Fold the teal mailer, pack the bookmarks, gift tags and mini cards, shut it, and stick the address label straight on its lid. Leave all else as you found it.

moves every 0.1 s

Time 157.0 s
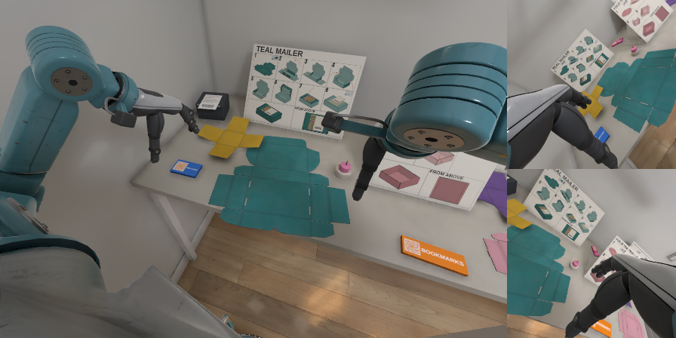C547 R555571316500600500553500585096t515488623i521606624m504606625e603527255 L460575342500600500447500415096t515512623i521394624m504394625e397574300 E532547

hold
E490500
E464501
E432502
E406502
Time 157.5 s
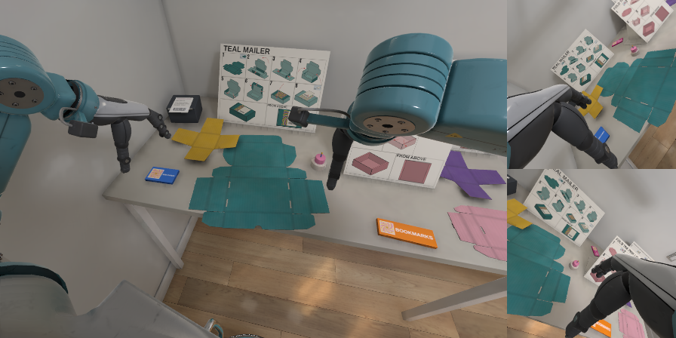C547 R539571324500600500537500593096t515488623i521606624m504606625e597527273 L441574332500600500463500407096t515512623i521394624m504394625e386574280 E522548

E399503
E412502
E442502
hold
hold
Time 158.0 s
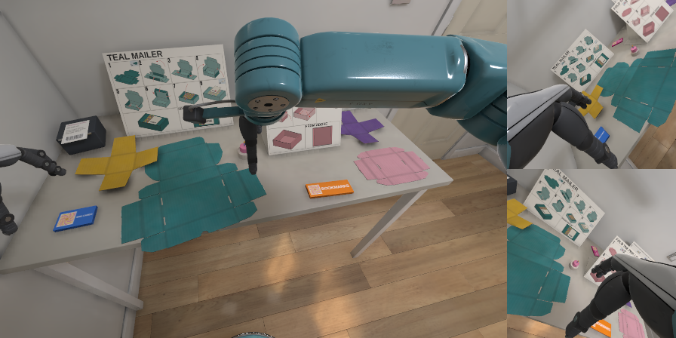C548 R503570331500600500501500600096t515488623i521606624m504606625e576527304 L408574303500600500499500400096t515512623i521394624m504394625e377574235 E500548

hold
hold
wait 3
R499501499499500501500
R496504497497501503500
R493508495494503506500e499505501
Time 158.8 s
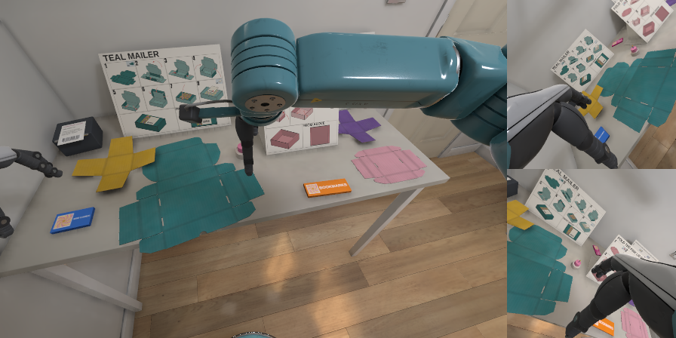C548 R501571330497600497501503600096t515488623i521606624m504606625e575528305 L408574302500600500500500400096t515512623i521394624m504394625e377574234 E500548

R488512491491504509500e499506501
R484515487487506513500e499508501
R480516483482509517500e500511501
R476516480478512519500e500514501
R472515477474515522500e501515500
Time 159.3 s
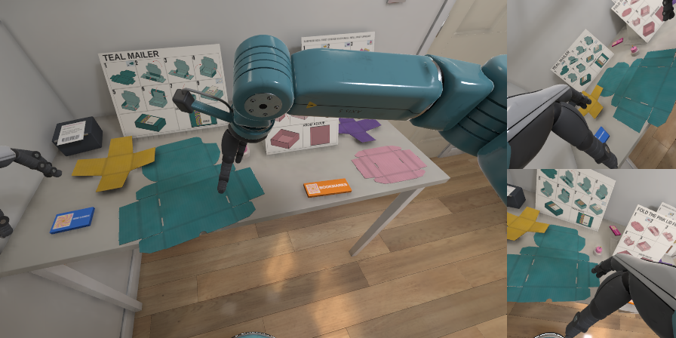C548 R489579321467590470512535593096t515488623i521606624m504606625e575533305 L408574302500600500500500400096t515512623i521394624m504394625e377574234 E500548

R468512474470519524500e501516500
R466508474465523524500e500519500
R464503477460527524500e500522500
R463496482455531524500e500524499
R464490488450535524500e501526498
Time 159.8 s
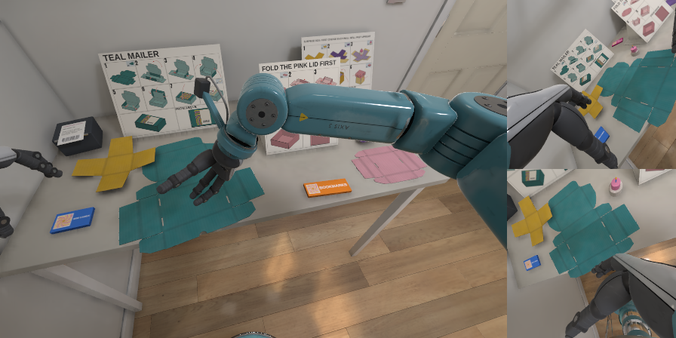C548 R468578308417532455516592536096t515488623i521606624m504606625e575543305 L408574302500600500500500400096t515512623i521394624m504394625e377574234 E500548

R466485498444538522500e501527496
R470484510438540520500e500528495
R475484523433542519500e500529494
R482485533429541519500e501529493
R489481539430538521500e501526492
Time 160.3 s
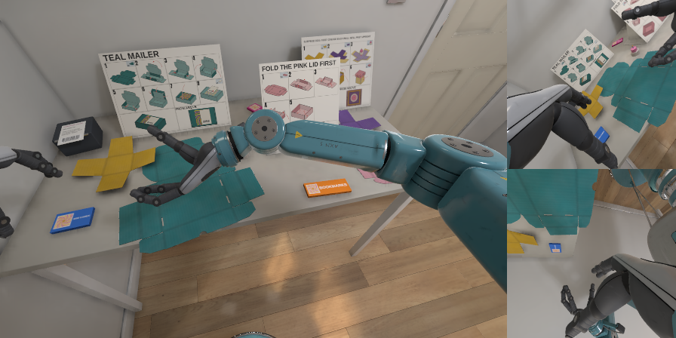C548 R454568321406481527467563430096t515488623i521606624m504606625e575558302 L408574302500600500500500400096t515512623i521394624m504394625e377574234 E500548

R496473538436533523500e502522493
R502462531445528525500
R508454525452524526500
R515452519457521526500
R520459515458519524500
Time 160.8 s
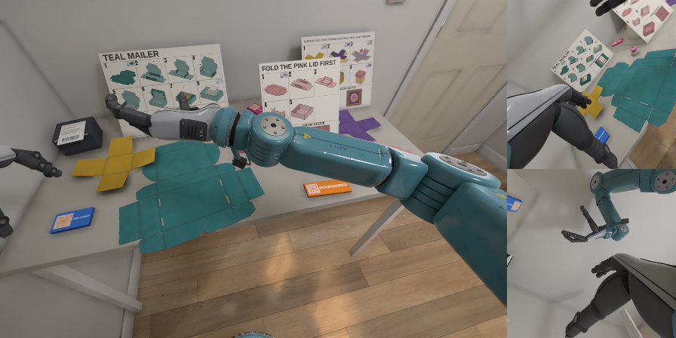C548 R459547337438499578427466441096t515488623i521606624m504606625e576565300 L408574302500600500500500400096t515512623i521394624m504394625e377574234 E500548

R523469512459517522500e503508495
R525480509459516519500e502510495
R526491504460514516500e502509495
R526500498461512513500e503507496
R525507493462511511500e503507497
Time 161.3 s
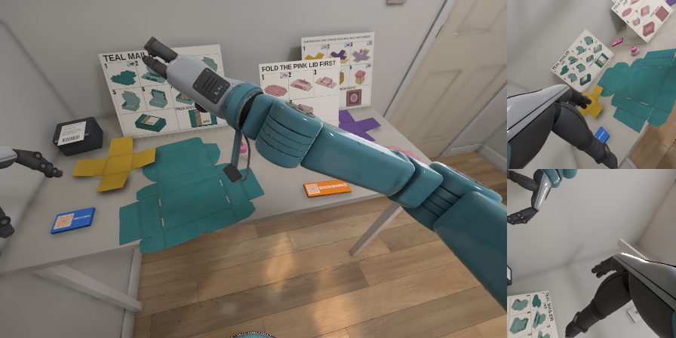C548 R473543340453544576437422505096t515488623i521606624m504606625e578568298 L408574302500600500500500400096t515512623i521394624m504394625e377574234 E500548

R525513489464511508500
R528519489467511504500
R533525492470512501500
R539531497473515498500
R544537502475517495500e512511490
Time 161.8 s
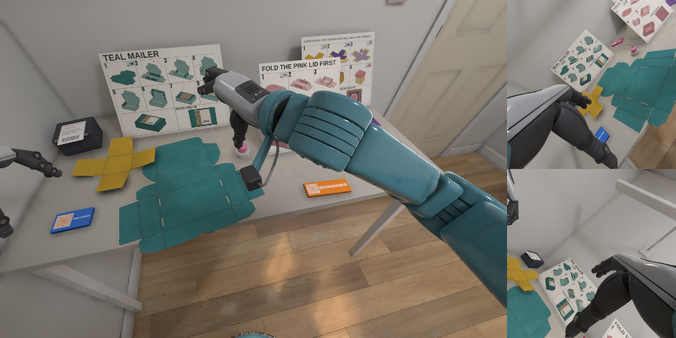C548 R491557335465579551449439560096t515488623i521606624m504606625e582572295 L408574302500600500500500400096t515512623i521394624m504394625e377574234 E500548

R549541506477518492500e514513488
R552542506479518490500e516512487
R552540505482517489500e516510487
R549536502484515490500e516508488
R543531499486513491500e514507489
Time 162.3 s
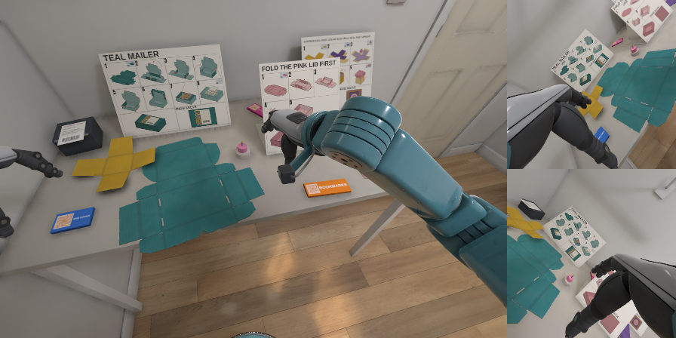C548 R516577336490595529463470588096t515488623i521606624m504606625e591578288 L408574302500600500500500400096t515512623i521394624m504394625e377574234 E500548

R536525497488511492500e510505491
R528519497491509493500e508503493
R519513497494506495500e506502495
R511507498497503497500e503501497
hold
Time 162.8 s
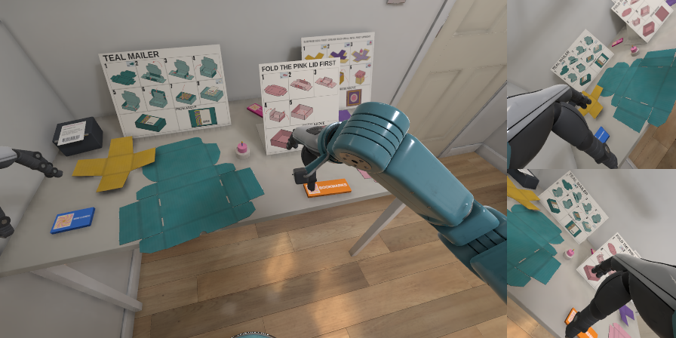C548 R530587334503599514474487596096t515488623i521606624m504606625e595580284 L408574302500600500500500400096t515512623i521394624m504394625e377574234 E500548

hold
R500500501500500500500
R500500500
hold
Li499500500m500507500
Li497500500m500533494
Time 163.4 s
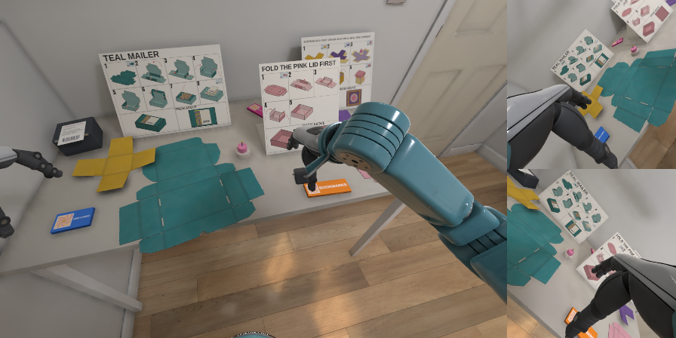C548 R530587334503599514474487596096t515488623i521606624m504606625e595580284 L408574302500600500500500400096t515512623i521394624m504398625e377574234 E500548

Li495500500m501556473
Li495500500m502551457
Lm503529460
hold
Lm500503491
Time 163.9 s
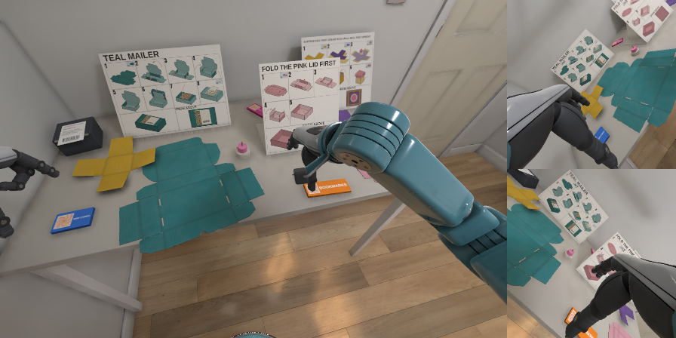C548 R530587334503599514474487596096t515488623i521606624m504606625e595580284 L408574302500600500500500400072t515512623i515395624m506456579e377574234 E500548

Lm500500494
Lm500500496
hold
Ri498500500m500487500
Ri496500500m500461491
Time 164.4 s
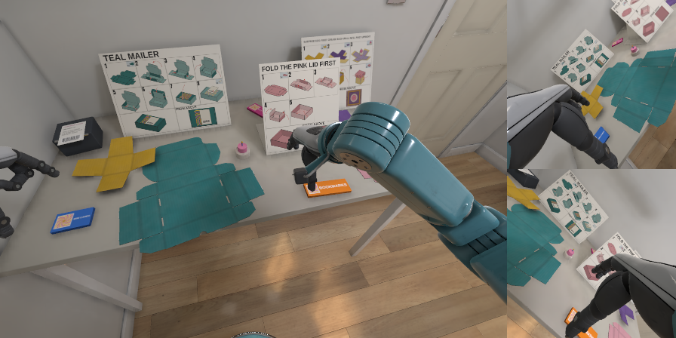C548 R530587334503599514474487596096t515488623i520606624m504599625e595580284 L408574302500600500500500400072t515512623i515395624m506457575e377574234 E500548

Ri495500500m501443468
Rm502453454
Ri498500500m502476459
Rm501494478
hold
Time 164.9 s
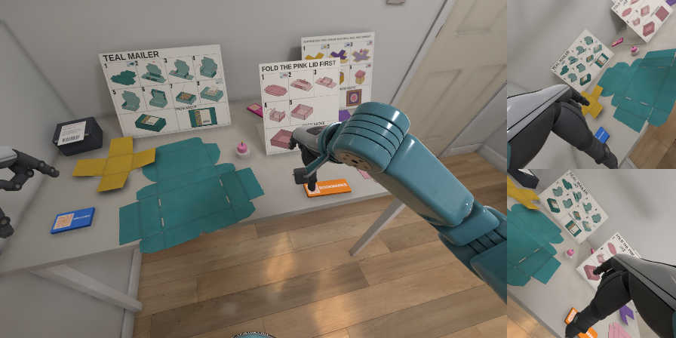C548 R530587334503599514474487596072t515488623i516605624m506544575e595580284 L408574302500600500500500400072t515512623i515395624m506457575e377574234 E500548

hold
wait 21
R499507511492500500500t500505501i500495501 L508507511502506496500t500495502i500511502e500500498
R498515523483500500500t500511501i500489501 L516514523504511492500t500489502i500517502
R498522533477500500500t500508501i500492501 L521520532505515490500t500489501i500516501
R498525537477500500500t500506500i500494500 L524522536506517489500t500488500i500511500
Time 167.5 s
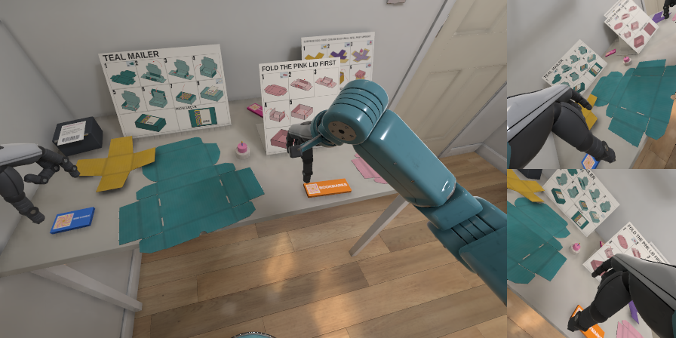C548 R530592341503600493474507596058t515497624i516596625m506544575e590578289 L414579311509600503487505401055t515503625i515410626m506457575e378576234 E500548

R498528539481500501500t500503501i500496501 L526523536506518489500t500490500i500511500
R497530541488500501500t500509501i500489501m500500498 L527522537506518491500t500489500i500512500
R497531541499501500500t499502500i499499500m500500499 L528522538505519496500t500489500e513512529
R498531538509501499500 L528522538505519501500t500490500e516511535
R498527532513500500500t500497499m500500501 L529522537505519507500t500501500e518508540
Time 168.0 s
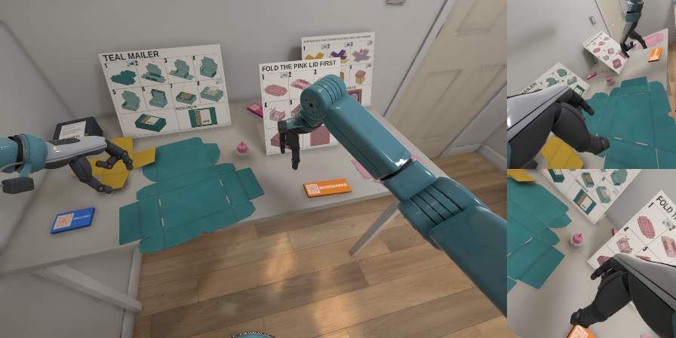C548 R528608361503598479474521594051t515502625i515591626m506544573e578574295 L428591330522597506456515412032t515487625i515424626m506457574e384582247 E500548

R499521525512500500500 L530522536505518512500t500493499i501511498m500500499
R499512515508500500500i500501500 L529520534505517516500t500500499i500501500m500499500
L527518532505516519500t500496500m500499500
L525516528505515521500t500497500i499495501m500500501
L523516525505514522500t500497500
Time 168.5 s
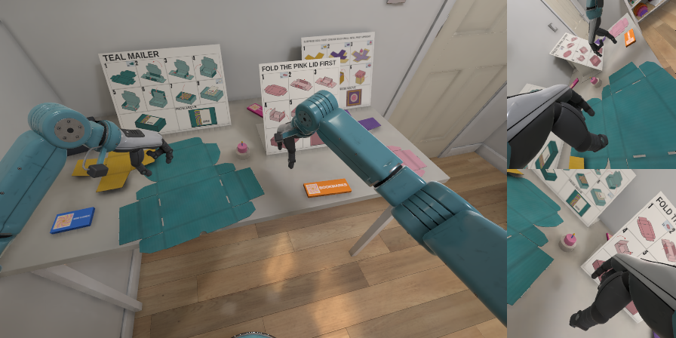C548 R528613369502599490474511596053t515500624i515593625m506544574e577576294 L442602348494599510428503431028t515484624i515426626m506456574e396582269 E500548

L522515524504512522500
L521515524504512522500
L521515523505512522500m500500499
L520515521505512522500
L517513518504510519500
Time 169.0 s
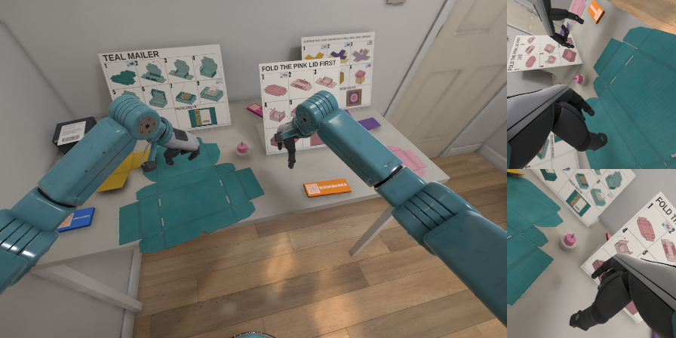C548 R528613369502599490474510596053t515500624i515593625m506544574e577576294 L451609359462590522419478446026t515482624i515425626m506456574e410579284 E500548

L514510515503508514500
L508505508502504508500
hold
L500500500
hold
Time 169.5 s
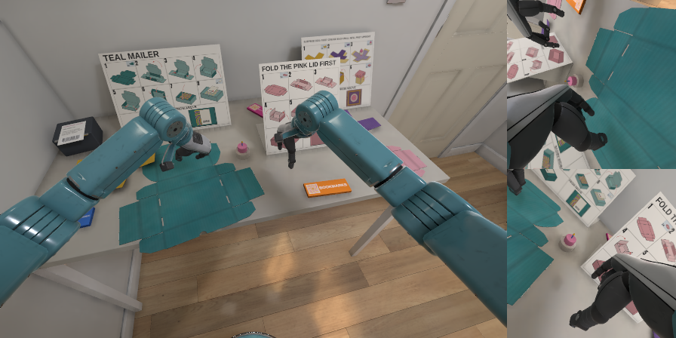C548 R528613369502599490474510596053t515500624i515593625m506544574e577576294 L455612365449581529419465453026t515482624i515425626m506456574e415578288 E500548

L500500500
R500493500e495497498 L500494500e502496498
R500484500e490492494 L500485500e504487497
R500477500e487486493 L500477499e505480496
R501478499e487484493 L500477499e505479496
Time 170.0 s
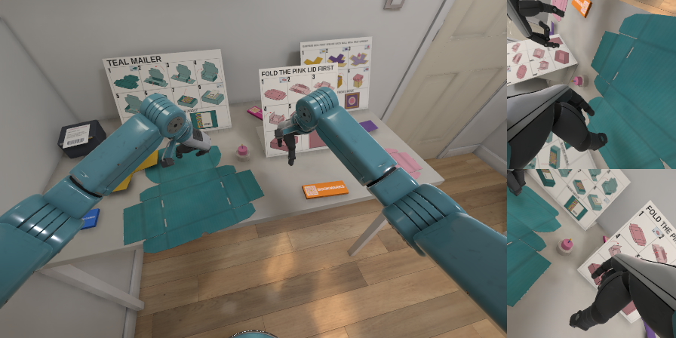C548 R528612371502599490474510596053t515500624i515593625m506544574e574579295 L455611367449581529419466453026t515482624i515425626m506456574e417579290 E500548

R500483500e487485492 L500483500e505481495
R500492500e488491493 L500492501e505488496
Re492499496 Le503497498
hold
R500500501
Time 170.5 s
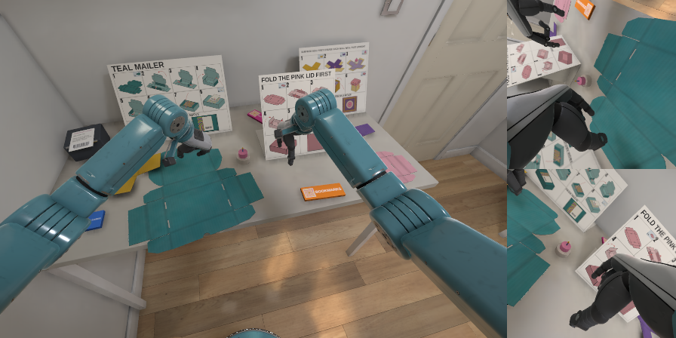C548 R528614373502599490474511596053t515500624i515593625m506544574e569580293 L455613369449581529419466453026t515482624i515425626m506456574e419579290 E500548

hold
hold
Le504504499
Le511511496
Le517516494
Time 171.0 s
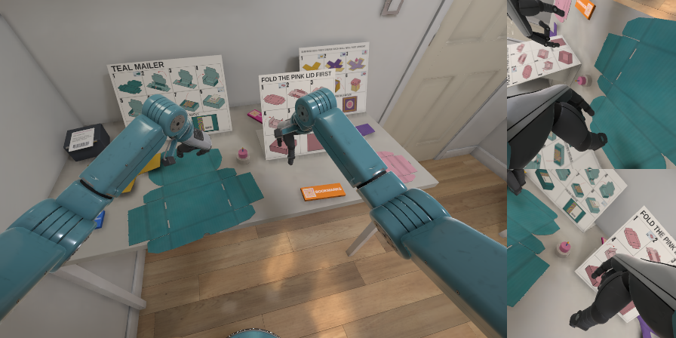C548 R528614373502599490474510596053t515500624i515593625m506544574e569580294 L455612369449581529419466453026t515482624i515425626m506456574e421581289 E500548

Le521516494
Le522515494
Le522513495
hold
hold
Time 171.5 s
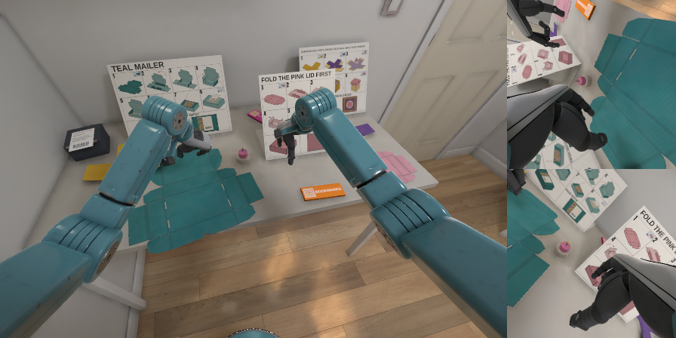C548 R528614373502599490474510596053t515500624i515593625m506544574e569580294 L455613369449581528419466453026t515482624i515425626m506456574e430588286 E500548

L500500500500500500500
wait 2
B500501502
B501505512
R499500500 B502511529
B503517545
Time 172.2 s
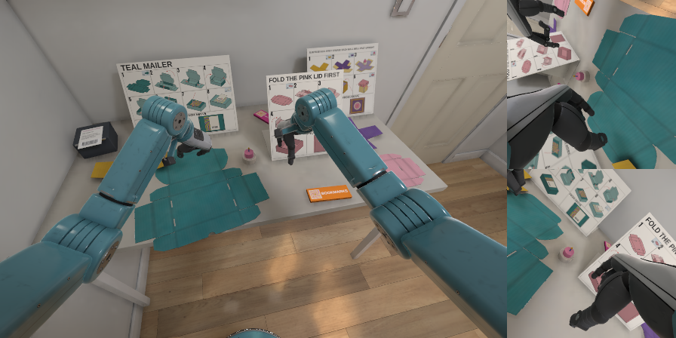C548 R528614373502599490474510596053t515500624i515593625m506544574e568580294 L455612369449581528419466453026t515482624i515425626m506456574e430588286 E500548

B504521554
B504521554
B503518545
B501512530
hold
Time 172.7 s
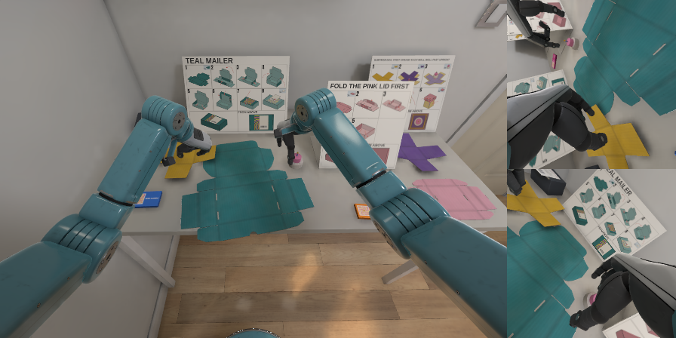C548 R528614373503599490474511596053t515500624i515593625m506544574e569580294 L455613369450582528419466453026t515482624i515425626m506456574e431588286 E500548

hold
L502499500
hold
hold
hold
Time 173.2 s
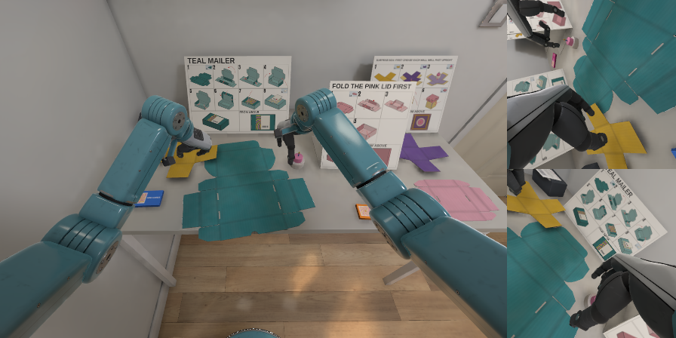C548 R528614373502599490474510596053t515500624i515593625m506544574e569580294 L455613369449581528419466453026t515482624i515425626m506456574e431588286 E500548

hold
R500518500 L500518499
R500536499 L500536499
R500545499 L501545499
R500543499 L502543499e499509490
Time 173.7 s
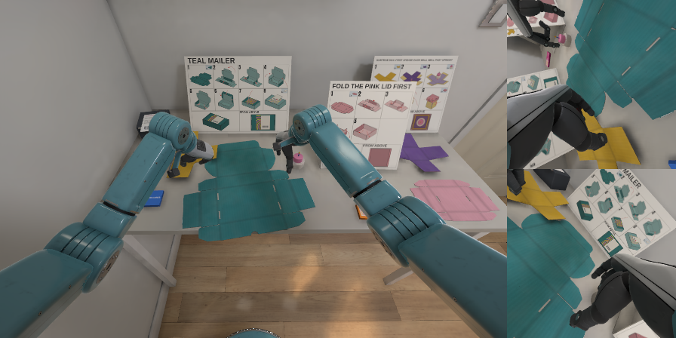C548 R528626373502599490474511596053t515500624i515593625m506544574e568584291 L455625368449581528419466453026t515482624i515425626m506456574e431591283 E500548

R500534499501499500500 L501535498e495504494
R500523499 L500524499e496502497
R499517499 L501516499
R499513499 L501513499
R499507500 L501507500
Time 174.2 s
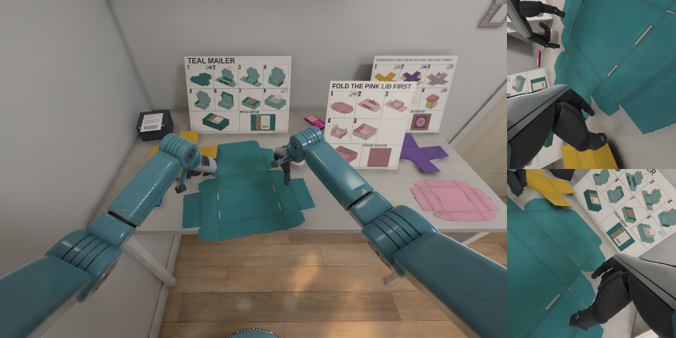C548 R528639372502600490474510596053t515500624i515593625m506544574e566586289 L455637368449581528419466453026t515482624i515425626m506456574e430593281 E500548

L500503500
L500500500
hold
hold
R501502500 L500502500
R501503500 L500503500
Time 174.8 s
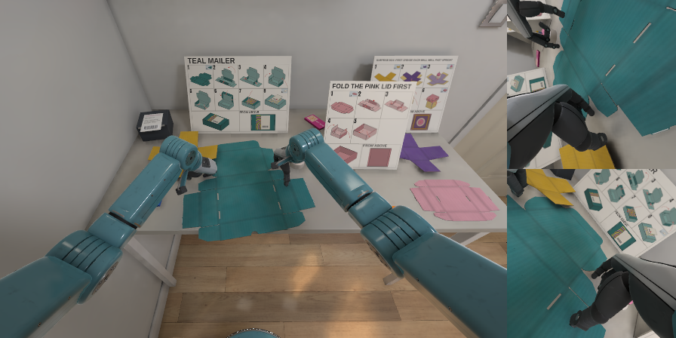C548 R528640372502600490474510596053t515500624i515593625m506544574e566587289 L455639368449581528419466453026t515482624i515425626m506456574e430593281 E500548

R500503500 L500503500
hold
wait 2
R500502500 L500502500
R500504500 L500504500
Li500499499
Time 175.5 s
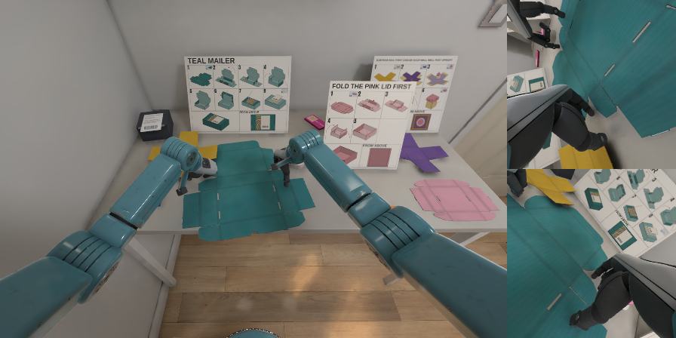C548 R527640372502600491474509596053t515500624i515593625m506544574e565587289 L455639368449581529419466453025t515482624i515426625m506456574e430593281 E500548

hold
Li501497500
Ri501501500 L499502500499500500500
hold
L500503500
hold
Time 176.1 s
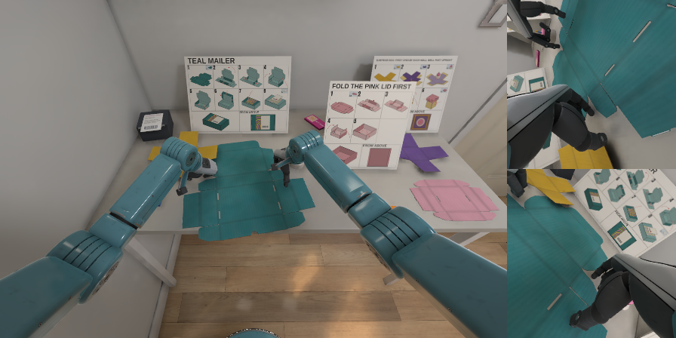C548 R527640372502600491474509596053t515500624i515593625m506544574e565587289 L455640368450581529419466453025t515482624i515426625m506456574e430593281 E500548

R499502499 L503501500i501497501
R497500499 L506500500i501496501
R493500496i501501500 L510500499i500496501
R491500493 L512501498i500496501
R490500492 L512501496
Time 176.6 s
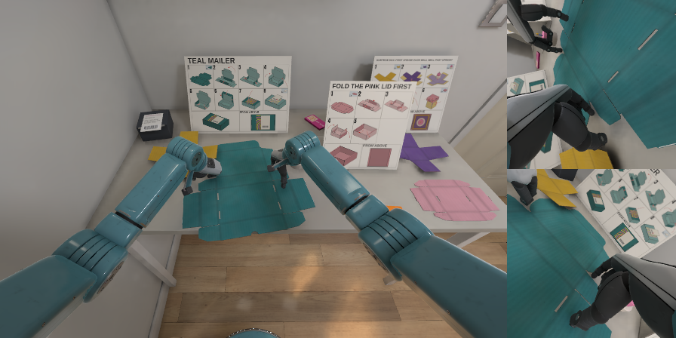C548 R525640370502600491474510596054t515500624i516594625m506544574e565588288 L460639368449581529419466453026t515482624i515425626m506456574e432593281 E500548

R491500493 L511501496
R496501493i500499500 L508502497
R501501492i499499500 L505502497
R506501487 L505502495i500497500
R508500481 L506502493
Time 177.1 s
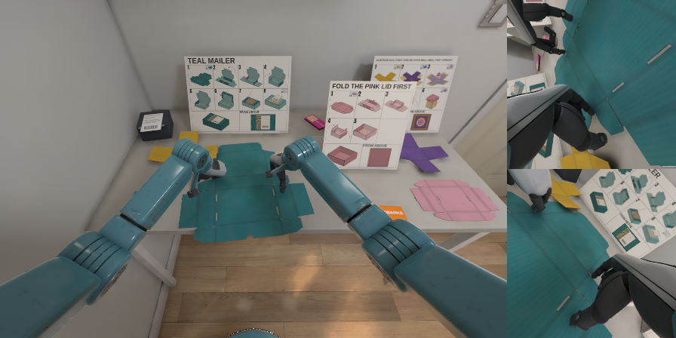C548 R524640365502600491474510596054t515500624i515594625m506544574e567591285 L463639366449581529419466453026t515482624i515424626m506456574e434594281 E500548

R509500476 L507501490i500498500
R509501474 L508501487e495503495
R507501474 L506502485e490502495
R504501476 L504502484e490504493
R502501480 L502502483i501500500
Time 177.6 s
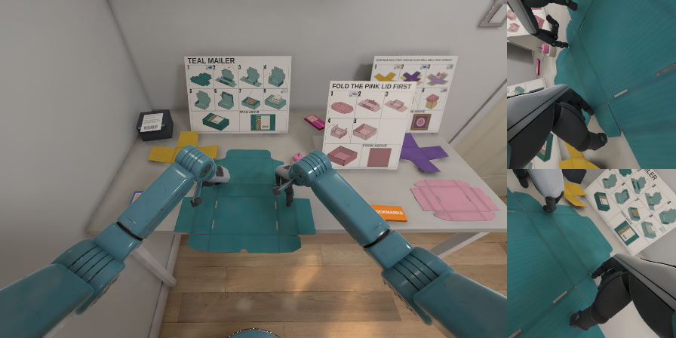C548 R528640352502600491474509596054t515500624i515594625m506544574e575598275 L466639359449581529419466453027t515482624i515423626m506456574e431596278 E500548

R501500484i501499500 L500501484i501500500
R500500488 L499501488
R500501493 L499502493
R500501497 L500502496i500501500
hold
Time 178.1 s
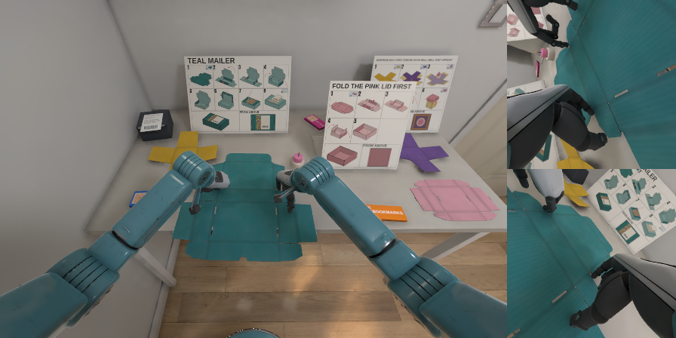C548 R528640347502600491474509596053t515500624i515594625m506544574e577600271 L466639354450581529419466453026t515482624i515424625m506456574e429598274 E500548

hold
L499501500
hold
R503499502i499500500 L496499502
R507497503 L495496501i501501500
R512490506 L498489495500502499500
R515484507500501501500 L504484485501506498500
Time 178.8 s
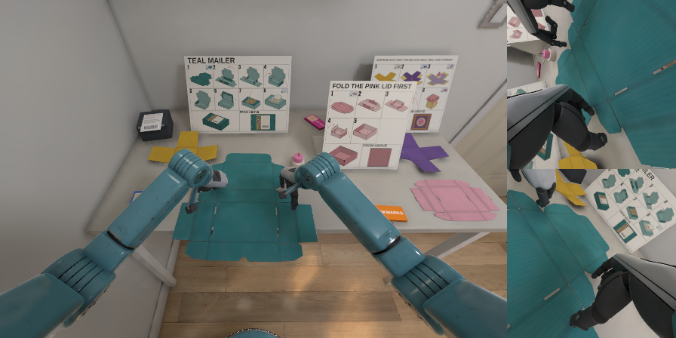C548 R531637349502600491474510596054t515500624i515594625m506544574e579599272 L466636353451582530417467455026t515482624i516425625m506456574e427598274 E500548

R513486507499506505500 L510489469501511497500
R508491507499510509500i501500500 L514497456501515496500
R503496506499513511500 L516501449501518496500
R501499505499514512500 L516501448501519496500
R500501504499514512500 L516501449501518495500
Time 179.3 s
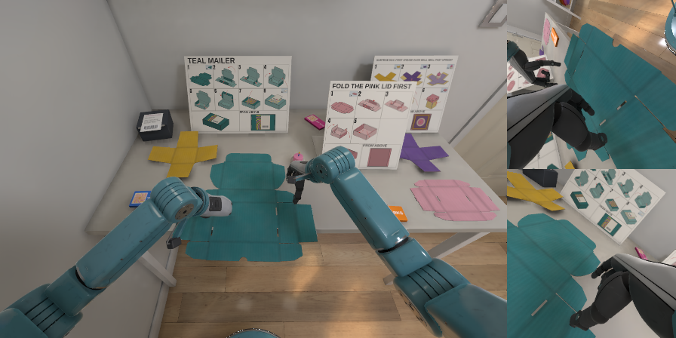C548 R534634352485598490490509599054t515500624i515594625m506544574e580600271 L473634332466584543406473477026t515482624i516425625m506456574e417602261 E500548

R500501504500513512500 L515502452501517495500
R499501503500513512500 L513503461500514496500
R499501503499514512500e497505492 L509505471500510497500
R499502504499514512500 L505510482500506499500
R499502504500514512500 L502513491
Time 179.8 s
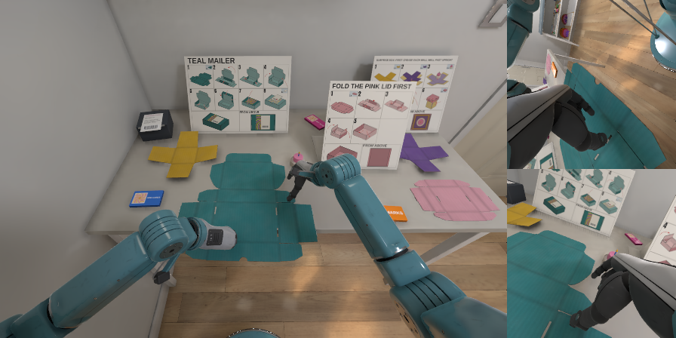C548 R532634354459591496515511598054t515500624i515594625m506544574e577603267 L479637313481585550402479499026t515482624i516425625m506456574e409603250 E500548

R499502503499513512500e498504492 L500510497
R499501503499513513500e503502494 L500506499
R500501504499514512500 L500504499
R499502503499514512500e500504492 L500503499i499500500
R498502503500514512500e502503493
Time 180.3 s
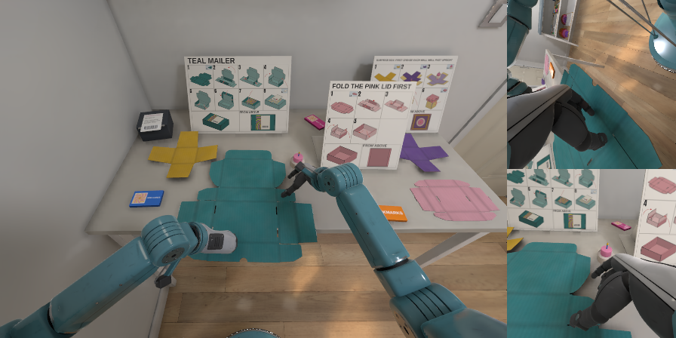C548 R531635356440579508536518591054t515500624i515594625m506544574e577605263 L480640312482585550402479499026t515482624i515425625m506456574e409603248 E500548

R499502503500513512500
R499502503499513512500e497504492 Li500499500
R498501503499514513500e500503493
R498502503499514512500e501502493
R498502502500513512500e500502494
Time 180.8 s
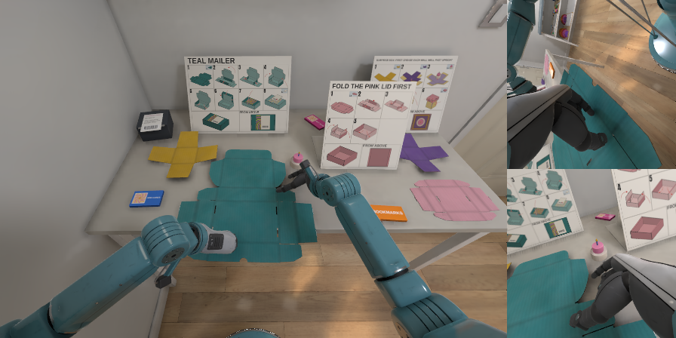C548 R530635359427564524552530580054t515500624i515594625m506544574e576607259 L479640312481585550402479499026t515482624i515425625m506456574e409603248 E500548

R498502502500513512500e499503494
R499502503499514512500e498503494
R498502503499514513500e497503495
R497502503499513512500e496502495
R497502502499512510500e497502496
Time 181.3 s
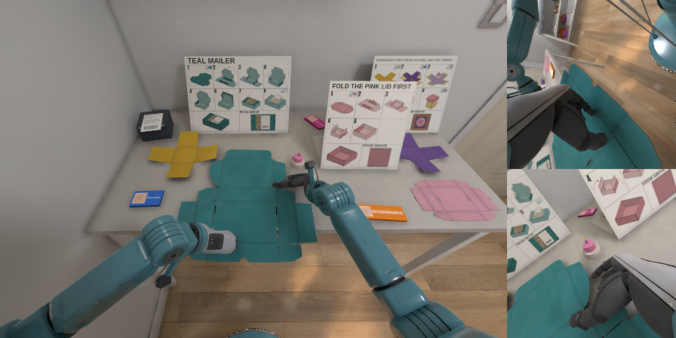C548 R528635361423548542562544565054t515500624i515594625m506544574e575608256 L479640312481585550402479499026t515482624i515425625m506456574e409603248 E500548

R496501502500510509500e498501498
R491501501500506505500e499500501
R485500500e499498505
R482500499e499498507
R482501499e499497507
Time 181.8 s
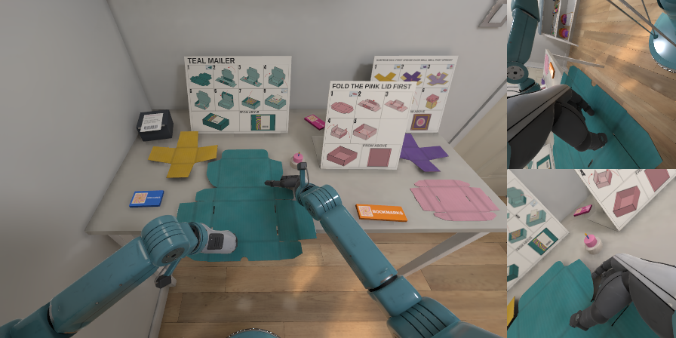C548 R523635361423543547564548560054t515500624i515594625m506544574e575608257 L479640312481585550402479499026t515482624i515425625m506456574e409603248 E500548

R489501500e500498505
hold
R500500500
hold
L500500500
L500495502
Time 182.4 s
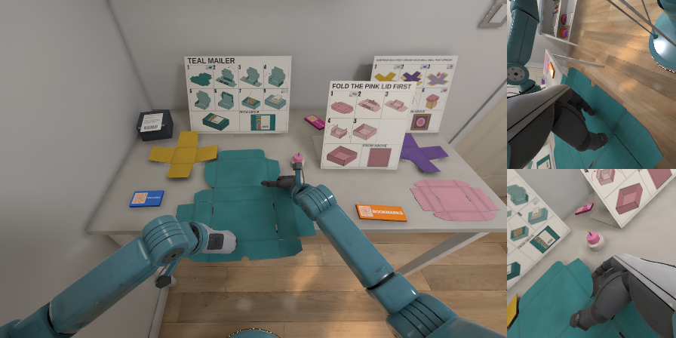C548 R520636361423543547564548561054t515500624i515594625m506544574e574607258 L479640312481585550402479499026t515482624i515425625m506456574e409603248 E500548

L500490505
L502490510500500498500
L505493516500500497500
L509496527500500495500
L511498536500500494500e515500520
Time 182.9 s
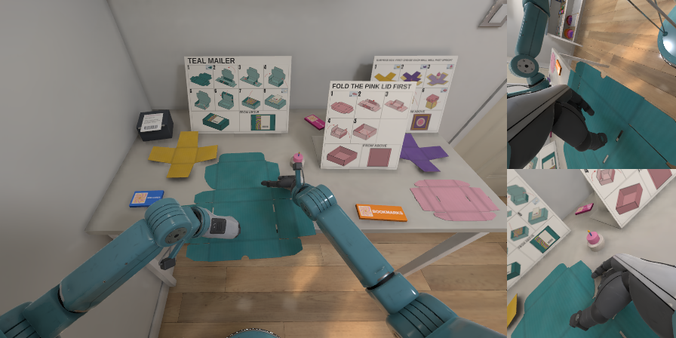C548 R520636361423543547564547561054t515500624i515594625m506544574e574607259 L482636322486586550401485499026t515482624i515425625m506456574e411602254 E500548

L511501534500500494500
R500499500500500501500 L509503526500500496500
R499496499500499504500 L504507517501500498500
R497492498500498508500 L501512509501500499500
R496490495501497510500 L499514503
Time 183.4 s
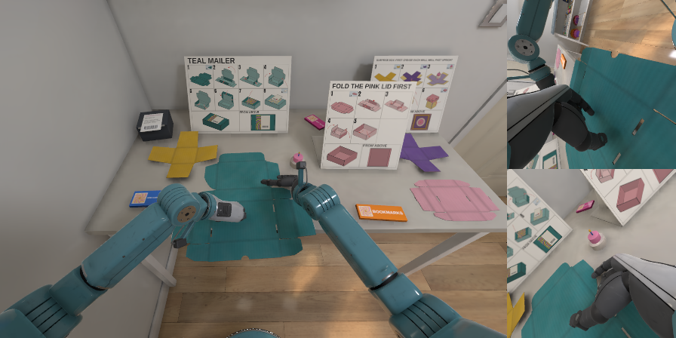C548 R519633360419537546559552562054t515500624i515594625m506544574e576607258 L485640332490586550401490499026t515482624i515425625m506456574e417602260 E500548

R496489493503496511500 L498513500
R495490490504495510500 L497509499
R495491488506495508500 L496509499
R493491485508495506500
R494492481510494504500 Li502499501
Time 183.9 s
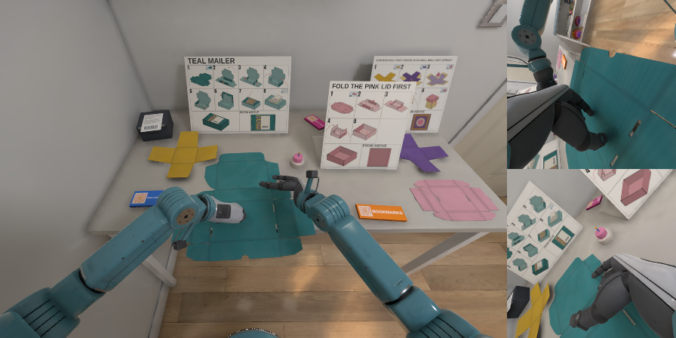C548 R516627354411520541545552572054t515500624i515594625m506544574e581608253 L485641332493586551400492499026t515482624i514425625m506456574e416603260 E500548

R494493478512495501500
R495495477513496499500
R496496476513497497500
R498498475513497495500 Li503498501
R499501474512498495500
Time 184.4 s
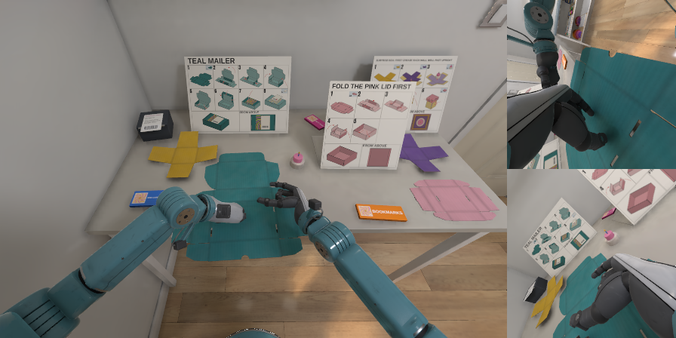C548 R514625340409515539542532585054t515500624i515594625m506544574e583610239 L485641333493586551400492499026t515482624i514425625m506456574e416603260 E500548

R499503474511498496500
R499504475510498497500
R499504479508499497500
R499503488
hold
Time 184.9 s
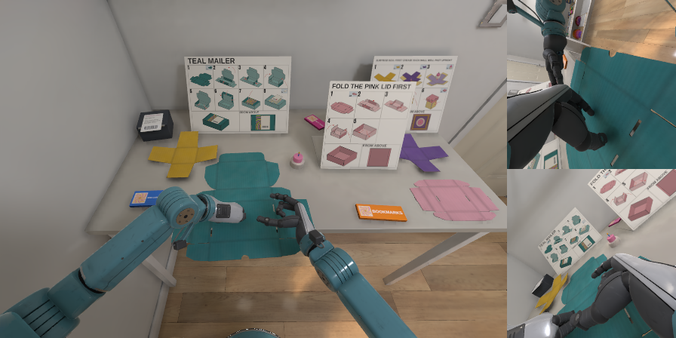C548 R514626330409515540542518589054t515500624i515594625m506544574e582611227 L485641333493586551400492499026t515482624i515425625m506456574e416603260 E500548

Li503498501
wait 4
R501501502
hold
hold
hold
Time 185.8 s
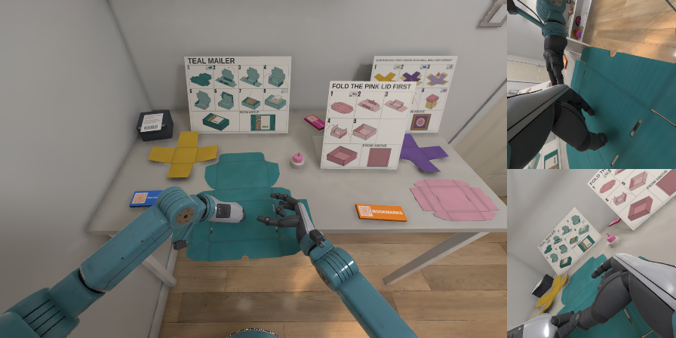C548 R514626330409514539542518589054t515500624i515594625m506544574e582611227 L485640333493586551400492499026t515482624i515425625m506456574e416603260 E500548

R504498516495501500500t500507500i500493500
R510495529490503500500t500512500i500487500e510498529
R521495529489505497500t500513500i500487500
R529496520491505493500t500512500i500487500 Li502498501
R529496507498503486500t500511500i500495500
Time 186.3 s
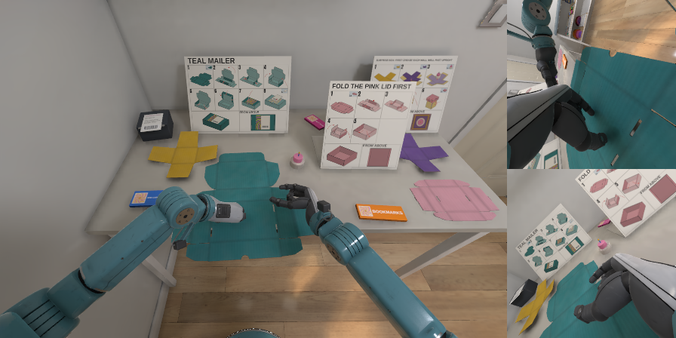C548 R524624341413526542549527583031t515515624i516578625m506544574e588609237 L485640333493586551400492499026t515482624i515425625m506456574e416603260 E500548

R524495496504500479500i500495500
R519495489507498475500t500502500i500496500 Li502497501
R516495487509498475500t500502500
R513496486509497475500t500506499i500493499m500500499e513494489
R511496484509495475500t500501500i500499500m501500500
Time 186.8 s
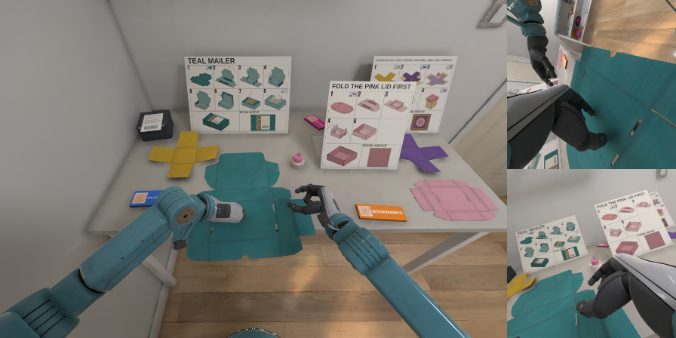C548 R534623335431556546550492586020t515523624i516571625m506544574e595606232 L485641333493586551400492499026t515482624i515425626m506456574e416603260 E500548

R506497482508493475500t500506499i500494499m500500499
R501499480507491475500t500498501i500502501m500500501
R495500478506488476500
R491501477505486478500
R488502475504485478500
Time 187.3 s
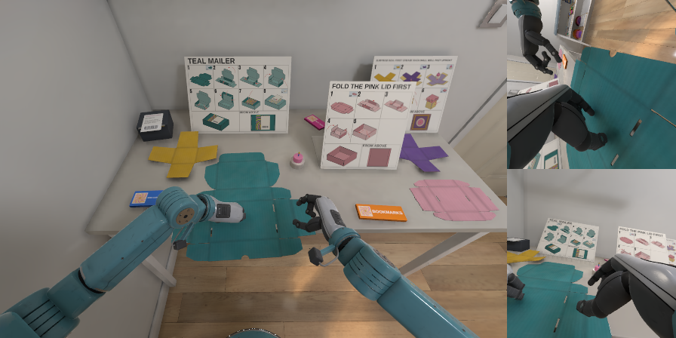C548 R533623323451577542522464591022t515521625i516572626m506544575e603602230 L485641333493586551400492499026t515482624i515425626m506456574e416603260 E500548

R486502475503484478500e516490509
R486501475503484478500e514491511
R486502474503484478500e509494510
R486502474503484478500e505497509
R486503474503484478500e501499509
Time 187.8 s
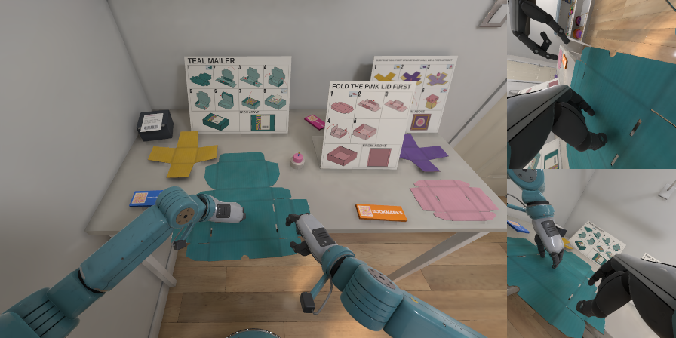C548 R527624310472589537483458589022t515521625i516573626m506544575e608598234 L485640333493586551400492499026t515482624i515425626m506456574e416603260 E500548

R486503474503484478500e498501509 Li502496500
R485504475504484479500e495503509
R486507478504483480500e494503510
R487511482504482480500e495502511
R488515488505481482500e496500513
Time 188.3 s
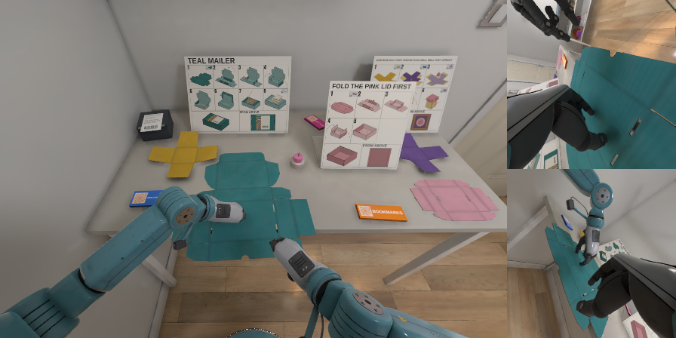C548 R520628296499592540439468572022t515521625i516573626m506544575e606599239 L485641333493586551400492499026t515482624i515424625m506456574e416603260 E500548

R488518492506480483500
R489520495506479484500 Li502498501
R489521496506479484500
R489521495505479484500
R489521495505479484500
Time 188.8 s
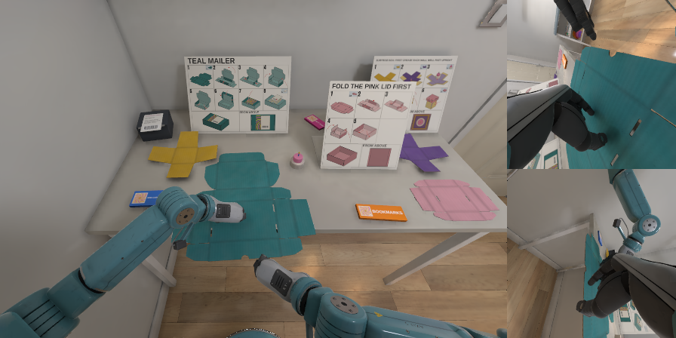C548 R514639293508585552409485539022t515521625i516573626m506544575e605599246 L485641333493586551400492499026t515482624i515425625m506456574e416603260 E500548

R490520496505480485500
R491518498505482487500
R493516505503488491500
R495515513501493495500
R497511518e495497515
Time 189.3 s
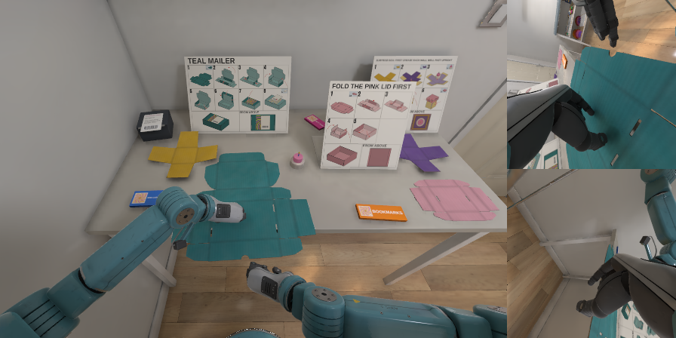C548 R511648296510580560401500516022t515521625i516573626m506544575e601599254 L485641333493586551400492499026t515482624i515425625m506456574e416603260 E500548

R498505518e497496514
R499494512500500500500 Li502498501
R500484506
R500478504i499500500
R500475507
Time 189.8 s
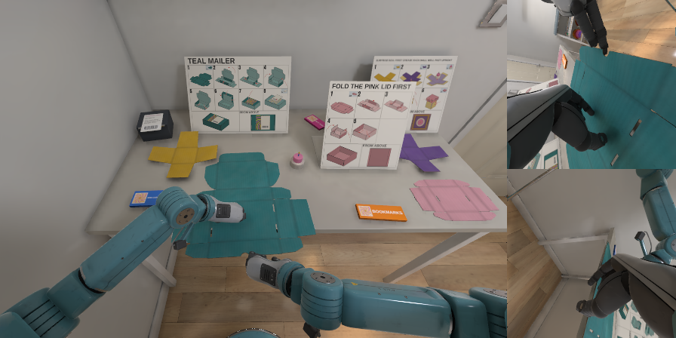C548 R510641301510580560401500516022t515521625i516572626m506544575e601597260 L485641333493586551400492499026t515482624i515425625m506456574e416603260 E500548

R500476513503500500500 Li502498501
R501480519506501499500i499501499
R501488523509501499500
R500495526510500499500i499500499
R501502526511500498500
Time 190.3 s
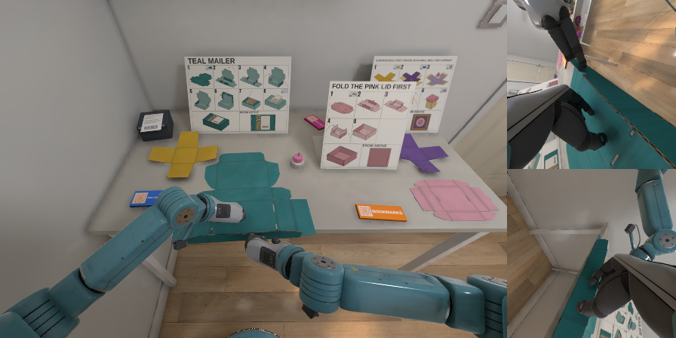C548 R510634311511571570401500515022t515521625i516573625m506544575e600595264 L485641333493586551400492499026t515482624i515425625m506456574e416603260 E500548

R501509525510501498500 Li502498501
R501512519507501499500
R501512513504500500500i499500501
R501508507
R502505505500501499500
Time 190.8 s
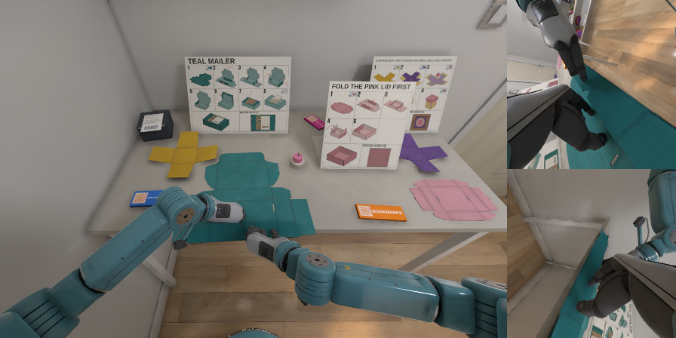C548 R510637318511564576401499515021t515521625i515571625m506544575e599596264 L485641333493585551400492499026t515482624i515425626m506456574e416603260 E500548

hold
Ri500503501
Ri500504501
hold
Ri500505501
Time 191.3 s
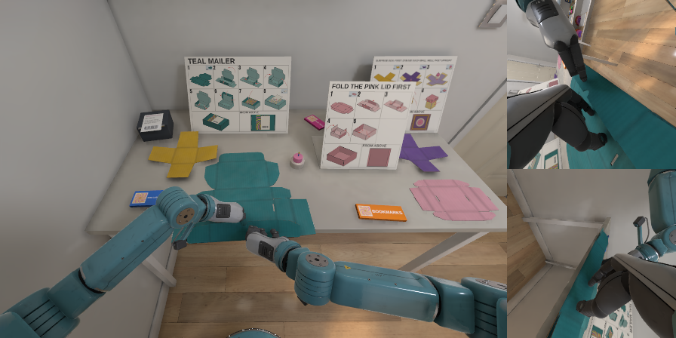C548 R510637318511564576401499515021t515521625i515570625m506544575e599596264 L485641333493585551400492499026t515482624i515425626m506456574e416603260 E500548

hold
Ri500506501
R503504503
R502499498497501499500e502497504
R502493492495501500500i500506501e503495506
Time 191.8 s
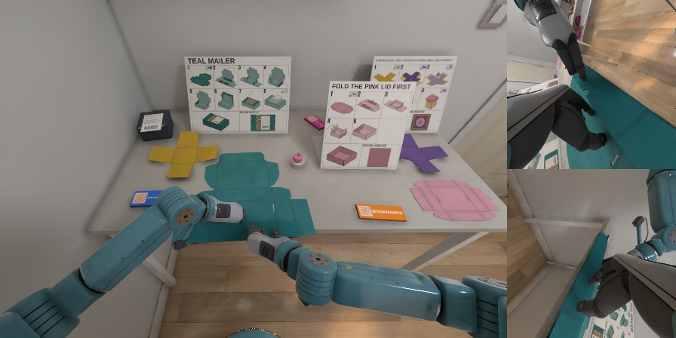C548 R511636317512566575401500516023t515521625i515574626m506544575e599596264 L485640333493586551400492499026t515482624i515425626m506456574e416603260 E500548

R502487487494500500500
R504484484494500500500
R506482485495500500500i500501500 Li502497500
R507482486496501501500i500499500
R505489492i500498500
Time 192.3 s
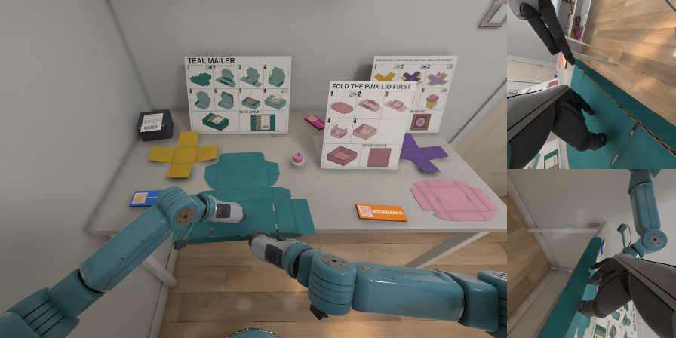C548 R513627308511572569401500516024t515521625i515577626m506544575e603593265 L485641333493586551400492499026t515482624i515425625m506456574e416603260 E500548

R502497497498500500500i500496499
hold
R500500501500500500500
hold
hold
R502497500496505506500t500497499i500502500
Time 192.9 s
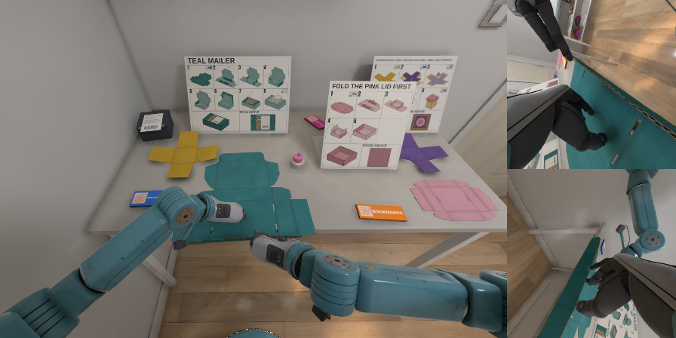C548 R514627308511572568401500516022t515521625i515573625m506544575e604592265 L485641333493586551400492499026t515482624i515425625m506456574e416603260 E500548

R506494500493511512500t500492499i500508500 Li503498501
R509492500491515516500t500486500i500513500
R510491500490516517500t500483500i500517500
R510490499489517518500t500486500i500513500
R510490499489517518500
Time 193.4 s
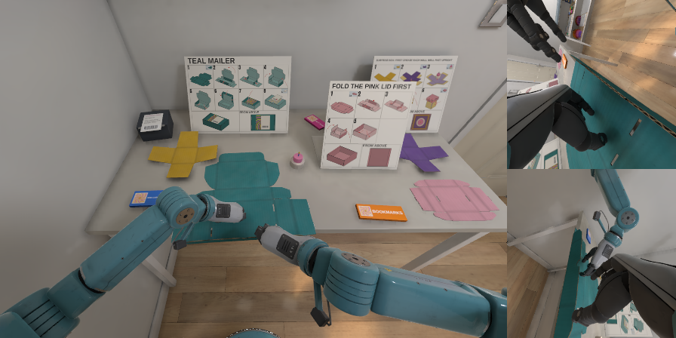C548 R517624307506584555410481539045t515506625i515589625m506544575e608593257 L485640333493586551400492499026t515482624i515425625m506456574e416603260 E500548

R510491501489517518500
R511492502489517518500
R512494506489517518500
R511496511490517519500 Li502499501
R512499518490517519500e506497492 Li502499502
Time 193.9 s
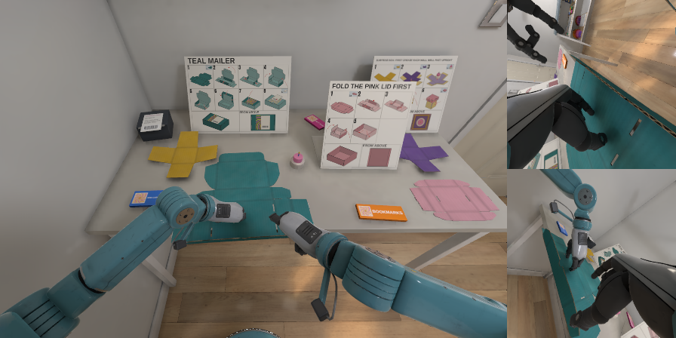C548 R523619308487593536441464572053t515500624i515593625m506544575e612593249 L485640333493586551400492499026t515482624i515425625m506456574e416603260 E500548

R513502523489517518500
R513503526489517518500
R512504527489517518500
R513505528490517518500
R513505528490517518500 Li502497500
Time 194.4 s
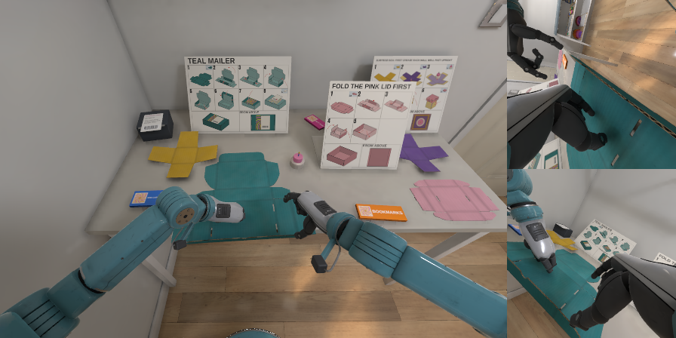C548 R529621321465591524479467592053t515500624i515593625m506544575e612593247 L485640333493586551400492499025t515482624i515426626m506456574e416603260 E500548

R513505527489517518500
R513505527489517518500
R513505526490517518500 Li502497500
R513505526490517518500
R512505526489517518500
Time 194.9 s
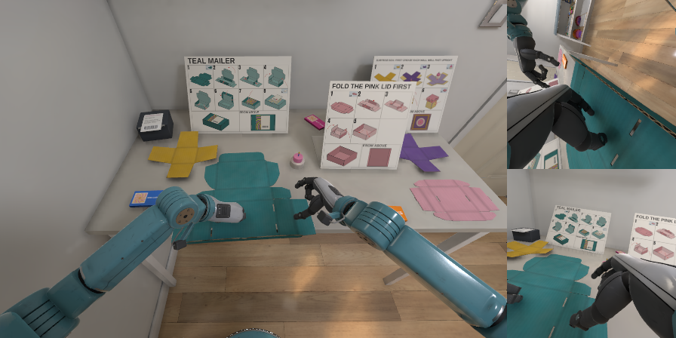C548 R534622333445581521514484598053t515500624i515593625m506544575e608597247 L485640333493586551400492499026t515482624i515425625m506456574e416603260 E500548

R512506526489517518500
R511507526489517518500e487507506
R508508527490517518500e484508508
R500511527490517518500
R490515527489517518500
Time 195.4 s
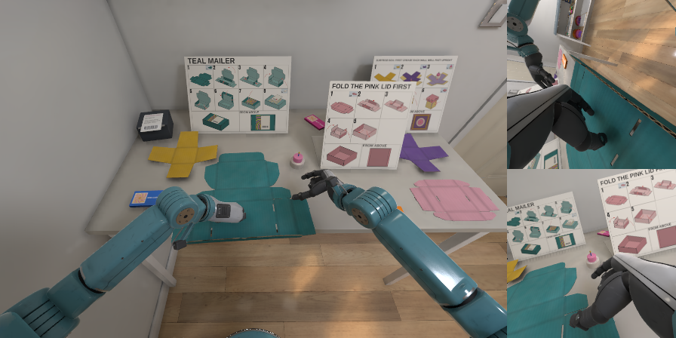C548 R538626349426561528546516587053t515500624i515593625m506544575e599602251 L485641333493586551400492499026t515482624i515425625m506456574e416603260 E500548

R481518528489517518500
R475521528490516517500
R475521525491514514500
R478517519493512511500e469503514
R487510511496507506500
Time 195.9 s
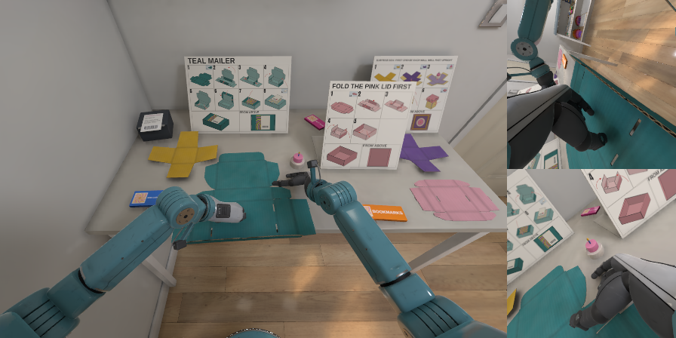C548 R527635362419544539558546567053t515500624i515593625m506544575e578607259 L485640333493586551400492499026t515482624i515425625m506456574e416603260 E500548

Li503498501
hold
R500500500500500500500
R499500500
R494499501500500502500 Li502498501
R489497501500499503500e500498504
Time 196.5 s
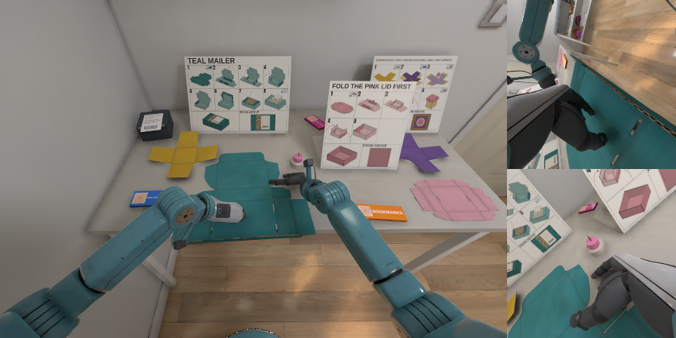C548 R525636363419543540558548566053t515500624i515593625m506544575e576607259 L485640333493586551400492499026t515482624i515425625m506456574e416603260 E500548

R486496501500499504500e504496506
R487497501500499504500e502497505
R486497500500499505500
R486495499500499505500 Li502498501
R488494497500498506500
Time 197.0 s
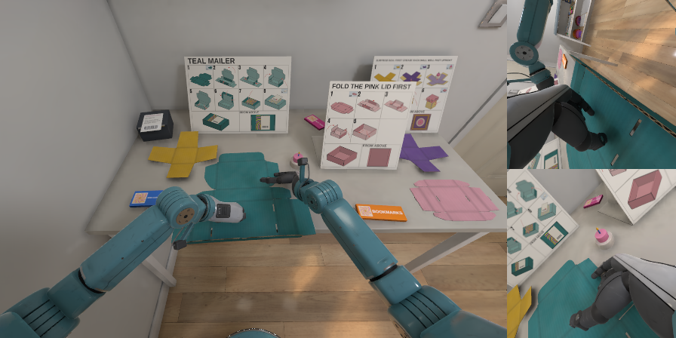C548 R517633363415535539553553567053t515500624i515593625m506544575e575606261 L485641333493586551400492499026t515482624i515425625m506456574e416603260 E500548

R490493495501497508500
R492492491504495509500
R494491487506495508500e508504487
R496491483508495506500
R496492480511495504500
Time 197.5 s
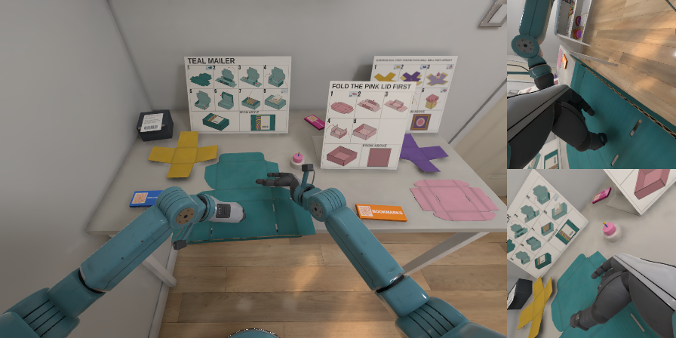C548 R513628357408521534540553575053t515500624i515593625m506544575e579607256 L485640333493586551400492499026t515482624i515425626m506456574e416603260 E500548

R496494478512495501500
R498495477513496499500
R499497476513497498500
R500500475513497497500
R500501474512498496500
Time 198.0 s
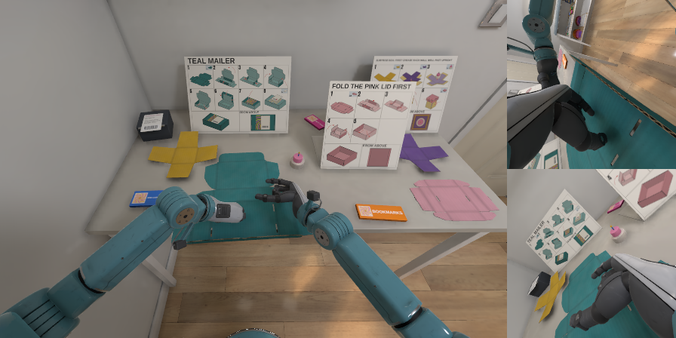C548 R512625344406515532535533588053t515500624i515593625m506544575e583609244 L485640333493586551400492499026t515482624i515425626m506456574e416603260 E500548

R501503474511498497500 Li502498500
R501504476509498498500
R501505480507499498500
R500503489
R500501497
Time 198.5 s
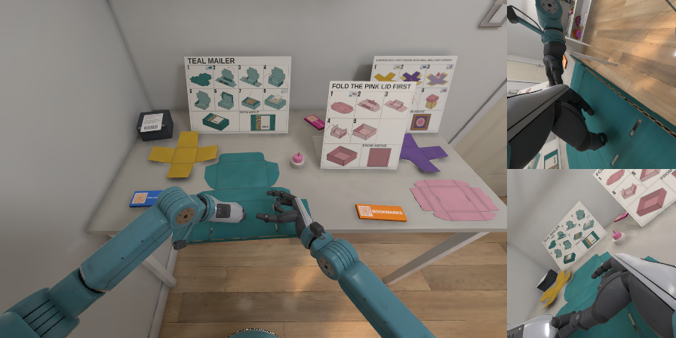C548 R512626333406514532535518592053t515500624i515593625m506544575e585610233 L485641333493586551400492499026t515482624i515425625m506456574e416603260 E500548

hold
hold
R502499514496501500500t500507500i500494500 Li503498501
R506497526491502499500t500512500i500488500
R516495530490504497500t500513500i500488500
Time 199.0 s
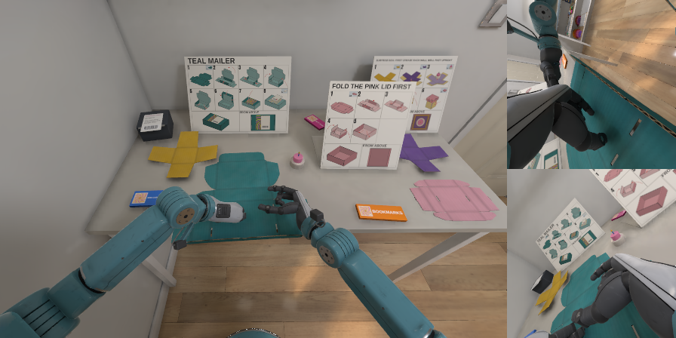C548 R514625339407518533537525590041t515508624i515585625m506544575e585610237 L485641333493586551400492499026t515482624i515425625m506456574e416603260 E500548

R526496525491503494500t500512500i500488500
R528496517495495492500t500503500i500497500m500500499
R526495511499486490500t501514498i501485498m500500497
R522495506501481490500t500501500i500497500m500500499
R517494503502479491500t500502500m500500501e556440549
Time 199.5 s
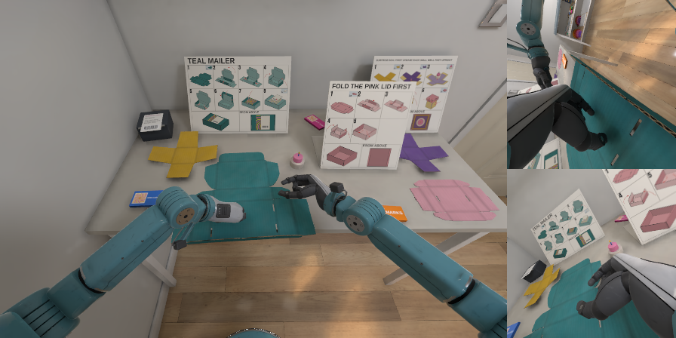C548 R527623345407534514523524594023t515520624i516572625m506544573e604597253 L485641333493586551400492499026t515482624i515425625m506456574e416603260 E500548

R515496502502480493500t500507499i500493499m500500501e542440545 Li502498501
R517498504502484493500t500501500i500501500m500500501
R514498504502487494500
R511496502502487495500
R511495501502482494500 Li502498501
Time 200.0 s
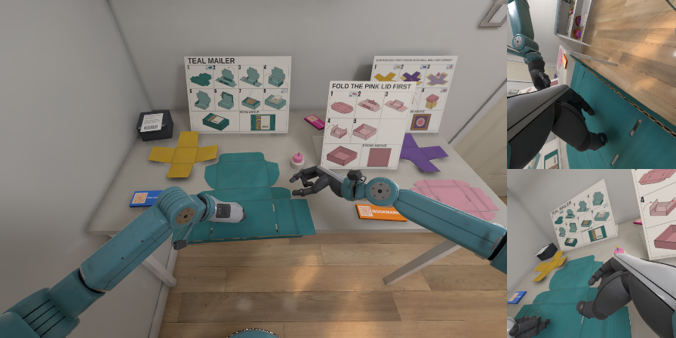C548 R534622345411545490498519598023t515520624i516574625m506544574e616578268 L485640333493586551400492499026t515482624i515425625m506456574e416603260 E500548

R513494502503477492500
R515493503504474491500
R515493503504474490500 Li502498501
R513494501506475489500e490487523
R510495500510476489500
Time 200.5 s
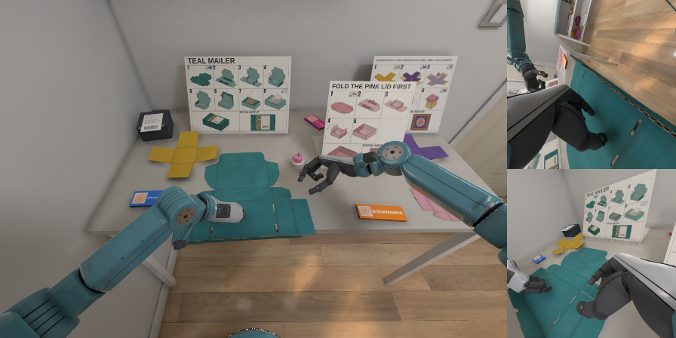C548 R543619345433561459458514590024t515520624i515574625m506544574e611576276 L485640333493586551400492499026t515482624i515425626m506456574e416603260 E500548

R506497499514479490500
R501499498517481491500
R498499497520483491500
R498499496521484491500
R498500495520484491500
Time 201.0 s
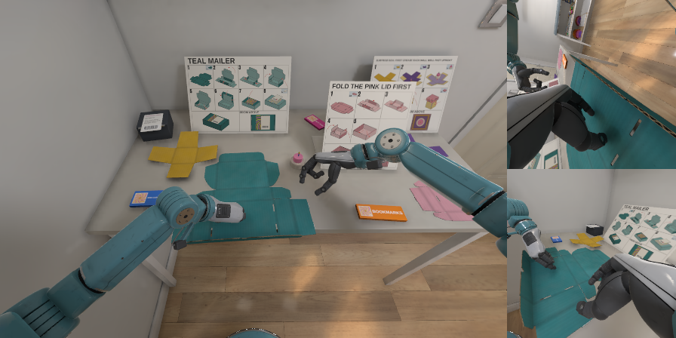C548 R544619343459585466431496573024t515520624i515574625m506544574e610573279 L485641333493586551400492499026t515482624i515425626m506456574e416603260 E500548

R498501495520484492500
R498500496520483492500
R498500496520483492500
R498500495521484492500e507495497 Li502497500
R498501494521484492500
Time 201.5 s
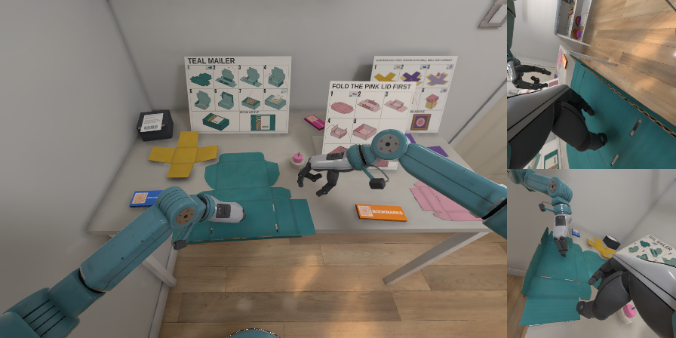C548 R544619341480598492412485544024t515520624i515574625m506544574e613571277 L485641333493586551400492499026t515482624i515425625m506456574e416603260 E500548

R499501495520484492500
R498502495520484492500
R499502495520484492500
R499501494520484491500
R499501495517486492500
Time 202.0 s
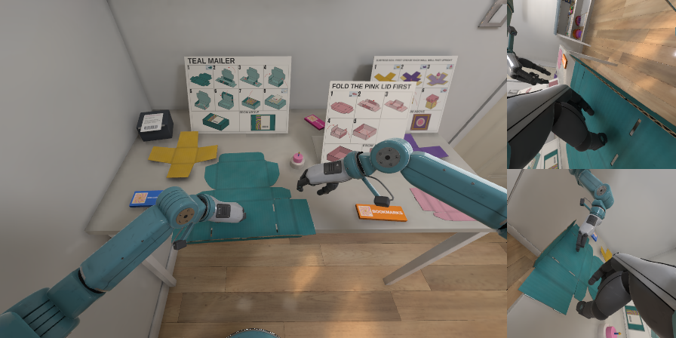C548 R544619339493597525401490511024t515520624i515574625m506544574e617570274 L485641333493586551400492499026t515482624i515425625m506456574e416603260 E500548

R500502496514488494500 Li502498501
R500502498509493497500
hold
hold
R503505508495501497500t500497500i500502500 L498508499
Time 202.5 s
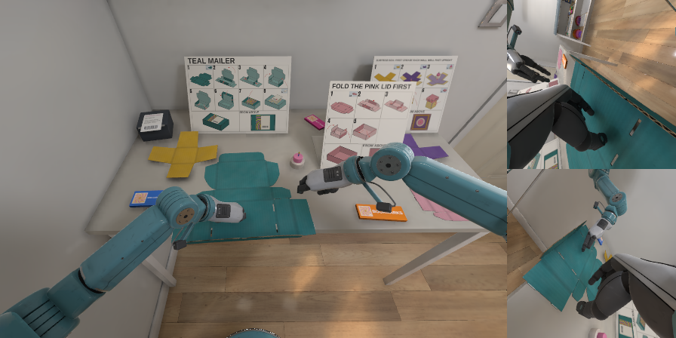C548 R544620339495594534400494502024t515520624i515574625m506544574e618570272 L485641333493586551400492499026t515482624i515425625m506456574e416603260 E500548

R506509515490502493500t500492500i500508500 L499506499
R507512520486503490500t500486500i500513500 L499505499
R509514521485503489500t500483500i500517500 L499504499
R509514521485503489500 L499503499i502498501
R509514521486504490500 L500502499
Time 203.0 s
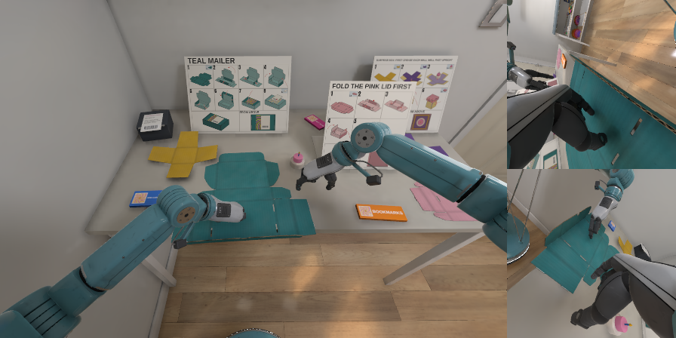C548 R549627348513599509401512506051t515502624i515592625m506544574e606569285 L485640333491586551400491499026t515482624i516424626m506456574e417602260 E500548

R507517516489503491500t500497500
R505520511492502493500 Li501499501
R503524505
R502524501499501499500
R501518495 Li500498500
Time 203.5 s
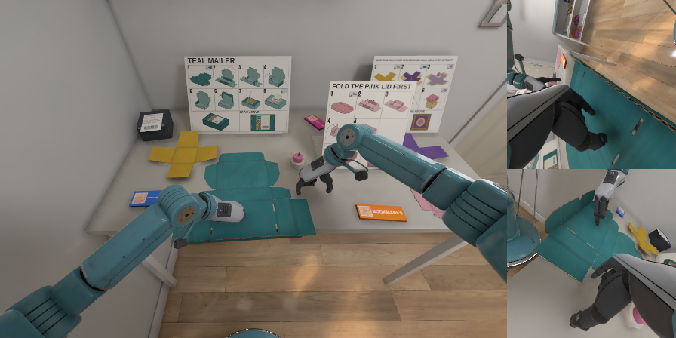C548 R551638351521598498402521507053t515500624i515593625m506544574e595571291 L485640333491586551400490499026t515482624i516425626m506456574e417602260 E500548

R501509490
R501503490
R502502490 Li500498499
R503502491e509498496
R503501492 L499502499
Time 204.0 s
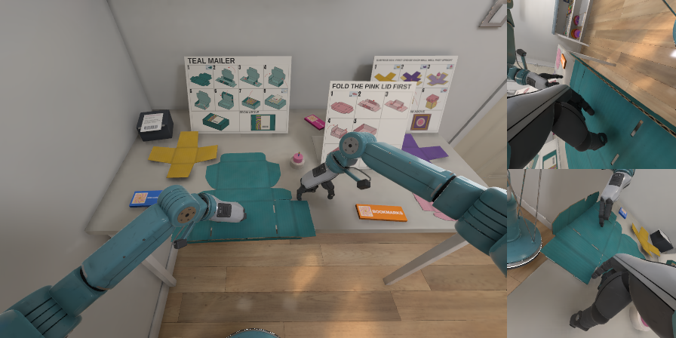C548 R552639347520598499402520508054t515500624i514594625m506544574e599572288 L485640332491586550400490499026t515482624i516424625m506456574e417602260 E500548

R502499498 L500497499
R501497505499500500500i501499501 L499492498
R500495508499503502500 L498490496498499501500i500501500
R499495506499508505500 L496491493495499501500
R500496504499514509500 L495493489491498502500
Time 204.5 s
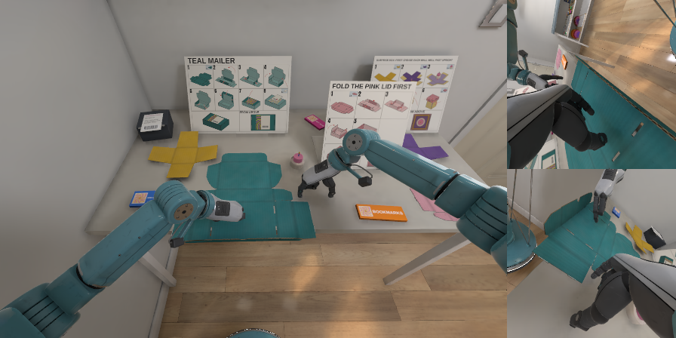C548 R552637349515599496402516515053t515500624i516593626m506544574e600572288 L484637330489588546401489498026t515482624i516424625m506456574e416602261 E500548

R500496504499518513500 L494496486488497503500
R500494504499521515500 L493498483485497503500
R500494504498522515500 L492498482484497503500
R500495504498522516500 L491498483484497503500
R499495503498523516500 L492499484485497503500
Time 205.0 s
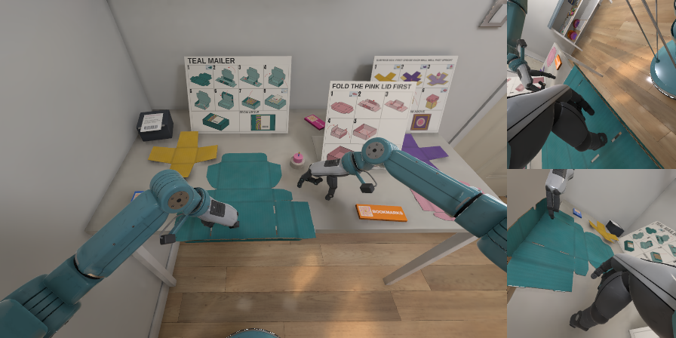C548 R551634351485599493415491552053t515500624i516593626m506544574e606576281 L480635320482596520402483497026t515482624i516424625m506456574e416600264 E500548

R500496503498523515500 L494501486488497503500
R500496503498522515500 L495502489491498502500
R499495503499522516500e512506481 L497507493494499501500
R499496503499523516500e512505482 L499511496
R498497502497522515500 L500508497
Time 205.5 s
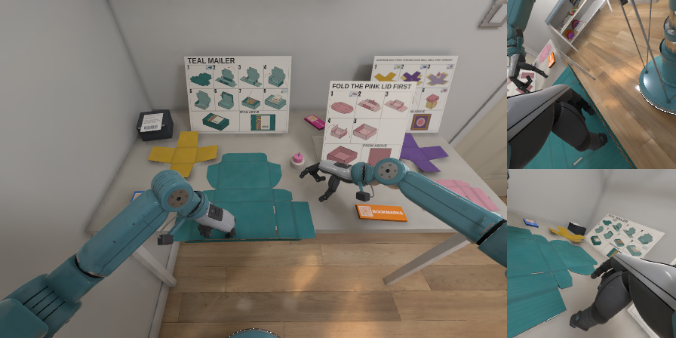C548 R549632352457590502449474582053t515500624i516593626m506544574e613579271 L478638315480598508402480497026t515482624i516424625m506456574e416600264 E500548

R496498503496522515500
R493500504493522515500 L500501500
R490503505490521514500
R488504506489520514500
R487504506488520514500
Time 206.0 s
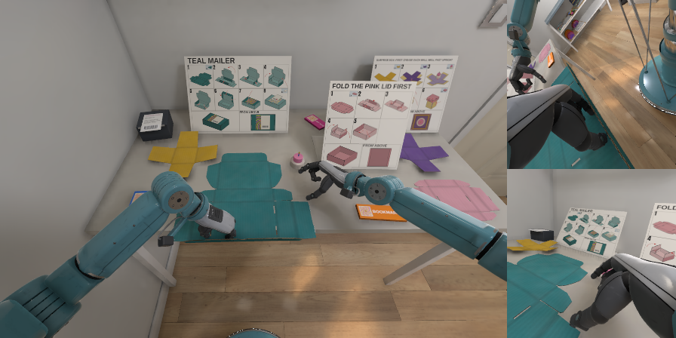C548 R544632355437577509490480597053t515500624i516593626m506544574e613581267 L478639315480598508402480497026t515482624i516424625m506456574e416600264 E500548

R487504505488521515500
R487504506488521514500
R488505506488521514500
R488505506488521514500
R488505505488521514500
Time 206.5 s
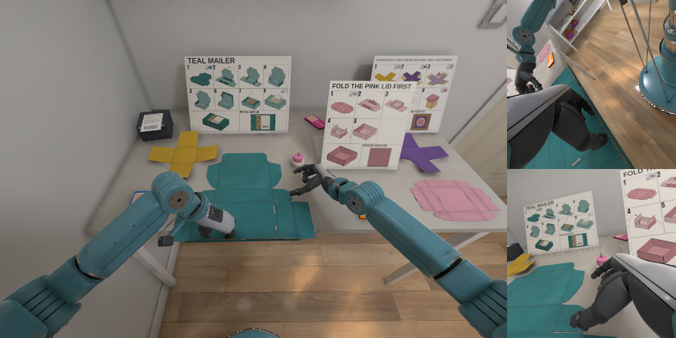C548 R537633358424561520529505595053t515500624i516593626m506544574e601596261 L478639315480598508402480497026t515482624i516424625m506456574e416600264 E500548

R487504505488521514500
R487504505488520514500 L500502500
R487505505488520514500 L500504499
R487505505488520513500 L500504499
R487504504488519512500e466509497 L500503499
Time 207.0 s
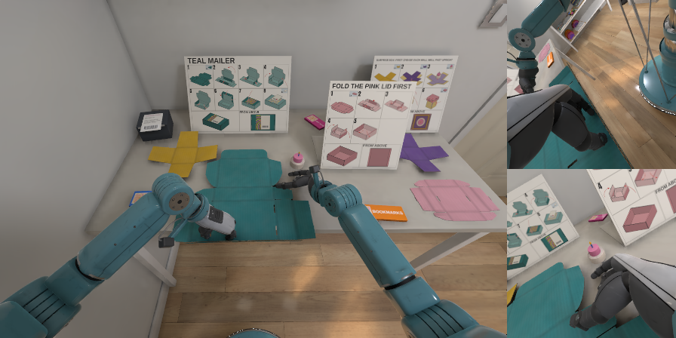C548 R530635362420548537556536575053t515500624i516593626m506544574e580607256 L478640315480598508402480497026t515482624i516425625m506456574e416600263 E500548

R488503504491516511500e478504501 L500503500i499500500
R491502503493513508500e488501503 L500502500
R495501502496507504500
Li500500501
hold
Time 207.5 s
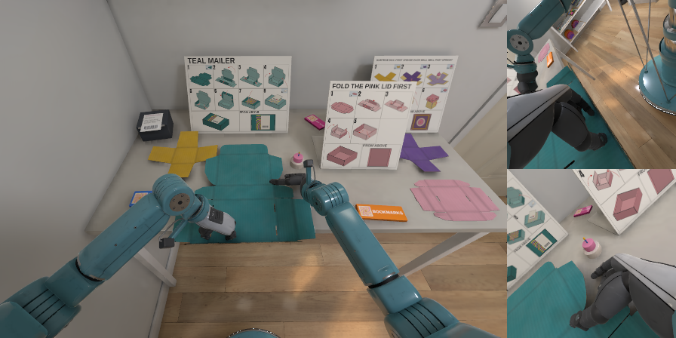C548 R527636363422543545562548562053t515500624i516593626m506544574e573608257 L478640314480598508402480497026t515482624i515425625m506456574e416601263 E500548

L500501500
hold
hold
R500500499
R500499499
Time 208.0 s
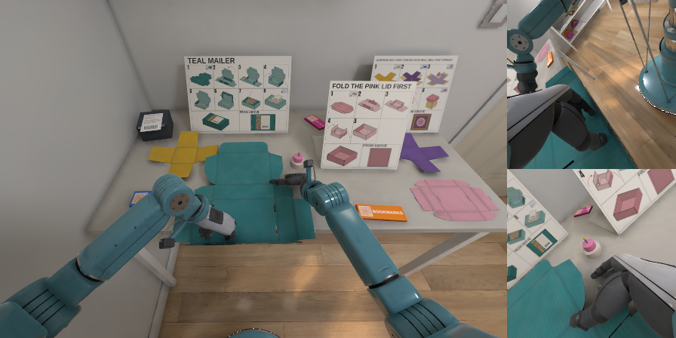C548 R527636363422543545562547562053t515500624i516593626m506544574e574608257 L478641314480598508402480497026t515482624i515425626m506456574e416601263 E500548

L500501500
Li500499499
hold
hold
hold
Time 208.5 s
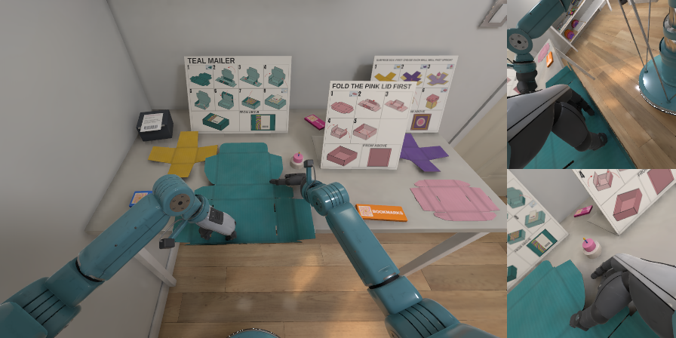C548 R527635363422543545562547562053t515500624i516593626m506544574e574608257 L478641314480598508402480497026t515482624i515425625m506456574e416601263 E500548

R491500500e500498503 L501500499500498501500
R481501500500499501500e499497507 L503499498
R477501500e499497509 L503495499500499500500
R479501499500499500500e499497509 L501492501i500499501
R487500500 L500490503i500500501
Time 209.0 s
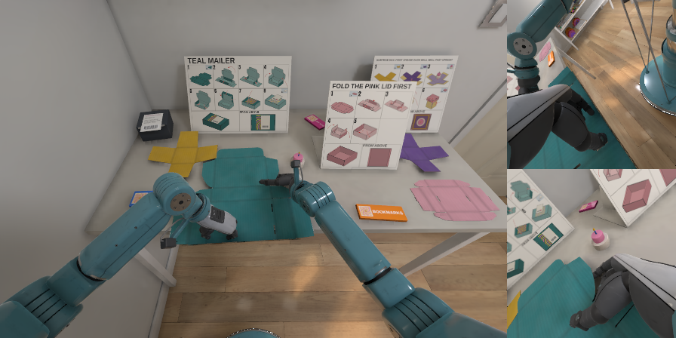C548 R518636363421543544561548563053t515500624i516593626m506544574e573607260 L479638314479597507402479495026t515482624i515424625m506456574e416601263 E500548

R495500500500499500500 L500490503501500500500
L502493505504500499500i500501500
L503496508507501498500
L504499512511502498500
L505500515515502498500
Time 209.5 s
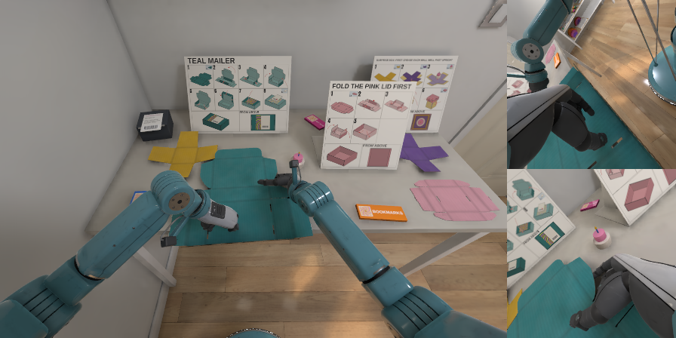C548 R517636363421543544561548563053t515500624i516593626m506544574e573606261 L480636319482596520402483494026t515482624i515425626m506456574e416600264 E500548

L507500516517502497500
L507500517517503497500e500505490
L506501516516503497500
L505502514514502498500
L503505512509501499500
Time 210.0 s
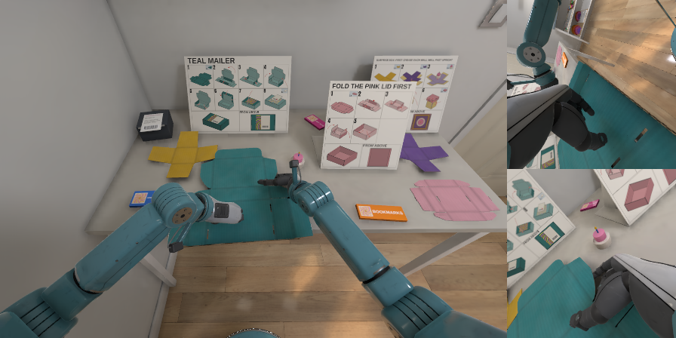C548 R517636363421543544561548563053t515500624i516593626m506544574e573606261 L484636328487588545401488494026t515482624i515425626m506456574e416602259 E500548

L502508511505501499500
R499496499500499504500e508498501 L501510510
R498492497500498508500e512498501 L499511507
R497490495501497510500e512499498 L498512503
R495490493502496510500i499500499 L497512500
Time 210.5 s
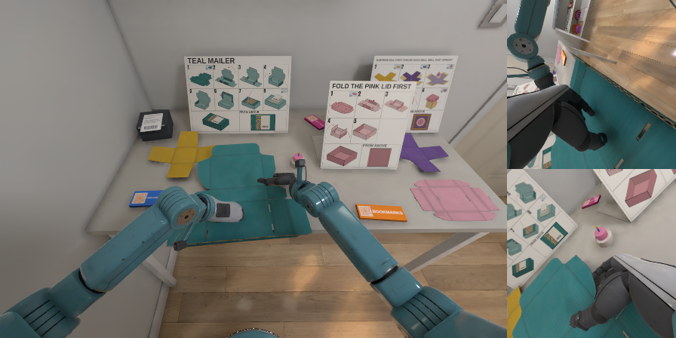C548 R516633362416535542555553565054t515500624i515595626m506544574e577606261 L484640332489586549401490495025t515482624i515426625m506456574e416603259 E500548

R494489490503495510500 L497510499
R494490487505495509500i500497500 Li501498500
R494491484508495507500i500496500
R494492481511494504500i500494501 L496509500i502497501
R494493477512495502500i500494501
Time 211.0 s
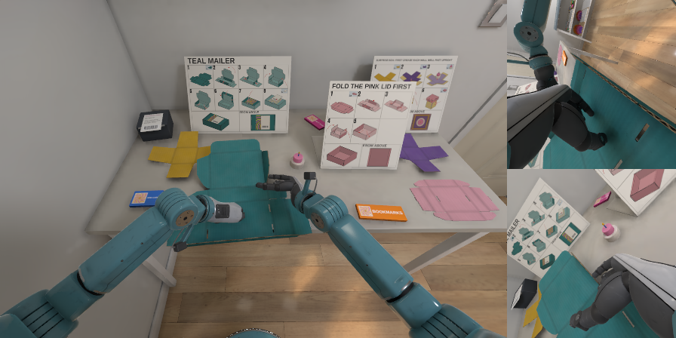C548 R513627354409519537541551576055t515500624i515597624m506544574e582607254 L484641332490586550400492495025t515482624i514426624m506456574e416603259 E500548

R496494476513496499500i500494501 Li502497501
R498496476513497497500i500499500 Li502497501
R500499476513497496500i500501500
R500501474512498496500i500502500
R500503473511498496500 Li502497501
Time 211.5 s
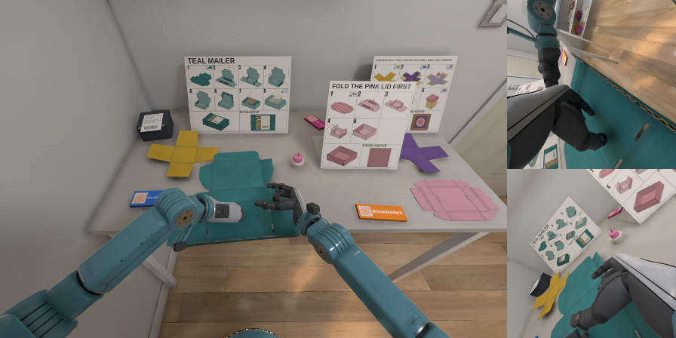C548 R512625339408515535538527588053t515500624i515593625m506544574e584610240 L484641333490586550400492495025t515482624i515426625m506456574e416603259 E500548

R500504476509498497500 Li502496502
R501505480508499497500
R500503489
R500502497
R500501501 Li503496501
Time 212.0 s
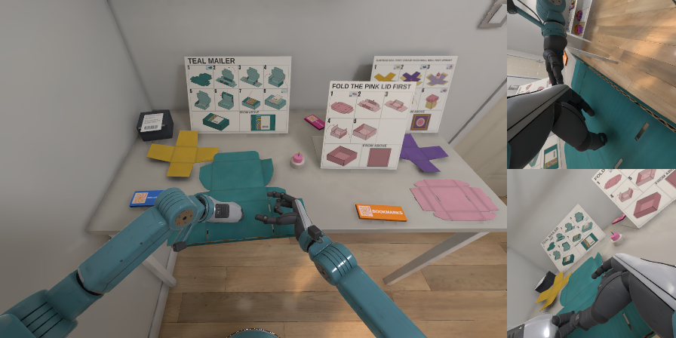C548 R512626332408515536538518591053t515500624i515593625m506544574e584610231 L484640333490586550400492495025t515482624i515426626m506456574e416603259 E500548

Li503495501
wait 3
R500501502
Li502495500
hold
Li502494500
hold
R502499504498500501500t500496500i500505500 L499507499
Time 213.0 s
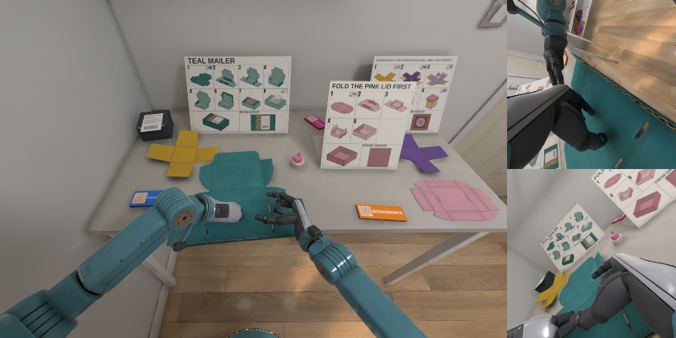C548 R512626332408515536538518591053t515500624i515593625m506544574e584610231 L484641333490586551400492494026t515482624i515425625m506456574e416603259 E500548

R505497510495499502500t500494500i500507500 L500502500
R509494516491499502500 L501496499
R512492521488500503500 L501490496i501496501
R514491524486500504500e523486534 L498488492496499501500i499500501
R514491525485500504500 L495492488492497501500i498504500
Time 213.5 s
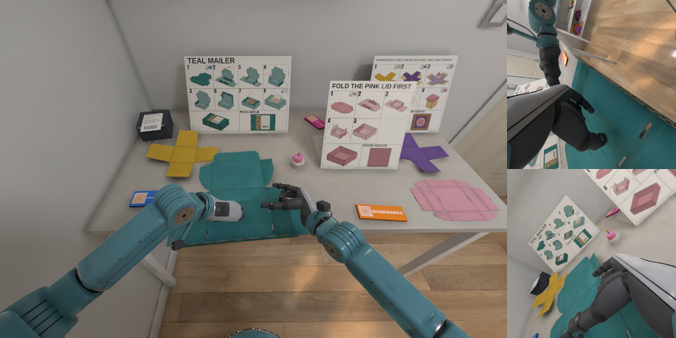C548 R517623340407516532536535586063t515494624i515600625m506544574e592606243 L483637331488587548401490494028t515482624i517420626m506456574e416602260 E500548

R514493526485500504500 L494496484488496502500
R512496525485500505500 L492497480484495503500i499503499
R510500524485501504500 L491497478483495503500
R508505523485502504500 L491498478482494502500i500501500
R506508521486503504500 L492499480484495502500
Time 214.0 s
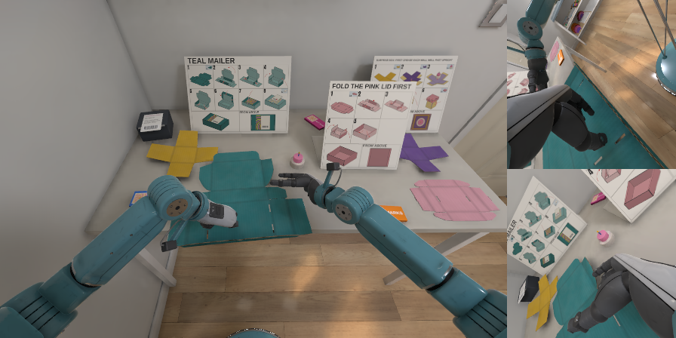C548 R523622353406516529533561572063t515494624i515600625m506544574e598599259 L479636319481596521402483489026t515482624i515425625m506456574e415601261 E500548

R505508520486503503500 L494500484487496502500
R504508517488502502500 L496504488491497502500
R503506514490502502500e497492517 L498510492495498501500
R502504509493502502500 L499512495
R502502504 L500509497499500500500
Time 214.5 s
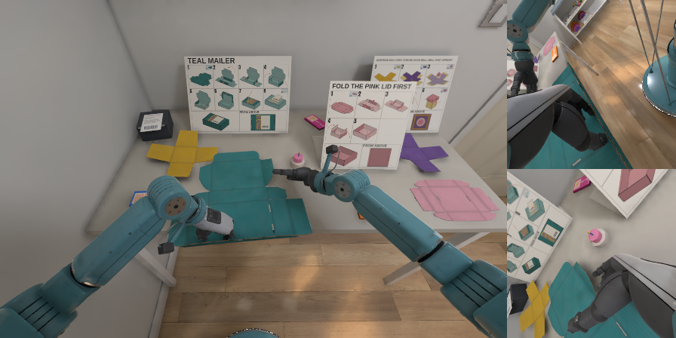C548 R525626361406517530532575557063t515494624i515600625m506544574e596595268 L477639313478597506403479487026t515482624i515425626m506456574e415601260 E500548

L500506499
L500505499
R500500500 L500504499
L500503499
L500502500
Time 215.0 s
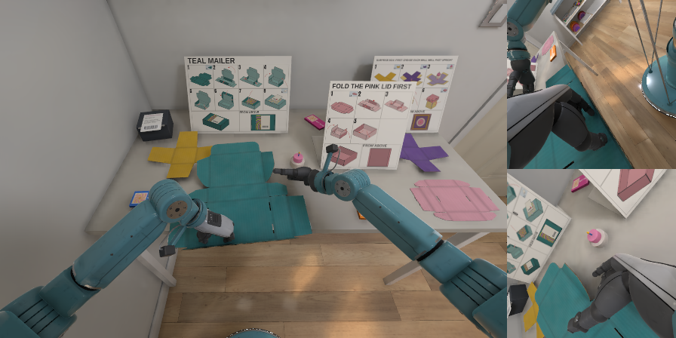C548 R525626362406517530532576557063t515494624i515600625m506544574e596595268 L477641312479598506403479487026t515482624i515425626m506456574e415602260 E500548

hold
hold
hold
hold
hold
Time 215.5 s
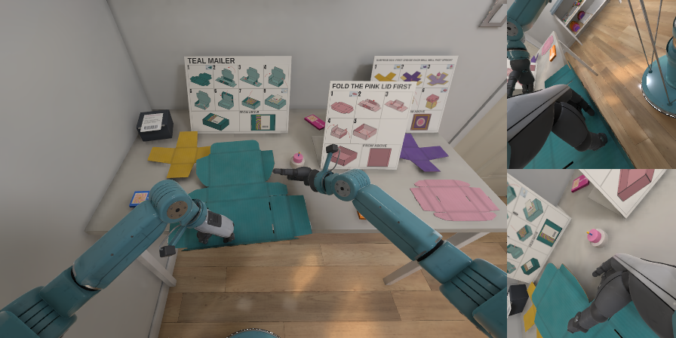C548 R525626362406517530532576557063t515494624i515600625m506544574e596595268 L477641312479598506403479487026t515482624i515425626m506456574e415602260 E500548

R500500499
Li500499499
hold
hold
hold
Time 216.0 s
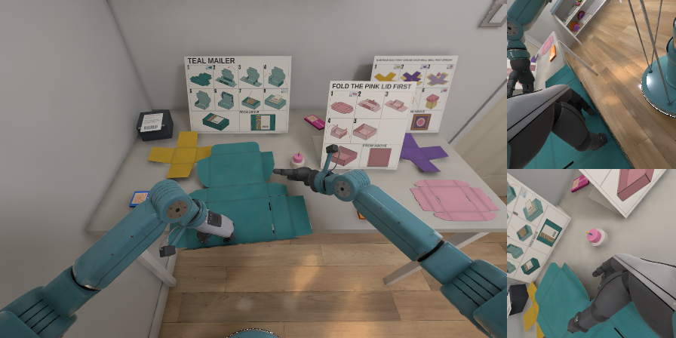C548 R525626361406517530532576557063t515494624i515600625m506544574e596595268 L477641312479598506403479487026t515482624i515425625m506456574e415602260 E500548

R490500499
R481499499 Li499500501
R476499498
R478500499
R480501498
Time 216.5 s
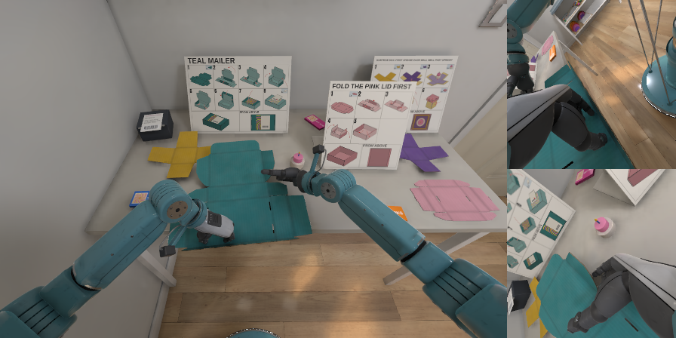C548 R515625361406517530532576557063t515494624i515600625m506544574e590597269 L477641312478597506403479487026t515482624i515425625m506456574e415602260 E500548

R482502499
R483502499
R485501499
R486501498
R487501498
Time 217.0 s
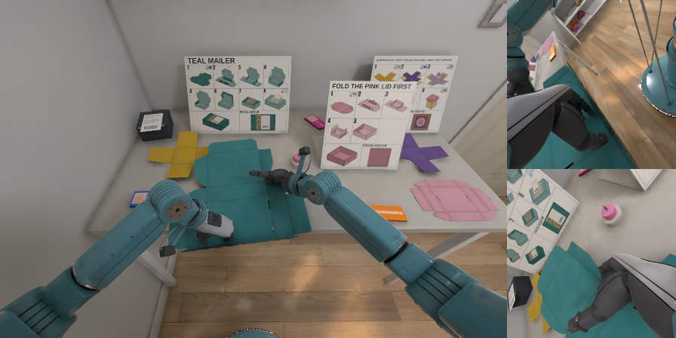C548 R507626360406517530532576557063t515494624i515600625m506544574e584599270 L477641312478597506403479487026t515482624i515425625m506456574e415602260 E500548

R492500499 Li501500500
R497500500
hold
hold
R501496500
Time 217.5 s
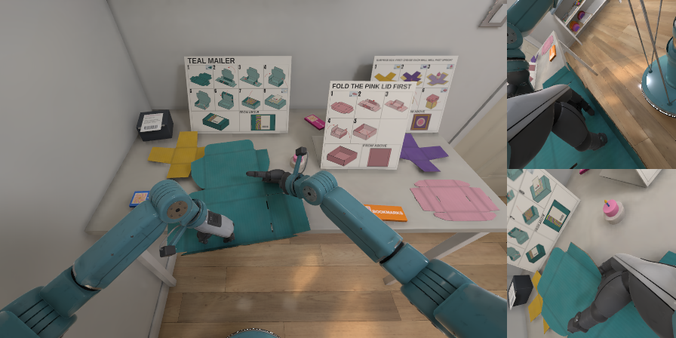C548 R505626360406517530532576557063t515494624i515600625m506544574e582600270 L477641312478597506403479487026t515482624i516425625m506456574e415602260 E500548

R501493499
R499494499
R495496498
R491498498
R490499498
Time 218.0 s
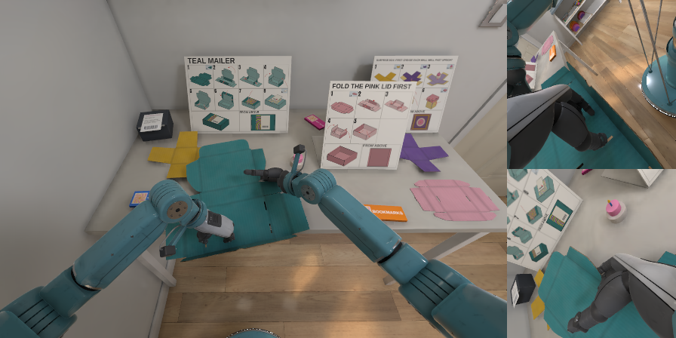C548 R503624359406517530532576557063t515494624i515600625m506544574e582600270 L477641312478597506403479487026t515482624i516425625m506456574e415602260 E500548

R494500499
hold
hold
hold
R503503501501497498500
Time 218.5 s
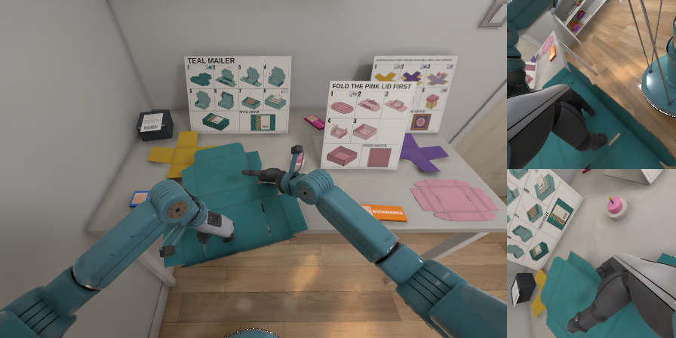C548 R502624359406517529532576557063t515494624i515600625m506544574e580600270 L477641312478597506403479487026t515482624i516425625m506456574e415602260 E500548

R506507503503494496500e510492509
R509509505504492494500 L500499500
R509511505504492493500 L500498501
R508512504505495492500 L500497501i499500500
R506512504507499491500 L500497501
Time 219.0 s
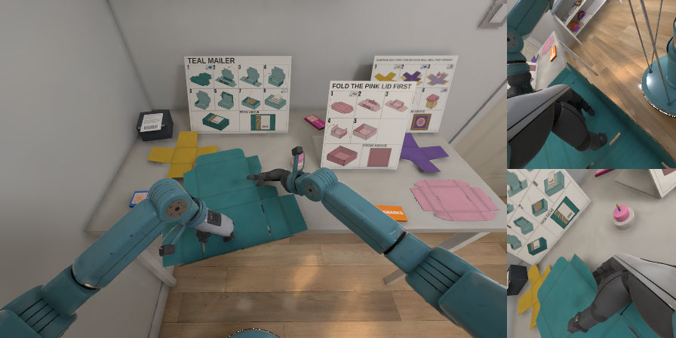C548 R506629361406527521534566567063t515494624i515600625m506544574e585596274 L477640312478597506403479487026t515482624i515425625m506456574e415602260 E500548

R505511503508500491500 L500496500
R504511502508500491500 L500495500i500499500
R503509501507500492500 L499493501
R502506501505500494500 L499491503501500500500
R501503501503500496500 L500492505504500500500
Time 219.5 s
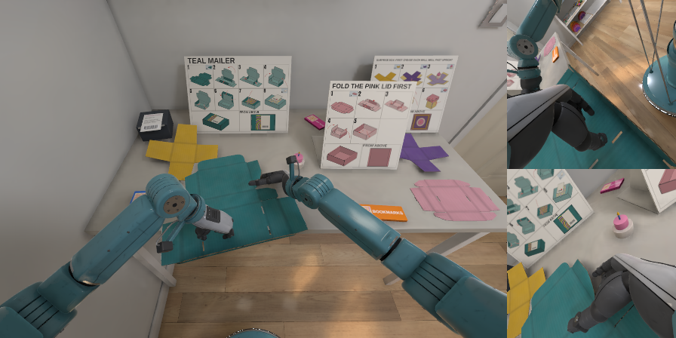C548 R508634362410537524542553574063t515494624i515600625m506544574e583598272 L477637313478597507403480487026t515482624i515424625m506456574e415601261 E500548

R500502500 L500496506508499500500
L500499508512498499500e498504489
L500500510515498499500
L500500511516498499500
L500500511516498500500
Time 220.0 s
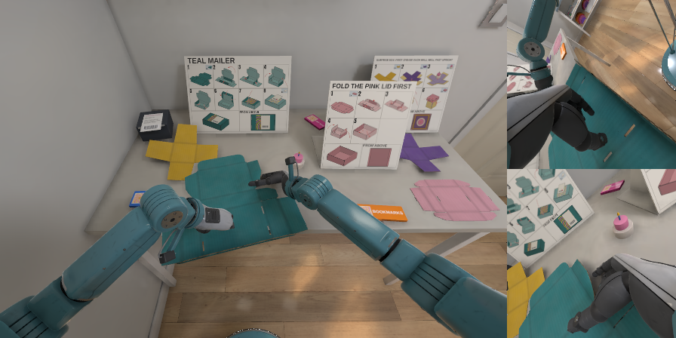C548 R508635362411538525542552574063t515494624i515600625m506544574e583598272 L477636319479593529403485479026t515482624i515424625m506456574e413602256 E500548

L501500510516498500500
L501501509514498499500
L500504509510499499500
L499508508506499500500
L498512507
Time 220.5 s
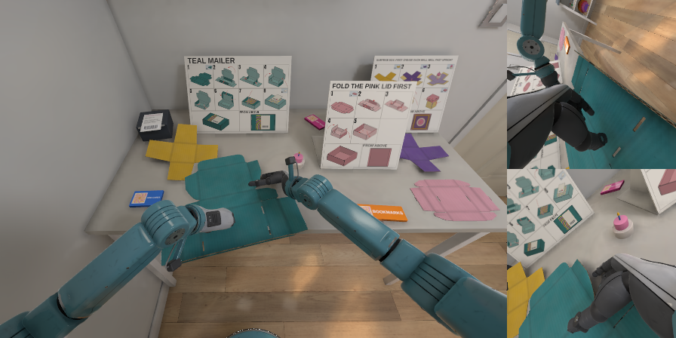C548 R508635362411538525542552574063t515494624i515600625m506544574e583598272 L477637324478586545404490474026t515482624i515424625m506456574e412604251 E500548

L498512505
L498512502
L498511499
L497510499i500499500
hold
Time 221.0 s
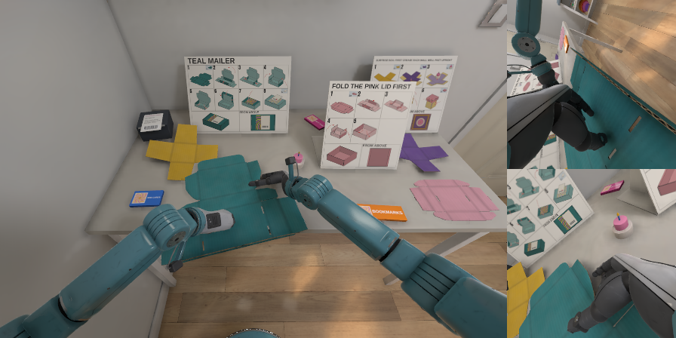C548 R508635362411538525542552574063t515494624i515600625m506544574e583598272 L477641326480586547404492474025t515482624i514426625m506456574e412604250 E500548

Li502499501
hold
Li502498501
R500500501 Li502498501
hold
R500500502 Li502497501
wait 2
Li503497502
hold
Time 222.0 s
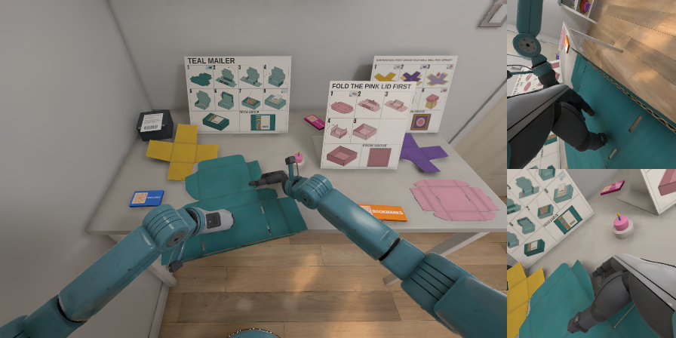C548 R508634362411538525542552574063t515494624i515600625m506544574e583598273 L477640326480586548404492474025t515482624i515426625m506456574e412604250 E500548

R497501500
R491502498500500498500 Li503496501
R487502496 Li502495501
R486501496501500498500
R489499497
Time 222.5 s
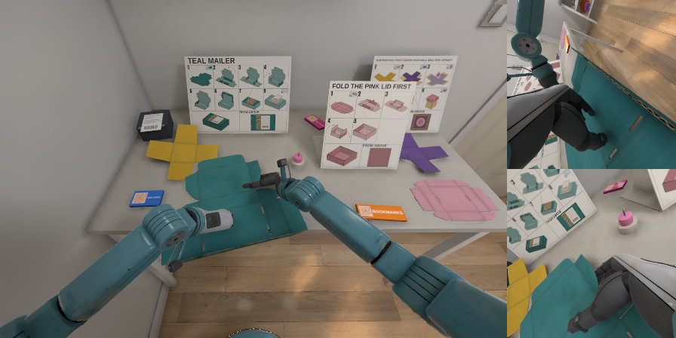C548 R503635360412540525544550575063t515494624i515600625m506544574e579600272 L477640326480586548404492474025t515482624i515426626m506456574e412604250 E500548

R492496498500499501500
R496493497499499503500i501499500 Li502495500
R500490497500498504500 Li502494500
R502487495501497505500
R504484493503496506500i500498501
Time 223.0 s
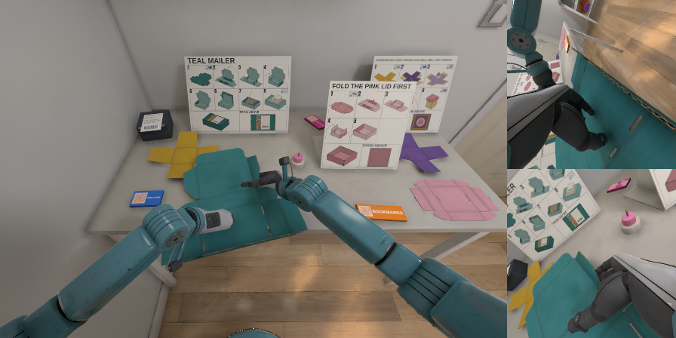C548 R502629358409534522538552576064t515494624i515602625m506544574e581600271 L476640326480586548404492474026t515482624i515425625m506456574e412604250 E500548

R506484490505495506500e521497494
R507484487508494507500i500497501e523496491
R507485485510494507500i500496501e523498488
R507487483511494506500i501495501
R507490480511494504500
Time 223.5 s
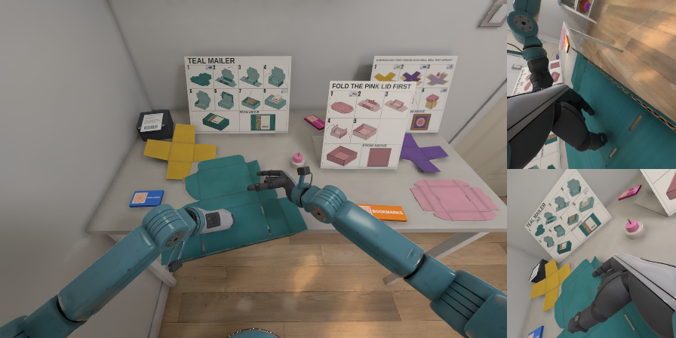C548 R506621350404521517525542588062t515494624i515598626m506544574e592599265 L476640326480586548404492474026t515482624i515425625m506456574e412604250 E500548

R508492480511495503500i500501500
R507494480511496503500
R506496481510497502500 Li501494502
R504498485507498501500
hold
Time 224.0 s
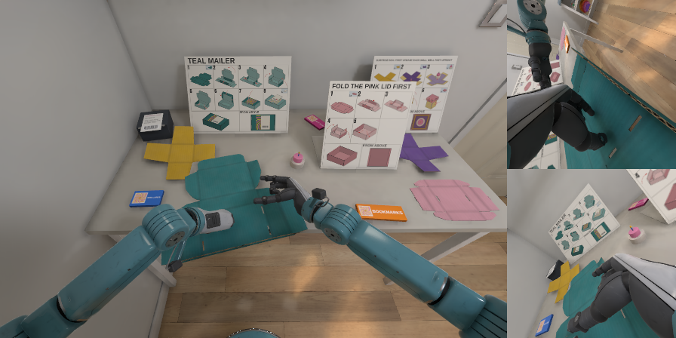C548 R509618340402515515518527595063t515494624i515600626m506544574e599600256 L476640326480586548404492474026t515482624i515425626m506456574e412604250 E500548

R500500500
hold
hold
hold
Re494505494
Re488510488 Li502493500
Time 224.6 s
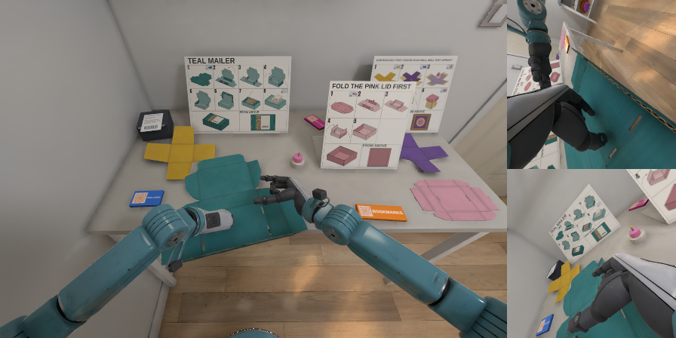C548 R509618340402515515518527595063t515494624i515600626m506544574e598600255 L476640326480586548404492474025t515482624i515426626m506456574e412604250 E500548

Re484513485
Re481514485
Re478514484 Li502493501
Re474514483
Re469514482
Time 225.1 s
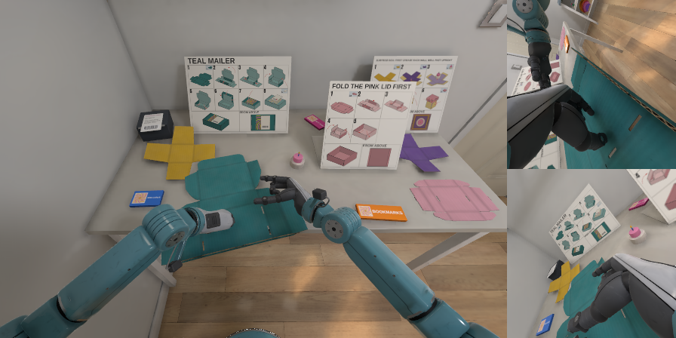C548 R509618340402515515518527594063t515494624i515600626m506544574e588607247 L476641326480586547404492474026t515482624i515425625m506456574e412604250 E500548

R500501501500500500500e470512485
Re482506491 L498510499
hold
hold
hold
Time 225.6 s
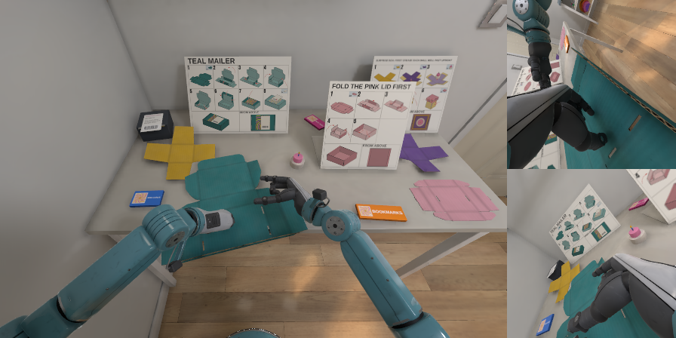C548 R509618340402515515518527594063t515494624i515600626m506544574e580610243 L476641326480586548404492474026t515482624i515425625m506456574e412604250 E500548

R500500501501499500500t500501500i500501499
R500500504504494497500t500507500i500496500
R502500507508489494500t500513500i500490500
R503501511512485491500t500513500i500488500
R504501512514482489500t500512500i500489500
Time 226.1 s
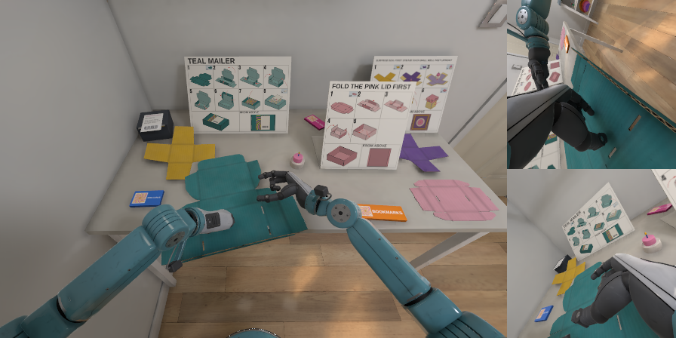C548 R510618342403524500503513599045t515507624i515589626m506544574e588606252 L476641326480586548404492474026t515482624i515425625m506456574e412604250 E500548

R504500513515480488500t500513500i500489500
R504499513515479488500t500513500i500488500
R503499513516479488500i500489500
R502499512516479488500t500503500i500496500
R502499512516480488500t501515497i501484497m500500497
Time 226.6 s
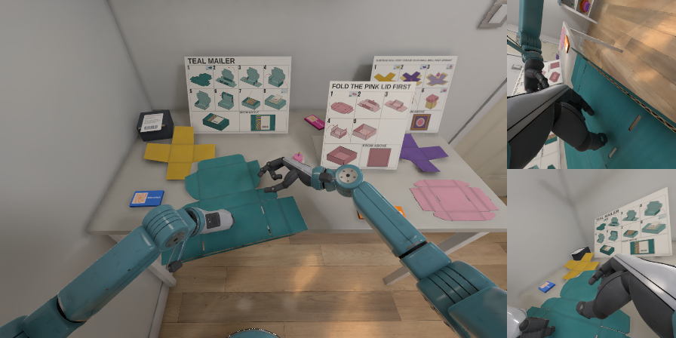C548 R512619348416548475466488593024t515520624i515575626m506544574e588598269 L476641326480586548404492474026t515482624i515425625m506456574e412604250 E500548

R502499512516480488500t500501500i500498500m499500500 Li503494502
R502500511516480488500t501507499i501490498m500500499
R502500511516479488500t499494501i499505501m500500502
R502500511516479488500 Li502493501
R501499511516480488500
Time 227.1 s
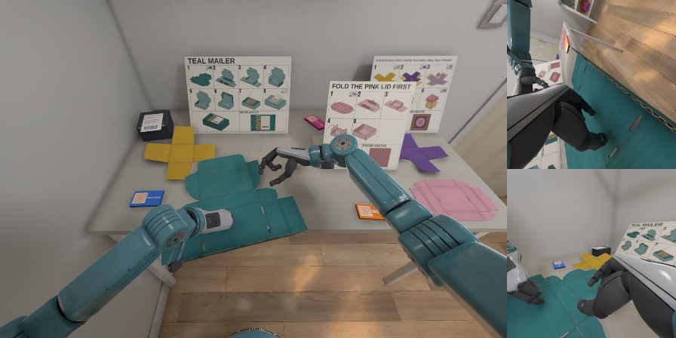C548 R514619353440572466431475567020t515522624i515571625m506543574e581587286 L476640326480586548404492474026t515482624i515425626m506456574e412604250 E500548

R501500511516480488500
R501500510516480488500t500499500i500501500
R501501510517481488500
R500503509518482488500
R498505508520483490500 Li502492500
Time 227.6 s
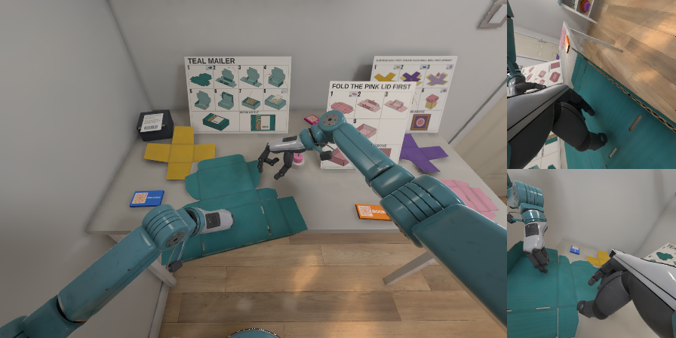C548 R515620357469592476408477531022t515521624i515573625m506543574e572575297 L476640326480586548404492474026t515482624i515425626m506456574e412604250 E500548

R497507507522485492500
R496509506524487494500
R495511504525489496500
R494513503526490498500
R493515503527491500500
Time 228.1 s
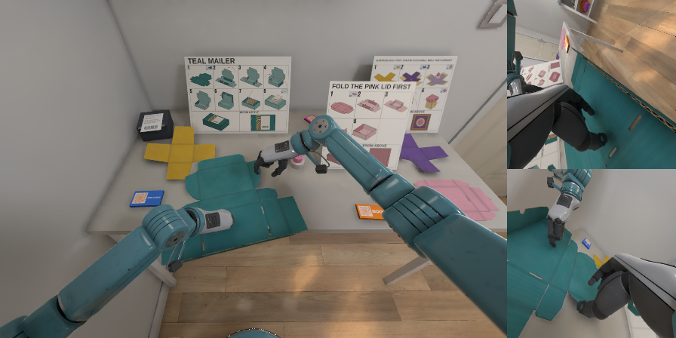C548 R513625361478597510402478501022t515521624i515573625m506543574e574579294 L476641326480586548404492474026t515482624i515425625m506456574e412604250 E500548

R493515503527492501500
R493515502527493501500
R494515503524493501500
R494516504520494501500
R494517507513496501500
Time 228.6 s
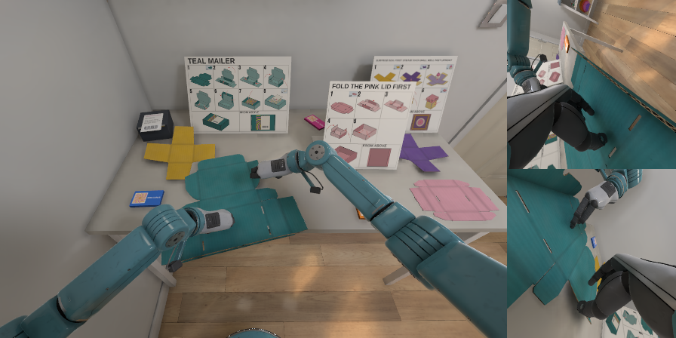C548 R509633364473582551404482478022t515521624i515573625m506543574e577589286 L476641326480586548404492474026t515482624i515425625m506456574e412604250 E500548

R495518509507498500500 Li501493501
R496518511
R496517511
R497510507
R499504503
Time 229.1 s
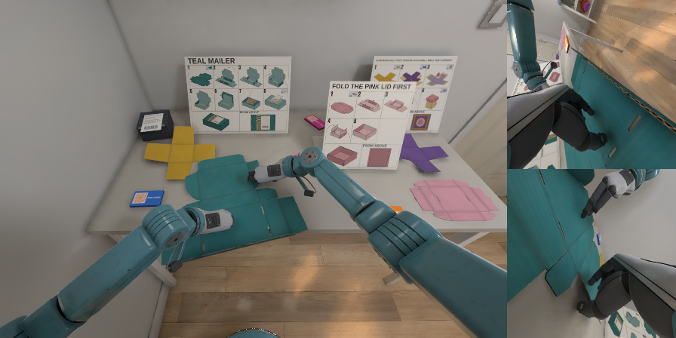C548 R507640368472580554404483476022t515521624i515573625m506543574e569588288 L476641326480586548404492474026t515482624i515425625m506456574e412604250 E500548

hold
Li502494501
Rt500502500i500497500 Li502494502
R498501501t500504500i500495500
R497501501t500504500
R495501501t500504500i500495500
R495501500t500503500i500495500
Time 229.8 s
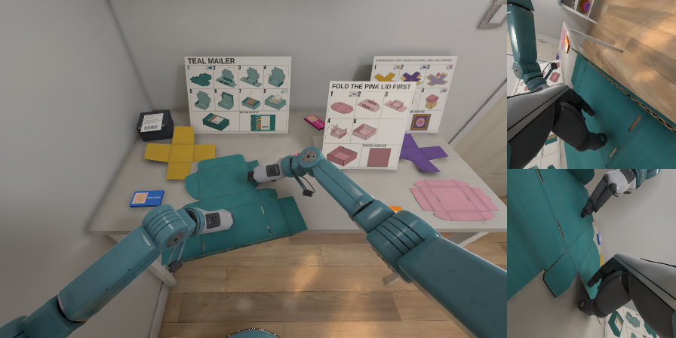C548 R506640368472580554404483476015t515525624i515568625m506543574e568588288 L476641326480586548404492474026t515482624i515425626m506456574e412604250 E500548

R495501500t500503500i500495500 Li503493501
R496500500t500503500i500495500
R497499500t500503500i500495500
R497497500t500499500i500495500
R497497500i501495500 Li502493500
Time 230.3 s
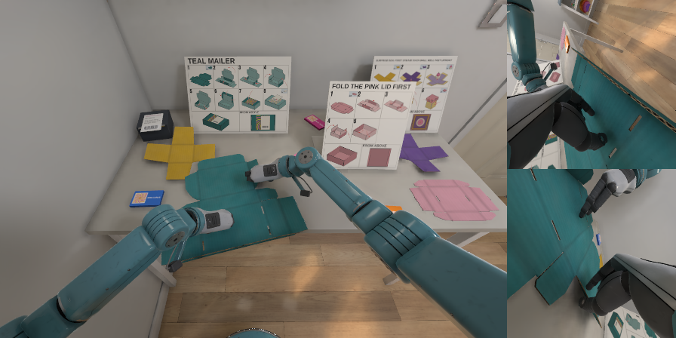C548 R504639368472580554404483476009t515528624i515560626m506543574e567588288 L476640326480586548404492474026t515482624i515425626m506456574e412604250 E500548

R498497500i501494500 Li502492500
R499497501i501494500
R499497501i501494500
Rt500502500i500498499
R499499501t500507499i500495498m500500499 Li502493501
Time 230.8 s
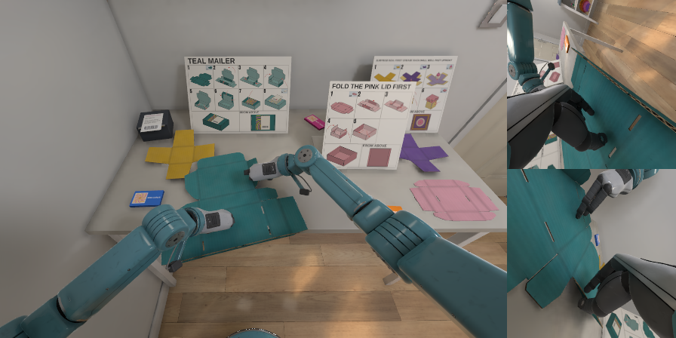C548 R503638368472580554404483476007t515526624i517553626m506543574e568588288 L476641326480586548404492474026t515482624i515425625m506456574e412604250 E500548

R500499501t501512497i502490495m500500497
Rt501514496i502491494
Rt500509498i501495497m500500497
Rt500510498i501492497m500500497
Rm500500497
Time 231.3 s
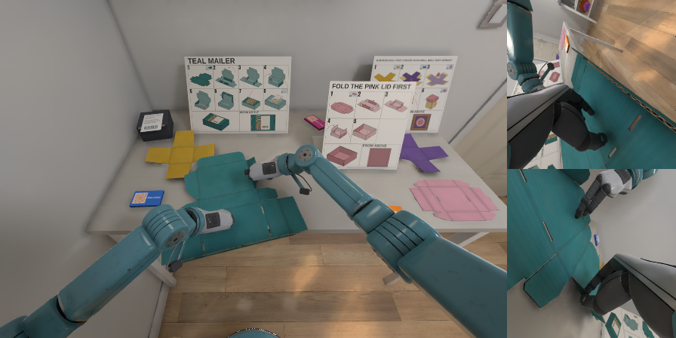C548 R503637368472580554404483476000t516533623i517547624m506544570e568588288 L476641326480586548404492474026t515482624i515425625m506456574e412604250 E500548

Rt500508498m500500497
Rt501509498i502491497m500500497
Rm500500497
R501497498501499501500i502490496m500500497
R502491495503497502500t500512497i501488495m500500497e514503496 Li502494501
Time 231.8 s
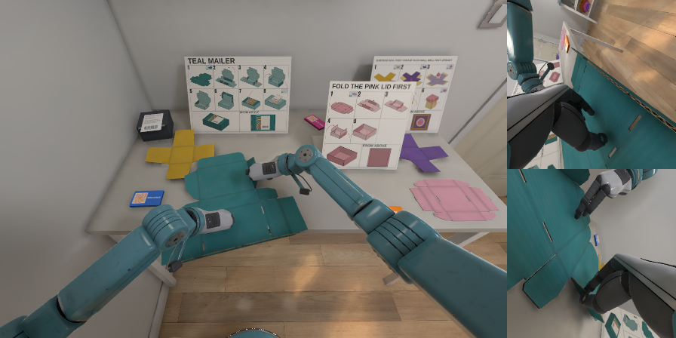C548 R503637367471579554405482475000t516533624i519546624m506544566e569589287 L476641326480586548404492474026t515482624i515425625m506456574e412604250 E500548

R504487491505495502500
R504485489506495502500t501514496i501487494m500501498
R504485487508495503500t501514496
R505486486509495503500m500501499
R506488485509494502500
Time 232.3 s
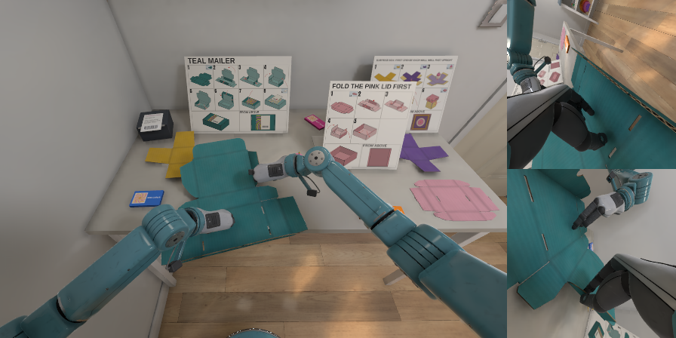C548 R505628362463570561408482465000t515534624i517546624m506545563e579592282 L476640326480586548404492474026t515482624i515425625m506456574e412604250 E500548

R506489484509494501500
R506491483509495501500 Li502494502
R506493482509495500500
R506495481510495499500
R506496481510495498500
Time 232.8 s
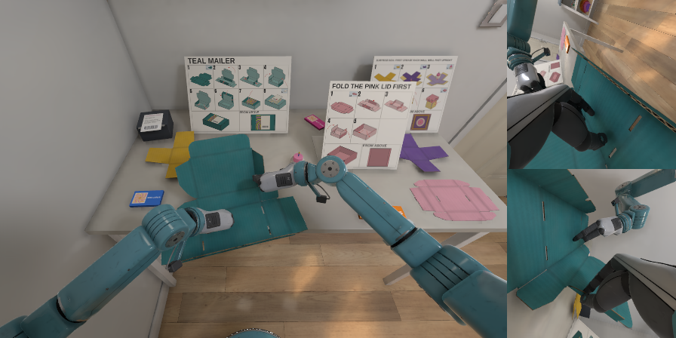C548 R508622353457558569412489454000t515534624i517546624m506545563e587596274 L476640326480586548404492474026t515482624i515425626m506456574e412604250 E500548

R506498480510495498500
R506500480510496498500
R506502480510497497500 Li502492500
R506504481510497496500
R506506482510497496500t503514496
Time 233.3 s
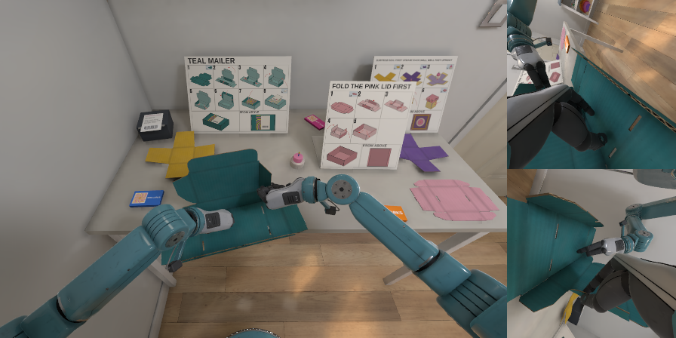C548 R510622342454547576415503447000t515534624i517546624m506545563e595598264 L476640326480586548404492474026t515482624i515425625m506456574e412604250 E500548

R505506483509498497500
R504505488507499498500
Li501493501
R500501500
hold
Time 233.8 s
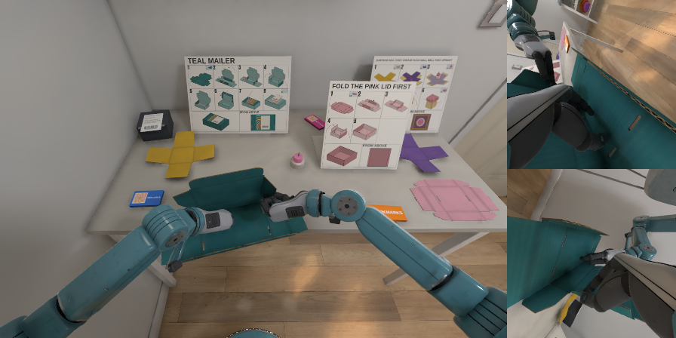C548 R512623337454540579417511446000t515534624i517546624m506545563e599599259 L476640326480586548404492474026t515482624i515425625m506456574e412604250 E500548

hold
R499499507496500501500
R498497513492500503500
R497496520488500504500
R496497524485501505500 Li502494501
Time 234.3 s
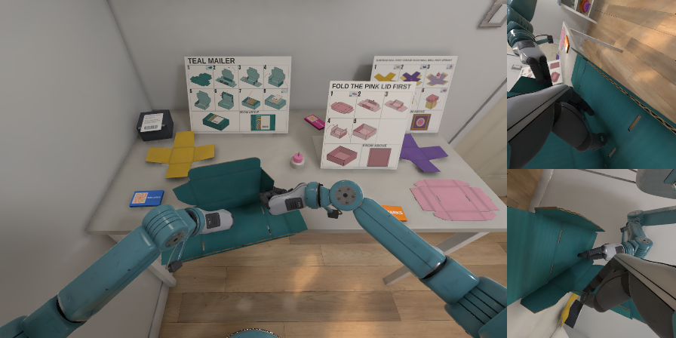C548 R511622341452546575417502445000t515534624i517546624m506545563e596598264 L476641326480586548404492474026t515482624i515425625m506456574e412604250 E500548

R496499526484501505500
R495501526484502504500t504514495i502489495
R495504526484502503500
R496507525485502503500
R497508521487502503500 Li503494501
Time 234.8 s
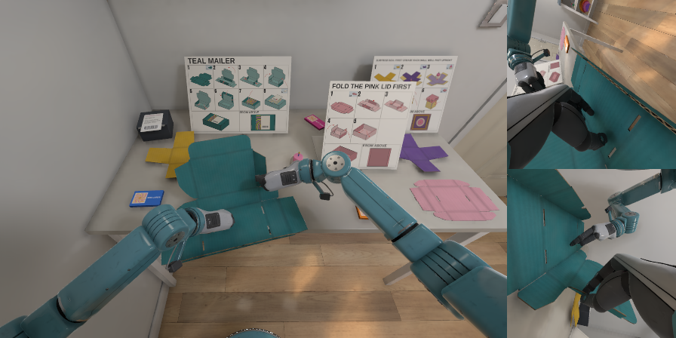C548 R508623354449562560416480450000t515535624i519546624m506545563e585594278 L476641326480586548404492474026t515482624i515425625m506456574e412604250 E500548

R498507516490502503500
R499505509495501502500
hold
hold
Li503494502
Rt503511497i500491496 Li502494502
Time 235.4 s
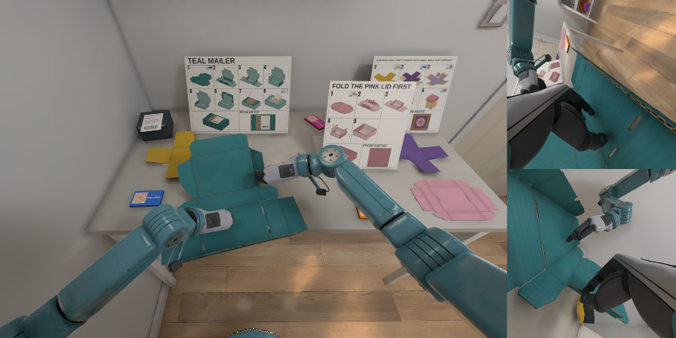C548 R507624358448565555416473453000t515534624i519546624m506545563e581592282 L476640326480586548404492474026t515482624i515425626m506456574e412604250 E500548

Rt501504499i500497499
Rt500499500i501500500
Rt500499500i501501501
Rt500499500i500502501
Rt501499500 Li502493500
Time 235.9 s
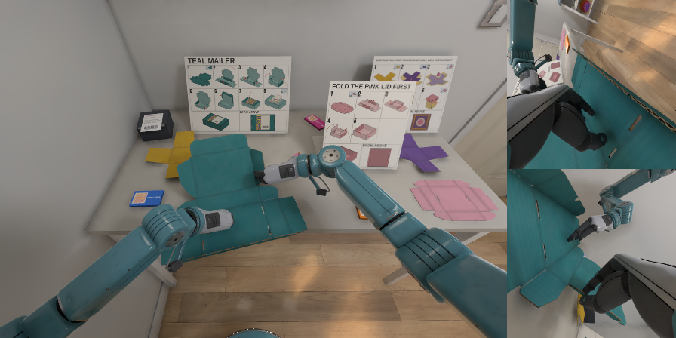C548 R508625358448565555416474453000t515532625i519549625m506545563e581592281 L476640326480586548404492474025t515482624i515426626m506456574e412604250 E500548

Rt501495499i500507500m500500502
Rt501489499i498517500m500499506
Rt500487499i497520500m500498507
Rt500492500i497514500m500499507
Rm500500502
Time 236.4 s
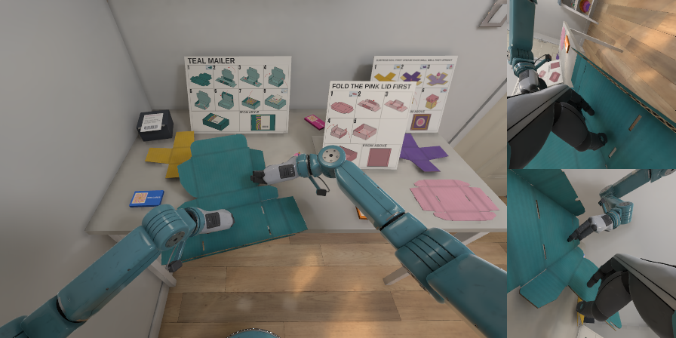C548 R508625357448565555416474453020t515519624i516567625m506543570e581592281 L476640326480586548404492474026t515482624i515425625m506456574e412604250 E500548

Rt500501501m500500502
R501500501t500503500m500500502
R505496498t500503500
R510491494t500503500m500500502
R513489492m500500502
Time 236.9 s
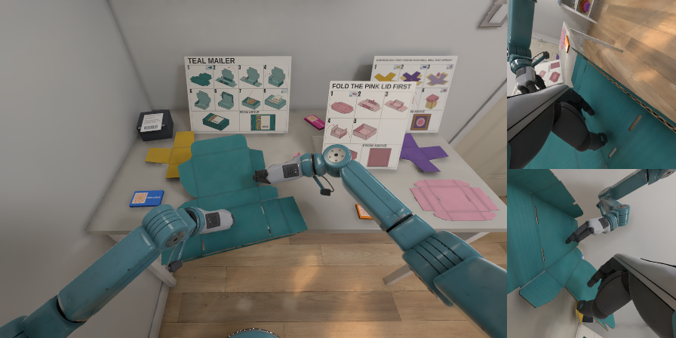C548 R510622356448565555416474453018t515522624i516568625m506543573e584592280 L476640326480586548404492474026t515482624i515425625m506456574e412604250 E500548

R514491491499500499500t500502500
R511495492497502496500t500503500
R509501493495504493500
R507506492493506490500 Li501493501
R508509491491507488500e514491502
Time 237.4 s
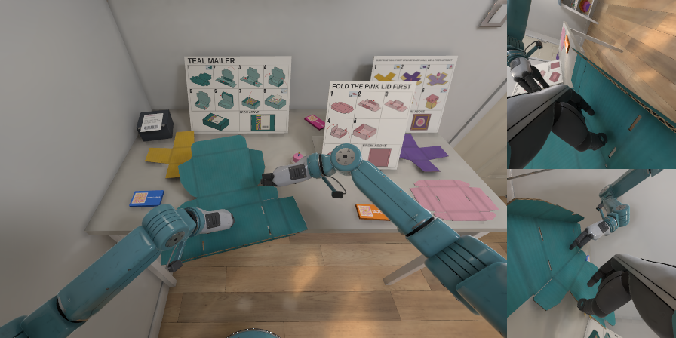C548 R516622351461575553410481461015t515525624i516568625m506543574e592591277 L476640326480586548404492474026t515482624i515425625m506456574e412604250 E500548

R507510491490507487500
R508510492490508486500
R507510491490508486500
R507510491490508486500
R508511491490508486500
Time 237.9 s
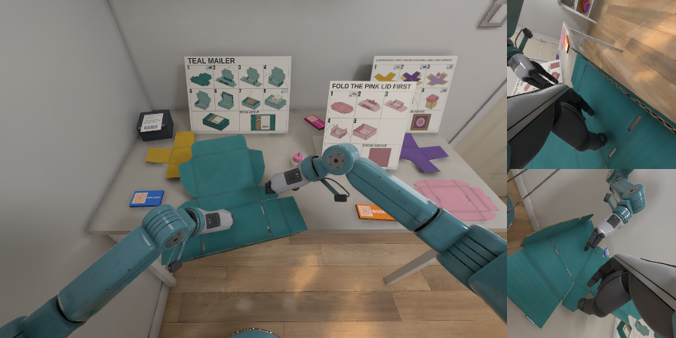C548 R521627345489590542403499476015t515525624i516568625m506543574e595586280 L476640326480586548404492474026t515482624i515425625m506456574e412604250 E500548

R508512492490508487500
R505519494492506490500
R503525496495504493500 Li502493501
R502525498497502496500
R501519500
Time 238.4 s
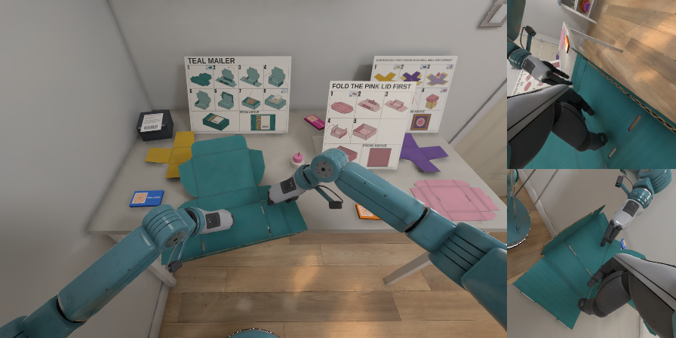C548 R524638342505595532402511484015t515525624i516568625m506543574e593587281 L476640326480586548404492474026t515482624i515425625m506456574e412604250 E500548

R500514501
R500511501
R500507501 Li503494501
hold
Ri499502501
hold
R502506501i499503502
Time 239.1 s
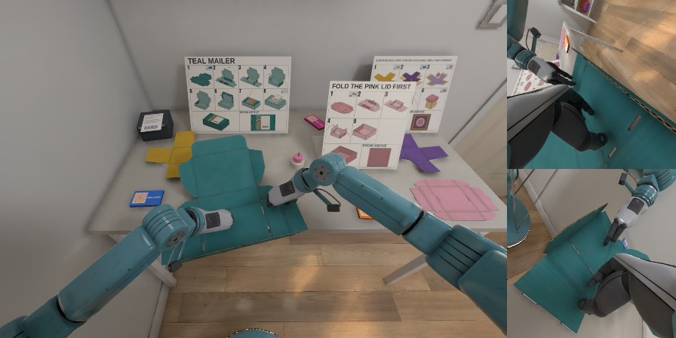C548 R524640342504594533402510484014t515525624i515566625m506543574e592588281 L476640326480586548404492474026t515482624i515424625m506456574e412604250 E500548

R503506501500501499500i499504502 L499508500497501502500
R504506501500502499500 L500507502497502502500
R506506500499503499500i500505501 L502506504498503502500
R508507499499504499500i500505501 L504505505498504502500
R510507498500506499500 L505505507498505502500
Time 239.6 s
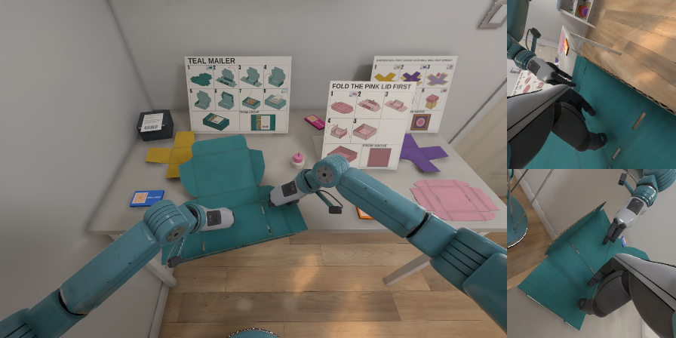C548 R526640341505594532401509488017t515525624i514571626m506543574e593588280 L478640328482586548403492479025t515482624i517427625m506456574e412603252 E500548

R512507497500507498500 L506505508499506502500i500491502
R513507496499507498500i501499500 L507505508499507502500
R514507496499507498500i502495499 L507505509499507501500i499490501
R514508496499507498500i502491499 L507505509499507501500
R513507496499506498500i503490498 L507505509499506501500i499489500
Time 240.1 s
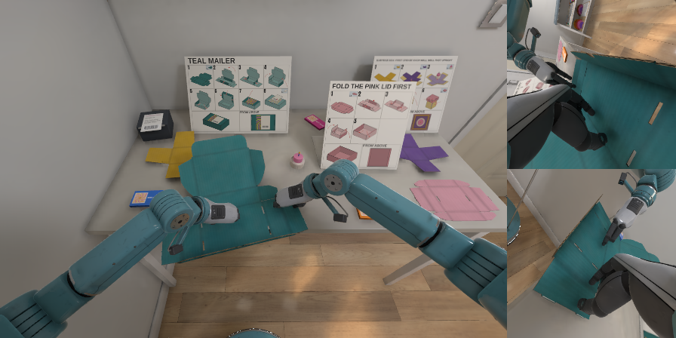C548 R530640340508594532400508501019t515525624i514575626m506543574e598589275 L481640332488586550401491491026t515482624i516425626m506456574e413601259 E500548

R512507496499506498500i503489498 L507505507499506501500
R510507496498505498500i503489498 L506505506499505501500i499492500
R507506497499504498500i502491499 L504505504499503501500
R506506498499502498500i502492499 L502505503499502501500i500495500
Li501497500
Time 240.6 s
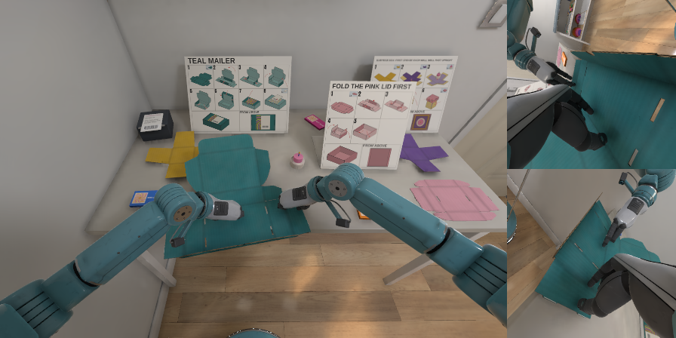C548 R533640338511594531401509508015t515525624i515568625m506543574e600589273 L484640334491586550400491498028t515482624i514420626m506456574e414600262 E500548

Li501498500
Li501499500
Ri501493500 Li501500501
L500504500e505502498
Li501501501e512509492
Li502501500e521515486
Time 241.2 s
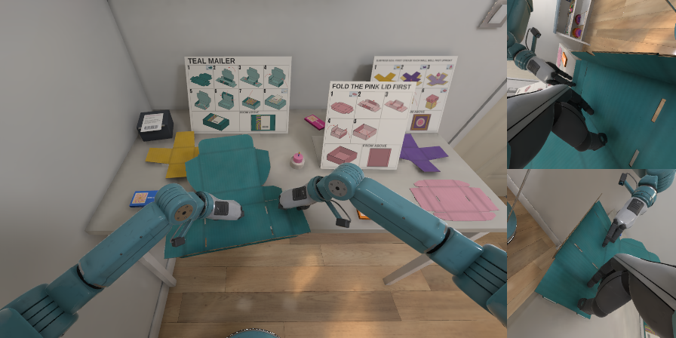C548 R533640338511594531401509507015t515525624i515567626m506543574e600589273 L484640334492586550400491498027t515482624i515422626m506456574e416602261 E500548

Li502502500e527517483
Ri502495499 Le530516483
Li501502500e532514483
Li501503500e530511485
hold
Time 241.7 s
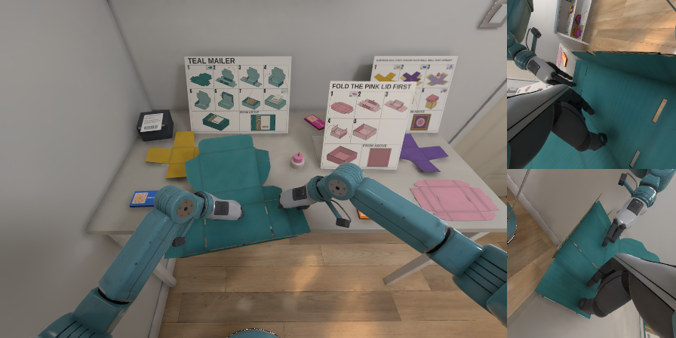C548 R533640338511594531401509507015t515525624i516568626m506543574e600589273 L484640334492586550400492498027t515482624i515423626m506456574e430609252 E500548

Ri501495498 Li501504499
hold
hold
L499504500i501505500
R504505499 L499502500
R502502499 L499499500
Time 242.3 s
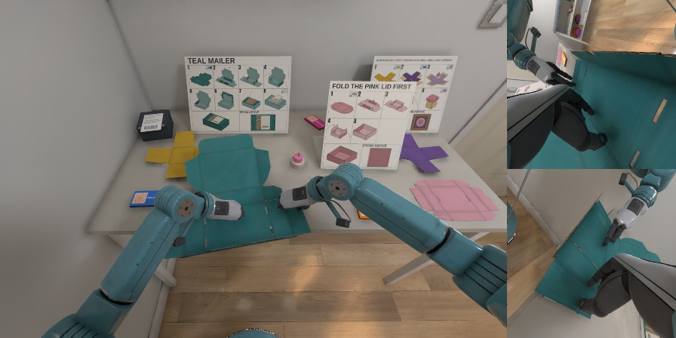C548 R533640338511595531401509508015t515525624i515568625m506543574e600589272 L484640334491586550400491498026t515482624i515425625m506456574e431609252 E500548

R500498499 L499493500e493497506
R498492497i501496500 L498483499e488495509
R492488495i499501501 L494478496499500501500i500499500
R486491492502499500500i499504501 L486481489497499501500i500498500
R478496488504498500500i499504501 L477487483494497502500i499498500
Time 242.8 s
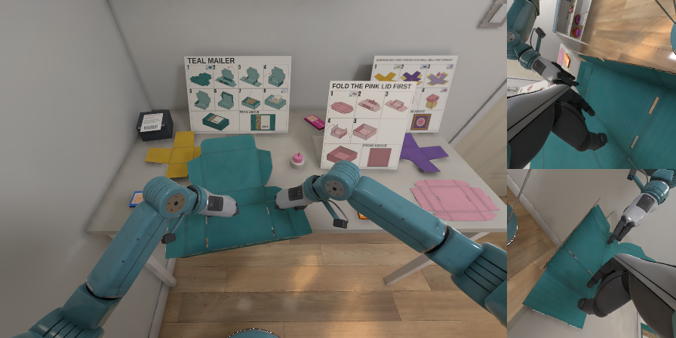C548 R530637336512594531401510507014t515525624i516565625m506543574e600589273 L481633332489587548401489497025t515482624i516427625m506456574e426608254 E500548

R469499484505498499500 L467493477491495503500
R466501482505498499500 L461497472490493504500
R471503485505497500500 L457498470489493504500i500499500
R480506489504498500500 L457498470489493504500e477495481
R490509495502499500500 L458498470488493504500e478494480
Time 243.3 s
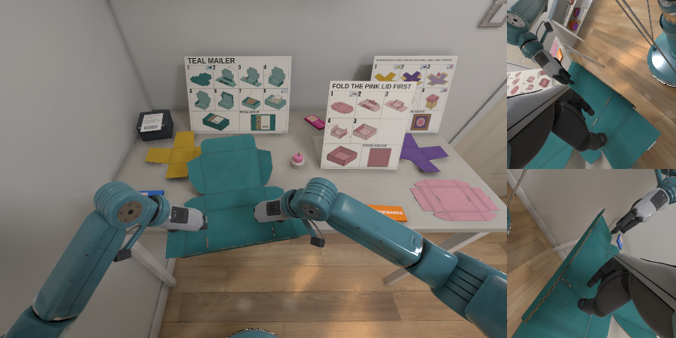C548 R515638328511591540401511504015t515525624i515568626m506543574e593594272 L458630315478593528403481488026t515482624i515425625m506456574e414606245 E500548

R497512498 L459500469488493504500e478493479
R501512499 L461503467489494503500e477492476
R502509499 L468507466492495503500e481493471
Ri500502500 L482513469495497502500e488495468
R503508500i500503500 L494519476e496497471
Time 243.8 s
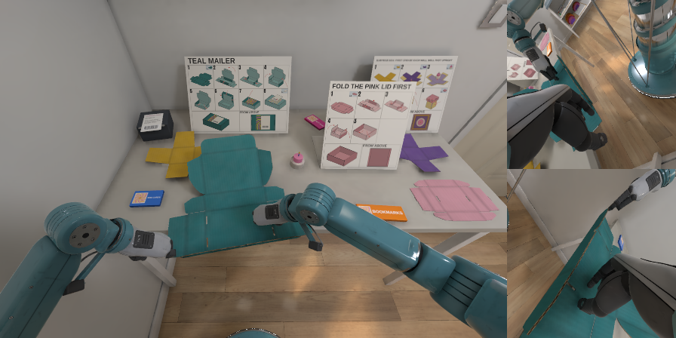C548 R514640328510591541400509504014t515525624i515566625m506543574e593596270 L442634297472595513405475483026t515482624i515425625m506456574e404602231 E500548

Ri500503501 L499522488e501500480
Ri500504501 L500520498
L500513505
Ri500505501 L499507509
Ri500505502 L497502511
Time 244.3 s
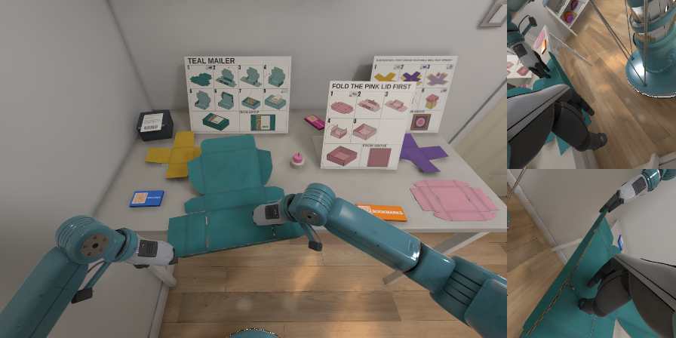C548 R514640328510591541400509504014t515525624i515566624m506543574e592596270 L442641298472595512405474483026t515482624i515425625m506456574e405602227 E500548

Ri501506502 L496500511
L495500511
L496500512
Ri501506501 L496500513
Ri501507501 L496500512
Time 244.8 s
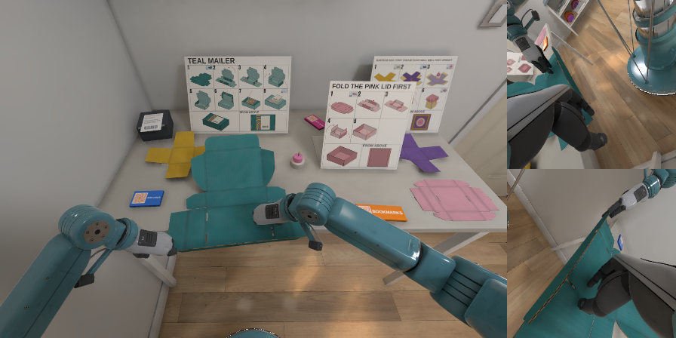C548 R514640329510590542400509504015t515525624i515567625m506543574e593595270 L439641304472595512405474483026t515482624i515425625m506456574e404602232 E500548

L495500512
L496500512
Ri501506502 L496501512
L497500510i499500500
L499500506
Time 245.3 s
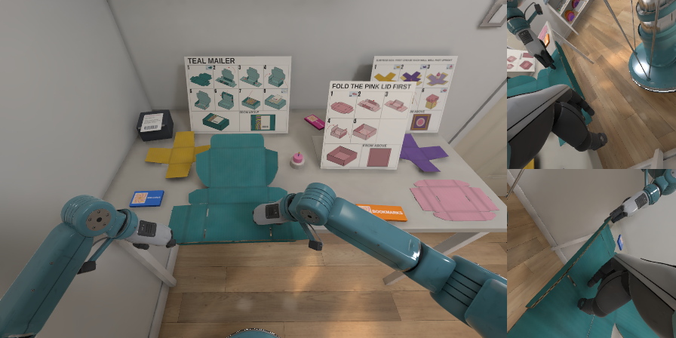C548 R514640329510590542400509504016t515525624i515569626m506543574e593596270 L437641309472595512405474483026t515482624i515425625m506456574e404602237 E500548

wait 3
Ri501504501
hold
L500500501i500499501
hold
hold
Ri502503500
hold
Ri501499500 L500500500
Rt500505499i501493499m500500499 L501499497i500499499
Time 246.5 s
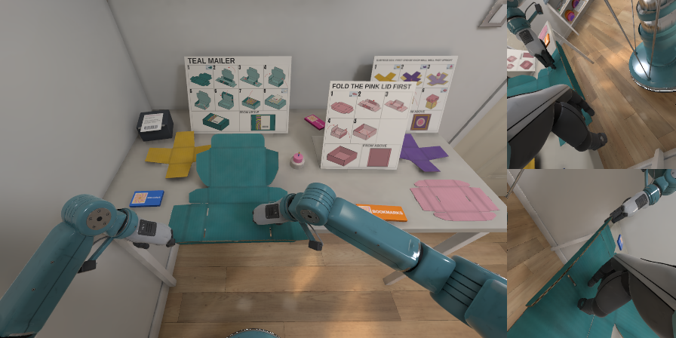C548 R514640329510590542400509504015t515525624i515569625m506543574e593596270 L438641309472595513405474483026t515481624i515425626m506456574e404602237 E500548

Rt501515496i502483496m500500497 L501496494
Rt502524493i504475492 L501491495i500500499
Rt502521493i504477492m500500497 L501485498
Rt499490503i499511503m500500502 L501477502e500499509
Ri497517505 L504475507502501499500
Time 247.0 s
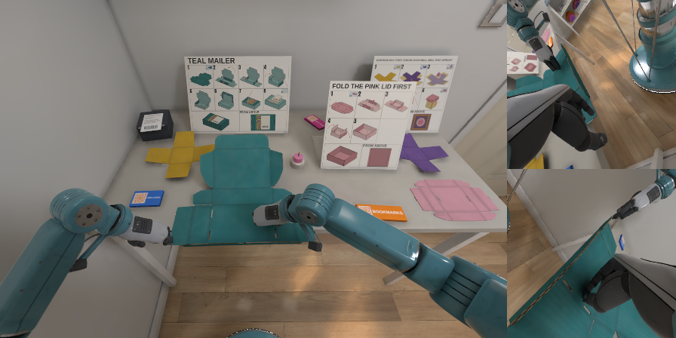C548 R515641328511591541401510504000t516537622i517553621m507543572e592596270 L438633308472595513405475483026t515481624i515425625m506456574e403602238 E500548

Ri498518505 L512481513506503498500
Ri497519505 L519490518510505497500
Ri498520505 L525497523513507496500
Ri497521505 L529501526515508495500
Ri497522504m500500501 L531502528516509495500
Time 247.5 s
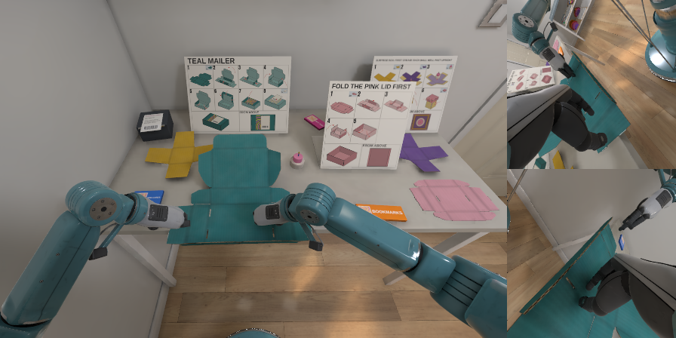C548 R515641328511591541401510504008t515528624i516560624m507543574e592595271 L450629320481591536402484489026t515481624i515425625m506456574e407603243 E500548

Ri498522503 L535505526515508495500e521509505
Ri498521503 L542509523511505496500e528511508
R500506500i498520502 L546513518506503498500e531511511
R500503500 L545514514e531509512
R501498501 L539514510
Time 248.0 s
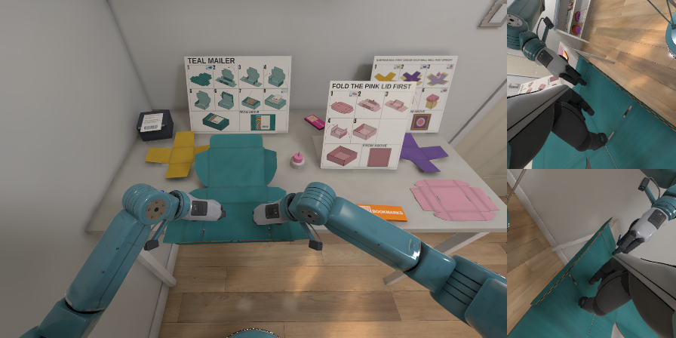C548 R514640328510591541401510504017t515528624i513578627m507543575e592595270 L473634330488586549401489495026t515481624i515425625m506456574e422608248 E500548

R503491502i501505500 L528512506
R507484504499500500500i501497500 L517511504
R513481507498500502500i501487499 L510511502
R521482513495501505500i501486499 L505512501
R530482521492501508500 L500513499
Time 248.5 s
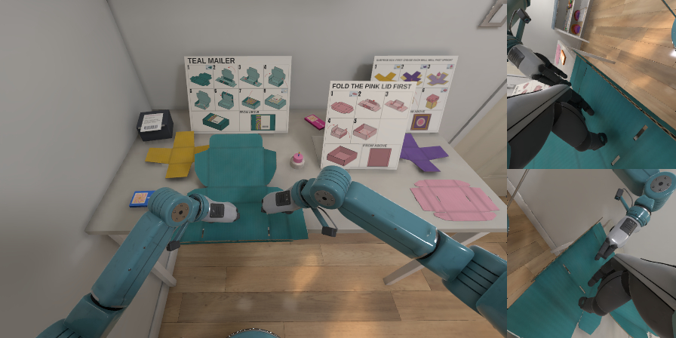C548 R521632332506593536400505504013t515528624i515569626m507543575e597591273 L480640332488586549401490495026t515481624i515425625m506456574e428609250 E500548

R535483525490501510500 L498512499
R533485524491501510500 L497510499500500500500
R525489519493501508500 Li501499501
R513495510
R503499503499501501500i500499500 Li502498502
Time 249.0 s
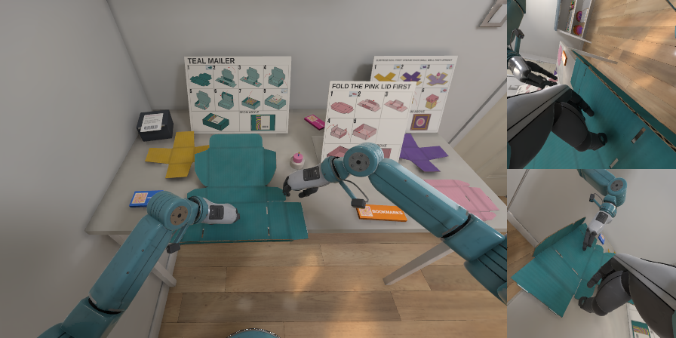C548 R534626341495597525400493505012t515528624i515567626m507543575e604585275 L481641332491586551400492495025t515481624i514426624m506457574e428610249 E500548

hold
R499501500500500500500 Li502497502
Re497504498 L497509500
Re489513495 Li502497501
Re482521491 Li503496501
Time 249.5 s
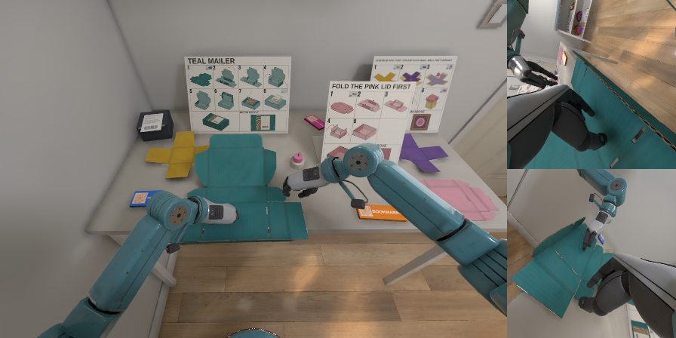C548 R533626341494597525400493505011t515528624i515566626m507543575e602587274 L481641332491586551400492495025t515481624i514426626m506457574e427610249 E500548

Re477524490
Re474523491
R500500502e471521491
Re469519492 Li502495500
Re468517493
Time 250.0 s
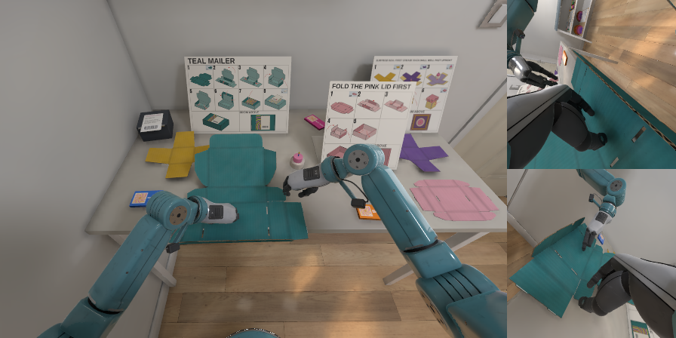C548 R534626341494597525400492506011t515528624i515566626m507543575e588599269 L480641332491586551400492495025t515481624i515426625m506456574e427610249 E500548

Re468514494
hold
R500501500
hold
hold
Li502496502
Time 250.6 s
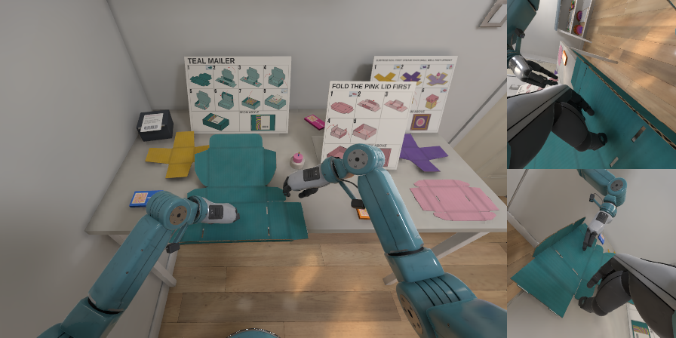C548 R534626341494597525400493506011t515528624i515566626m507543575e580602267 L480641332491586551400492495026t515481624i515425625m506456574e427610249 E500548

R500501506499500501500
R501502519496499503500e492492517
R502505532493498505500e491482531 Li502495501
R501509539491498507500e496472539
R501513539491499507500
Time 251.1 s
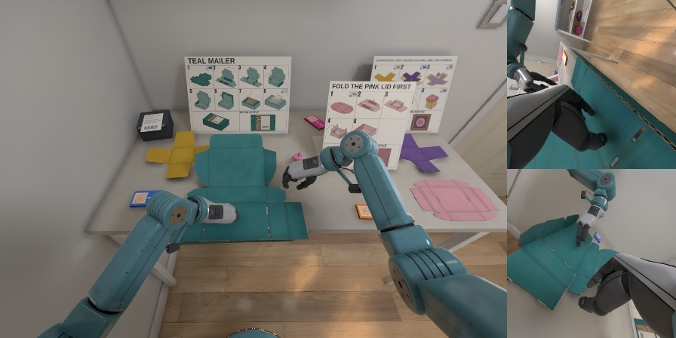C548 R534628350489598517401488504011t515528624i515566626m507543575e577595279 L480641332491586551400492495025t515481624i515426626m506456574e428610249 E500548

R499523528493500504500
R495530514496500502500 Li502494501
R494525497
R494514484
R494502476
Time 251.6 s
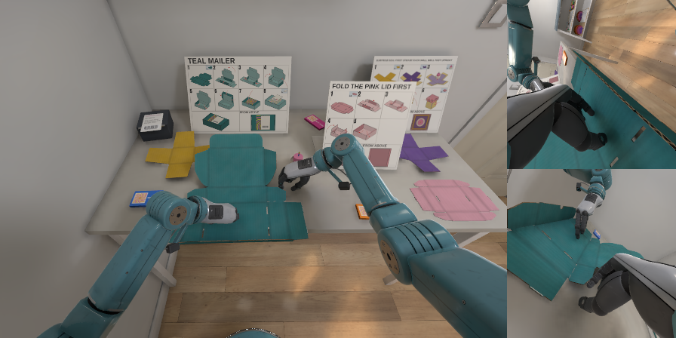C548 R531639356483598509402482505011t515528624i515566626m507543575e573591284 L480641332491586551400492495025t515481624i515425626m506456574e427610249 E500548

R492493473502500499500e517521473
R485491472503500499500i500502500e516519473
R477491474504500499500
R469494483504500499500i499508501 Li502493501
R466499491504500499500i499509501e493506493
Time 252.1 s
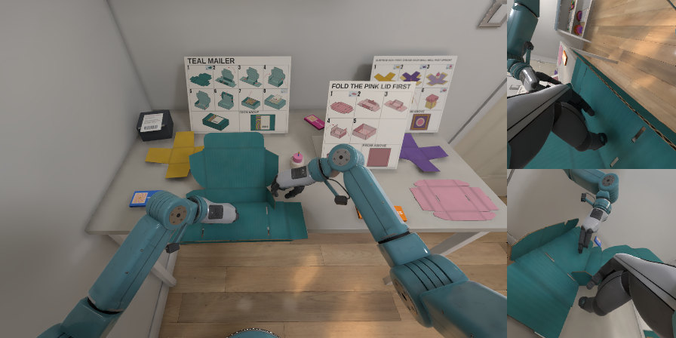C548 R523632344484597516402483505010t515528624i515564625m507543575e577599273 L480640332491586551400492495026t515481624i515425626m506456574e427610249 E500548

R467503500505501500500i500505501e496500501
R471508505505501500500i500502501e498496505
R478506507505501500500i500499500e497497505
R486498505505501500500
R495486498504500500500i500498500
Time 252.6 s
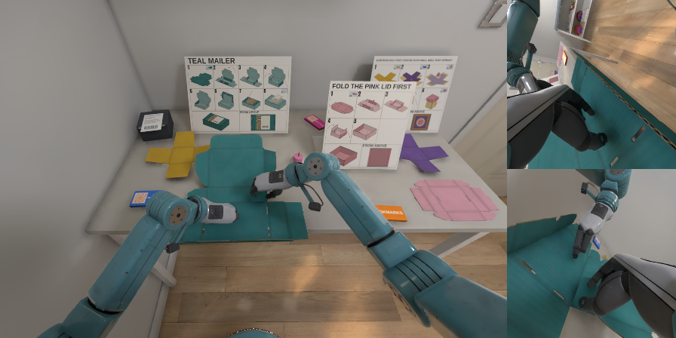C548 R510633346485595525402483505012t515528624i515567625m507543575e575599274 L480640332491586551400492495026t515481624i515425626m506456574e427610249 E500548

R505477489503500501500
R518482476502500502500 Li502493500
R529493466501499503500
R534501460500498503500
R535503458499498503500 Li502494501
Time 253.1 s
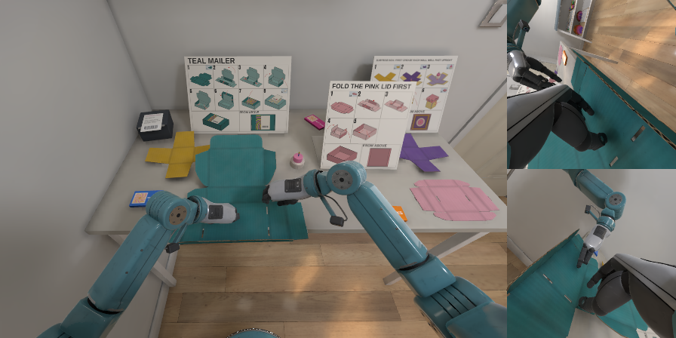C548 R520626332481594529402479503011t515528624i515566626m507543575e589602262 L480641332491586551400492495026t515481624i515425625m506456574e427610249 E500548

R533503455499498503500
R529504454e531499452
R521506454500499501500e524497453 Li502494502
R513510459e518496458
R506519475
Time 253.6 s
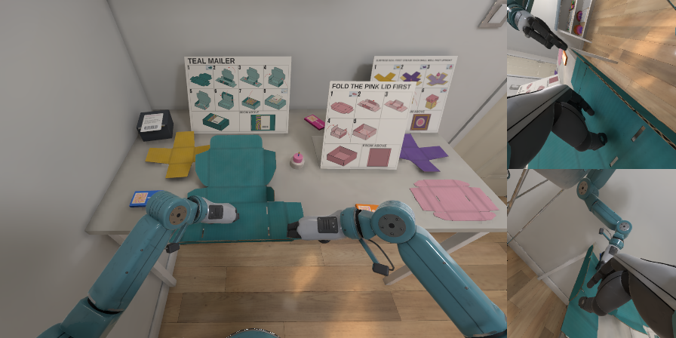C548 R532629308478593529403476502011t515528624i515566626m507543575e604601238 L480641332491586551400492495026t515481624i515425625m506456574e427610249 E500548

R501527494499499501500
R498524513498499502500
R496515525496499503500
R492508531493499503500
R487504532491498504500
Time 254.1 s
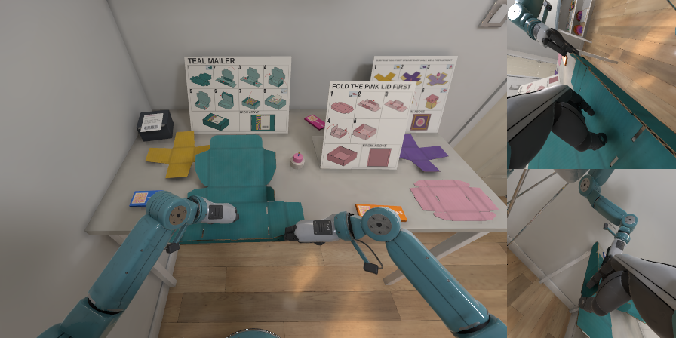C548 R531638314473594523404472501011t515528624i515566626m507543575e599603243 L480640332491586551400492495026t515481624i515425626m506456574e427610249 E500548

R481502528487496502500
R476502522484495500500
R474501515483496497500
R474501508483496494500
R475502501483496491500
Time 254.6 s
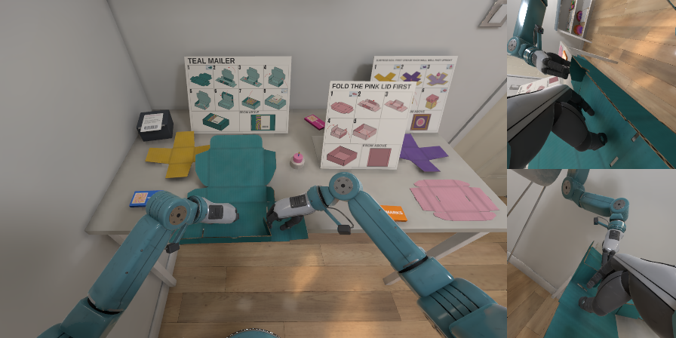C548 R519639322474596494403474502011t515528624i515565626m507543575e586601265 L480640332491586551400492495026t515481624i515425626m506456574e427610249 E500548

R476502496485497490500i500501499
R478502489488498489500i499501499 Li502493501
R481500485493499489500
R490488495501500494500
R499475509508501501500
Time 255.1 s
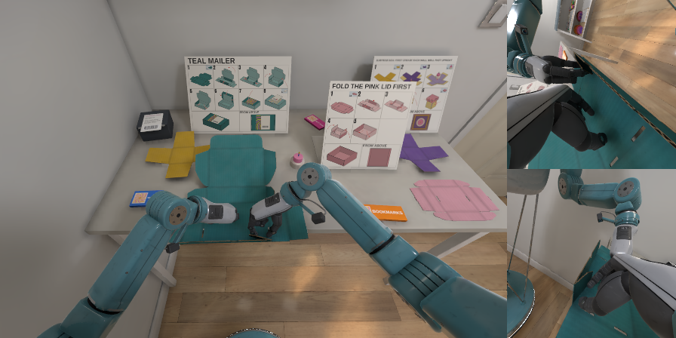C548 R509638317491597478400492502011t515528624i515566625m507543575e578599273 L480640332491586551400492495026t515481624i515425626m506456574e428610249 E500548

R505468516512501504500
R506470516512501504500
R503481510508501503500
R501493505
hold
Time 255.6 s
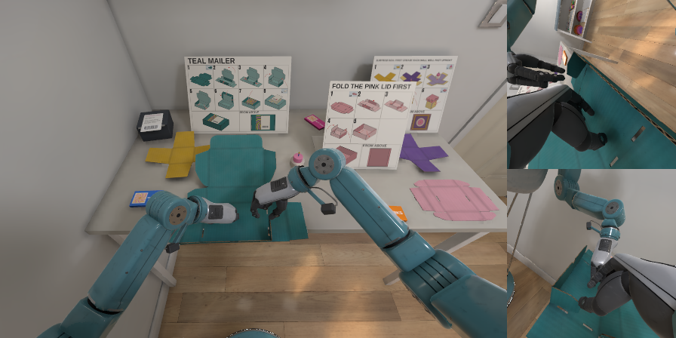C548 R511626324486599494401486502011t515528624i515566625m507543575e582597274 L480640332491586551400492495026t515481624i515425626m506456574e427610249 E500548

R500501501
hold
hold
hold
R500502501
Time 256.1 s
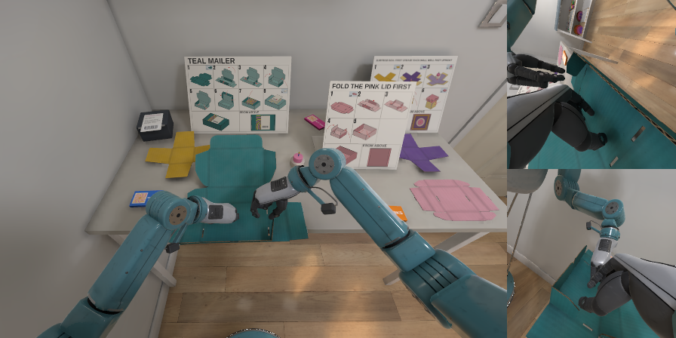C548 R511626324486599494401486501011t515528624i515566625m507543575e582597274 L480640332491586551400492495026t515481624i515425626m506456574e427610249 E500548

Li502493500
hold
hold
hold
R516501497503500505500t500492500i500507500
R533501493507501510500t500490500i500509500
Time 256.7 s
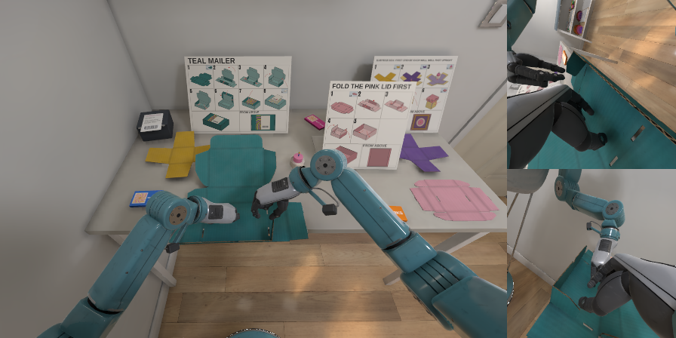C548 R513626323483599495401484501013t515527624i515567625m507543575e585598272 L480641332491586551400492495026t515481624i515424625m506456574e428610249 E500548

R545502490510502513500e536509457 Li502494502
R548502489511502515500e534507453
R547505489510502515500e530503454 Li502494502
R543509491509501514500e522501460
R530519495506501512500
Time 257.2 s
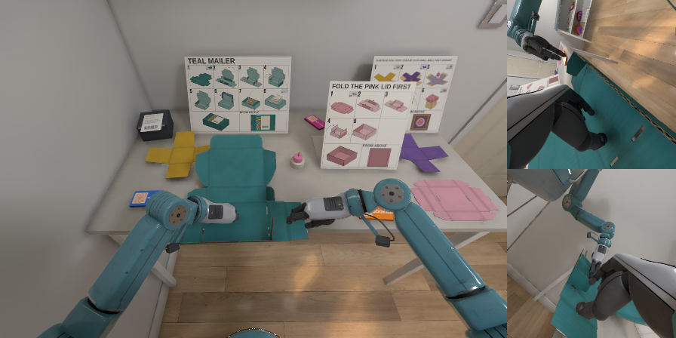C548 R536628318459590514409459499026t515518624i515575625m507543575e601601249 L480641332491586551400492495026t515481624i515425626m506456574e427610249 E500548

R516529498503500509500
R507534500501500507500
R503532501500500506500
R497523501499500505500
R490512501
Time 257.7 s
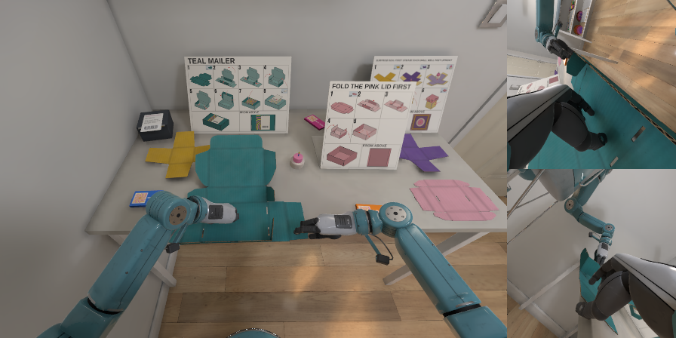C548 R540642317446583516416446498026t515518624i515575625m507543575e596604245 L480641332491586551400492495026t515481624i515425626m506456574e427610249 E500548

R485504501500500501500
R484499501500500500500
R489491501500500499500
R494484502500500498500
R494478504500500496500
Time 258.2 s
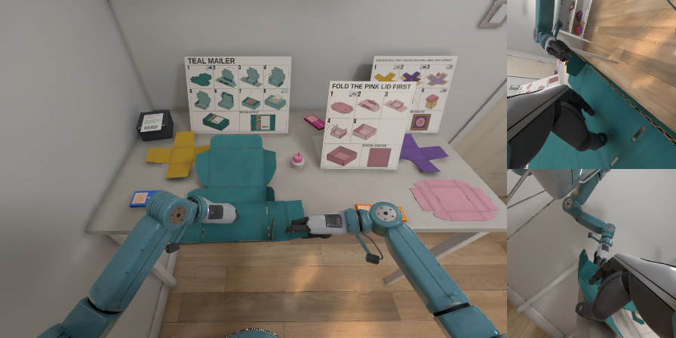C548 R533640317447583516416447498026t515518624i515575625m507543575e595605246 L480641332491586551400492495026t515481624i515425626m506456574e427610249 E500548

R492474506500500494500i500500501
R487471509500500492500t499501501
R482471511500500492500
R477473513500500492500t499502500
R473477512500500491500
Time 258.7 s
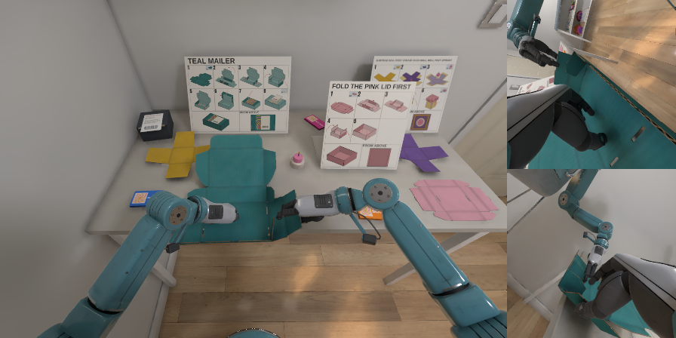C548 R526625322459590517409459498027t515517625i515575626m507543575e596602254 L480641332491586551400492495026t515481624i515425626m506456574e427610249 E500548

R469482510500500490500
R467487509500500490500t500502500
R468492507500500491500 Li502493500
R473495505500500492500
R490490503500500493500
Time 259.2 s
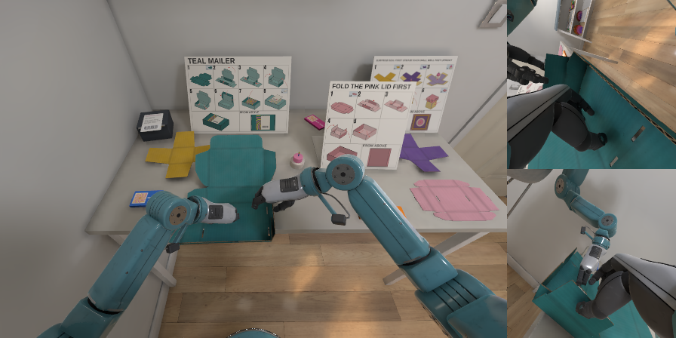C548 R511619326475595517403475498025t515519625i515575626m507543575e586600268 L480641332491586551400492495026t515481624i515425625m506456574e427610249 E500548

R508483503501500494500
R513484503503501493500
R508489504506501492500t500501499
R500498504510501490500t500499500 Li502494502
R496503505513501489500t500499500
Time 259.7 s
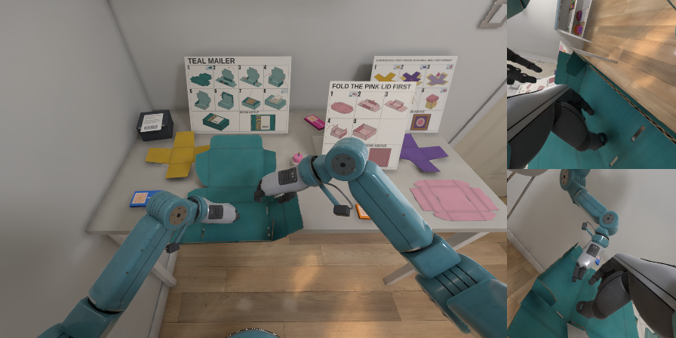C548 R514612327490596526401490498024t515520624i515575626m507543575e588596272 L480641332491586551400492495026t515481624i515424625m506456574e427610249 E500548

R495506505514502489500
R494506505514502489500
R494505504513502490500
R495504504511501492500
R498503502506500495500
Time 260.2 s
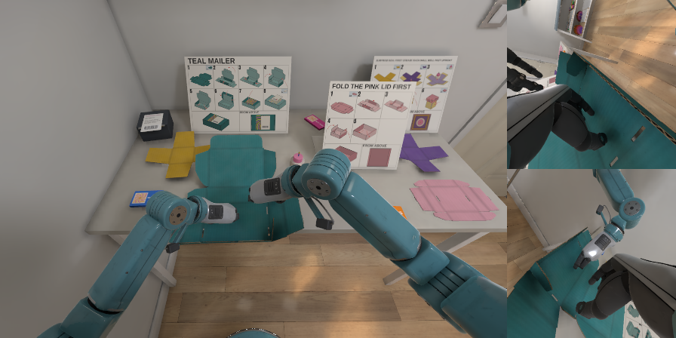C548 R512615330508587548400509501025t515519625i515575626m507543575e585597273 L480641332491586551400492495026t515481624i515425625m506456574e427610249 E500548

R500501501502500498500
R500501501
hold
hold
hold
Re493506495
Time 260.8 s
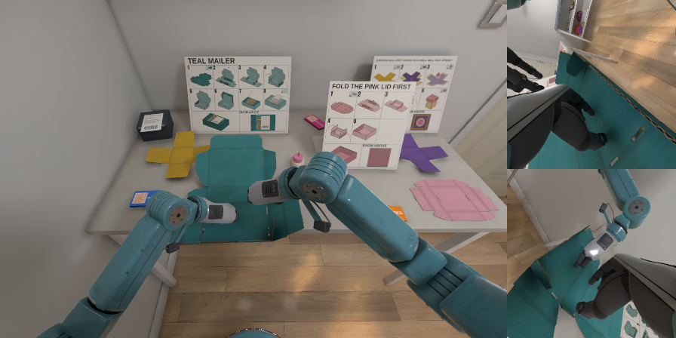C548 R512615330510586550401511501025t515519625i515575626m507543575e585597273 L480641332491586551400492495026t515481624i515425625m506456574e427610249 E500548

Re485512489
Re480515486 Li502493501
Re480513487
hold
hold
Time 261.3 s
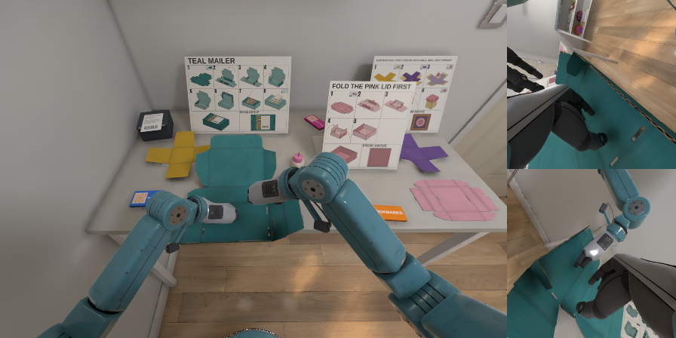C548 R512615330510586550401510501025t515519625i515575626m507543575e577603267 L480640332491586551400492495026t515481624i515425625m506456574e427610249 E500548

hold
L497504500t500497500i501501500
L495498500498499503500t500496500i500505500
L495492501t500496500
R498502500 L495484500t500496501i500506500
R490513501 L491473499499500500500t500497500i500506500e496497505
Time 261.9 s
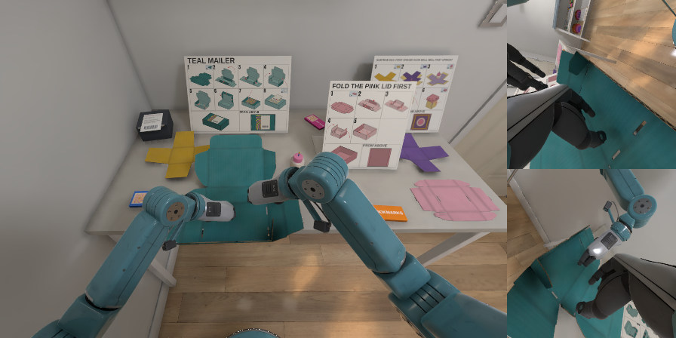C548 R511615330510586550401511501025t515519625i515575626m507543575e577603267 L478637332488586549401490494019t516477624i515429626m506456574e426609250 E500548

R482527502e494502497 L483467499498500498500t500496500e491496507
R478538504e496502498 L470472505495499494500i500504499e483492510
R479544505e498501499 L458482513490498490500t500489498i501511497m500500498e478489514
R485539504e501499501 L454490522487498487500t499500500i500501500m500500501e480486521
R492531503e501500500 L456496528486498487500t500494499i501506499m500500499e485484528
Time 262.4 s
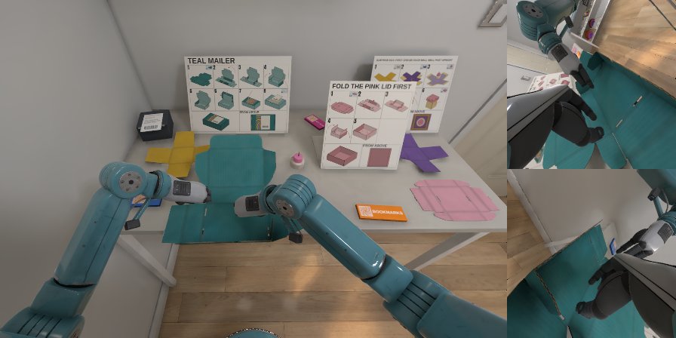C548 R502634332510586550401511502025t515519625i515575626m507543575e575603267 L462625336500593538400503492006t516469623i516439624m506457573e418604256 E500548

R497522501 L461501536485499489500t499503501i499495501m500500501e492479539
R499516500 L466506542485501491500
R501513499 L474512540487501493500t500503501
R502513499 L482519533489501495500
R504513499 L492526521492501497500
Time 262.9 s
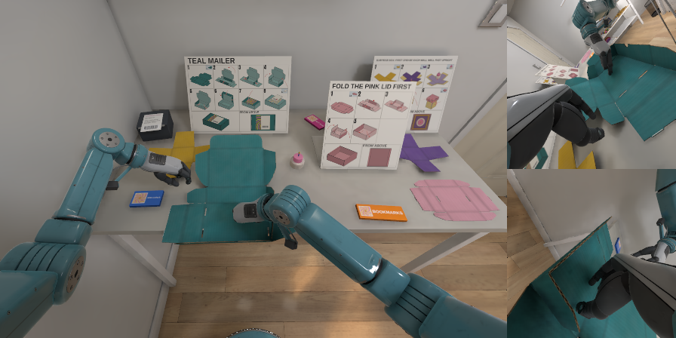C548 R501640333508586551400509501024t515519625i514573625m507543575e575604266 L447629355516598514402517491011t515472625i515435625m506456574e418590280 E500548

L501532510495500499500
Ri502503501 L506527496497500500500
R504512499 L505514483499500501500
Ri502504501 L507500475501500501500
L510491473503499501500
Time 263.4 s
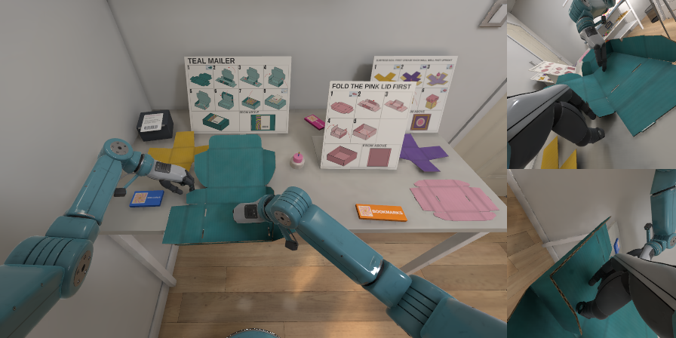C548 R501641332507586551400508501024t515519625i514572625m507543575e575604265 L448637352517598510402518491011t515472625i515437624m506456574e419592278 E500548

Ri502506501 L518489474504499501500i500497501
Ri503506501 L525487480504500500500
Ri503507501 L530491488504500500500i500495502
R504512500 L533496495505499501500i500497501
L532504501505499501500
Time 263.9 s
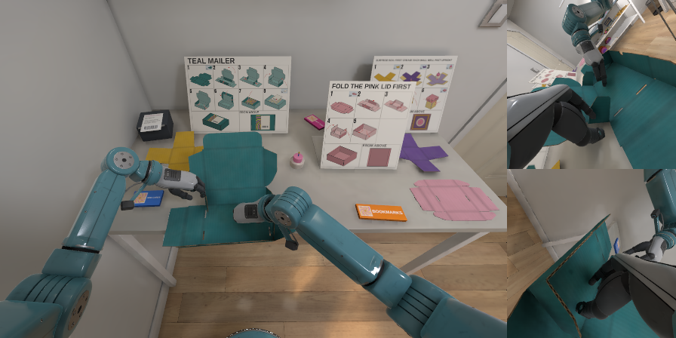C548 R501640333507586551400508501024t515519625i515573624m507543575e575604265 L461632343515597519402517490012t515473625i515433626m506456574e420601267 E500548

Ri503507502 L529511507505499500500
L520506508505499500500
Ri503507502 L512494505505500500500i499499500
L501483497504500500500
Ri503508502 L493478487503500499500i500501500
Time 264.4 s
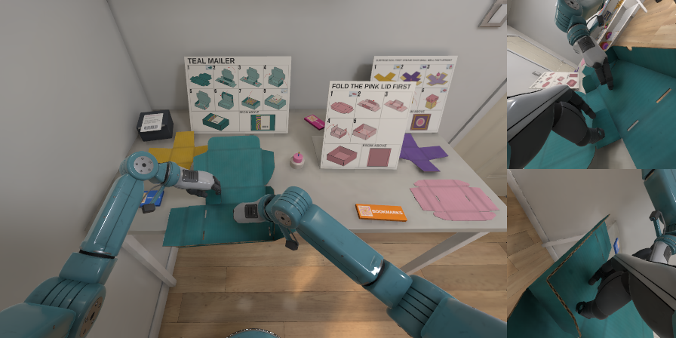C548 R501640333507586551400507501024t515519625i515574625m507543575e575604265 L470630345515595528402518491013t515472625i515433626m506456574e424603265 E500548

L482483474501500498500e486506476
L473494464500501497500e481508465
Ri503509501 L468501457500502497500e477507457
L467503455500502497500
L470503454500502497500
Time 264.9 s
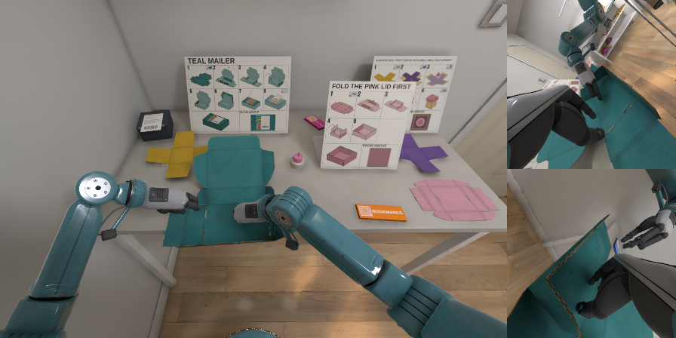C548 R501640333507586551400507501025t515519625i515574625m507543575e575604265 L457626325519594529403522493012t515472625i515434626m506456574e414606246 E500548

Ri503510501 L475505452
L483507454499501499500e491498451
L490511459
L496519475
Ri502510501 L499527493
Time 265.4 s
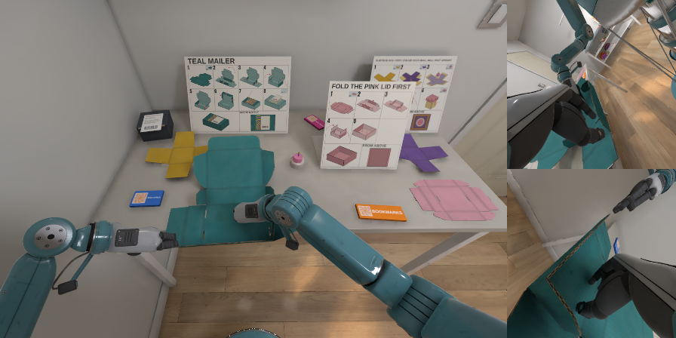C548 R501640333507586551400507501025t515519625i515574625m507543575e575604265 L449631303521593529403524494012t515472625i515434626m506456574e409605223 E500548

L501524512498500498500
L502515527497501497500
L506507534494502496500
Ri503511501 L511503534491503495500i500500499
L518502530487503497500
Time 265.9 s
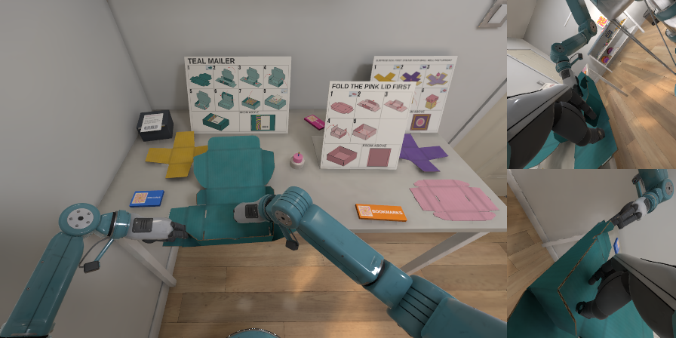C548 R501640333507586551400508501025t515519625i515574625m507543575e575604265 L452638315528594520405530495012t515472625i516434626m506456574e412606238 E500548

L523502523484504500500
L525501515482505503500i499499500e516497543
L526501508482505505500
L526502502483504507500
L524503497485503509500
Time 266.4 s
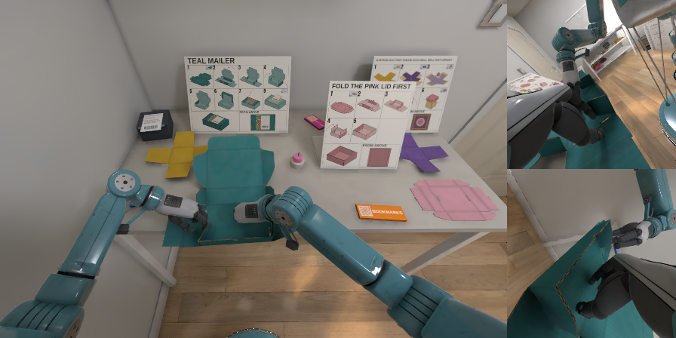C548 R501640333507586551400507501025t515519625i515575625m507543575e575604265 L465639320523597488403522494012t515473625i515434625m506456574e419604259 E500548

L522503491488502510500
Ri502511501 L519502486491501510500
L512501489495500507500
L505501495498500503500
hold
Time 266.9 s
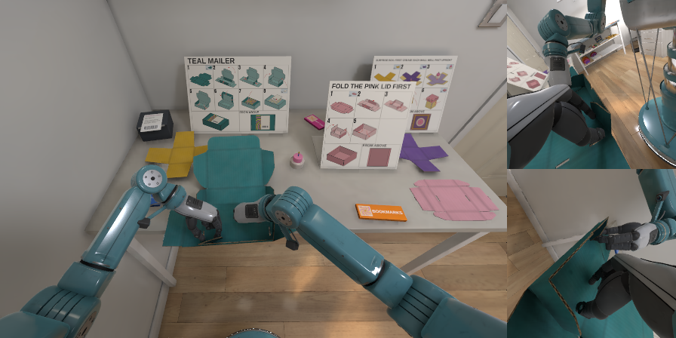C548 R501640333507586551400507501025t515519625i515575625m507543575e575604265 L472639314509596475400507494012t515473625i515434625m506456574e423604262 E500548

Ri502512501
L498495504502500499500i500500501
L497486509506500498500
L496480512508499498500
L495478513509499497500
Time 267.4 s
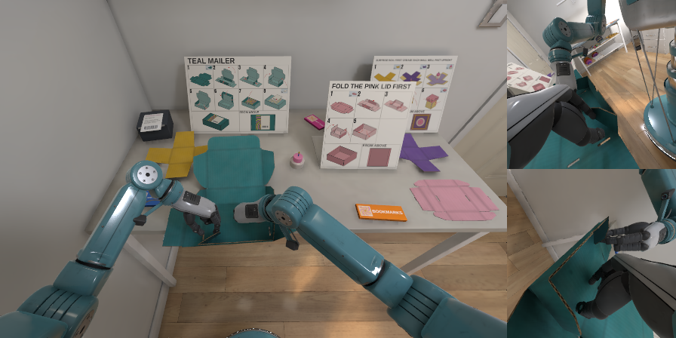C548 R501640333507586551400508501025t515519625i515575625m507543575e575604265 L472635317510597480401509494012t515473625i515434626m506456574e422603263 E500548

Ri503512502 L495478513509499497500
L496478512509499497500
L497485509506499498500
L498494505
hold
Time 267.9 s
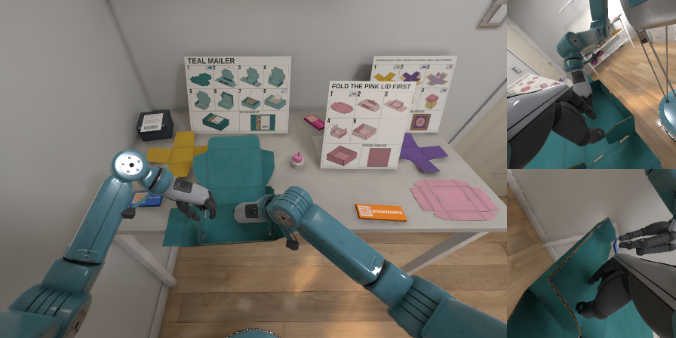C548 R501640333507586551400507501025t515519625i515574626m507543575e575604265 L470625322515599494401514494012t515473625i515434626m506456574e420602263 E500548

hold
Ri503513500
hold
hold
L499502502
hold
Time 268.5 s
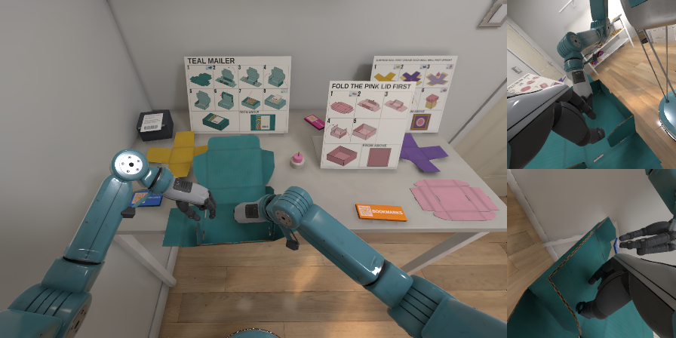C548 R501640333507586551400507501025t515519625i515575625m507543575e575604265 L470625322515599494401514494012t515473625i515434626m506456574e420602263 E500548

hold
L488501498503497497500t500499500
L475502494507493494500t500505500i500495500
L467502491509491491500t500509500i500491500
L464502490510490490500i500492499e487507457
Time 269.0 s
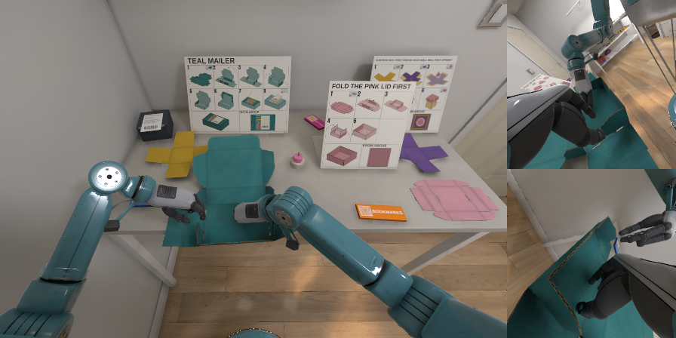C548 R501640333507586551400508501025t515519625i515575625m507543575e576604265 L462626320522597504403523487018t515476625i515430626m506456574e415604253 E500548

L462503490510489490500i500495499e491506456
L463504490510489491500
L465506491510490491500i500499500
L470511493509491491500
L480521496506494492500
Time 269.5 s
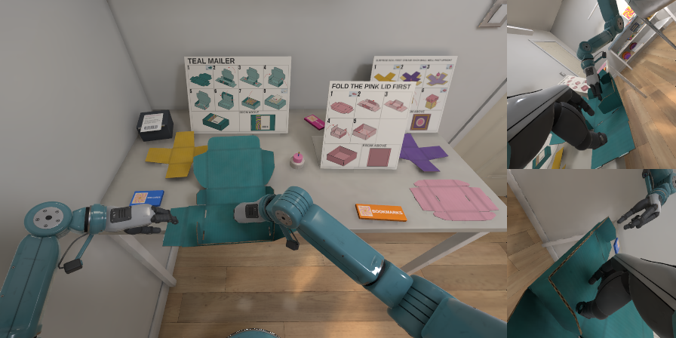C548 R501640333507586551400507501025t515519625i515575625m507543575e576604265 L444628316536589527413543476025t515481625i515425625m506456574e412607232 E500548

Ri502512502 L489529499503498494500
L495532501501500495500
L498531501501500495500
L503522501501500496500
L509512501501500496500
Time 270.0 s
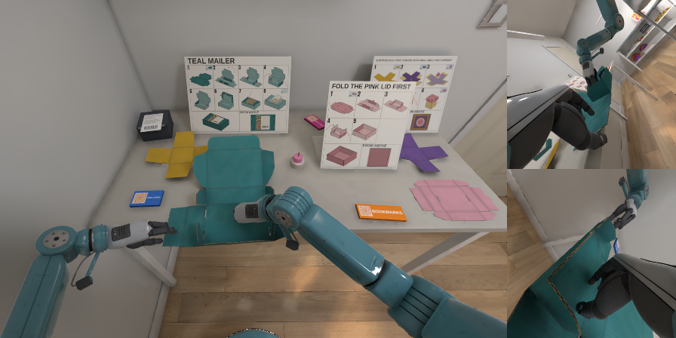C548 R501640333507586551400507501025t515519625i515574626m507543575e576604265 L441642315545584531418553476026t515481625i515425625m506456574e416608231 E500548

L514504502
L515499502
Ri502513500 L510491502
L505484503499500502500
L505478505499501504500
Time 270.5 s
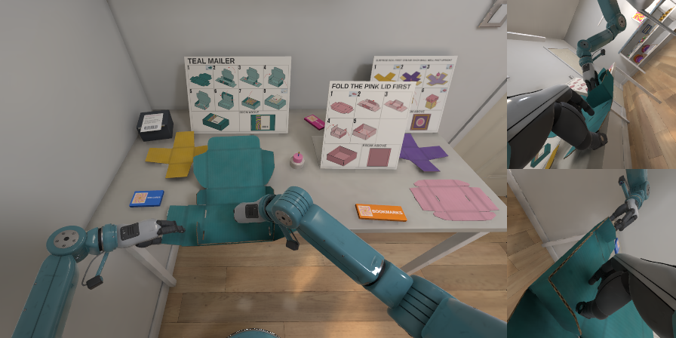C548 R501640333507586551400507501025t515519625i515575625m507543575e576604265 L447639316545583531419553476026t515482625i515425625m506456574e418609230 E500548

L508474507498503506500e495498509
Ri503513501 L512471510498505507500e495498518
L517471513498507508500
L522473514498508508500t499499499
L526477514498510509500
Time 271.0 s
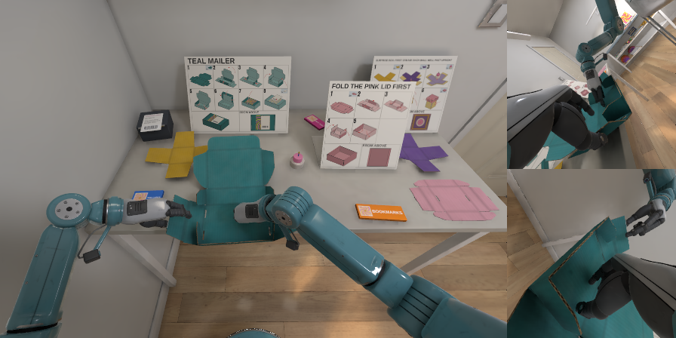C548 R501640333507586551400508501025t515519625i515575625m507543575e576604265 L455624321536590525410541483026t515482625i515425625m506456574e415607240 E500548

L529482511498510509500
L530487510499509509500
L531493508499506508500
L528497507500502507500t500499500
L517499504500500504500
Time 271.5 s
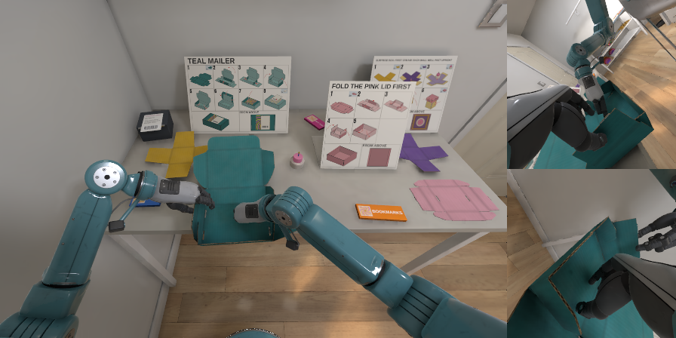C548 R501640333507586551400508501025t515519625i515575625m507543575e575604265 L469619324525595519404527494026t515482624i515425625m506456574e418605255 E500548

hold
Ri503512501
L498499502500500500500
L492491502500500503500
L485483503499500506500t500499501
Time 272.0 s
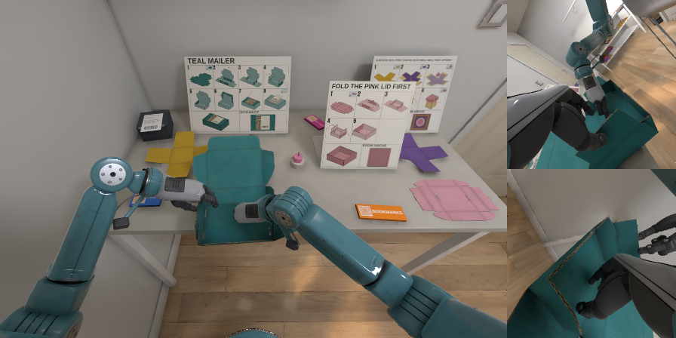C548 R501640333507586551400507501025t515519625i515575625m507543575e575604265 L470616325521596519403522494026t515482624i515425625m506456574e418604257 E500548

L485485509497501509500
L488491516496501511500e499487528
L492497522495500512500
L495502523495500512500t500500499
L497502515497500508500
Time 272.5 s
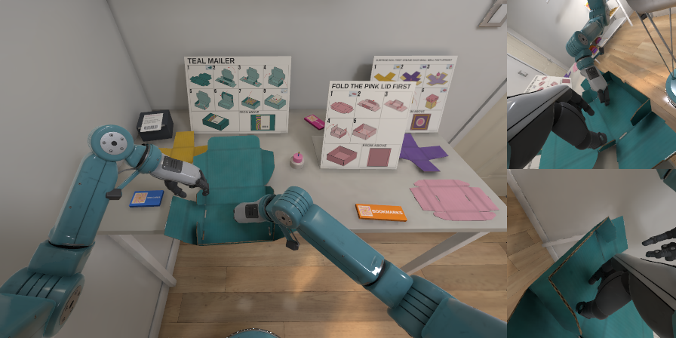C548 R501640333507586551400507501025t515519625i515575625m507543575e575604265 L464612333502599512400503494025t515481625i515425625m506456574e417597271 E500548

L499501506
Lt500501500
hold
L500503502t500498500i500502500
L500513505t500496500i500505500
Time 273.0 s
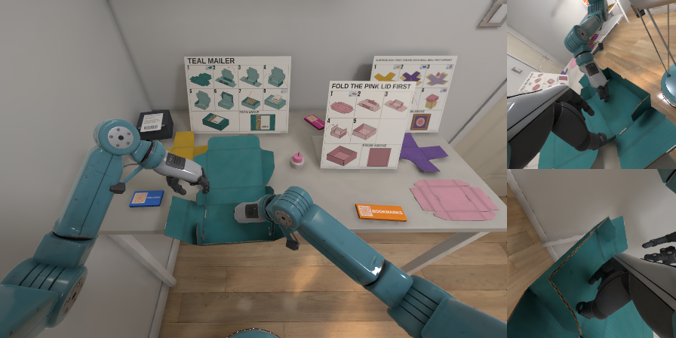C548 R501640333507586551400507501025t515519625i515575625m507543575e575604265 L464613334499599512400500494024t515481624i515426625m506456574e417596272 E500548

L500524508499500500500t500495500
L500530510t500496500i500505500
L499530510t500497500i500505500
L499526511t500497500i500505500
L499521511t500497500i500505500
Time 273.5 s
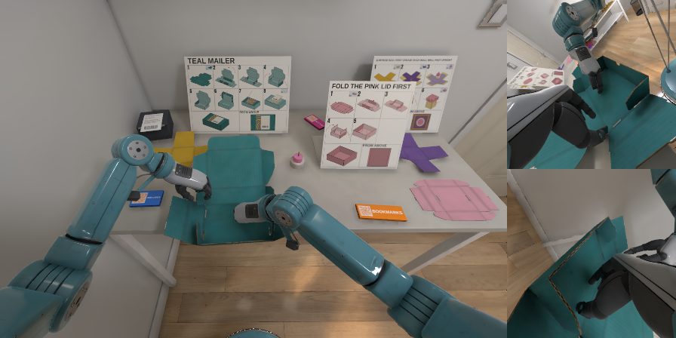C548 R501640333507586551400508501025t515519625i515575625m507543575e576604265 L464627339499599511400500494015t515475624i515433625m506457574e419598271 E500548

L499518511t500496500i500505500
L499516511t500496500i500505500
L499511507t500496500i500505500
Lt500496500i501505500
Lt500496500i501505500
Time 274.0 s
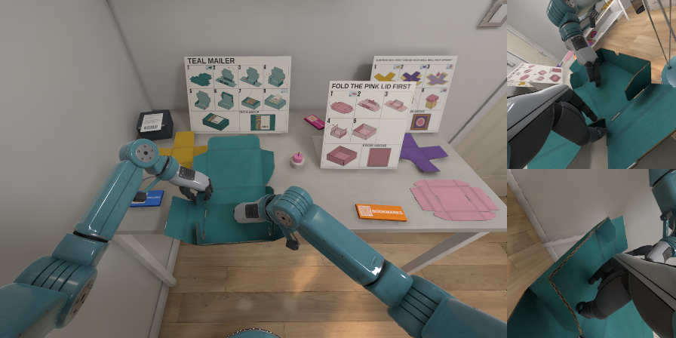C548 R501640333507586551400507501025t515519625i515575625m507543575e575604265 L463632342499599511400500494006t515470624i516441626m506456574e421597273 E500548

Lt500496500i501505500
Lt500496500i500505500
Lt499496500i500505500
Lt499496500i500505499
Lt500496500
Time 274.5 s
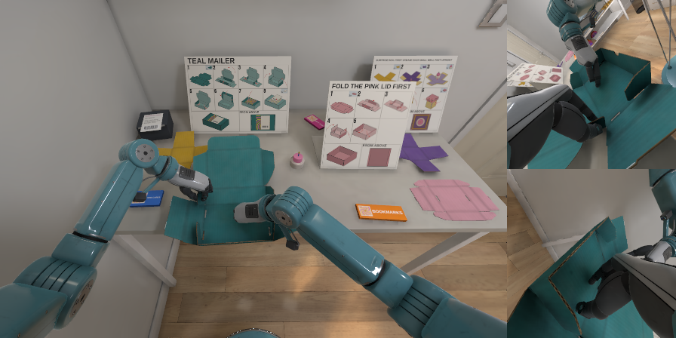C548 R501640333507586551400507501025t515519625i515575625m507543575e575604265 L463632342499599511400500494000t515464624i517448625m506456574e420597272 E500548

Lt500495500i500502500
Lt501494498i501505498
L501501499501500500500t502481492i504520491m500500498
L501502496503500500500t504470484i507532481m500500497
L502503492505500500500t505466481i508534478m500500497
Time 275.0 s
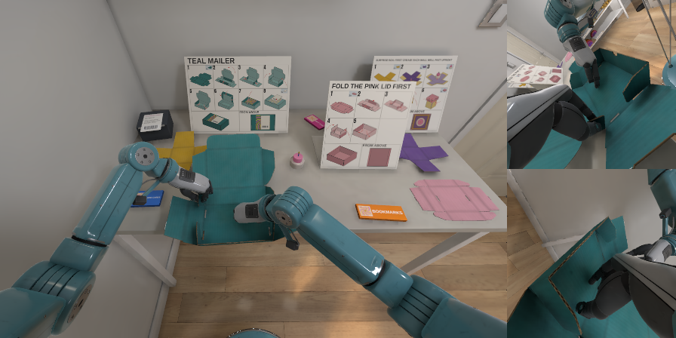C548 R501640333507586551400507501025t515519625i515575625m507543575e575604265 L464633340499599514400500494000t515460623i517450625m506456572e420598271 E500548

L503505489506500500500i508534478m500500497
L505507486507500501500t505467482m500500497
R502512500 L505510486508500501500m500500497
R501508500498498497500i503512501 L504510488507500500500m500500497
R500502500498497497500 L503509491504500500500
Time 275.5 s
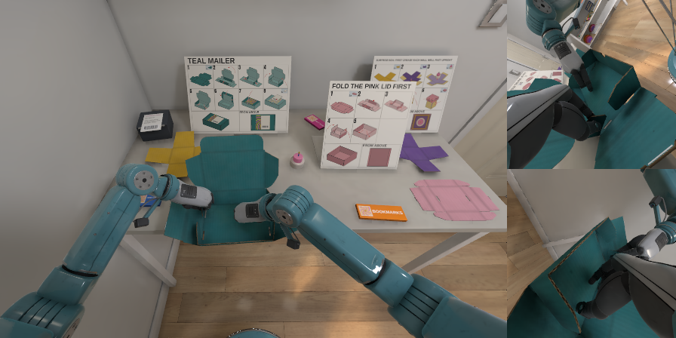C548 R501640333507586551400508500026t515519625i516576626m507543575e576604265 L466636335498596528400500493000t515460623i517450625m506456567e418603260 E500548

R500495499498497497500i502511501 L502507495501501500500m500500497
R501488498 L501504498500501500500
R507476497i500499500 Lm500500497
R514467495499501500500i498491499
R522466495495506504500i498490499
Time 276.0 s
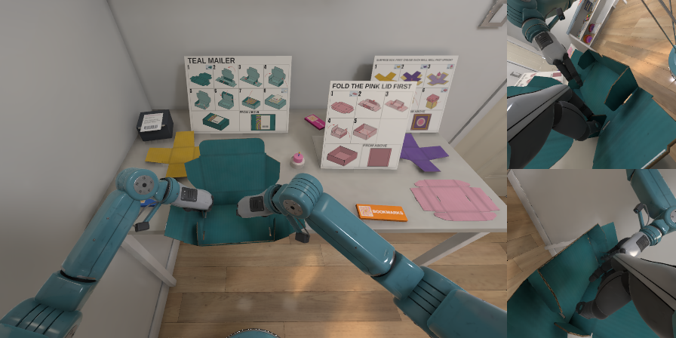C548 R505629330507587549400509499028t515519625i516580626m507543575e579602268 L466636334499596530400500494000t515460623i517450625m507456564e418604257 E500548

R527470497490512508500 Lm500499499
R529480498487515511500i499497500
R528488499485517512500
R528492499484518513500
R528493499484519513500
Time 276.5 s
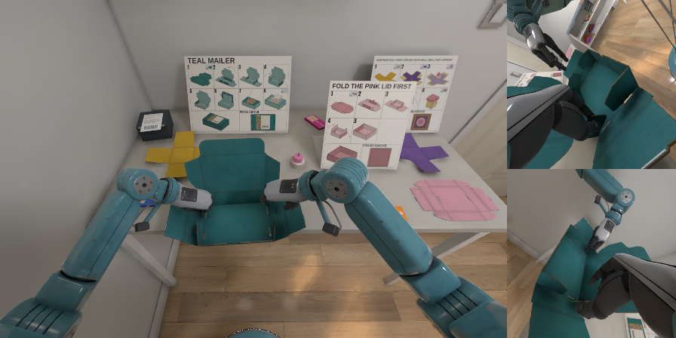C548 R520620328498597524405491528026t515519625i515576626m507543575e587601264 L466636334499596529400500494000t515460623i517450625m507455563e418604257 E500548

R529493498484518513500e510503484
R528494498484518513500
R526496496484518513500
R525499493484518513500
R523503491484518514500
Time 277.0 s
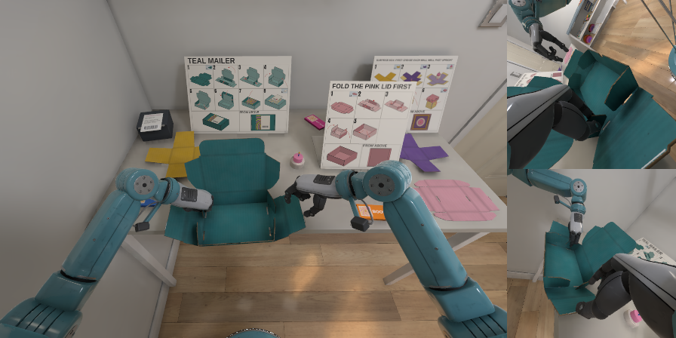C548 R534618325477597499423483562026t515519625i515576626m507543575e593603255 L466636334499596530400501494000t515460623i517450625m507455563e418604257 E500548

R521505489484518514500
R520506487484517514500
R520506487485517513500
R518506488486515512500
R515505490488513510500
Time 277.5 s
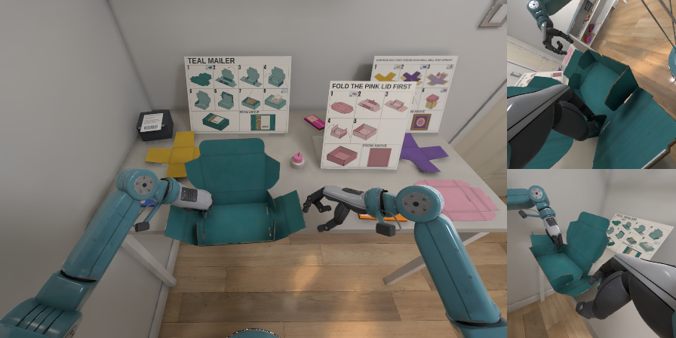C548 R543620318451586484450488586025t515519625i515576626m507543575e595605241 L466636334499596530400500494000t515460623i517450625m507455563e418604257 E500548

R509503495493508506500
hold
R500501500
hold
Lt504468483i508535478
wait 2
R500499500
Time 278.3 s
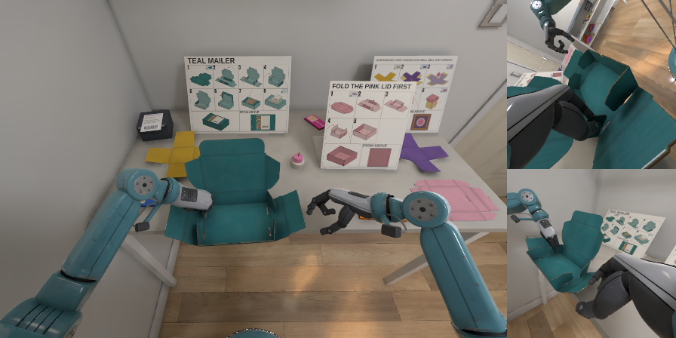C548 R544621317447583483454489588025t515519625i515576626m507543575e595606238 L466636334499596529400500494000t515460623i517450625m507455563e418604257 E500548

hold
R500500500
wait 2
Re506497501
Re521489502
Re534480504
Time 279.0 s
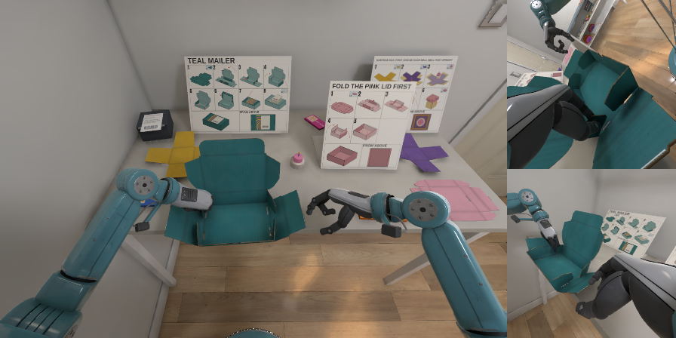C548 R544621317448584483454489588025t515519625i515576626m507543575e599604238 L466636334499596529400501494000t515460623i517450625m507455563e418604257 E500548

Re537476506
Re534474507
Re531473509
Re528471510
Re525471512
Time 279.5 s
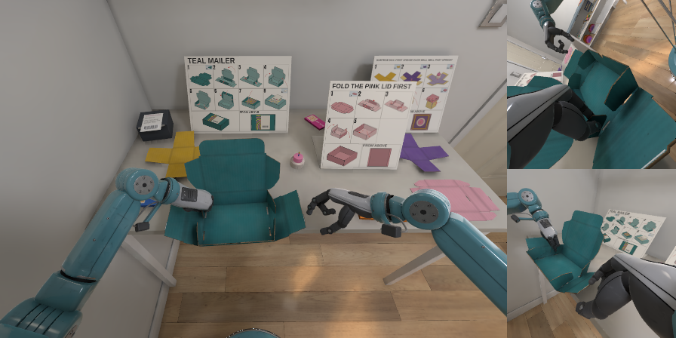C548 R544621317448584483454489588025t515519625i515576626m507543575e617590242 L466636334499596529400500494000t515460623i517450625m507455563e418604257 E500548

Re521472513
Re518473513
Re515474513
R501509500t500499500i500501500e508484509
R501521500e499500503
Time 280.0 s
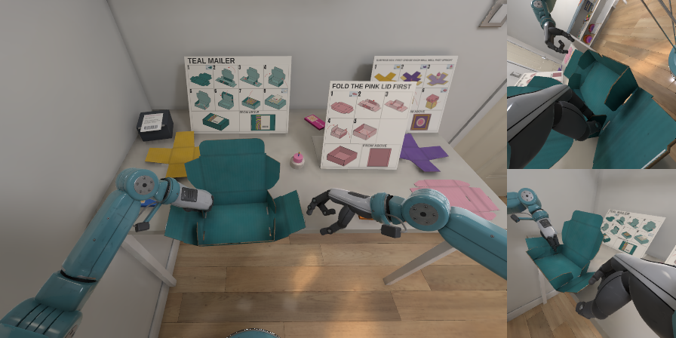C548 R544622317448584483454489588026t515519625i515576626m507543575e626577248 L466636334499596529400500494000t515460623i517450625m507455563e418604257 E500548

R497525499501502501500e495510497
R492522497502505502500
R487513495505509503500 Li508535477
R481503492507512504500
R478497491509513504500
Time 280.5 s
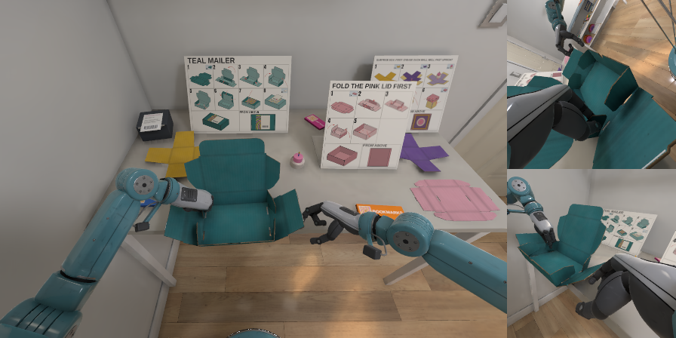C548 R539630315443582495466482592027t515518625i515576626m507543575e622584242 L466636334499596529400500494000t515460623i517450625m507455563e418604257 E500548

R477496492509513504500
R478497493510514503500
R478497493511514503500
R478497493510514502500 L500504499
R477498493510514501500 L500505498
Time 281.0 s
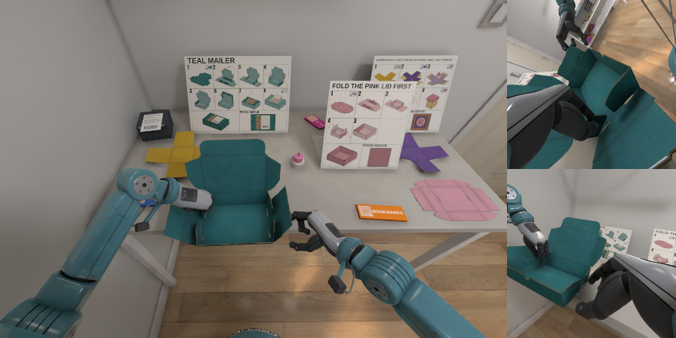C548 R527628312440576524491464593027t515518625i515576626m507543575e601602220 L466636334499596529400501494000t515460623i517450625m507455563e418604257 E500548

R479498494509514500500i500499500 L500507498
R481499494508512500500i500499499 L500507498
R484499496507509500500i501499499 L500507498
R488501497506506499500 L500507498e504502497
R490501499504505498500 L500508498
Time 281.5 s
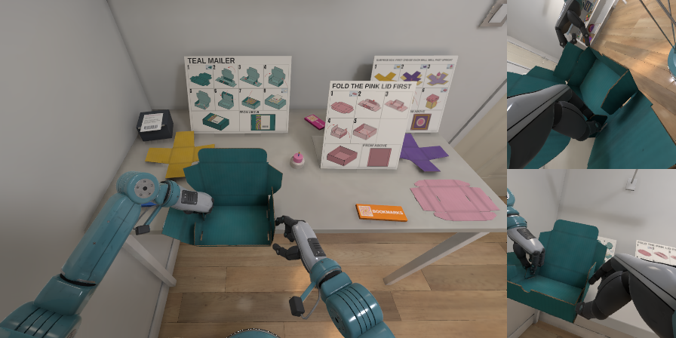C548 R518627310447571545508451587026t515518625i515575625m507543575e573606202 L466638333499596530400501494000t515460623i517450625m507455563e418605256 E500548

R490501501503504498500i500501500 L500510498
R489502506500501498500 L499512498
R489503512497497496500i500501501 L498513498
R489503515492493493500 L499512499
R489504514486490490500t501500500e522513548 L499512499t505467482i507534478
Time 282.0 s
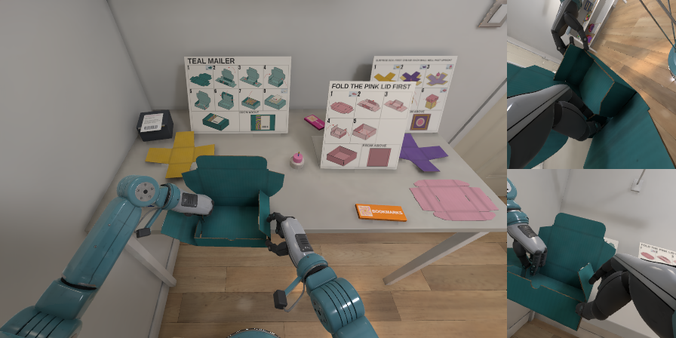C548 R513628314452576543504453588028t515517625i515576625m507543575e567609207 L466639333499595530400501494000t515460623i517450625m507455563e418605255 E500548

R490505512481488489500e532511562
R494506510479487487500e529506566
R498506508480484487500t501504499e523500565
R501506507482480487500e520495563
R505507505486475487500t500505499i500496499m500500499e523490557
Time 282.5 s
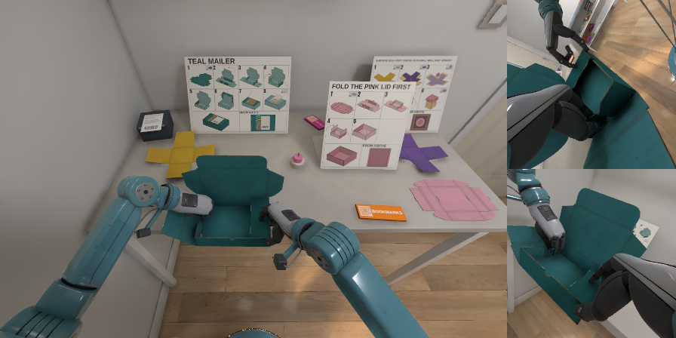C548 R511631316464593504473486595031t517514624i516577626m507543575e580611238 L466640333499595531400501494000t515460623i517450625m507455563e418605255 E500548

R508506504493470488500t499510499i500490498m500500497e526485549
R509505504499467490500t499514499i501486498e525482540
R508504505504467492500m500500497
R506503505505475495500m500500497
R504502504502488498500t499499500i499501500m500500497
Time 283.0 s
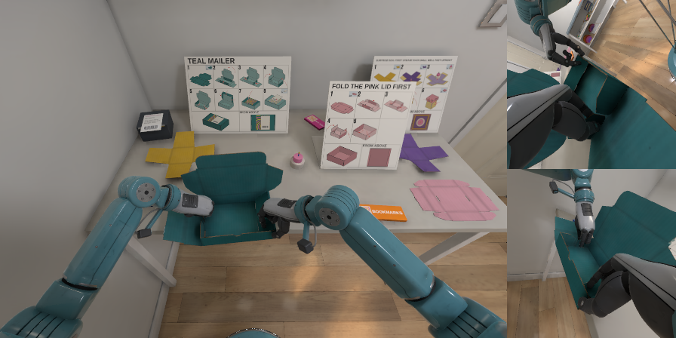C548 R514633317483598490427494568011t516528623i517564624m507543571e590603257 L466640332499595530400501494000t514459623i517450625m507455563e418605255 E500548

Rt499496500i499506501m500500497
Rt499494501i499507501m500500497
Rt499495501i499506501m500501498
Rt500496501m500501500
Rt500495500i500505500m500500506
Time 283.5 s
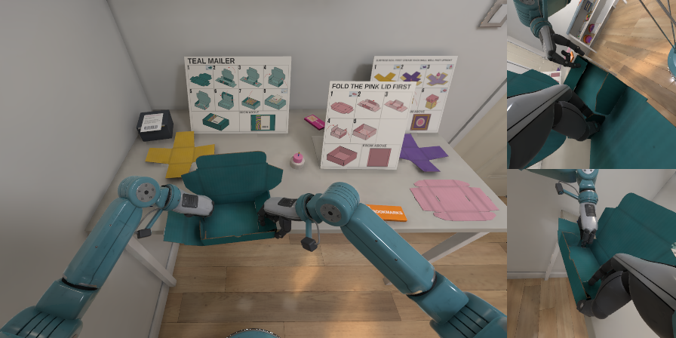C548 R515633318483598489425494566022t515521624i515573625m507544567e591603258 L466640332499595530400501494000t514459623i517450625m507455563e418605255 E500548

Rt500496500i500504500m500500507
Ri500504500
hold
hold
Ri499499500
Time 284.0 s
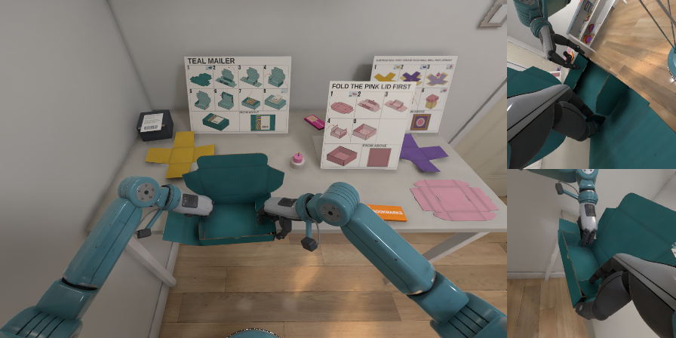C548 R515633318483598489425495566029t515518624i515579625m507544574e591603258 L466640332499596530400501494000t513459623i517450625m507455563e418605255 E500548

hold
Ri500497501 Lt508468482i507534478
hold
Ri500497500
Ri500497500
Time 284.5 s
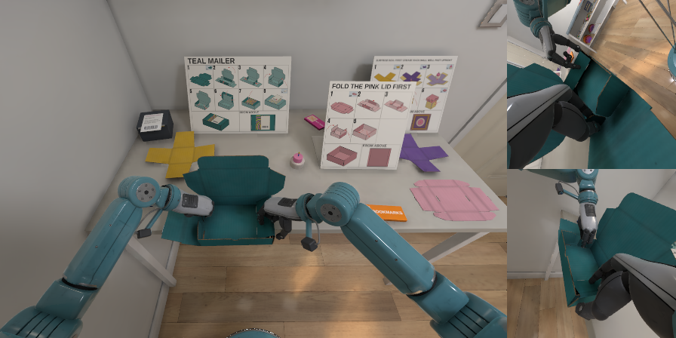C548 R515633318483598489425494566028t515517624i515577626m507544574e591603258 L466641332499596530400501494000t513459623i517450625m507455563e418605255 E500548

hold
hold
Ri500498499
hold
Ri500498499
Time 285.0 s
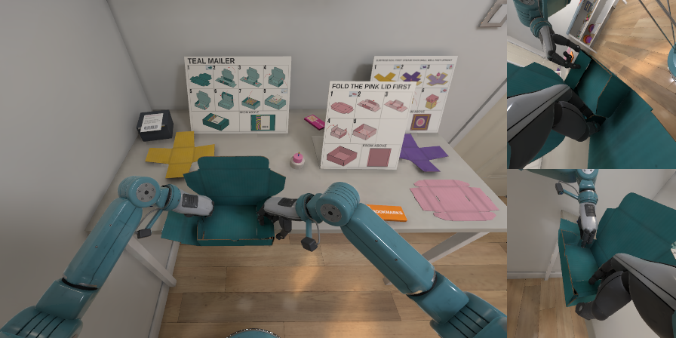C548 R515633318483598489425494566027t515517624i515576625m507544574e591603258 L466641332499596530400501494000t513459623i517450625m507455563e418605255 E500548

hold
hold
hold
Lt509467482
hold
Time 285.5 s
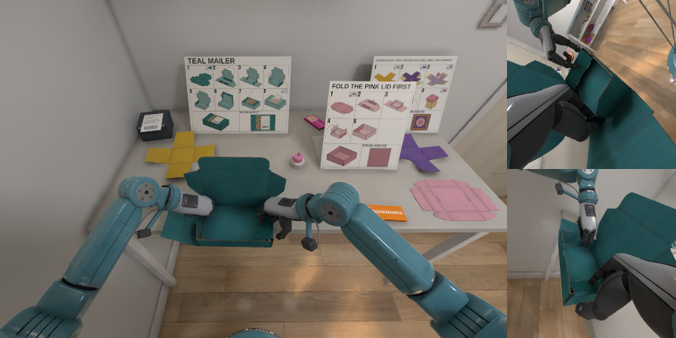C548 R515633318483598489425495566027t515517624i515575625m507544574e591603258 L466641332499596530400501494000t513459623i517450625m507455563e418605255 E500548

Ri499499500
hold
hold
Ri500499500
hold
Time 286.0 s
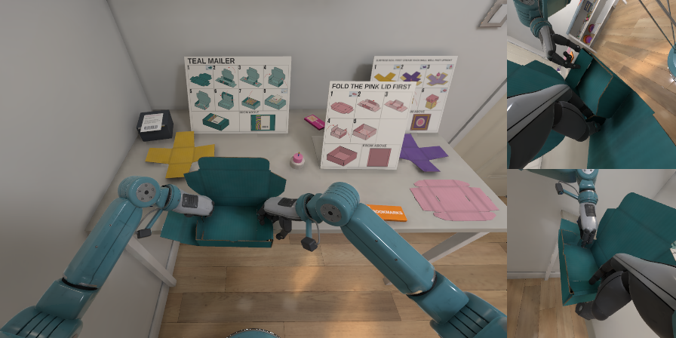C548 R515633318483598489425495566027t515517624i515576625m507544574e591603258 L466641332499596530400501494000t513460623i517450625m507455563e418605255 E500548

hold
hold
hold
hold
hold
Ri501500500
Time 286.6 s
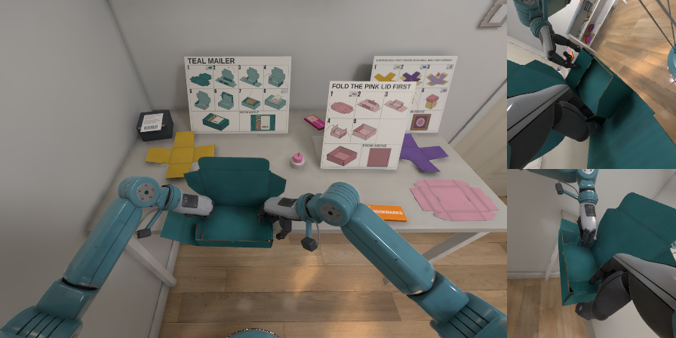C548 R515633318483598489425495566027t515517624i515576625m507544574e591603258 L466641332499596530400501494000t513460623i517450625m507455563e418605255 E500548

Lt510467482i507533479
hold
hold
hold
Ri499499500
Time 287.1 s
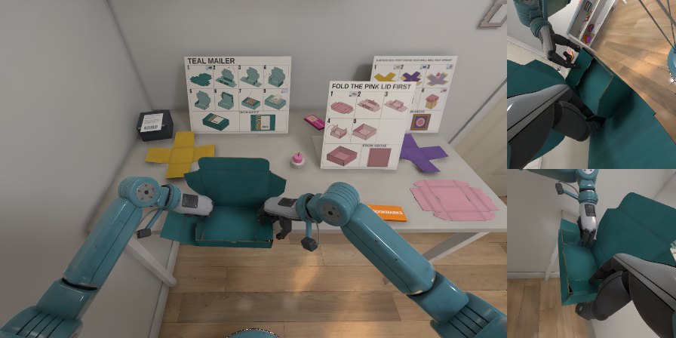C548 R515633318483598489425495566028t515517624i516577625m507544574e591603258 L466640332499596530400501494000t514460623i517450625m507455563e418605255 E500548

hold
hold
Ri500498500
hold
hold
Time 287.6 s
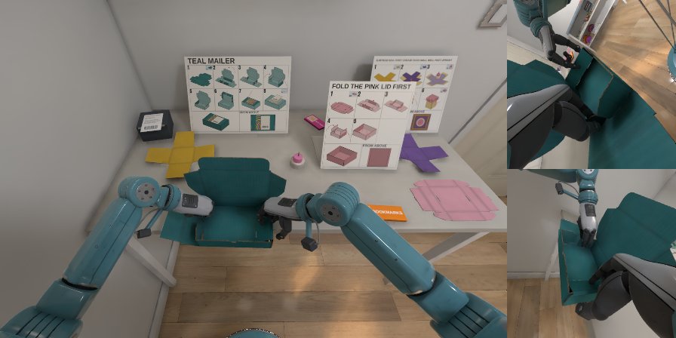C548 R515633318483598489425495566028t515517624i515576625m507544574e591603258 L466640332499596530400501494000t514460623i517450625m507455563e418605255 E500548

hold
hold
hold
hold
hold
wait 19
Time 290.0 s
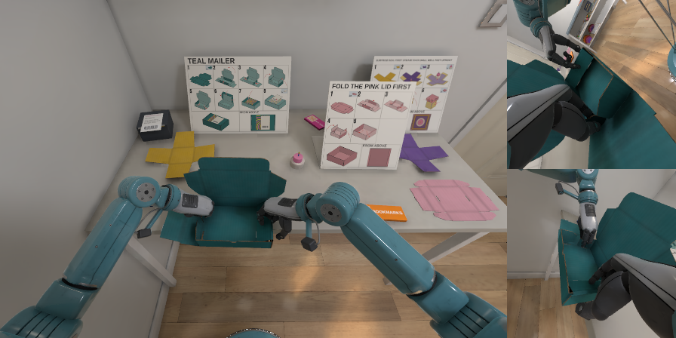C548 R515633318483598489425495566028t515517624i515576625m507544574e591603258 L466640332499596530400501494000t514460623i517450625m507455563e418605255 E500548

Ri499499500
hold
hold
Ri500498500
hold
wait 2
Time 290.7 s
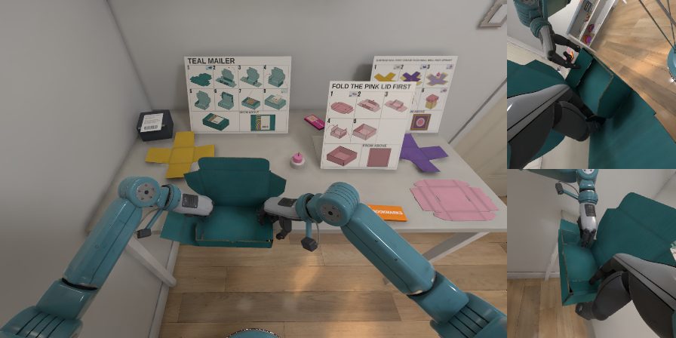C548 R515633318483598489425495566027t515517624i515576626m507544574e591603258 L466640332499596530400501494000t514460623i517450625m507455563e418605255 E500548

Lt510467481
Ri501499500
Lt505467482i507534478
R500501500500499500500t500502500i501498500
R500501501502495500500t500505500i500499500
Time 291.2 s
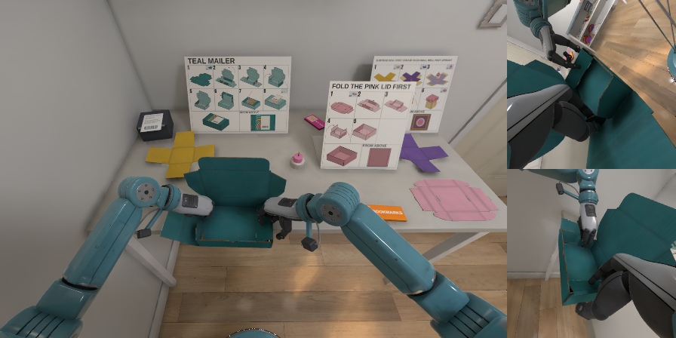C548 R515633317484598490424494565027t515518624i515576626m507544574e591603258 L466640332499596529400501494000t513460623i517450625m507455563e418605255 E500548

R500501503504489501500
R500501505505486501500t500504500
R499501505505485501500t500504500
R499502505504485501500t500504500
R500501505505485502500t500504500
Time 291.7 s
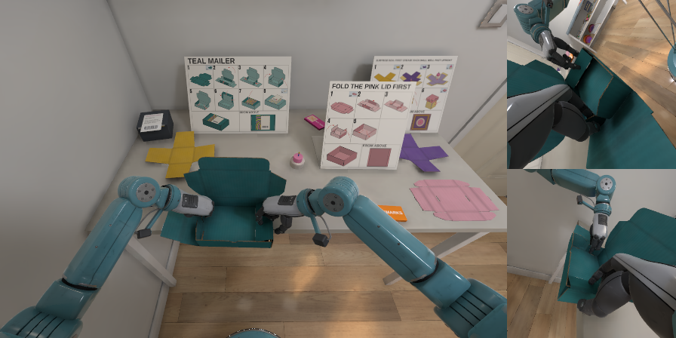C548 R515634320484598494410488543020t515525624i515575626m507544574e593600262 L466640332499596530400501494000t513459623i517450625m507455563e418605255 E500548

R500501505505485502500t500504500
R499501504505485501500t500504500
R499502504505485501500t500504500 Lt507467482
R500502505505485502500t500504500
R500501505505485502500t500504500
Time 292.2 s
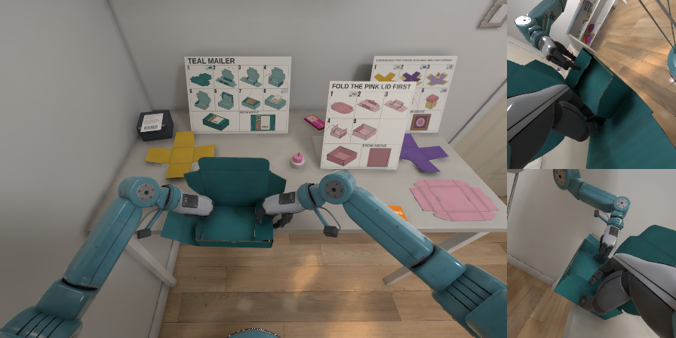C548 R514634322481598499403482515014t516530624i515575626m507544574e593597267 L466640332499596530400501494000t513460623i517450625m507455563e418605255 E500548

R499501504504486501500
R499501503503490499500t500503500
R499502502501496497500t500505498i501492499
R500502502500500496500t500506498i501491499m500500498
R500502502500500495500t500507498i501491499
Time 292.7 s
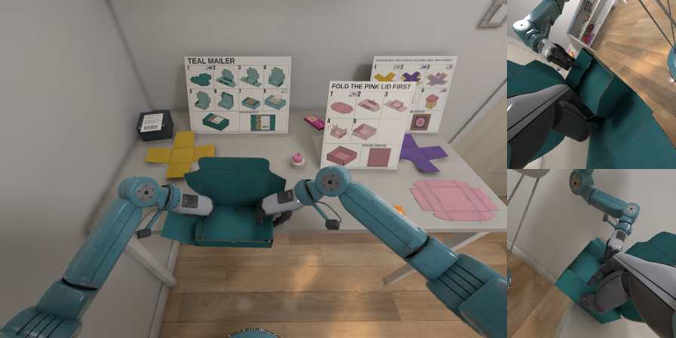C548 R514634323485599500401485503009t516533624i516571625m507544573e592595271 L466640332499596530400501494000t513460623i517450625m507455563e418605255 E500548

R499501502500500495500t499507498i500493499m500500497
R499501502499500496500t499509498i500493499m500500497
R499501502499500496500t500510497i501492498 Lt508467482
R499501502500500496500t500511497i501491498
R498501502500500496500t500512497i501491498m500500499
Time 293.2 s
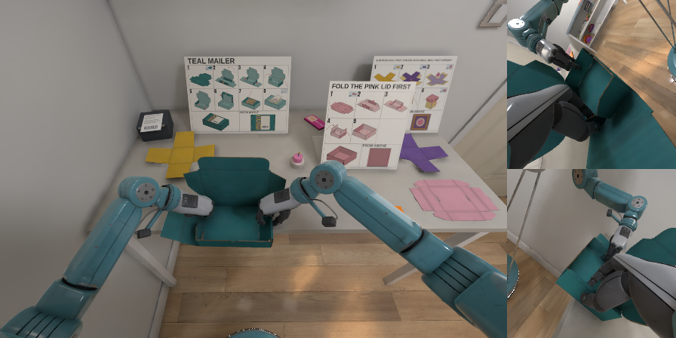C548 R515635323493600500400493503004t517536623i516566624m507544569e590594274 L466640332499596530400501494000t513460623i517450625m507455563e418605255 E500548

R498501501500500495500t500512496m500500499
R498501502500500495500t500513496i501492498m500500498
R498501502500500496500t500514495i501491498
Rt500515495i501491498
Rt500516494i501491497
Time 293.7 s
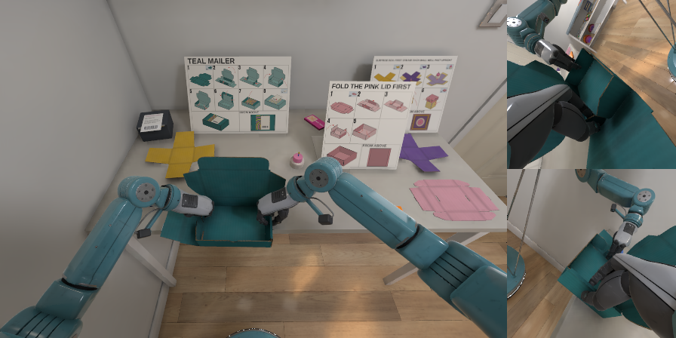C548 R515635323500600500400500503000t517540623i517561624m507544567e589593276 L466640332499596530400501494000t513460623i517450625m507455563e418605255 E500548

R497500501500500500500t500517494i501490497m500500499
Rt500518493i501489496
Rt500519493i501488496
R497501501t501520492m500500499
Rt501520491i502487495
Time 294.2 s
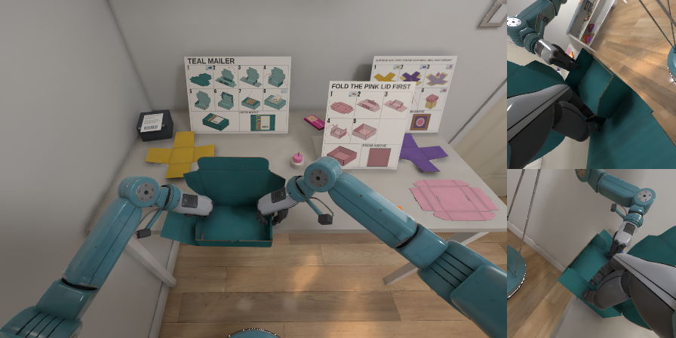C548 R515635323500600500400500503000t517540623i516561624m507544566e589593276 L466640332499595530400501494000t513460623i517450625m507455563e418605255 E500548

Rt501521490i503486494
Rt501522490i503485494m500501499
Rt502523490i503484494
Rt501524489i502483493m500500498
hold
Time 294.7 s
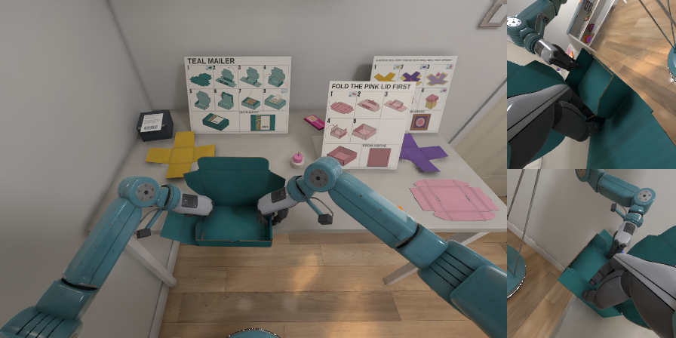C548 R515635323500600500400500503000t517541623i516560624m507545564e589593276 L466640332499596530400501494000t513460623i517450625m507455563e418605255 E500548

Rt502525487i503481492m500500499
Rt502526487
Rt502527487i503480492m500501499
hold
Lt509467482
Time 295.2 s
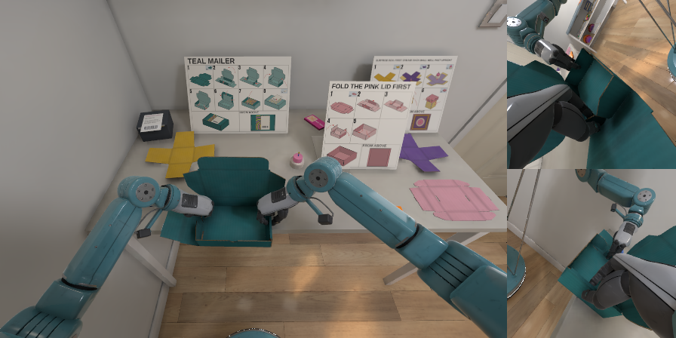C548 R515635323500600500400500503000t516541623i516560624m507545563e589593276 L466640332499595530400501494000t513460623i517450625m507455563e418605255 E500548

hold
hold
R498501501500500506500 L499506500t509468483i507532480
R499501501500500511500 L499505500t509469484i507531481
R500501500500500513500 L500503501t508470485i506530482
R500501500501500513500 L500501501t508471485i507529483
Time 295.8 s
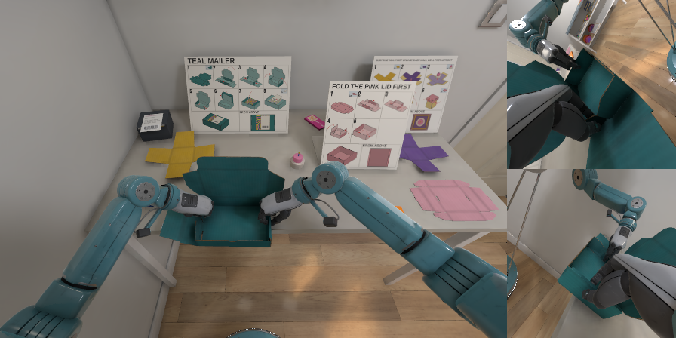C548 R515635323491600500400491503000t516542623i516560624m507545563e591595273 L466640332499596529400501494000t514460623i517450625m507455563e418605255 E500548

R500501501501501513500 Li506528484
R501500501500501512500t502522488i504480491 Lt507472486
R501500500500500508500
hold
Rt502520490i504478490
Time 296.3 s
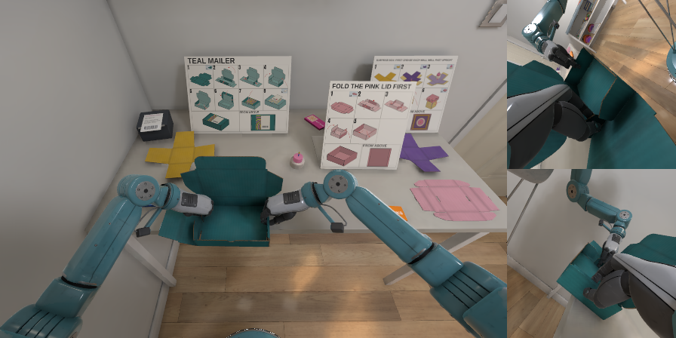C548 R515635323473596501404473503000t517546621i517561624m507545563e593597268 L466640332499596529400500494000t515460623i517450625m507455563e418605255 E500548

hold
R499501500500500499500
R497503500500499493500
R495505500499498486500
R493508501499498481500
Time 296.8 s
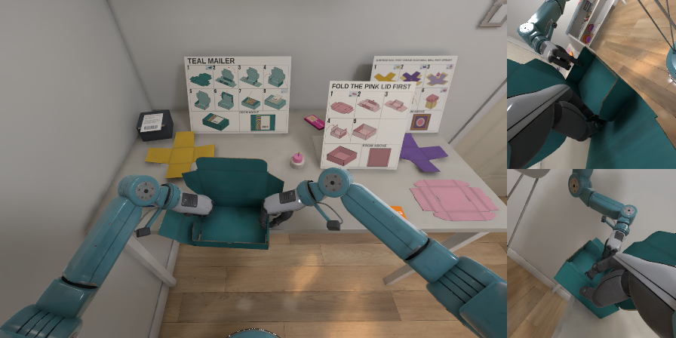C548 R515636324479598501402479503000t524544622i530559624m507545563e591596271 L466640332499596529400500494000t515460623i517450625m507455563e418605255 E500548

R493510501499499481500t496522488
R496510501500499488500i490483492 Li506527485
hold
R499510501
R499509502500500499500t499522489i498480491
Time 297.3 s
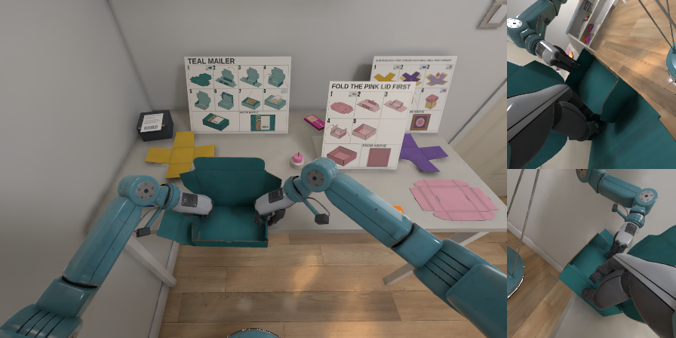C548 R513636324499600500400499501000t518544622i519559623m507545563e587593277 L466640333498596529400500494000t515460623i517450625m507455563e418605256 E500548

hold
hold
R499512502t502520491i503483493
R497516501t502515494i502487496 Lt505472487
R497519500t502512495i502491497
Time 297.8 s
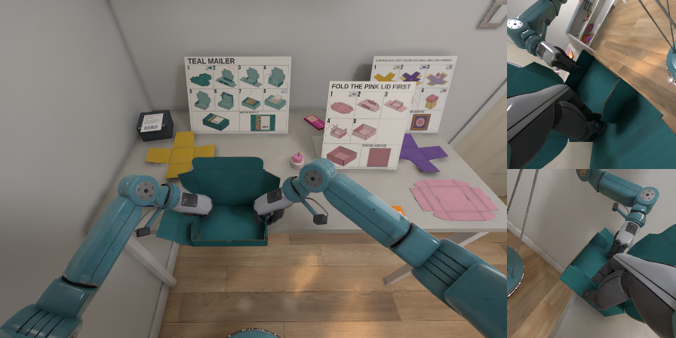C548 R513637324499600500400499502000t515543622i516558623m507545563e587594277 L466640333498596529400500494000t516460623i517450625m507455563e418605256 E500548

R498519500t501511496i501494498
R500517499t501510497i501496499
R502518499t501510497i500498500
R502520499t501510497i500499500
R503521498t501510497
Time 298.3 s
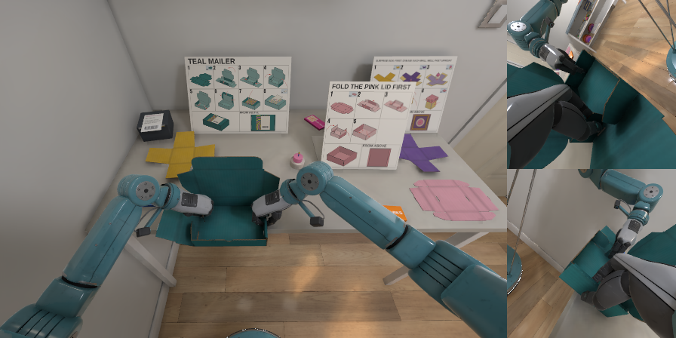C548 R511639325499600502400499501000t516538624i517556623m507546560e586594277 L466640333498596529400500494000t516461624i517450625m507455563e418605256 E500548

Ri500501500
R504520498
R500501502500500500500 L500501502500500500500
hold
Ri500498500 Lt504472486
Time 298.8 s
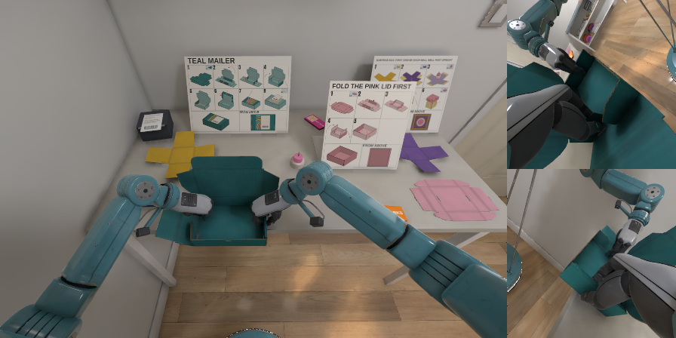C548 R511639325500600503400500501000t516539624i517558623m507546561e586594276 L465640333498596529400500494000t516461624i517450625m507455563e418605255 E500548

Rt500510497
hold
hold
R499504499498500499500
R499505498497501498500
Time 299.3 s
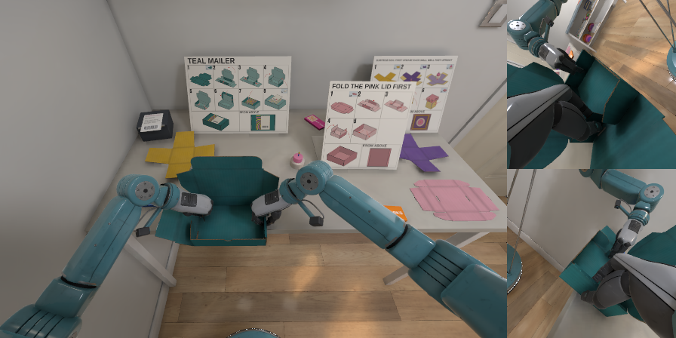C548 R511639325500600502400500501000t516539624i517557623m507546561e586594277 L465640333498596529400500494000t516461624i517450625m507455563e418605255 E500548

R498507498497501497500
R498508497497500497500
hold
hold
R501506498t502513495i501496498 L502500500t502479490i504522489
R503505499t503522491i502487495m499499504 L504499500t500492497i501508497
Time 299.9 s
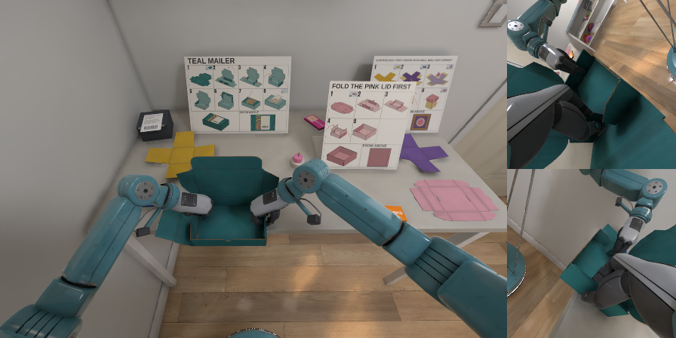C548 R511639325503600500400503502000t515539624i517556623m507546560e584594278 L465640333498596529400500493000t516461624i517450625m507455563e418605255 E500548

R506505500t504529486i503481491 L505498501t500501500i500499500
R510505501m500499503 L505497503t500501500i500499500
R512506502t504529486i503479490 L504490502t500501500i500499500
R511506502t503528486m500499502 L504482501t500502500i500498500
R508507501i501478489 L501478499500499499500t500505500i499493499m500500502
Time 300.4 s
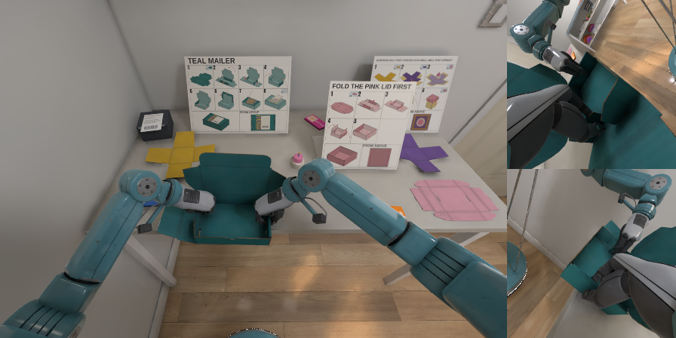C548 R514639325503600500400503502000t516542624i518557623m507545561e587593277 L468637333498596529400500494000t516463624i517447626m507455563e419604257 E500548

R505508501i504479490 L498477496500497496500t500512500i499486499
L494478493500494492500t500513500i499485500m500501507
L491479491499491489500t499509501m500501504
L488481491499490487500t499503501m500502505
L485484491500489486500m500501504
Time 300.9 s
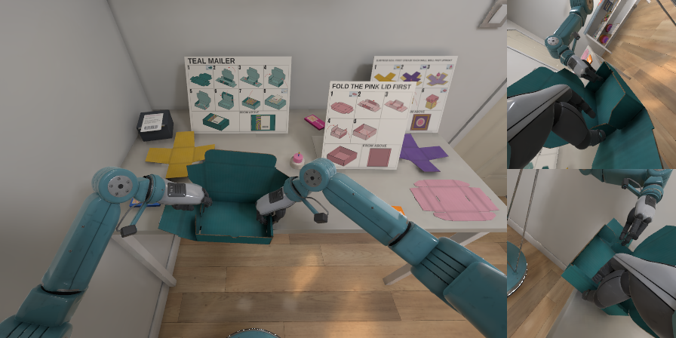C548 R515639326502600500400502502000t515542624i516556623m506545561e587593277 L466625330508595529402513483017t515476624i516432625m507456569e415605251 E500548

L479493491500489486500t500499500e497505471
L474501493500489486500
L472505494500489486500m500499502
L470507494500489487500
L470508493499489487500
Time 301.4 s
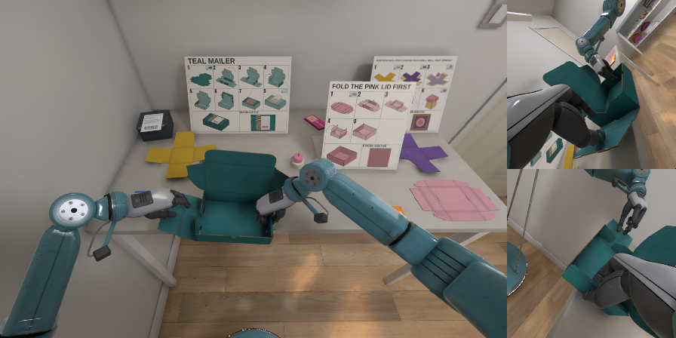C548 R515639326502600500400502502000t515541624i516556623m506545561e587593277 L452623325527590533416539463017t515475625i516431625m507457573e414607235 E500548

L470508493499490486500m500500501
L471507494500490486500e507502479
L471507494500489487500e509503482
L475507494500490488500
L479506495500492490500
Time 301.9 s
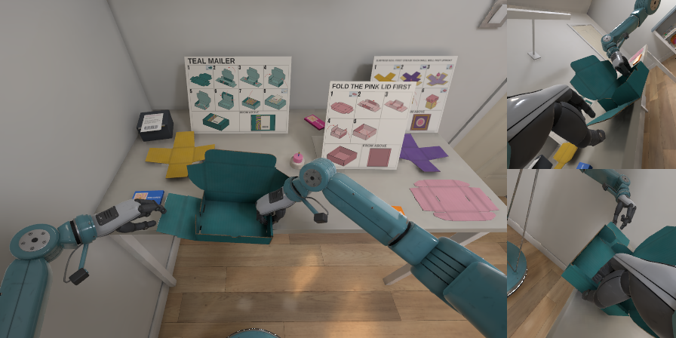C548 R515639326502600500400502502000t515542624i516556623m506545561e587593277 L437626321542582540437558449016t515475624i516431625m507457574e416608225 E500548

Rt505527487 L488503498500495495500
L496502500
hold
hold
hold
hold
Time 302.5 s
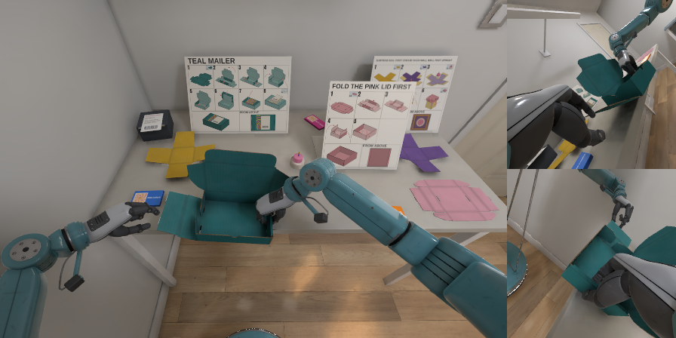C548 R515639326502600500400502502000t515541624i516556623m506545561e587593277 L434627321544580542442561446016t515475624i516431625m507457574e417608223 E500548

L501499501
hold
L501500500
hold
hold
hold
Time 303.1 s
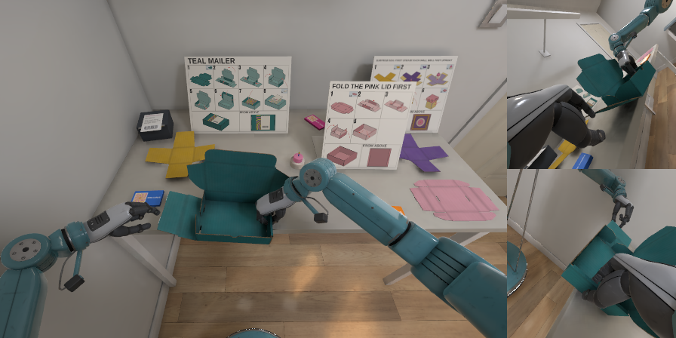C548 R515639326502600500400502502000t515541624i516556623m506545561e587593277 L434626320544580542441560446016t515475624i516431625m507457574e417608223 E500548

R501508500
R500508500
R498508500
R498507500 L500500501
R498507500t506529486
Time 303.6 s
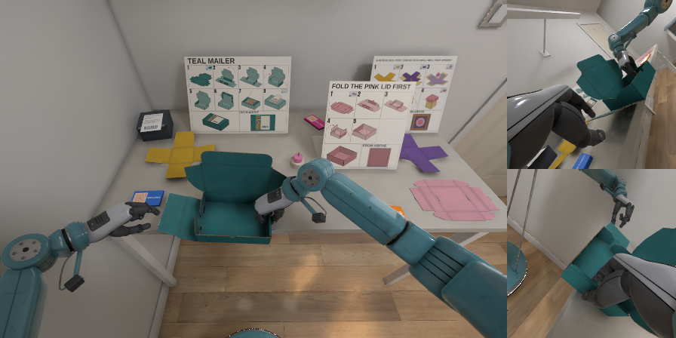C548 R514639326503600500400503502000t515540624i517555623m506545561e586593278 L434626320544580542442560446016t515475624i516431625m507457574e417608223 E500548

hold
hold
hold
R499507500499500497500
R498507500499500495500
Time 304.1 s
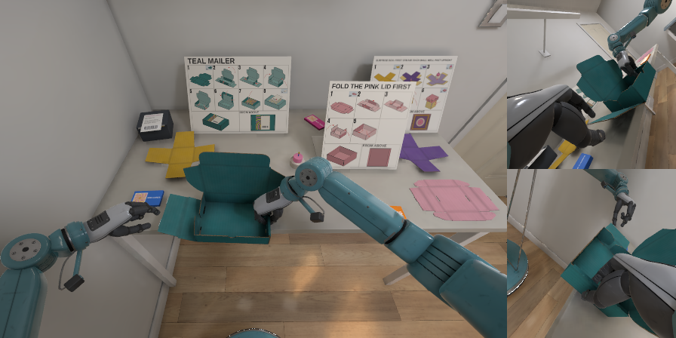C548 R514639326505600500400505502000t515540624i517555623m506545561e585593278 L434626321544580542441560446016t515475624i516431625m507457574e417608223 E500548

R497508500499500494500
R498508500499501495500
hold
R500507499499500499500
hold
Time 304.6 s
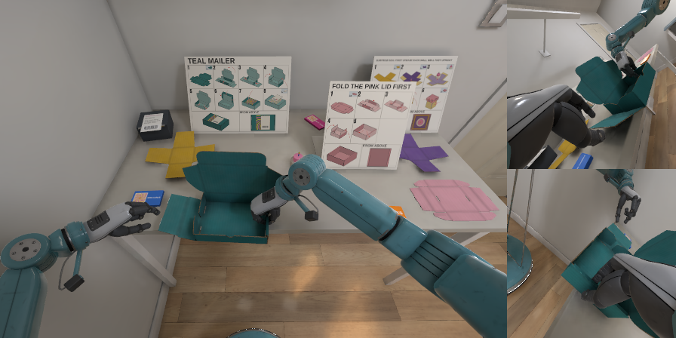C548 R513639326511599500401511502000t516540624i517555623m506545561e583592280 L434626320544580542441560446016t515475624i516431625m507457574e417608223 E500548

hold
L496509499500495499500
L493517497500490498500
L493523495501489499500
L494524495501490499500e513501485
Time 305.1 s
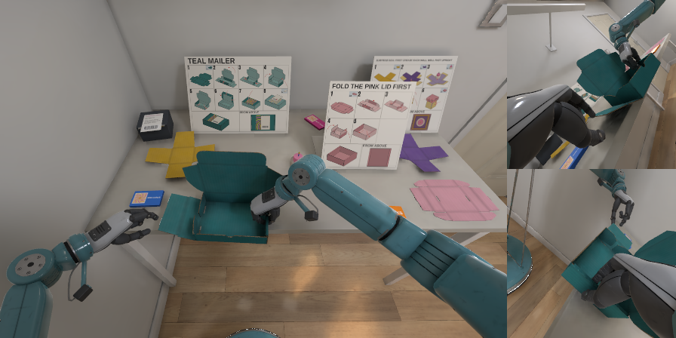C548 R513639326511599500401511502000t516540624i517555623m506545561e583592280 L432633319540578548450562440016t515475624i516431625m507457574e422609219 E500548

L499524495501494499500e505499488
R501507499499500499500 L504519496501498499500e503499494
L508509500501502499500
L511498505501505500500
L512490510501509500500
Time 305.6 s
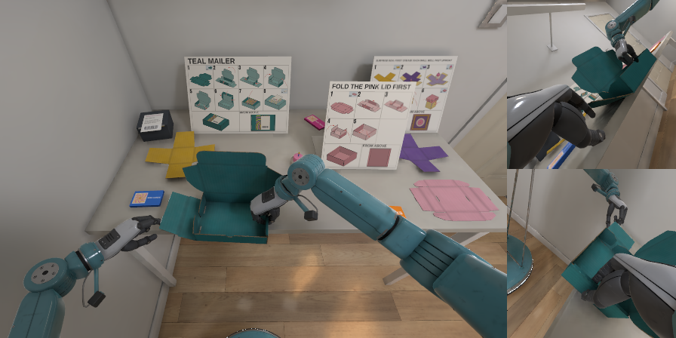C548 R513639326512599500401512502000t516540624i517555623m506545561e583592280 L435638319541577549450564442016t515475624i515431625m507457574e423609217 E500548

L512486513501513499500
L513485516501516498500
L514487516501517498500
L514491513501518498500
L513495510501518497500
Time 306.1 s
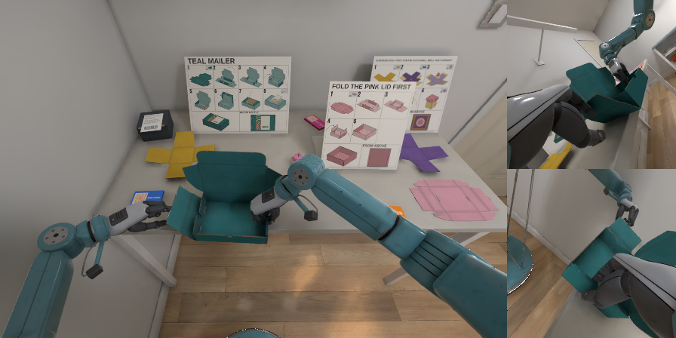C548 R513639326512599500401512502000t516540624i517555623m506545561e583592280 L443632326557574536437567460016t515475624i516431625m507457574e416608232 E500548

L512496508502518497500
L512497507502518496500
L512498507502518496500
L513498508501518497500
L514497507501518497500
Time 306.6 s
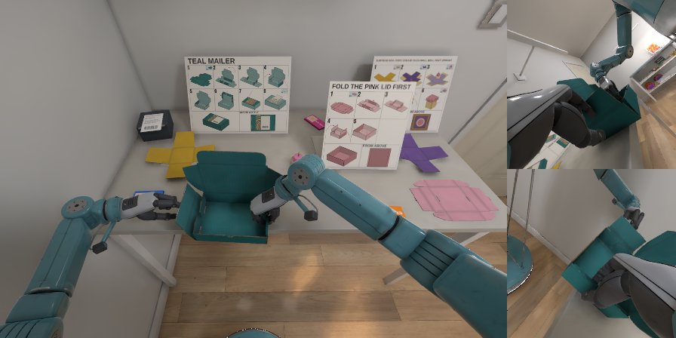C548 R513639326512599500401512502000t516540624i517555623m506545561e583592280 L450630329571569516433572485016t515475624i516431625m507457574e414604251 E500548

L515496507500518498500i499500500
L514497506500516498500
L513497505500513499500i499499500
L514498503500510501500
L514498502500507504500
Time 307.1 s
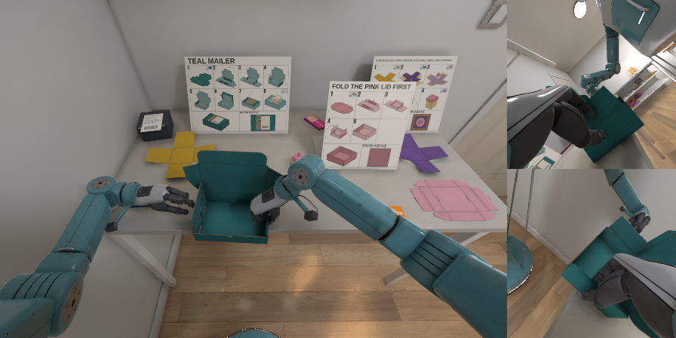C548 R513639326512599500401512502000t516540624i517555623m506545561e583592280 L458628330573568499432573502016t515475624i515432625m507457574e417599268 E500548

L514499501500504509500i500499501
L514500501501501513500i500498501
L514502500501500516500
L513504500500500517500i500496501
L510506500500500517500
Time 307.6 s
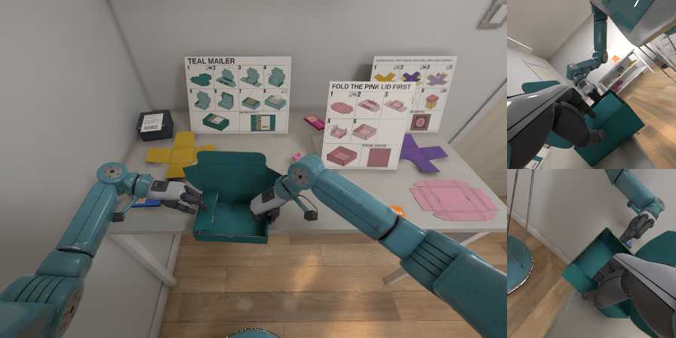C548 R513639326512599500401512502000t516540624i517555623m506545562e583592280 L464629330553585497415553504017t515475624i515431626m507457574e417599267 E500548

L507507500501500517500i500497500
L505507500501499517500
L503507500501499516500
L502507501501500514500
L501506501500500512500i500501500
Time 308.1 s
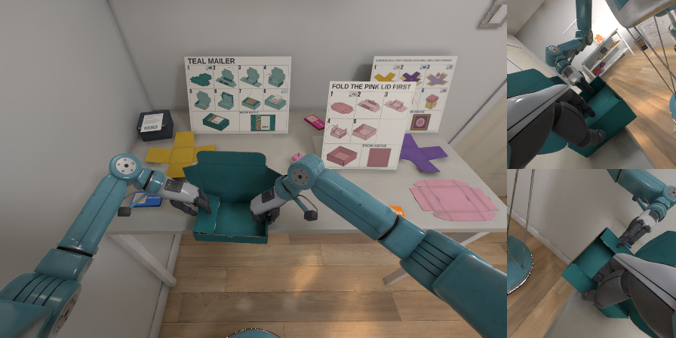C548 R513639326512599500401512502000t516540624i517555623m506545562e583592280 L465633330527596499404527504018t515475625i515429626m507457574e416599266 E500548

L500504501500500507500
hold
Li499502500
hold
Lt500497500i500501500
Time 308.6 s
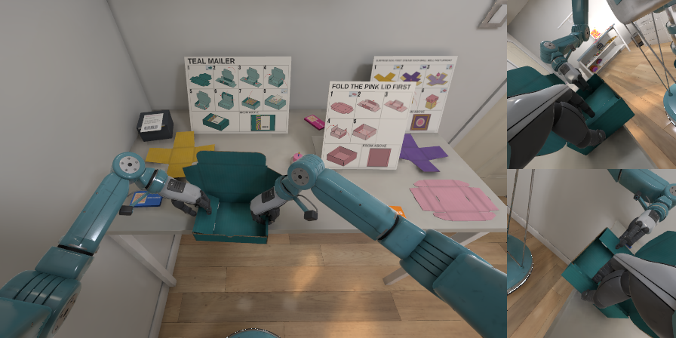C548 R513639326512599500401512502000t516540624i517555623m506545562e583592281 L465634330523597499403523505017t515475624i514429626m507457574e416599267 E500548

L500502500500500502500t500495500
L500502500500500505500t500495500
L500502500500500506500t500495500
L500501500500500505500t500496500
L499502500500500505500t500496500
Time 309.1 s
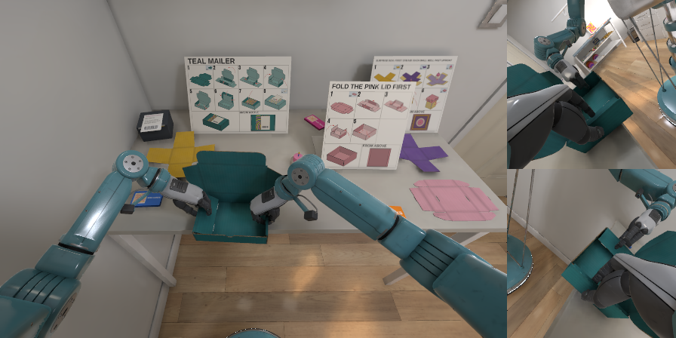C548 R513639326512599500401512502000t516540624i517555623m506545562e583592280 L464634330516599500401515504011t515468625i515429626m507457574e415598267 E500548

L499502500500500505500t500496500
L500502499500500505500t500496500
L500502499500501505500t500496500
L499502500500501506500t500496500
L499502500500500506500t500495498i501508498
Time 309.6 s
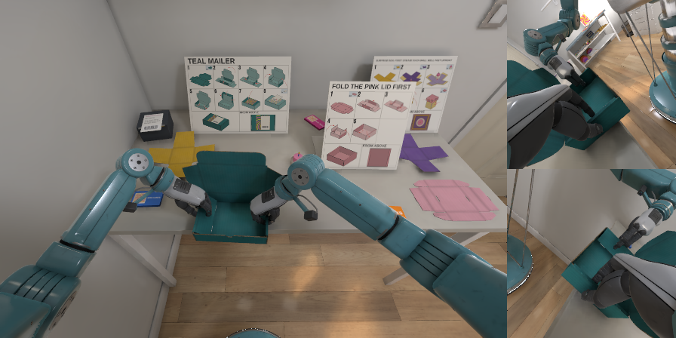C548 R513639326512599500401512502000t516540624i517555623m506545562e583592280 L464634330506600500400506505006t515463625i515428626m507457574e415597268 E500548

L500502499500500505500i501509498m500500498
L500501499500500504500t500496498i501510498
L499500500500500503500t500496499m500500498
L499500501t501494499i501508499m500500498
Lt501494498
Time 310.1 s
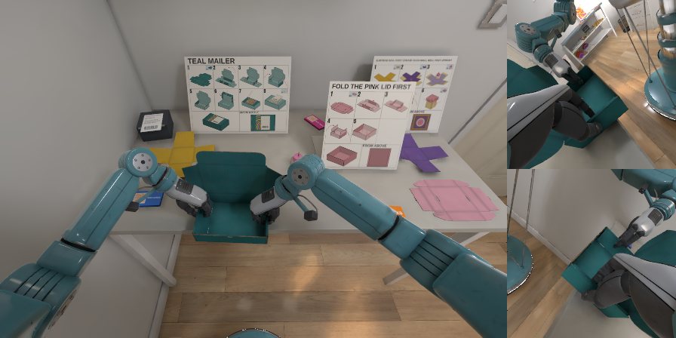C548 R513639326512599500401512502000t516540624i517555623m506545562e583592280 L463635329500600500400500505000t515461624i515434625m507457571e415597269 E500548

Lt501493497i501508498m500499498
Lt501492497i501509497
Lt501492497i502510497m500500498
Lt501491497
Lt501490497i501510498
Lt501489496i501511497m500500499
Lt501488496i501512497
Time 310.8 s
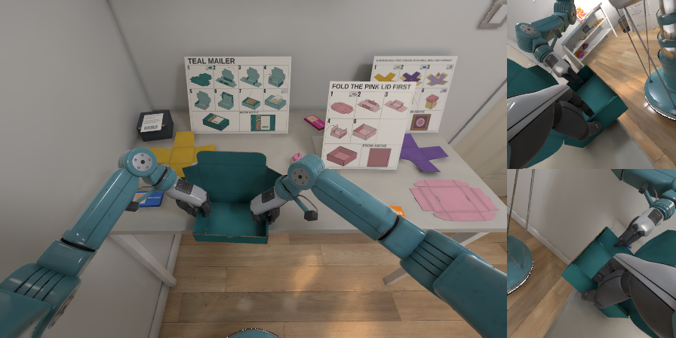C548 R513639326512599500401512502000t516540624i517555623m506545562e583592280 L463635329500600500400500505000t516459623i515437625m507456568e415597269 E500548

Lt501487495i502514496m500499499
Lt501485494i502514495
L500501500500500499500t502484494i503516495m500500499
L500501500500500495500t502483493i503516494
L499501501500500490500
L498501501499500488500t502481492i502518494m500500499
L498501501499501487500
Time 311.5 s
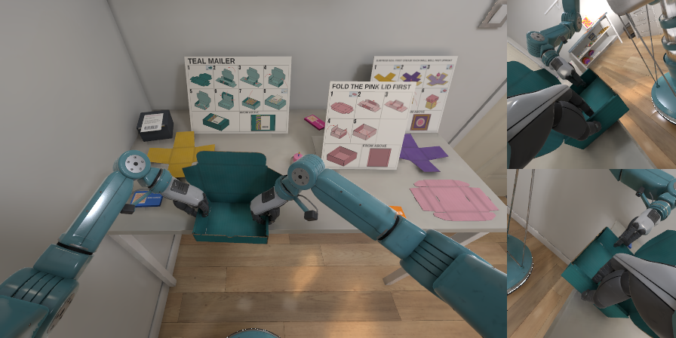C548 R513639326512599500401512502000t516540624i517555623m506545562e583592280 L463635329512599500401512505000t516459623i516437625m507456567e415598267 E500548

L498501500499501487500t503480491i503519493m500499498
L499501500500500488500t503479491i504521492
L500500501500500493500
L501500501500500497500t503478490i503523490
Li502524489m500500499
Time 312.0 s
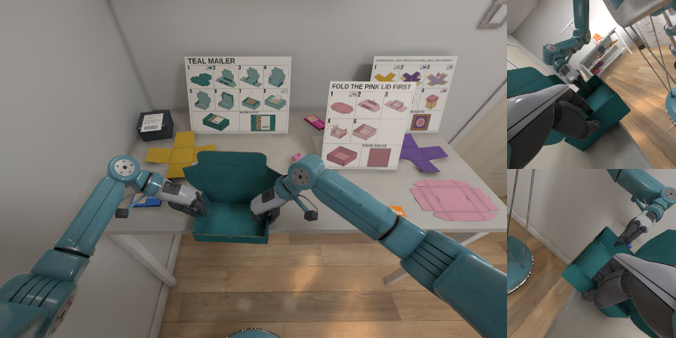C548 R513639326512599500401512502000t516540624i517555623m506545562e583592280 L463635329528596499404528505000t516457623i517437625m507455565e415599266 E500548

Lt503477489i503525489
hold
Lt504476488i505525489m500500499
L501501500499500498500
L501501500499500494500
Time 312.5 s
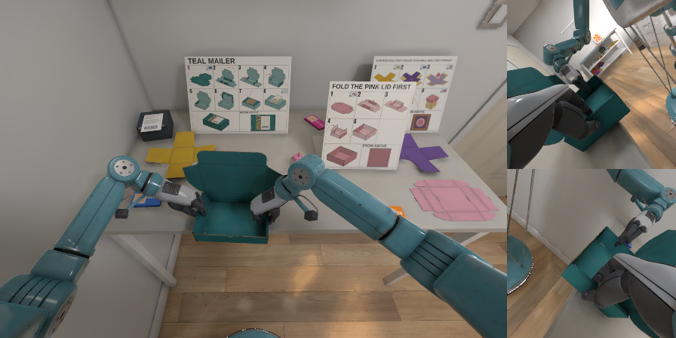C548 R513639326512599500401512502000t516540624i517555623m506545562e583592280 L462635329529596499404529505000t516457623i515437625m507455563e415599266 E500548

L500501501500500492500
L500501501500500491500
L501500500500500493500
L502500500
hold
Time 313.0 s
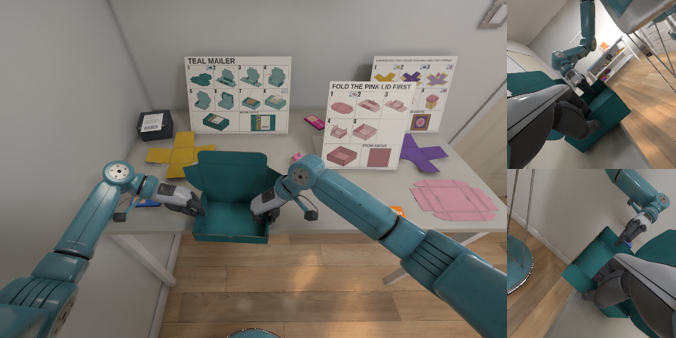C548 R513639326512599500401512502000t516540624i517555623m506545562e583592280 L462635329539592499408539505000t516456622i516440624m507455563e415599265 E500548

hold
L502501500499500501500
L504502500500500507500
L505503500501500514500
L506504500501500517500
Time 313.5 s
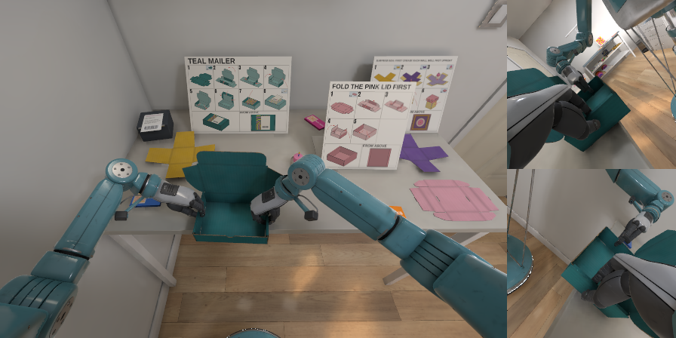C548 R513639326512599500401512502000t516540624i517555623m506545562e583592280 L462636329529596499405529505000t516456622i516441624m507455563e415599265 E500548

L507505500500500518500
L507506500500500518500
L507508500500501517500
L506509500500501511500
L504509500500500505500
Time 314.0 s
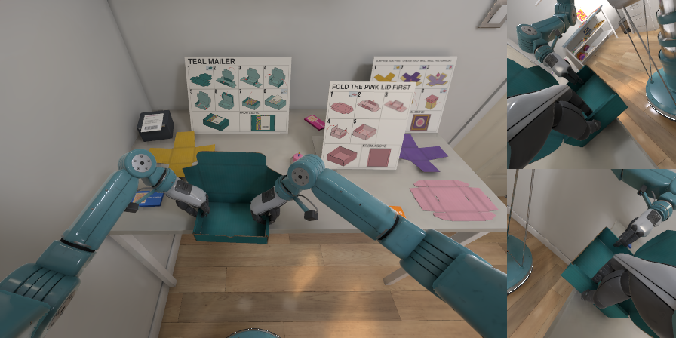C548 R513639326512599500401512502000t516540624i517555623m506545562e583592281 L463636330502600501400502505000t517457622i516442623m507455563e415597269 E500548

hold
hold
L502512499t502478490i503517493
L502515499t501482493i502513495
L502519499t500486495i501510497
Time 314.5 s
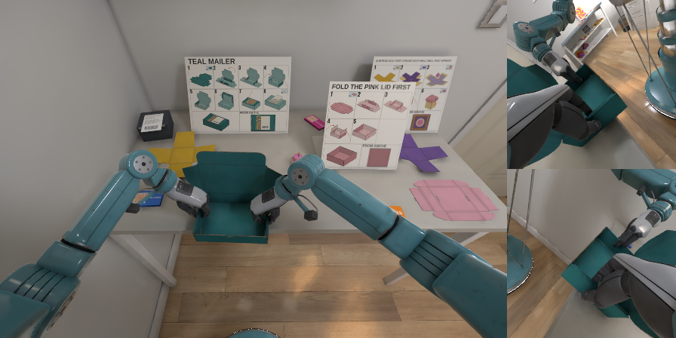C548 R513639326512599500401512502000t516540624i517555623m506545562e583592281 L463636330501600501400501505000t517458623i517443623m507455563e415597269 E500548

L502521500t500488496i501507498
L502517500t501489496i501505499
L501517499t501489496i501503499
L501518499t500490496
L500519499i500502499
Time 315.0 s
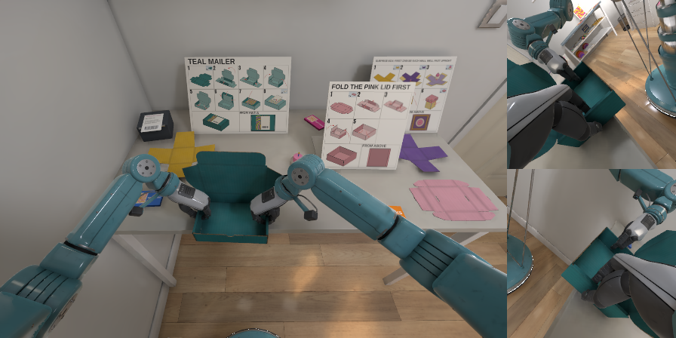C548 R513639327512599500401512502000t516540624i517555623m506545562e582592281 L464640330501600502400501505000t516462624i517444622m507455559e415598269 E500548

Lt500490497i500501500
L499517499
L499514499i500500501m499500504
L499510499
L499507499498500503500
L500505499498500504500i500500499
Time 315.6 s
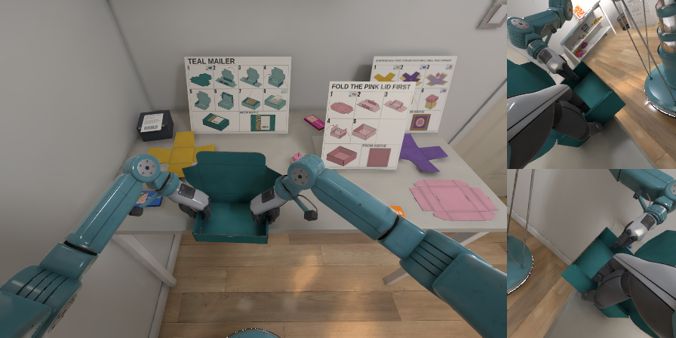C548 R513639326512599500401512502000t516540624i517555623m506545562e583592281 L463639330499600502400499505000t516461624i517443624m506455559e415598269 E500548

L501505499498500503500t500491497i500501499
hold
hold
R501505499 L501502499t501492497
R502503501 L502500501
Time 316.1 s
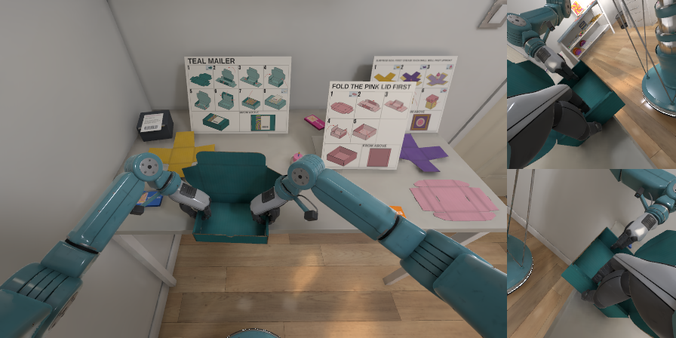C548 R513639326512599500401512502000t516540624i517555623m506545562e583592280 L463639329497600501400497505000t515461624i516443623m506455561e416597269 E500548

R505502508 L505499508t501491497i500503499
R508503517499499500500 L508499515500499500500t501490497
R509503522 L509500520500498500500
R509503524500499500500 L509501522
R509503524500499500500 L509500522500499500500
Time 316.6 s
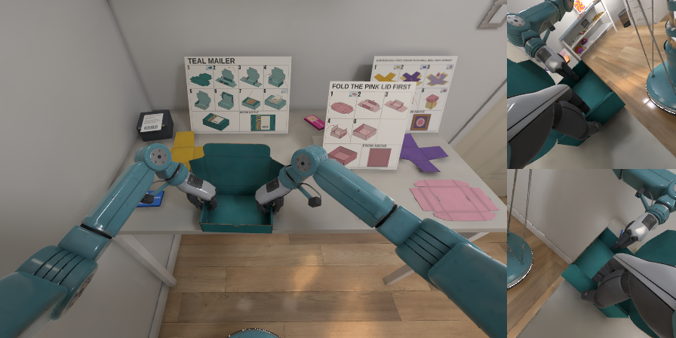C548 R516639334512599499401512500000t516540624i517555623m506545562e581589284 L467639337497600500400497504000t516460624i516443623m506455562e420595275 E500548

R509503525500498500500 L509500522500498500500
R509503524 L509500522
R508503522 L509500520500499500500
R506503514 L506500512
hold
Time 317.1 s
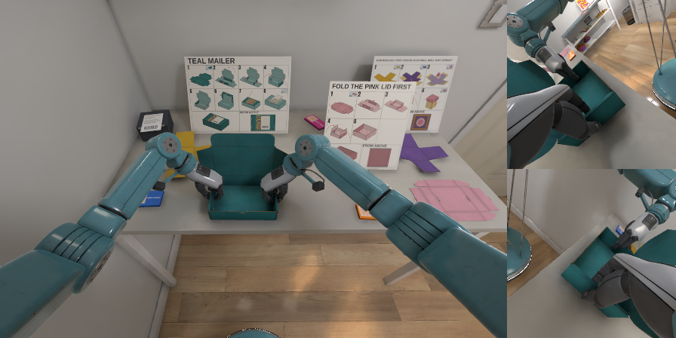C548 R520639345512599499401512498000t516540624i517555623m506545562e576584289 L471639346497600500400497502000t515460624i516442623m506455562e427590283 E500548

hold
R500503501
hold
B501500500
B509501500
B524504500
R500503502499499501500 L500502503 B538506500
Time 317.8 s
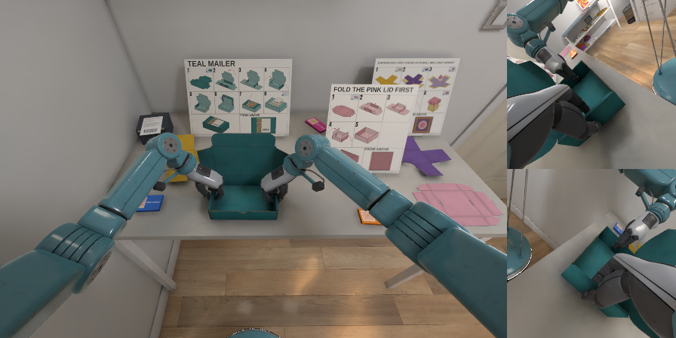C548 R520639345512599500401512498000t516540624i517555623m506545562e576584288 L471639347496600501400496502000t516460624i516442623m506455562e427590282 E500548

R499503503 B547507500
B549507500
B544507500
B533505500
B517503500
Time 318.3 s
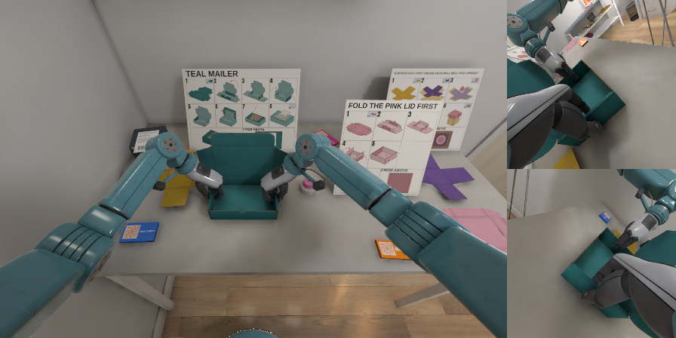C548 R520639345512599499401512497000t516540624i517555623m506545562e577584288 L471639346497600500400497502000t515460624i516442623m506455562e428590282 E500548

hold
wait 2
Lt500491497
hold
hold
R500499500500500500500t504522491i503486494 L500499500t500493498
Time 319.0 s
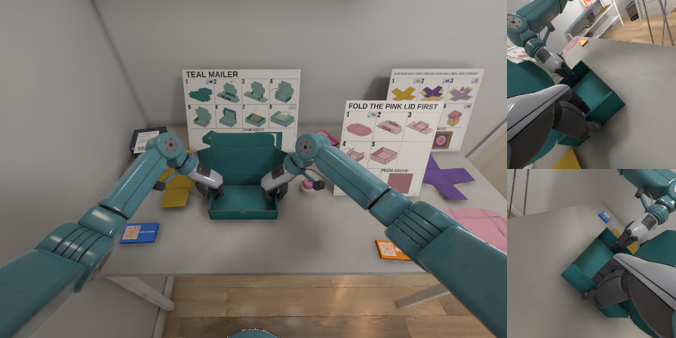C548 R520639345512599500401512498000t516540624i517555623m506545562e576584290 L471639347497600500400497502000t515460624i516442623m506455562e427590283 E500548

R500498500t501506498i501496499 L500498500t500498500i500501500
R500494500t500499500i500501500 L500496500500500499500t500501500i500499500m500500501
R500489500500500501500t500499500i499501500 L500494500t500501500i500498500m500499500
R500481501500502504500t500499500i499502500m500500499 L499492500500499498500t500502500i500498500m500500499
R501475502500505508500t500498500 L499492500500499497500t500502499i500497500
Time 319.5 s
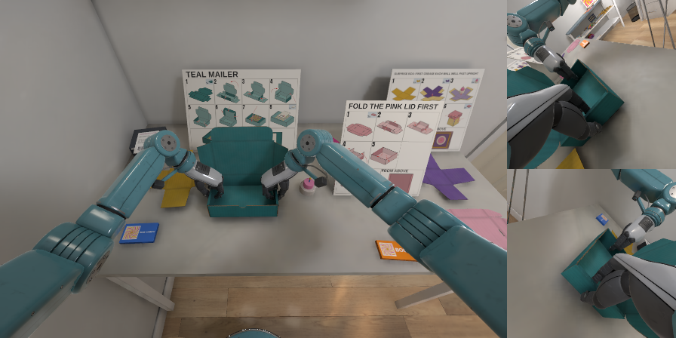C548 R520634345509600500400509498000t516537625i517557623m506545563e578583290 L471636347498600500400498501000t515462625i516440623m506454562e426590283 E500548

R501472501501510509500t500492500i499508501m500500502 L499495500t500502499i500499500
R501470500502514508500t500484499i499515501m500500504 Lt500503500m500500502
R500469499504520506500i499514502m500499508 Lt500506501i499500501m500501505
R500469498505524504500t499491500 Lt500506500m500501506
R499469498505525503500i500502500m500500506 Lt500505500i499499501m500501507
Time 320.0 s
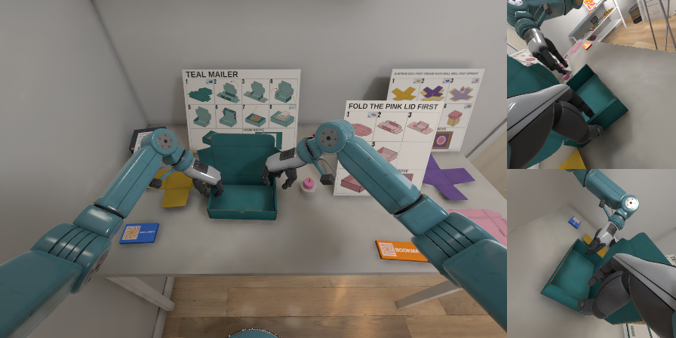C548 R520618345497600505404496528021t515523624i515573625m506544569e588586284 L471635347500600500400500501006t515468624i515438624m506456566e426590283 E500548

R499469498505526502500i500499500m500500505 Li500498501
R498469499505526502500 L500500500m500499504
R498469500505526503500 Lm500500502
R496470503505526504500 Lm500500502
R493470507505526505500 Lm500500502
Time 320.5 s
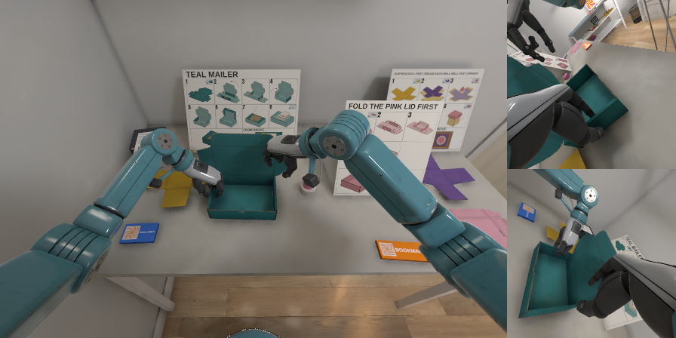C548 R519602346497599516428487568021t515522625i515572625m506544574e589588282 L471635347500600500400500501009t515470624i516436625m506456571e426590283 E500548

R490470511505525505500 Lm500500502
R489471513505525506500 Lm500500502
R488472514506525506500
R488472514506525506500e473492515
R488475515506524505500e480483519
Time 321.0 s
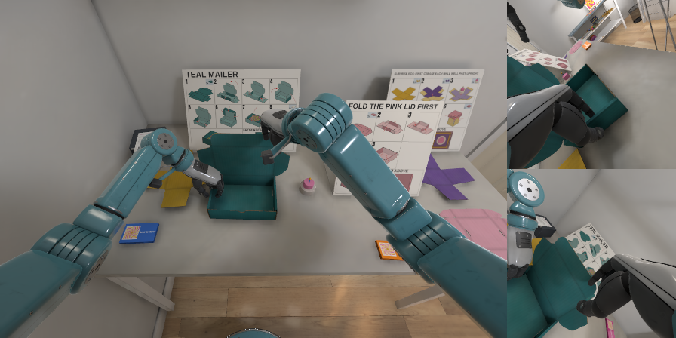C548 R513586353496596527468473591021t515522625i515572625m506544574e576586288 L471635347500600500400500501009t515470624i516436625m506456574e426590283 E500548

R490479517506523505500e484479519
R494491519506520505500e485486512
R497502519504516504500
R499505512502509502500
R500502504
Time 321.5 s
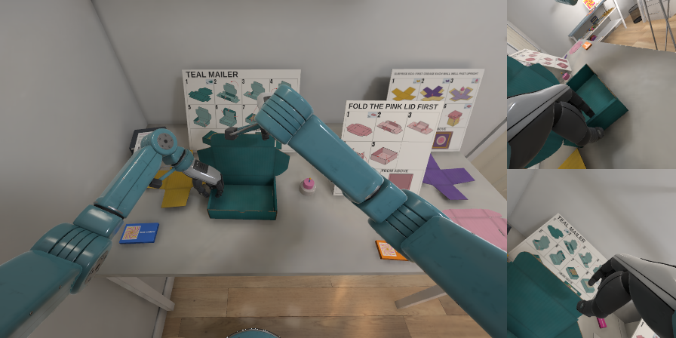C548 R510582362499594535500465594021t515522625i515572625m506544574e568581293 L471635347500600500400500501009t515470624i516436625m506456574e426590283 E500548

hold
hold
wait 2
L500500499
hold
hold
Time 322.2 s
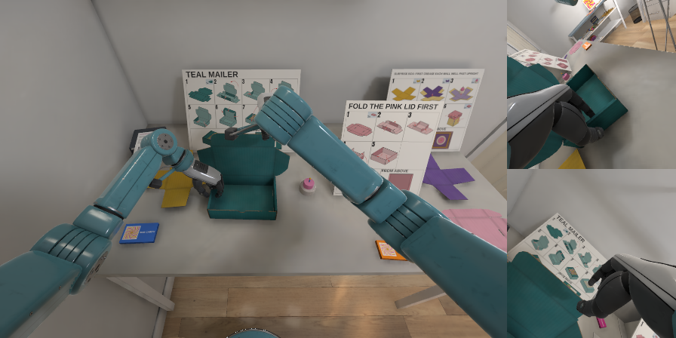C548 R510582362499594535500465594021t515522625i515572625m506544574e568581293 L471635346500600500400500501009t515470624i516436625m506456574e426590283 E500548

hold
R499509499499502500500t500506500i500495500 Lt500496500i500505500
R498517498498503500500
R498519498t500506500i500495500 Lt500496500i500505500
R500517499500501500500t500505500i500495500 Lt500496500i500505500
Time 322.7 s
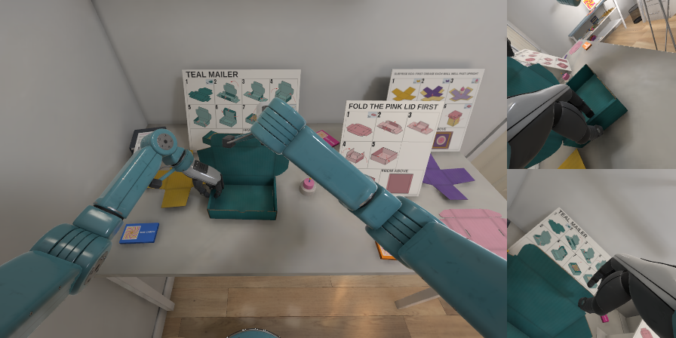C548 R510588361500594534503466594013t515528625i515567625m506544574e568583292 L471635346500600500400500501003t515467624i516441626m506456574e426590283 E500548

R500511500t500505500i500495500 Lt500496500i501505500
Rt500505500i500495500 Lt500496500i501506500
Rt500505500i500495500 L499503500t500496500i501506499
Rt500505500i500495500 L499505500t500497499
Rt500505500i501495500 Lt501491497i502511496m500500498
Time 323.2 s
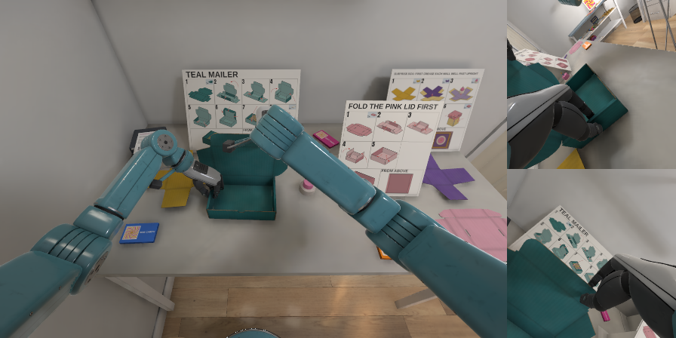C548 R510590361500594534503466594002t515535625i516560626m506544574e568584291 L470636346500600500400500501000t515464624i516446626m506456574e426590283 E500548

R500500500t500505500i501494500 Lt502484494i503516493m500500497
R500500499504500499500t500505500i501494500 Lt502483493i503517492m500500497
R500501497508500499500t500505500i500494500 L499502499t502482493i503518492m500500497
R500502496512500500500t500502499i500496499 Lm500500497
R500502495515500500500t500508497i501491497m500500499 Lm500500497
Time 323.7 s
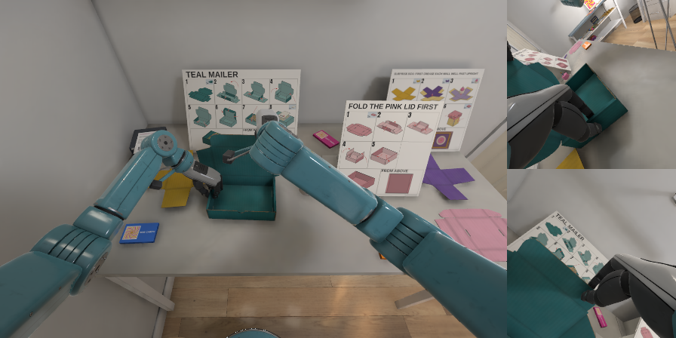C548 R510590360501589546503454589000t515539625i516554626m506544574e570587288 L470636346500600500400500501000t515462624i516447625m506456569e426590283 E500548

R500503494517500499500t502515494i503485494m500500497e512511489 Lm500500497
R500503494518500499500t502519492i503482492e512510489
R500504493518500499500m500500497e511511487 Lm500500497
R500505491518500500500t501518493m500500497e509511485
R500506491518500500500t498518493i496483492m500500497e508511486
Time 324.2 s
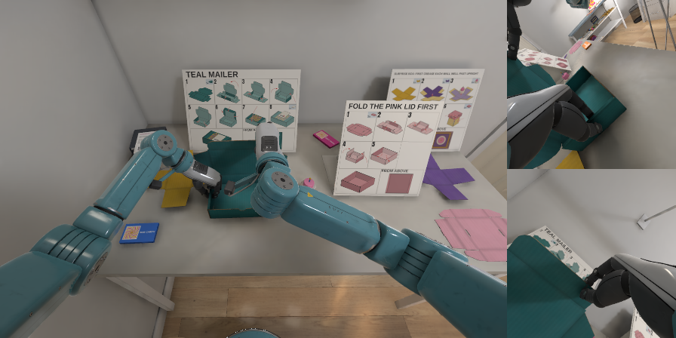C548 R510591357502569572503428569000t519540624i525552625m506544570e575593282 L470636346500600500400500500000t515462624i516447625m507456565e426590283 E500548

R500507492518500499500m500500497e506510487 Lm500499498
R500508494518500499500e505509488
R502509496518501499500t501518493m500500497e504507490
R502512498518501499500
R502515501518501499500
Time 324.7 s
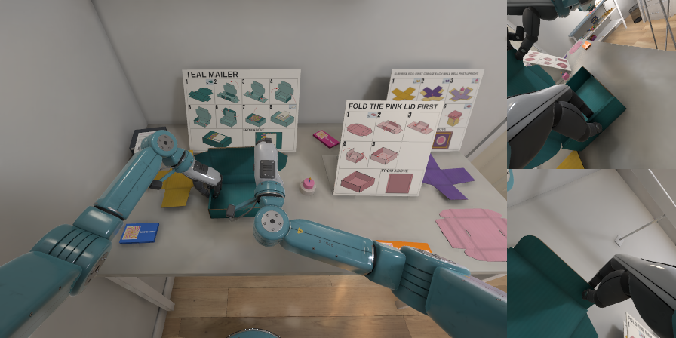C548 R509594355503542591502409542000t515542624i517553626m506544566e577597276 L471636346500600500400500501000t515462624i516446625m507455563e426590283 E500548

R503518504517500499500t503517493m500500497
R503519506517500499500
R503519509515501499500
R502519511512501500500
R503518512510501500500
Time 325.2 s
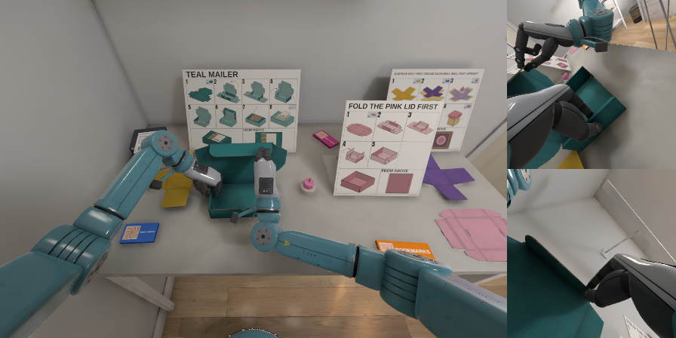C548 R509601358502514599501401514000t516542624i517553626m506544563e572599276 L471636346500600500400500501000t515462624i516446625m507455563e426591283 E500548

R503515511508501499500
R503510507
R503506503499501500500
R503497496492501501500t501517494m500501500
R503488491485502500500
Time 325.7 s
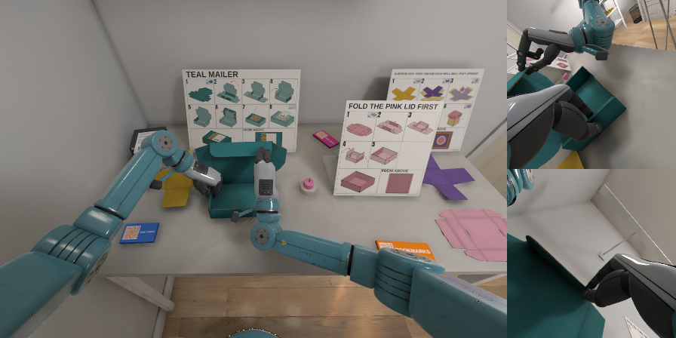C548 R509601358502514599501401514000t516541624i516554626m506544563e569598276 L471636346500600500400500501000t516462624i516446625m507455563e426590283 E500548

R503482488478501500500e525501493
R502479489477501501500e520499495
R502486493485500500500
R501495498494500500500
R501499500
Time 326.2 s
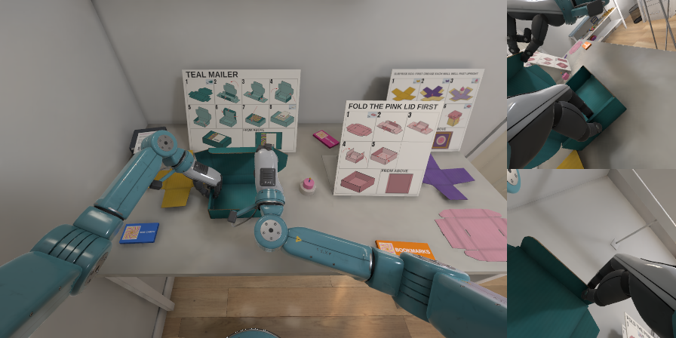C548 R509596354502538592501408538000t516542624i517553625m506545563e577599274 L471636346500600500400500501000t515462624i516446625m507455563e426590283 E500548

hold
hold
hold
R501499500t501510496i502490496 L499500500t501491497i502511496
R501499500499500500500t500501500i500499500 L499499500t500499500i500501500
R501498499t500499500i500501500 L499498500t500501500i500499500
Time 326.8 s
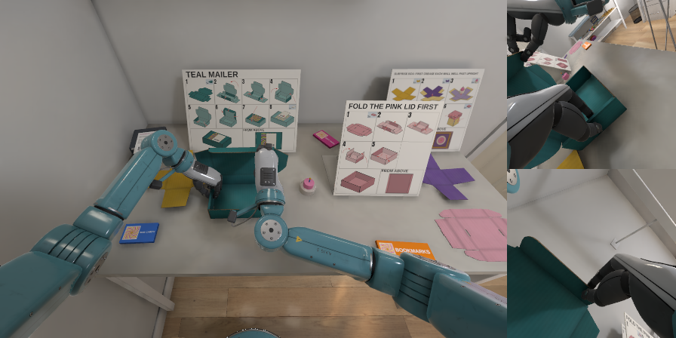C548 R510595354502539592502408539000t516541625i517554626m506545563e577599274 L471636346500600500400500501000t515463624i516445626m507455563e426590283 E500548

R500498498499500500500t500498500i500501500 L500496500t500502500i500499500
R500496493t500498499i500501499 L500490498i500499499
R499493487499500500500t500497500i499502500 L499483496500499500500t500502500i499498500
R499491481t500491500i499508500m500500502 L497480492500495500500t500508500i499491500m500500502
R501490478499502500500t500487500i499513500m500500504 L495480488500489500500t500514500i499486500m500503504
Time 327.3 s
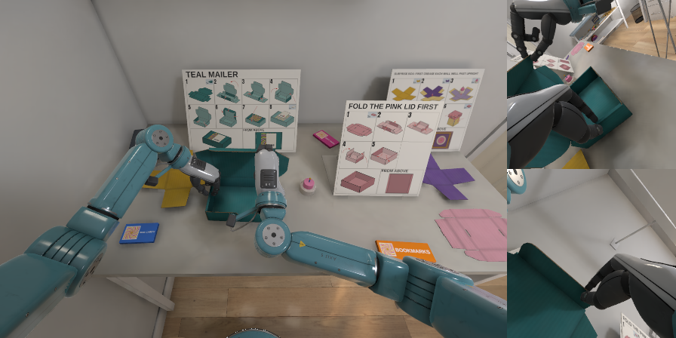C548 R510593348502540592502408540000t516536625i516557626m507545563e578600272 L470629344500600500400500498003t515467624i516442626m507455564e423591281 E500548

R508495480495505502500t499484500i499517500m500499504 L492486485500482499500t500513500i499486500m500501504
R516500484490508506500t499482500i499518500m500499507 L491491483499477499500t500508500m500502505
R523505487485512508500t500482500i500518500m500500504e497507489 L490495482499475500500m500500507
R528508488482515509500t500481500i500518500m500500506e494507490 L489495483500474500500i500498500
R530510489481516510500t500481500i500518500e492507490 L489495482500474500500m500499503
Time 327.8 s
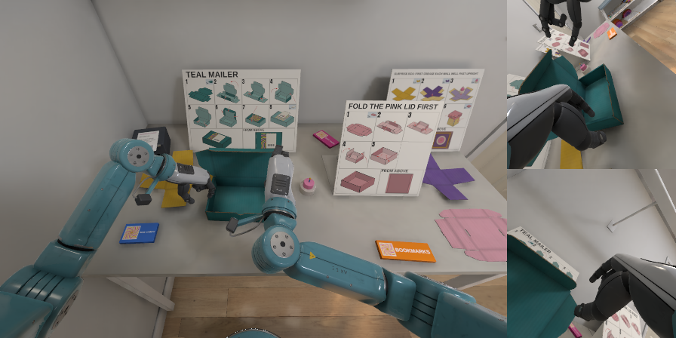C548 R519594339512559580519420556038t515511625i515584626m507544571e578603266 L465624336500600500409500458022t515479624i515428626m507457573e415598267 E500548

R530510489481516510500t500485500i500513500e490508489 L489494482500474500500m500499502
R531510489481516510500e485510483 L489495482499473500500
R532511489481516510500e483510483 L489495482499473499500
R533512489481516509500e488506489 L489495482500474499500
R536513489480515509500e494503495 L489495482500474500500
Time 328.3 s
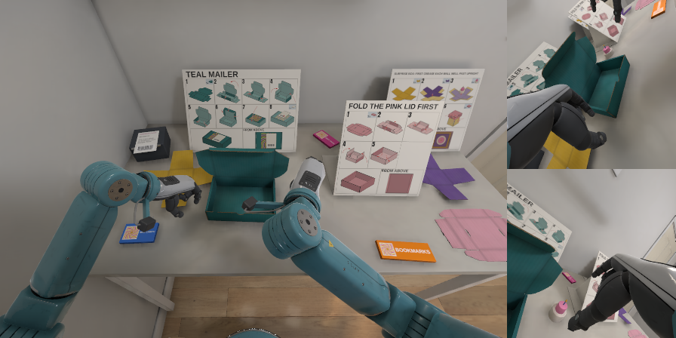C548 R537600332517585550550449570060t515496625i515597626m507544574e572608259 L459621326501600500440501420023t515479624i515427626m507456574e413604251 E500548

R540513487480513509500e502501495 L490494482500474501500
R544515485480510509500e510501492 L490495482499474500500
R547515484481506507500e517502487 L490495482499474500500
R547516483483501506500e515505479 L490495483499475500500
R547515483487496505500e513506470 L491495486500479500500
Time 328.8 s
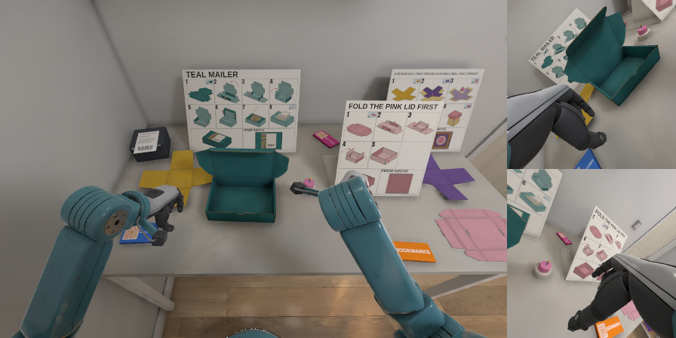C548 R560609323508599515565484574060t515496625i515597626m507544574e577609252 L453618316501600500484500401023t515479624i515427626m507456574e419609240 E500548

R547516483489491504500e517504465 L493497488500483501500
R548516482492486502500e530499461 L496498493500490501500
R549516482495482501500
R548515482497478501500
R547514481498476501500
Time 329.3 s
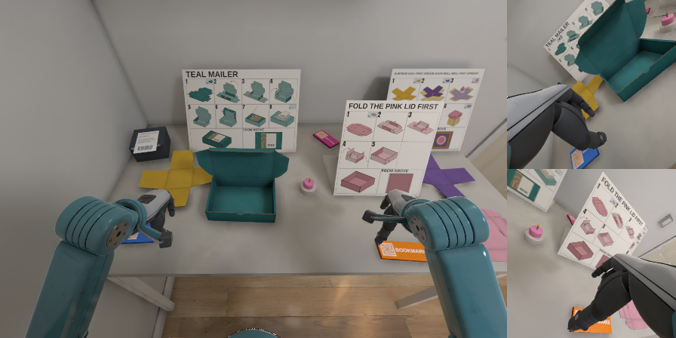C548 R585618313502600502542498591060t515496625i515597626m507544574e594607230 L451617313501600501500501400023t515479624i515427626m507456574e421610237 E500548

R546514480498476501500
R543515482498477501500
R533517487499483501500
R521519492500490501500
R509513496
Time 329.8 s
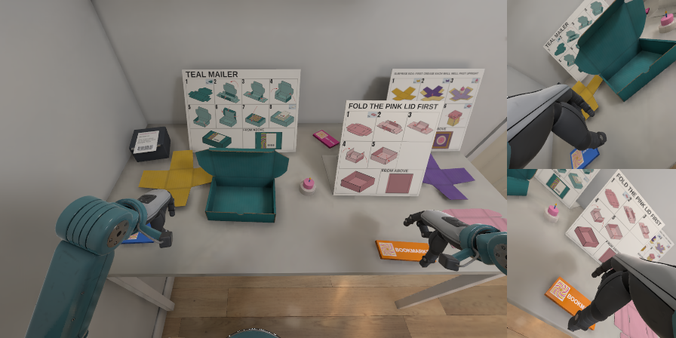C548 R603625305500600500510500599060t515496625i515597626m507544574e608595211 L451617313500600500500500400023t515479624i515427626m507456574e421610237 E500548

R502505499500499500500
hold
hold
R502513501t500502500i500499500
R503524503t500507500i500493500
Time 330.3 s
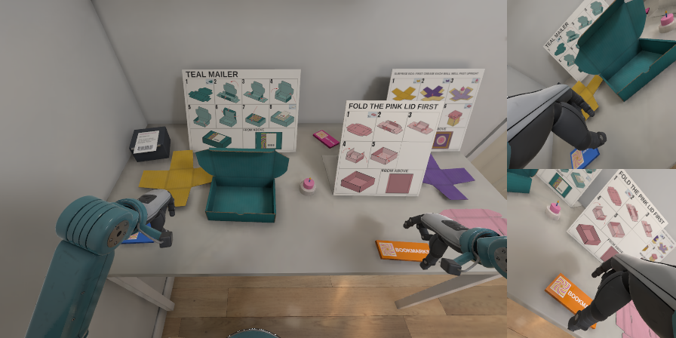C548 R605629305500600500508500600059t515496625i515597626m507544574e607595210 L451617313500600500500500400023t515479624i515427626m507456574e421610237 E500548

R503526503t500511500i500490500
R502521502t500510500i500490500
R501519500t500510499i500490499
R500517500t500509500i500490500
R500511500t500510500i500490500
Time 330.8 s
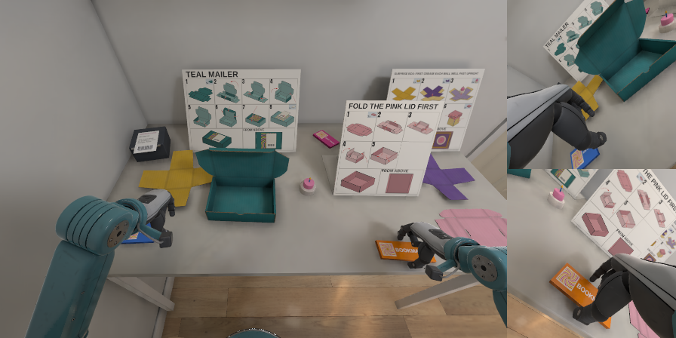C548 R606641305500600500508500600037t515511624i515581625m507544574e604597210 L451617313500600500500500400023t515479624i515427626m507456574e421610237 E500548

Rt500503500i500495500
Rt500502500i500495500
Rt500502500
Rt500503500i500499500
Rt500502500i500497500
Rt500507499i501492499m500500498 L500500500
Rt500512498i501486498m500500497
Rt501512498i502485497m500500497
Rt501513498i502484497m500500497
Rm500500497
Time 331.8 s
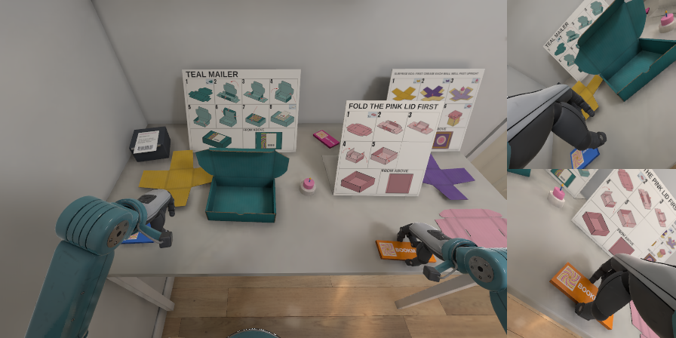C548 R606642306500600500508500600028t515517624i516576625m507544570e604597209 L451617313500600500500500400023t515479624i515427626m507456574e421610237 E500548

Rm500500497
R500500499m500500497
R500494499
R500484499i501486498m500500497
R499471500
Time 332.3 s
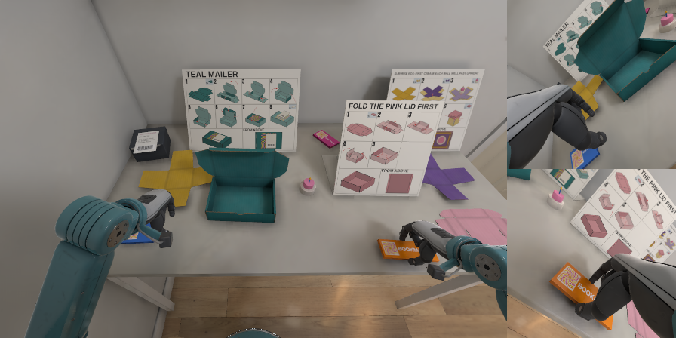C548 R606637305500600500508500600028t515517624i516576625m507544566e605597210 L451617313500600500500500400023t515479624i515427626m507456574e421610237 E500548

R495463502m500500497
R481467507500499500500
R467476512
R456488515m500501499
R451496516e482518529
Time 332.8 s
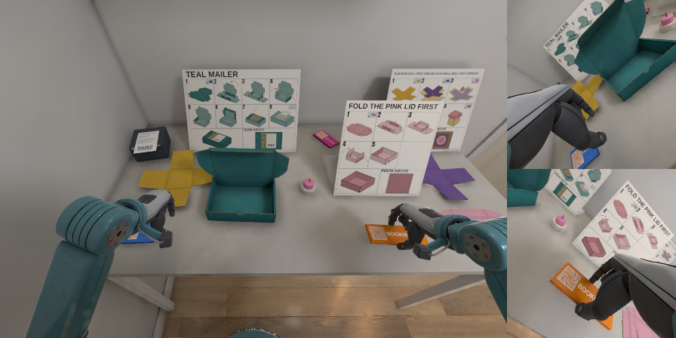C548 R594625310500600500507500600029t515517624i515576625m507544563e606598218 L451617313500600500500500400023t515479624i515427626m507456574e421610237 E500548

R450499517e477519531
R450500517500499500500e475517531
R450500517
R450500517
R450500517
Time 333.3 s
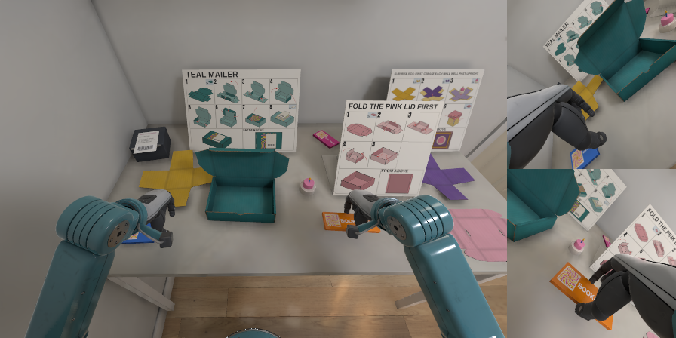C548 R564625320500600500507500600029t515517624i515576625m507545563e593607235 L451617313500600500500500400023t515479624i515427626m507456574e421610237 E500548

R450501517
R450501517
R450500517500499501500
R450499517e479497532
R450500517e491491538
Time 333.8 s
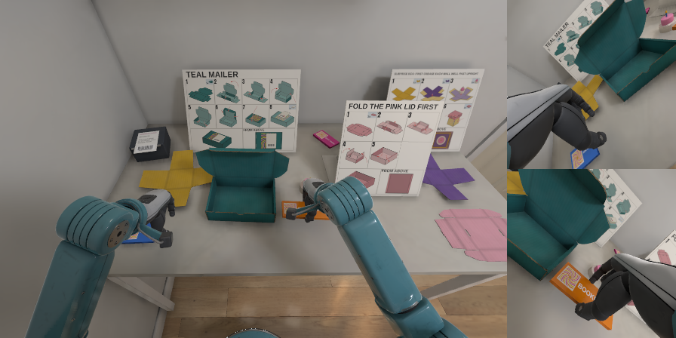C548 R537625329500600500506501600029t515517624i515576625m507545563e576610251 L451617313500600500500500400023t515479624i515427626m507456574e421610237 E500548

R451501517e493487541
R451501517500499500500e489485541
R451500517e484483539
R451500517e473485531
R452500517e464488522
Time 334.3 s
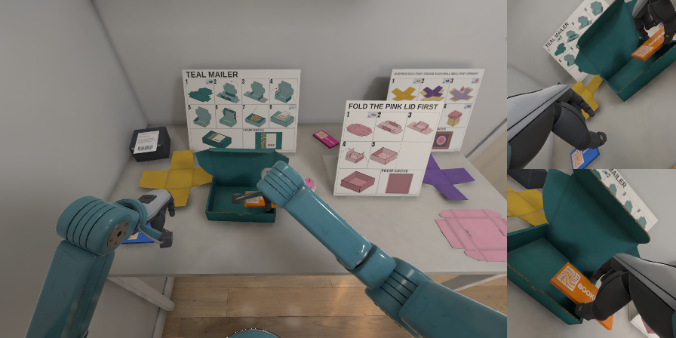C548 R511625338501600499505501600029t515517624i515576625m507545563e567602271 L451617313500600500500500400023t515479624i515427626m507456574e421610237 E500548

R453500516e462488518
R458499514e471484519
R467499511501499501500e482483520
R482500506e492489513
hold
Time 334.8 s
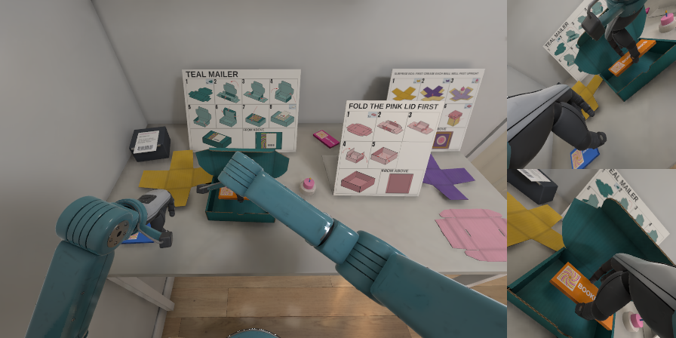C548 R494625344500600500504500600029t515517624i515576625m507545563e554594281 L451617313500600500500500400023t515479624i515427626m507456574e421610237 E500548

hold
hold
hold
hold
R500509500e503498502
R499519501e505498503
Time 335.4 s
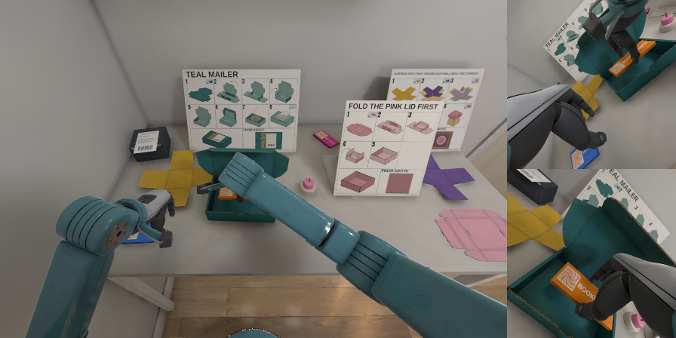C548 R494627344500600500504500600029t515517624i515576625m507545563e555594281 L451617313500600500500500400023t515479624i515427626m507456574e421610237 E500548

R500524501e504500500
R500524500e501503497
R500523499
R500520500
R500515500
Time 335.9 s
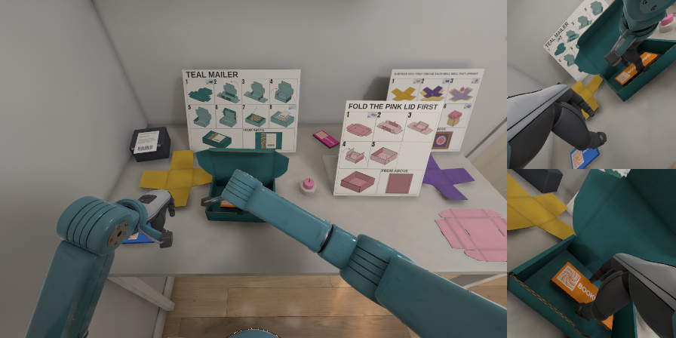C548 R494639344500600500504500600029t515517624i515576625m507545563e556595280 L451617313500600500500500400023t515479624i515427626m507456574e421610237 E500548

R500510500
R500506500
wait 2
R500502500t501510499i501490499
R500500499t500504500i500497500
R500495499t500499500i500501500
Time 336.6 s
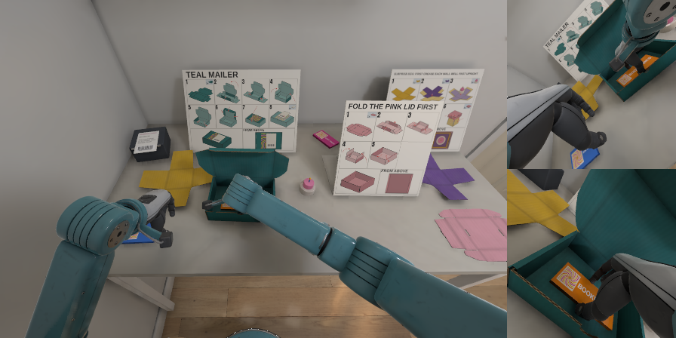C548 R494641344500600500504500600030t515516624i515576626m507545563e555596279 L451617313500600500500500400023t515479624i515427626m507456574e421610237 E500548

R500487500t500499500i500501500
R501474499t500498500i500502500
R502465497500501500500t500498500i500502500
R511465490501502501500t500495500i500506500m500500502
R521471485503503503500t500493500i500508500m500499505e525505497
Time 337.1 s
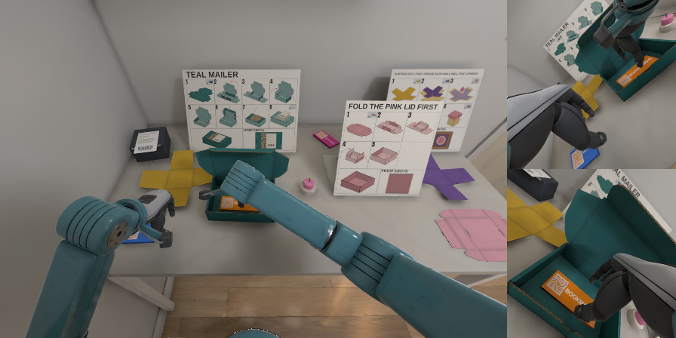C548 R496628342499600501505499600035t515513625i515580626m507545563e558595280 L451617313500600500500500400023t515479624i515427626m507456574e421610237 E500548

R526483486508507508500m500498507
R524492490513512513500t500497500m500499508
R522496492516515516500
R521497494517515517500m500500504
R521498494517515517500
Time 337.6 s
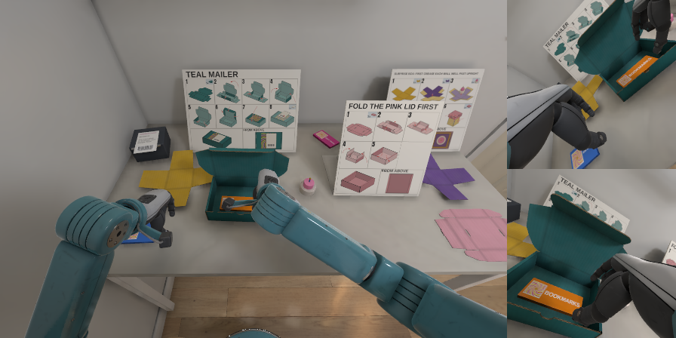C548 R508622338478594526528480594043t515507625i515586626m507543573e573603268 L451617313500600500500500400023t515479624i515427626m507456574e421610237 E500548

R520498494517515517500
R520498494517514517500
R519498494517514516500e514508468
R519498494517515516500e509507470
R519498495518515517500e504506471
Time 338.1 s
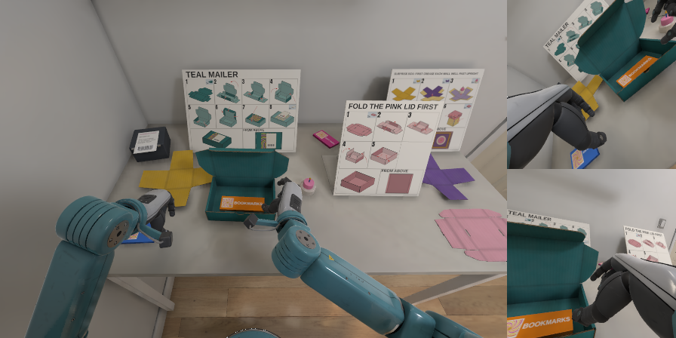C548 R517620336465574557556468576043t515507625i515586626m507543574e581609250 L451617313500600500500500400023t515479624i515427626m507456574e421610237 E500548

R519499495518515517500e501506473 L503501500
R519499496517514517500e499504478 L507501499
R523496503517510518500e506501486 L509501499
R528493513516504518500e516496495 L510501499
R531490527512493514500e535487509 L511502499
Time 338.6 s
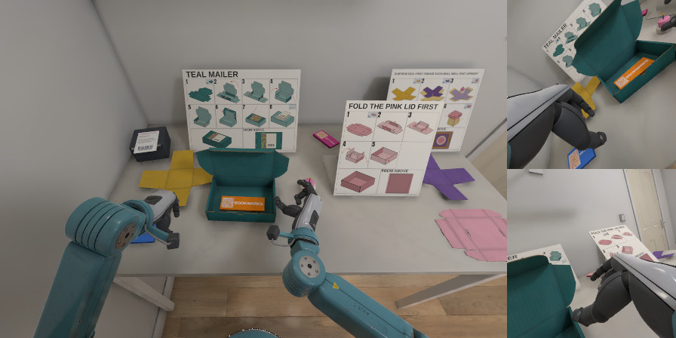C548 R530616337461536585582472550043t515507625i515586626m507543574e585609241 L455618313500600500500500400023t515479624i515427626m507456574e424610237 E500548

R531487538508482510500 L510502499
R528487538505480506500 L509502500
R522489531503482504500 L507501500
R512493518501489502500 L504501499
hold
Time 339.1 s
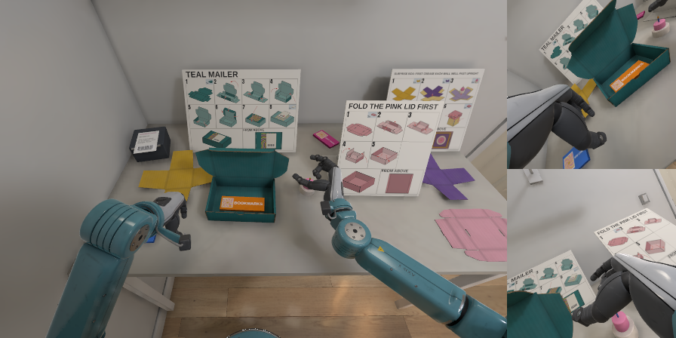C548 R541610353434523572567475570043t515507625i515586626m507543574e603599249 L459618313500600501500501400023t515479624i515427626m507456574e426611238 E500548

hold
L500500500
hold
B501498495
B503495487
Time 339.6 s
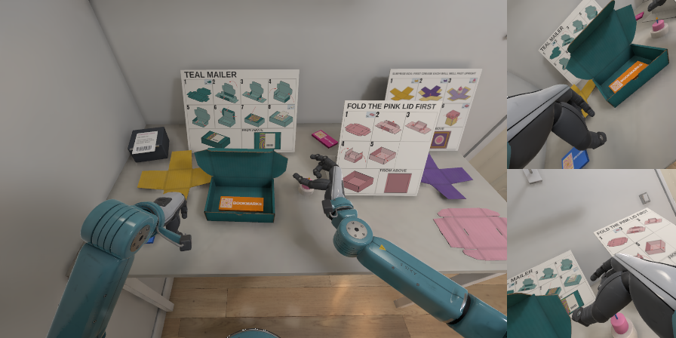C548 R541610353434524572567475570043t515507625i515586626m507543574e604599250 L459618313500600501500501400023t515479624i515427626m507456574e426611237 E500548

B506492477
B508488468
B510485460
B512482452
B513480444
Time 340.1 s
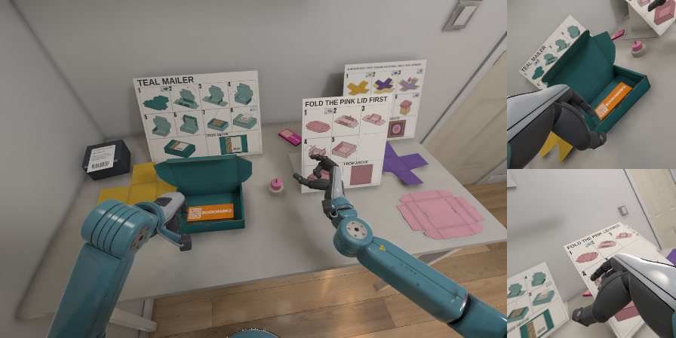C548 R541610353434524572567475570043t515507625i515586626m507543574e602599251 L459618313500600500500500400023t515479624i515427626m507456574e425611235 E500548

B515477438
B516475433
B517473429
B518472425
B518471423
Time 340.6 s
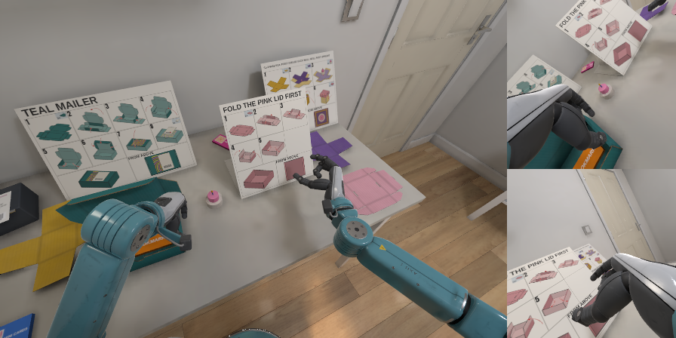C548 R541610353434524572567475570043t515507625i515586626m507543574e601599251 L459618313500600500500500400023t515479624i515427626m507456574e424611234 E500548

B518471422
B518471422
B518471422
B518472425
B517473428
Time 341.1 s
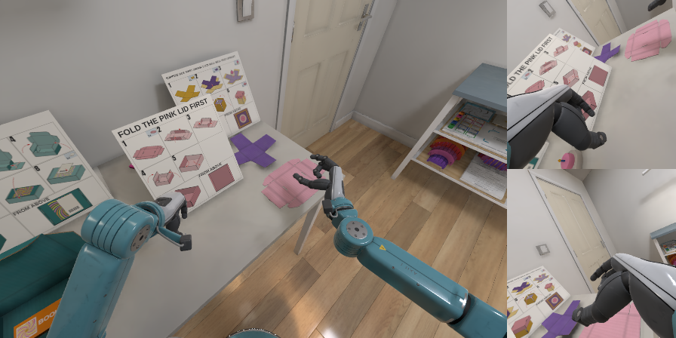C548 R541610353434524572567475570043t515507625i515586626m507543574e601599251 L459618313500600500500500400023t515479624i515427626m507456574e424611234 E500548

B516475432
L500499499500500500500 B515477438
B513479445
B512482451
B510485459
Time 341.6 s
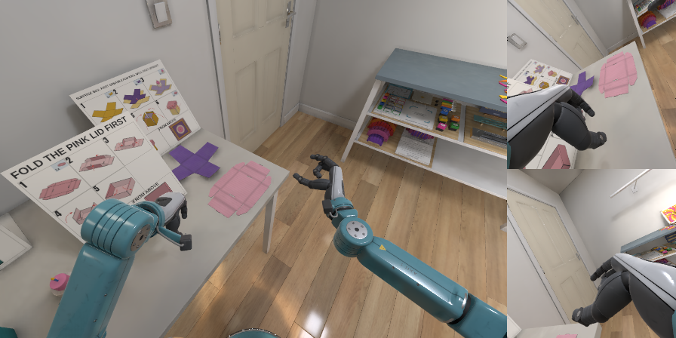C548 R541610353434523572567475570043t515507625i515586626m507543574e602599250 L459618313500600500500500400023t515479624i515427626m507456574e425611236 E500548

B508488467
B506491476
B504495485
hold
hold
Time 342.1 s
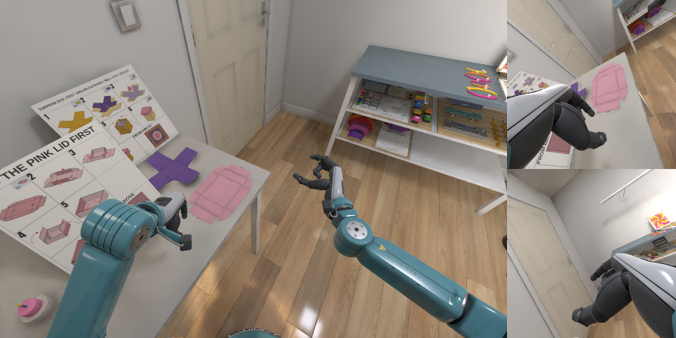C548 R541610353434523572567475570043t515507625i515586626m507543574e604599249 L459618312500600500500500400023t515479624i515427626m507456574e426611238 E500548

hold
hold
hold
E508499
E530498
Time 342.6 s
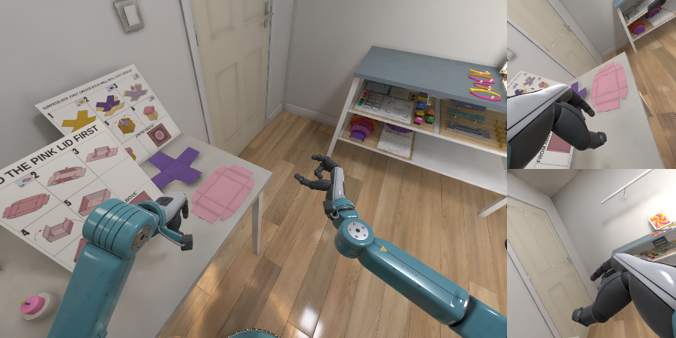C548 R543610352436523573569475568043t515507625i515586626m507543574e604599247 L460618313500600500498500400023t515479624i515427626m507456574e426611239 E501548

E562497
E595496
E620495
E632495
E629495
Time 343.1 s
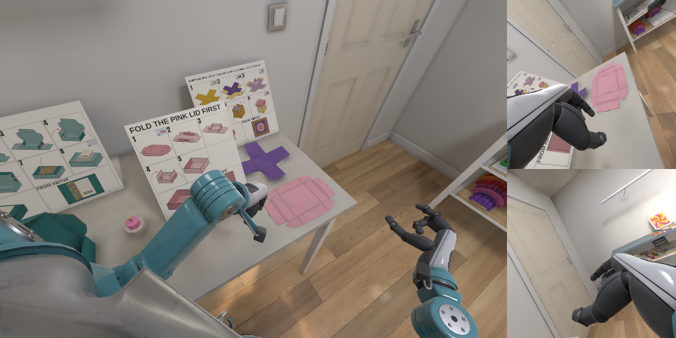C546 R602611311485523596595475521043t515507625i515586626m507543574e596599190 L511619323500600500444500417023t515479624i515427626m507456574e443611279 E534547

E612495
E583496
hold
hold
hold
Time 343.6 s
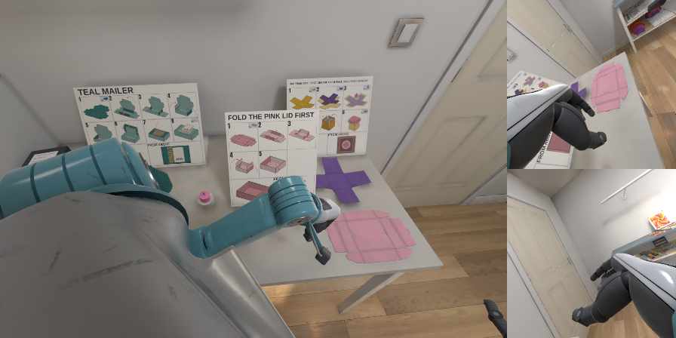C545 R624611272520523595596475486043t515507625i515586626m507543574e576600160 L543619314500600500419500442023t515479624i515427626m507456574e463612297 E554546

hold
hold
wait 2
L491503512500500499500t500503500i500497500
L481507525501499497500t500509500i500491500
L472509535501500496500t500514500i500486499
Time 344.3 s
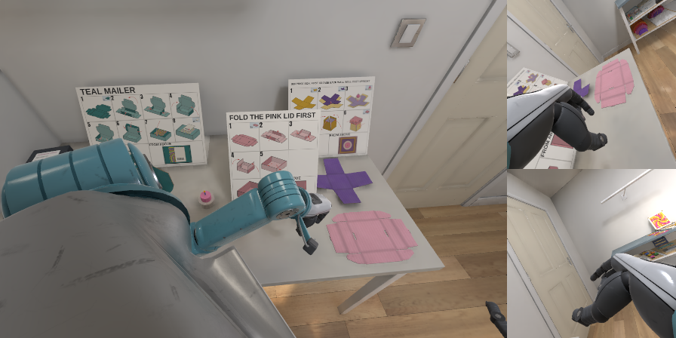C545 R624611271520523595596475486043t515507625i515586626m507543574e576600160 L538621321503600501419503442030t515484624i515421626m507456575e457611298 E554546

L466508538501502496500t500517500i500483499
L460504537501506497500t500517500i500484500
L456499532501509498500i500489500
L455495528500511498500
L455493525500513499500
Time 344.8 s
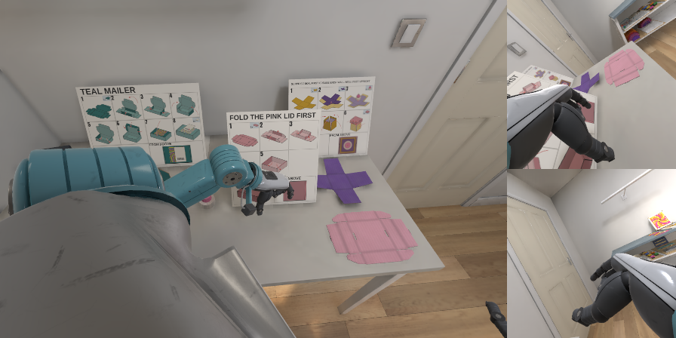C545 R624611271520523595596475486043t515507625i515586626m507543574e576600160 L518622337507600501412507452059t515503624i515403625m507456575e429598304 E554546

L455492523500514500500e458464503
L455491521499514500500e465467500
L455490520499515500500e472471498
L455489521500516501500e479475499
L454489521500516501500
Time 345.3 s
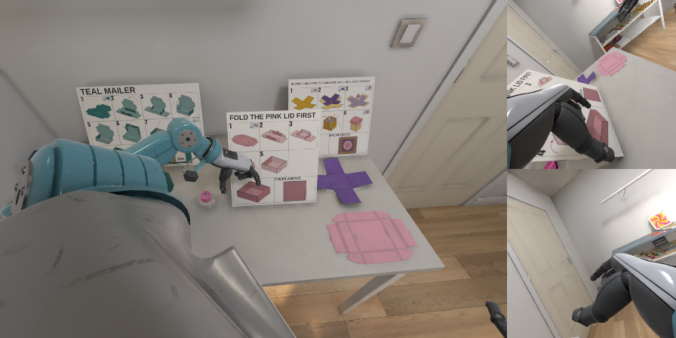C545 R624611271520523595596475486043t515507625i515586626m507543574e576600160 L492616350507600498402507480060t515504624i515402625m507456575e411581304 E554546

L454490520500515500500
L455490520499515500500
L455490520499516501500
L456490522500516501500
L458492525500514501500
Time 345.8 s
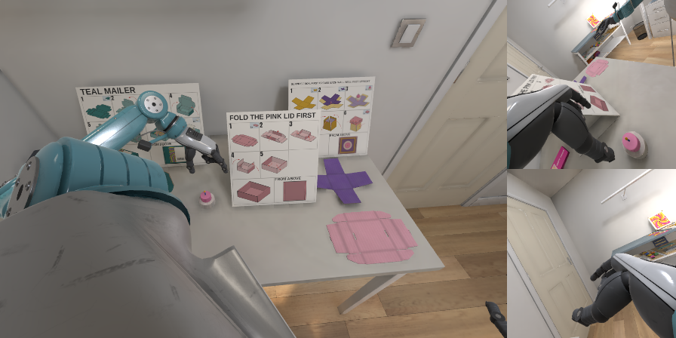C545 R624611271520523595596475486043t515507625i515586626m507543574e576600160 L468610361507600496401507508060t515504624i515402625m507456575e407574307 E554546

L465496532500510502500
L474500538501506502500
L489506542501500502500
L502510543501495502500
L513513541502491503500
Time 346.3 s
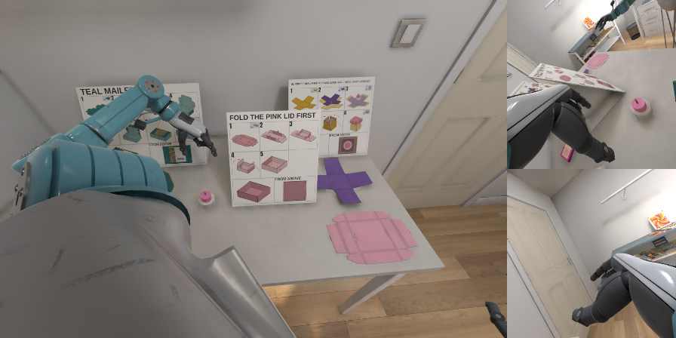C545 R624611271520524595596475486043t515507625i515586626m507543574e576600160 L460612382505600496401505511060t515504624i515402625m507456575e412568322 E554546

L520514539502488503500e516491525
L523515538502486502500e517491524
L524516538503486502500
L525516538503486501500
L525516537502486501500
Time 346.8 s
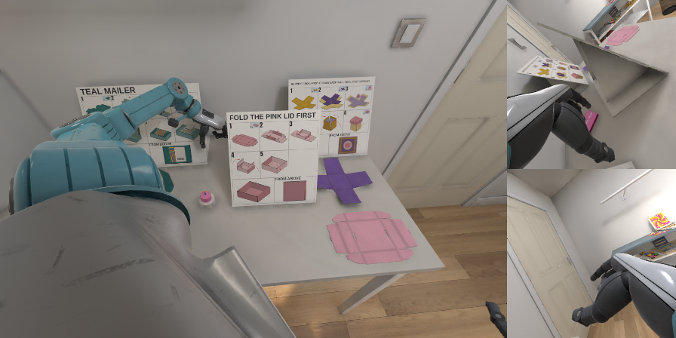C545 R624611271520524595596475486043t515507625i515586626m507543574e576600160 L472620402502600500401502487060t515504624i515402625m507456575e423564335 E554546

L524515536502487501500
L523514535503487502500
L523514535503487502500
L524515536503487501500
L524514534502488501500
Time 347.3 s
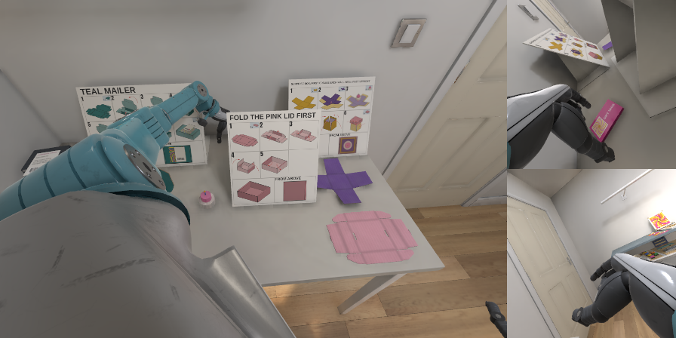C545 R624611271520524595596475486043t515507625i515586626m507543574e576600160 L483628421500600504407501464060t515504624i515402625m507456575e442567345 E554546

L522512530502490501500
L516507519502493501500
L509503508
hold
hold
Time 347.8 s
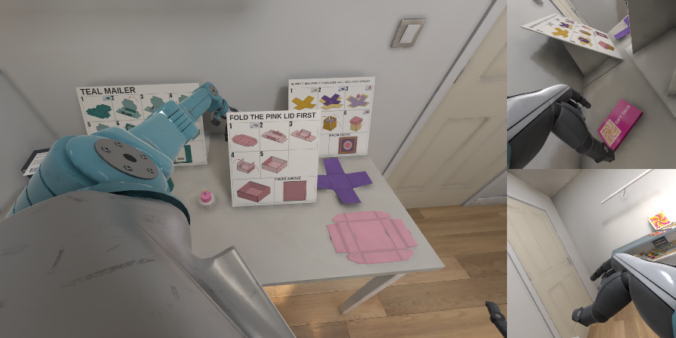C545 R624611271520523595596475486043t515507625i515586626m507543574e576600160 L488630428498600505410501456060t515504624i515402625m507456575e457566349 E554546

hold
hold
L502508496499494500500t500495500i500505500
L503516492499488499500t500490500i500510500
L504519490499487499500t500488500i500512500
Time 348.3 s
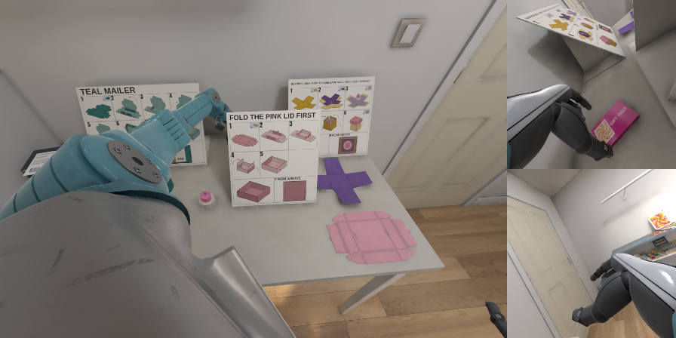C545 R624611271520523595596475486043t515507625i515586626m507543574e576600160 L489635426498600504415501447049t515497624i515410625m507456575e453570347 E554546

L504518491499489499500t500488500i500512500
L503519495499493499500t500488500i500511500
L501519498t500497500i500504500m500500499
L501512499i500501500
L500504500t500501500i500502500
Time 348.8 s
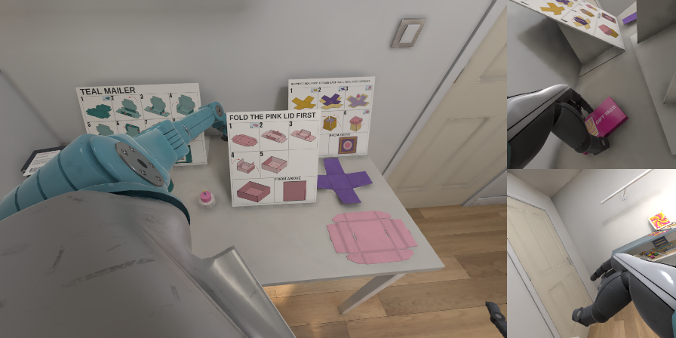C545 R624611271520524595596475486043t515507625i515586626m507543574e576600160 L490642424499600503420501440036t515489624i515419625m507456574e452575344 E554546

L500501500t501494500i501508500
Lt500491499i501510499m500500497
Lt500489499i501510499
Lt501487499i501511499m500500497
Lt501486499i501512499m500500497
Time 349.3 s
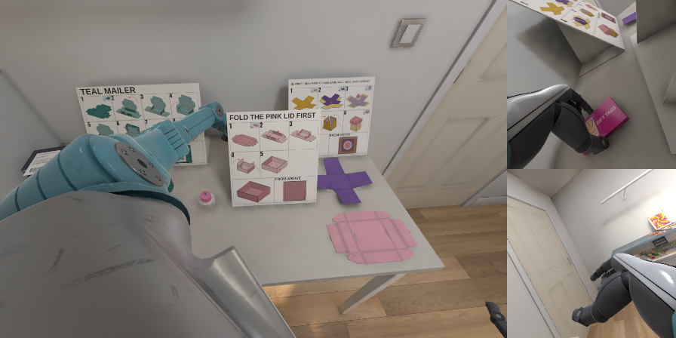C545 R624611271520523595596475486043t515507625i515586626m507543574e576600160 L490642424499600503420501440033t515488624i515423625m507456571e452575344 E554546

Lt501485498i501513498m500500497
Lt501484498m500500497
hold
L500500500t501486499m500500497
L498493501500501500500
L495484501500504500500
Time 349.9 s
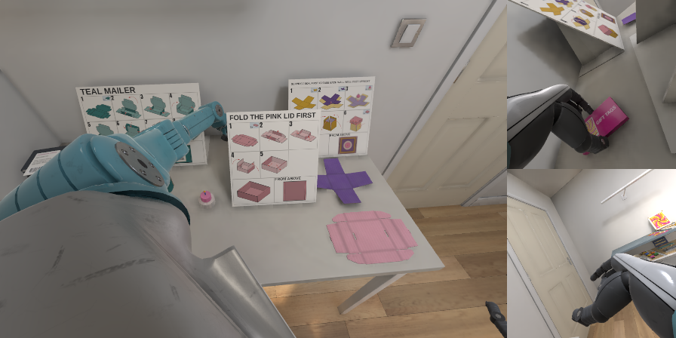C545 R624611271520524595596475486043t515507625i515586626m507543574e576600160 L490642424498600503420501440033t515487624i515423625m507456566e451574344 E554546

L490473501500509500500i501512498m500499497
L485468499500514500500t501487498
L481466493500517499500e481481503
L479468485500518498500
L478470476500517497500
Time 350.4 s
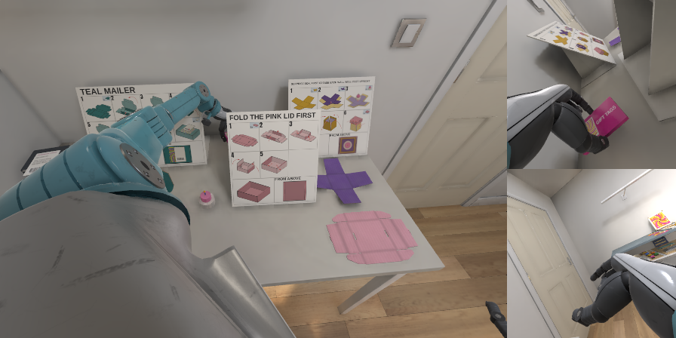C545 R624611271520523595596475486043t515507625i515586626m507543574e576600160 L482626421500600504407502462033t515487624i515422625m507455563e442566345 E554546

L480473469499516496500t501486499i501513498e461488485
L481474465499516496500e465495482
L480474464499516496500e469499481
L478473464498515496500
L478473464498515496500
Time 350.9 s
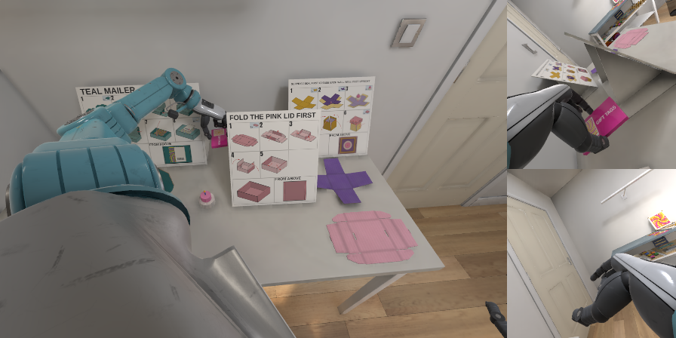C545 R624611271520523595596475486043t515507625i515586626m507543574e576600160 L471611403508600502401508490033t515487624i515422625m507455563e424563336 E554546

L478474464499516496500
L478474464499516496500
L478474464498515496500t501487499i502512499
L478474464498515496500
L480476462498515496500e487502484
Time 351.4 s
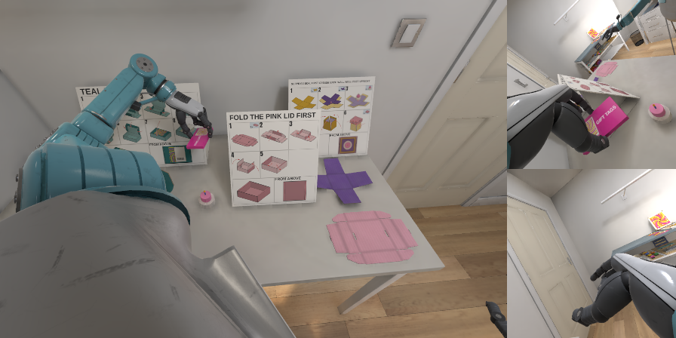C545 R624611271520523595596475486043t515507625i515586626m507543574e576600160 L460597384516599498403516519033t515487625i515422626m507455563e416567327 E554546

L484478460498514496500e484497482
L495483458499511497500e484500479
L507490457499506497500e485505475
L523501461498499498500t500488499e489512473
L535512468498493499500
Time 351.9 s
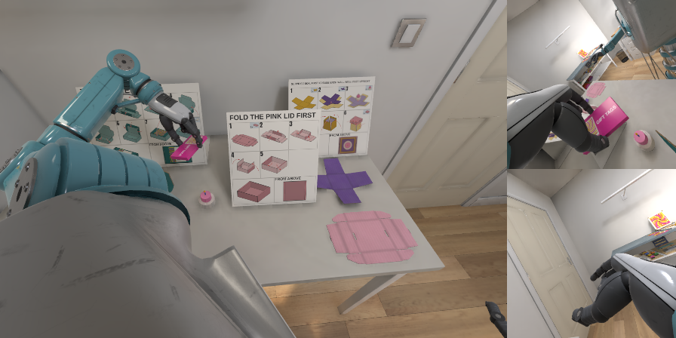C545 R624611271520523595596475486043t515507625i515586626m507543574e576600160 L461590363520598494408521533033t515487625i516422626m507455563e408569314 E554546

L543520475498489500500
L545523480499486500500
L546523482499485500500t501488499i501512498
L546523483499485500500
L546523483499485500500
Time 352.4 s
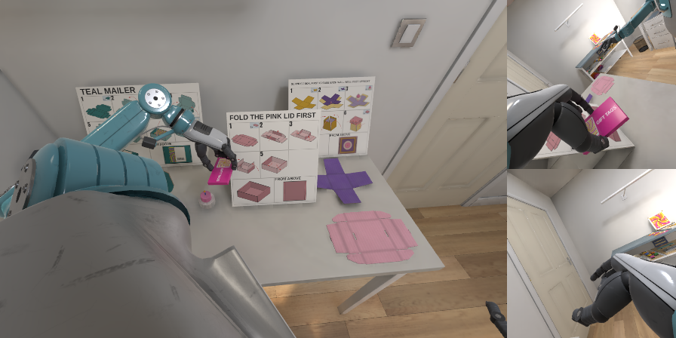C545 R624611271520524595596475486043t515507625i515586626m507543574e576600160 L485601351520598497403520511033t515487625i516422626m507455563e408577306 E554546

L546524483500485500500
L546524482500486500500t501486498
L547523482500486500500i500513498
L547522483499485500500
L547522482499485500500i501513498
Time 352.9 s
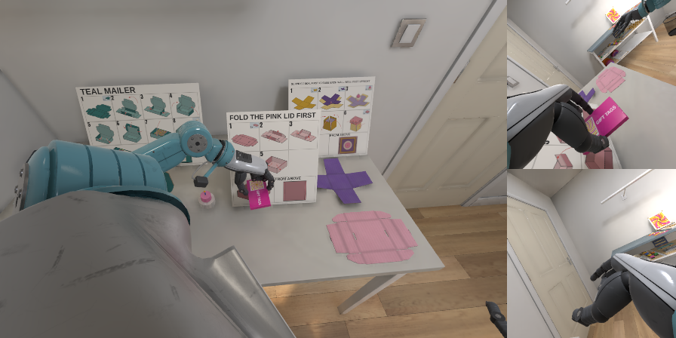C545 R624611271520524595596475486043t515507625i515586626m507543574e576600160 L508614342518598501403517486033t515487624i514422625m507455563e414583308 E554546

L547522481500486500500
L547520479500485501500t501488499i502512499
L547517476499484502500e552545485
L546512472499484503500e559544478
L541503465498485505500e563537477
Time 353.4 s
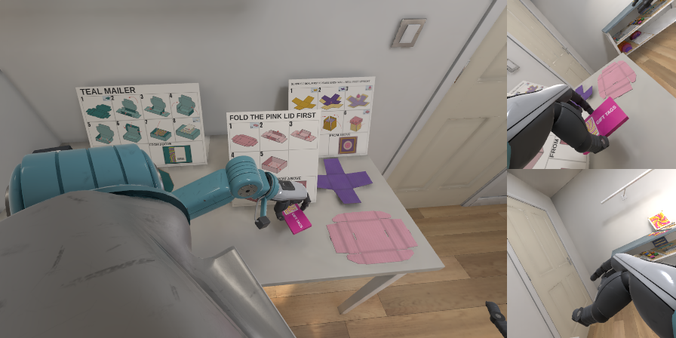C545 R624611271520524595596475486043t515507625i515586626m507543574e576600160 L533624330513599504409513460033t515487624i515422626m507455563e438603304 E554546

L534493460497485508500e565528479
L525487463497487508500t501489499i501511498e559518482
L516486469497490507500
L508491481498494505500
Lt501487498i501512498
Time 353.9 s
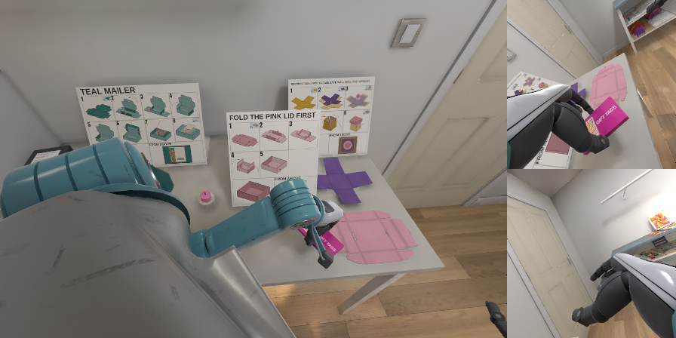C545 R624611271520523595596475486043t515507625i515586626m507543574e576600160 L544619313500600500419500441033t516487624i515422625m507455563e465612296 E554546

L500500500t501486498i501514498
hold
hold
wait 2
L500501501
hold
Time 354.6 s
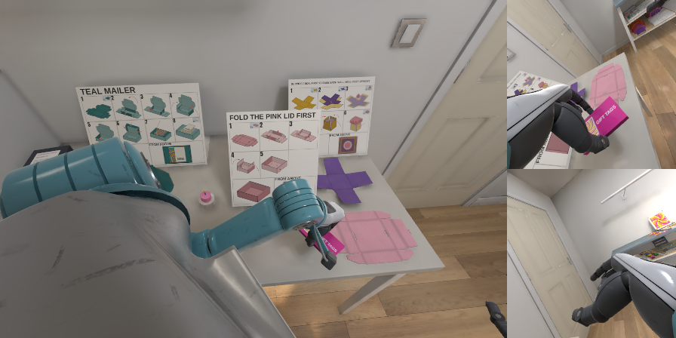C545 R624611271520523595596475486043t515507625i515586626m507543574e576600160 L544619313500600500419500441033t516487624i515422625m507455563e465612296 E554546

hold
hold
B499501502
B498503508
B496506516
B493509526
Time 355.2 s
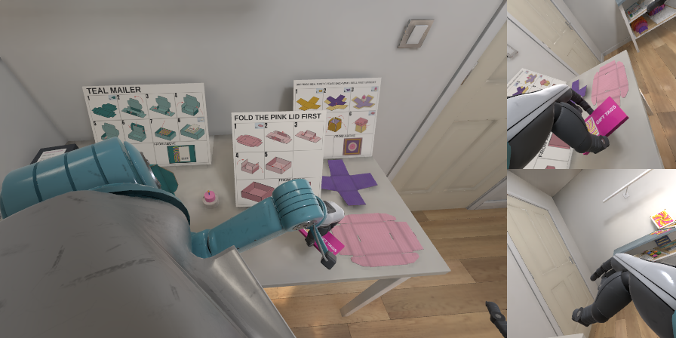C545 R624611271520523595596475486043t515507625i515586626m507543574e576600160 L544619313500600500419500441033t516487624i515422625m507455563e465612296 E554546

B490512535
B488514543
B486516550
B484519557
B482521563
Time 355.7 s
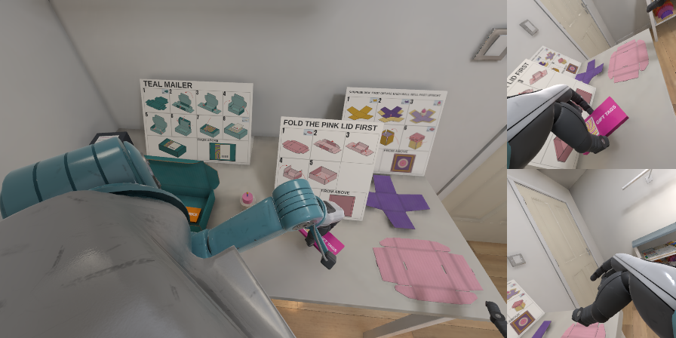C545 R624611271520523595596475486043t515507625i515586626m507543574e575600160 L544619313500600500419500441033t516487624i515422625m507455563e465612296 E554546

B480523568
B479524573
B478524576
B478525577
B477525578
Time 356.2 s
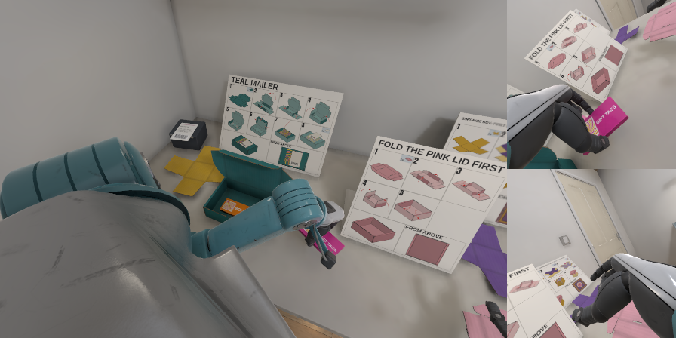C545 R624611271520523595596475486043t515507625i515586626m507543574e576600163 L544619313500600500419500441033t516487624i515422625m507455563e461612295 E554546

Lt499486498 B477525578
B478525577
B479524575
B480523571
Lt501486499 B481522567
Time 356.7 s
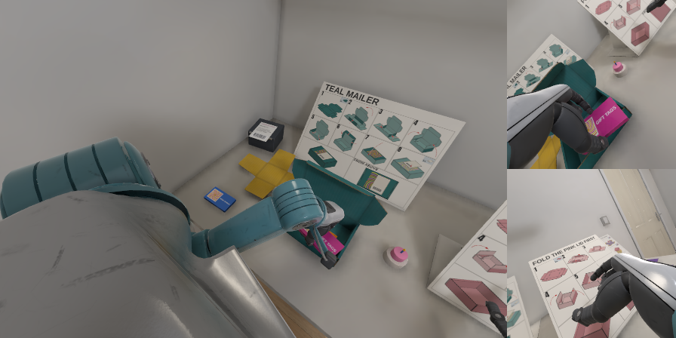C545 R624611271520523595596475486043t515507625i515586626m507543574e576600160 L544619313500600500419500441033t514487624i515422625m507455563e465612295 E554546

B482520561
B484518555
B487516548
B489514541
B491511532
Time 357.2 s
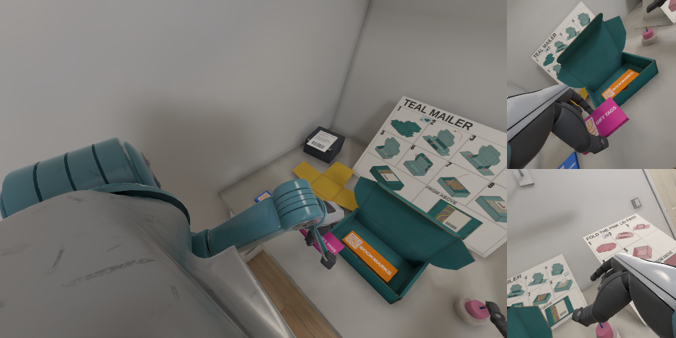C545 R624611271520524595596475486043t515507625i515586626m507543574e576600160 L544619313500600500419500441033t514487624i515422625m507455563e465612295 E554546

Lt502487498i501513498 B494508523
B496505514
B499502506
hold
hold
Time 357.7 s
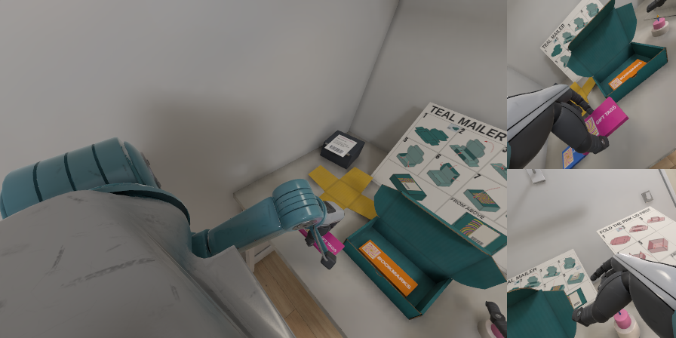C545 R624611271520523595596475486043t515507625i515586626m507543574e576600160 L544619313500600500419500441033t515487624i515422625m507455563e465612296 E554546

Lt501486499i501514498
hold
hold
hold
E493500
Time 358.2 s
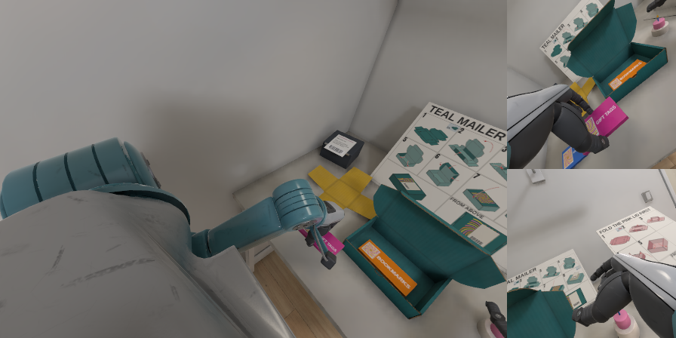C545 R624611271520523595596475486043t515507625i515586626m507543574e576600160 L544619313500600500419500441033t515487624i514422625m507455563e465612296 E554546

E470501
E438503
E405504
E380505
E368506
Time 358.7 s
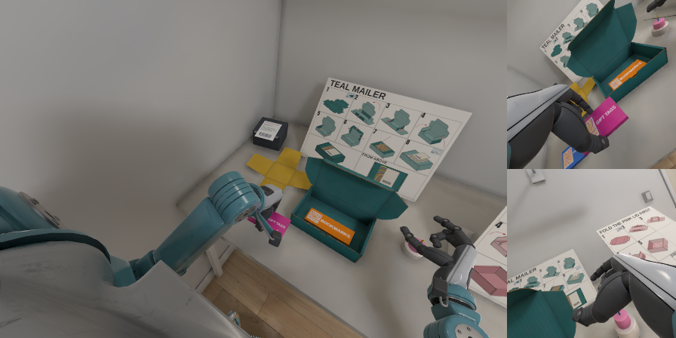C546 R596611319478523595593475528043t515507625i515586626m507543574e599599197 L506619323500600500451500413033t515487624i514422625m507455563e441612274 E529547

E371506
E388505
E418503
E453502
hold
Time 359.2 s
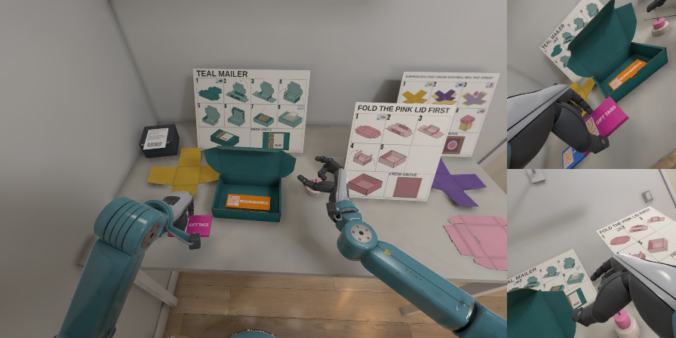C548 R544610352436523573569475568043t515507625i515586626m507543574e604599246 L463618314500600500498500400033t515487624i514422625m507455563e429611240 E502548

hold
hold
hold
Lt500486498i502513498
hold
L503500503
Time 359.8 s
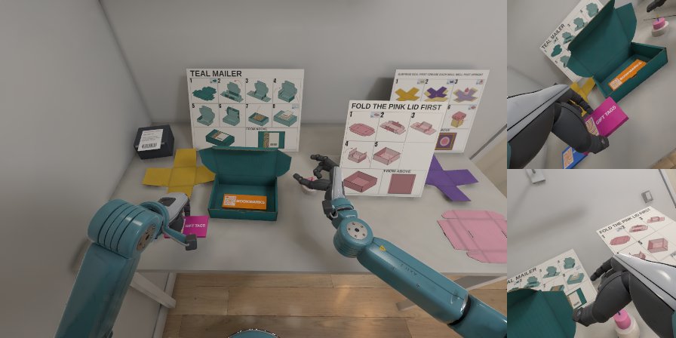C548 R541610353435523572567475570043t515507625i515586626m507543574e604599249 L461618313500600500500500400033t515487624i515422625m507455563e429611238 E500548

L512502512500501500500e502499515
L522503522500502501500e502496529
L530504531500502501500e503492540
L534505537500502501500e507490544
L537506538500503501500e507486547
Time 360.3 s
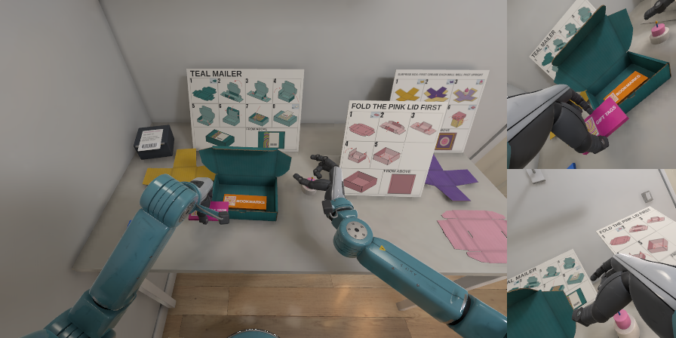C548 R541610353435524572567475570043t515507625i515586626m507543574e604599249 L475621327498600499497499400033t515487624i515422625m507455563e431609254 E500548

L538506538500503501500e505481548
L538506537501502501500e506477547
L536507534501502500500e511478540
L532507527e517484527
L525506519e519491516
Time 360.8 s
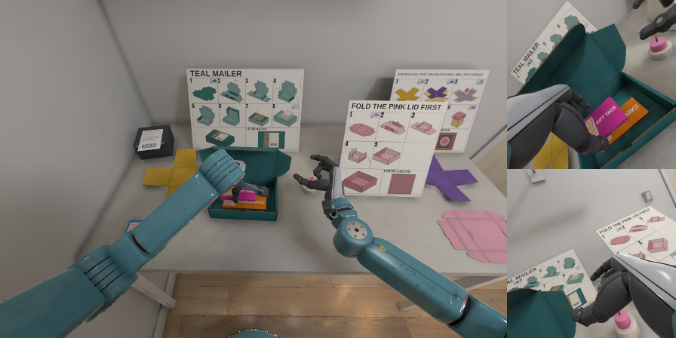C548 R541610353435524572568475569043t515507625i515586626m507543574e603599249 L493624344496600500494499400033t515487624i515422625m507455563e437598276 E500548

L514503509
hold
L500500500
hold
L500504500
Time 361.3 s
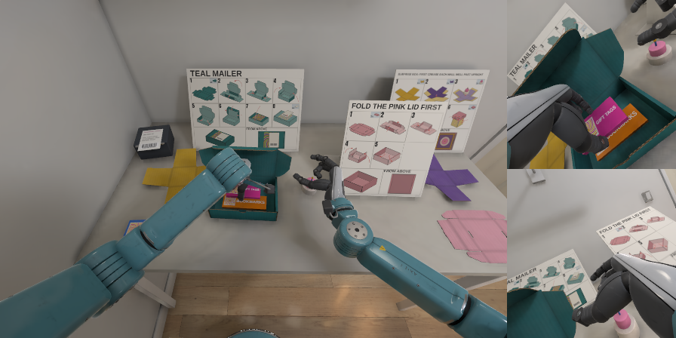C548 R541610353435523572567475570043t515507625i515586626m507543574e604599249 L495625346497600500494500400033t515487624i515422625m507455563e440597278 E500548

L500514500
L501523501
L501527501
L501525500
L500519499
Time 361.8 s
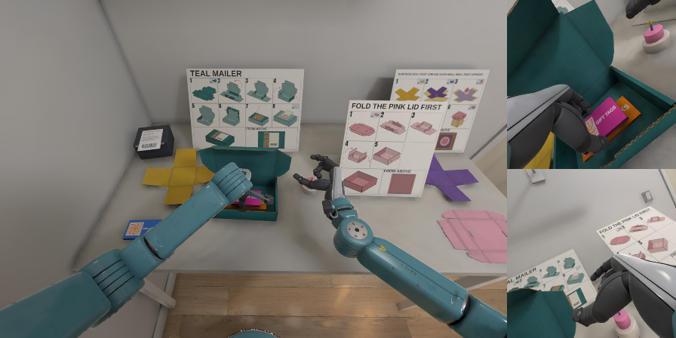C548 R541610353435524572567475570043t515507625i515586626m507543574e604599249 L495637346497600500494500400033t515487624i515422625m507455563e440600275 E500548

L500512500
hold
L500501500
hold
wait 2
Le508504493
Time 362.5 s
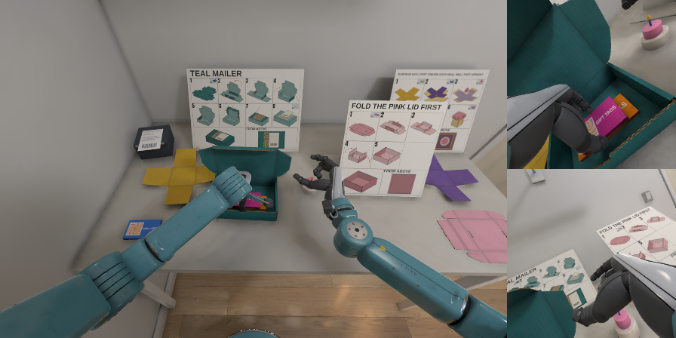C548 R541610353435523572567475570043t515507625i515586626m507543574e604599249 L495639346497600500494500400033t515487624i515422625m507455563e440600274 E500548

Le516509486
Le521510484
Le519508486
L500501500
hold
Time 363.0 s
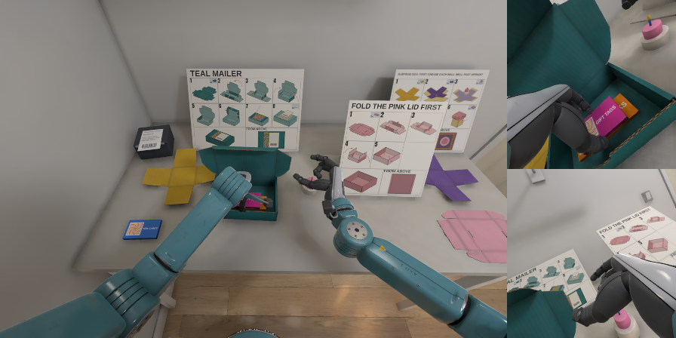C548 R541610353435523572567475570043t515507625i515586626m507543574e604599249 L495639346497600500493500400033t515487624i515422625m507455563e448604267 E500548

hold
L500500500t501490499i501510499
L500499500t500497500i500503500e497498503
L500497500t500501500i500499500e495497506
L500494500t500501500i500499500e494496507
L500486500t500502500i500498500e492495510
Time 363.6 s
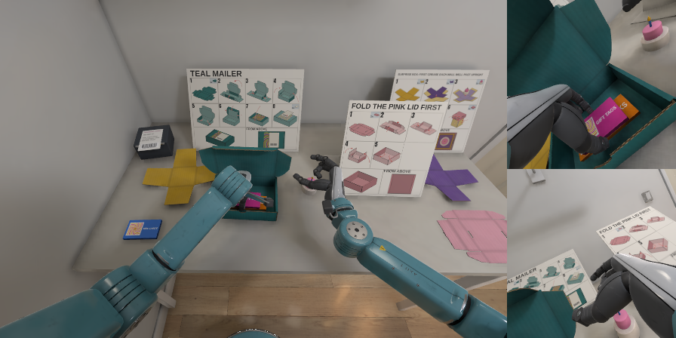C548 R541610353435523572567475570043t515507625i515586626m507543574e604599249 L495638346497600500494500400036t515489624i515420625m507455563e446603269 E500548

L499477499t500502500i500498500e489492514
L497472496t500506500i500493500m500501502e484490516
L492471494500499499500t500510500i500488500m500501506e481490514
L485476490499499498500t500509500i500489500e474492509
L481483487499500497500m500500506e472496502
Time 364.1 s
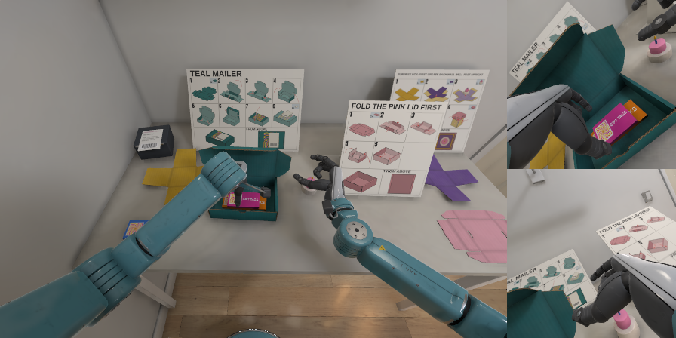C548 R541610353435523572567475570043t515507625i515586626m507543574e603599249 L492624343498600500494500400050t515498624i515409625m507456568e437599275 E500548

L487491491m499500506
L496497496
Lm500500503
hold
Lm500500501
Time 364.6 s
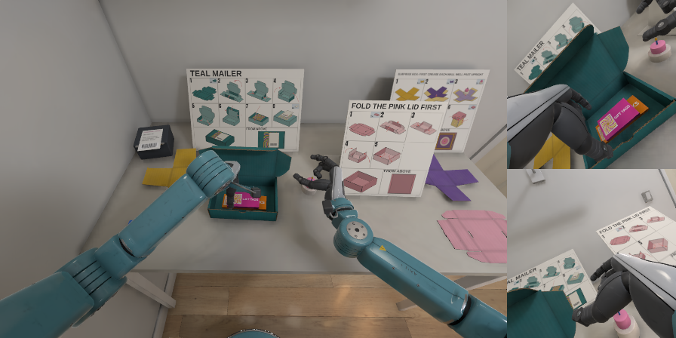C548 R541610353435523572567475570043t515507625i515586626m507543574e604599249 L489622341500600500494500400053t515500624i515407625m506456574e432599275 E500548

hold
L500500501
L501499501
hold
L500500500
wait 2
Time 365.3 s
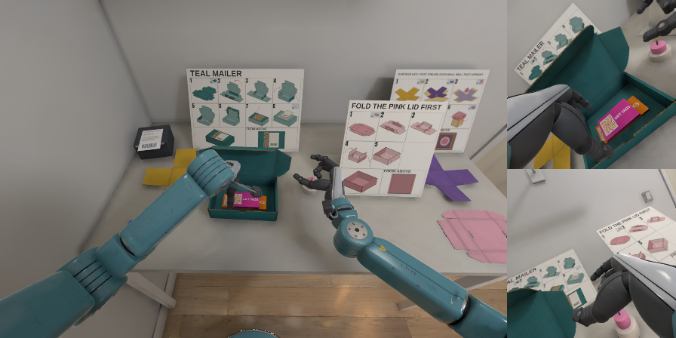C548 R541610353435523572567475570043t515507625i515586626m507543574e604599249 L489622341500600500494500400053t515500624i515407625m506456574e432598275 E500548

L485500496t500505500i500494500
L469501491500499500500t500506500i500493500
L456501488500498500500
L451501486
L455501487500499500500
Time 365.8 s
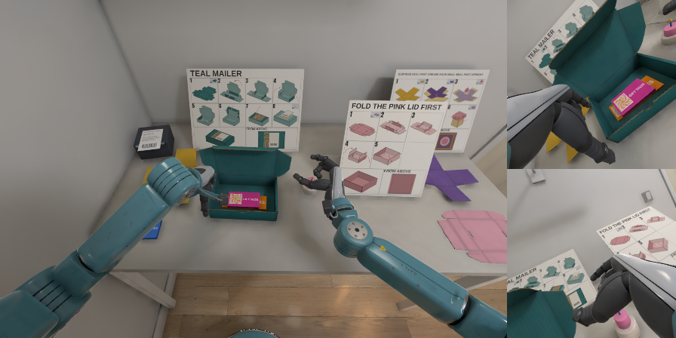C548 R541610353434523572567475570043t515507625i515586626m507543574e604599249 L470622336500600500496500400063t515506624i515400625m506456574e419599267 E500548

L463501490
L478501494500499500500
hold
L500500500
hold
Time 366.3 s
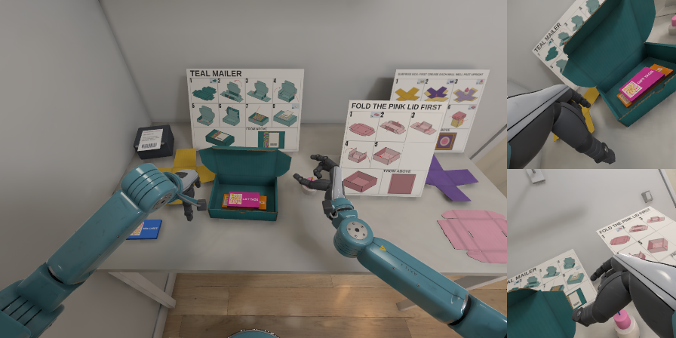C548 R541610353435523572567475570043t515507625i515586626m507543574e604599249 L462622334500600501497501400063t515506624i515400625m506456574e410599262 E500548

hold
Le509506496
Le521514490
Le529518487
Le532517486
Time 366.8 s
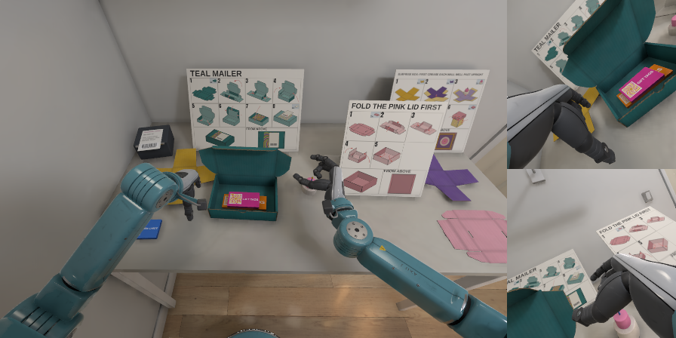C548 R541610353435523572567475570043t515507625i515586626m507543574e604599249 L462622334500600500497500400063t515506624i515400625m506456574e418603258 E500548

Le532515487
Le523509492
hold
hold
hold
hold
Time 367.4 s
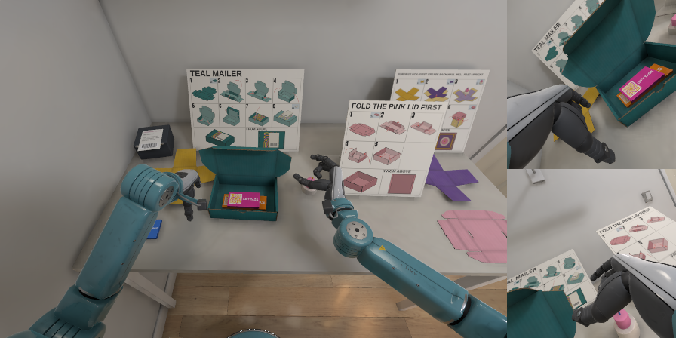C548 R541610353435523572567475570043t515507625i515586626m507543574e604599249 L462622333500600500497500400063t515506624i515400625m506456574e427608255 E500548

L487500498494499498500t500501500i500499500
L473501495488499495500
L462502492485499494500
L457504490485499494500
L455505488491498496500
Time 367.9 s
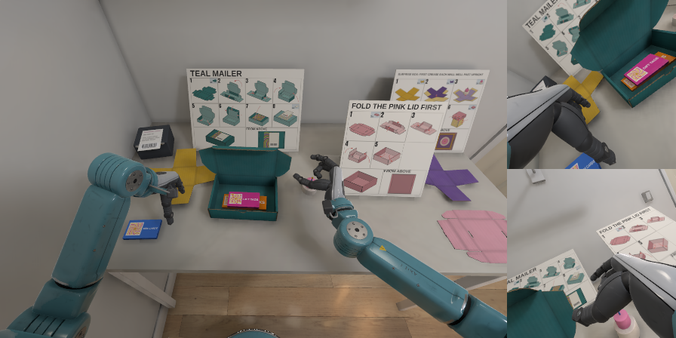C548 R541610353435523572567475570043t515507625i515586626m507543574e604599249 L448623330508598481498481402064t515507624i515399625m506456574e420605256 E500548

L455506487498498500500
L456507486507499504500
L459509486513499506500
L465509487514499506500
L473507490512499506500
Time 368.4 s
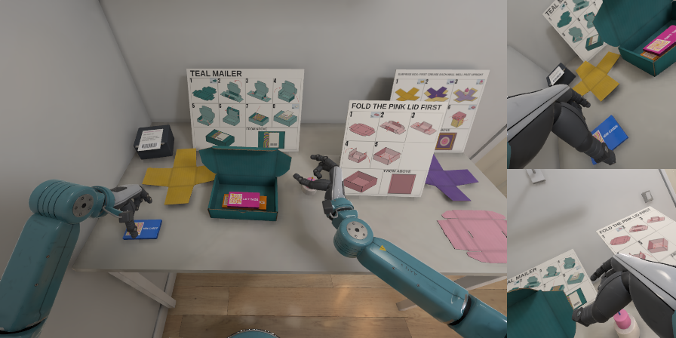C548 R541610353434523572567475570043t515507625i515586626m507543574e604599249 L426627323503600493501493400064t515507624i515399625m506456574e408604237 E500548

L485504495507499504500
L495501498
L499500500
L500500500500500500500
hold
L500502500t500497500i500502500
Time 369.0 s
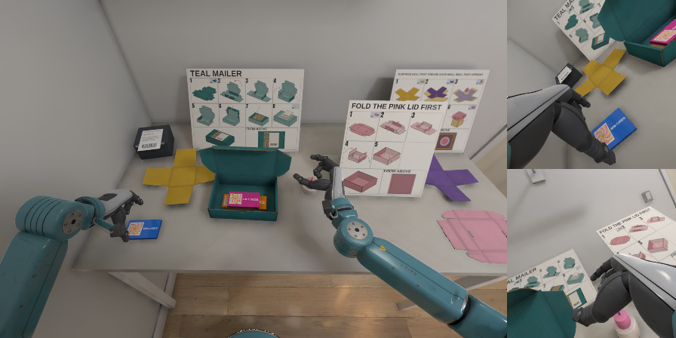C548 R541610353435523572567475570043t515507625i515586626m507543574e604599249 L421628322500600500502500400064t515507624i515399625m506456574e407604232 E500548

L501512500t500491500i500507500
L502522500t500488500i500511500
L502524501t500488500i500511500
L502521501t500488500i500511500
L501518500t500490500i500511500
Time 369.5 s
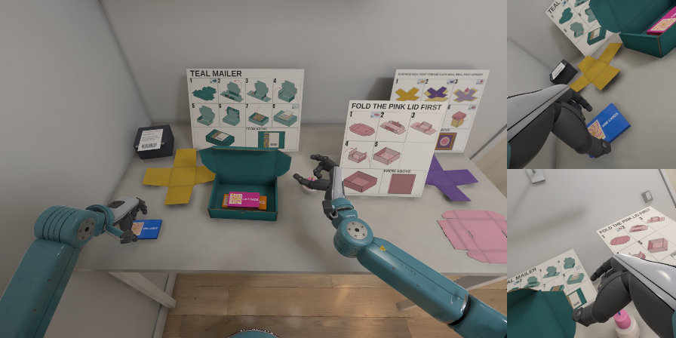C548 R541610353435524572567475570043t515507625i515586626m507543574e604599249 L422637322500600500502500400042t515492624i515413626m506456574e410605229 E500548

L500515500t501497500i501503500
L500510500i500501500
Lt500501500i500501500
Lt500495500i500507500m500500499
Lt500491499i501510499m500500497
Lt501490499i501511499
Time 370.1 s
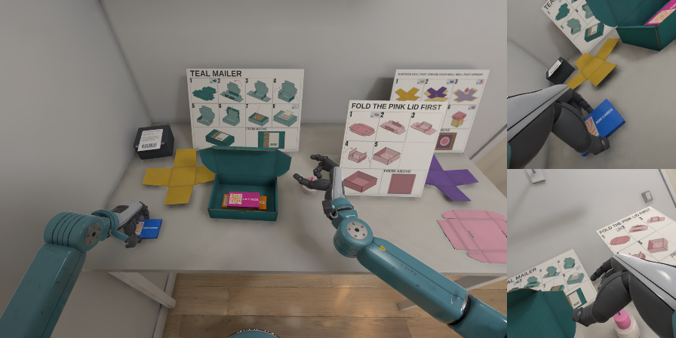C548 R541610353435523572567475570043t515507625i515586626m507543574e604599249 L422642322500600500502500400036t515488624i515419626m506456573e411606228 E500548

Lt500489499i501512499m500500497
Lt500488499i501513499m500500497
Lt500487499i501514498m500500497
Lt501486499i501515498m500500497
hold
Lm500500497
hold
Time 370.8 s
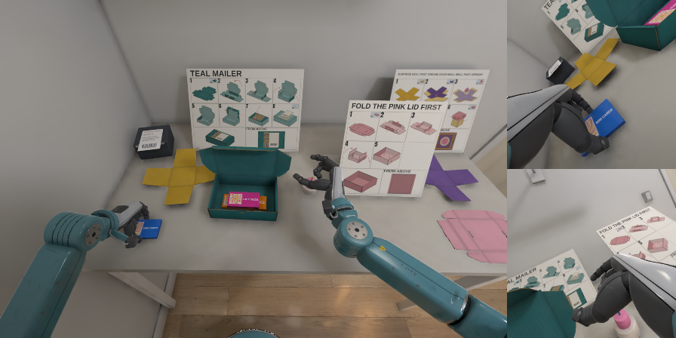C548 R541610353435523572567475570043t515507625i515586626m507543574e604599249 L422642322500600500502500400035t515488624i515420625m506456567e411606228 E500548

L499499500m500500497
L499492500
L500481500m500499498
L502468501
L506462503
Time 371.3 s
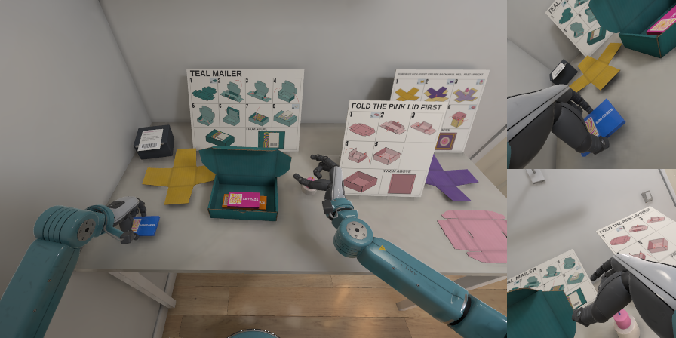C548 R541610353435523572567475570043t515507625i515586626m507543574e604599249 L422634322500600500502500400035t515488624i515420625m506455564e409605230 E500548

L522468508
L539479513500501500500e520507529
L549490516500502500500
L553497517
L553500517500502500500
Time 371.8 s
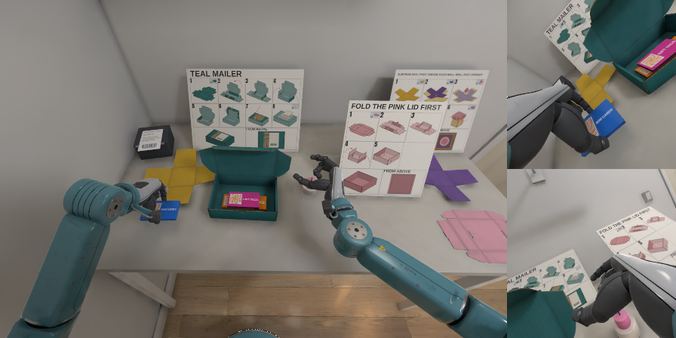C548 R541610353435523572567475570043t515507625i515586626m507543574e603599249 L442625329500600500500500400035t515488624i515420625m506455563e419608244 E500548

L553500517
L553500517500502499500e526500527
L553500517500502499500e519496529
L552500517501502500500e513491532
L553500517501502500500e510486536
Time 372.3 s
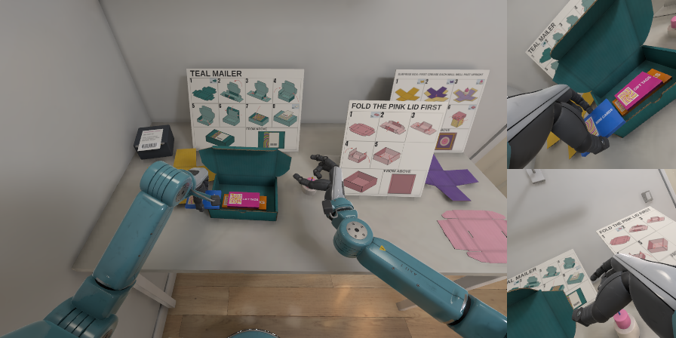C548 R541610353435524572567475570043t515507625i515586626m507543574e604599249 L470625338500600500497500400035t515488624i515420625m506455563e431607260 E500548

L552500516e510483538
L550500516500502499500e514481536
L544501514e519485527
L535500511
L520500506
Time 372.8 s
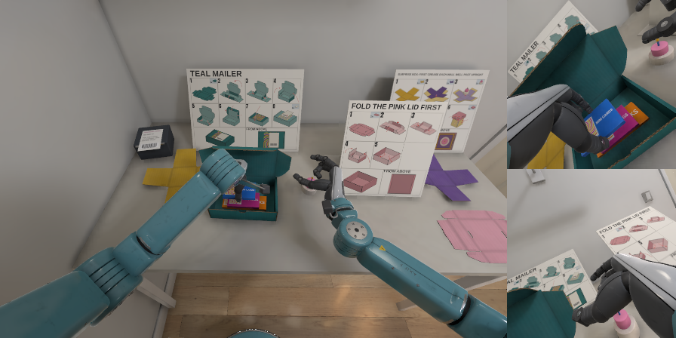C548 R541610353435524572567475570043t515507625i515586626m507543574e603599249 L495625346500600500495500400035t515488624i515420625m506455563e440599276 E500548

hold
hold
hold
hold
hold
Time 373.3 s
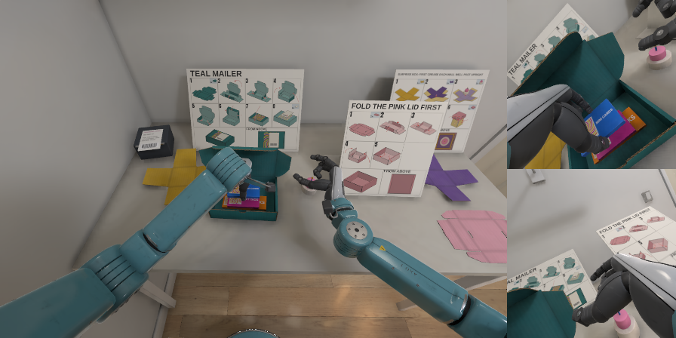C548 R541610353435523572567475570043t515507625i515586626m507543574e604599249 L496625346500600500495500400035t515488624i515420625m506455563e442598276 E500548

L500510500
L500520500
L500523500
L500520500
L500516500500501500500
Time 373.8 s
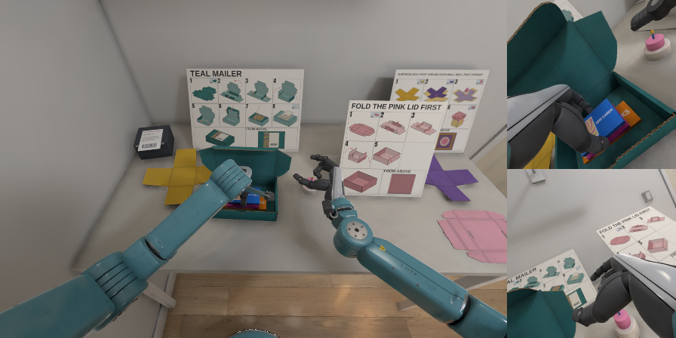C548 R541610353435524572567475570043t515507625i515586626m507543574e604599249 L496634346500600500494500400035t515488624i515420625m506455563e442600274 E500548

L499511500
L500505500
hold
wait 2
L500500500t500493500i501507500
L500498500t500499500i500500501
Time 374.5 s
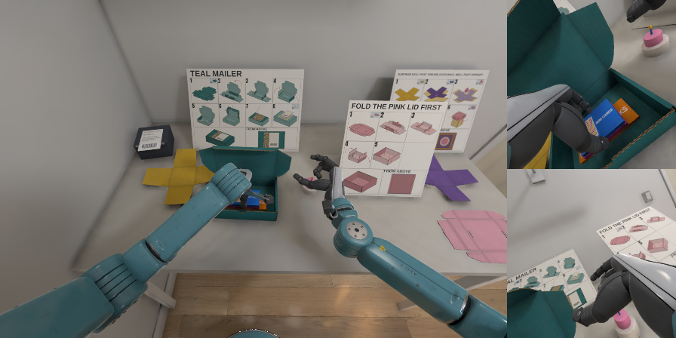C548 R541610353435523572567475570043t515507625i515586626m507543574e604599249 L496636346500600500494500400036t515488625i515420625m506455563e441601273 E500548

L500493500t500501500i500499500
L499486499t500502500i500499500
L495476496t500502500i500499499
L489470492501499499500t500503500i500498500e488497504
L477474489504494495500t500508500i500491500m500501504e473502494
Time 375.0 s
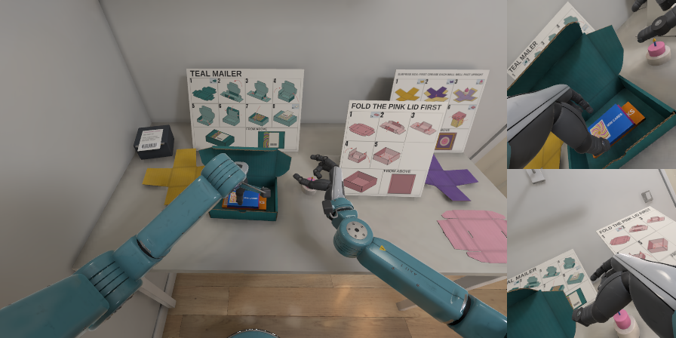C548 R541610353434523572567475570043t515507625i515586626m507543574e603599249 L493625344502600502495502400040t515492625i515417625m506455563e439600274 E500548

L465483488507489490500t500506500i500492500m500500506e465508479
L461489491510485486500m500500506
L463492494512483483500m500500506
L465494495513483483500m500501505
L465494496513483483500
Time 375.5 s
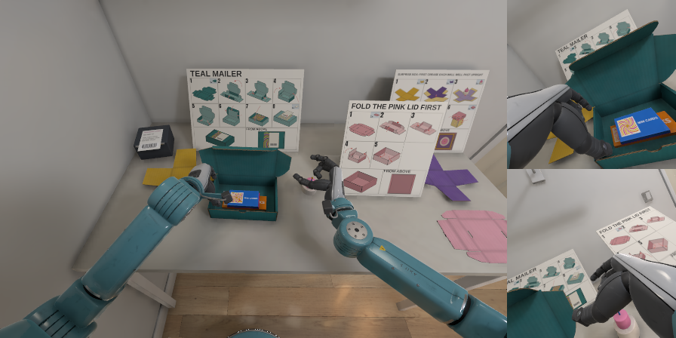C548 R541610353434523572567475570043t515507625i515586626m507543574e604599249 L475620341525593525526519405049t515497625i515410625m506456573e423606257 E500548

L465494497513483482500m500500502
L467494499513484481500
L470494506514487480500e489503466
L473494512515492479500
L477494519516497478500
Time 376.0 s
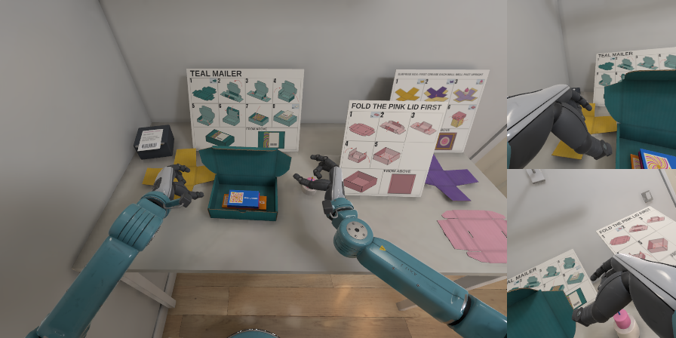C548 R541610353434524572567475570043t515507625i515586626m507543574e604599249 L459615345548569554554525420049t515497625i515410625m506456574e416608238 E500548

L481494524516501478500
L484494527517504478500
L484495527517505478500
L486495524514504481500
L490495519511503485500
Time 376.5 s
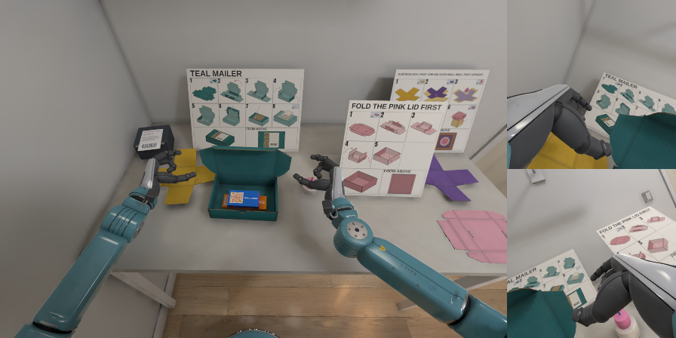C548 R541610353435524572567475570043t515507625i515586626m507543574e604599249 L452611359571530564559525423049t515497625i515410625m506456574e413607239 E500548

L495497511507501491500
L498499503503500497500
L500499500
hold
hold
hold
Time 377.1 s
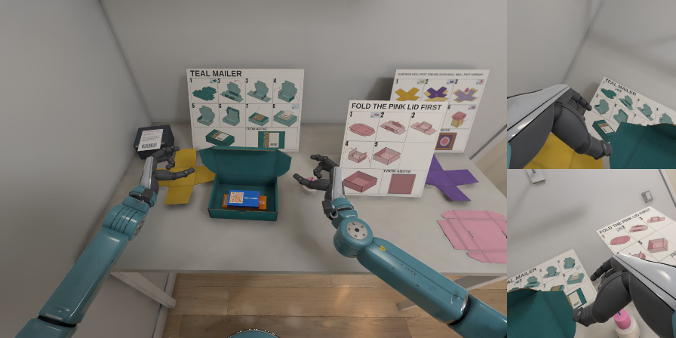C548 R541610353435523572567475570043t515507625i515586626m507543574e604599249 L451610360573523565560525424049t515497625i515410625m506456574e414607241 E500548

Le494497502
hold
Le492496502
hold
L500500500e492496503
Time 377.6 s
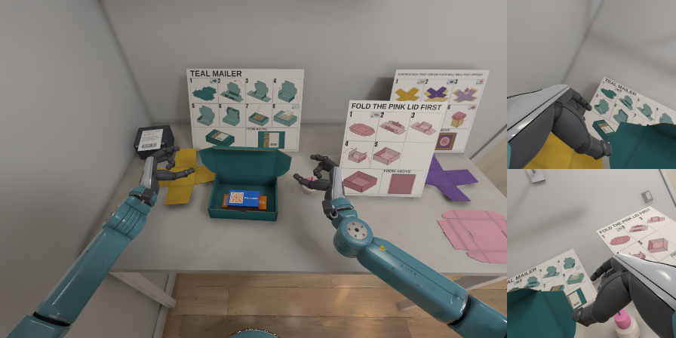C548 R541610353435523572567475570043t515507625i515586626m507543574e604599249 L451610360573523565560525424049t515497625i515410625m506456574e412605242 E500548

Le491495503
Le490495503
Le490494503
hold
hold
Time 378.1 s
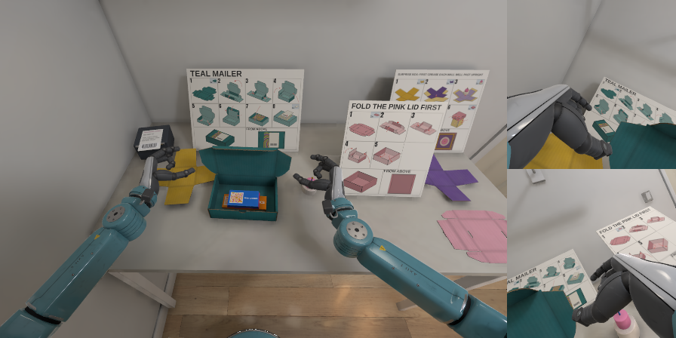C548 R541610353435523572567475570043t515507625i515586626m507543574e604599249 L451610360572523565560525424049t515497625i515410625m506456574e407603243 E500548

hold
R494500502t500503500i500496500e491506499 L506500505t500497500i500504500
R488500504500501500500t500509500i500491500e482512498 L511500510t500491500i500510500
R487501504t500511500i500489500e481511499 L512500511t500489500i500512500
R489500504500501500500t500510500i500488500e485508500 L511500508t500490500i500512500
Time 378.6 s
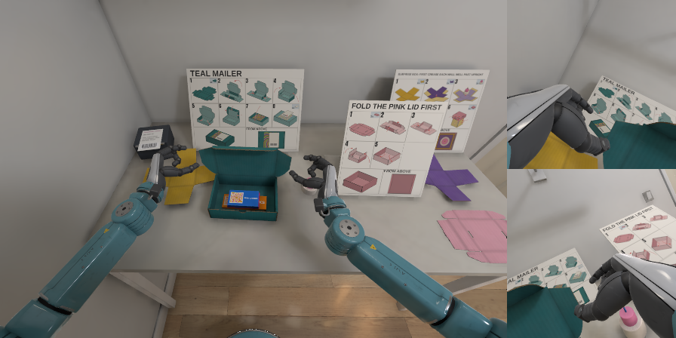C548 R537610355435523572568475569029t515516625i515577626m507543574e598602248 L455610364573523565560525424035t515488625i515420625m506456574e409603247 E500548

R491500503t500509500i500494500e487507500 L511500504t500490500i500512500
R493500503t500507500i500494500e488506499 L509500502t500491500i500505500
R493500503t500506499i501490498e491504501 L508500501t500491500i500505500
R492500503t500500499i500497500 L508500500t501498499i501506499
R492500503t500503499i500496499 L509500499t501487497i502519496m500500498
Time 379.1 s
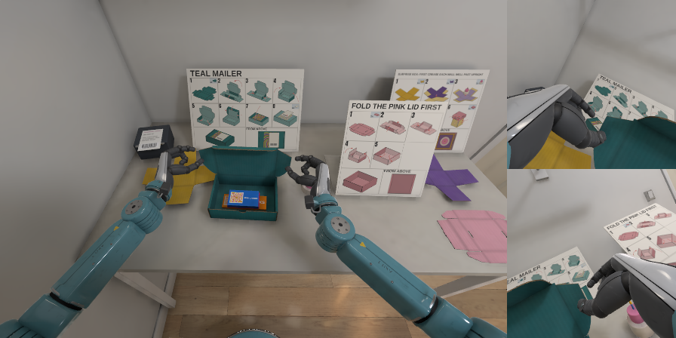C548 R532610356436523573568475569016t515524624i515567625m507543574e592605249 L460610365573523565560525424019t515477624i515431625m506456574e412604249 E500548

R493500503t501513497i501489497m500500498 L509500499t500499500i500501500m500500501
R493500503t500500501i500499500m500500501 L508500500t501489498i501507498m500500499
R493500503t500497501i500505501 L508500500t500504501i499492502m500500501
R493500503i499509502 L508500499
R493500503 L508500499
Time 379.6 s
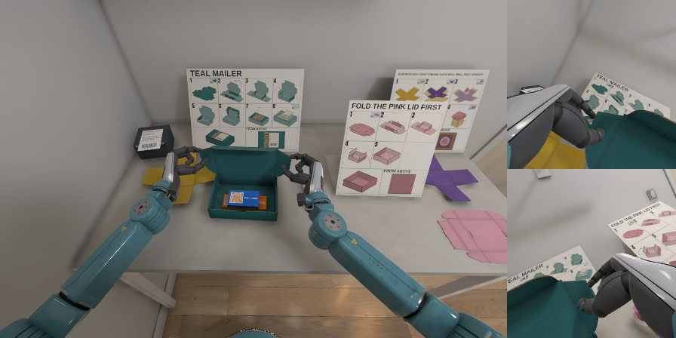C548 R529610358436523573568475569016t515525624i515568625m507543575e589606251 L464610364573523565560525424015t515474624i515433625m506456574e414605249 E500548

L505500500
R498500500 L502500500
Li500499500
hold
Rt500503500i500497500 Lt500497500i500503500
Rt500505500i500495500 Lt500495500i500505500
Ri500495500 Li500505500
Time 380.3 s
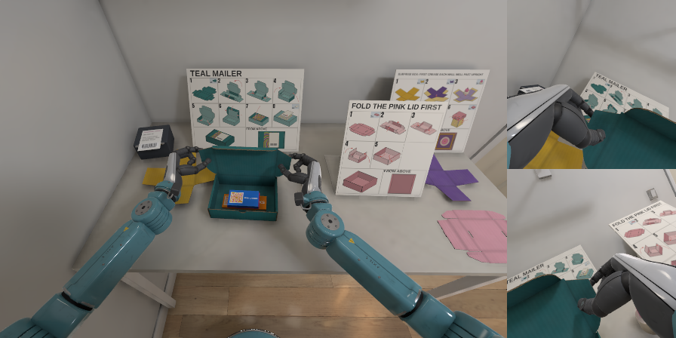C548 R528610358436523573568475569014t515526624i515567625m507543575e588606251 L465610364573523565560525424014t515474624i515433626m506456574e415605250 E500548

Rt500504500i500495500 Lt500496500i500506500
Rt500504500i500495500 Lt500497500i500505500
Ri501495500 Lt499497500i500506500
Rt500504500i501495500 Lt500497500i501506500
Rt500504500i501495500 Lt500496500i501506500
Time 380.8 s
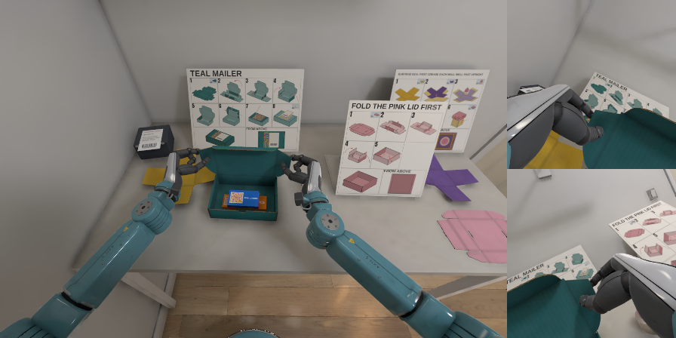C548 R528610358436523573568475569004t515532624i516560626m507543575e588606251 L465610364573523565560525424004t515468624i516442626m506456574e415605250 E500548

Ri500495500 Lt500496500i501506500
Rt499504500i500495500 Lt500496500i501506499
Rt499504500i500495500 Lt500496499i501506498
Rt500504500i501495499 Lt501486495i502515493m500500498
Ri500498499 Lt503477490i504521489m500500497
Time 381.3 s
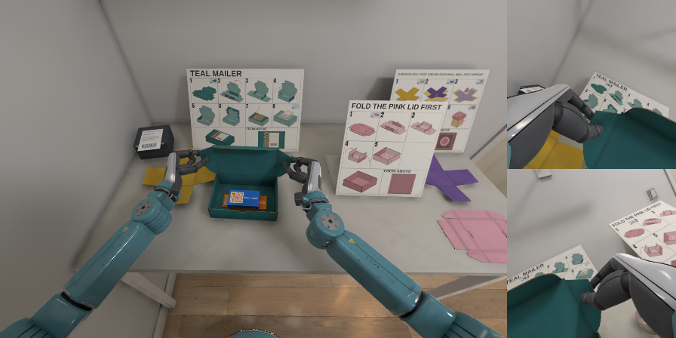C548 R528610358436523573568475569000t515537625i516553626m507543575e588606251 L465610364573523565560525424000t515466624i517449625m506456574e415605250 E500548

Rt501509497i502490496m500500498 Lt503475489i504520489m500500497
Rt502519492i503482492m500500497 Lt502476490i503518491m500500497
Rt503525488i505476488m500500497 Lm500500497
Rm500500497 L499500499i503519491m500500497
Ri503477488m500500497 L500500494500498500500m500500497
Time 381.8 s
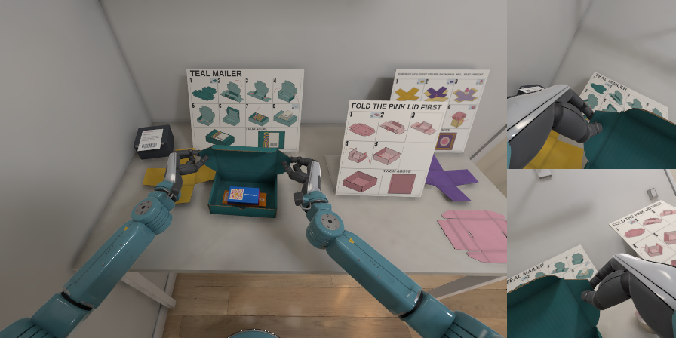C548 R528610358435523573568475569000t516539623i517550625m507543571e588606251 L465610364573523564560525424000t516463623i518450624m506456569e415605250 E500548

R501500500500501500500t502523490m500500497 L501501488500495500500t502477490i503520490m500500497
R500500496500505500500m500500497 L503502486500492500500e513508483
R497501492500509500500 L505502487500489500500m500500497e521510483
R493502488500513500500m500500497 L506502487501488500500e527511482
R491503486500514500500 L507503487500488500500
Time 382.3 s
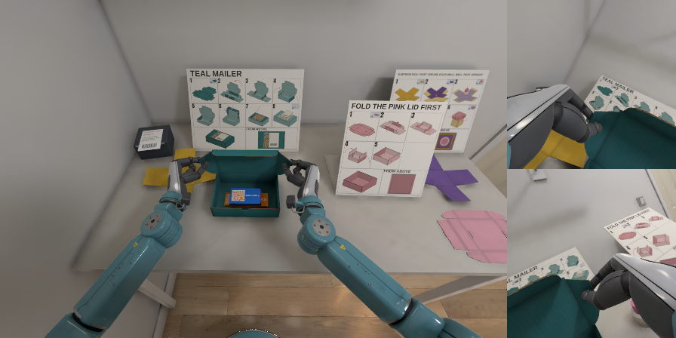C548 R527611356445524580576475560000t516540623i517551625m507543567e582609248 L466611358562523575571525434000t516462623i517451624m506456564e423610241 E500548

R489503485500513500500m500500497 L508504487500489500500m500499498
R488504486500512500500 L509505487500491500500e521506487
R487506486501509500500 L510506487500493500500e511503491
R486507487500505499500m500501498 L510506488500496500500e507502493
R490504492500502500500 L508505493e505501495
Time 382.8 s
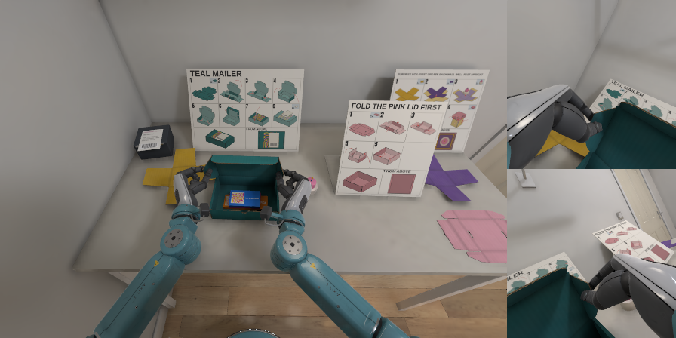C548 R523613349461523589586475544000t517539624i517551625m507544564e569612243 L469613352549523584580525446000t516462623i517451624m506455563e432612235 E500548

R494502497500500500500 L505503497500500500500e503500498
hold
hold
R491504496t501521491i504480490m500501500 L509504497t501480492i504517492
R487507493499499500500t500517493i503483493 L514507493t500484494i502513494
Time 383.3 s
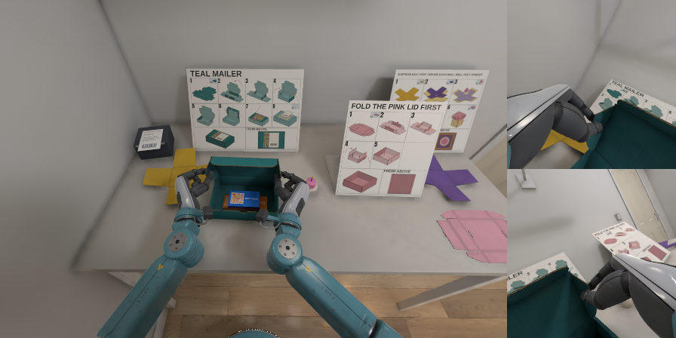C548 R522614347463523590587475543000t517539624i517551625m507545563e568612243 L470614350548523584581525447000t517462623i517451624m506455563e433612234 E500548

R486510491t499515494i502486494 L514510491t499486495i502511496
R486513491499499500500t498513495i502487495 L513511491500501500500t498487496i500509497
R489515491t498511496i502487495 L512512490t495489496i497509496
R492516491t498509497 L508515490t498491496
R494516492t498508497i502486495e504500498 L504516492t499492497
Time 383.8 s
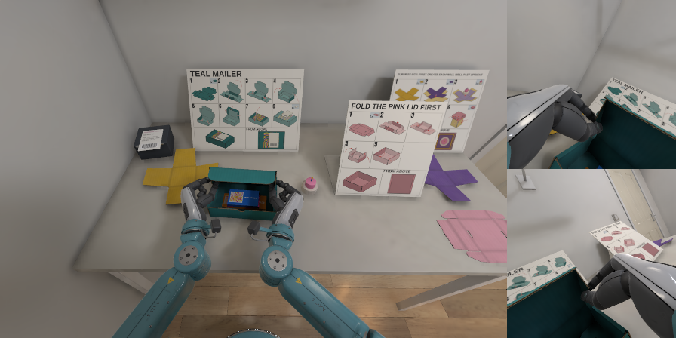C548 R519619343464523591588475541000t516539624i516555626m507545563e565613240 L473619345547522585582525448000t516462624i516445626m506455563e435613230 E500548

R496516493 L501516493t499493497i502513495e488499500
R499516494t499508497i502487495 L499516494i502512496e482498504
R501516495 L498515495e485498504
R500511497i502488496 L499510497t500492498
Lt500493498i502510496
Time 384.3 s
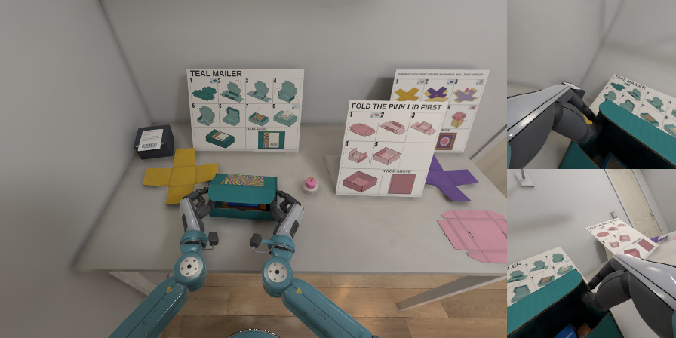C548 R520626339463523590587475542000t514538624i516554626m507545563e568613238 L472626342548523585581525447000t516463623i516447626m506455562e430612230 E500548

R498502500 Li502509497
Rt501508498
Lt500493498
hold
Rt501505499i501494498 Li501511496
R499501500t500501500i500499500 L502501500
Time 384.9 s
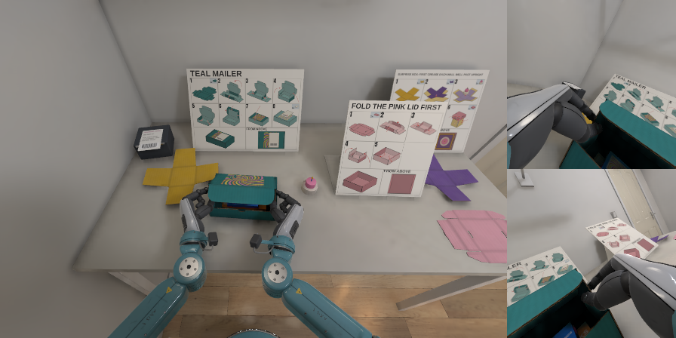C548 R520626339463523590587475542000t514537624i516554626m507545563e568613238 L472626342548523585581525447000t516463624i517446626m506455562e430612230 E500548

R500501500t500499500i500501500 L501502500
R500501500t500498500i500501500
R501501500t500498499i500501499 L501502501
R501501500t500498499i499505500
R501501500t501492500i499513499m500499504
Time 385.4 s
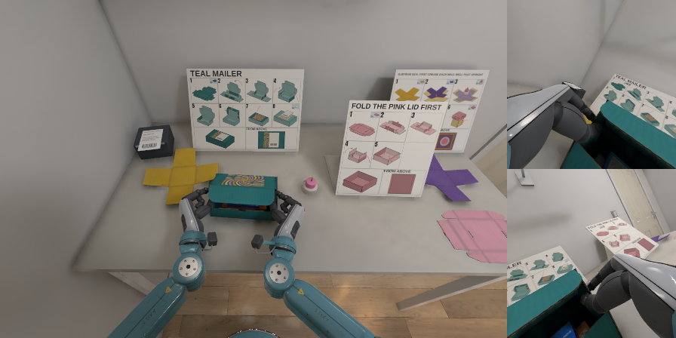C548 R520626339463524590587475543000t514534624i516554626m507545563e568613238 L471626342548523585581525447000t515463624i516447626m506455562e429612230 E500548

R502501499t501484500i499523498m500499506 L502501500
R502500495t501488500i499521497m500499504
R501500486500499499500t500495500i499507499m500498505
R502500477499498497500t500501500i500498500m499500506
R505500472499498496500i500495501
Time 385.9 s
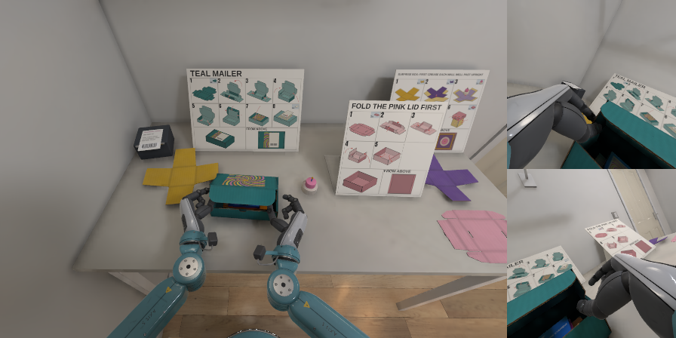C548 R521626332461526589585473545020t515523624i515572625m506543572e571613234 L472626342549523584581525447000t515463624i516447626m506455562e429612230 E500548

R514498474498497493500m500500502
R527494480496494488500i500498500m500500502
R530488487495491483500
R518481493494489480500e539488497
R502476497493489477500e528490506
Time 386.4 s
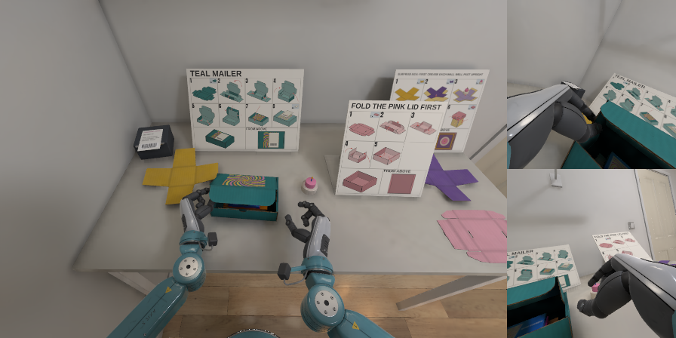C548 R531621323459544580568456559018t515523624i515570625m506543574e589608226 L472626342549523584581525447000t515463624i516447626m506455562e429612230 E500548

R493473499492488476500e518493513
R489473500492488476500e513495519
R487473501492488476500e509496526
R483476503492487476500e501498533
R478480507492487476500e492500540
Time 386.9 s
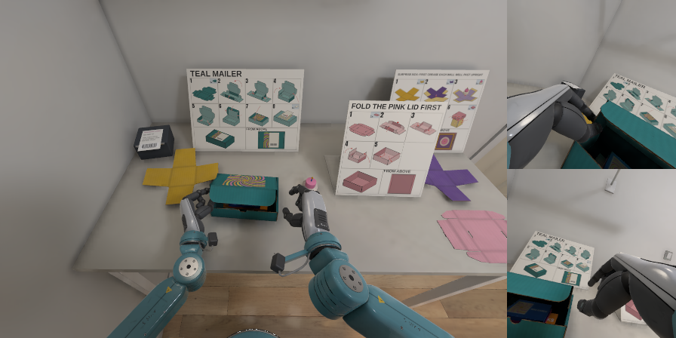C548 R524608324469571563530445578018t515523624i515570625m506543574e595606237 L472626342549523584581525447000t516463624i516447626m506455562e429612230 E500548

R472485511492487476500e481501547
R465489515492487476500e470499551
R463493516493488477500e465496550
R467495516494489480500
R475501513495492485500
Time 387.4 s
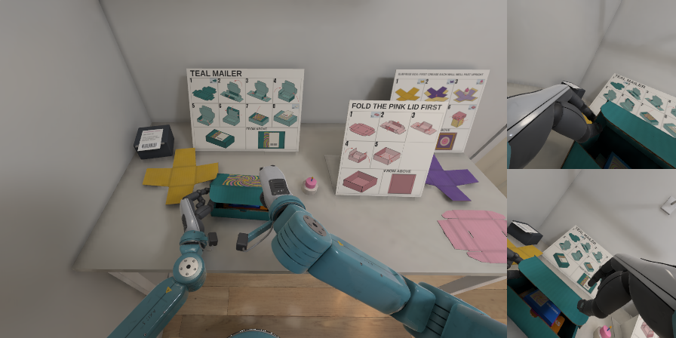C548 R509604330487586549494450586018t515523624i515570625m506543574e581604262 L472626342549523584581525447000t516463624i516447625m506455562e429612230 E500548

R486509510497496491500
R495515506
R500515504
R501511502500499500500
R500505501
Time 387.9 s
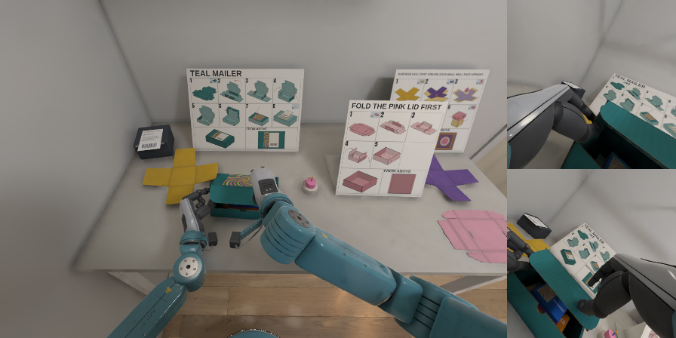C548 R506610333493588546486453587018t515524624i515570625m506543574e578604265 L472626342549523584581525447000t516463624i516447625m506455562e429612230 E500548

hold
hold
L499500500i502508497
Rt500500501 L498500500t500497499i501503499
L498500500t500501500i500499500
L498500500t500501500
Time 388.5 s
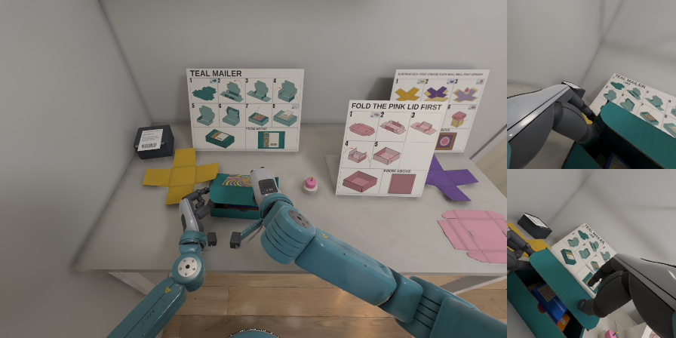C548 R506610333493588546486453587018t515524625i515570625m506543574e578604265 L471626342549523584581525446000t516465624i517447626m506455562e429612230 E500548

L497500500t500501500i499498500
Lt499502500i499497500
L498500500t499505500i499493500m500500501
L498500498t499512500i499486500m500501505
L497500490499499501500t499516500i499482500m500501504
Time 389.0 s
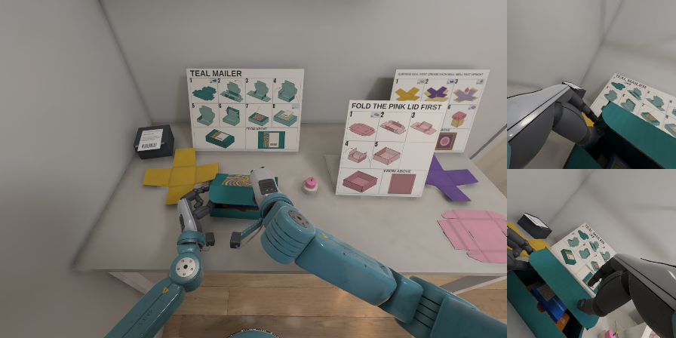C548 R506610333493588546486453587018t515524625i515570625m506543574e578604265 L470626342549523584581525446008t515471624i516440625m506455564e428612230 E500548

L496500481498499502500t500518500i499481500m500501507
Rt500499499 L493500475498499502500t500518500i500481500
L488500474497499503500t500512500m500500506
L476496482493498506500t500505500m500500504
L467492495489497509500m500500503e478491490
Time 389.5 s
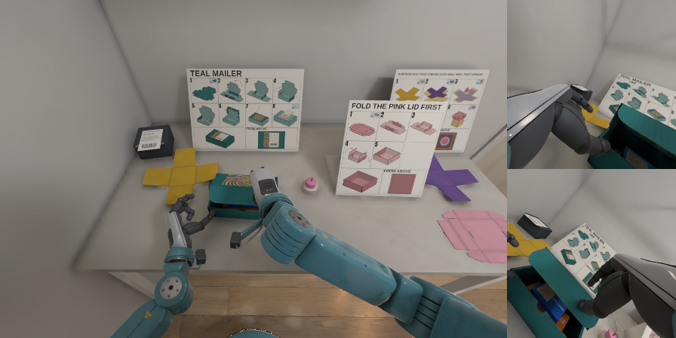C548 R506610333493588546486453587018t515524624i515570625m506543574e578604265 L466626331546530584580526447041t515492624i515416626m506457572e423609219 E500548

L472486517485499511500e476494517
L483482537482502513500e477497546
L495482548480504513500e482496566
Rt500500501 L503483552479506513500e491491575
L510485552479509513500e500485578
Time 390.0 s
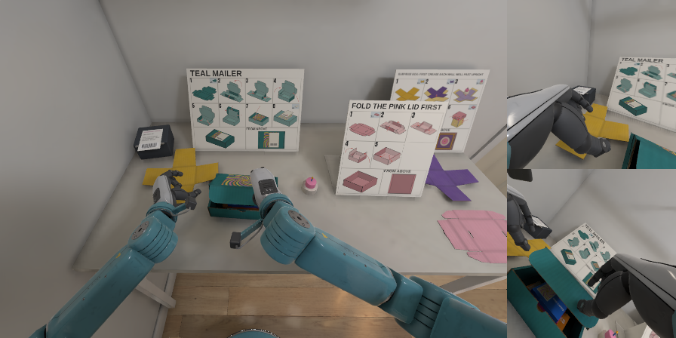C548 R506610333493588546486453587019t515523624i515570625m506543574e578604264 L456619349537565566572525436042t515492624i515415625m506457574e413606243 E500548

L518487550479512513500e508479576
Rt500501500 L529491544481515512500e516476569
L538495538483518511500
L543499533484520511500
L546501531485521510500
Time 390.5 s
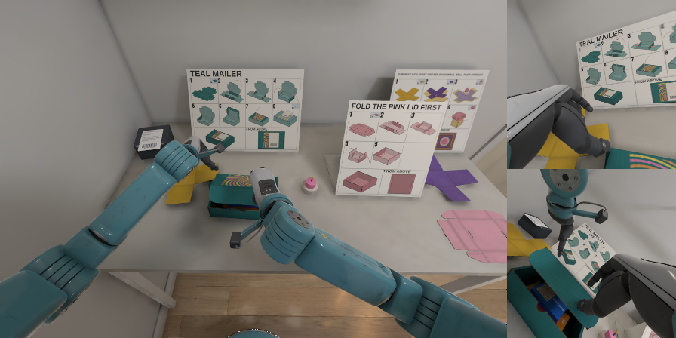C548 R506610333493588546486453587018t515524625i515570625m506543574e578604265 L469616368533588533550514414042t515492624i515415625m506457574e422594278 E500548

L547504529485521510500
L547509526486520509500
L544521515488518508500
L539532504491515507500
L531534497494512505500
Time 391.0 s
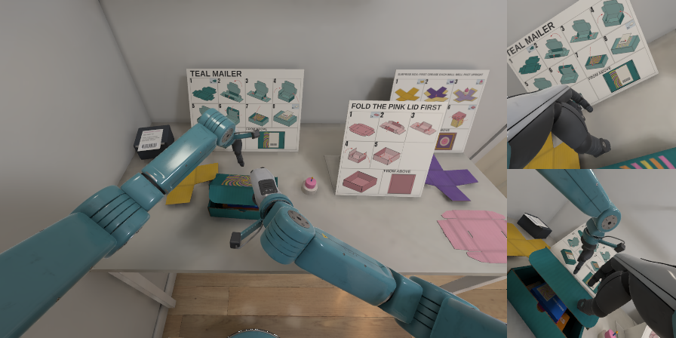C548 R506610333493588546486453587018t515524625i515570625m506543574e578604264 L494625379521598497513494401042t515492624i515415625m506457574e445579295 E500548

L523529495497509503500e523493504
Rt500500499 L512518497499504502500e511495502
L503506499500501501500
hold
L500500500
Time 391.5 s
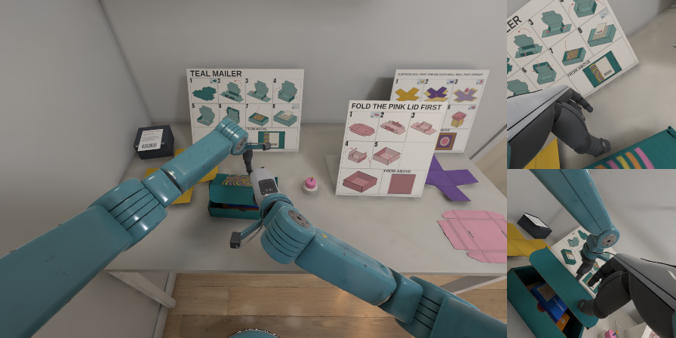C548 R506610333493588546486453587018t515524624i515570625m506543574e578604265 L500632377517598492505491400042t515492624i515415625m506457574e451576296 E500548

hold
Rt500500501
R500501500
R501505501502501501500 L500502497
R502511502505501501500 L499504495
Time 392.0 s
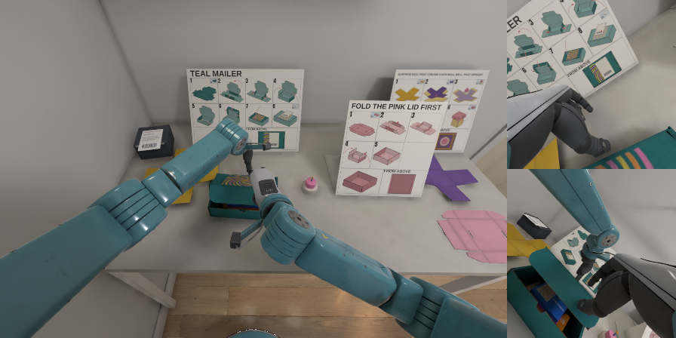C548 R506611333492588547487452587017t515524624i515570625m506543574e578604264 L500633377518598492505491400042t515492624i515415625m506457574e451577296 E500548

R502513502507500501500t500499500 L499504496
R502513502508500501500
R502512502509500501500
R501511502511500502500t499499500
R501511500509500502500e505502492
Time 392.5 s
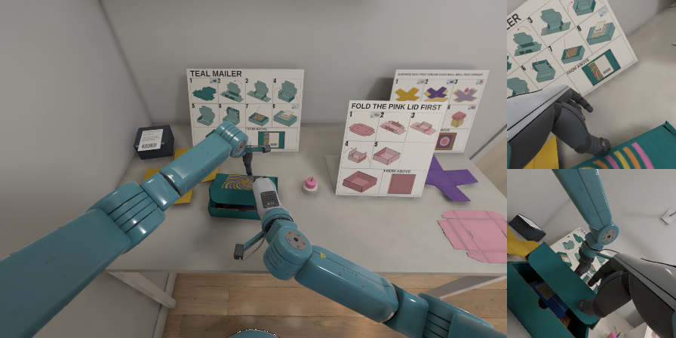C548 R507616335491581559488441580018t516524624i515570625m506543574e581606258 L500634376517598492505491401040t515491624i515415625m506457574e450578295 E500548

R500512498506500501500 Lt500502500
R500512498505500501500
R500513497504500500500
R500513495503500500500
R500511495 Lt500503500
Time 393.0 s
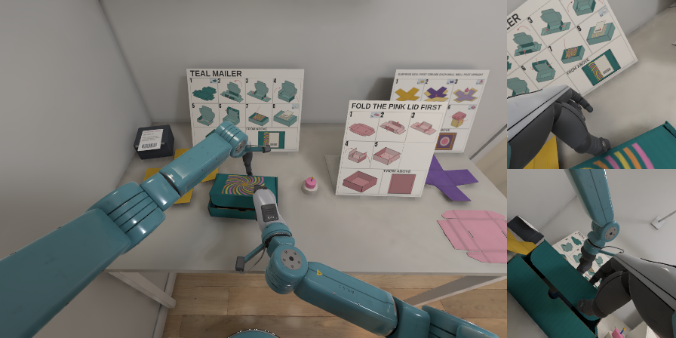C548 R507623333490574567489432573019t515523624i515571625m506543574e582607254 L500634376518598492505491401040t515491625i515415625m506457574e450578295 E500548

R501507497497500500500
R503503499491500499500t500504500i500497500
R504502500486500498500t501508499i501493499m500500497
R504503500484500497500
R503504499483500497500t500504499i500495499m500500497 Lt500502499
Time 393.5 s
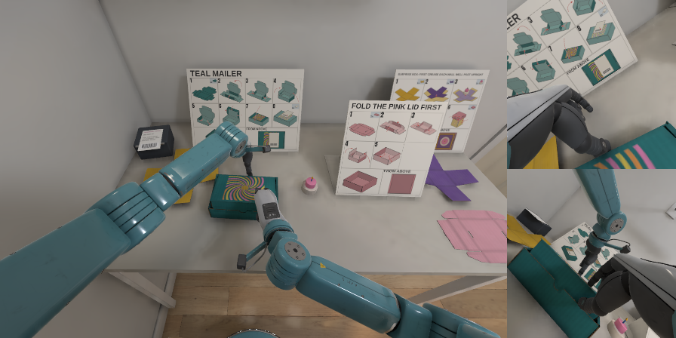C548 R508626332492584554488446583013t516528624i516569625m506543572e582607255 L500634376517598492505491401042t515493625i515415625m506457574e450578295 E500548

R502505499483500497500t500501500m500500497e498495515 Lt500500499
R501508499485500498500m500500497 Lt500499500
R500509499487500498500t500494501i500502501m500500502
R500509499492500499500i500503501m500500502
R500508500496500499500 Lt500499500
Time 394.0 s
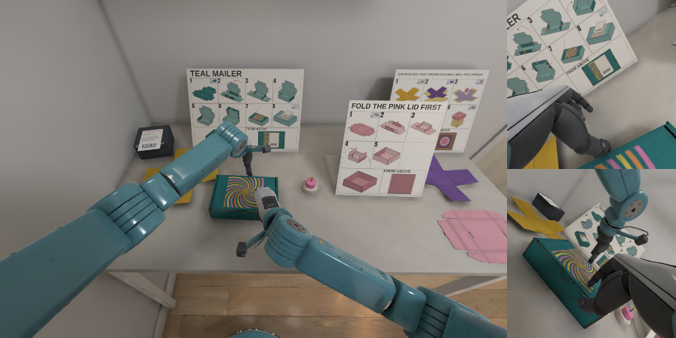C548 R509630330495595532486468594016t516526624i515569625m506543571e580605261 L500634376517598492505491401042t515493624i515415625m506457574e450578295 E500548

Ri500502500m500500502
R500502500
Rm500500502
hold
R500500501t500497500i500503500 L500499501t500497500i500503500
R500494501i500504500 L500496503t500492500i500508500
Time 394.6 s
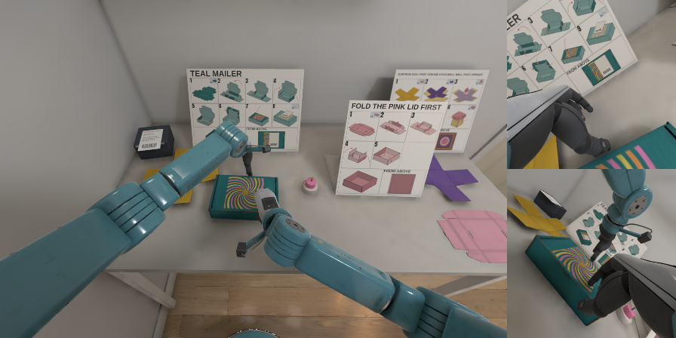C548 R509631330496595530486469594019t515523625i515571625m506543573e580605261 L500633376517598492505491400041t515492624i515415625m506457574e450578295 E500548

R500486501500499500500m500500501 L500491505t500488500i500512500
R502481502499497500500i500501500 L501482505t500489500i500512500e496488507
R506482504499494499500i500499500 L499474503t500490500i500505500e490488508
R511487509498489498500 L488468501504498502500t500498500i500505500
R516492514496483496500 L475467499509497505500t500498500
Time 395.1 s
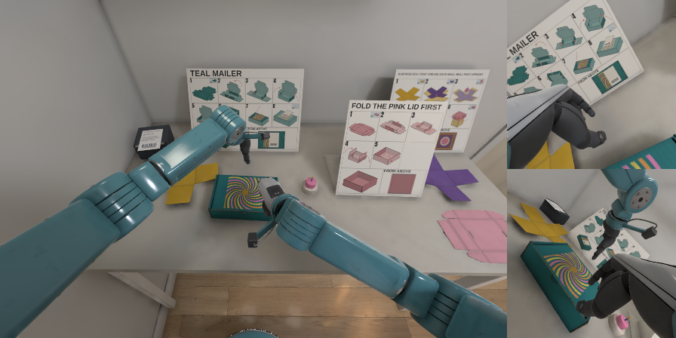C548 R511623332494596528476471593022t515521625i515574625m506543574e584602265 L498623378517598495506494400020t515478624i516428626m506457574e446574298 E500548

R520493517495478495500i500499500 L462475497514496508500
R522493518495475495500 L454486495517494510500t501490498i501510497m500500498
R523493518494475496500e535462522 L450492494518493511500t499500500i500501500m500500501
R523493518494475496500 L450493494519494511500t500494499i500506499m500500499
R523493518494475495500 L450494494519494511500t499503501i499495501m500500501
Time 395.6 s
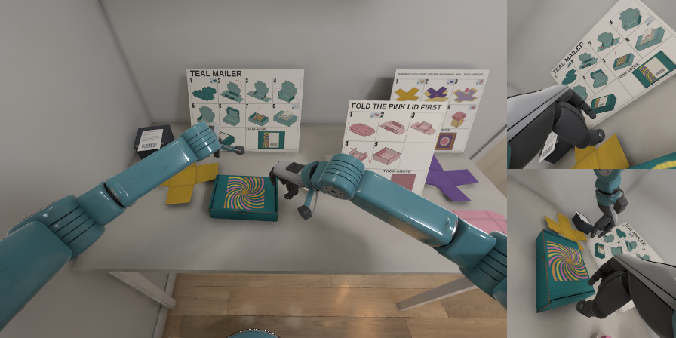C548 R524619342494599515433485573022t515521625i515573625m506543574e602585276 L471613376496595530515530406012t515473624i516435625m506457573e424581291 E500548

R522493518494475495500 L451495494518494511500
R522493519494475495500 L457495495516495510500
R522493518494475496500 L465496496513496508500
R521493518494475496500 L480498498508497505500
R520493517495476495500
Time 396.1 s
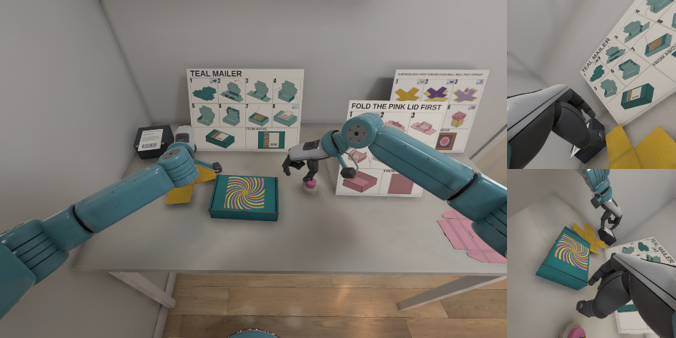C548 R536616352499600503407498537022t515521625i515573625m506543574e604571286 L453611375481584550516553417017t515476624i515431625m506457574e411584282 E500548

R517494514496479496500 L499500500
R513495511496483497500
R507497506498490498500
hold
hold
hold
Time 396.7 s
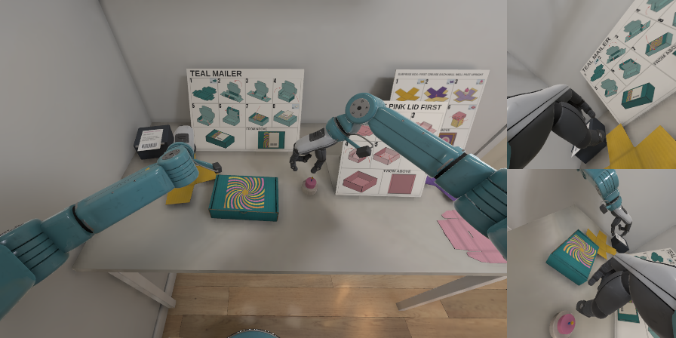C548 R541614355502600499402502517022t515521625i515573625m506543574e597566292 L453611375480585550516553417017t515476624i515431625m506457574e411584281 E500548

hold
L500500501e507510494
Le514520488
Le519525485
Le521524484
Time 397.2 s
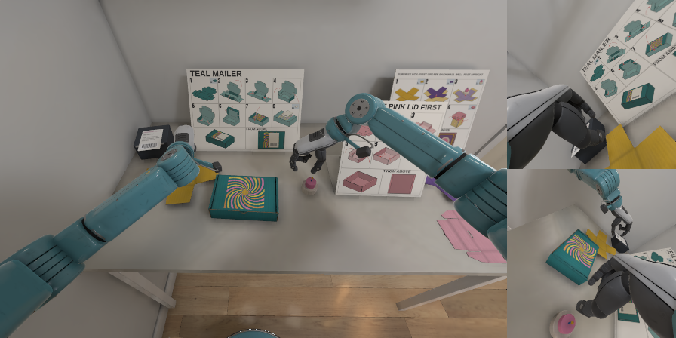C548 R541614355503600499402503518022t515521625i515573625m506543574e598566292 L453611375481585549516552416017t515476624i515431625m506457574e416591277 E500548

Le524522484
Le526521485
Le529519485
L501500500e531517486
L500500500e525512489
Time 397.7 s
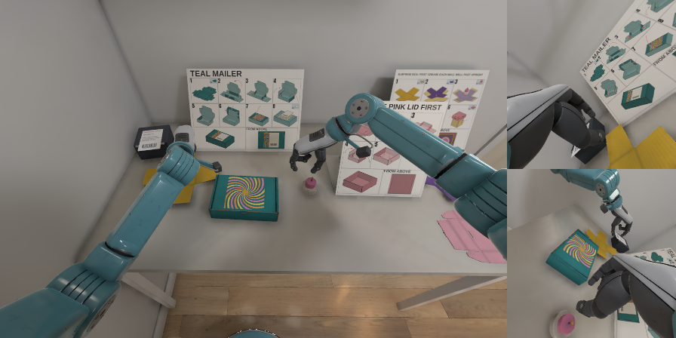C548 R541614355503600499402503518022t515521625i515573625m506543574e598566292 L453611375481585549516552416017t515476624i515431625m506457574e430601270 E500548

Le513506494
L500500500
hold
hold
L485499498504499502500e485500495
L468499497508498504500e475501489
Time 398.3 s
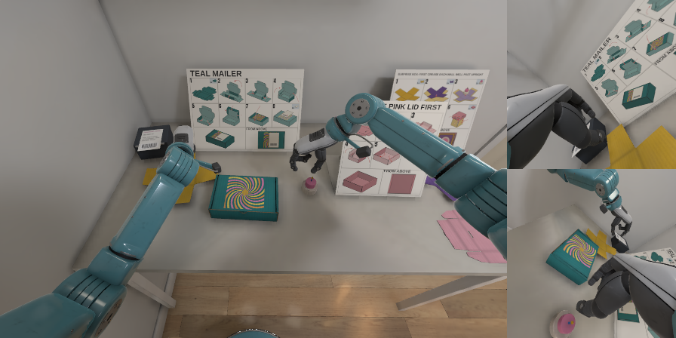C548 R541614355502600499402503518022t515521625i515573625m506543574e597566292 L450611375479583551516555418017t515476624i515431625m506457574e431603267 E500548

L455499496511497506500e472502482
R500500500 L449498496512496507500e473503479
L448498496513496508500e475502479
L449499496513496507500
L455499496511497506500
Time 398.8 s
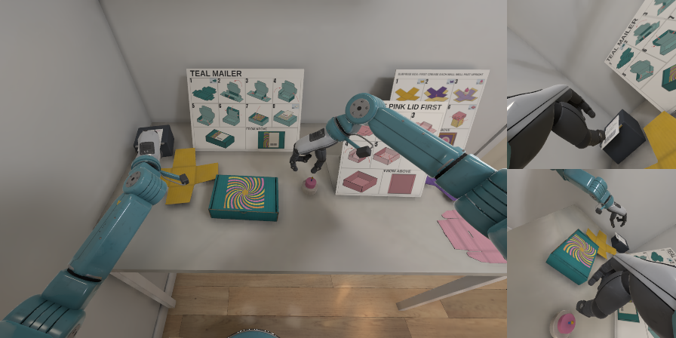C548 R541614355503600499402503518022t515521625i515573625m506543574e598566292 L424609373466567566513573433017t515476624i515431625m506457574e418604257 E500548

L464499497509498505500
L479499499
L493500500502499501500
L500500500
hold
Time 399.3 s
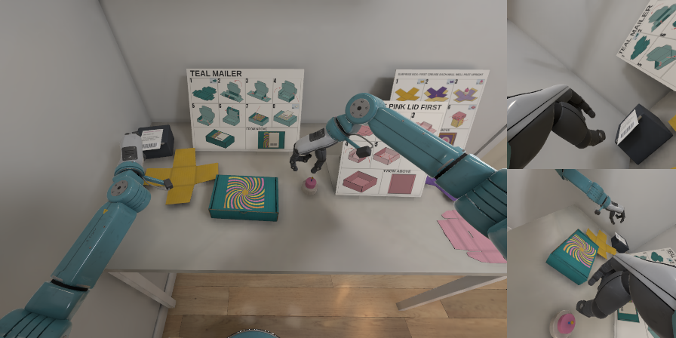C548 R541614355503600499402503518022t515521625i515573625m506543574e598566292 L414608373462559571511579439017t515476624i515431625m506457574e415604254 E500548

L500503501
L499516508500499500500
L497530515
L497534519500499500500
L497530519e512495521
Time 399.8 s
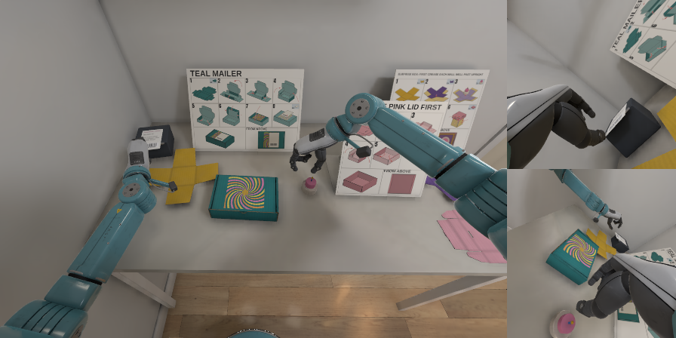C548 R541614355503600500402503518022t515521625i515573625m506543574e598566292 L413619378461559570512579440017t515476624i515431625m506457574e421605258 E500548

L497519520e507492522
L497509520e505491522
L496503520e504491522
L496500519e504490520
L498500512e502493513
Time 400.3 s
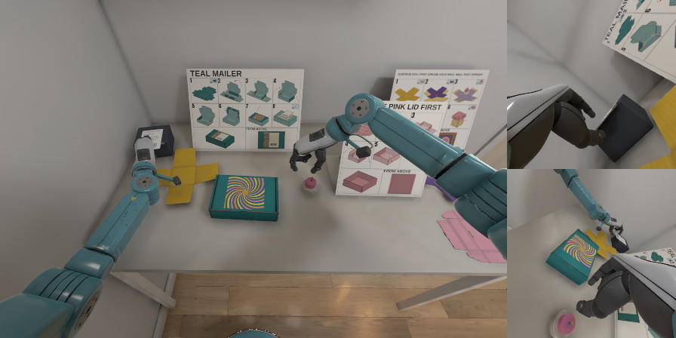C548 R541614355503600499402503518022t515521625i515573625m506543574e598566292 L411624389460559570512579440017t515476624i515431625m506457574e424600269 E500548

hold
hold
hold
L500500501t500494500i500504500
L500499503
L500493504t500494500i500504500
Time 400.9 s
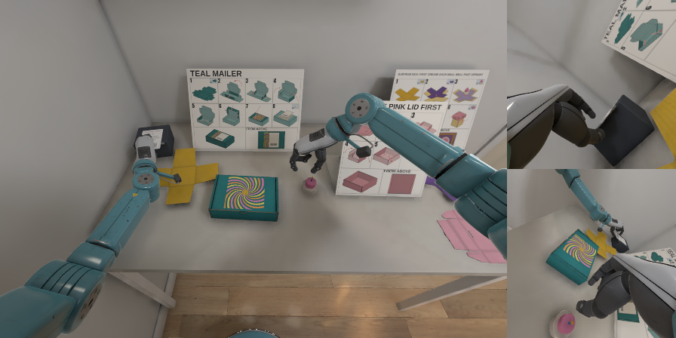C548 R541614355503600500402503518022t515521625i515573625m506543574e598566292 L411624390461559570512579440012t515472624i515433625m506457574e424599271 E500548

L500488505t500495500i500504500
L499485506500499500500t500496500i500504500
L499484507t500496500i500504500
L499482507t500496500i500504500
L499479507t500495500i500504500
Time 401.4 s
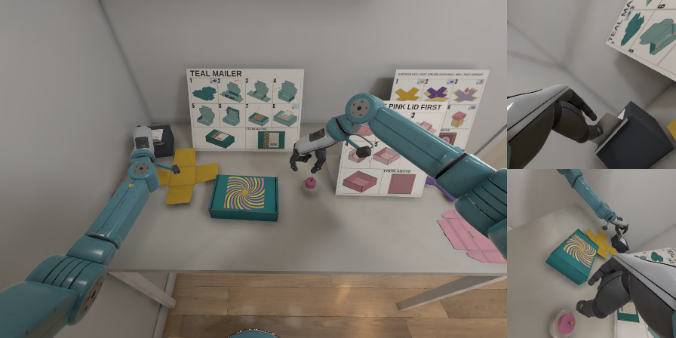C548 R541614355503600499402503518022t515521625i515573625m506543574e598566292 L411616393460560570512579440003t515466625i516439625m506457574e424598273 E500548

L499476505t500495500i500504500
L499474502t500495500i501505500
L499471499t500495500i501505500
L501469495t500495500i501505500
L502470489i500505500
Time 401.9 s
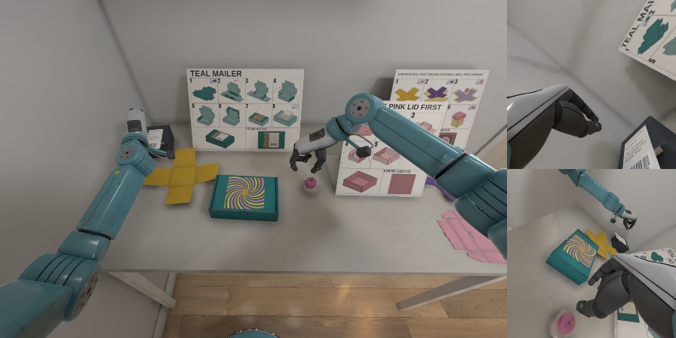C548 R541614355503600499402503518022t515521625i515573625m506543574e598566292 L410602394460560570512579440000t515459625i517445626m506457574e422597274 E500548

L503473481t500498499i500502499
L506482468t500492497i501507497m500500499e483508476
L509492458t500495498i501505498m500500497e483512467
L508498458t500495499
L507500466t500497499i500501500m500500499
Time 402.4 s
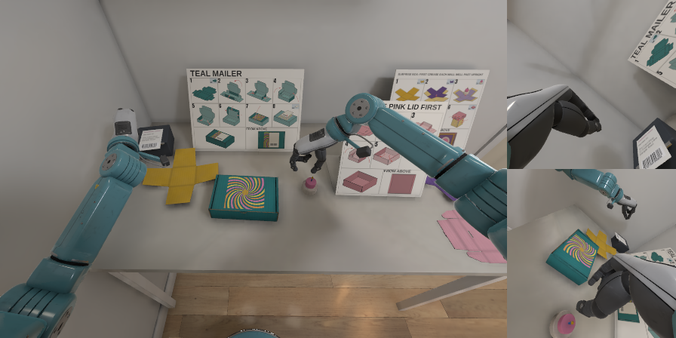C548 R541614355502600499402503518022t515521625i515573625m506543574e598566292 L414593377460560570512579440000t515460625i517449625m506457572e414601261 E500548

L504501481500500500500t500498499i500499500m500500501
L501501493t500497499m500500502
Lt501494498i501503499m500500501
Lt500496499i500501500m500500499
Lt500497499i500499500m500500499
Lt500496499i500500499m500500501
Lt501494498i501503499m500500499
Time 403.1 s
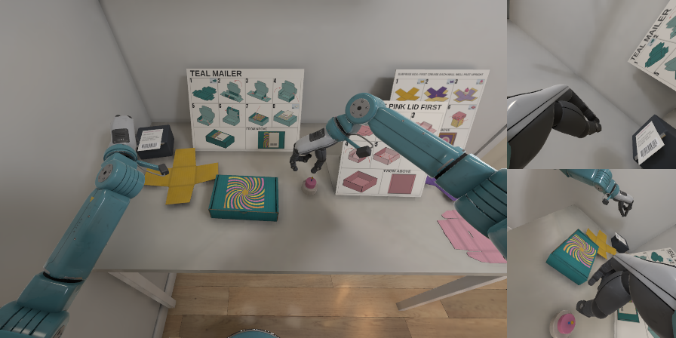C548 R541614355503600500402503518022t515521625i515573625m506543574e598566292 L415594372460560570512579440000t514461625i517449625m506457572e414603256 E500548

Lt500497499i500499500m500500499
Lt500498499m499500500
Lm500500502
hold
Lt501496499i500499500
hold
hold
hold
Lt500497499i500498500
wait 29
Lt500497499
hold
hold
L499515502t500498499i500497501
L498531505t500503499i499492501
L498543507t500512500i498481502
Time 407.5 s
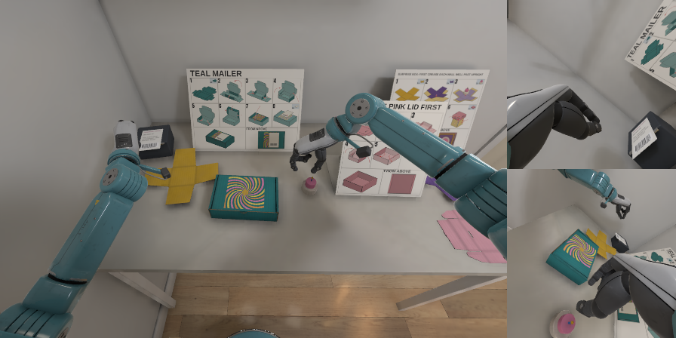C548 R541614355503600500402503518022t515521625i515573625m506543574e598566292 L414600373460560570512579440000t515461624i517447626m506457574e416604256 E500548

L499547508500501500500t500517500i498481500m500500501e514506498
L499546510i498483499e513503504
L497541514t500507500i499492498
L497530517i499497499
L497518518
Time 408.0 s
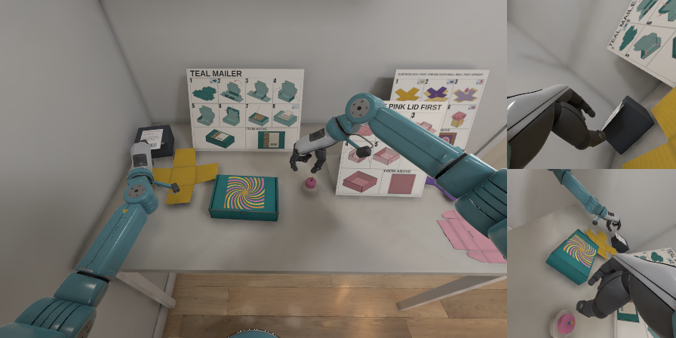C548 R541614355503600500402503518022t515521625i515573625m506543574e598566292 L413622379461559570511579440020t514477624i515429626m506457574e423605259 E500548

L497508518t501499500
L497503518
L496501518
L496500517
L498500511
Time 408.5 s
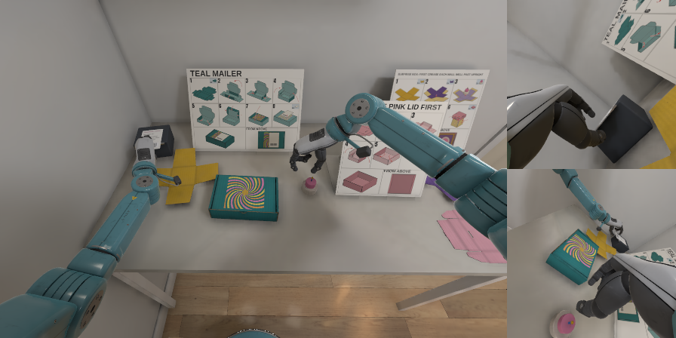C548 R541614355503600500402503518022t515521625i515573625m506543574e598566292 L411624389461559570511579440019t515476624i515429626m506457575e425600269 E500548

hold
hold
hold
Lt500496500i500506500
L499500500
Lt500496500i501507500
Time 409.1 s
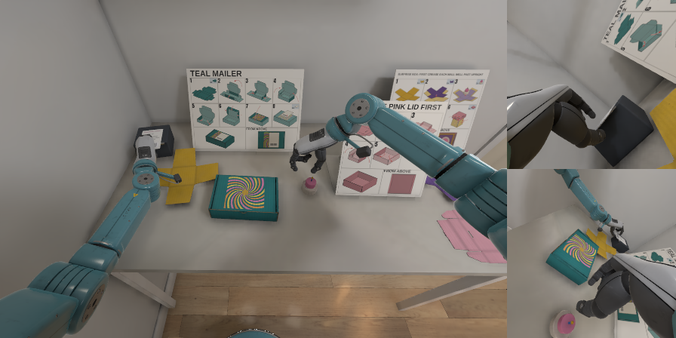C548 R541614355503600499402503518022t515521625i515573625m506543574e598566292 L411624390461560570511579440014t515474624i515433626m506457574e425600271 E500548

Lt500496500i501507500
Lt500496500i501506500
Lt499496500i500506500
Lt499496500i500506500
Lt500496500i501506499
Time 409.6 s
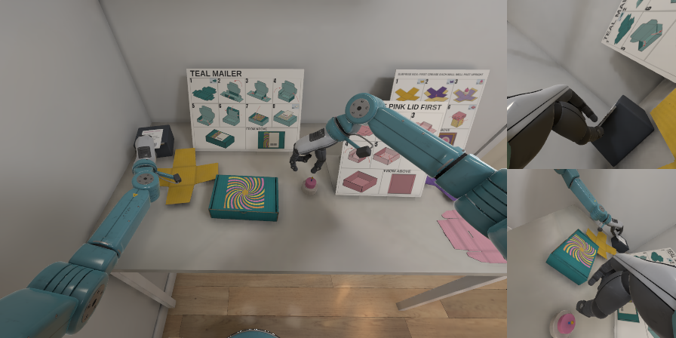C548 R541614355503600499402503518022t515521625i515573625m506543574e598566292 L411624390461559570511579440004t515468624i516442626m506457574e425600271 E500548

Lt500496500i501507499
Lt500496500
Lt500496500
Lt500495500i500501500
Lt500497499i500504499
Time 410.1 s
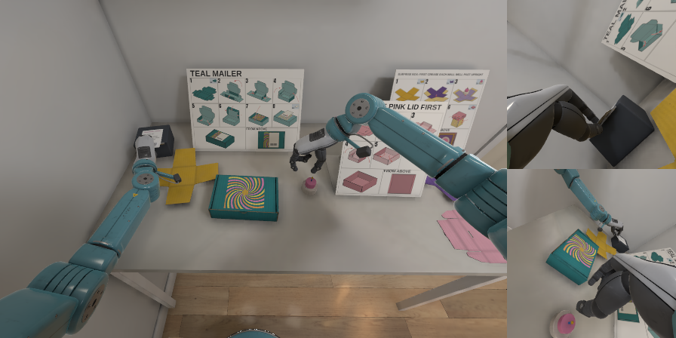C548 R541614355503600500402503518022t515521625i515573625m506543574e598566292 L411624390461559570511579440000t515464625i516447626m506457574e425600271 E500548

Lt501493498i502509497m500500497
Lt501490496i502514494
Lt501489495i502514494m500500497
Lt501488496i503514495m500500497
Lm500500497
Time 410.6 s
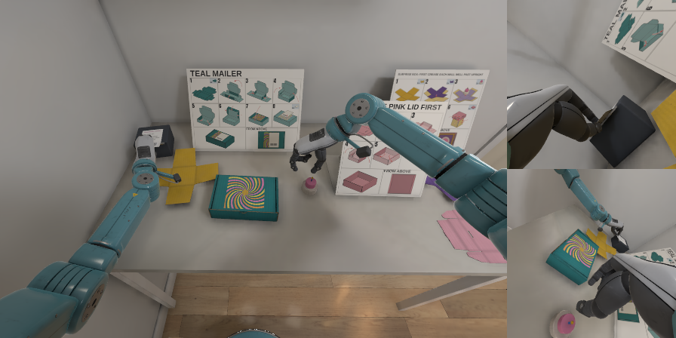C548 R541614355503600499402503518022t515521625i515573625m506543574e598566292 L411624390461559570512579440000t515462624i517449625m506456571e425600271 E500548

Lm500500497
Lm500500497
Lm500500497
L502499501
L501493503m500500497
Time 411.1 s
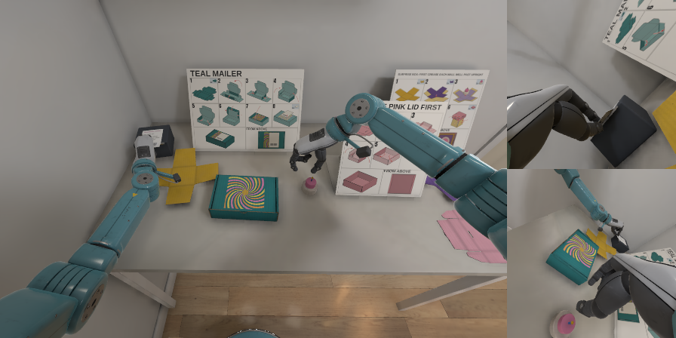C548 R541614355503600500402503518022t515521625i515573625m506543574e598566292 L411623390460559570512579440000t517462624i521450625m506456566e425600271 E500548

L501488506
L501485507
L500482507t501487496m500499498
L500479507
L500477506
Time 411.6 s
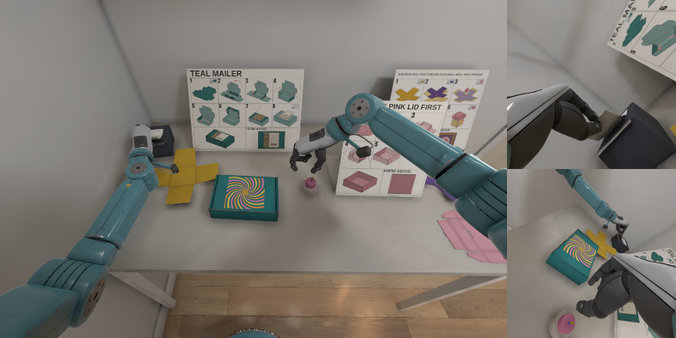C548 R541614355503600500402503518022t515521625i515573625m506543574e598566292 L410615393460560570512579439000t516461624i521451625m506456563e425598273 E500548

L500476504
L499473501
L499469498t503489496
L501468492
L503470485
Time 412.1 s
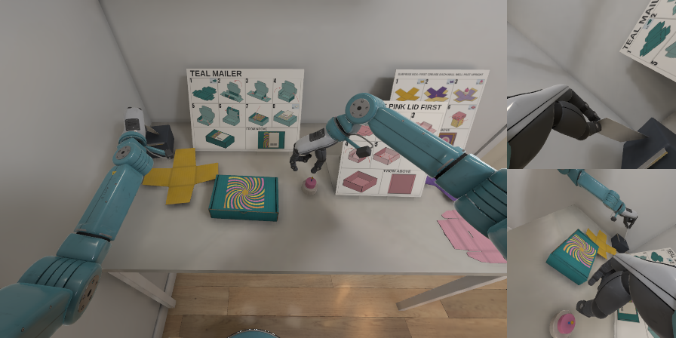C548 R541614355503600499402503518022t515521625i515573625m506543574e598566292 L411600393461560570512579440000t515460624i521452625m506455563e422598272 E500548

L505478474e483505481
L507488462t504489496
L508496457
L507499461
L504500473
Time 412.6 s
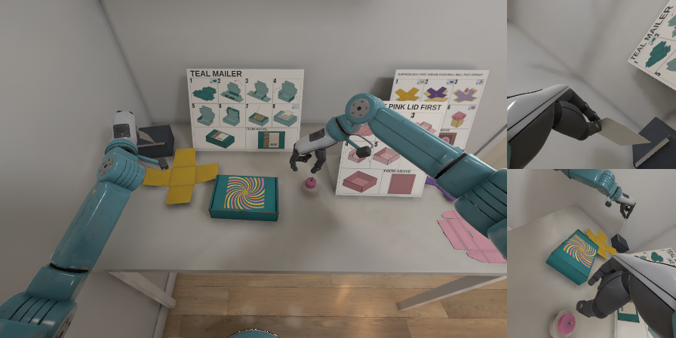C548 R541614355502600499402503518022t515521625i515573625m506543574e598566292 L414593375461560570511579439000t515460624i521452625m506455563e415603258 E500548

L501501487t505489496i498512495
hold
hold
Lt508488495i502509496
L501500494
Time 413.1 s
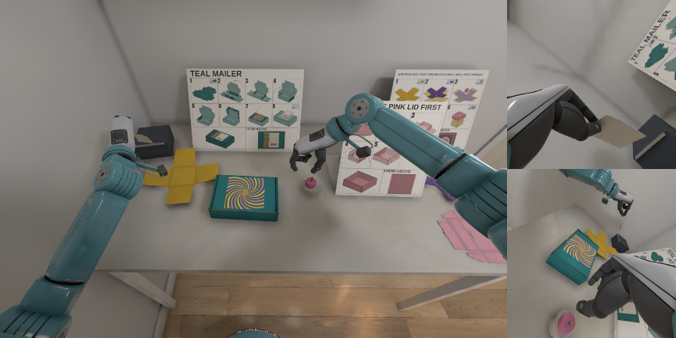C548 R541614355503600499402503518022t515521625i515573625m506543574e598566292 L415594371461560570511579439000t515462624i517452625m506455563e415604255 E500548

L503500483
L509500472
L516501463500501500500e497507470
L526503464500503500500e501507471
L537504471500504500500e511508478
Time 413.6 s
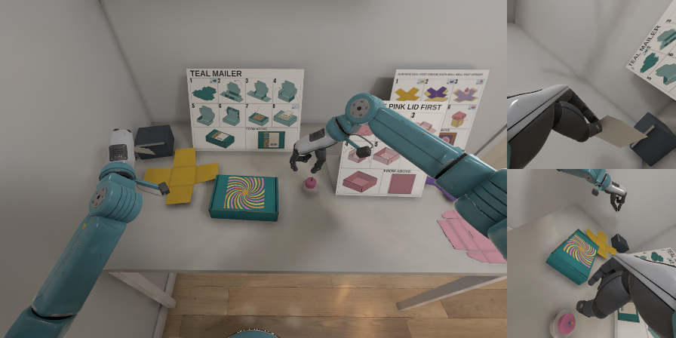C548 R541614355503600499402503518022t515521625i515573625m506543574e598566292 L422594357462559571510579439000t516463624i518453624m506455563e414606243 E500548

L545505479500505500500e519509486
L549505485500505500500e523509492
L550505488500506500500e524508495
L550505489500506500500e524507496
L550506489500506500500e525506496
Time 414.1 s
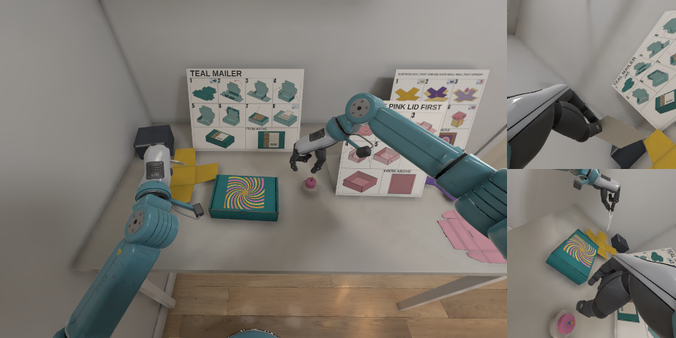C548 R541614355503600499402503518022t515521625i515573625m506543574e598566292 L447596348469559574504579439000t516463624i518453624m506455563e426611238 E500548

L551506490500506500500e518503501
L551506490500506500500e511501508
L550505491500506500500e505499515
L550506491500506500500e503497522
L550507492500505500500e507496525
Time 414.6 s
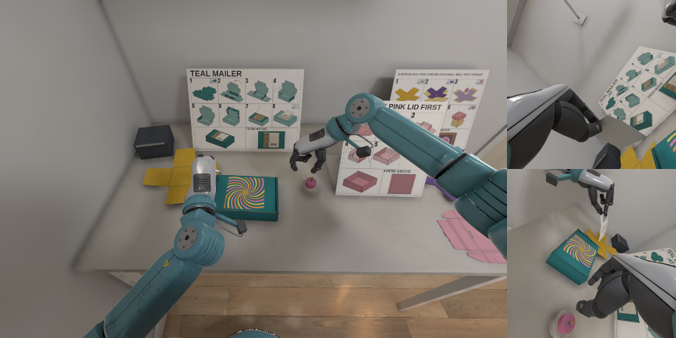C548 R541614355503600500402503518022t515521625i515573625m506543574e598566292 L475599343477559577498579439000t516463624i518453624m506455563e432611244 E500548

L549509494e520498519
L549509495e533500511
L546508496499501500500
L538507497
L525505498
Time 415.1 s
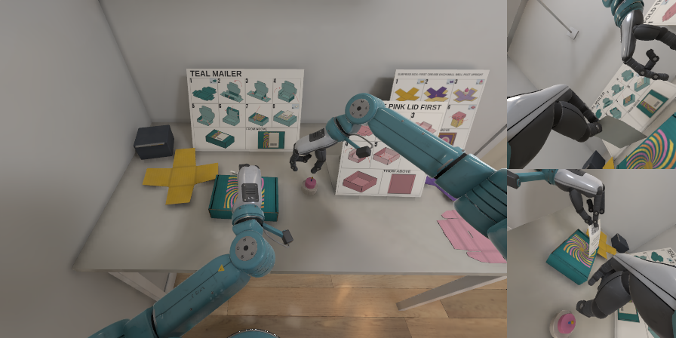C548 R541614355503600499402503518022t515521625i515573625m506543574e597566292 L499604340479559578496579439000t516463624i518453624m506455563e447611250 E500548

L511502499
hold
hold
hold
hold
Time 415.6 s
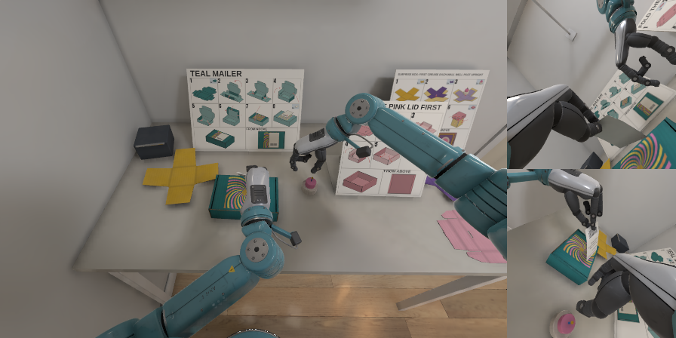C548 R541614355503600500402503518022t515521625i515573625m506543574e598566292 L502604340479560577496579438000t516463624i518453624m506455563e449611250 E500548

R493502500 L500501502500498497500
R485503501 L500502503500495493500e505498507
R479504501 L499503504499492490500e507496512
R477505501 L499504505499491488500e508495513
R475506501 L500509505499492489500e507495513
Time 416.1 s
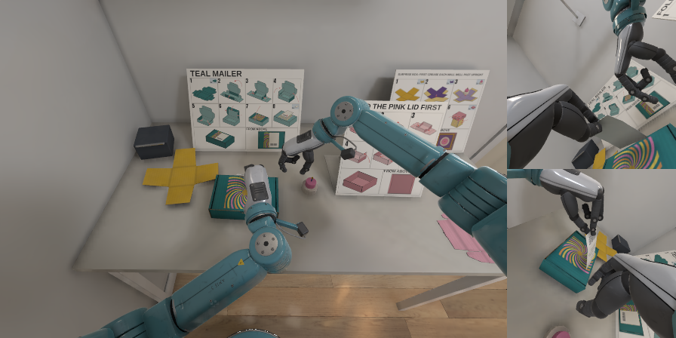C548 R532616356503600499402503517022t515521625i515573625m506543574e593567294 L502606342480563575515577438000t516462624i518453624m506455563e452609254 E500548

R474506501 L501515505500494492500e502496513
R473505501 L500519503502496495500e497497511
R473506501 L499520499504499498500e495499504
R473506501 L499519495505500500500t500487496e495501498
R473506501 L499518492505500500500
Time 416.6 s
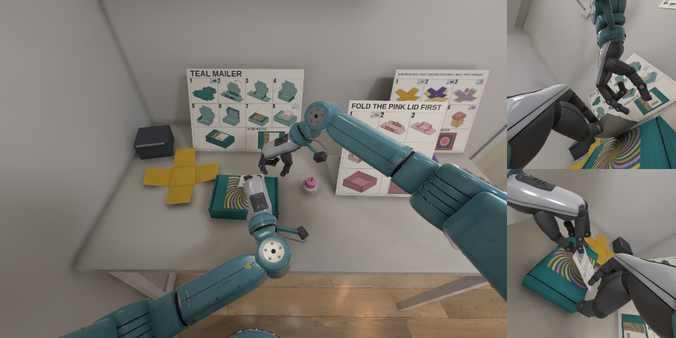C548 R517619356503600499402503518022t515521625i515573625m506543574e583568298 L502616342480560577523580444000t516464624i518454624m506455563e451608257 E500548

R474507501 L500516490505500500500
R475509501 L499514490505500499500t500487496i501507497
R478510500 L499512490
R481509500 L499510490502500500500t501486496i501508497
R484508500 L500509490
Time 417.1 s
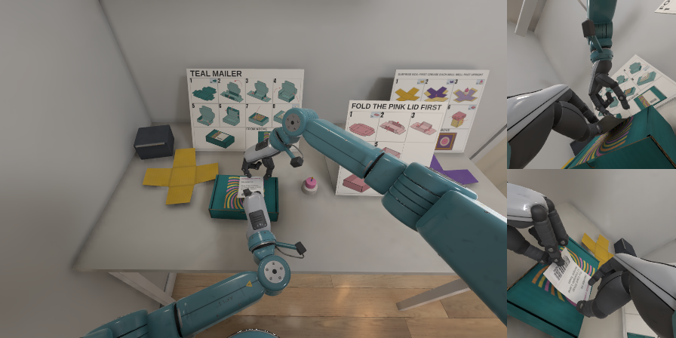C548 R505624357503600499402503517022t515521625i515573625m506543574e572570299 L501622336481555581523583449000t516464624i518454624m506455563e450609254 E500548

R487506500 L500508491501500500500
R492504500 L500505494i501510496
hold
R500500500 L500501500
hold
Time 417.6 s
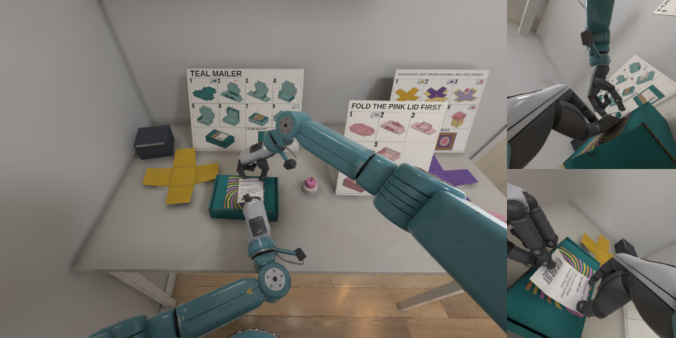C548 R503625357503600499402503518022t515521625i515573625m506543574e568570299 L501624334481555582523583450000t516463624i518453624m506455563e450610252 E500548

hold
hold
L500499501500502500500
L499499501500504500500
L499500501500505500500
L499501501500505500500
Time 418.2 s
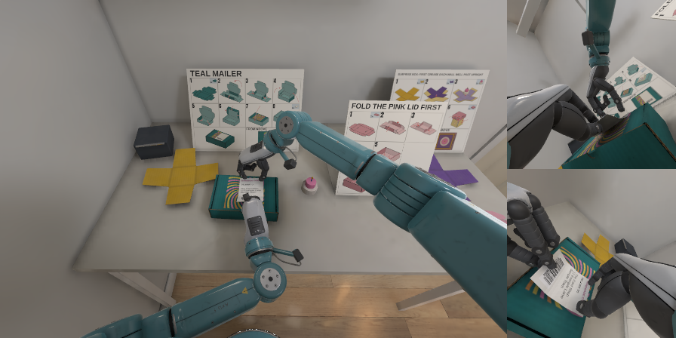C548 R503625357503600499402503518022t515521625i515573625m506543574e569570299 L501624335485555582521583449000t516463624i518453624m506455563e447610252 E500548

hold
L500500500500502500500
hold
hold
R500506500
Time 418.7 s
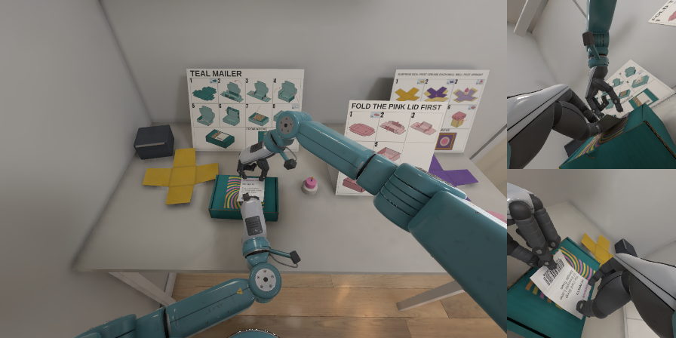C548 R503625357503600499402503518022t515521625i515573625m506543574e569570299 L501624335487555583519583448000t516463624i518453624m506455563e445610252 E500548

R500512499
R502515499
R503513500
R505513499
hold
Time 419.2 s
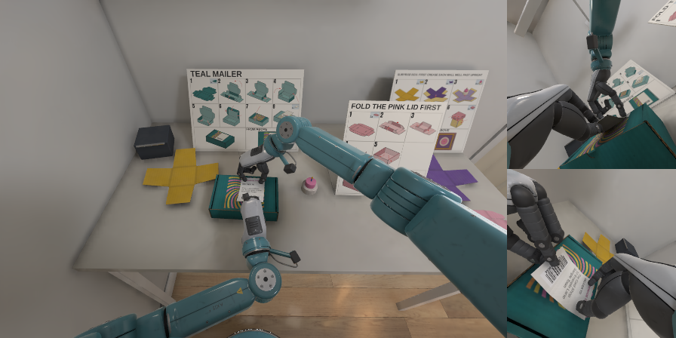C548 R502628357501600500402501517021t516521625i516572625m506543574e568572299 L501624335487554583519583448000t516463624i518453624m506455563e445610253 E500548

Ri499501501
Rt499500500i499501501
Lt501490497i501508497
Ri499502501 Lt500497499i500502499
Lt500501500i500499500
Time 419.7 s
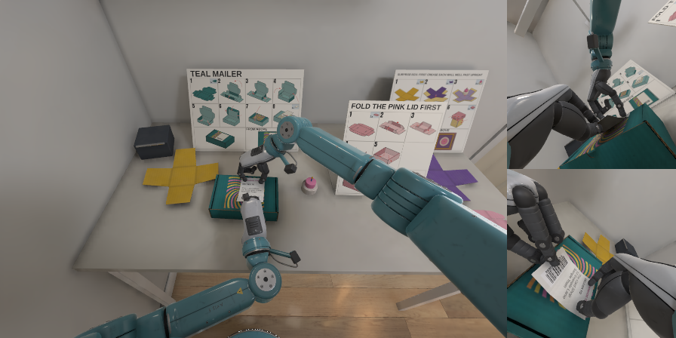C548 R502628357500600500402500517021t515521624i515572625m506543574e568572299 L501624335487554583519583448000t515464625i517453624m506455563e445610253 E500548

Lt500501500
Rt500499500 Lt500501500i500497501
Ri500503501 Lt500501500i499496502
Lt500504499i498490502m500500502
Lt500511499i497481501m500501506
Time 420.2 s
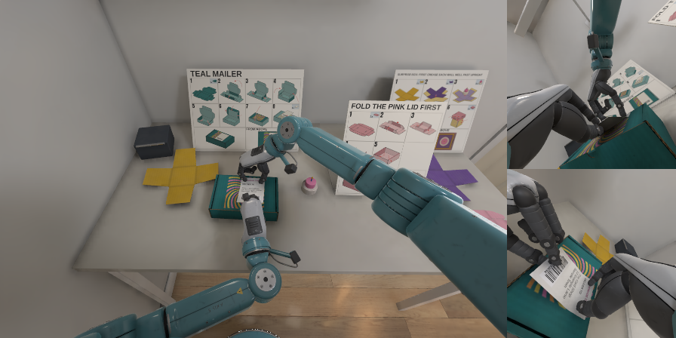C548 R502628357500600500402500517021t515521624i516572626m506543574e568572299 L501624335487555583519583448002t515468625i517448625m506455564e445610253 E500548

Ri499503500 Lt500513499i498485500
Ri499504500 Lt500511499i499490500
L501499499500500500500t500507499m500502504
Rt499499500 Lm500501504
L502500499
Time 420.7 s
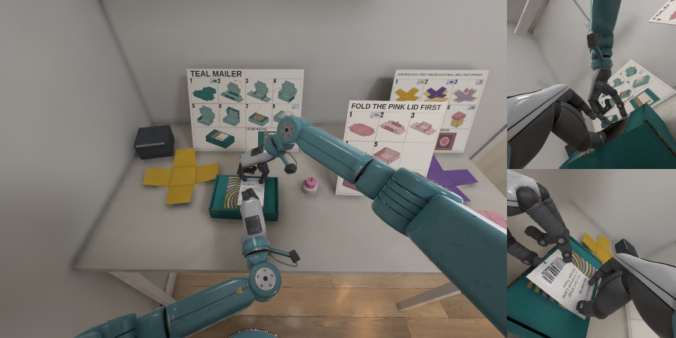C548 R503628357500600500402500517021t515521624i515572625m506543574e568572299 L501624336487554583519584449018t515480623i515435625m507458571e445610253 E500548

Lt500501500m500500502
Ri498504501 Lm500499502
Rt500502500i500500501 Lt500499501
Rt501506499i501495499m500500498 Lt500495501
Rt501508499i501493499m500500497 Lt500493501
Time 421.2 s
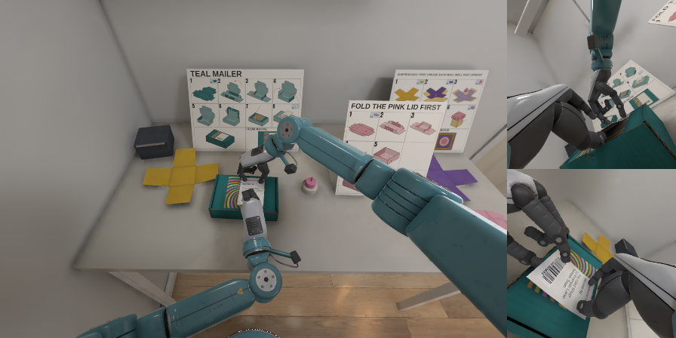C548 R503628357500600500402500517021t515522624i515572625m506543573e568572299 L501624335487554583519583448017t515478624i515435626m507457574e445610253 E500548

Rt501507499i501494499m500500497 Lt500493500
Rt500506499m500500497 Lt500494500
Ri500495500m500500497
R504512499t500503500i500496500m500500497 Lt500498500
Rm500500497 L500500500
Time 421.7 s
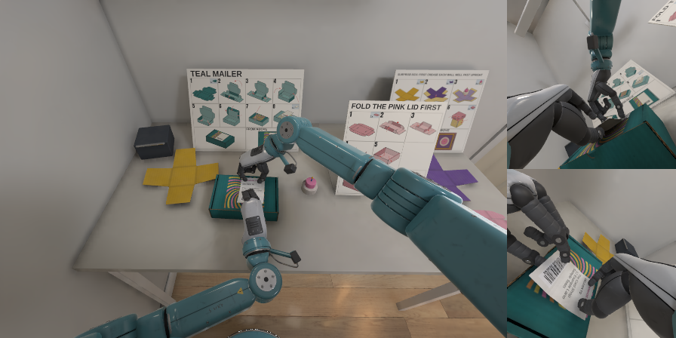C548 R502628357500600500402500517017t515525624i515571625m506543569e568572299 L501624335487554583519583448010t515471624i515435626m507457574e446610253 E500548

Rt500501500i500498500 L500499495497500500500
Rt500499500m500501499 L499498490494500501500
Ri500499500m500501501 L498497487493500501500
Rt500498500m500500502 L495497488493500501500
Rt500498501i500500501m500500503 L483495494491500502500
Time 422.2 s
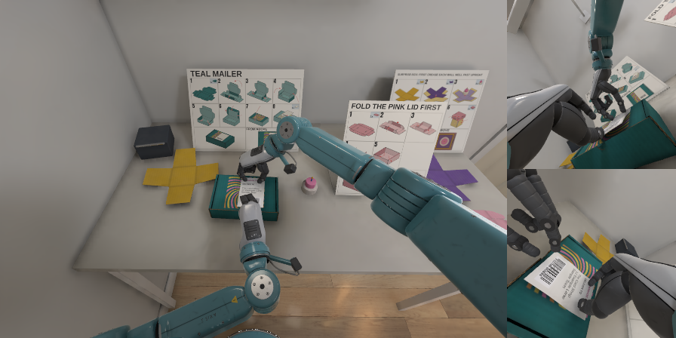C548 R502628357500600500402500517017t515525623i515571625m506544569e568572299 L499623329486563577518578439010t515471624i515435626m507457574e443611249 E500548

R504511499 L470492502488499502500e474500498
R503504499t500497501m500500502 L458489506486499502500e467497501
R501498498i500501500m500500502 L452486508485500502500e464495501
R499495491 L449486507484500502500e464493502
R498494482t500498500i500501500m500500502 L451486506484500502500e466491505
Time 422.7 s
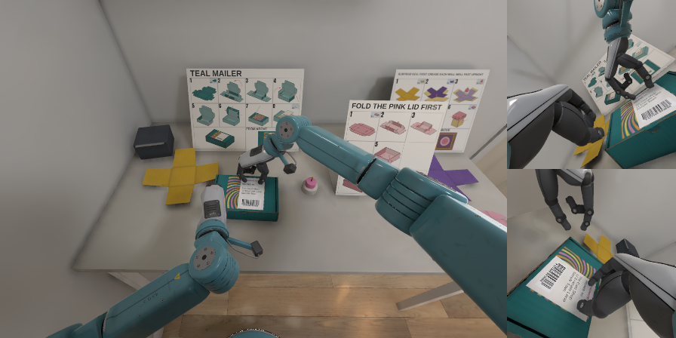C548 R502626354502600500402502518020t515522624i515572625m506544572e570572298 L475617331484581557516559421010t515471624i515435626m507457574e426609248 E500548

R499499477m500500502 L457488505486500502500e472490507
R499505479m500500502 L466490504489500502500e478491506
R501511486m500500502 L481495502494500502500
R503514494 L493499501
R504512498
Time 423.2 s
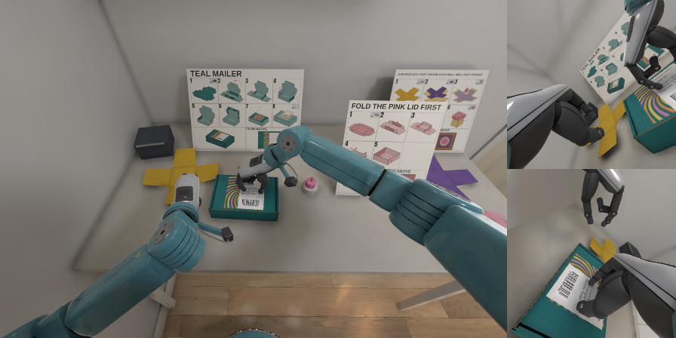C548 R502628347501600501402501518022t515521624i515572625m506543574e576575296 L463614332482587546514549414010t515471624i515435626m507457574e417606251 E500548

R503510498
R501504498
R499497497e501494503
R498493490
R498492483
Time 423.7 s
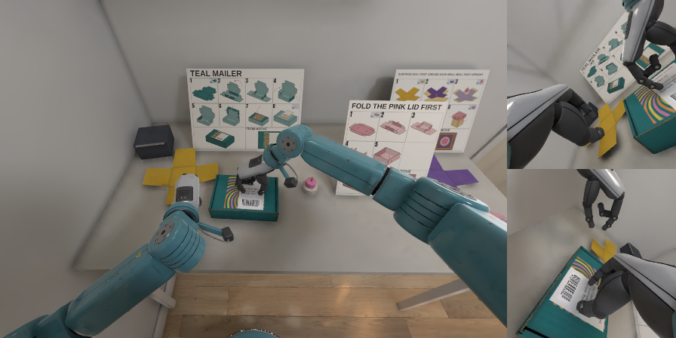C548 R502626344502600500402502518022t515521624i515573625m506543574e578574296 L463614332481587546514549414010t515471624i515435626m507457574e417606250 E500548

R499499478
R499505479
R501511486 L500500500
R503515494
R503511498
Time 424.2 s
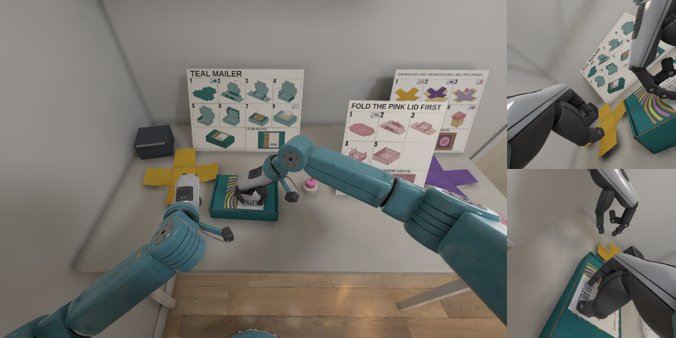C548 R501629337501600500402501518022t515521624i515572625m506543574e582577293 L463614332481587546514549414010t515471624i515435626m507457574e417606250 E500548

hold
L500501501499500500500
hold
hold
R500504499
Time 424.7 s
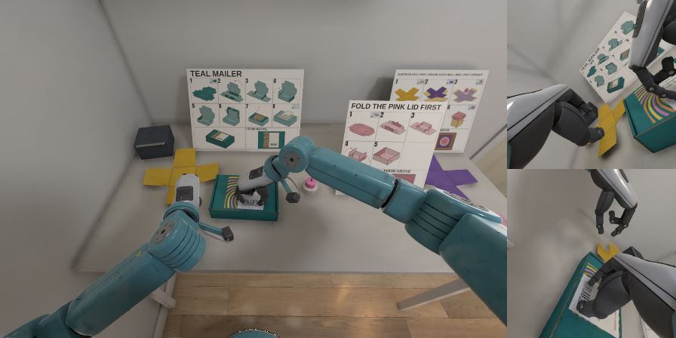C548 R501629337500600500402500518022t515521624i515573625m506543574e583578293 L463614332481587545514548413010t515471624i515435626m507457574e417606251 E500548

R499497500
R502485500
R508472499
R523468498
R537472498
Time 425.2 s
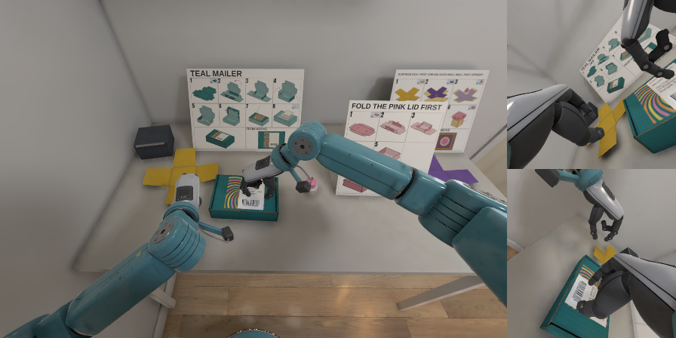C548 R508618336502600500402502518022t515521624i515573625m506543574e587574293 L464614332482587545514548413010t515471624i515435626m507457574e417606250 E500548

R548479497
R552485497
R553488496e539487482
R551489496
R545490497
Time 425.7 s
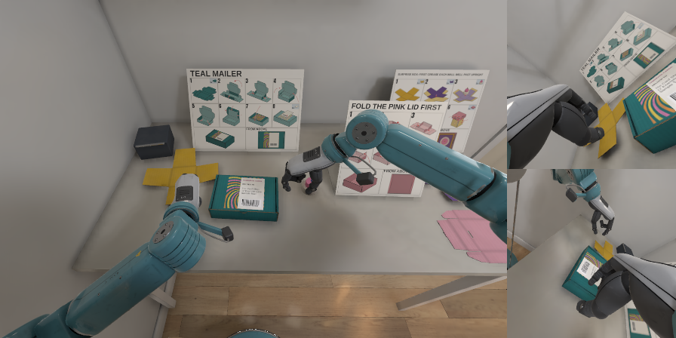C548 R535610334502600500402502518022t515521624i515573625m506543574e608567285 L463614332482587545514548413010t515471624i515435626m507457574e417606250 E500548

R535493497
R520496498
hold
hold
R499500501
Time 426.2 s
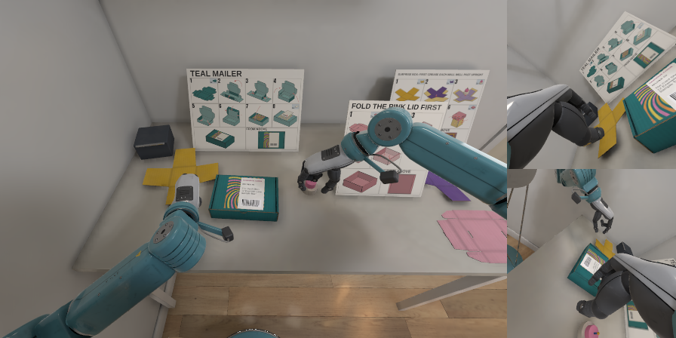C548 R542609333502600500402502518022t515521624i515573625m506543574e614565280 L463614332482587545514548413010t515471624i515435626m507457574e417606250 E500548

hold
hold
hold
hold
hold
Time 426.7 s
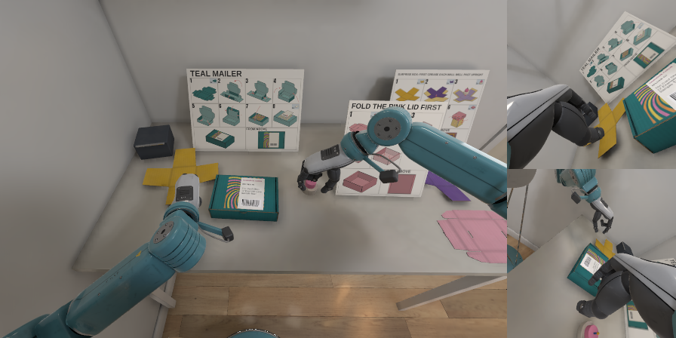C548 R542608334503600500402503518022t515521624i515573625m506543574e614565281 L464614332482587545514548413010t515471624i515435626m507457574e417606250 E500548

hold
hold
hold
hold
hold
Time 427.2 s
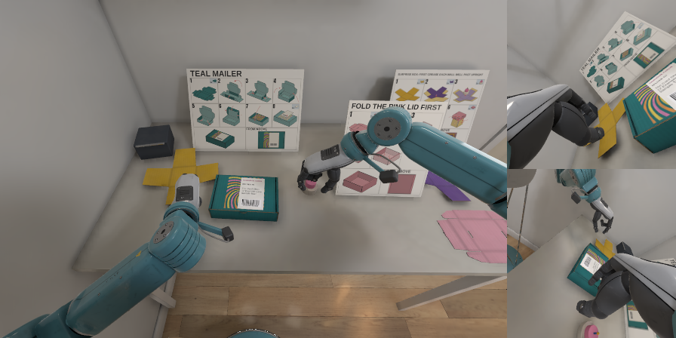C548 R542608334503600500402503518022t515521624i515573625m506543574e614565281 L464614332482587545514548413010t515471624i515435626m507457574e417606250 E500548

done
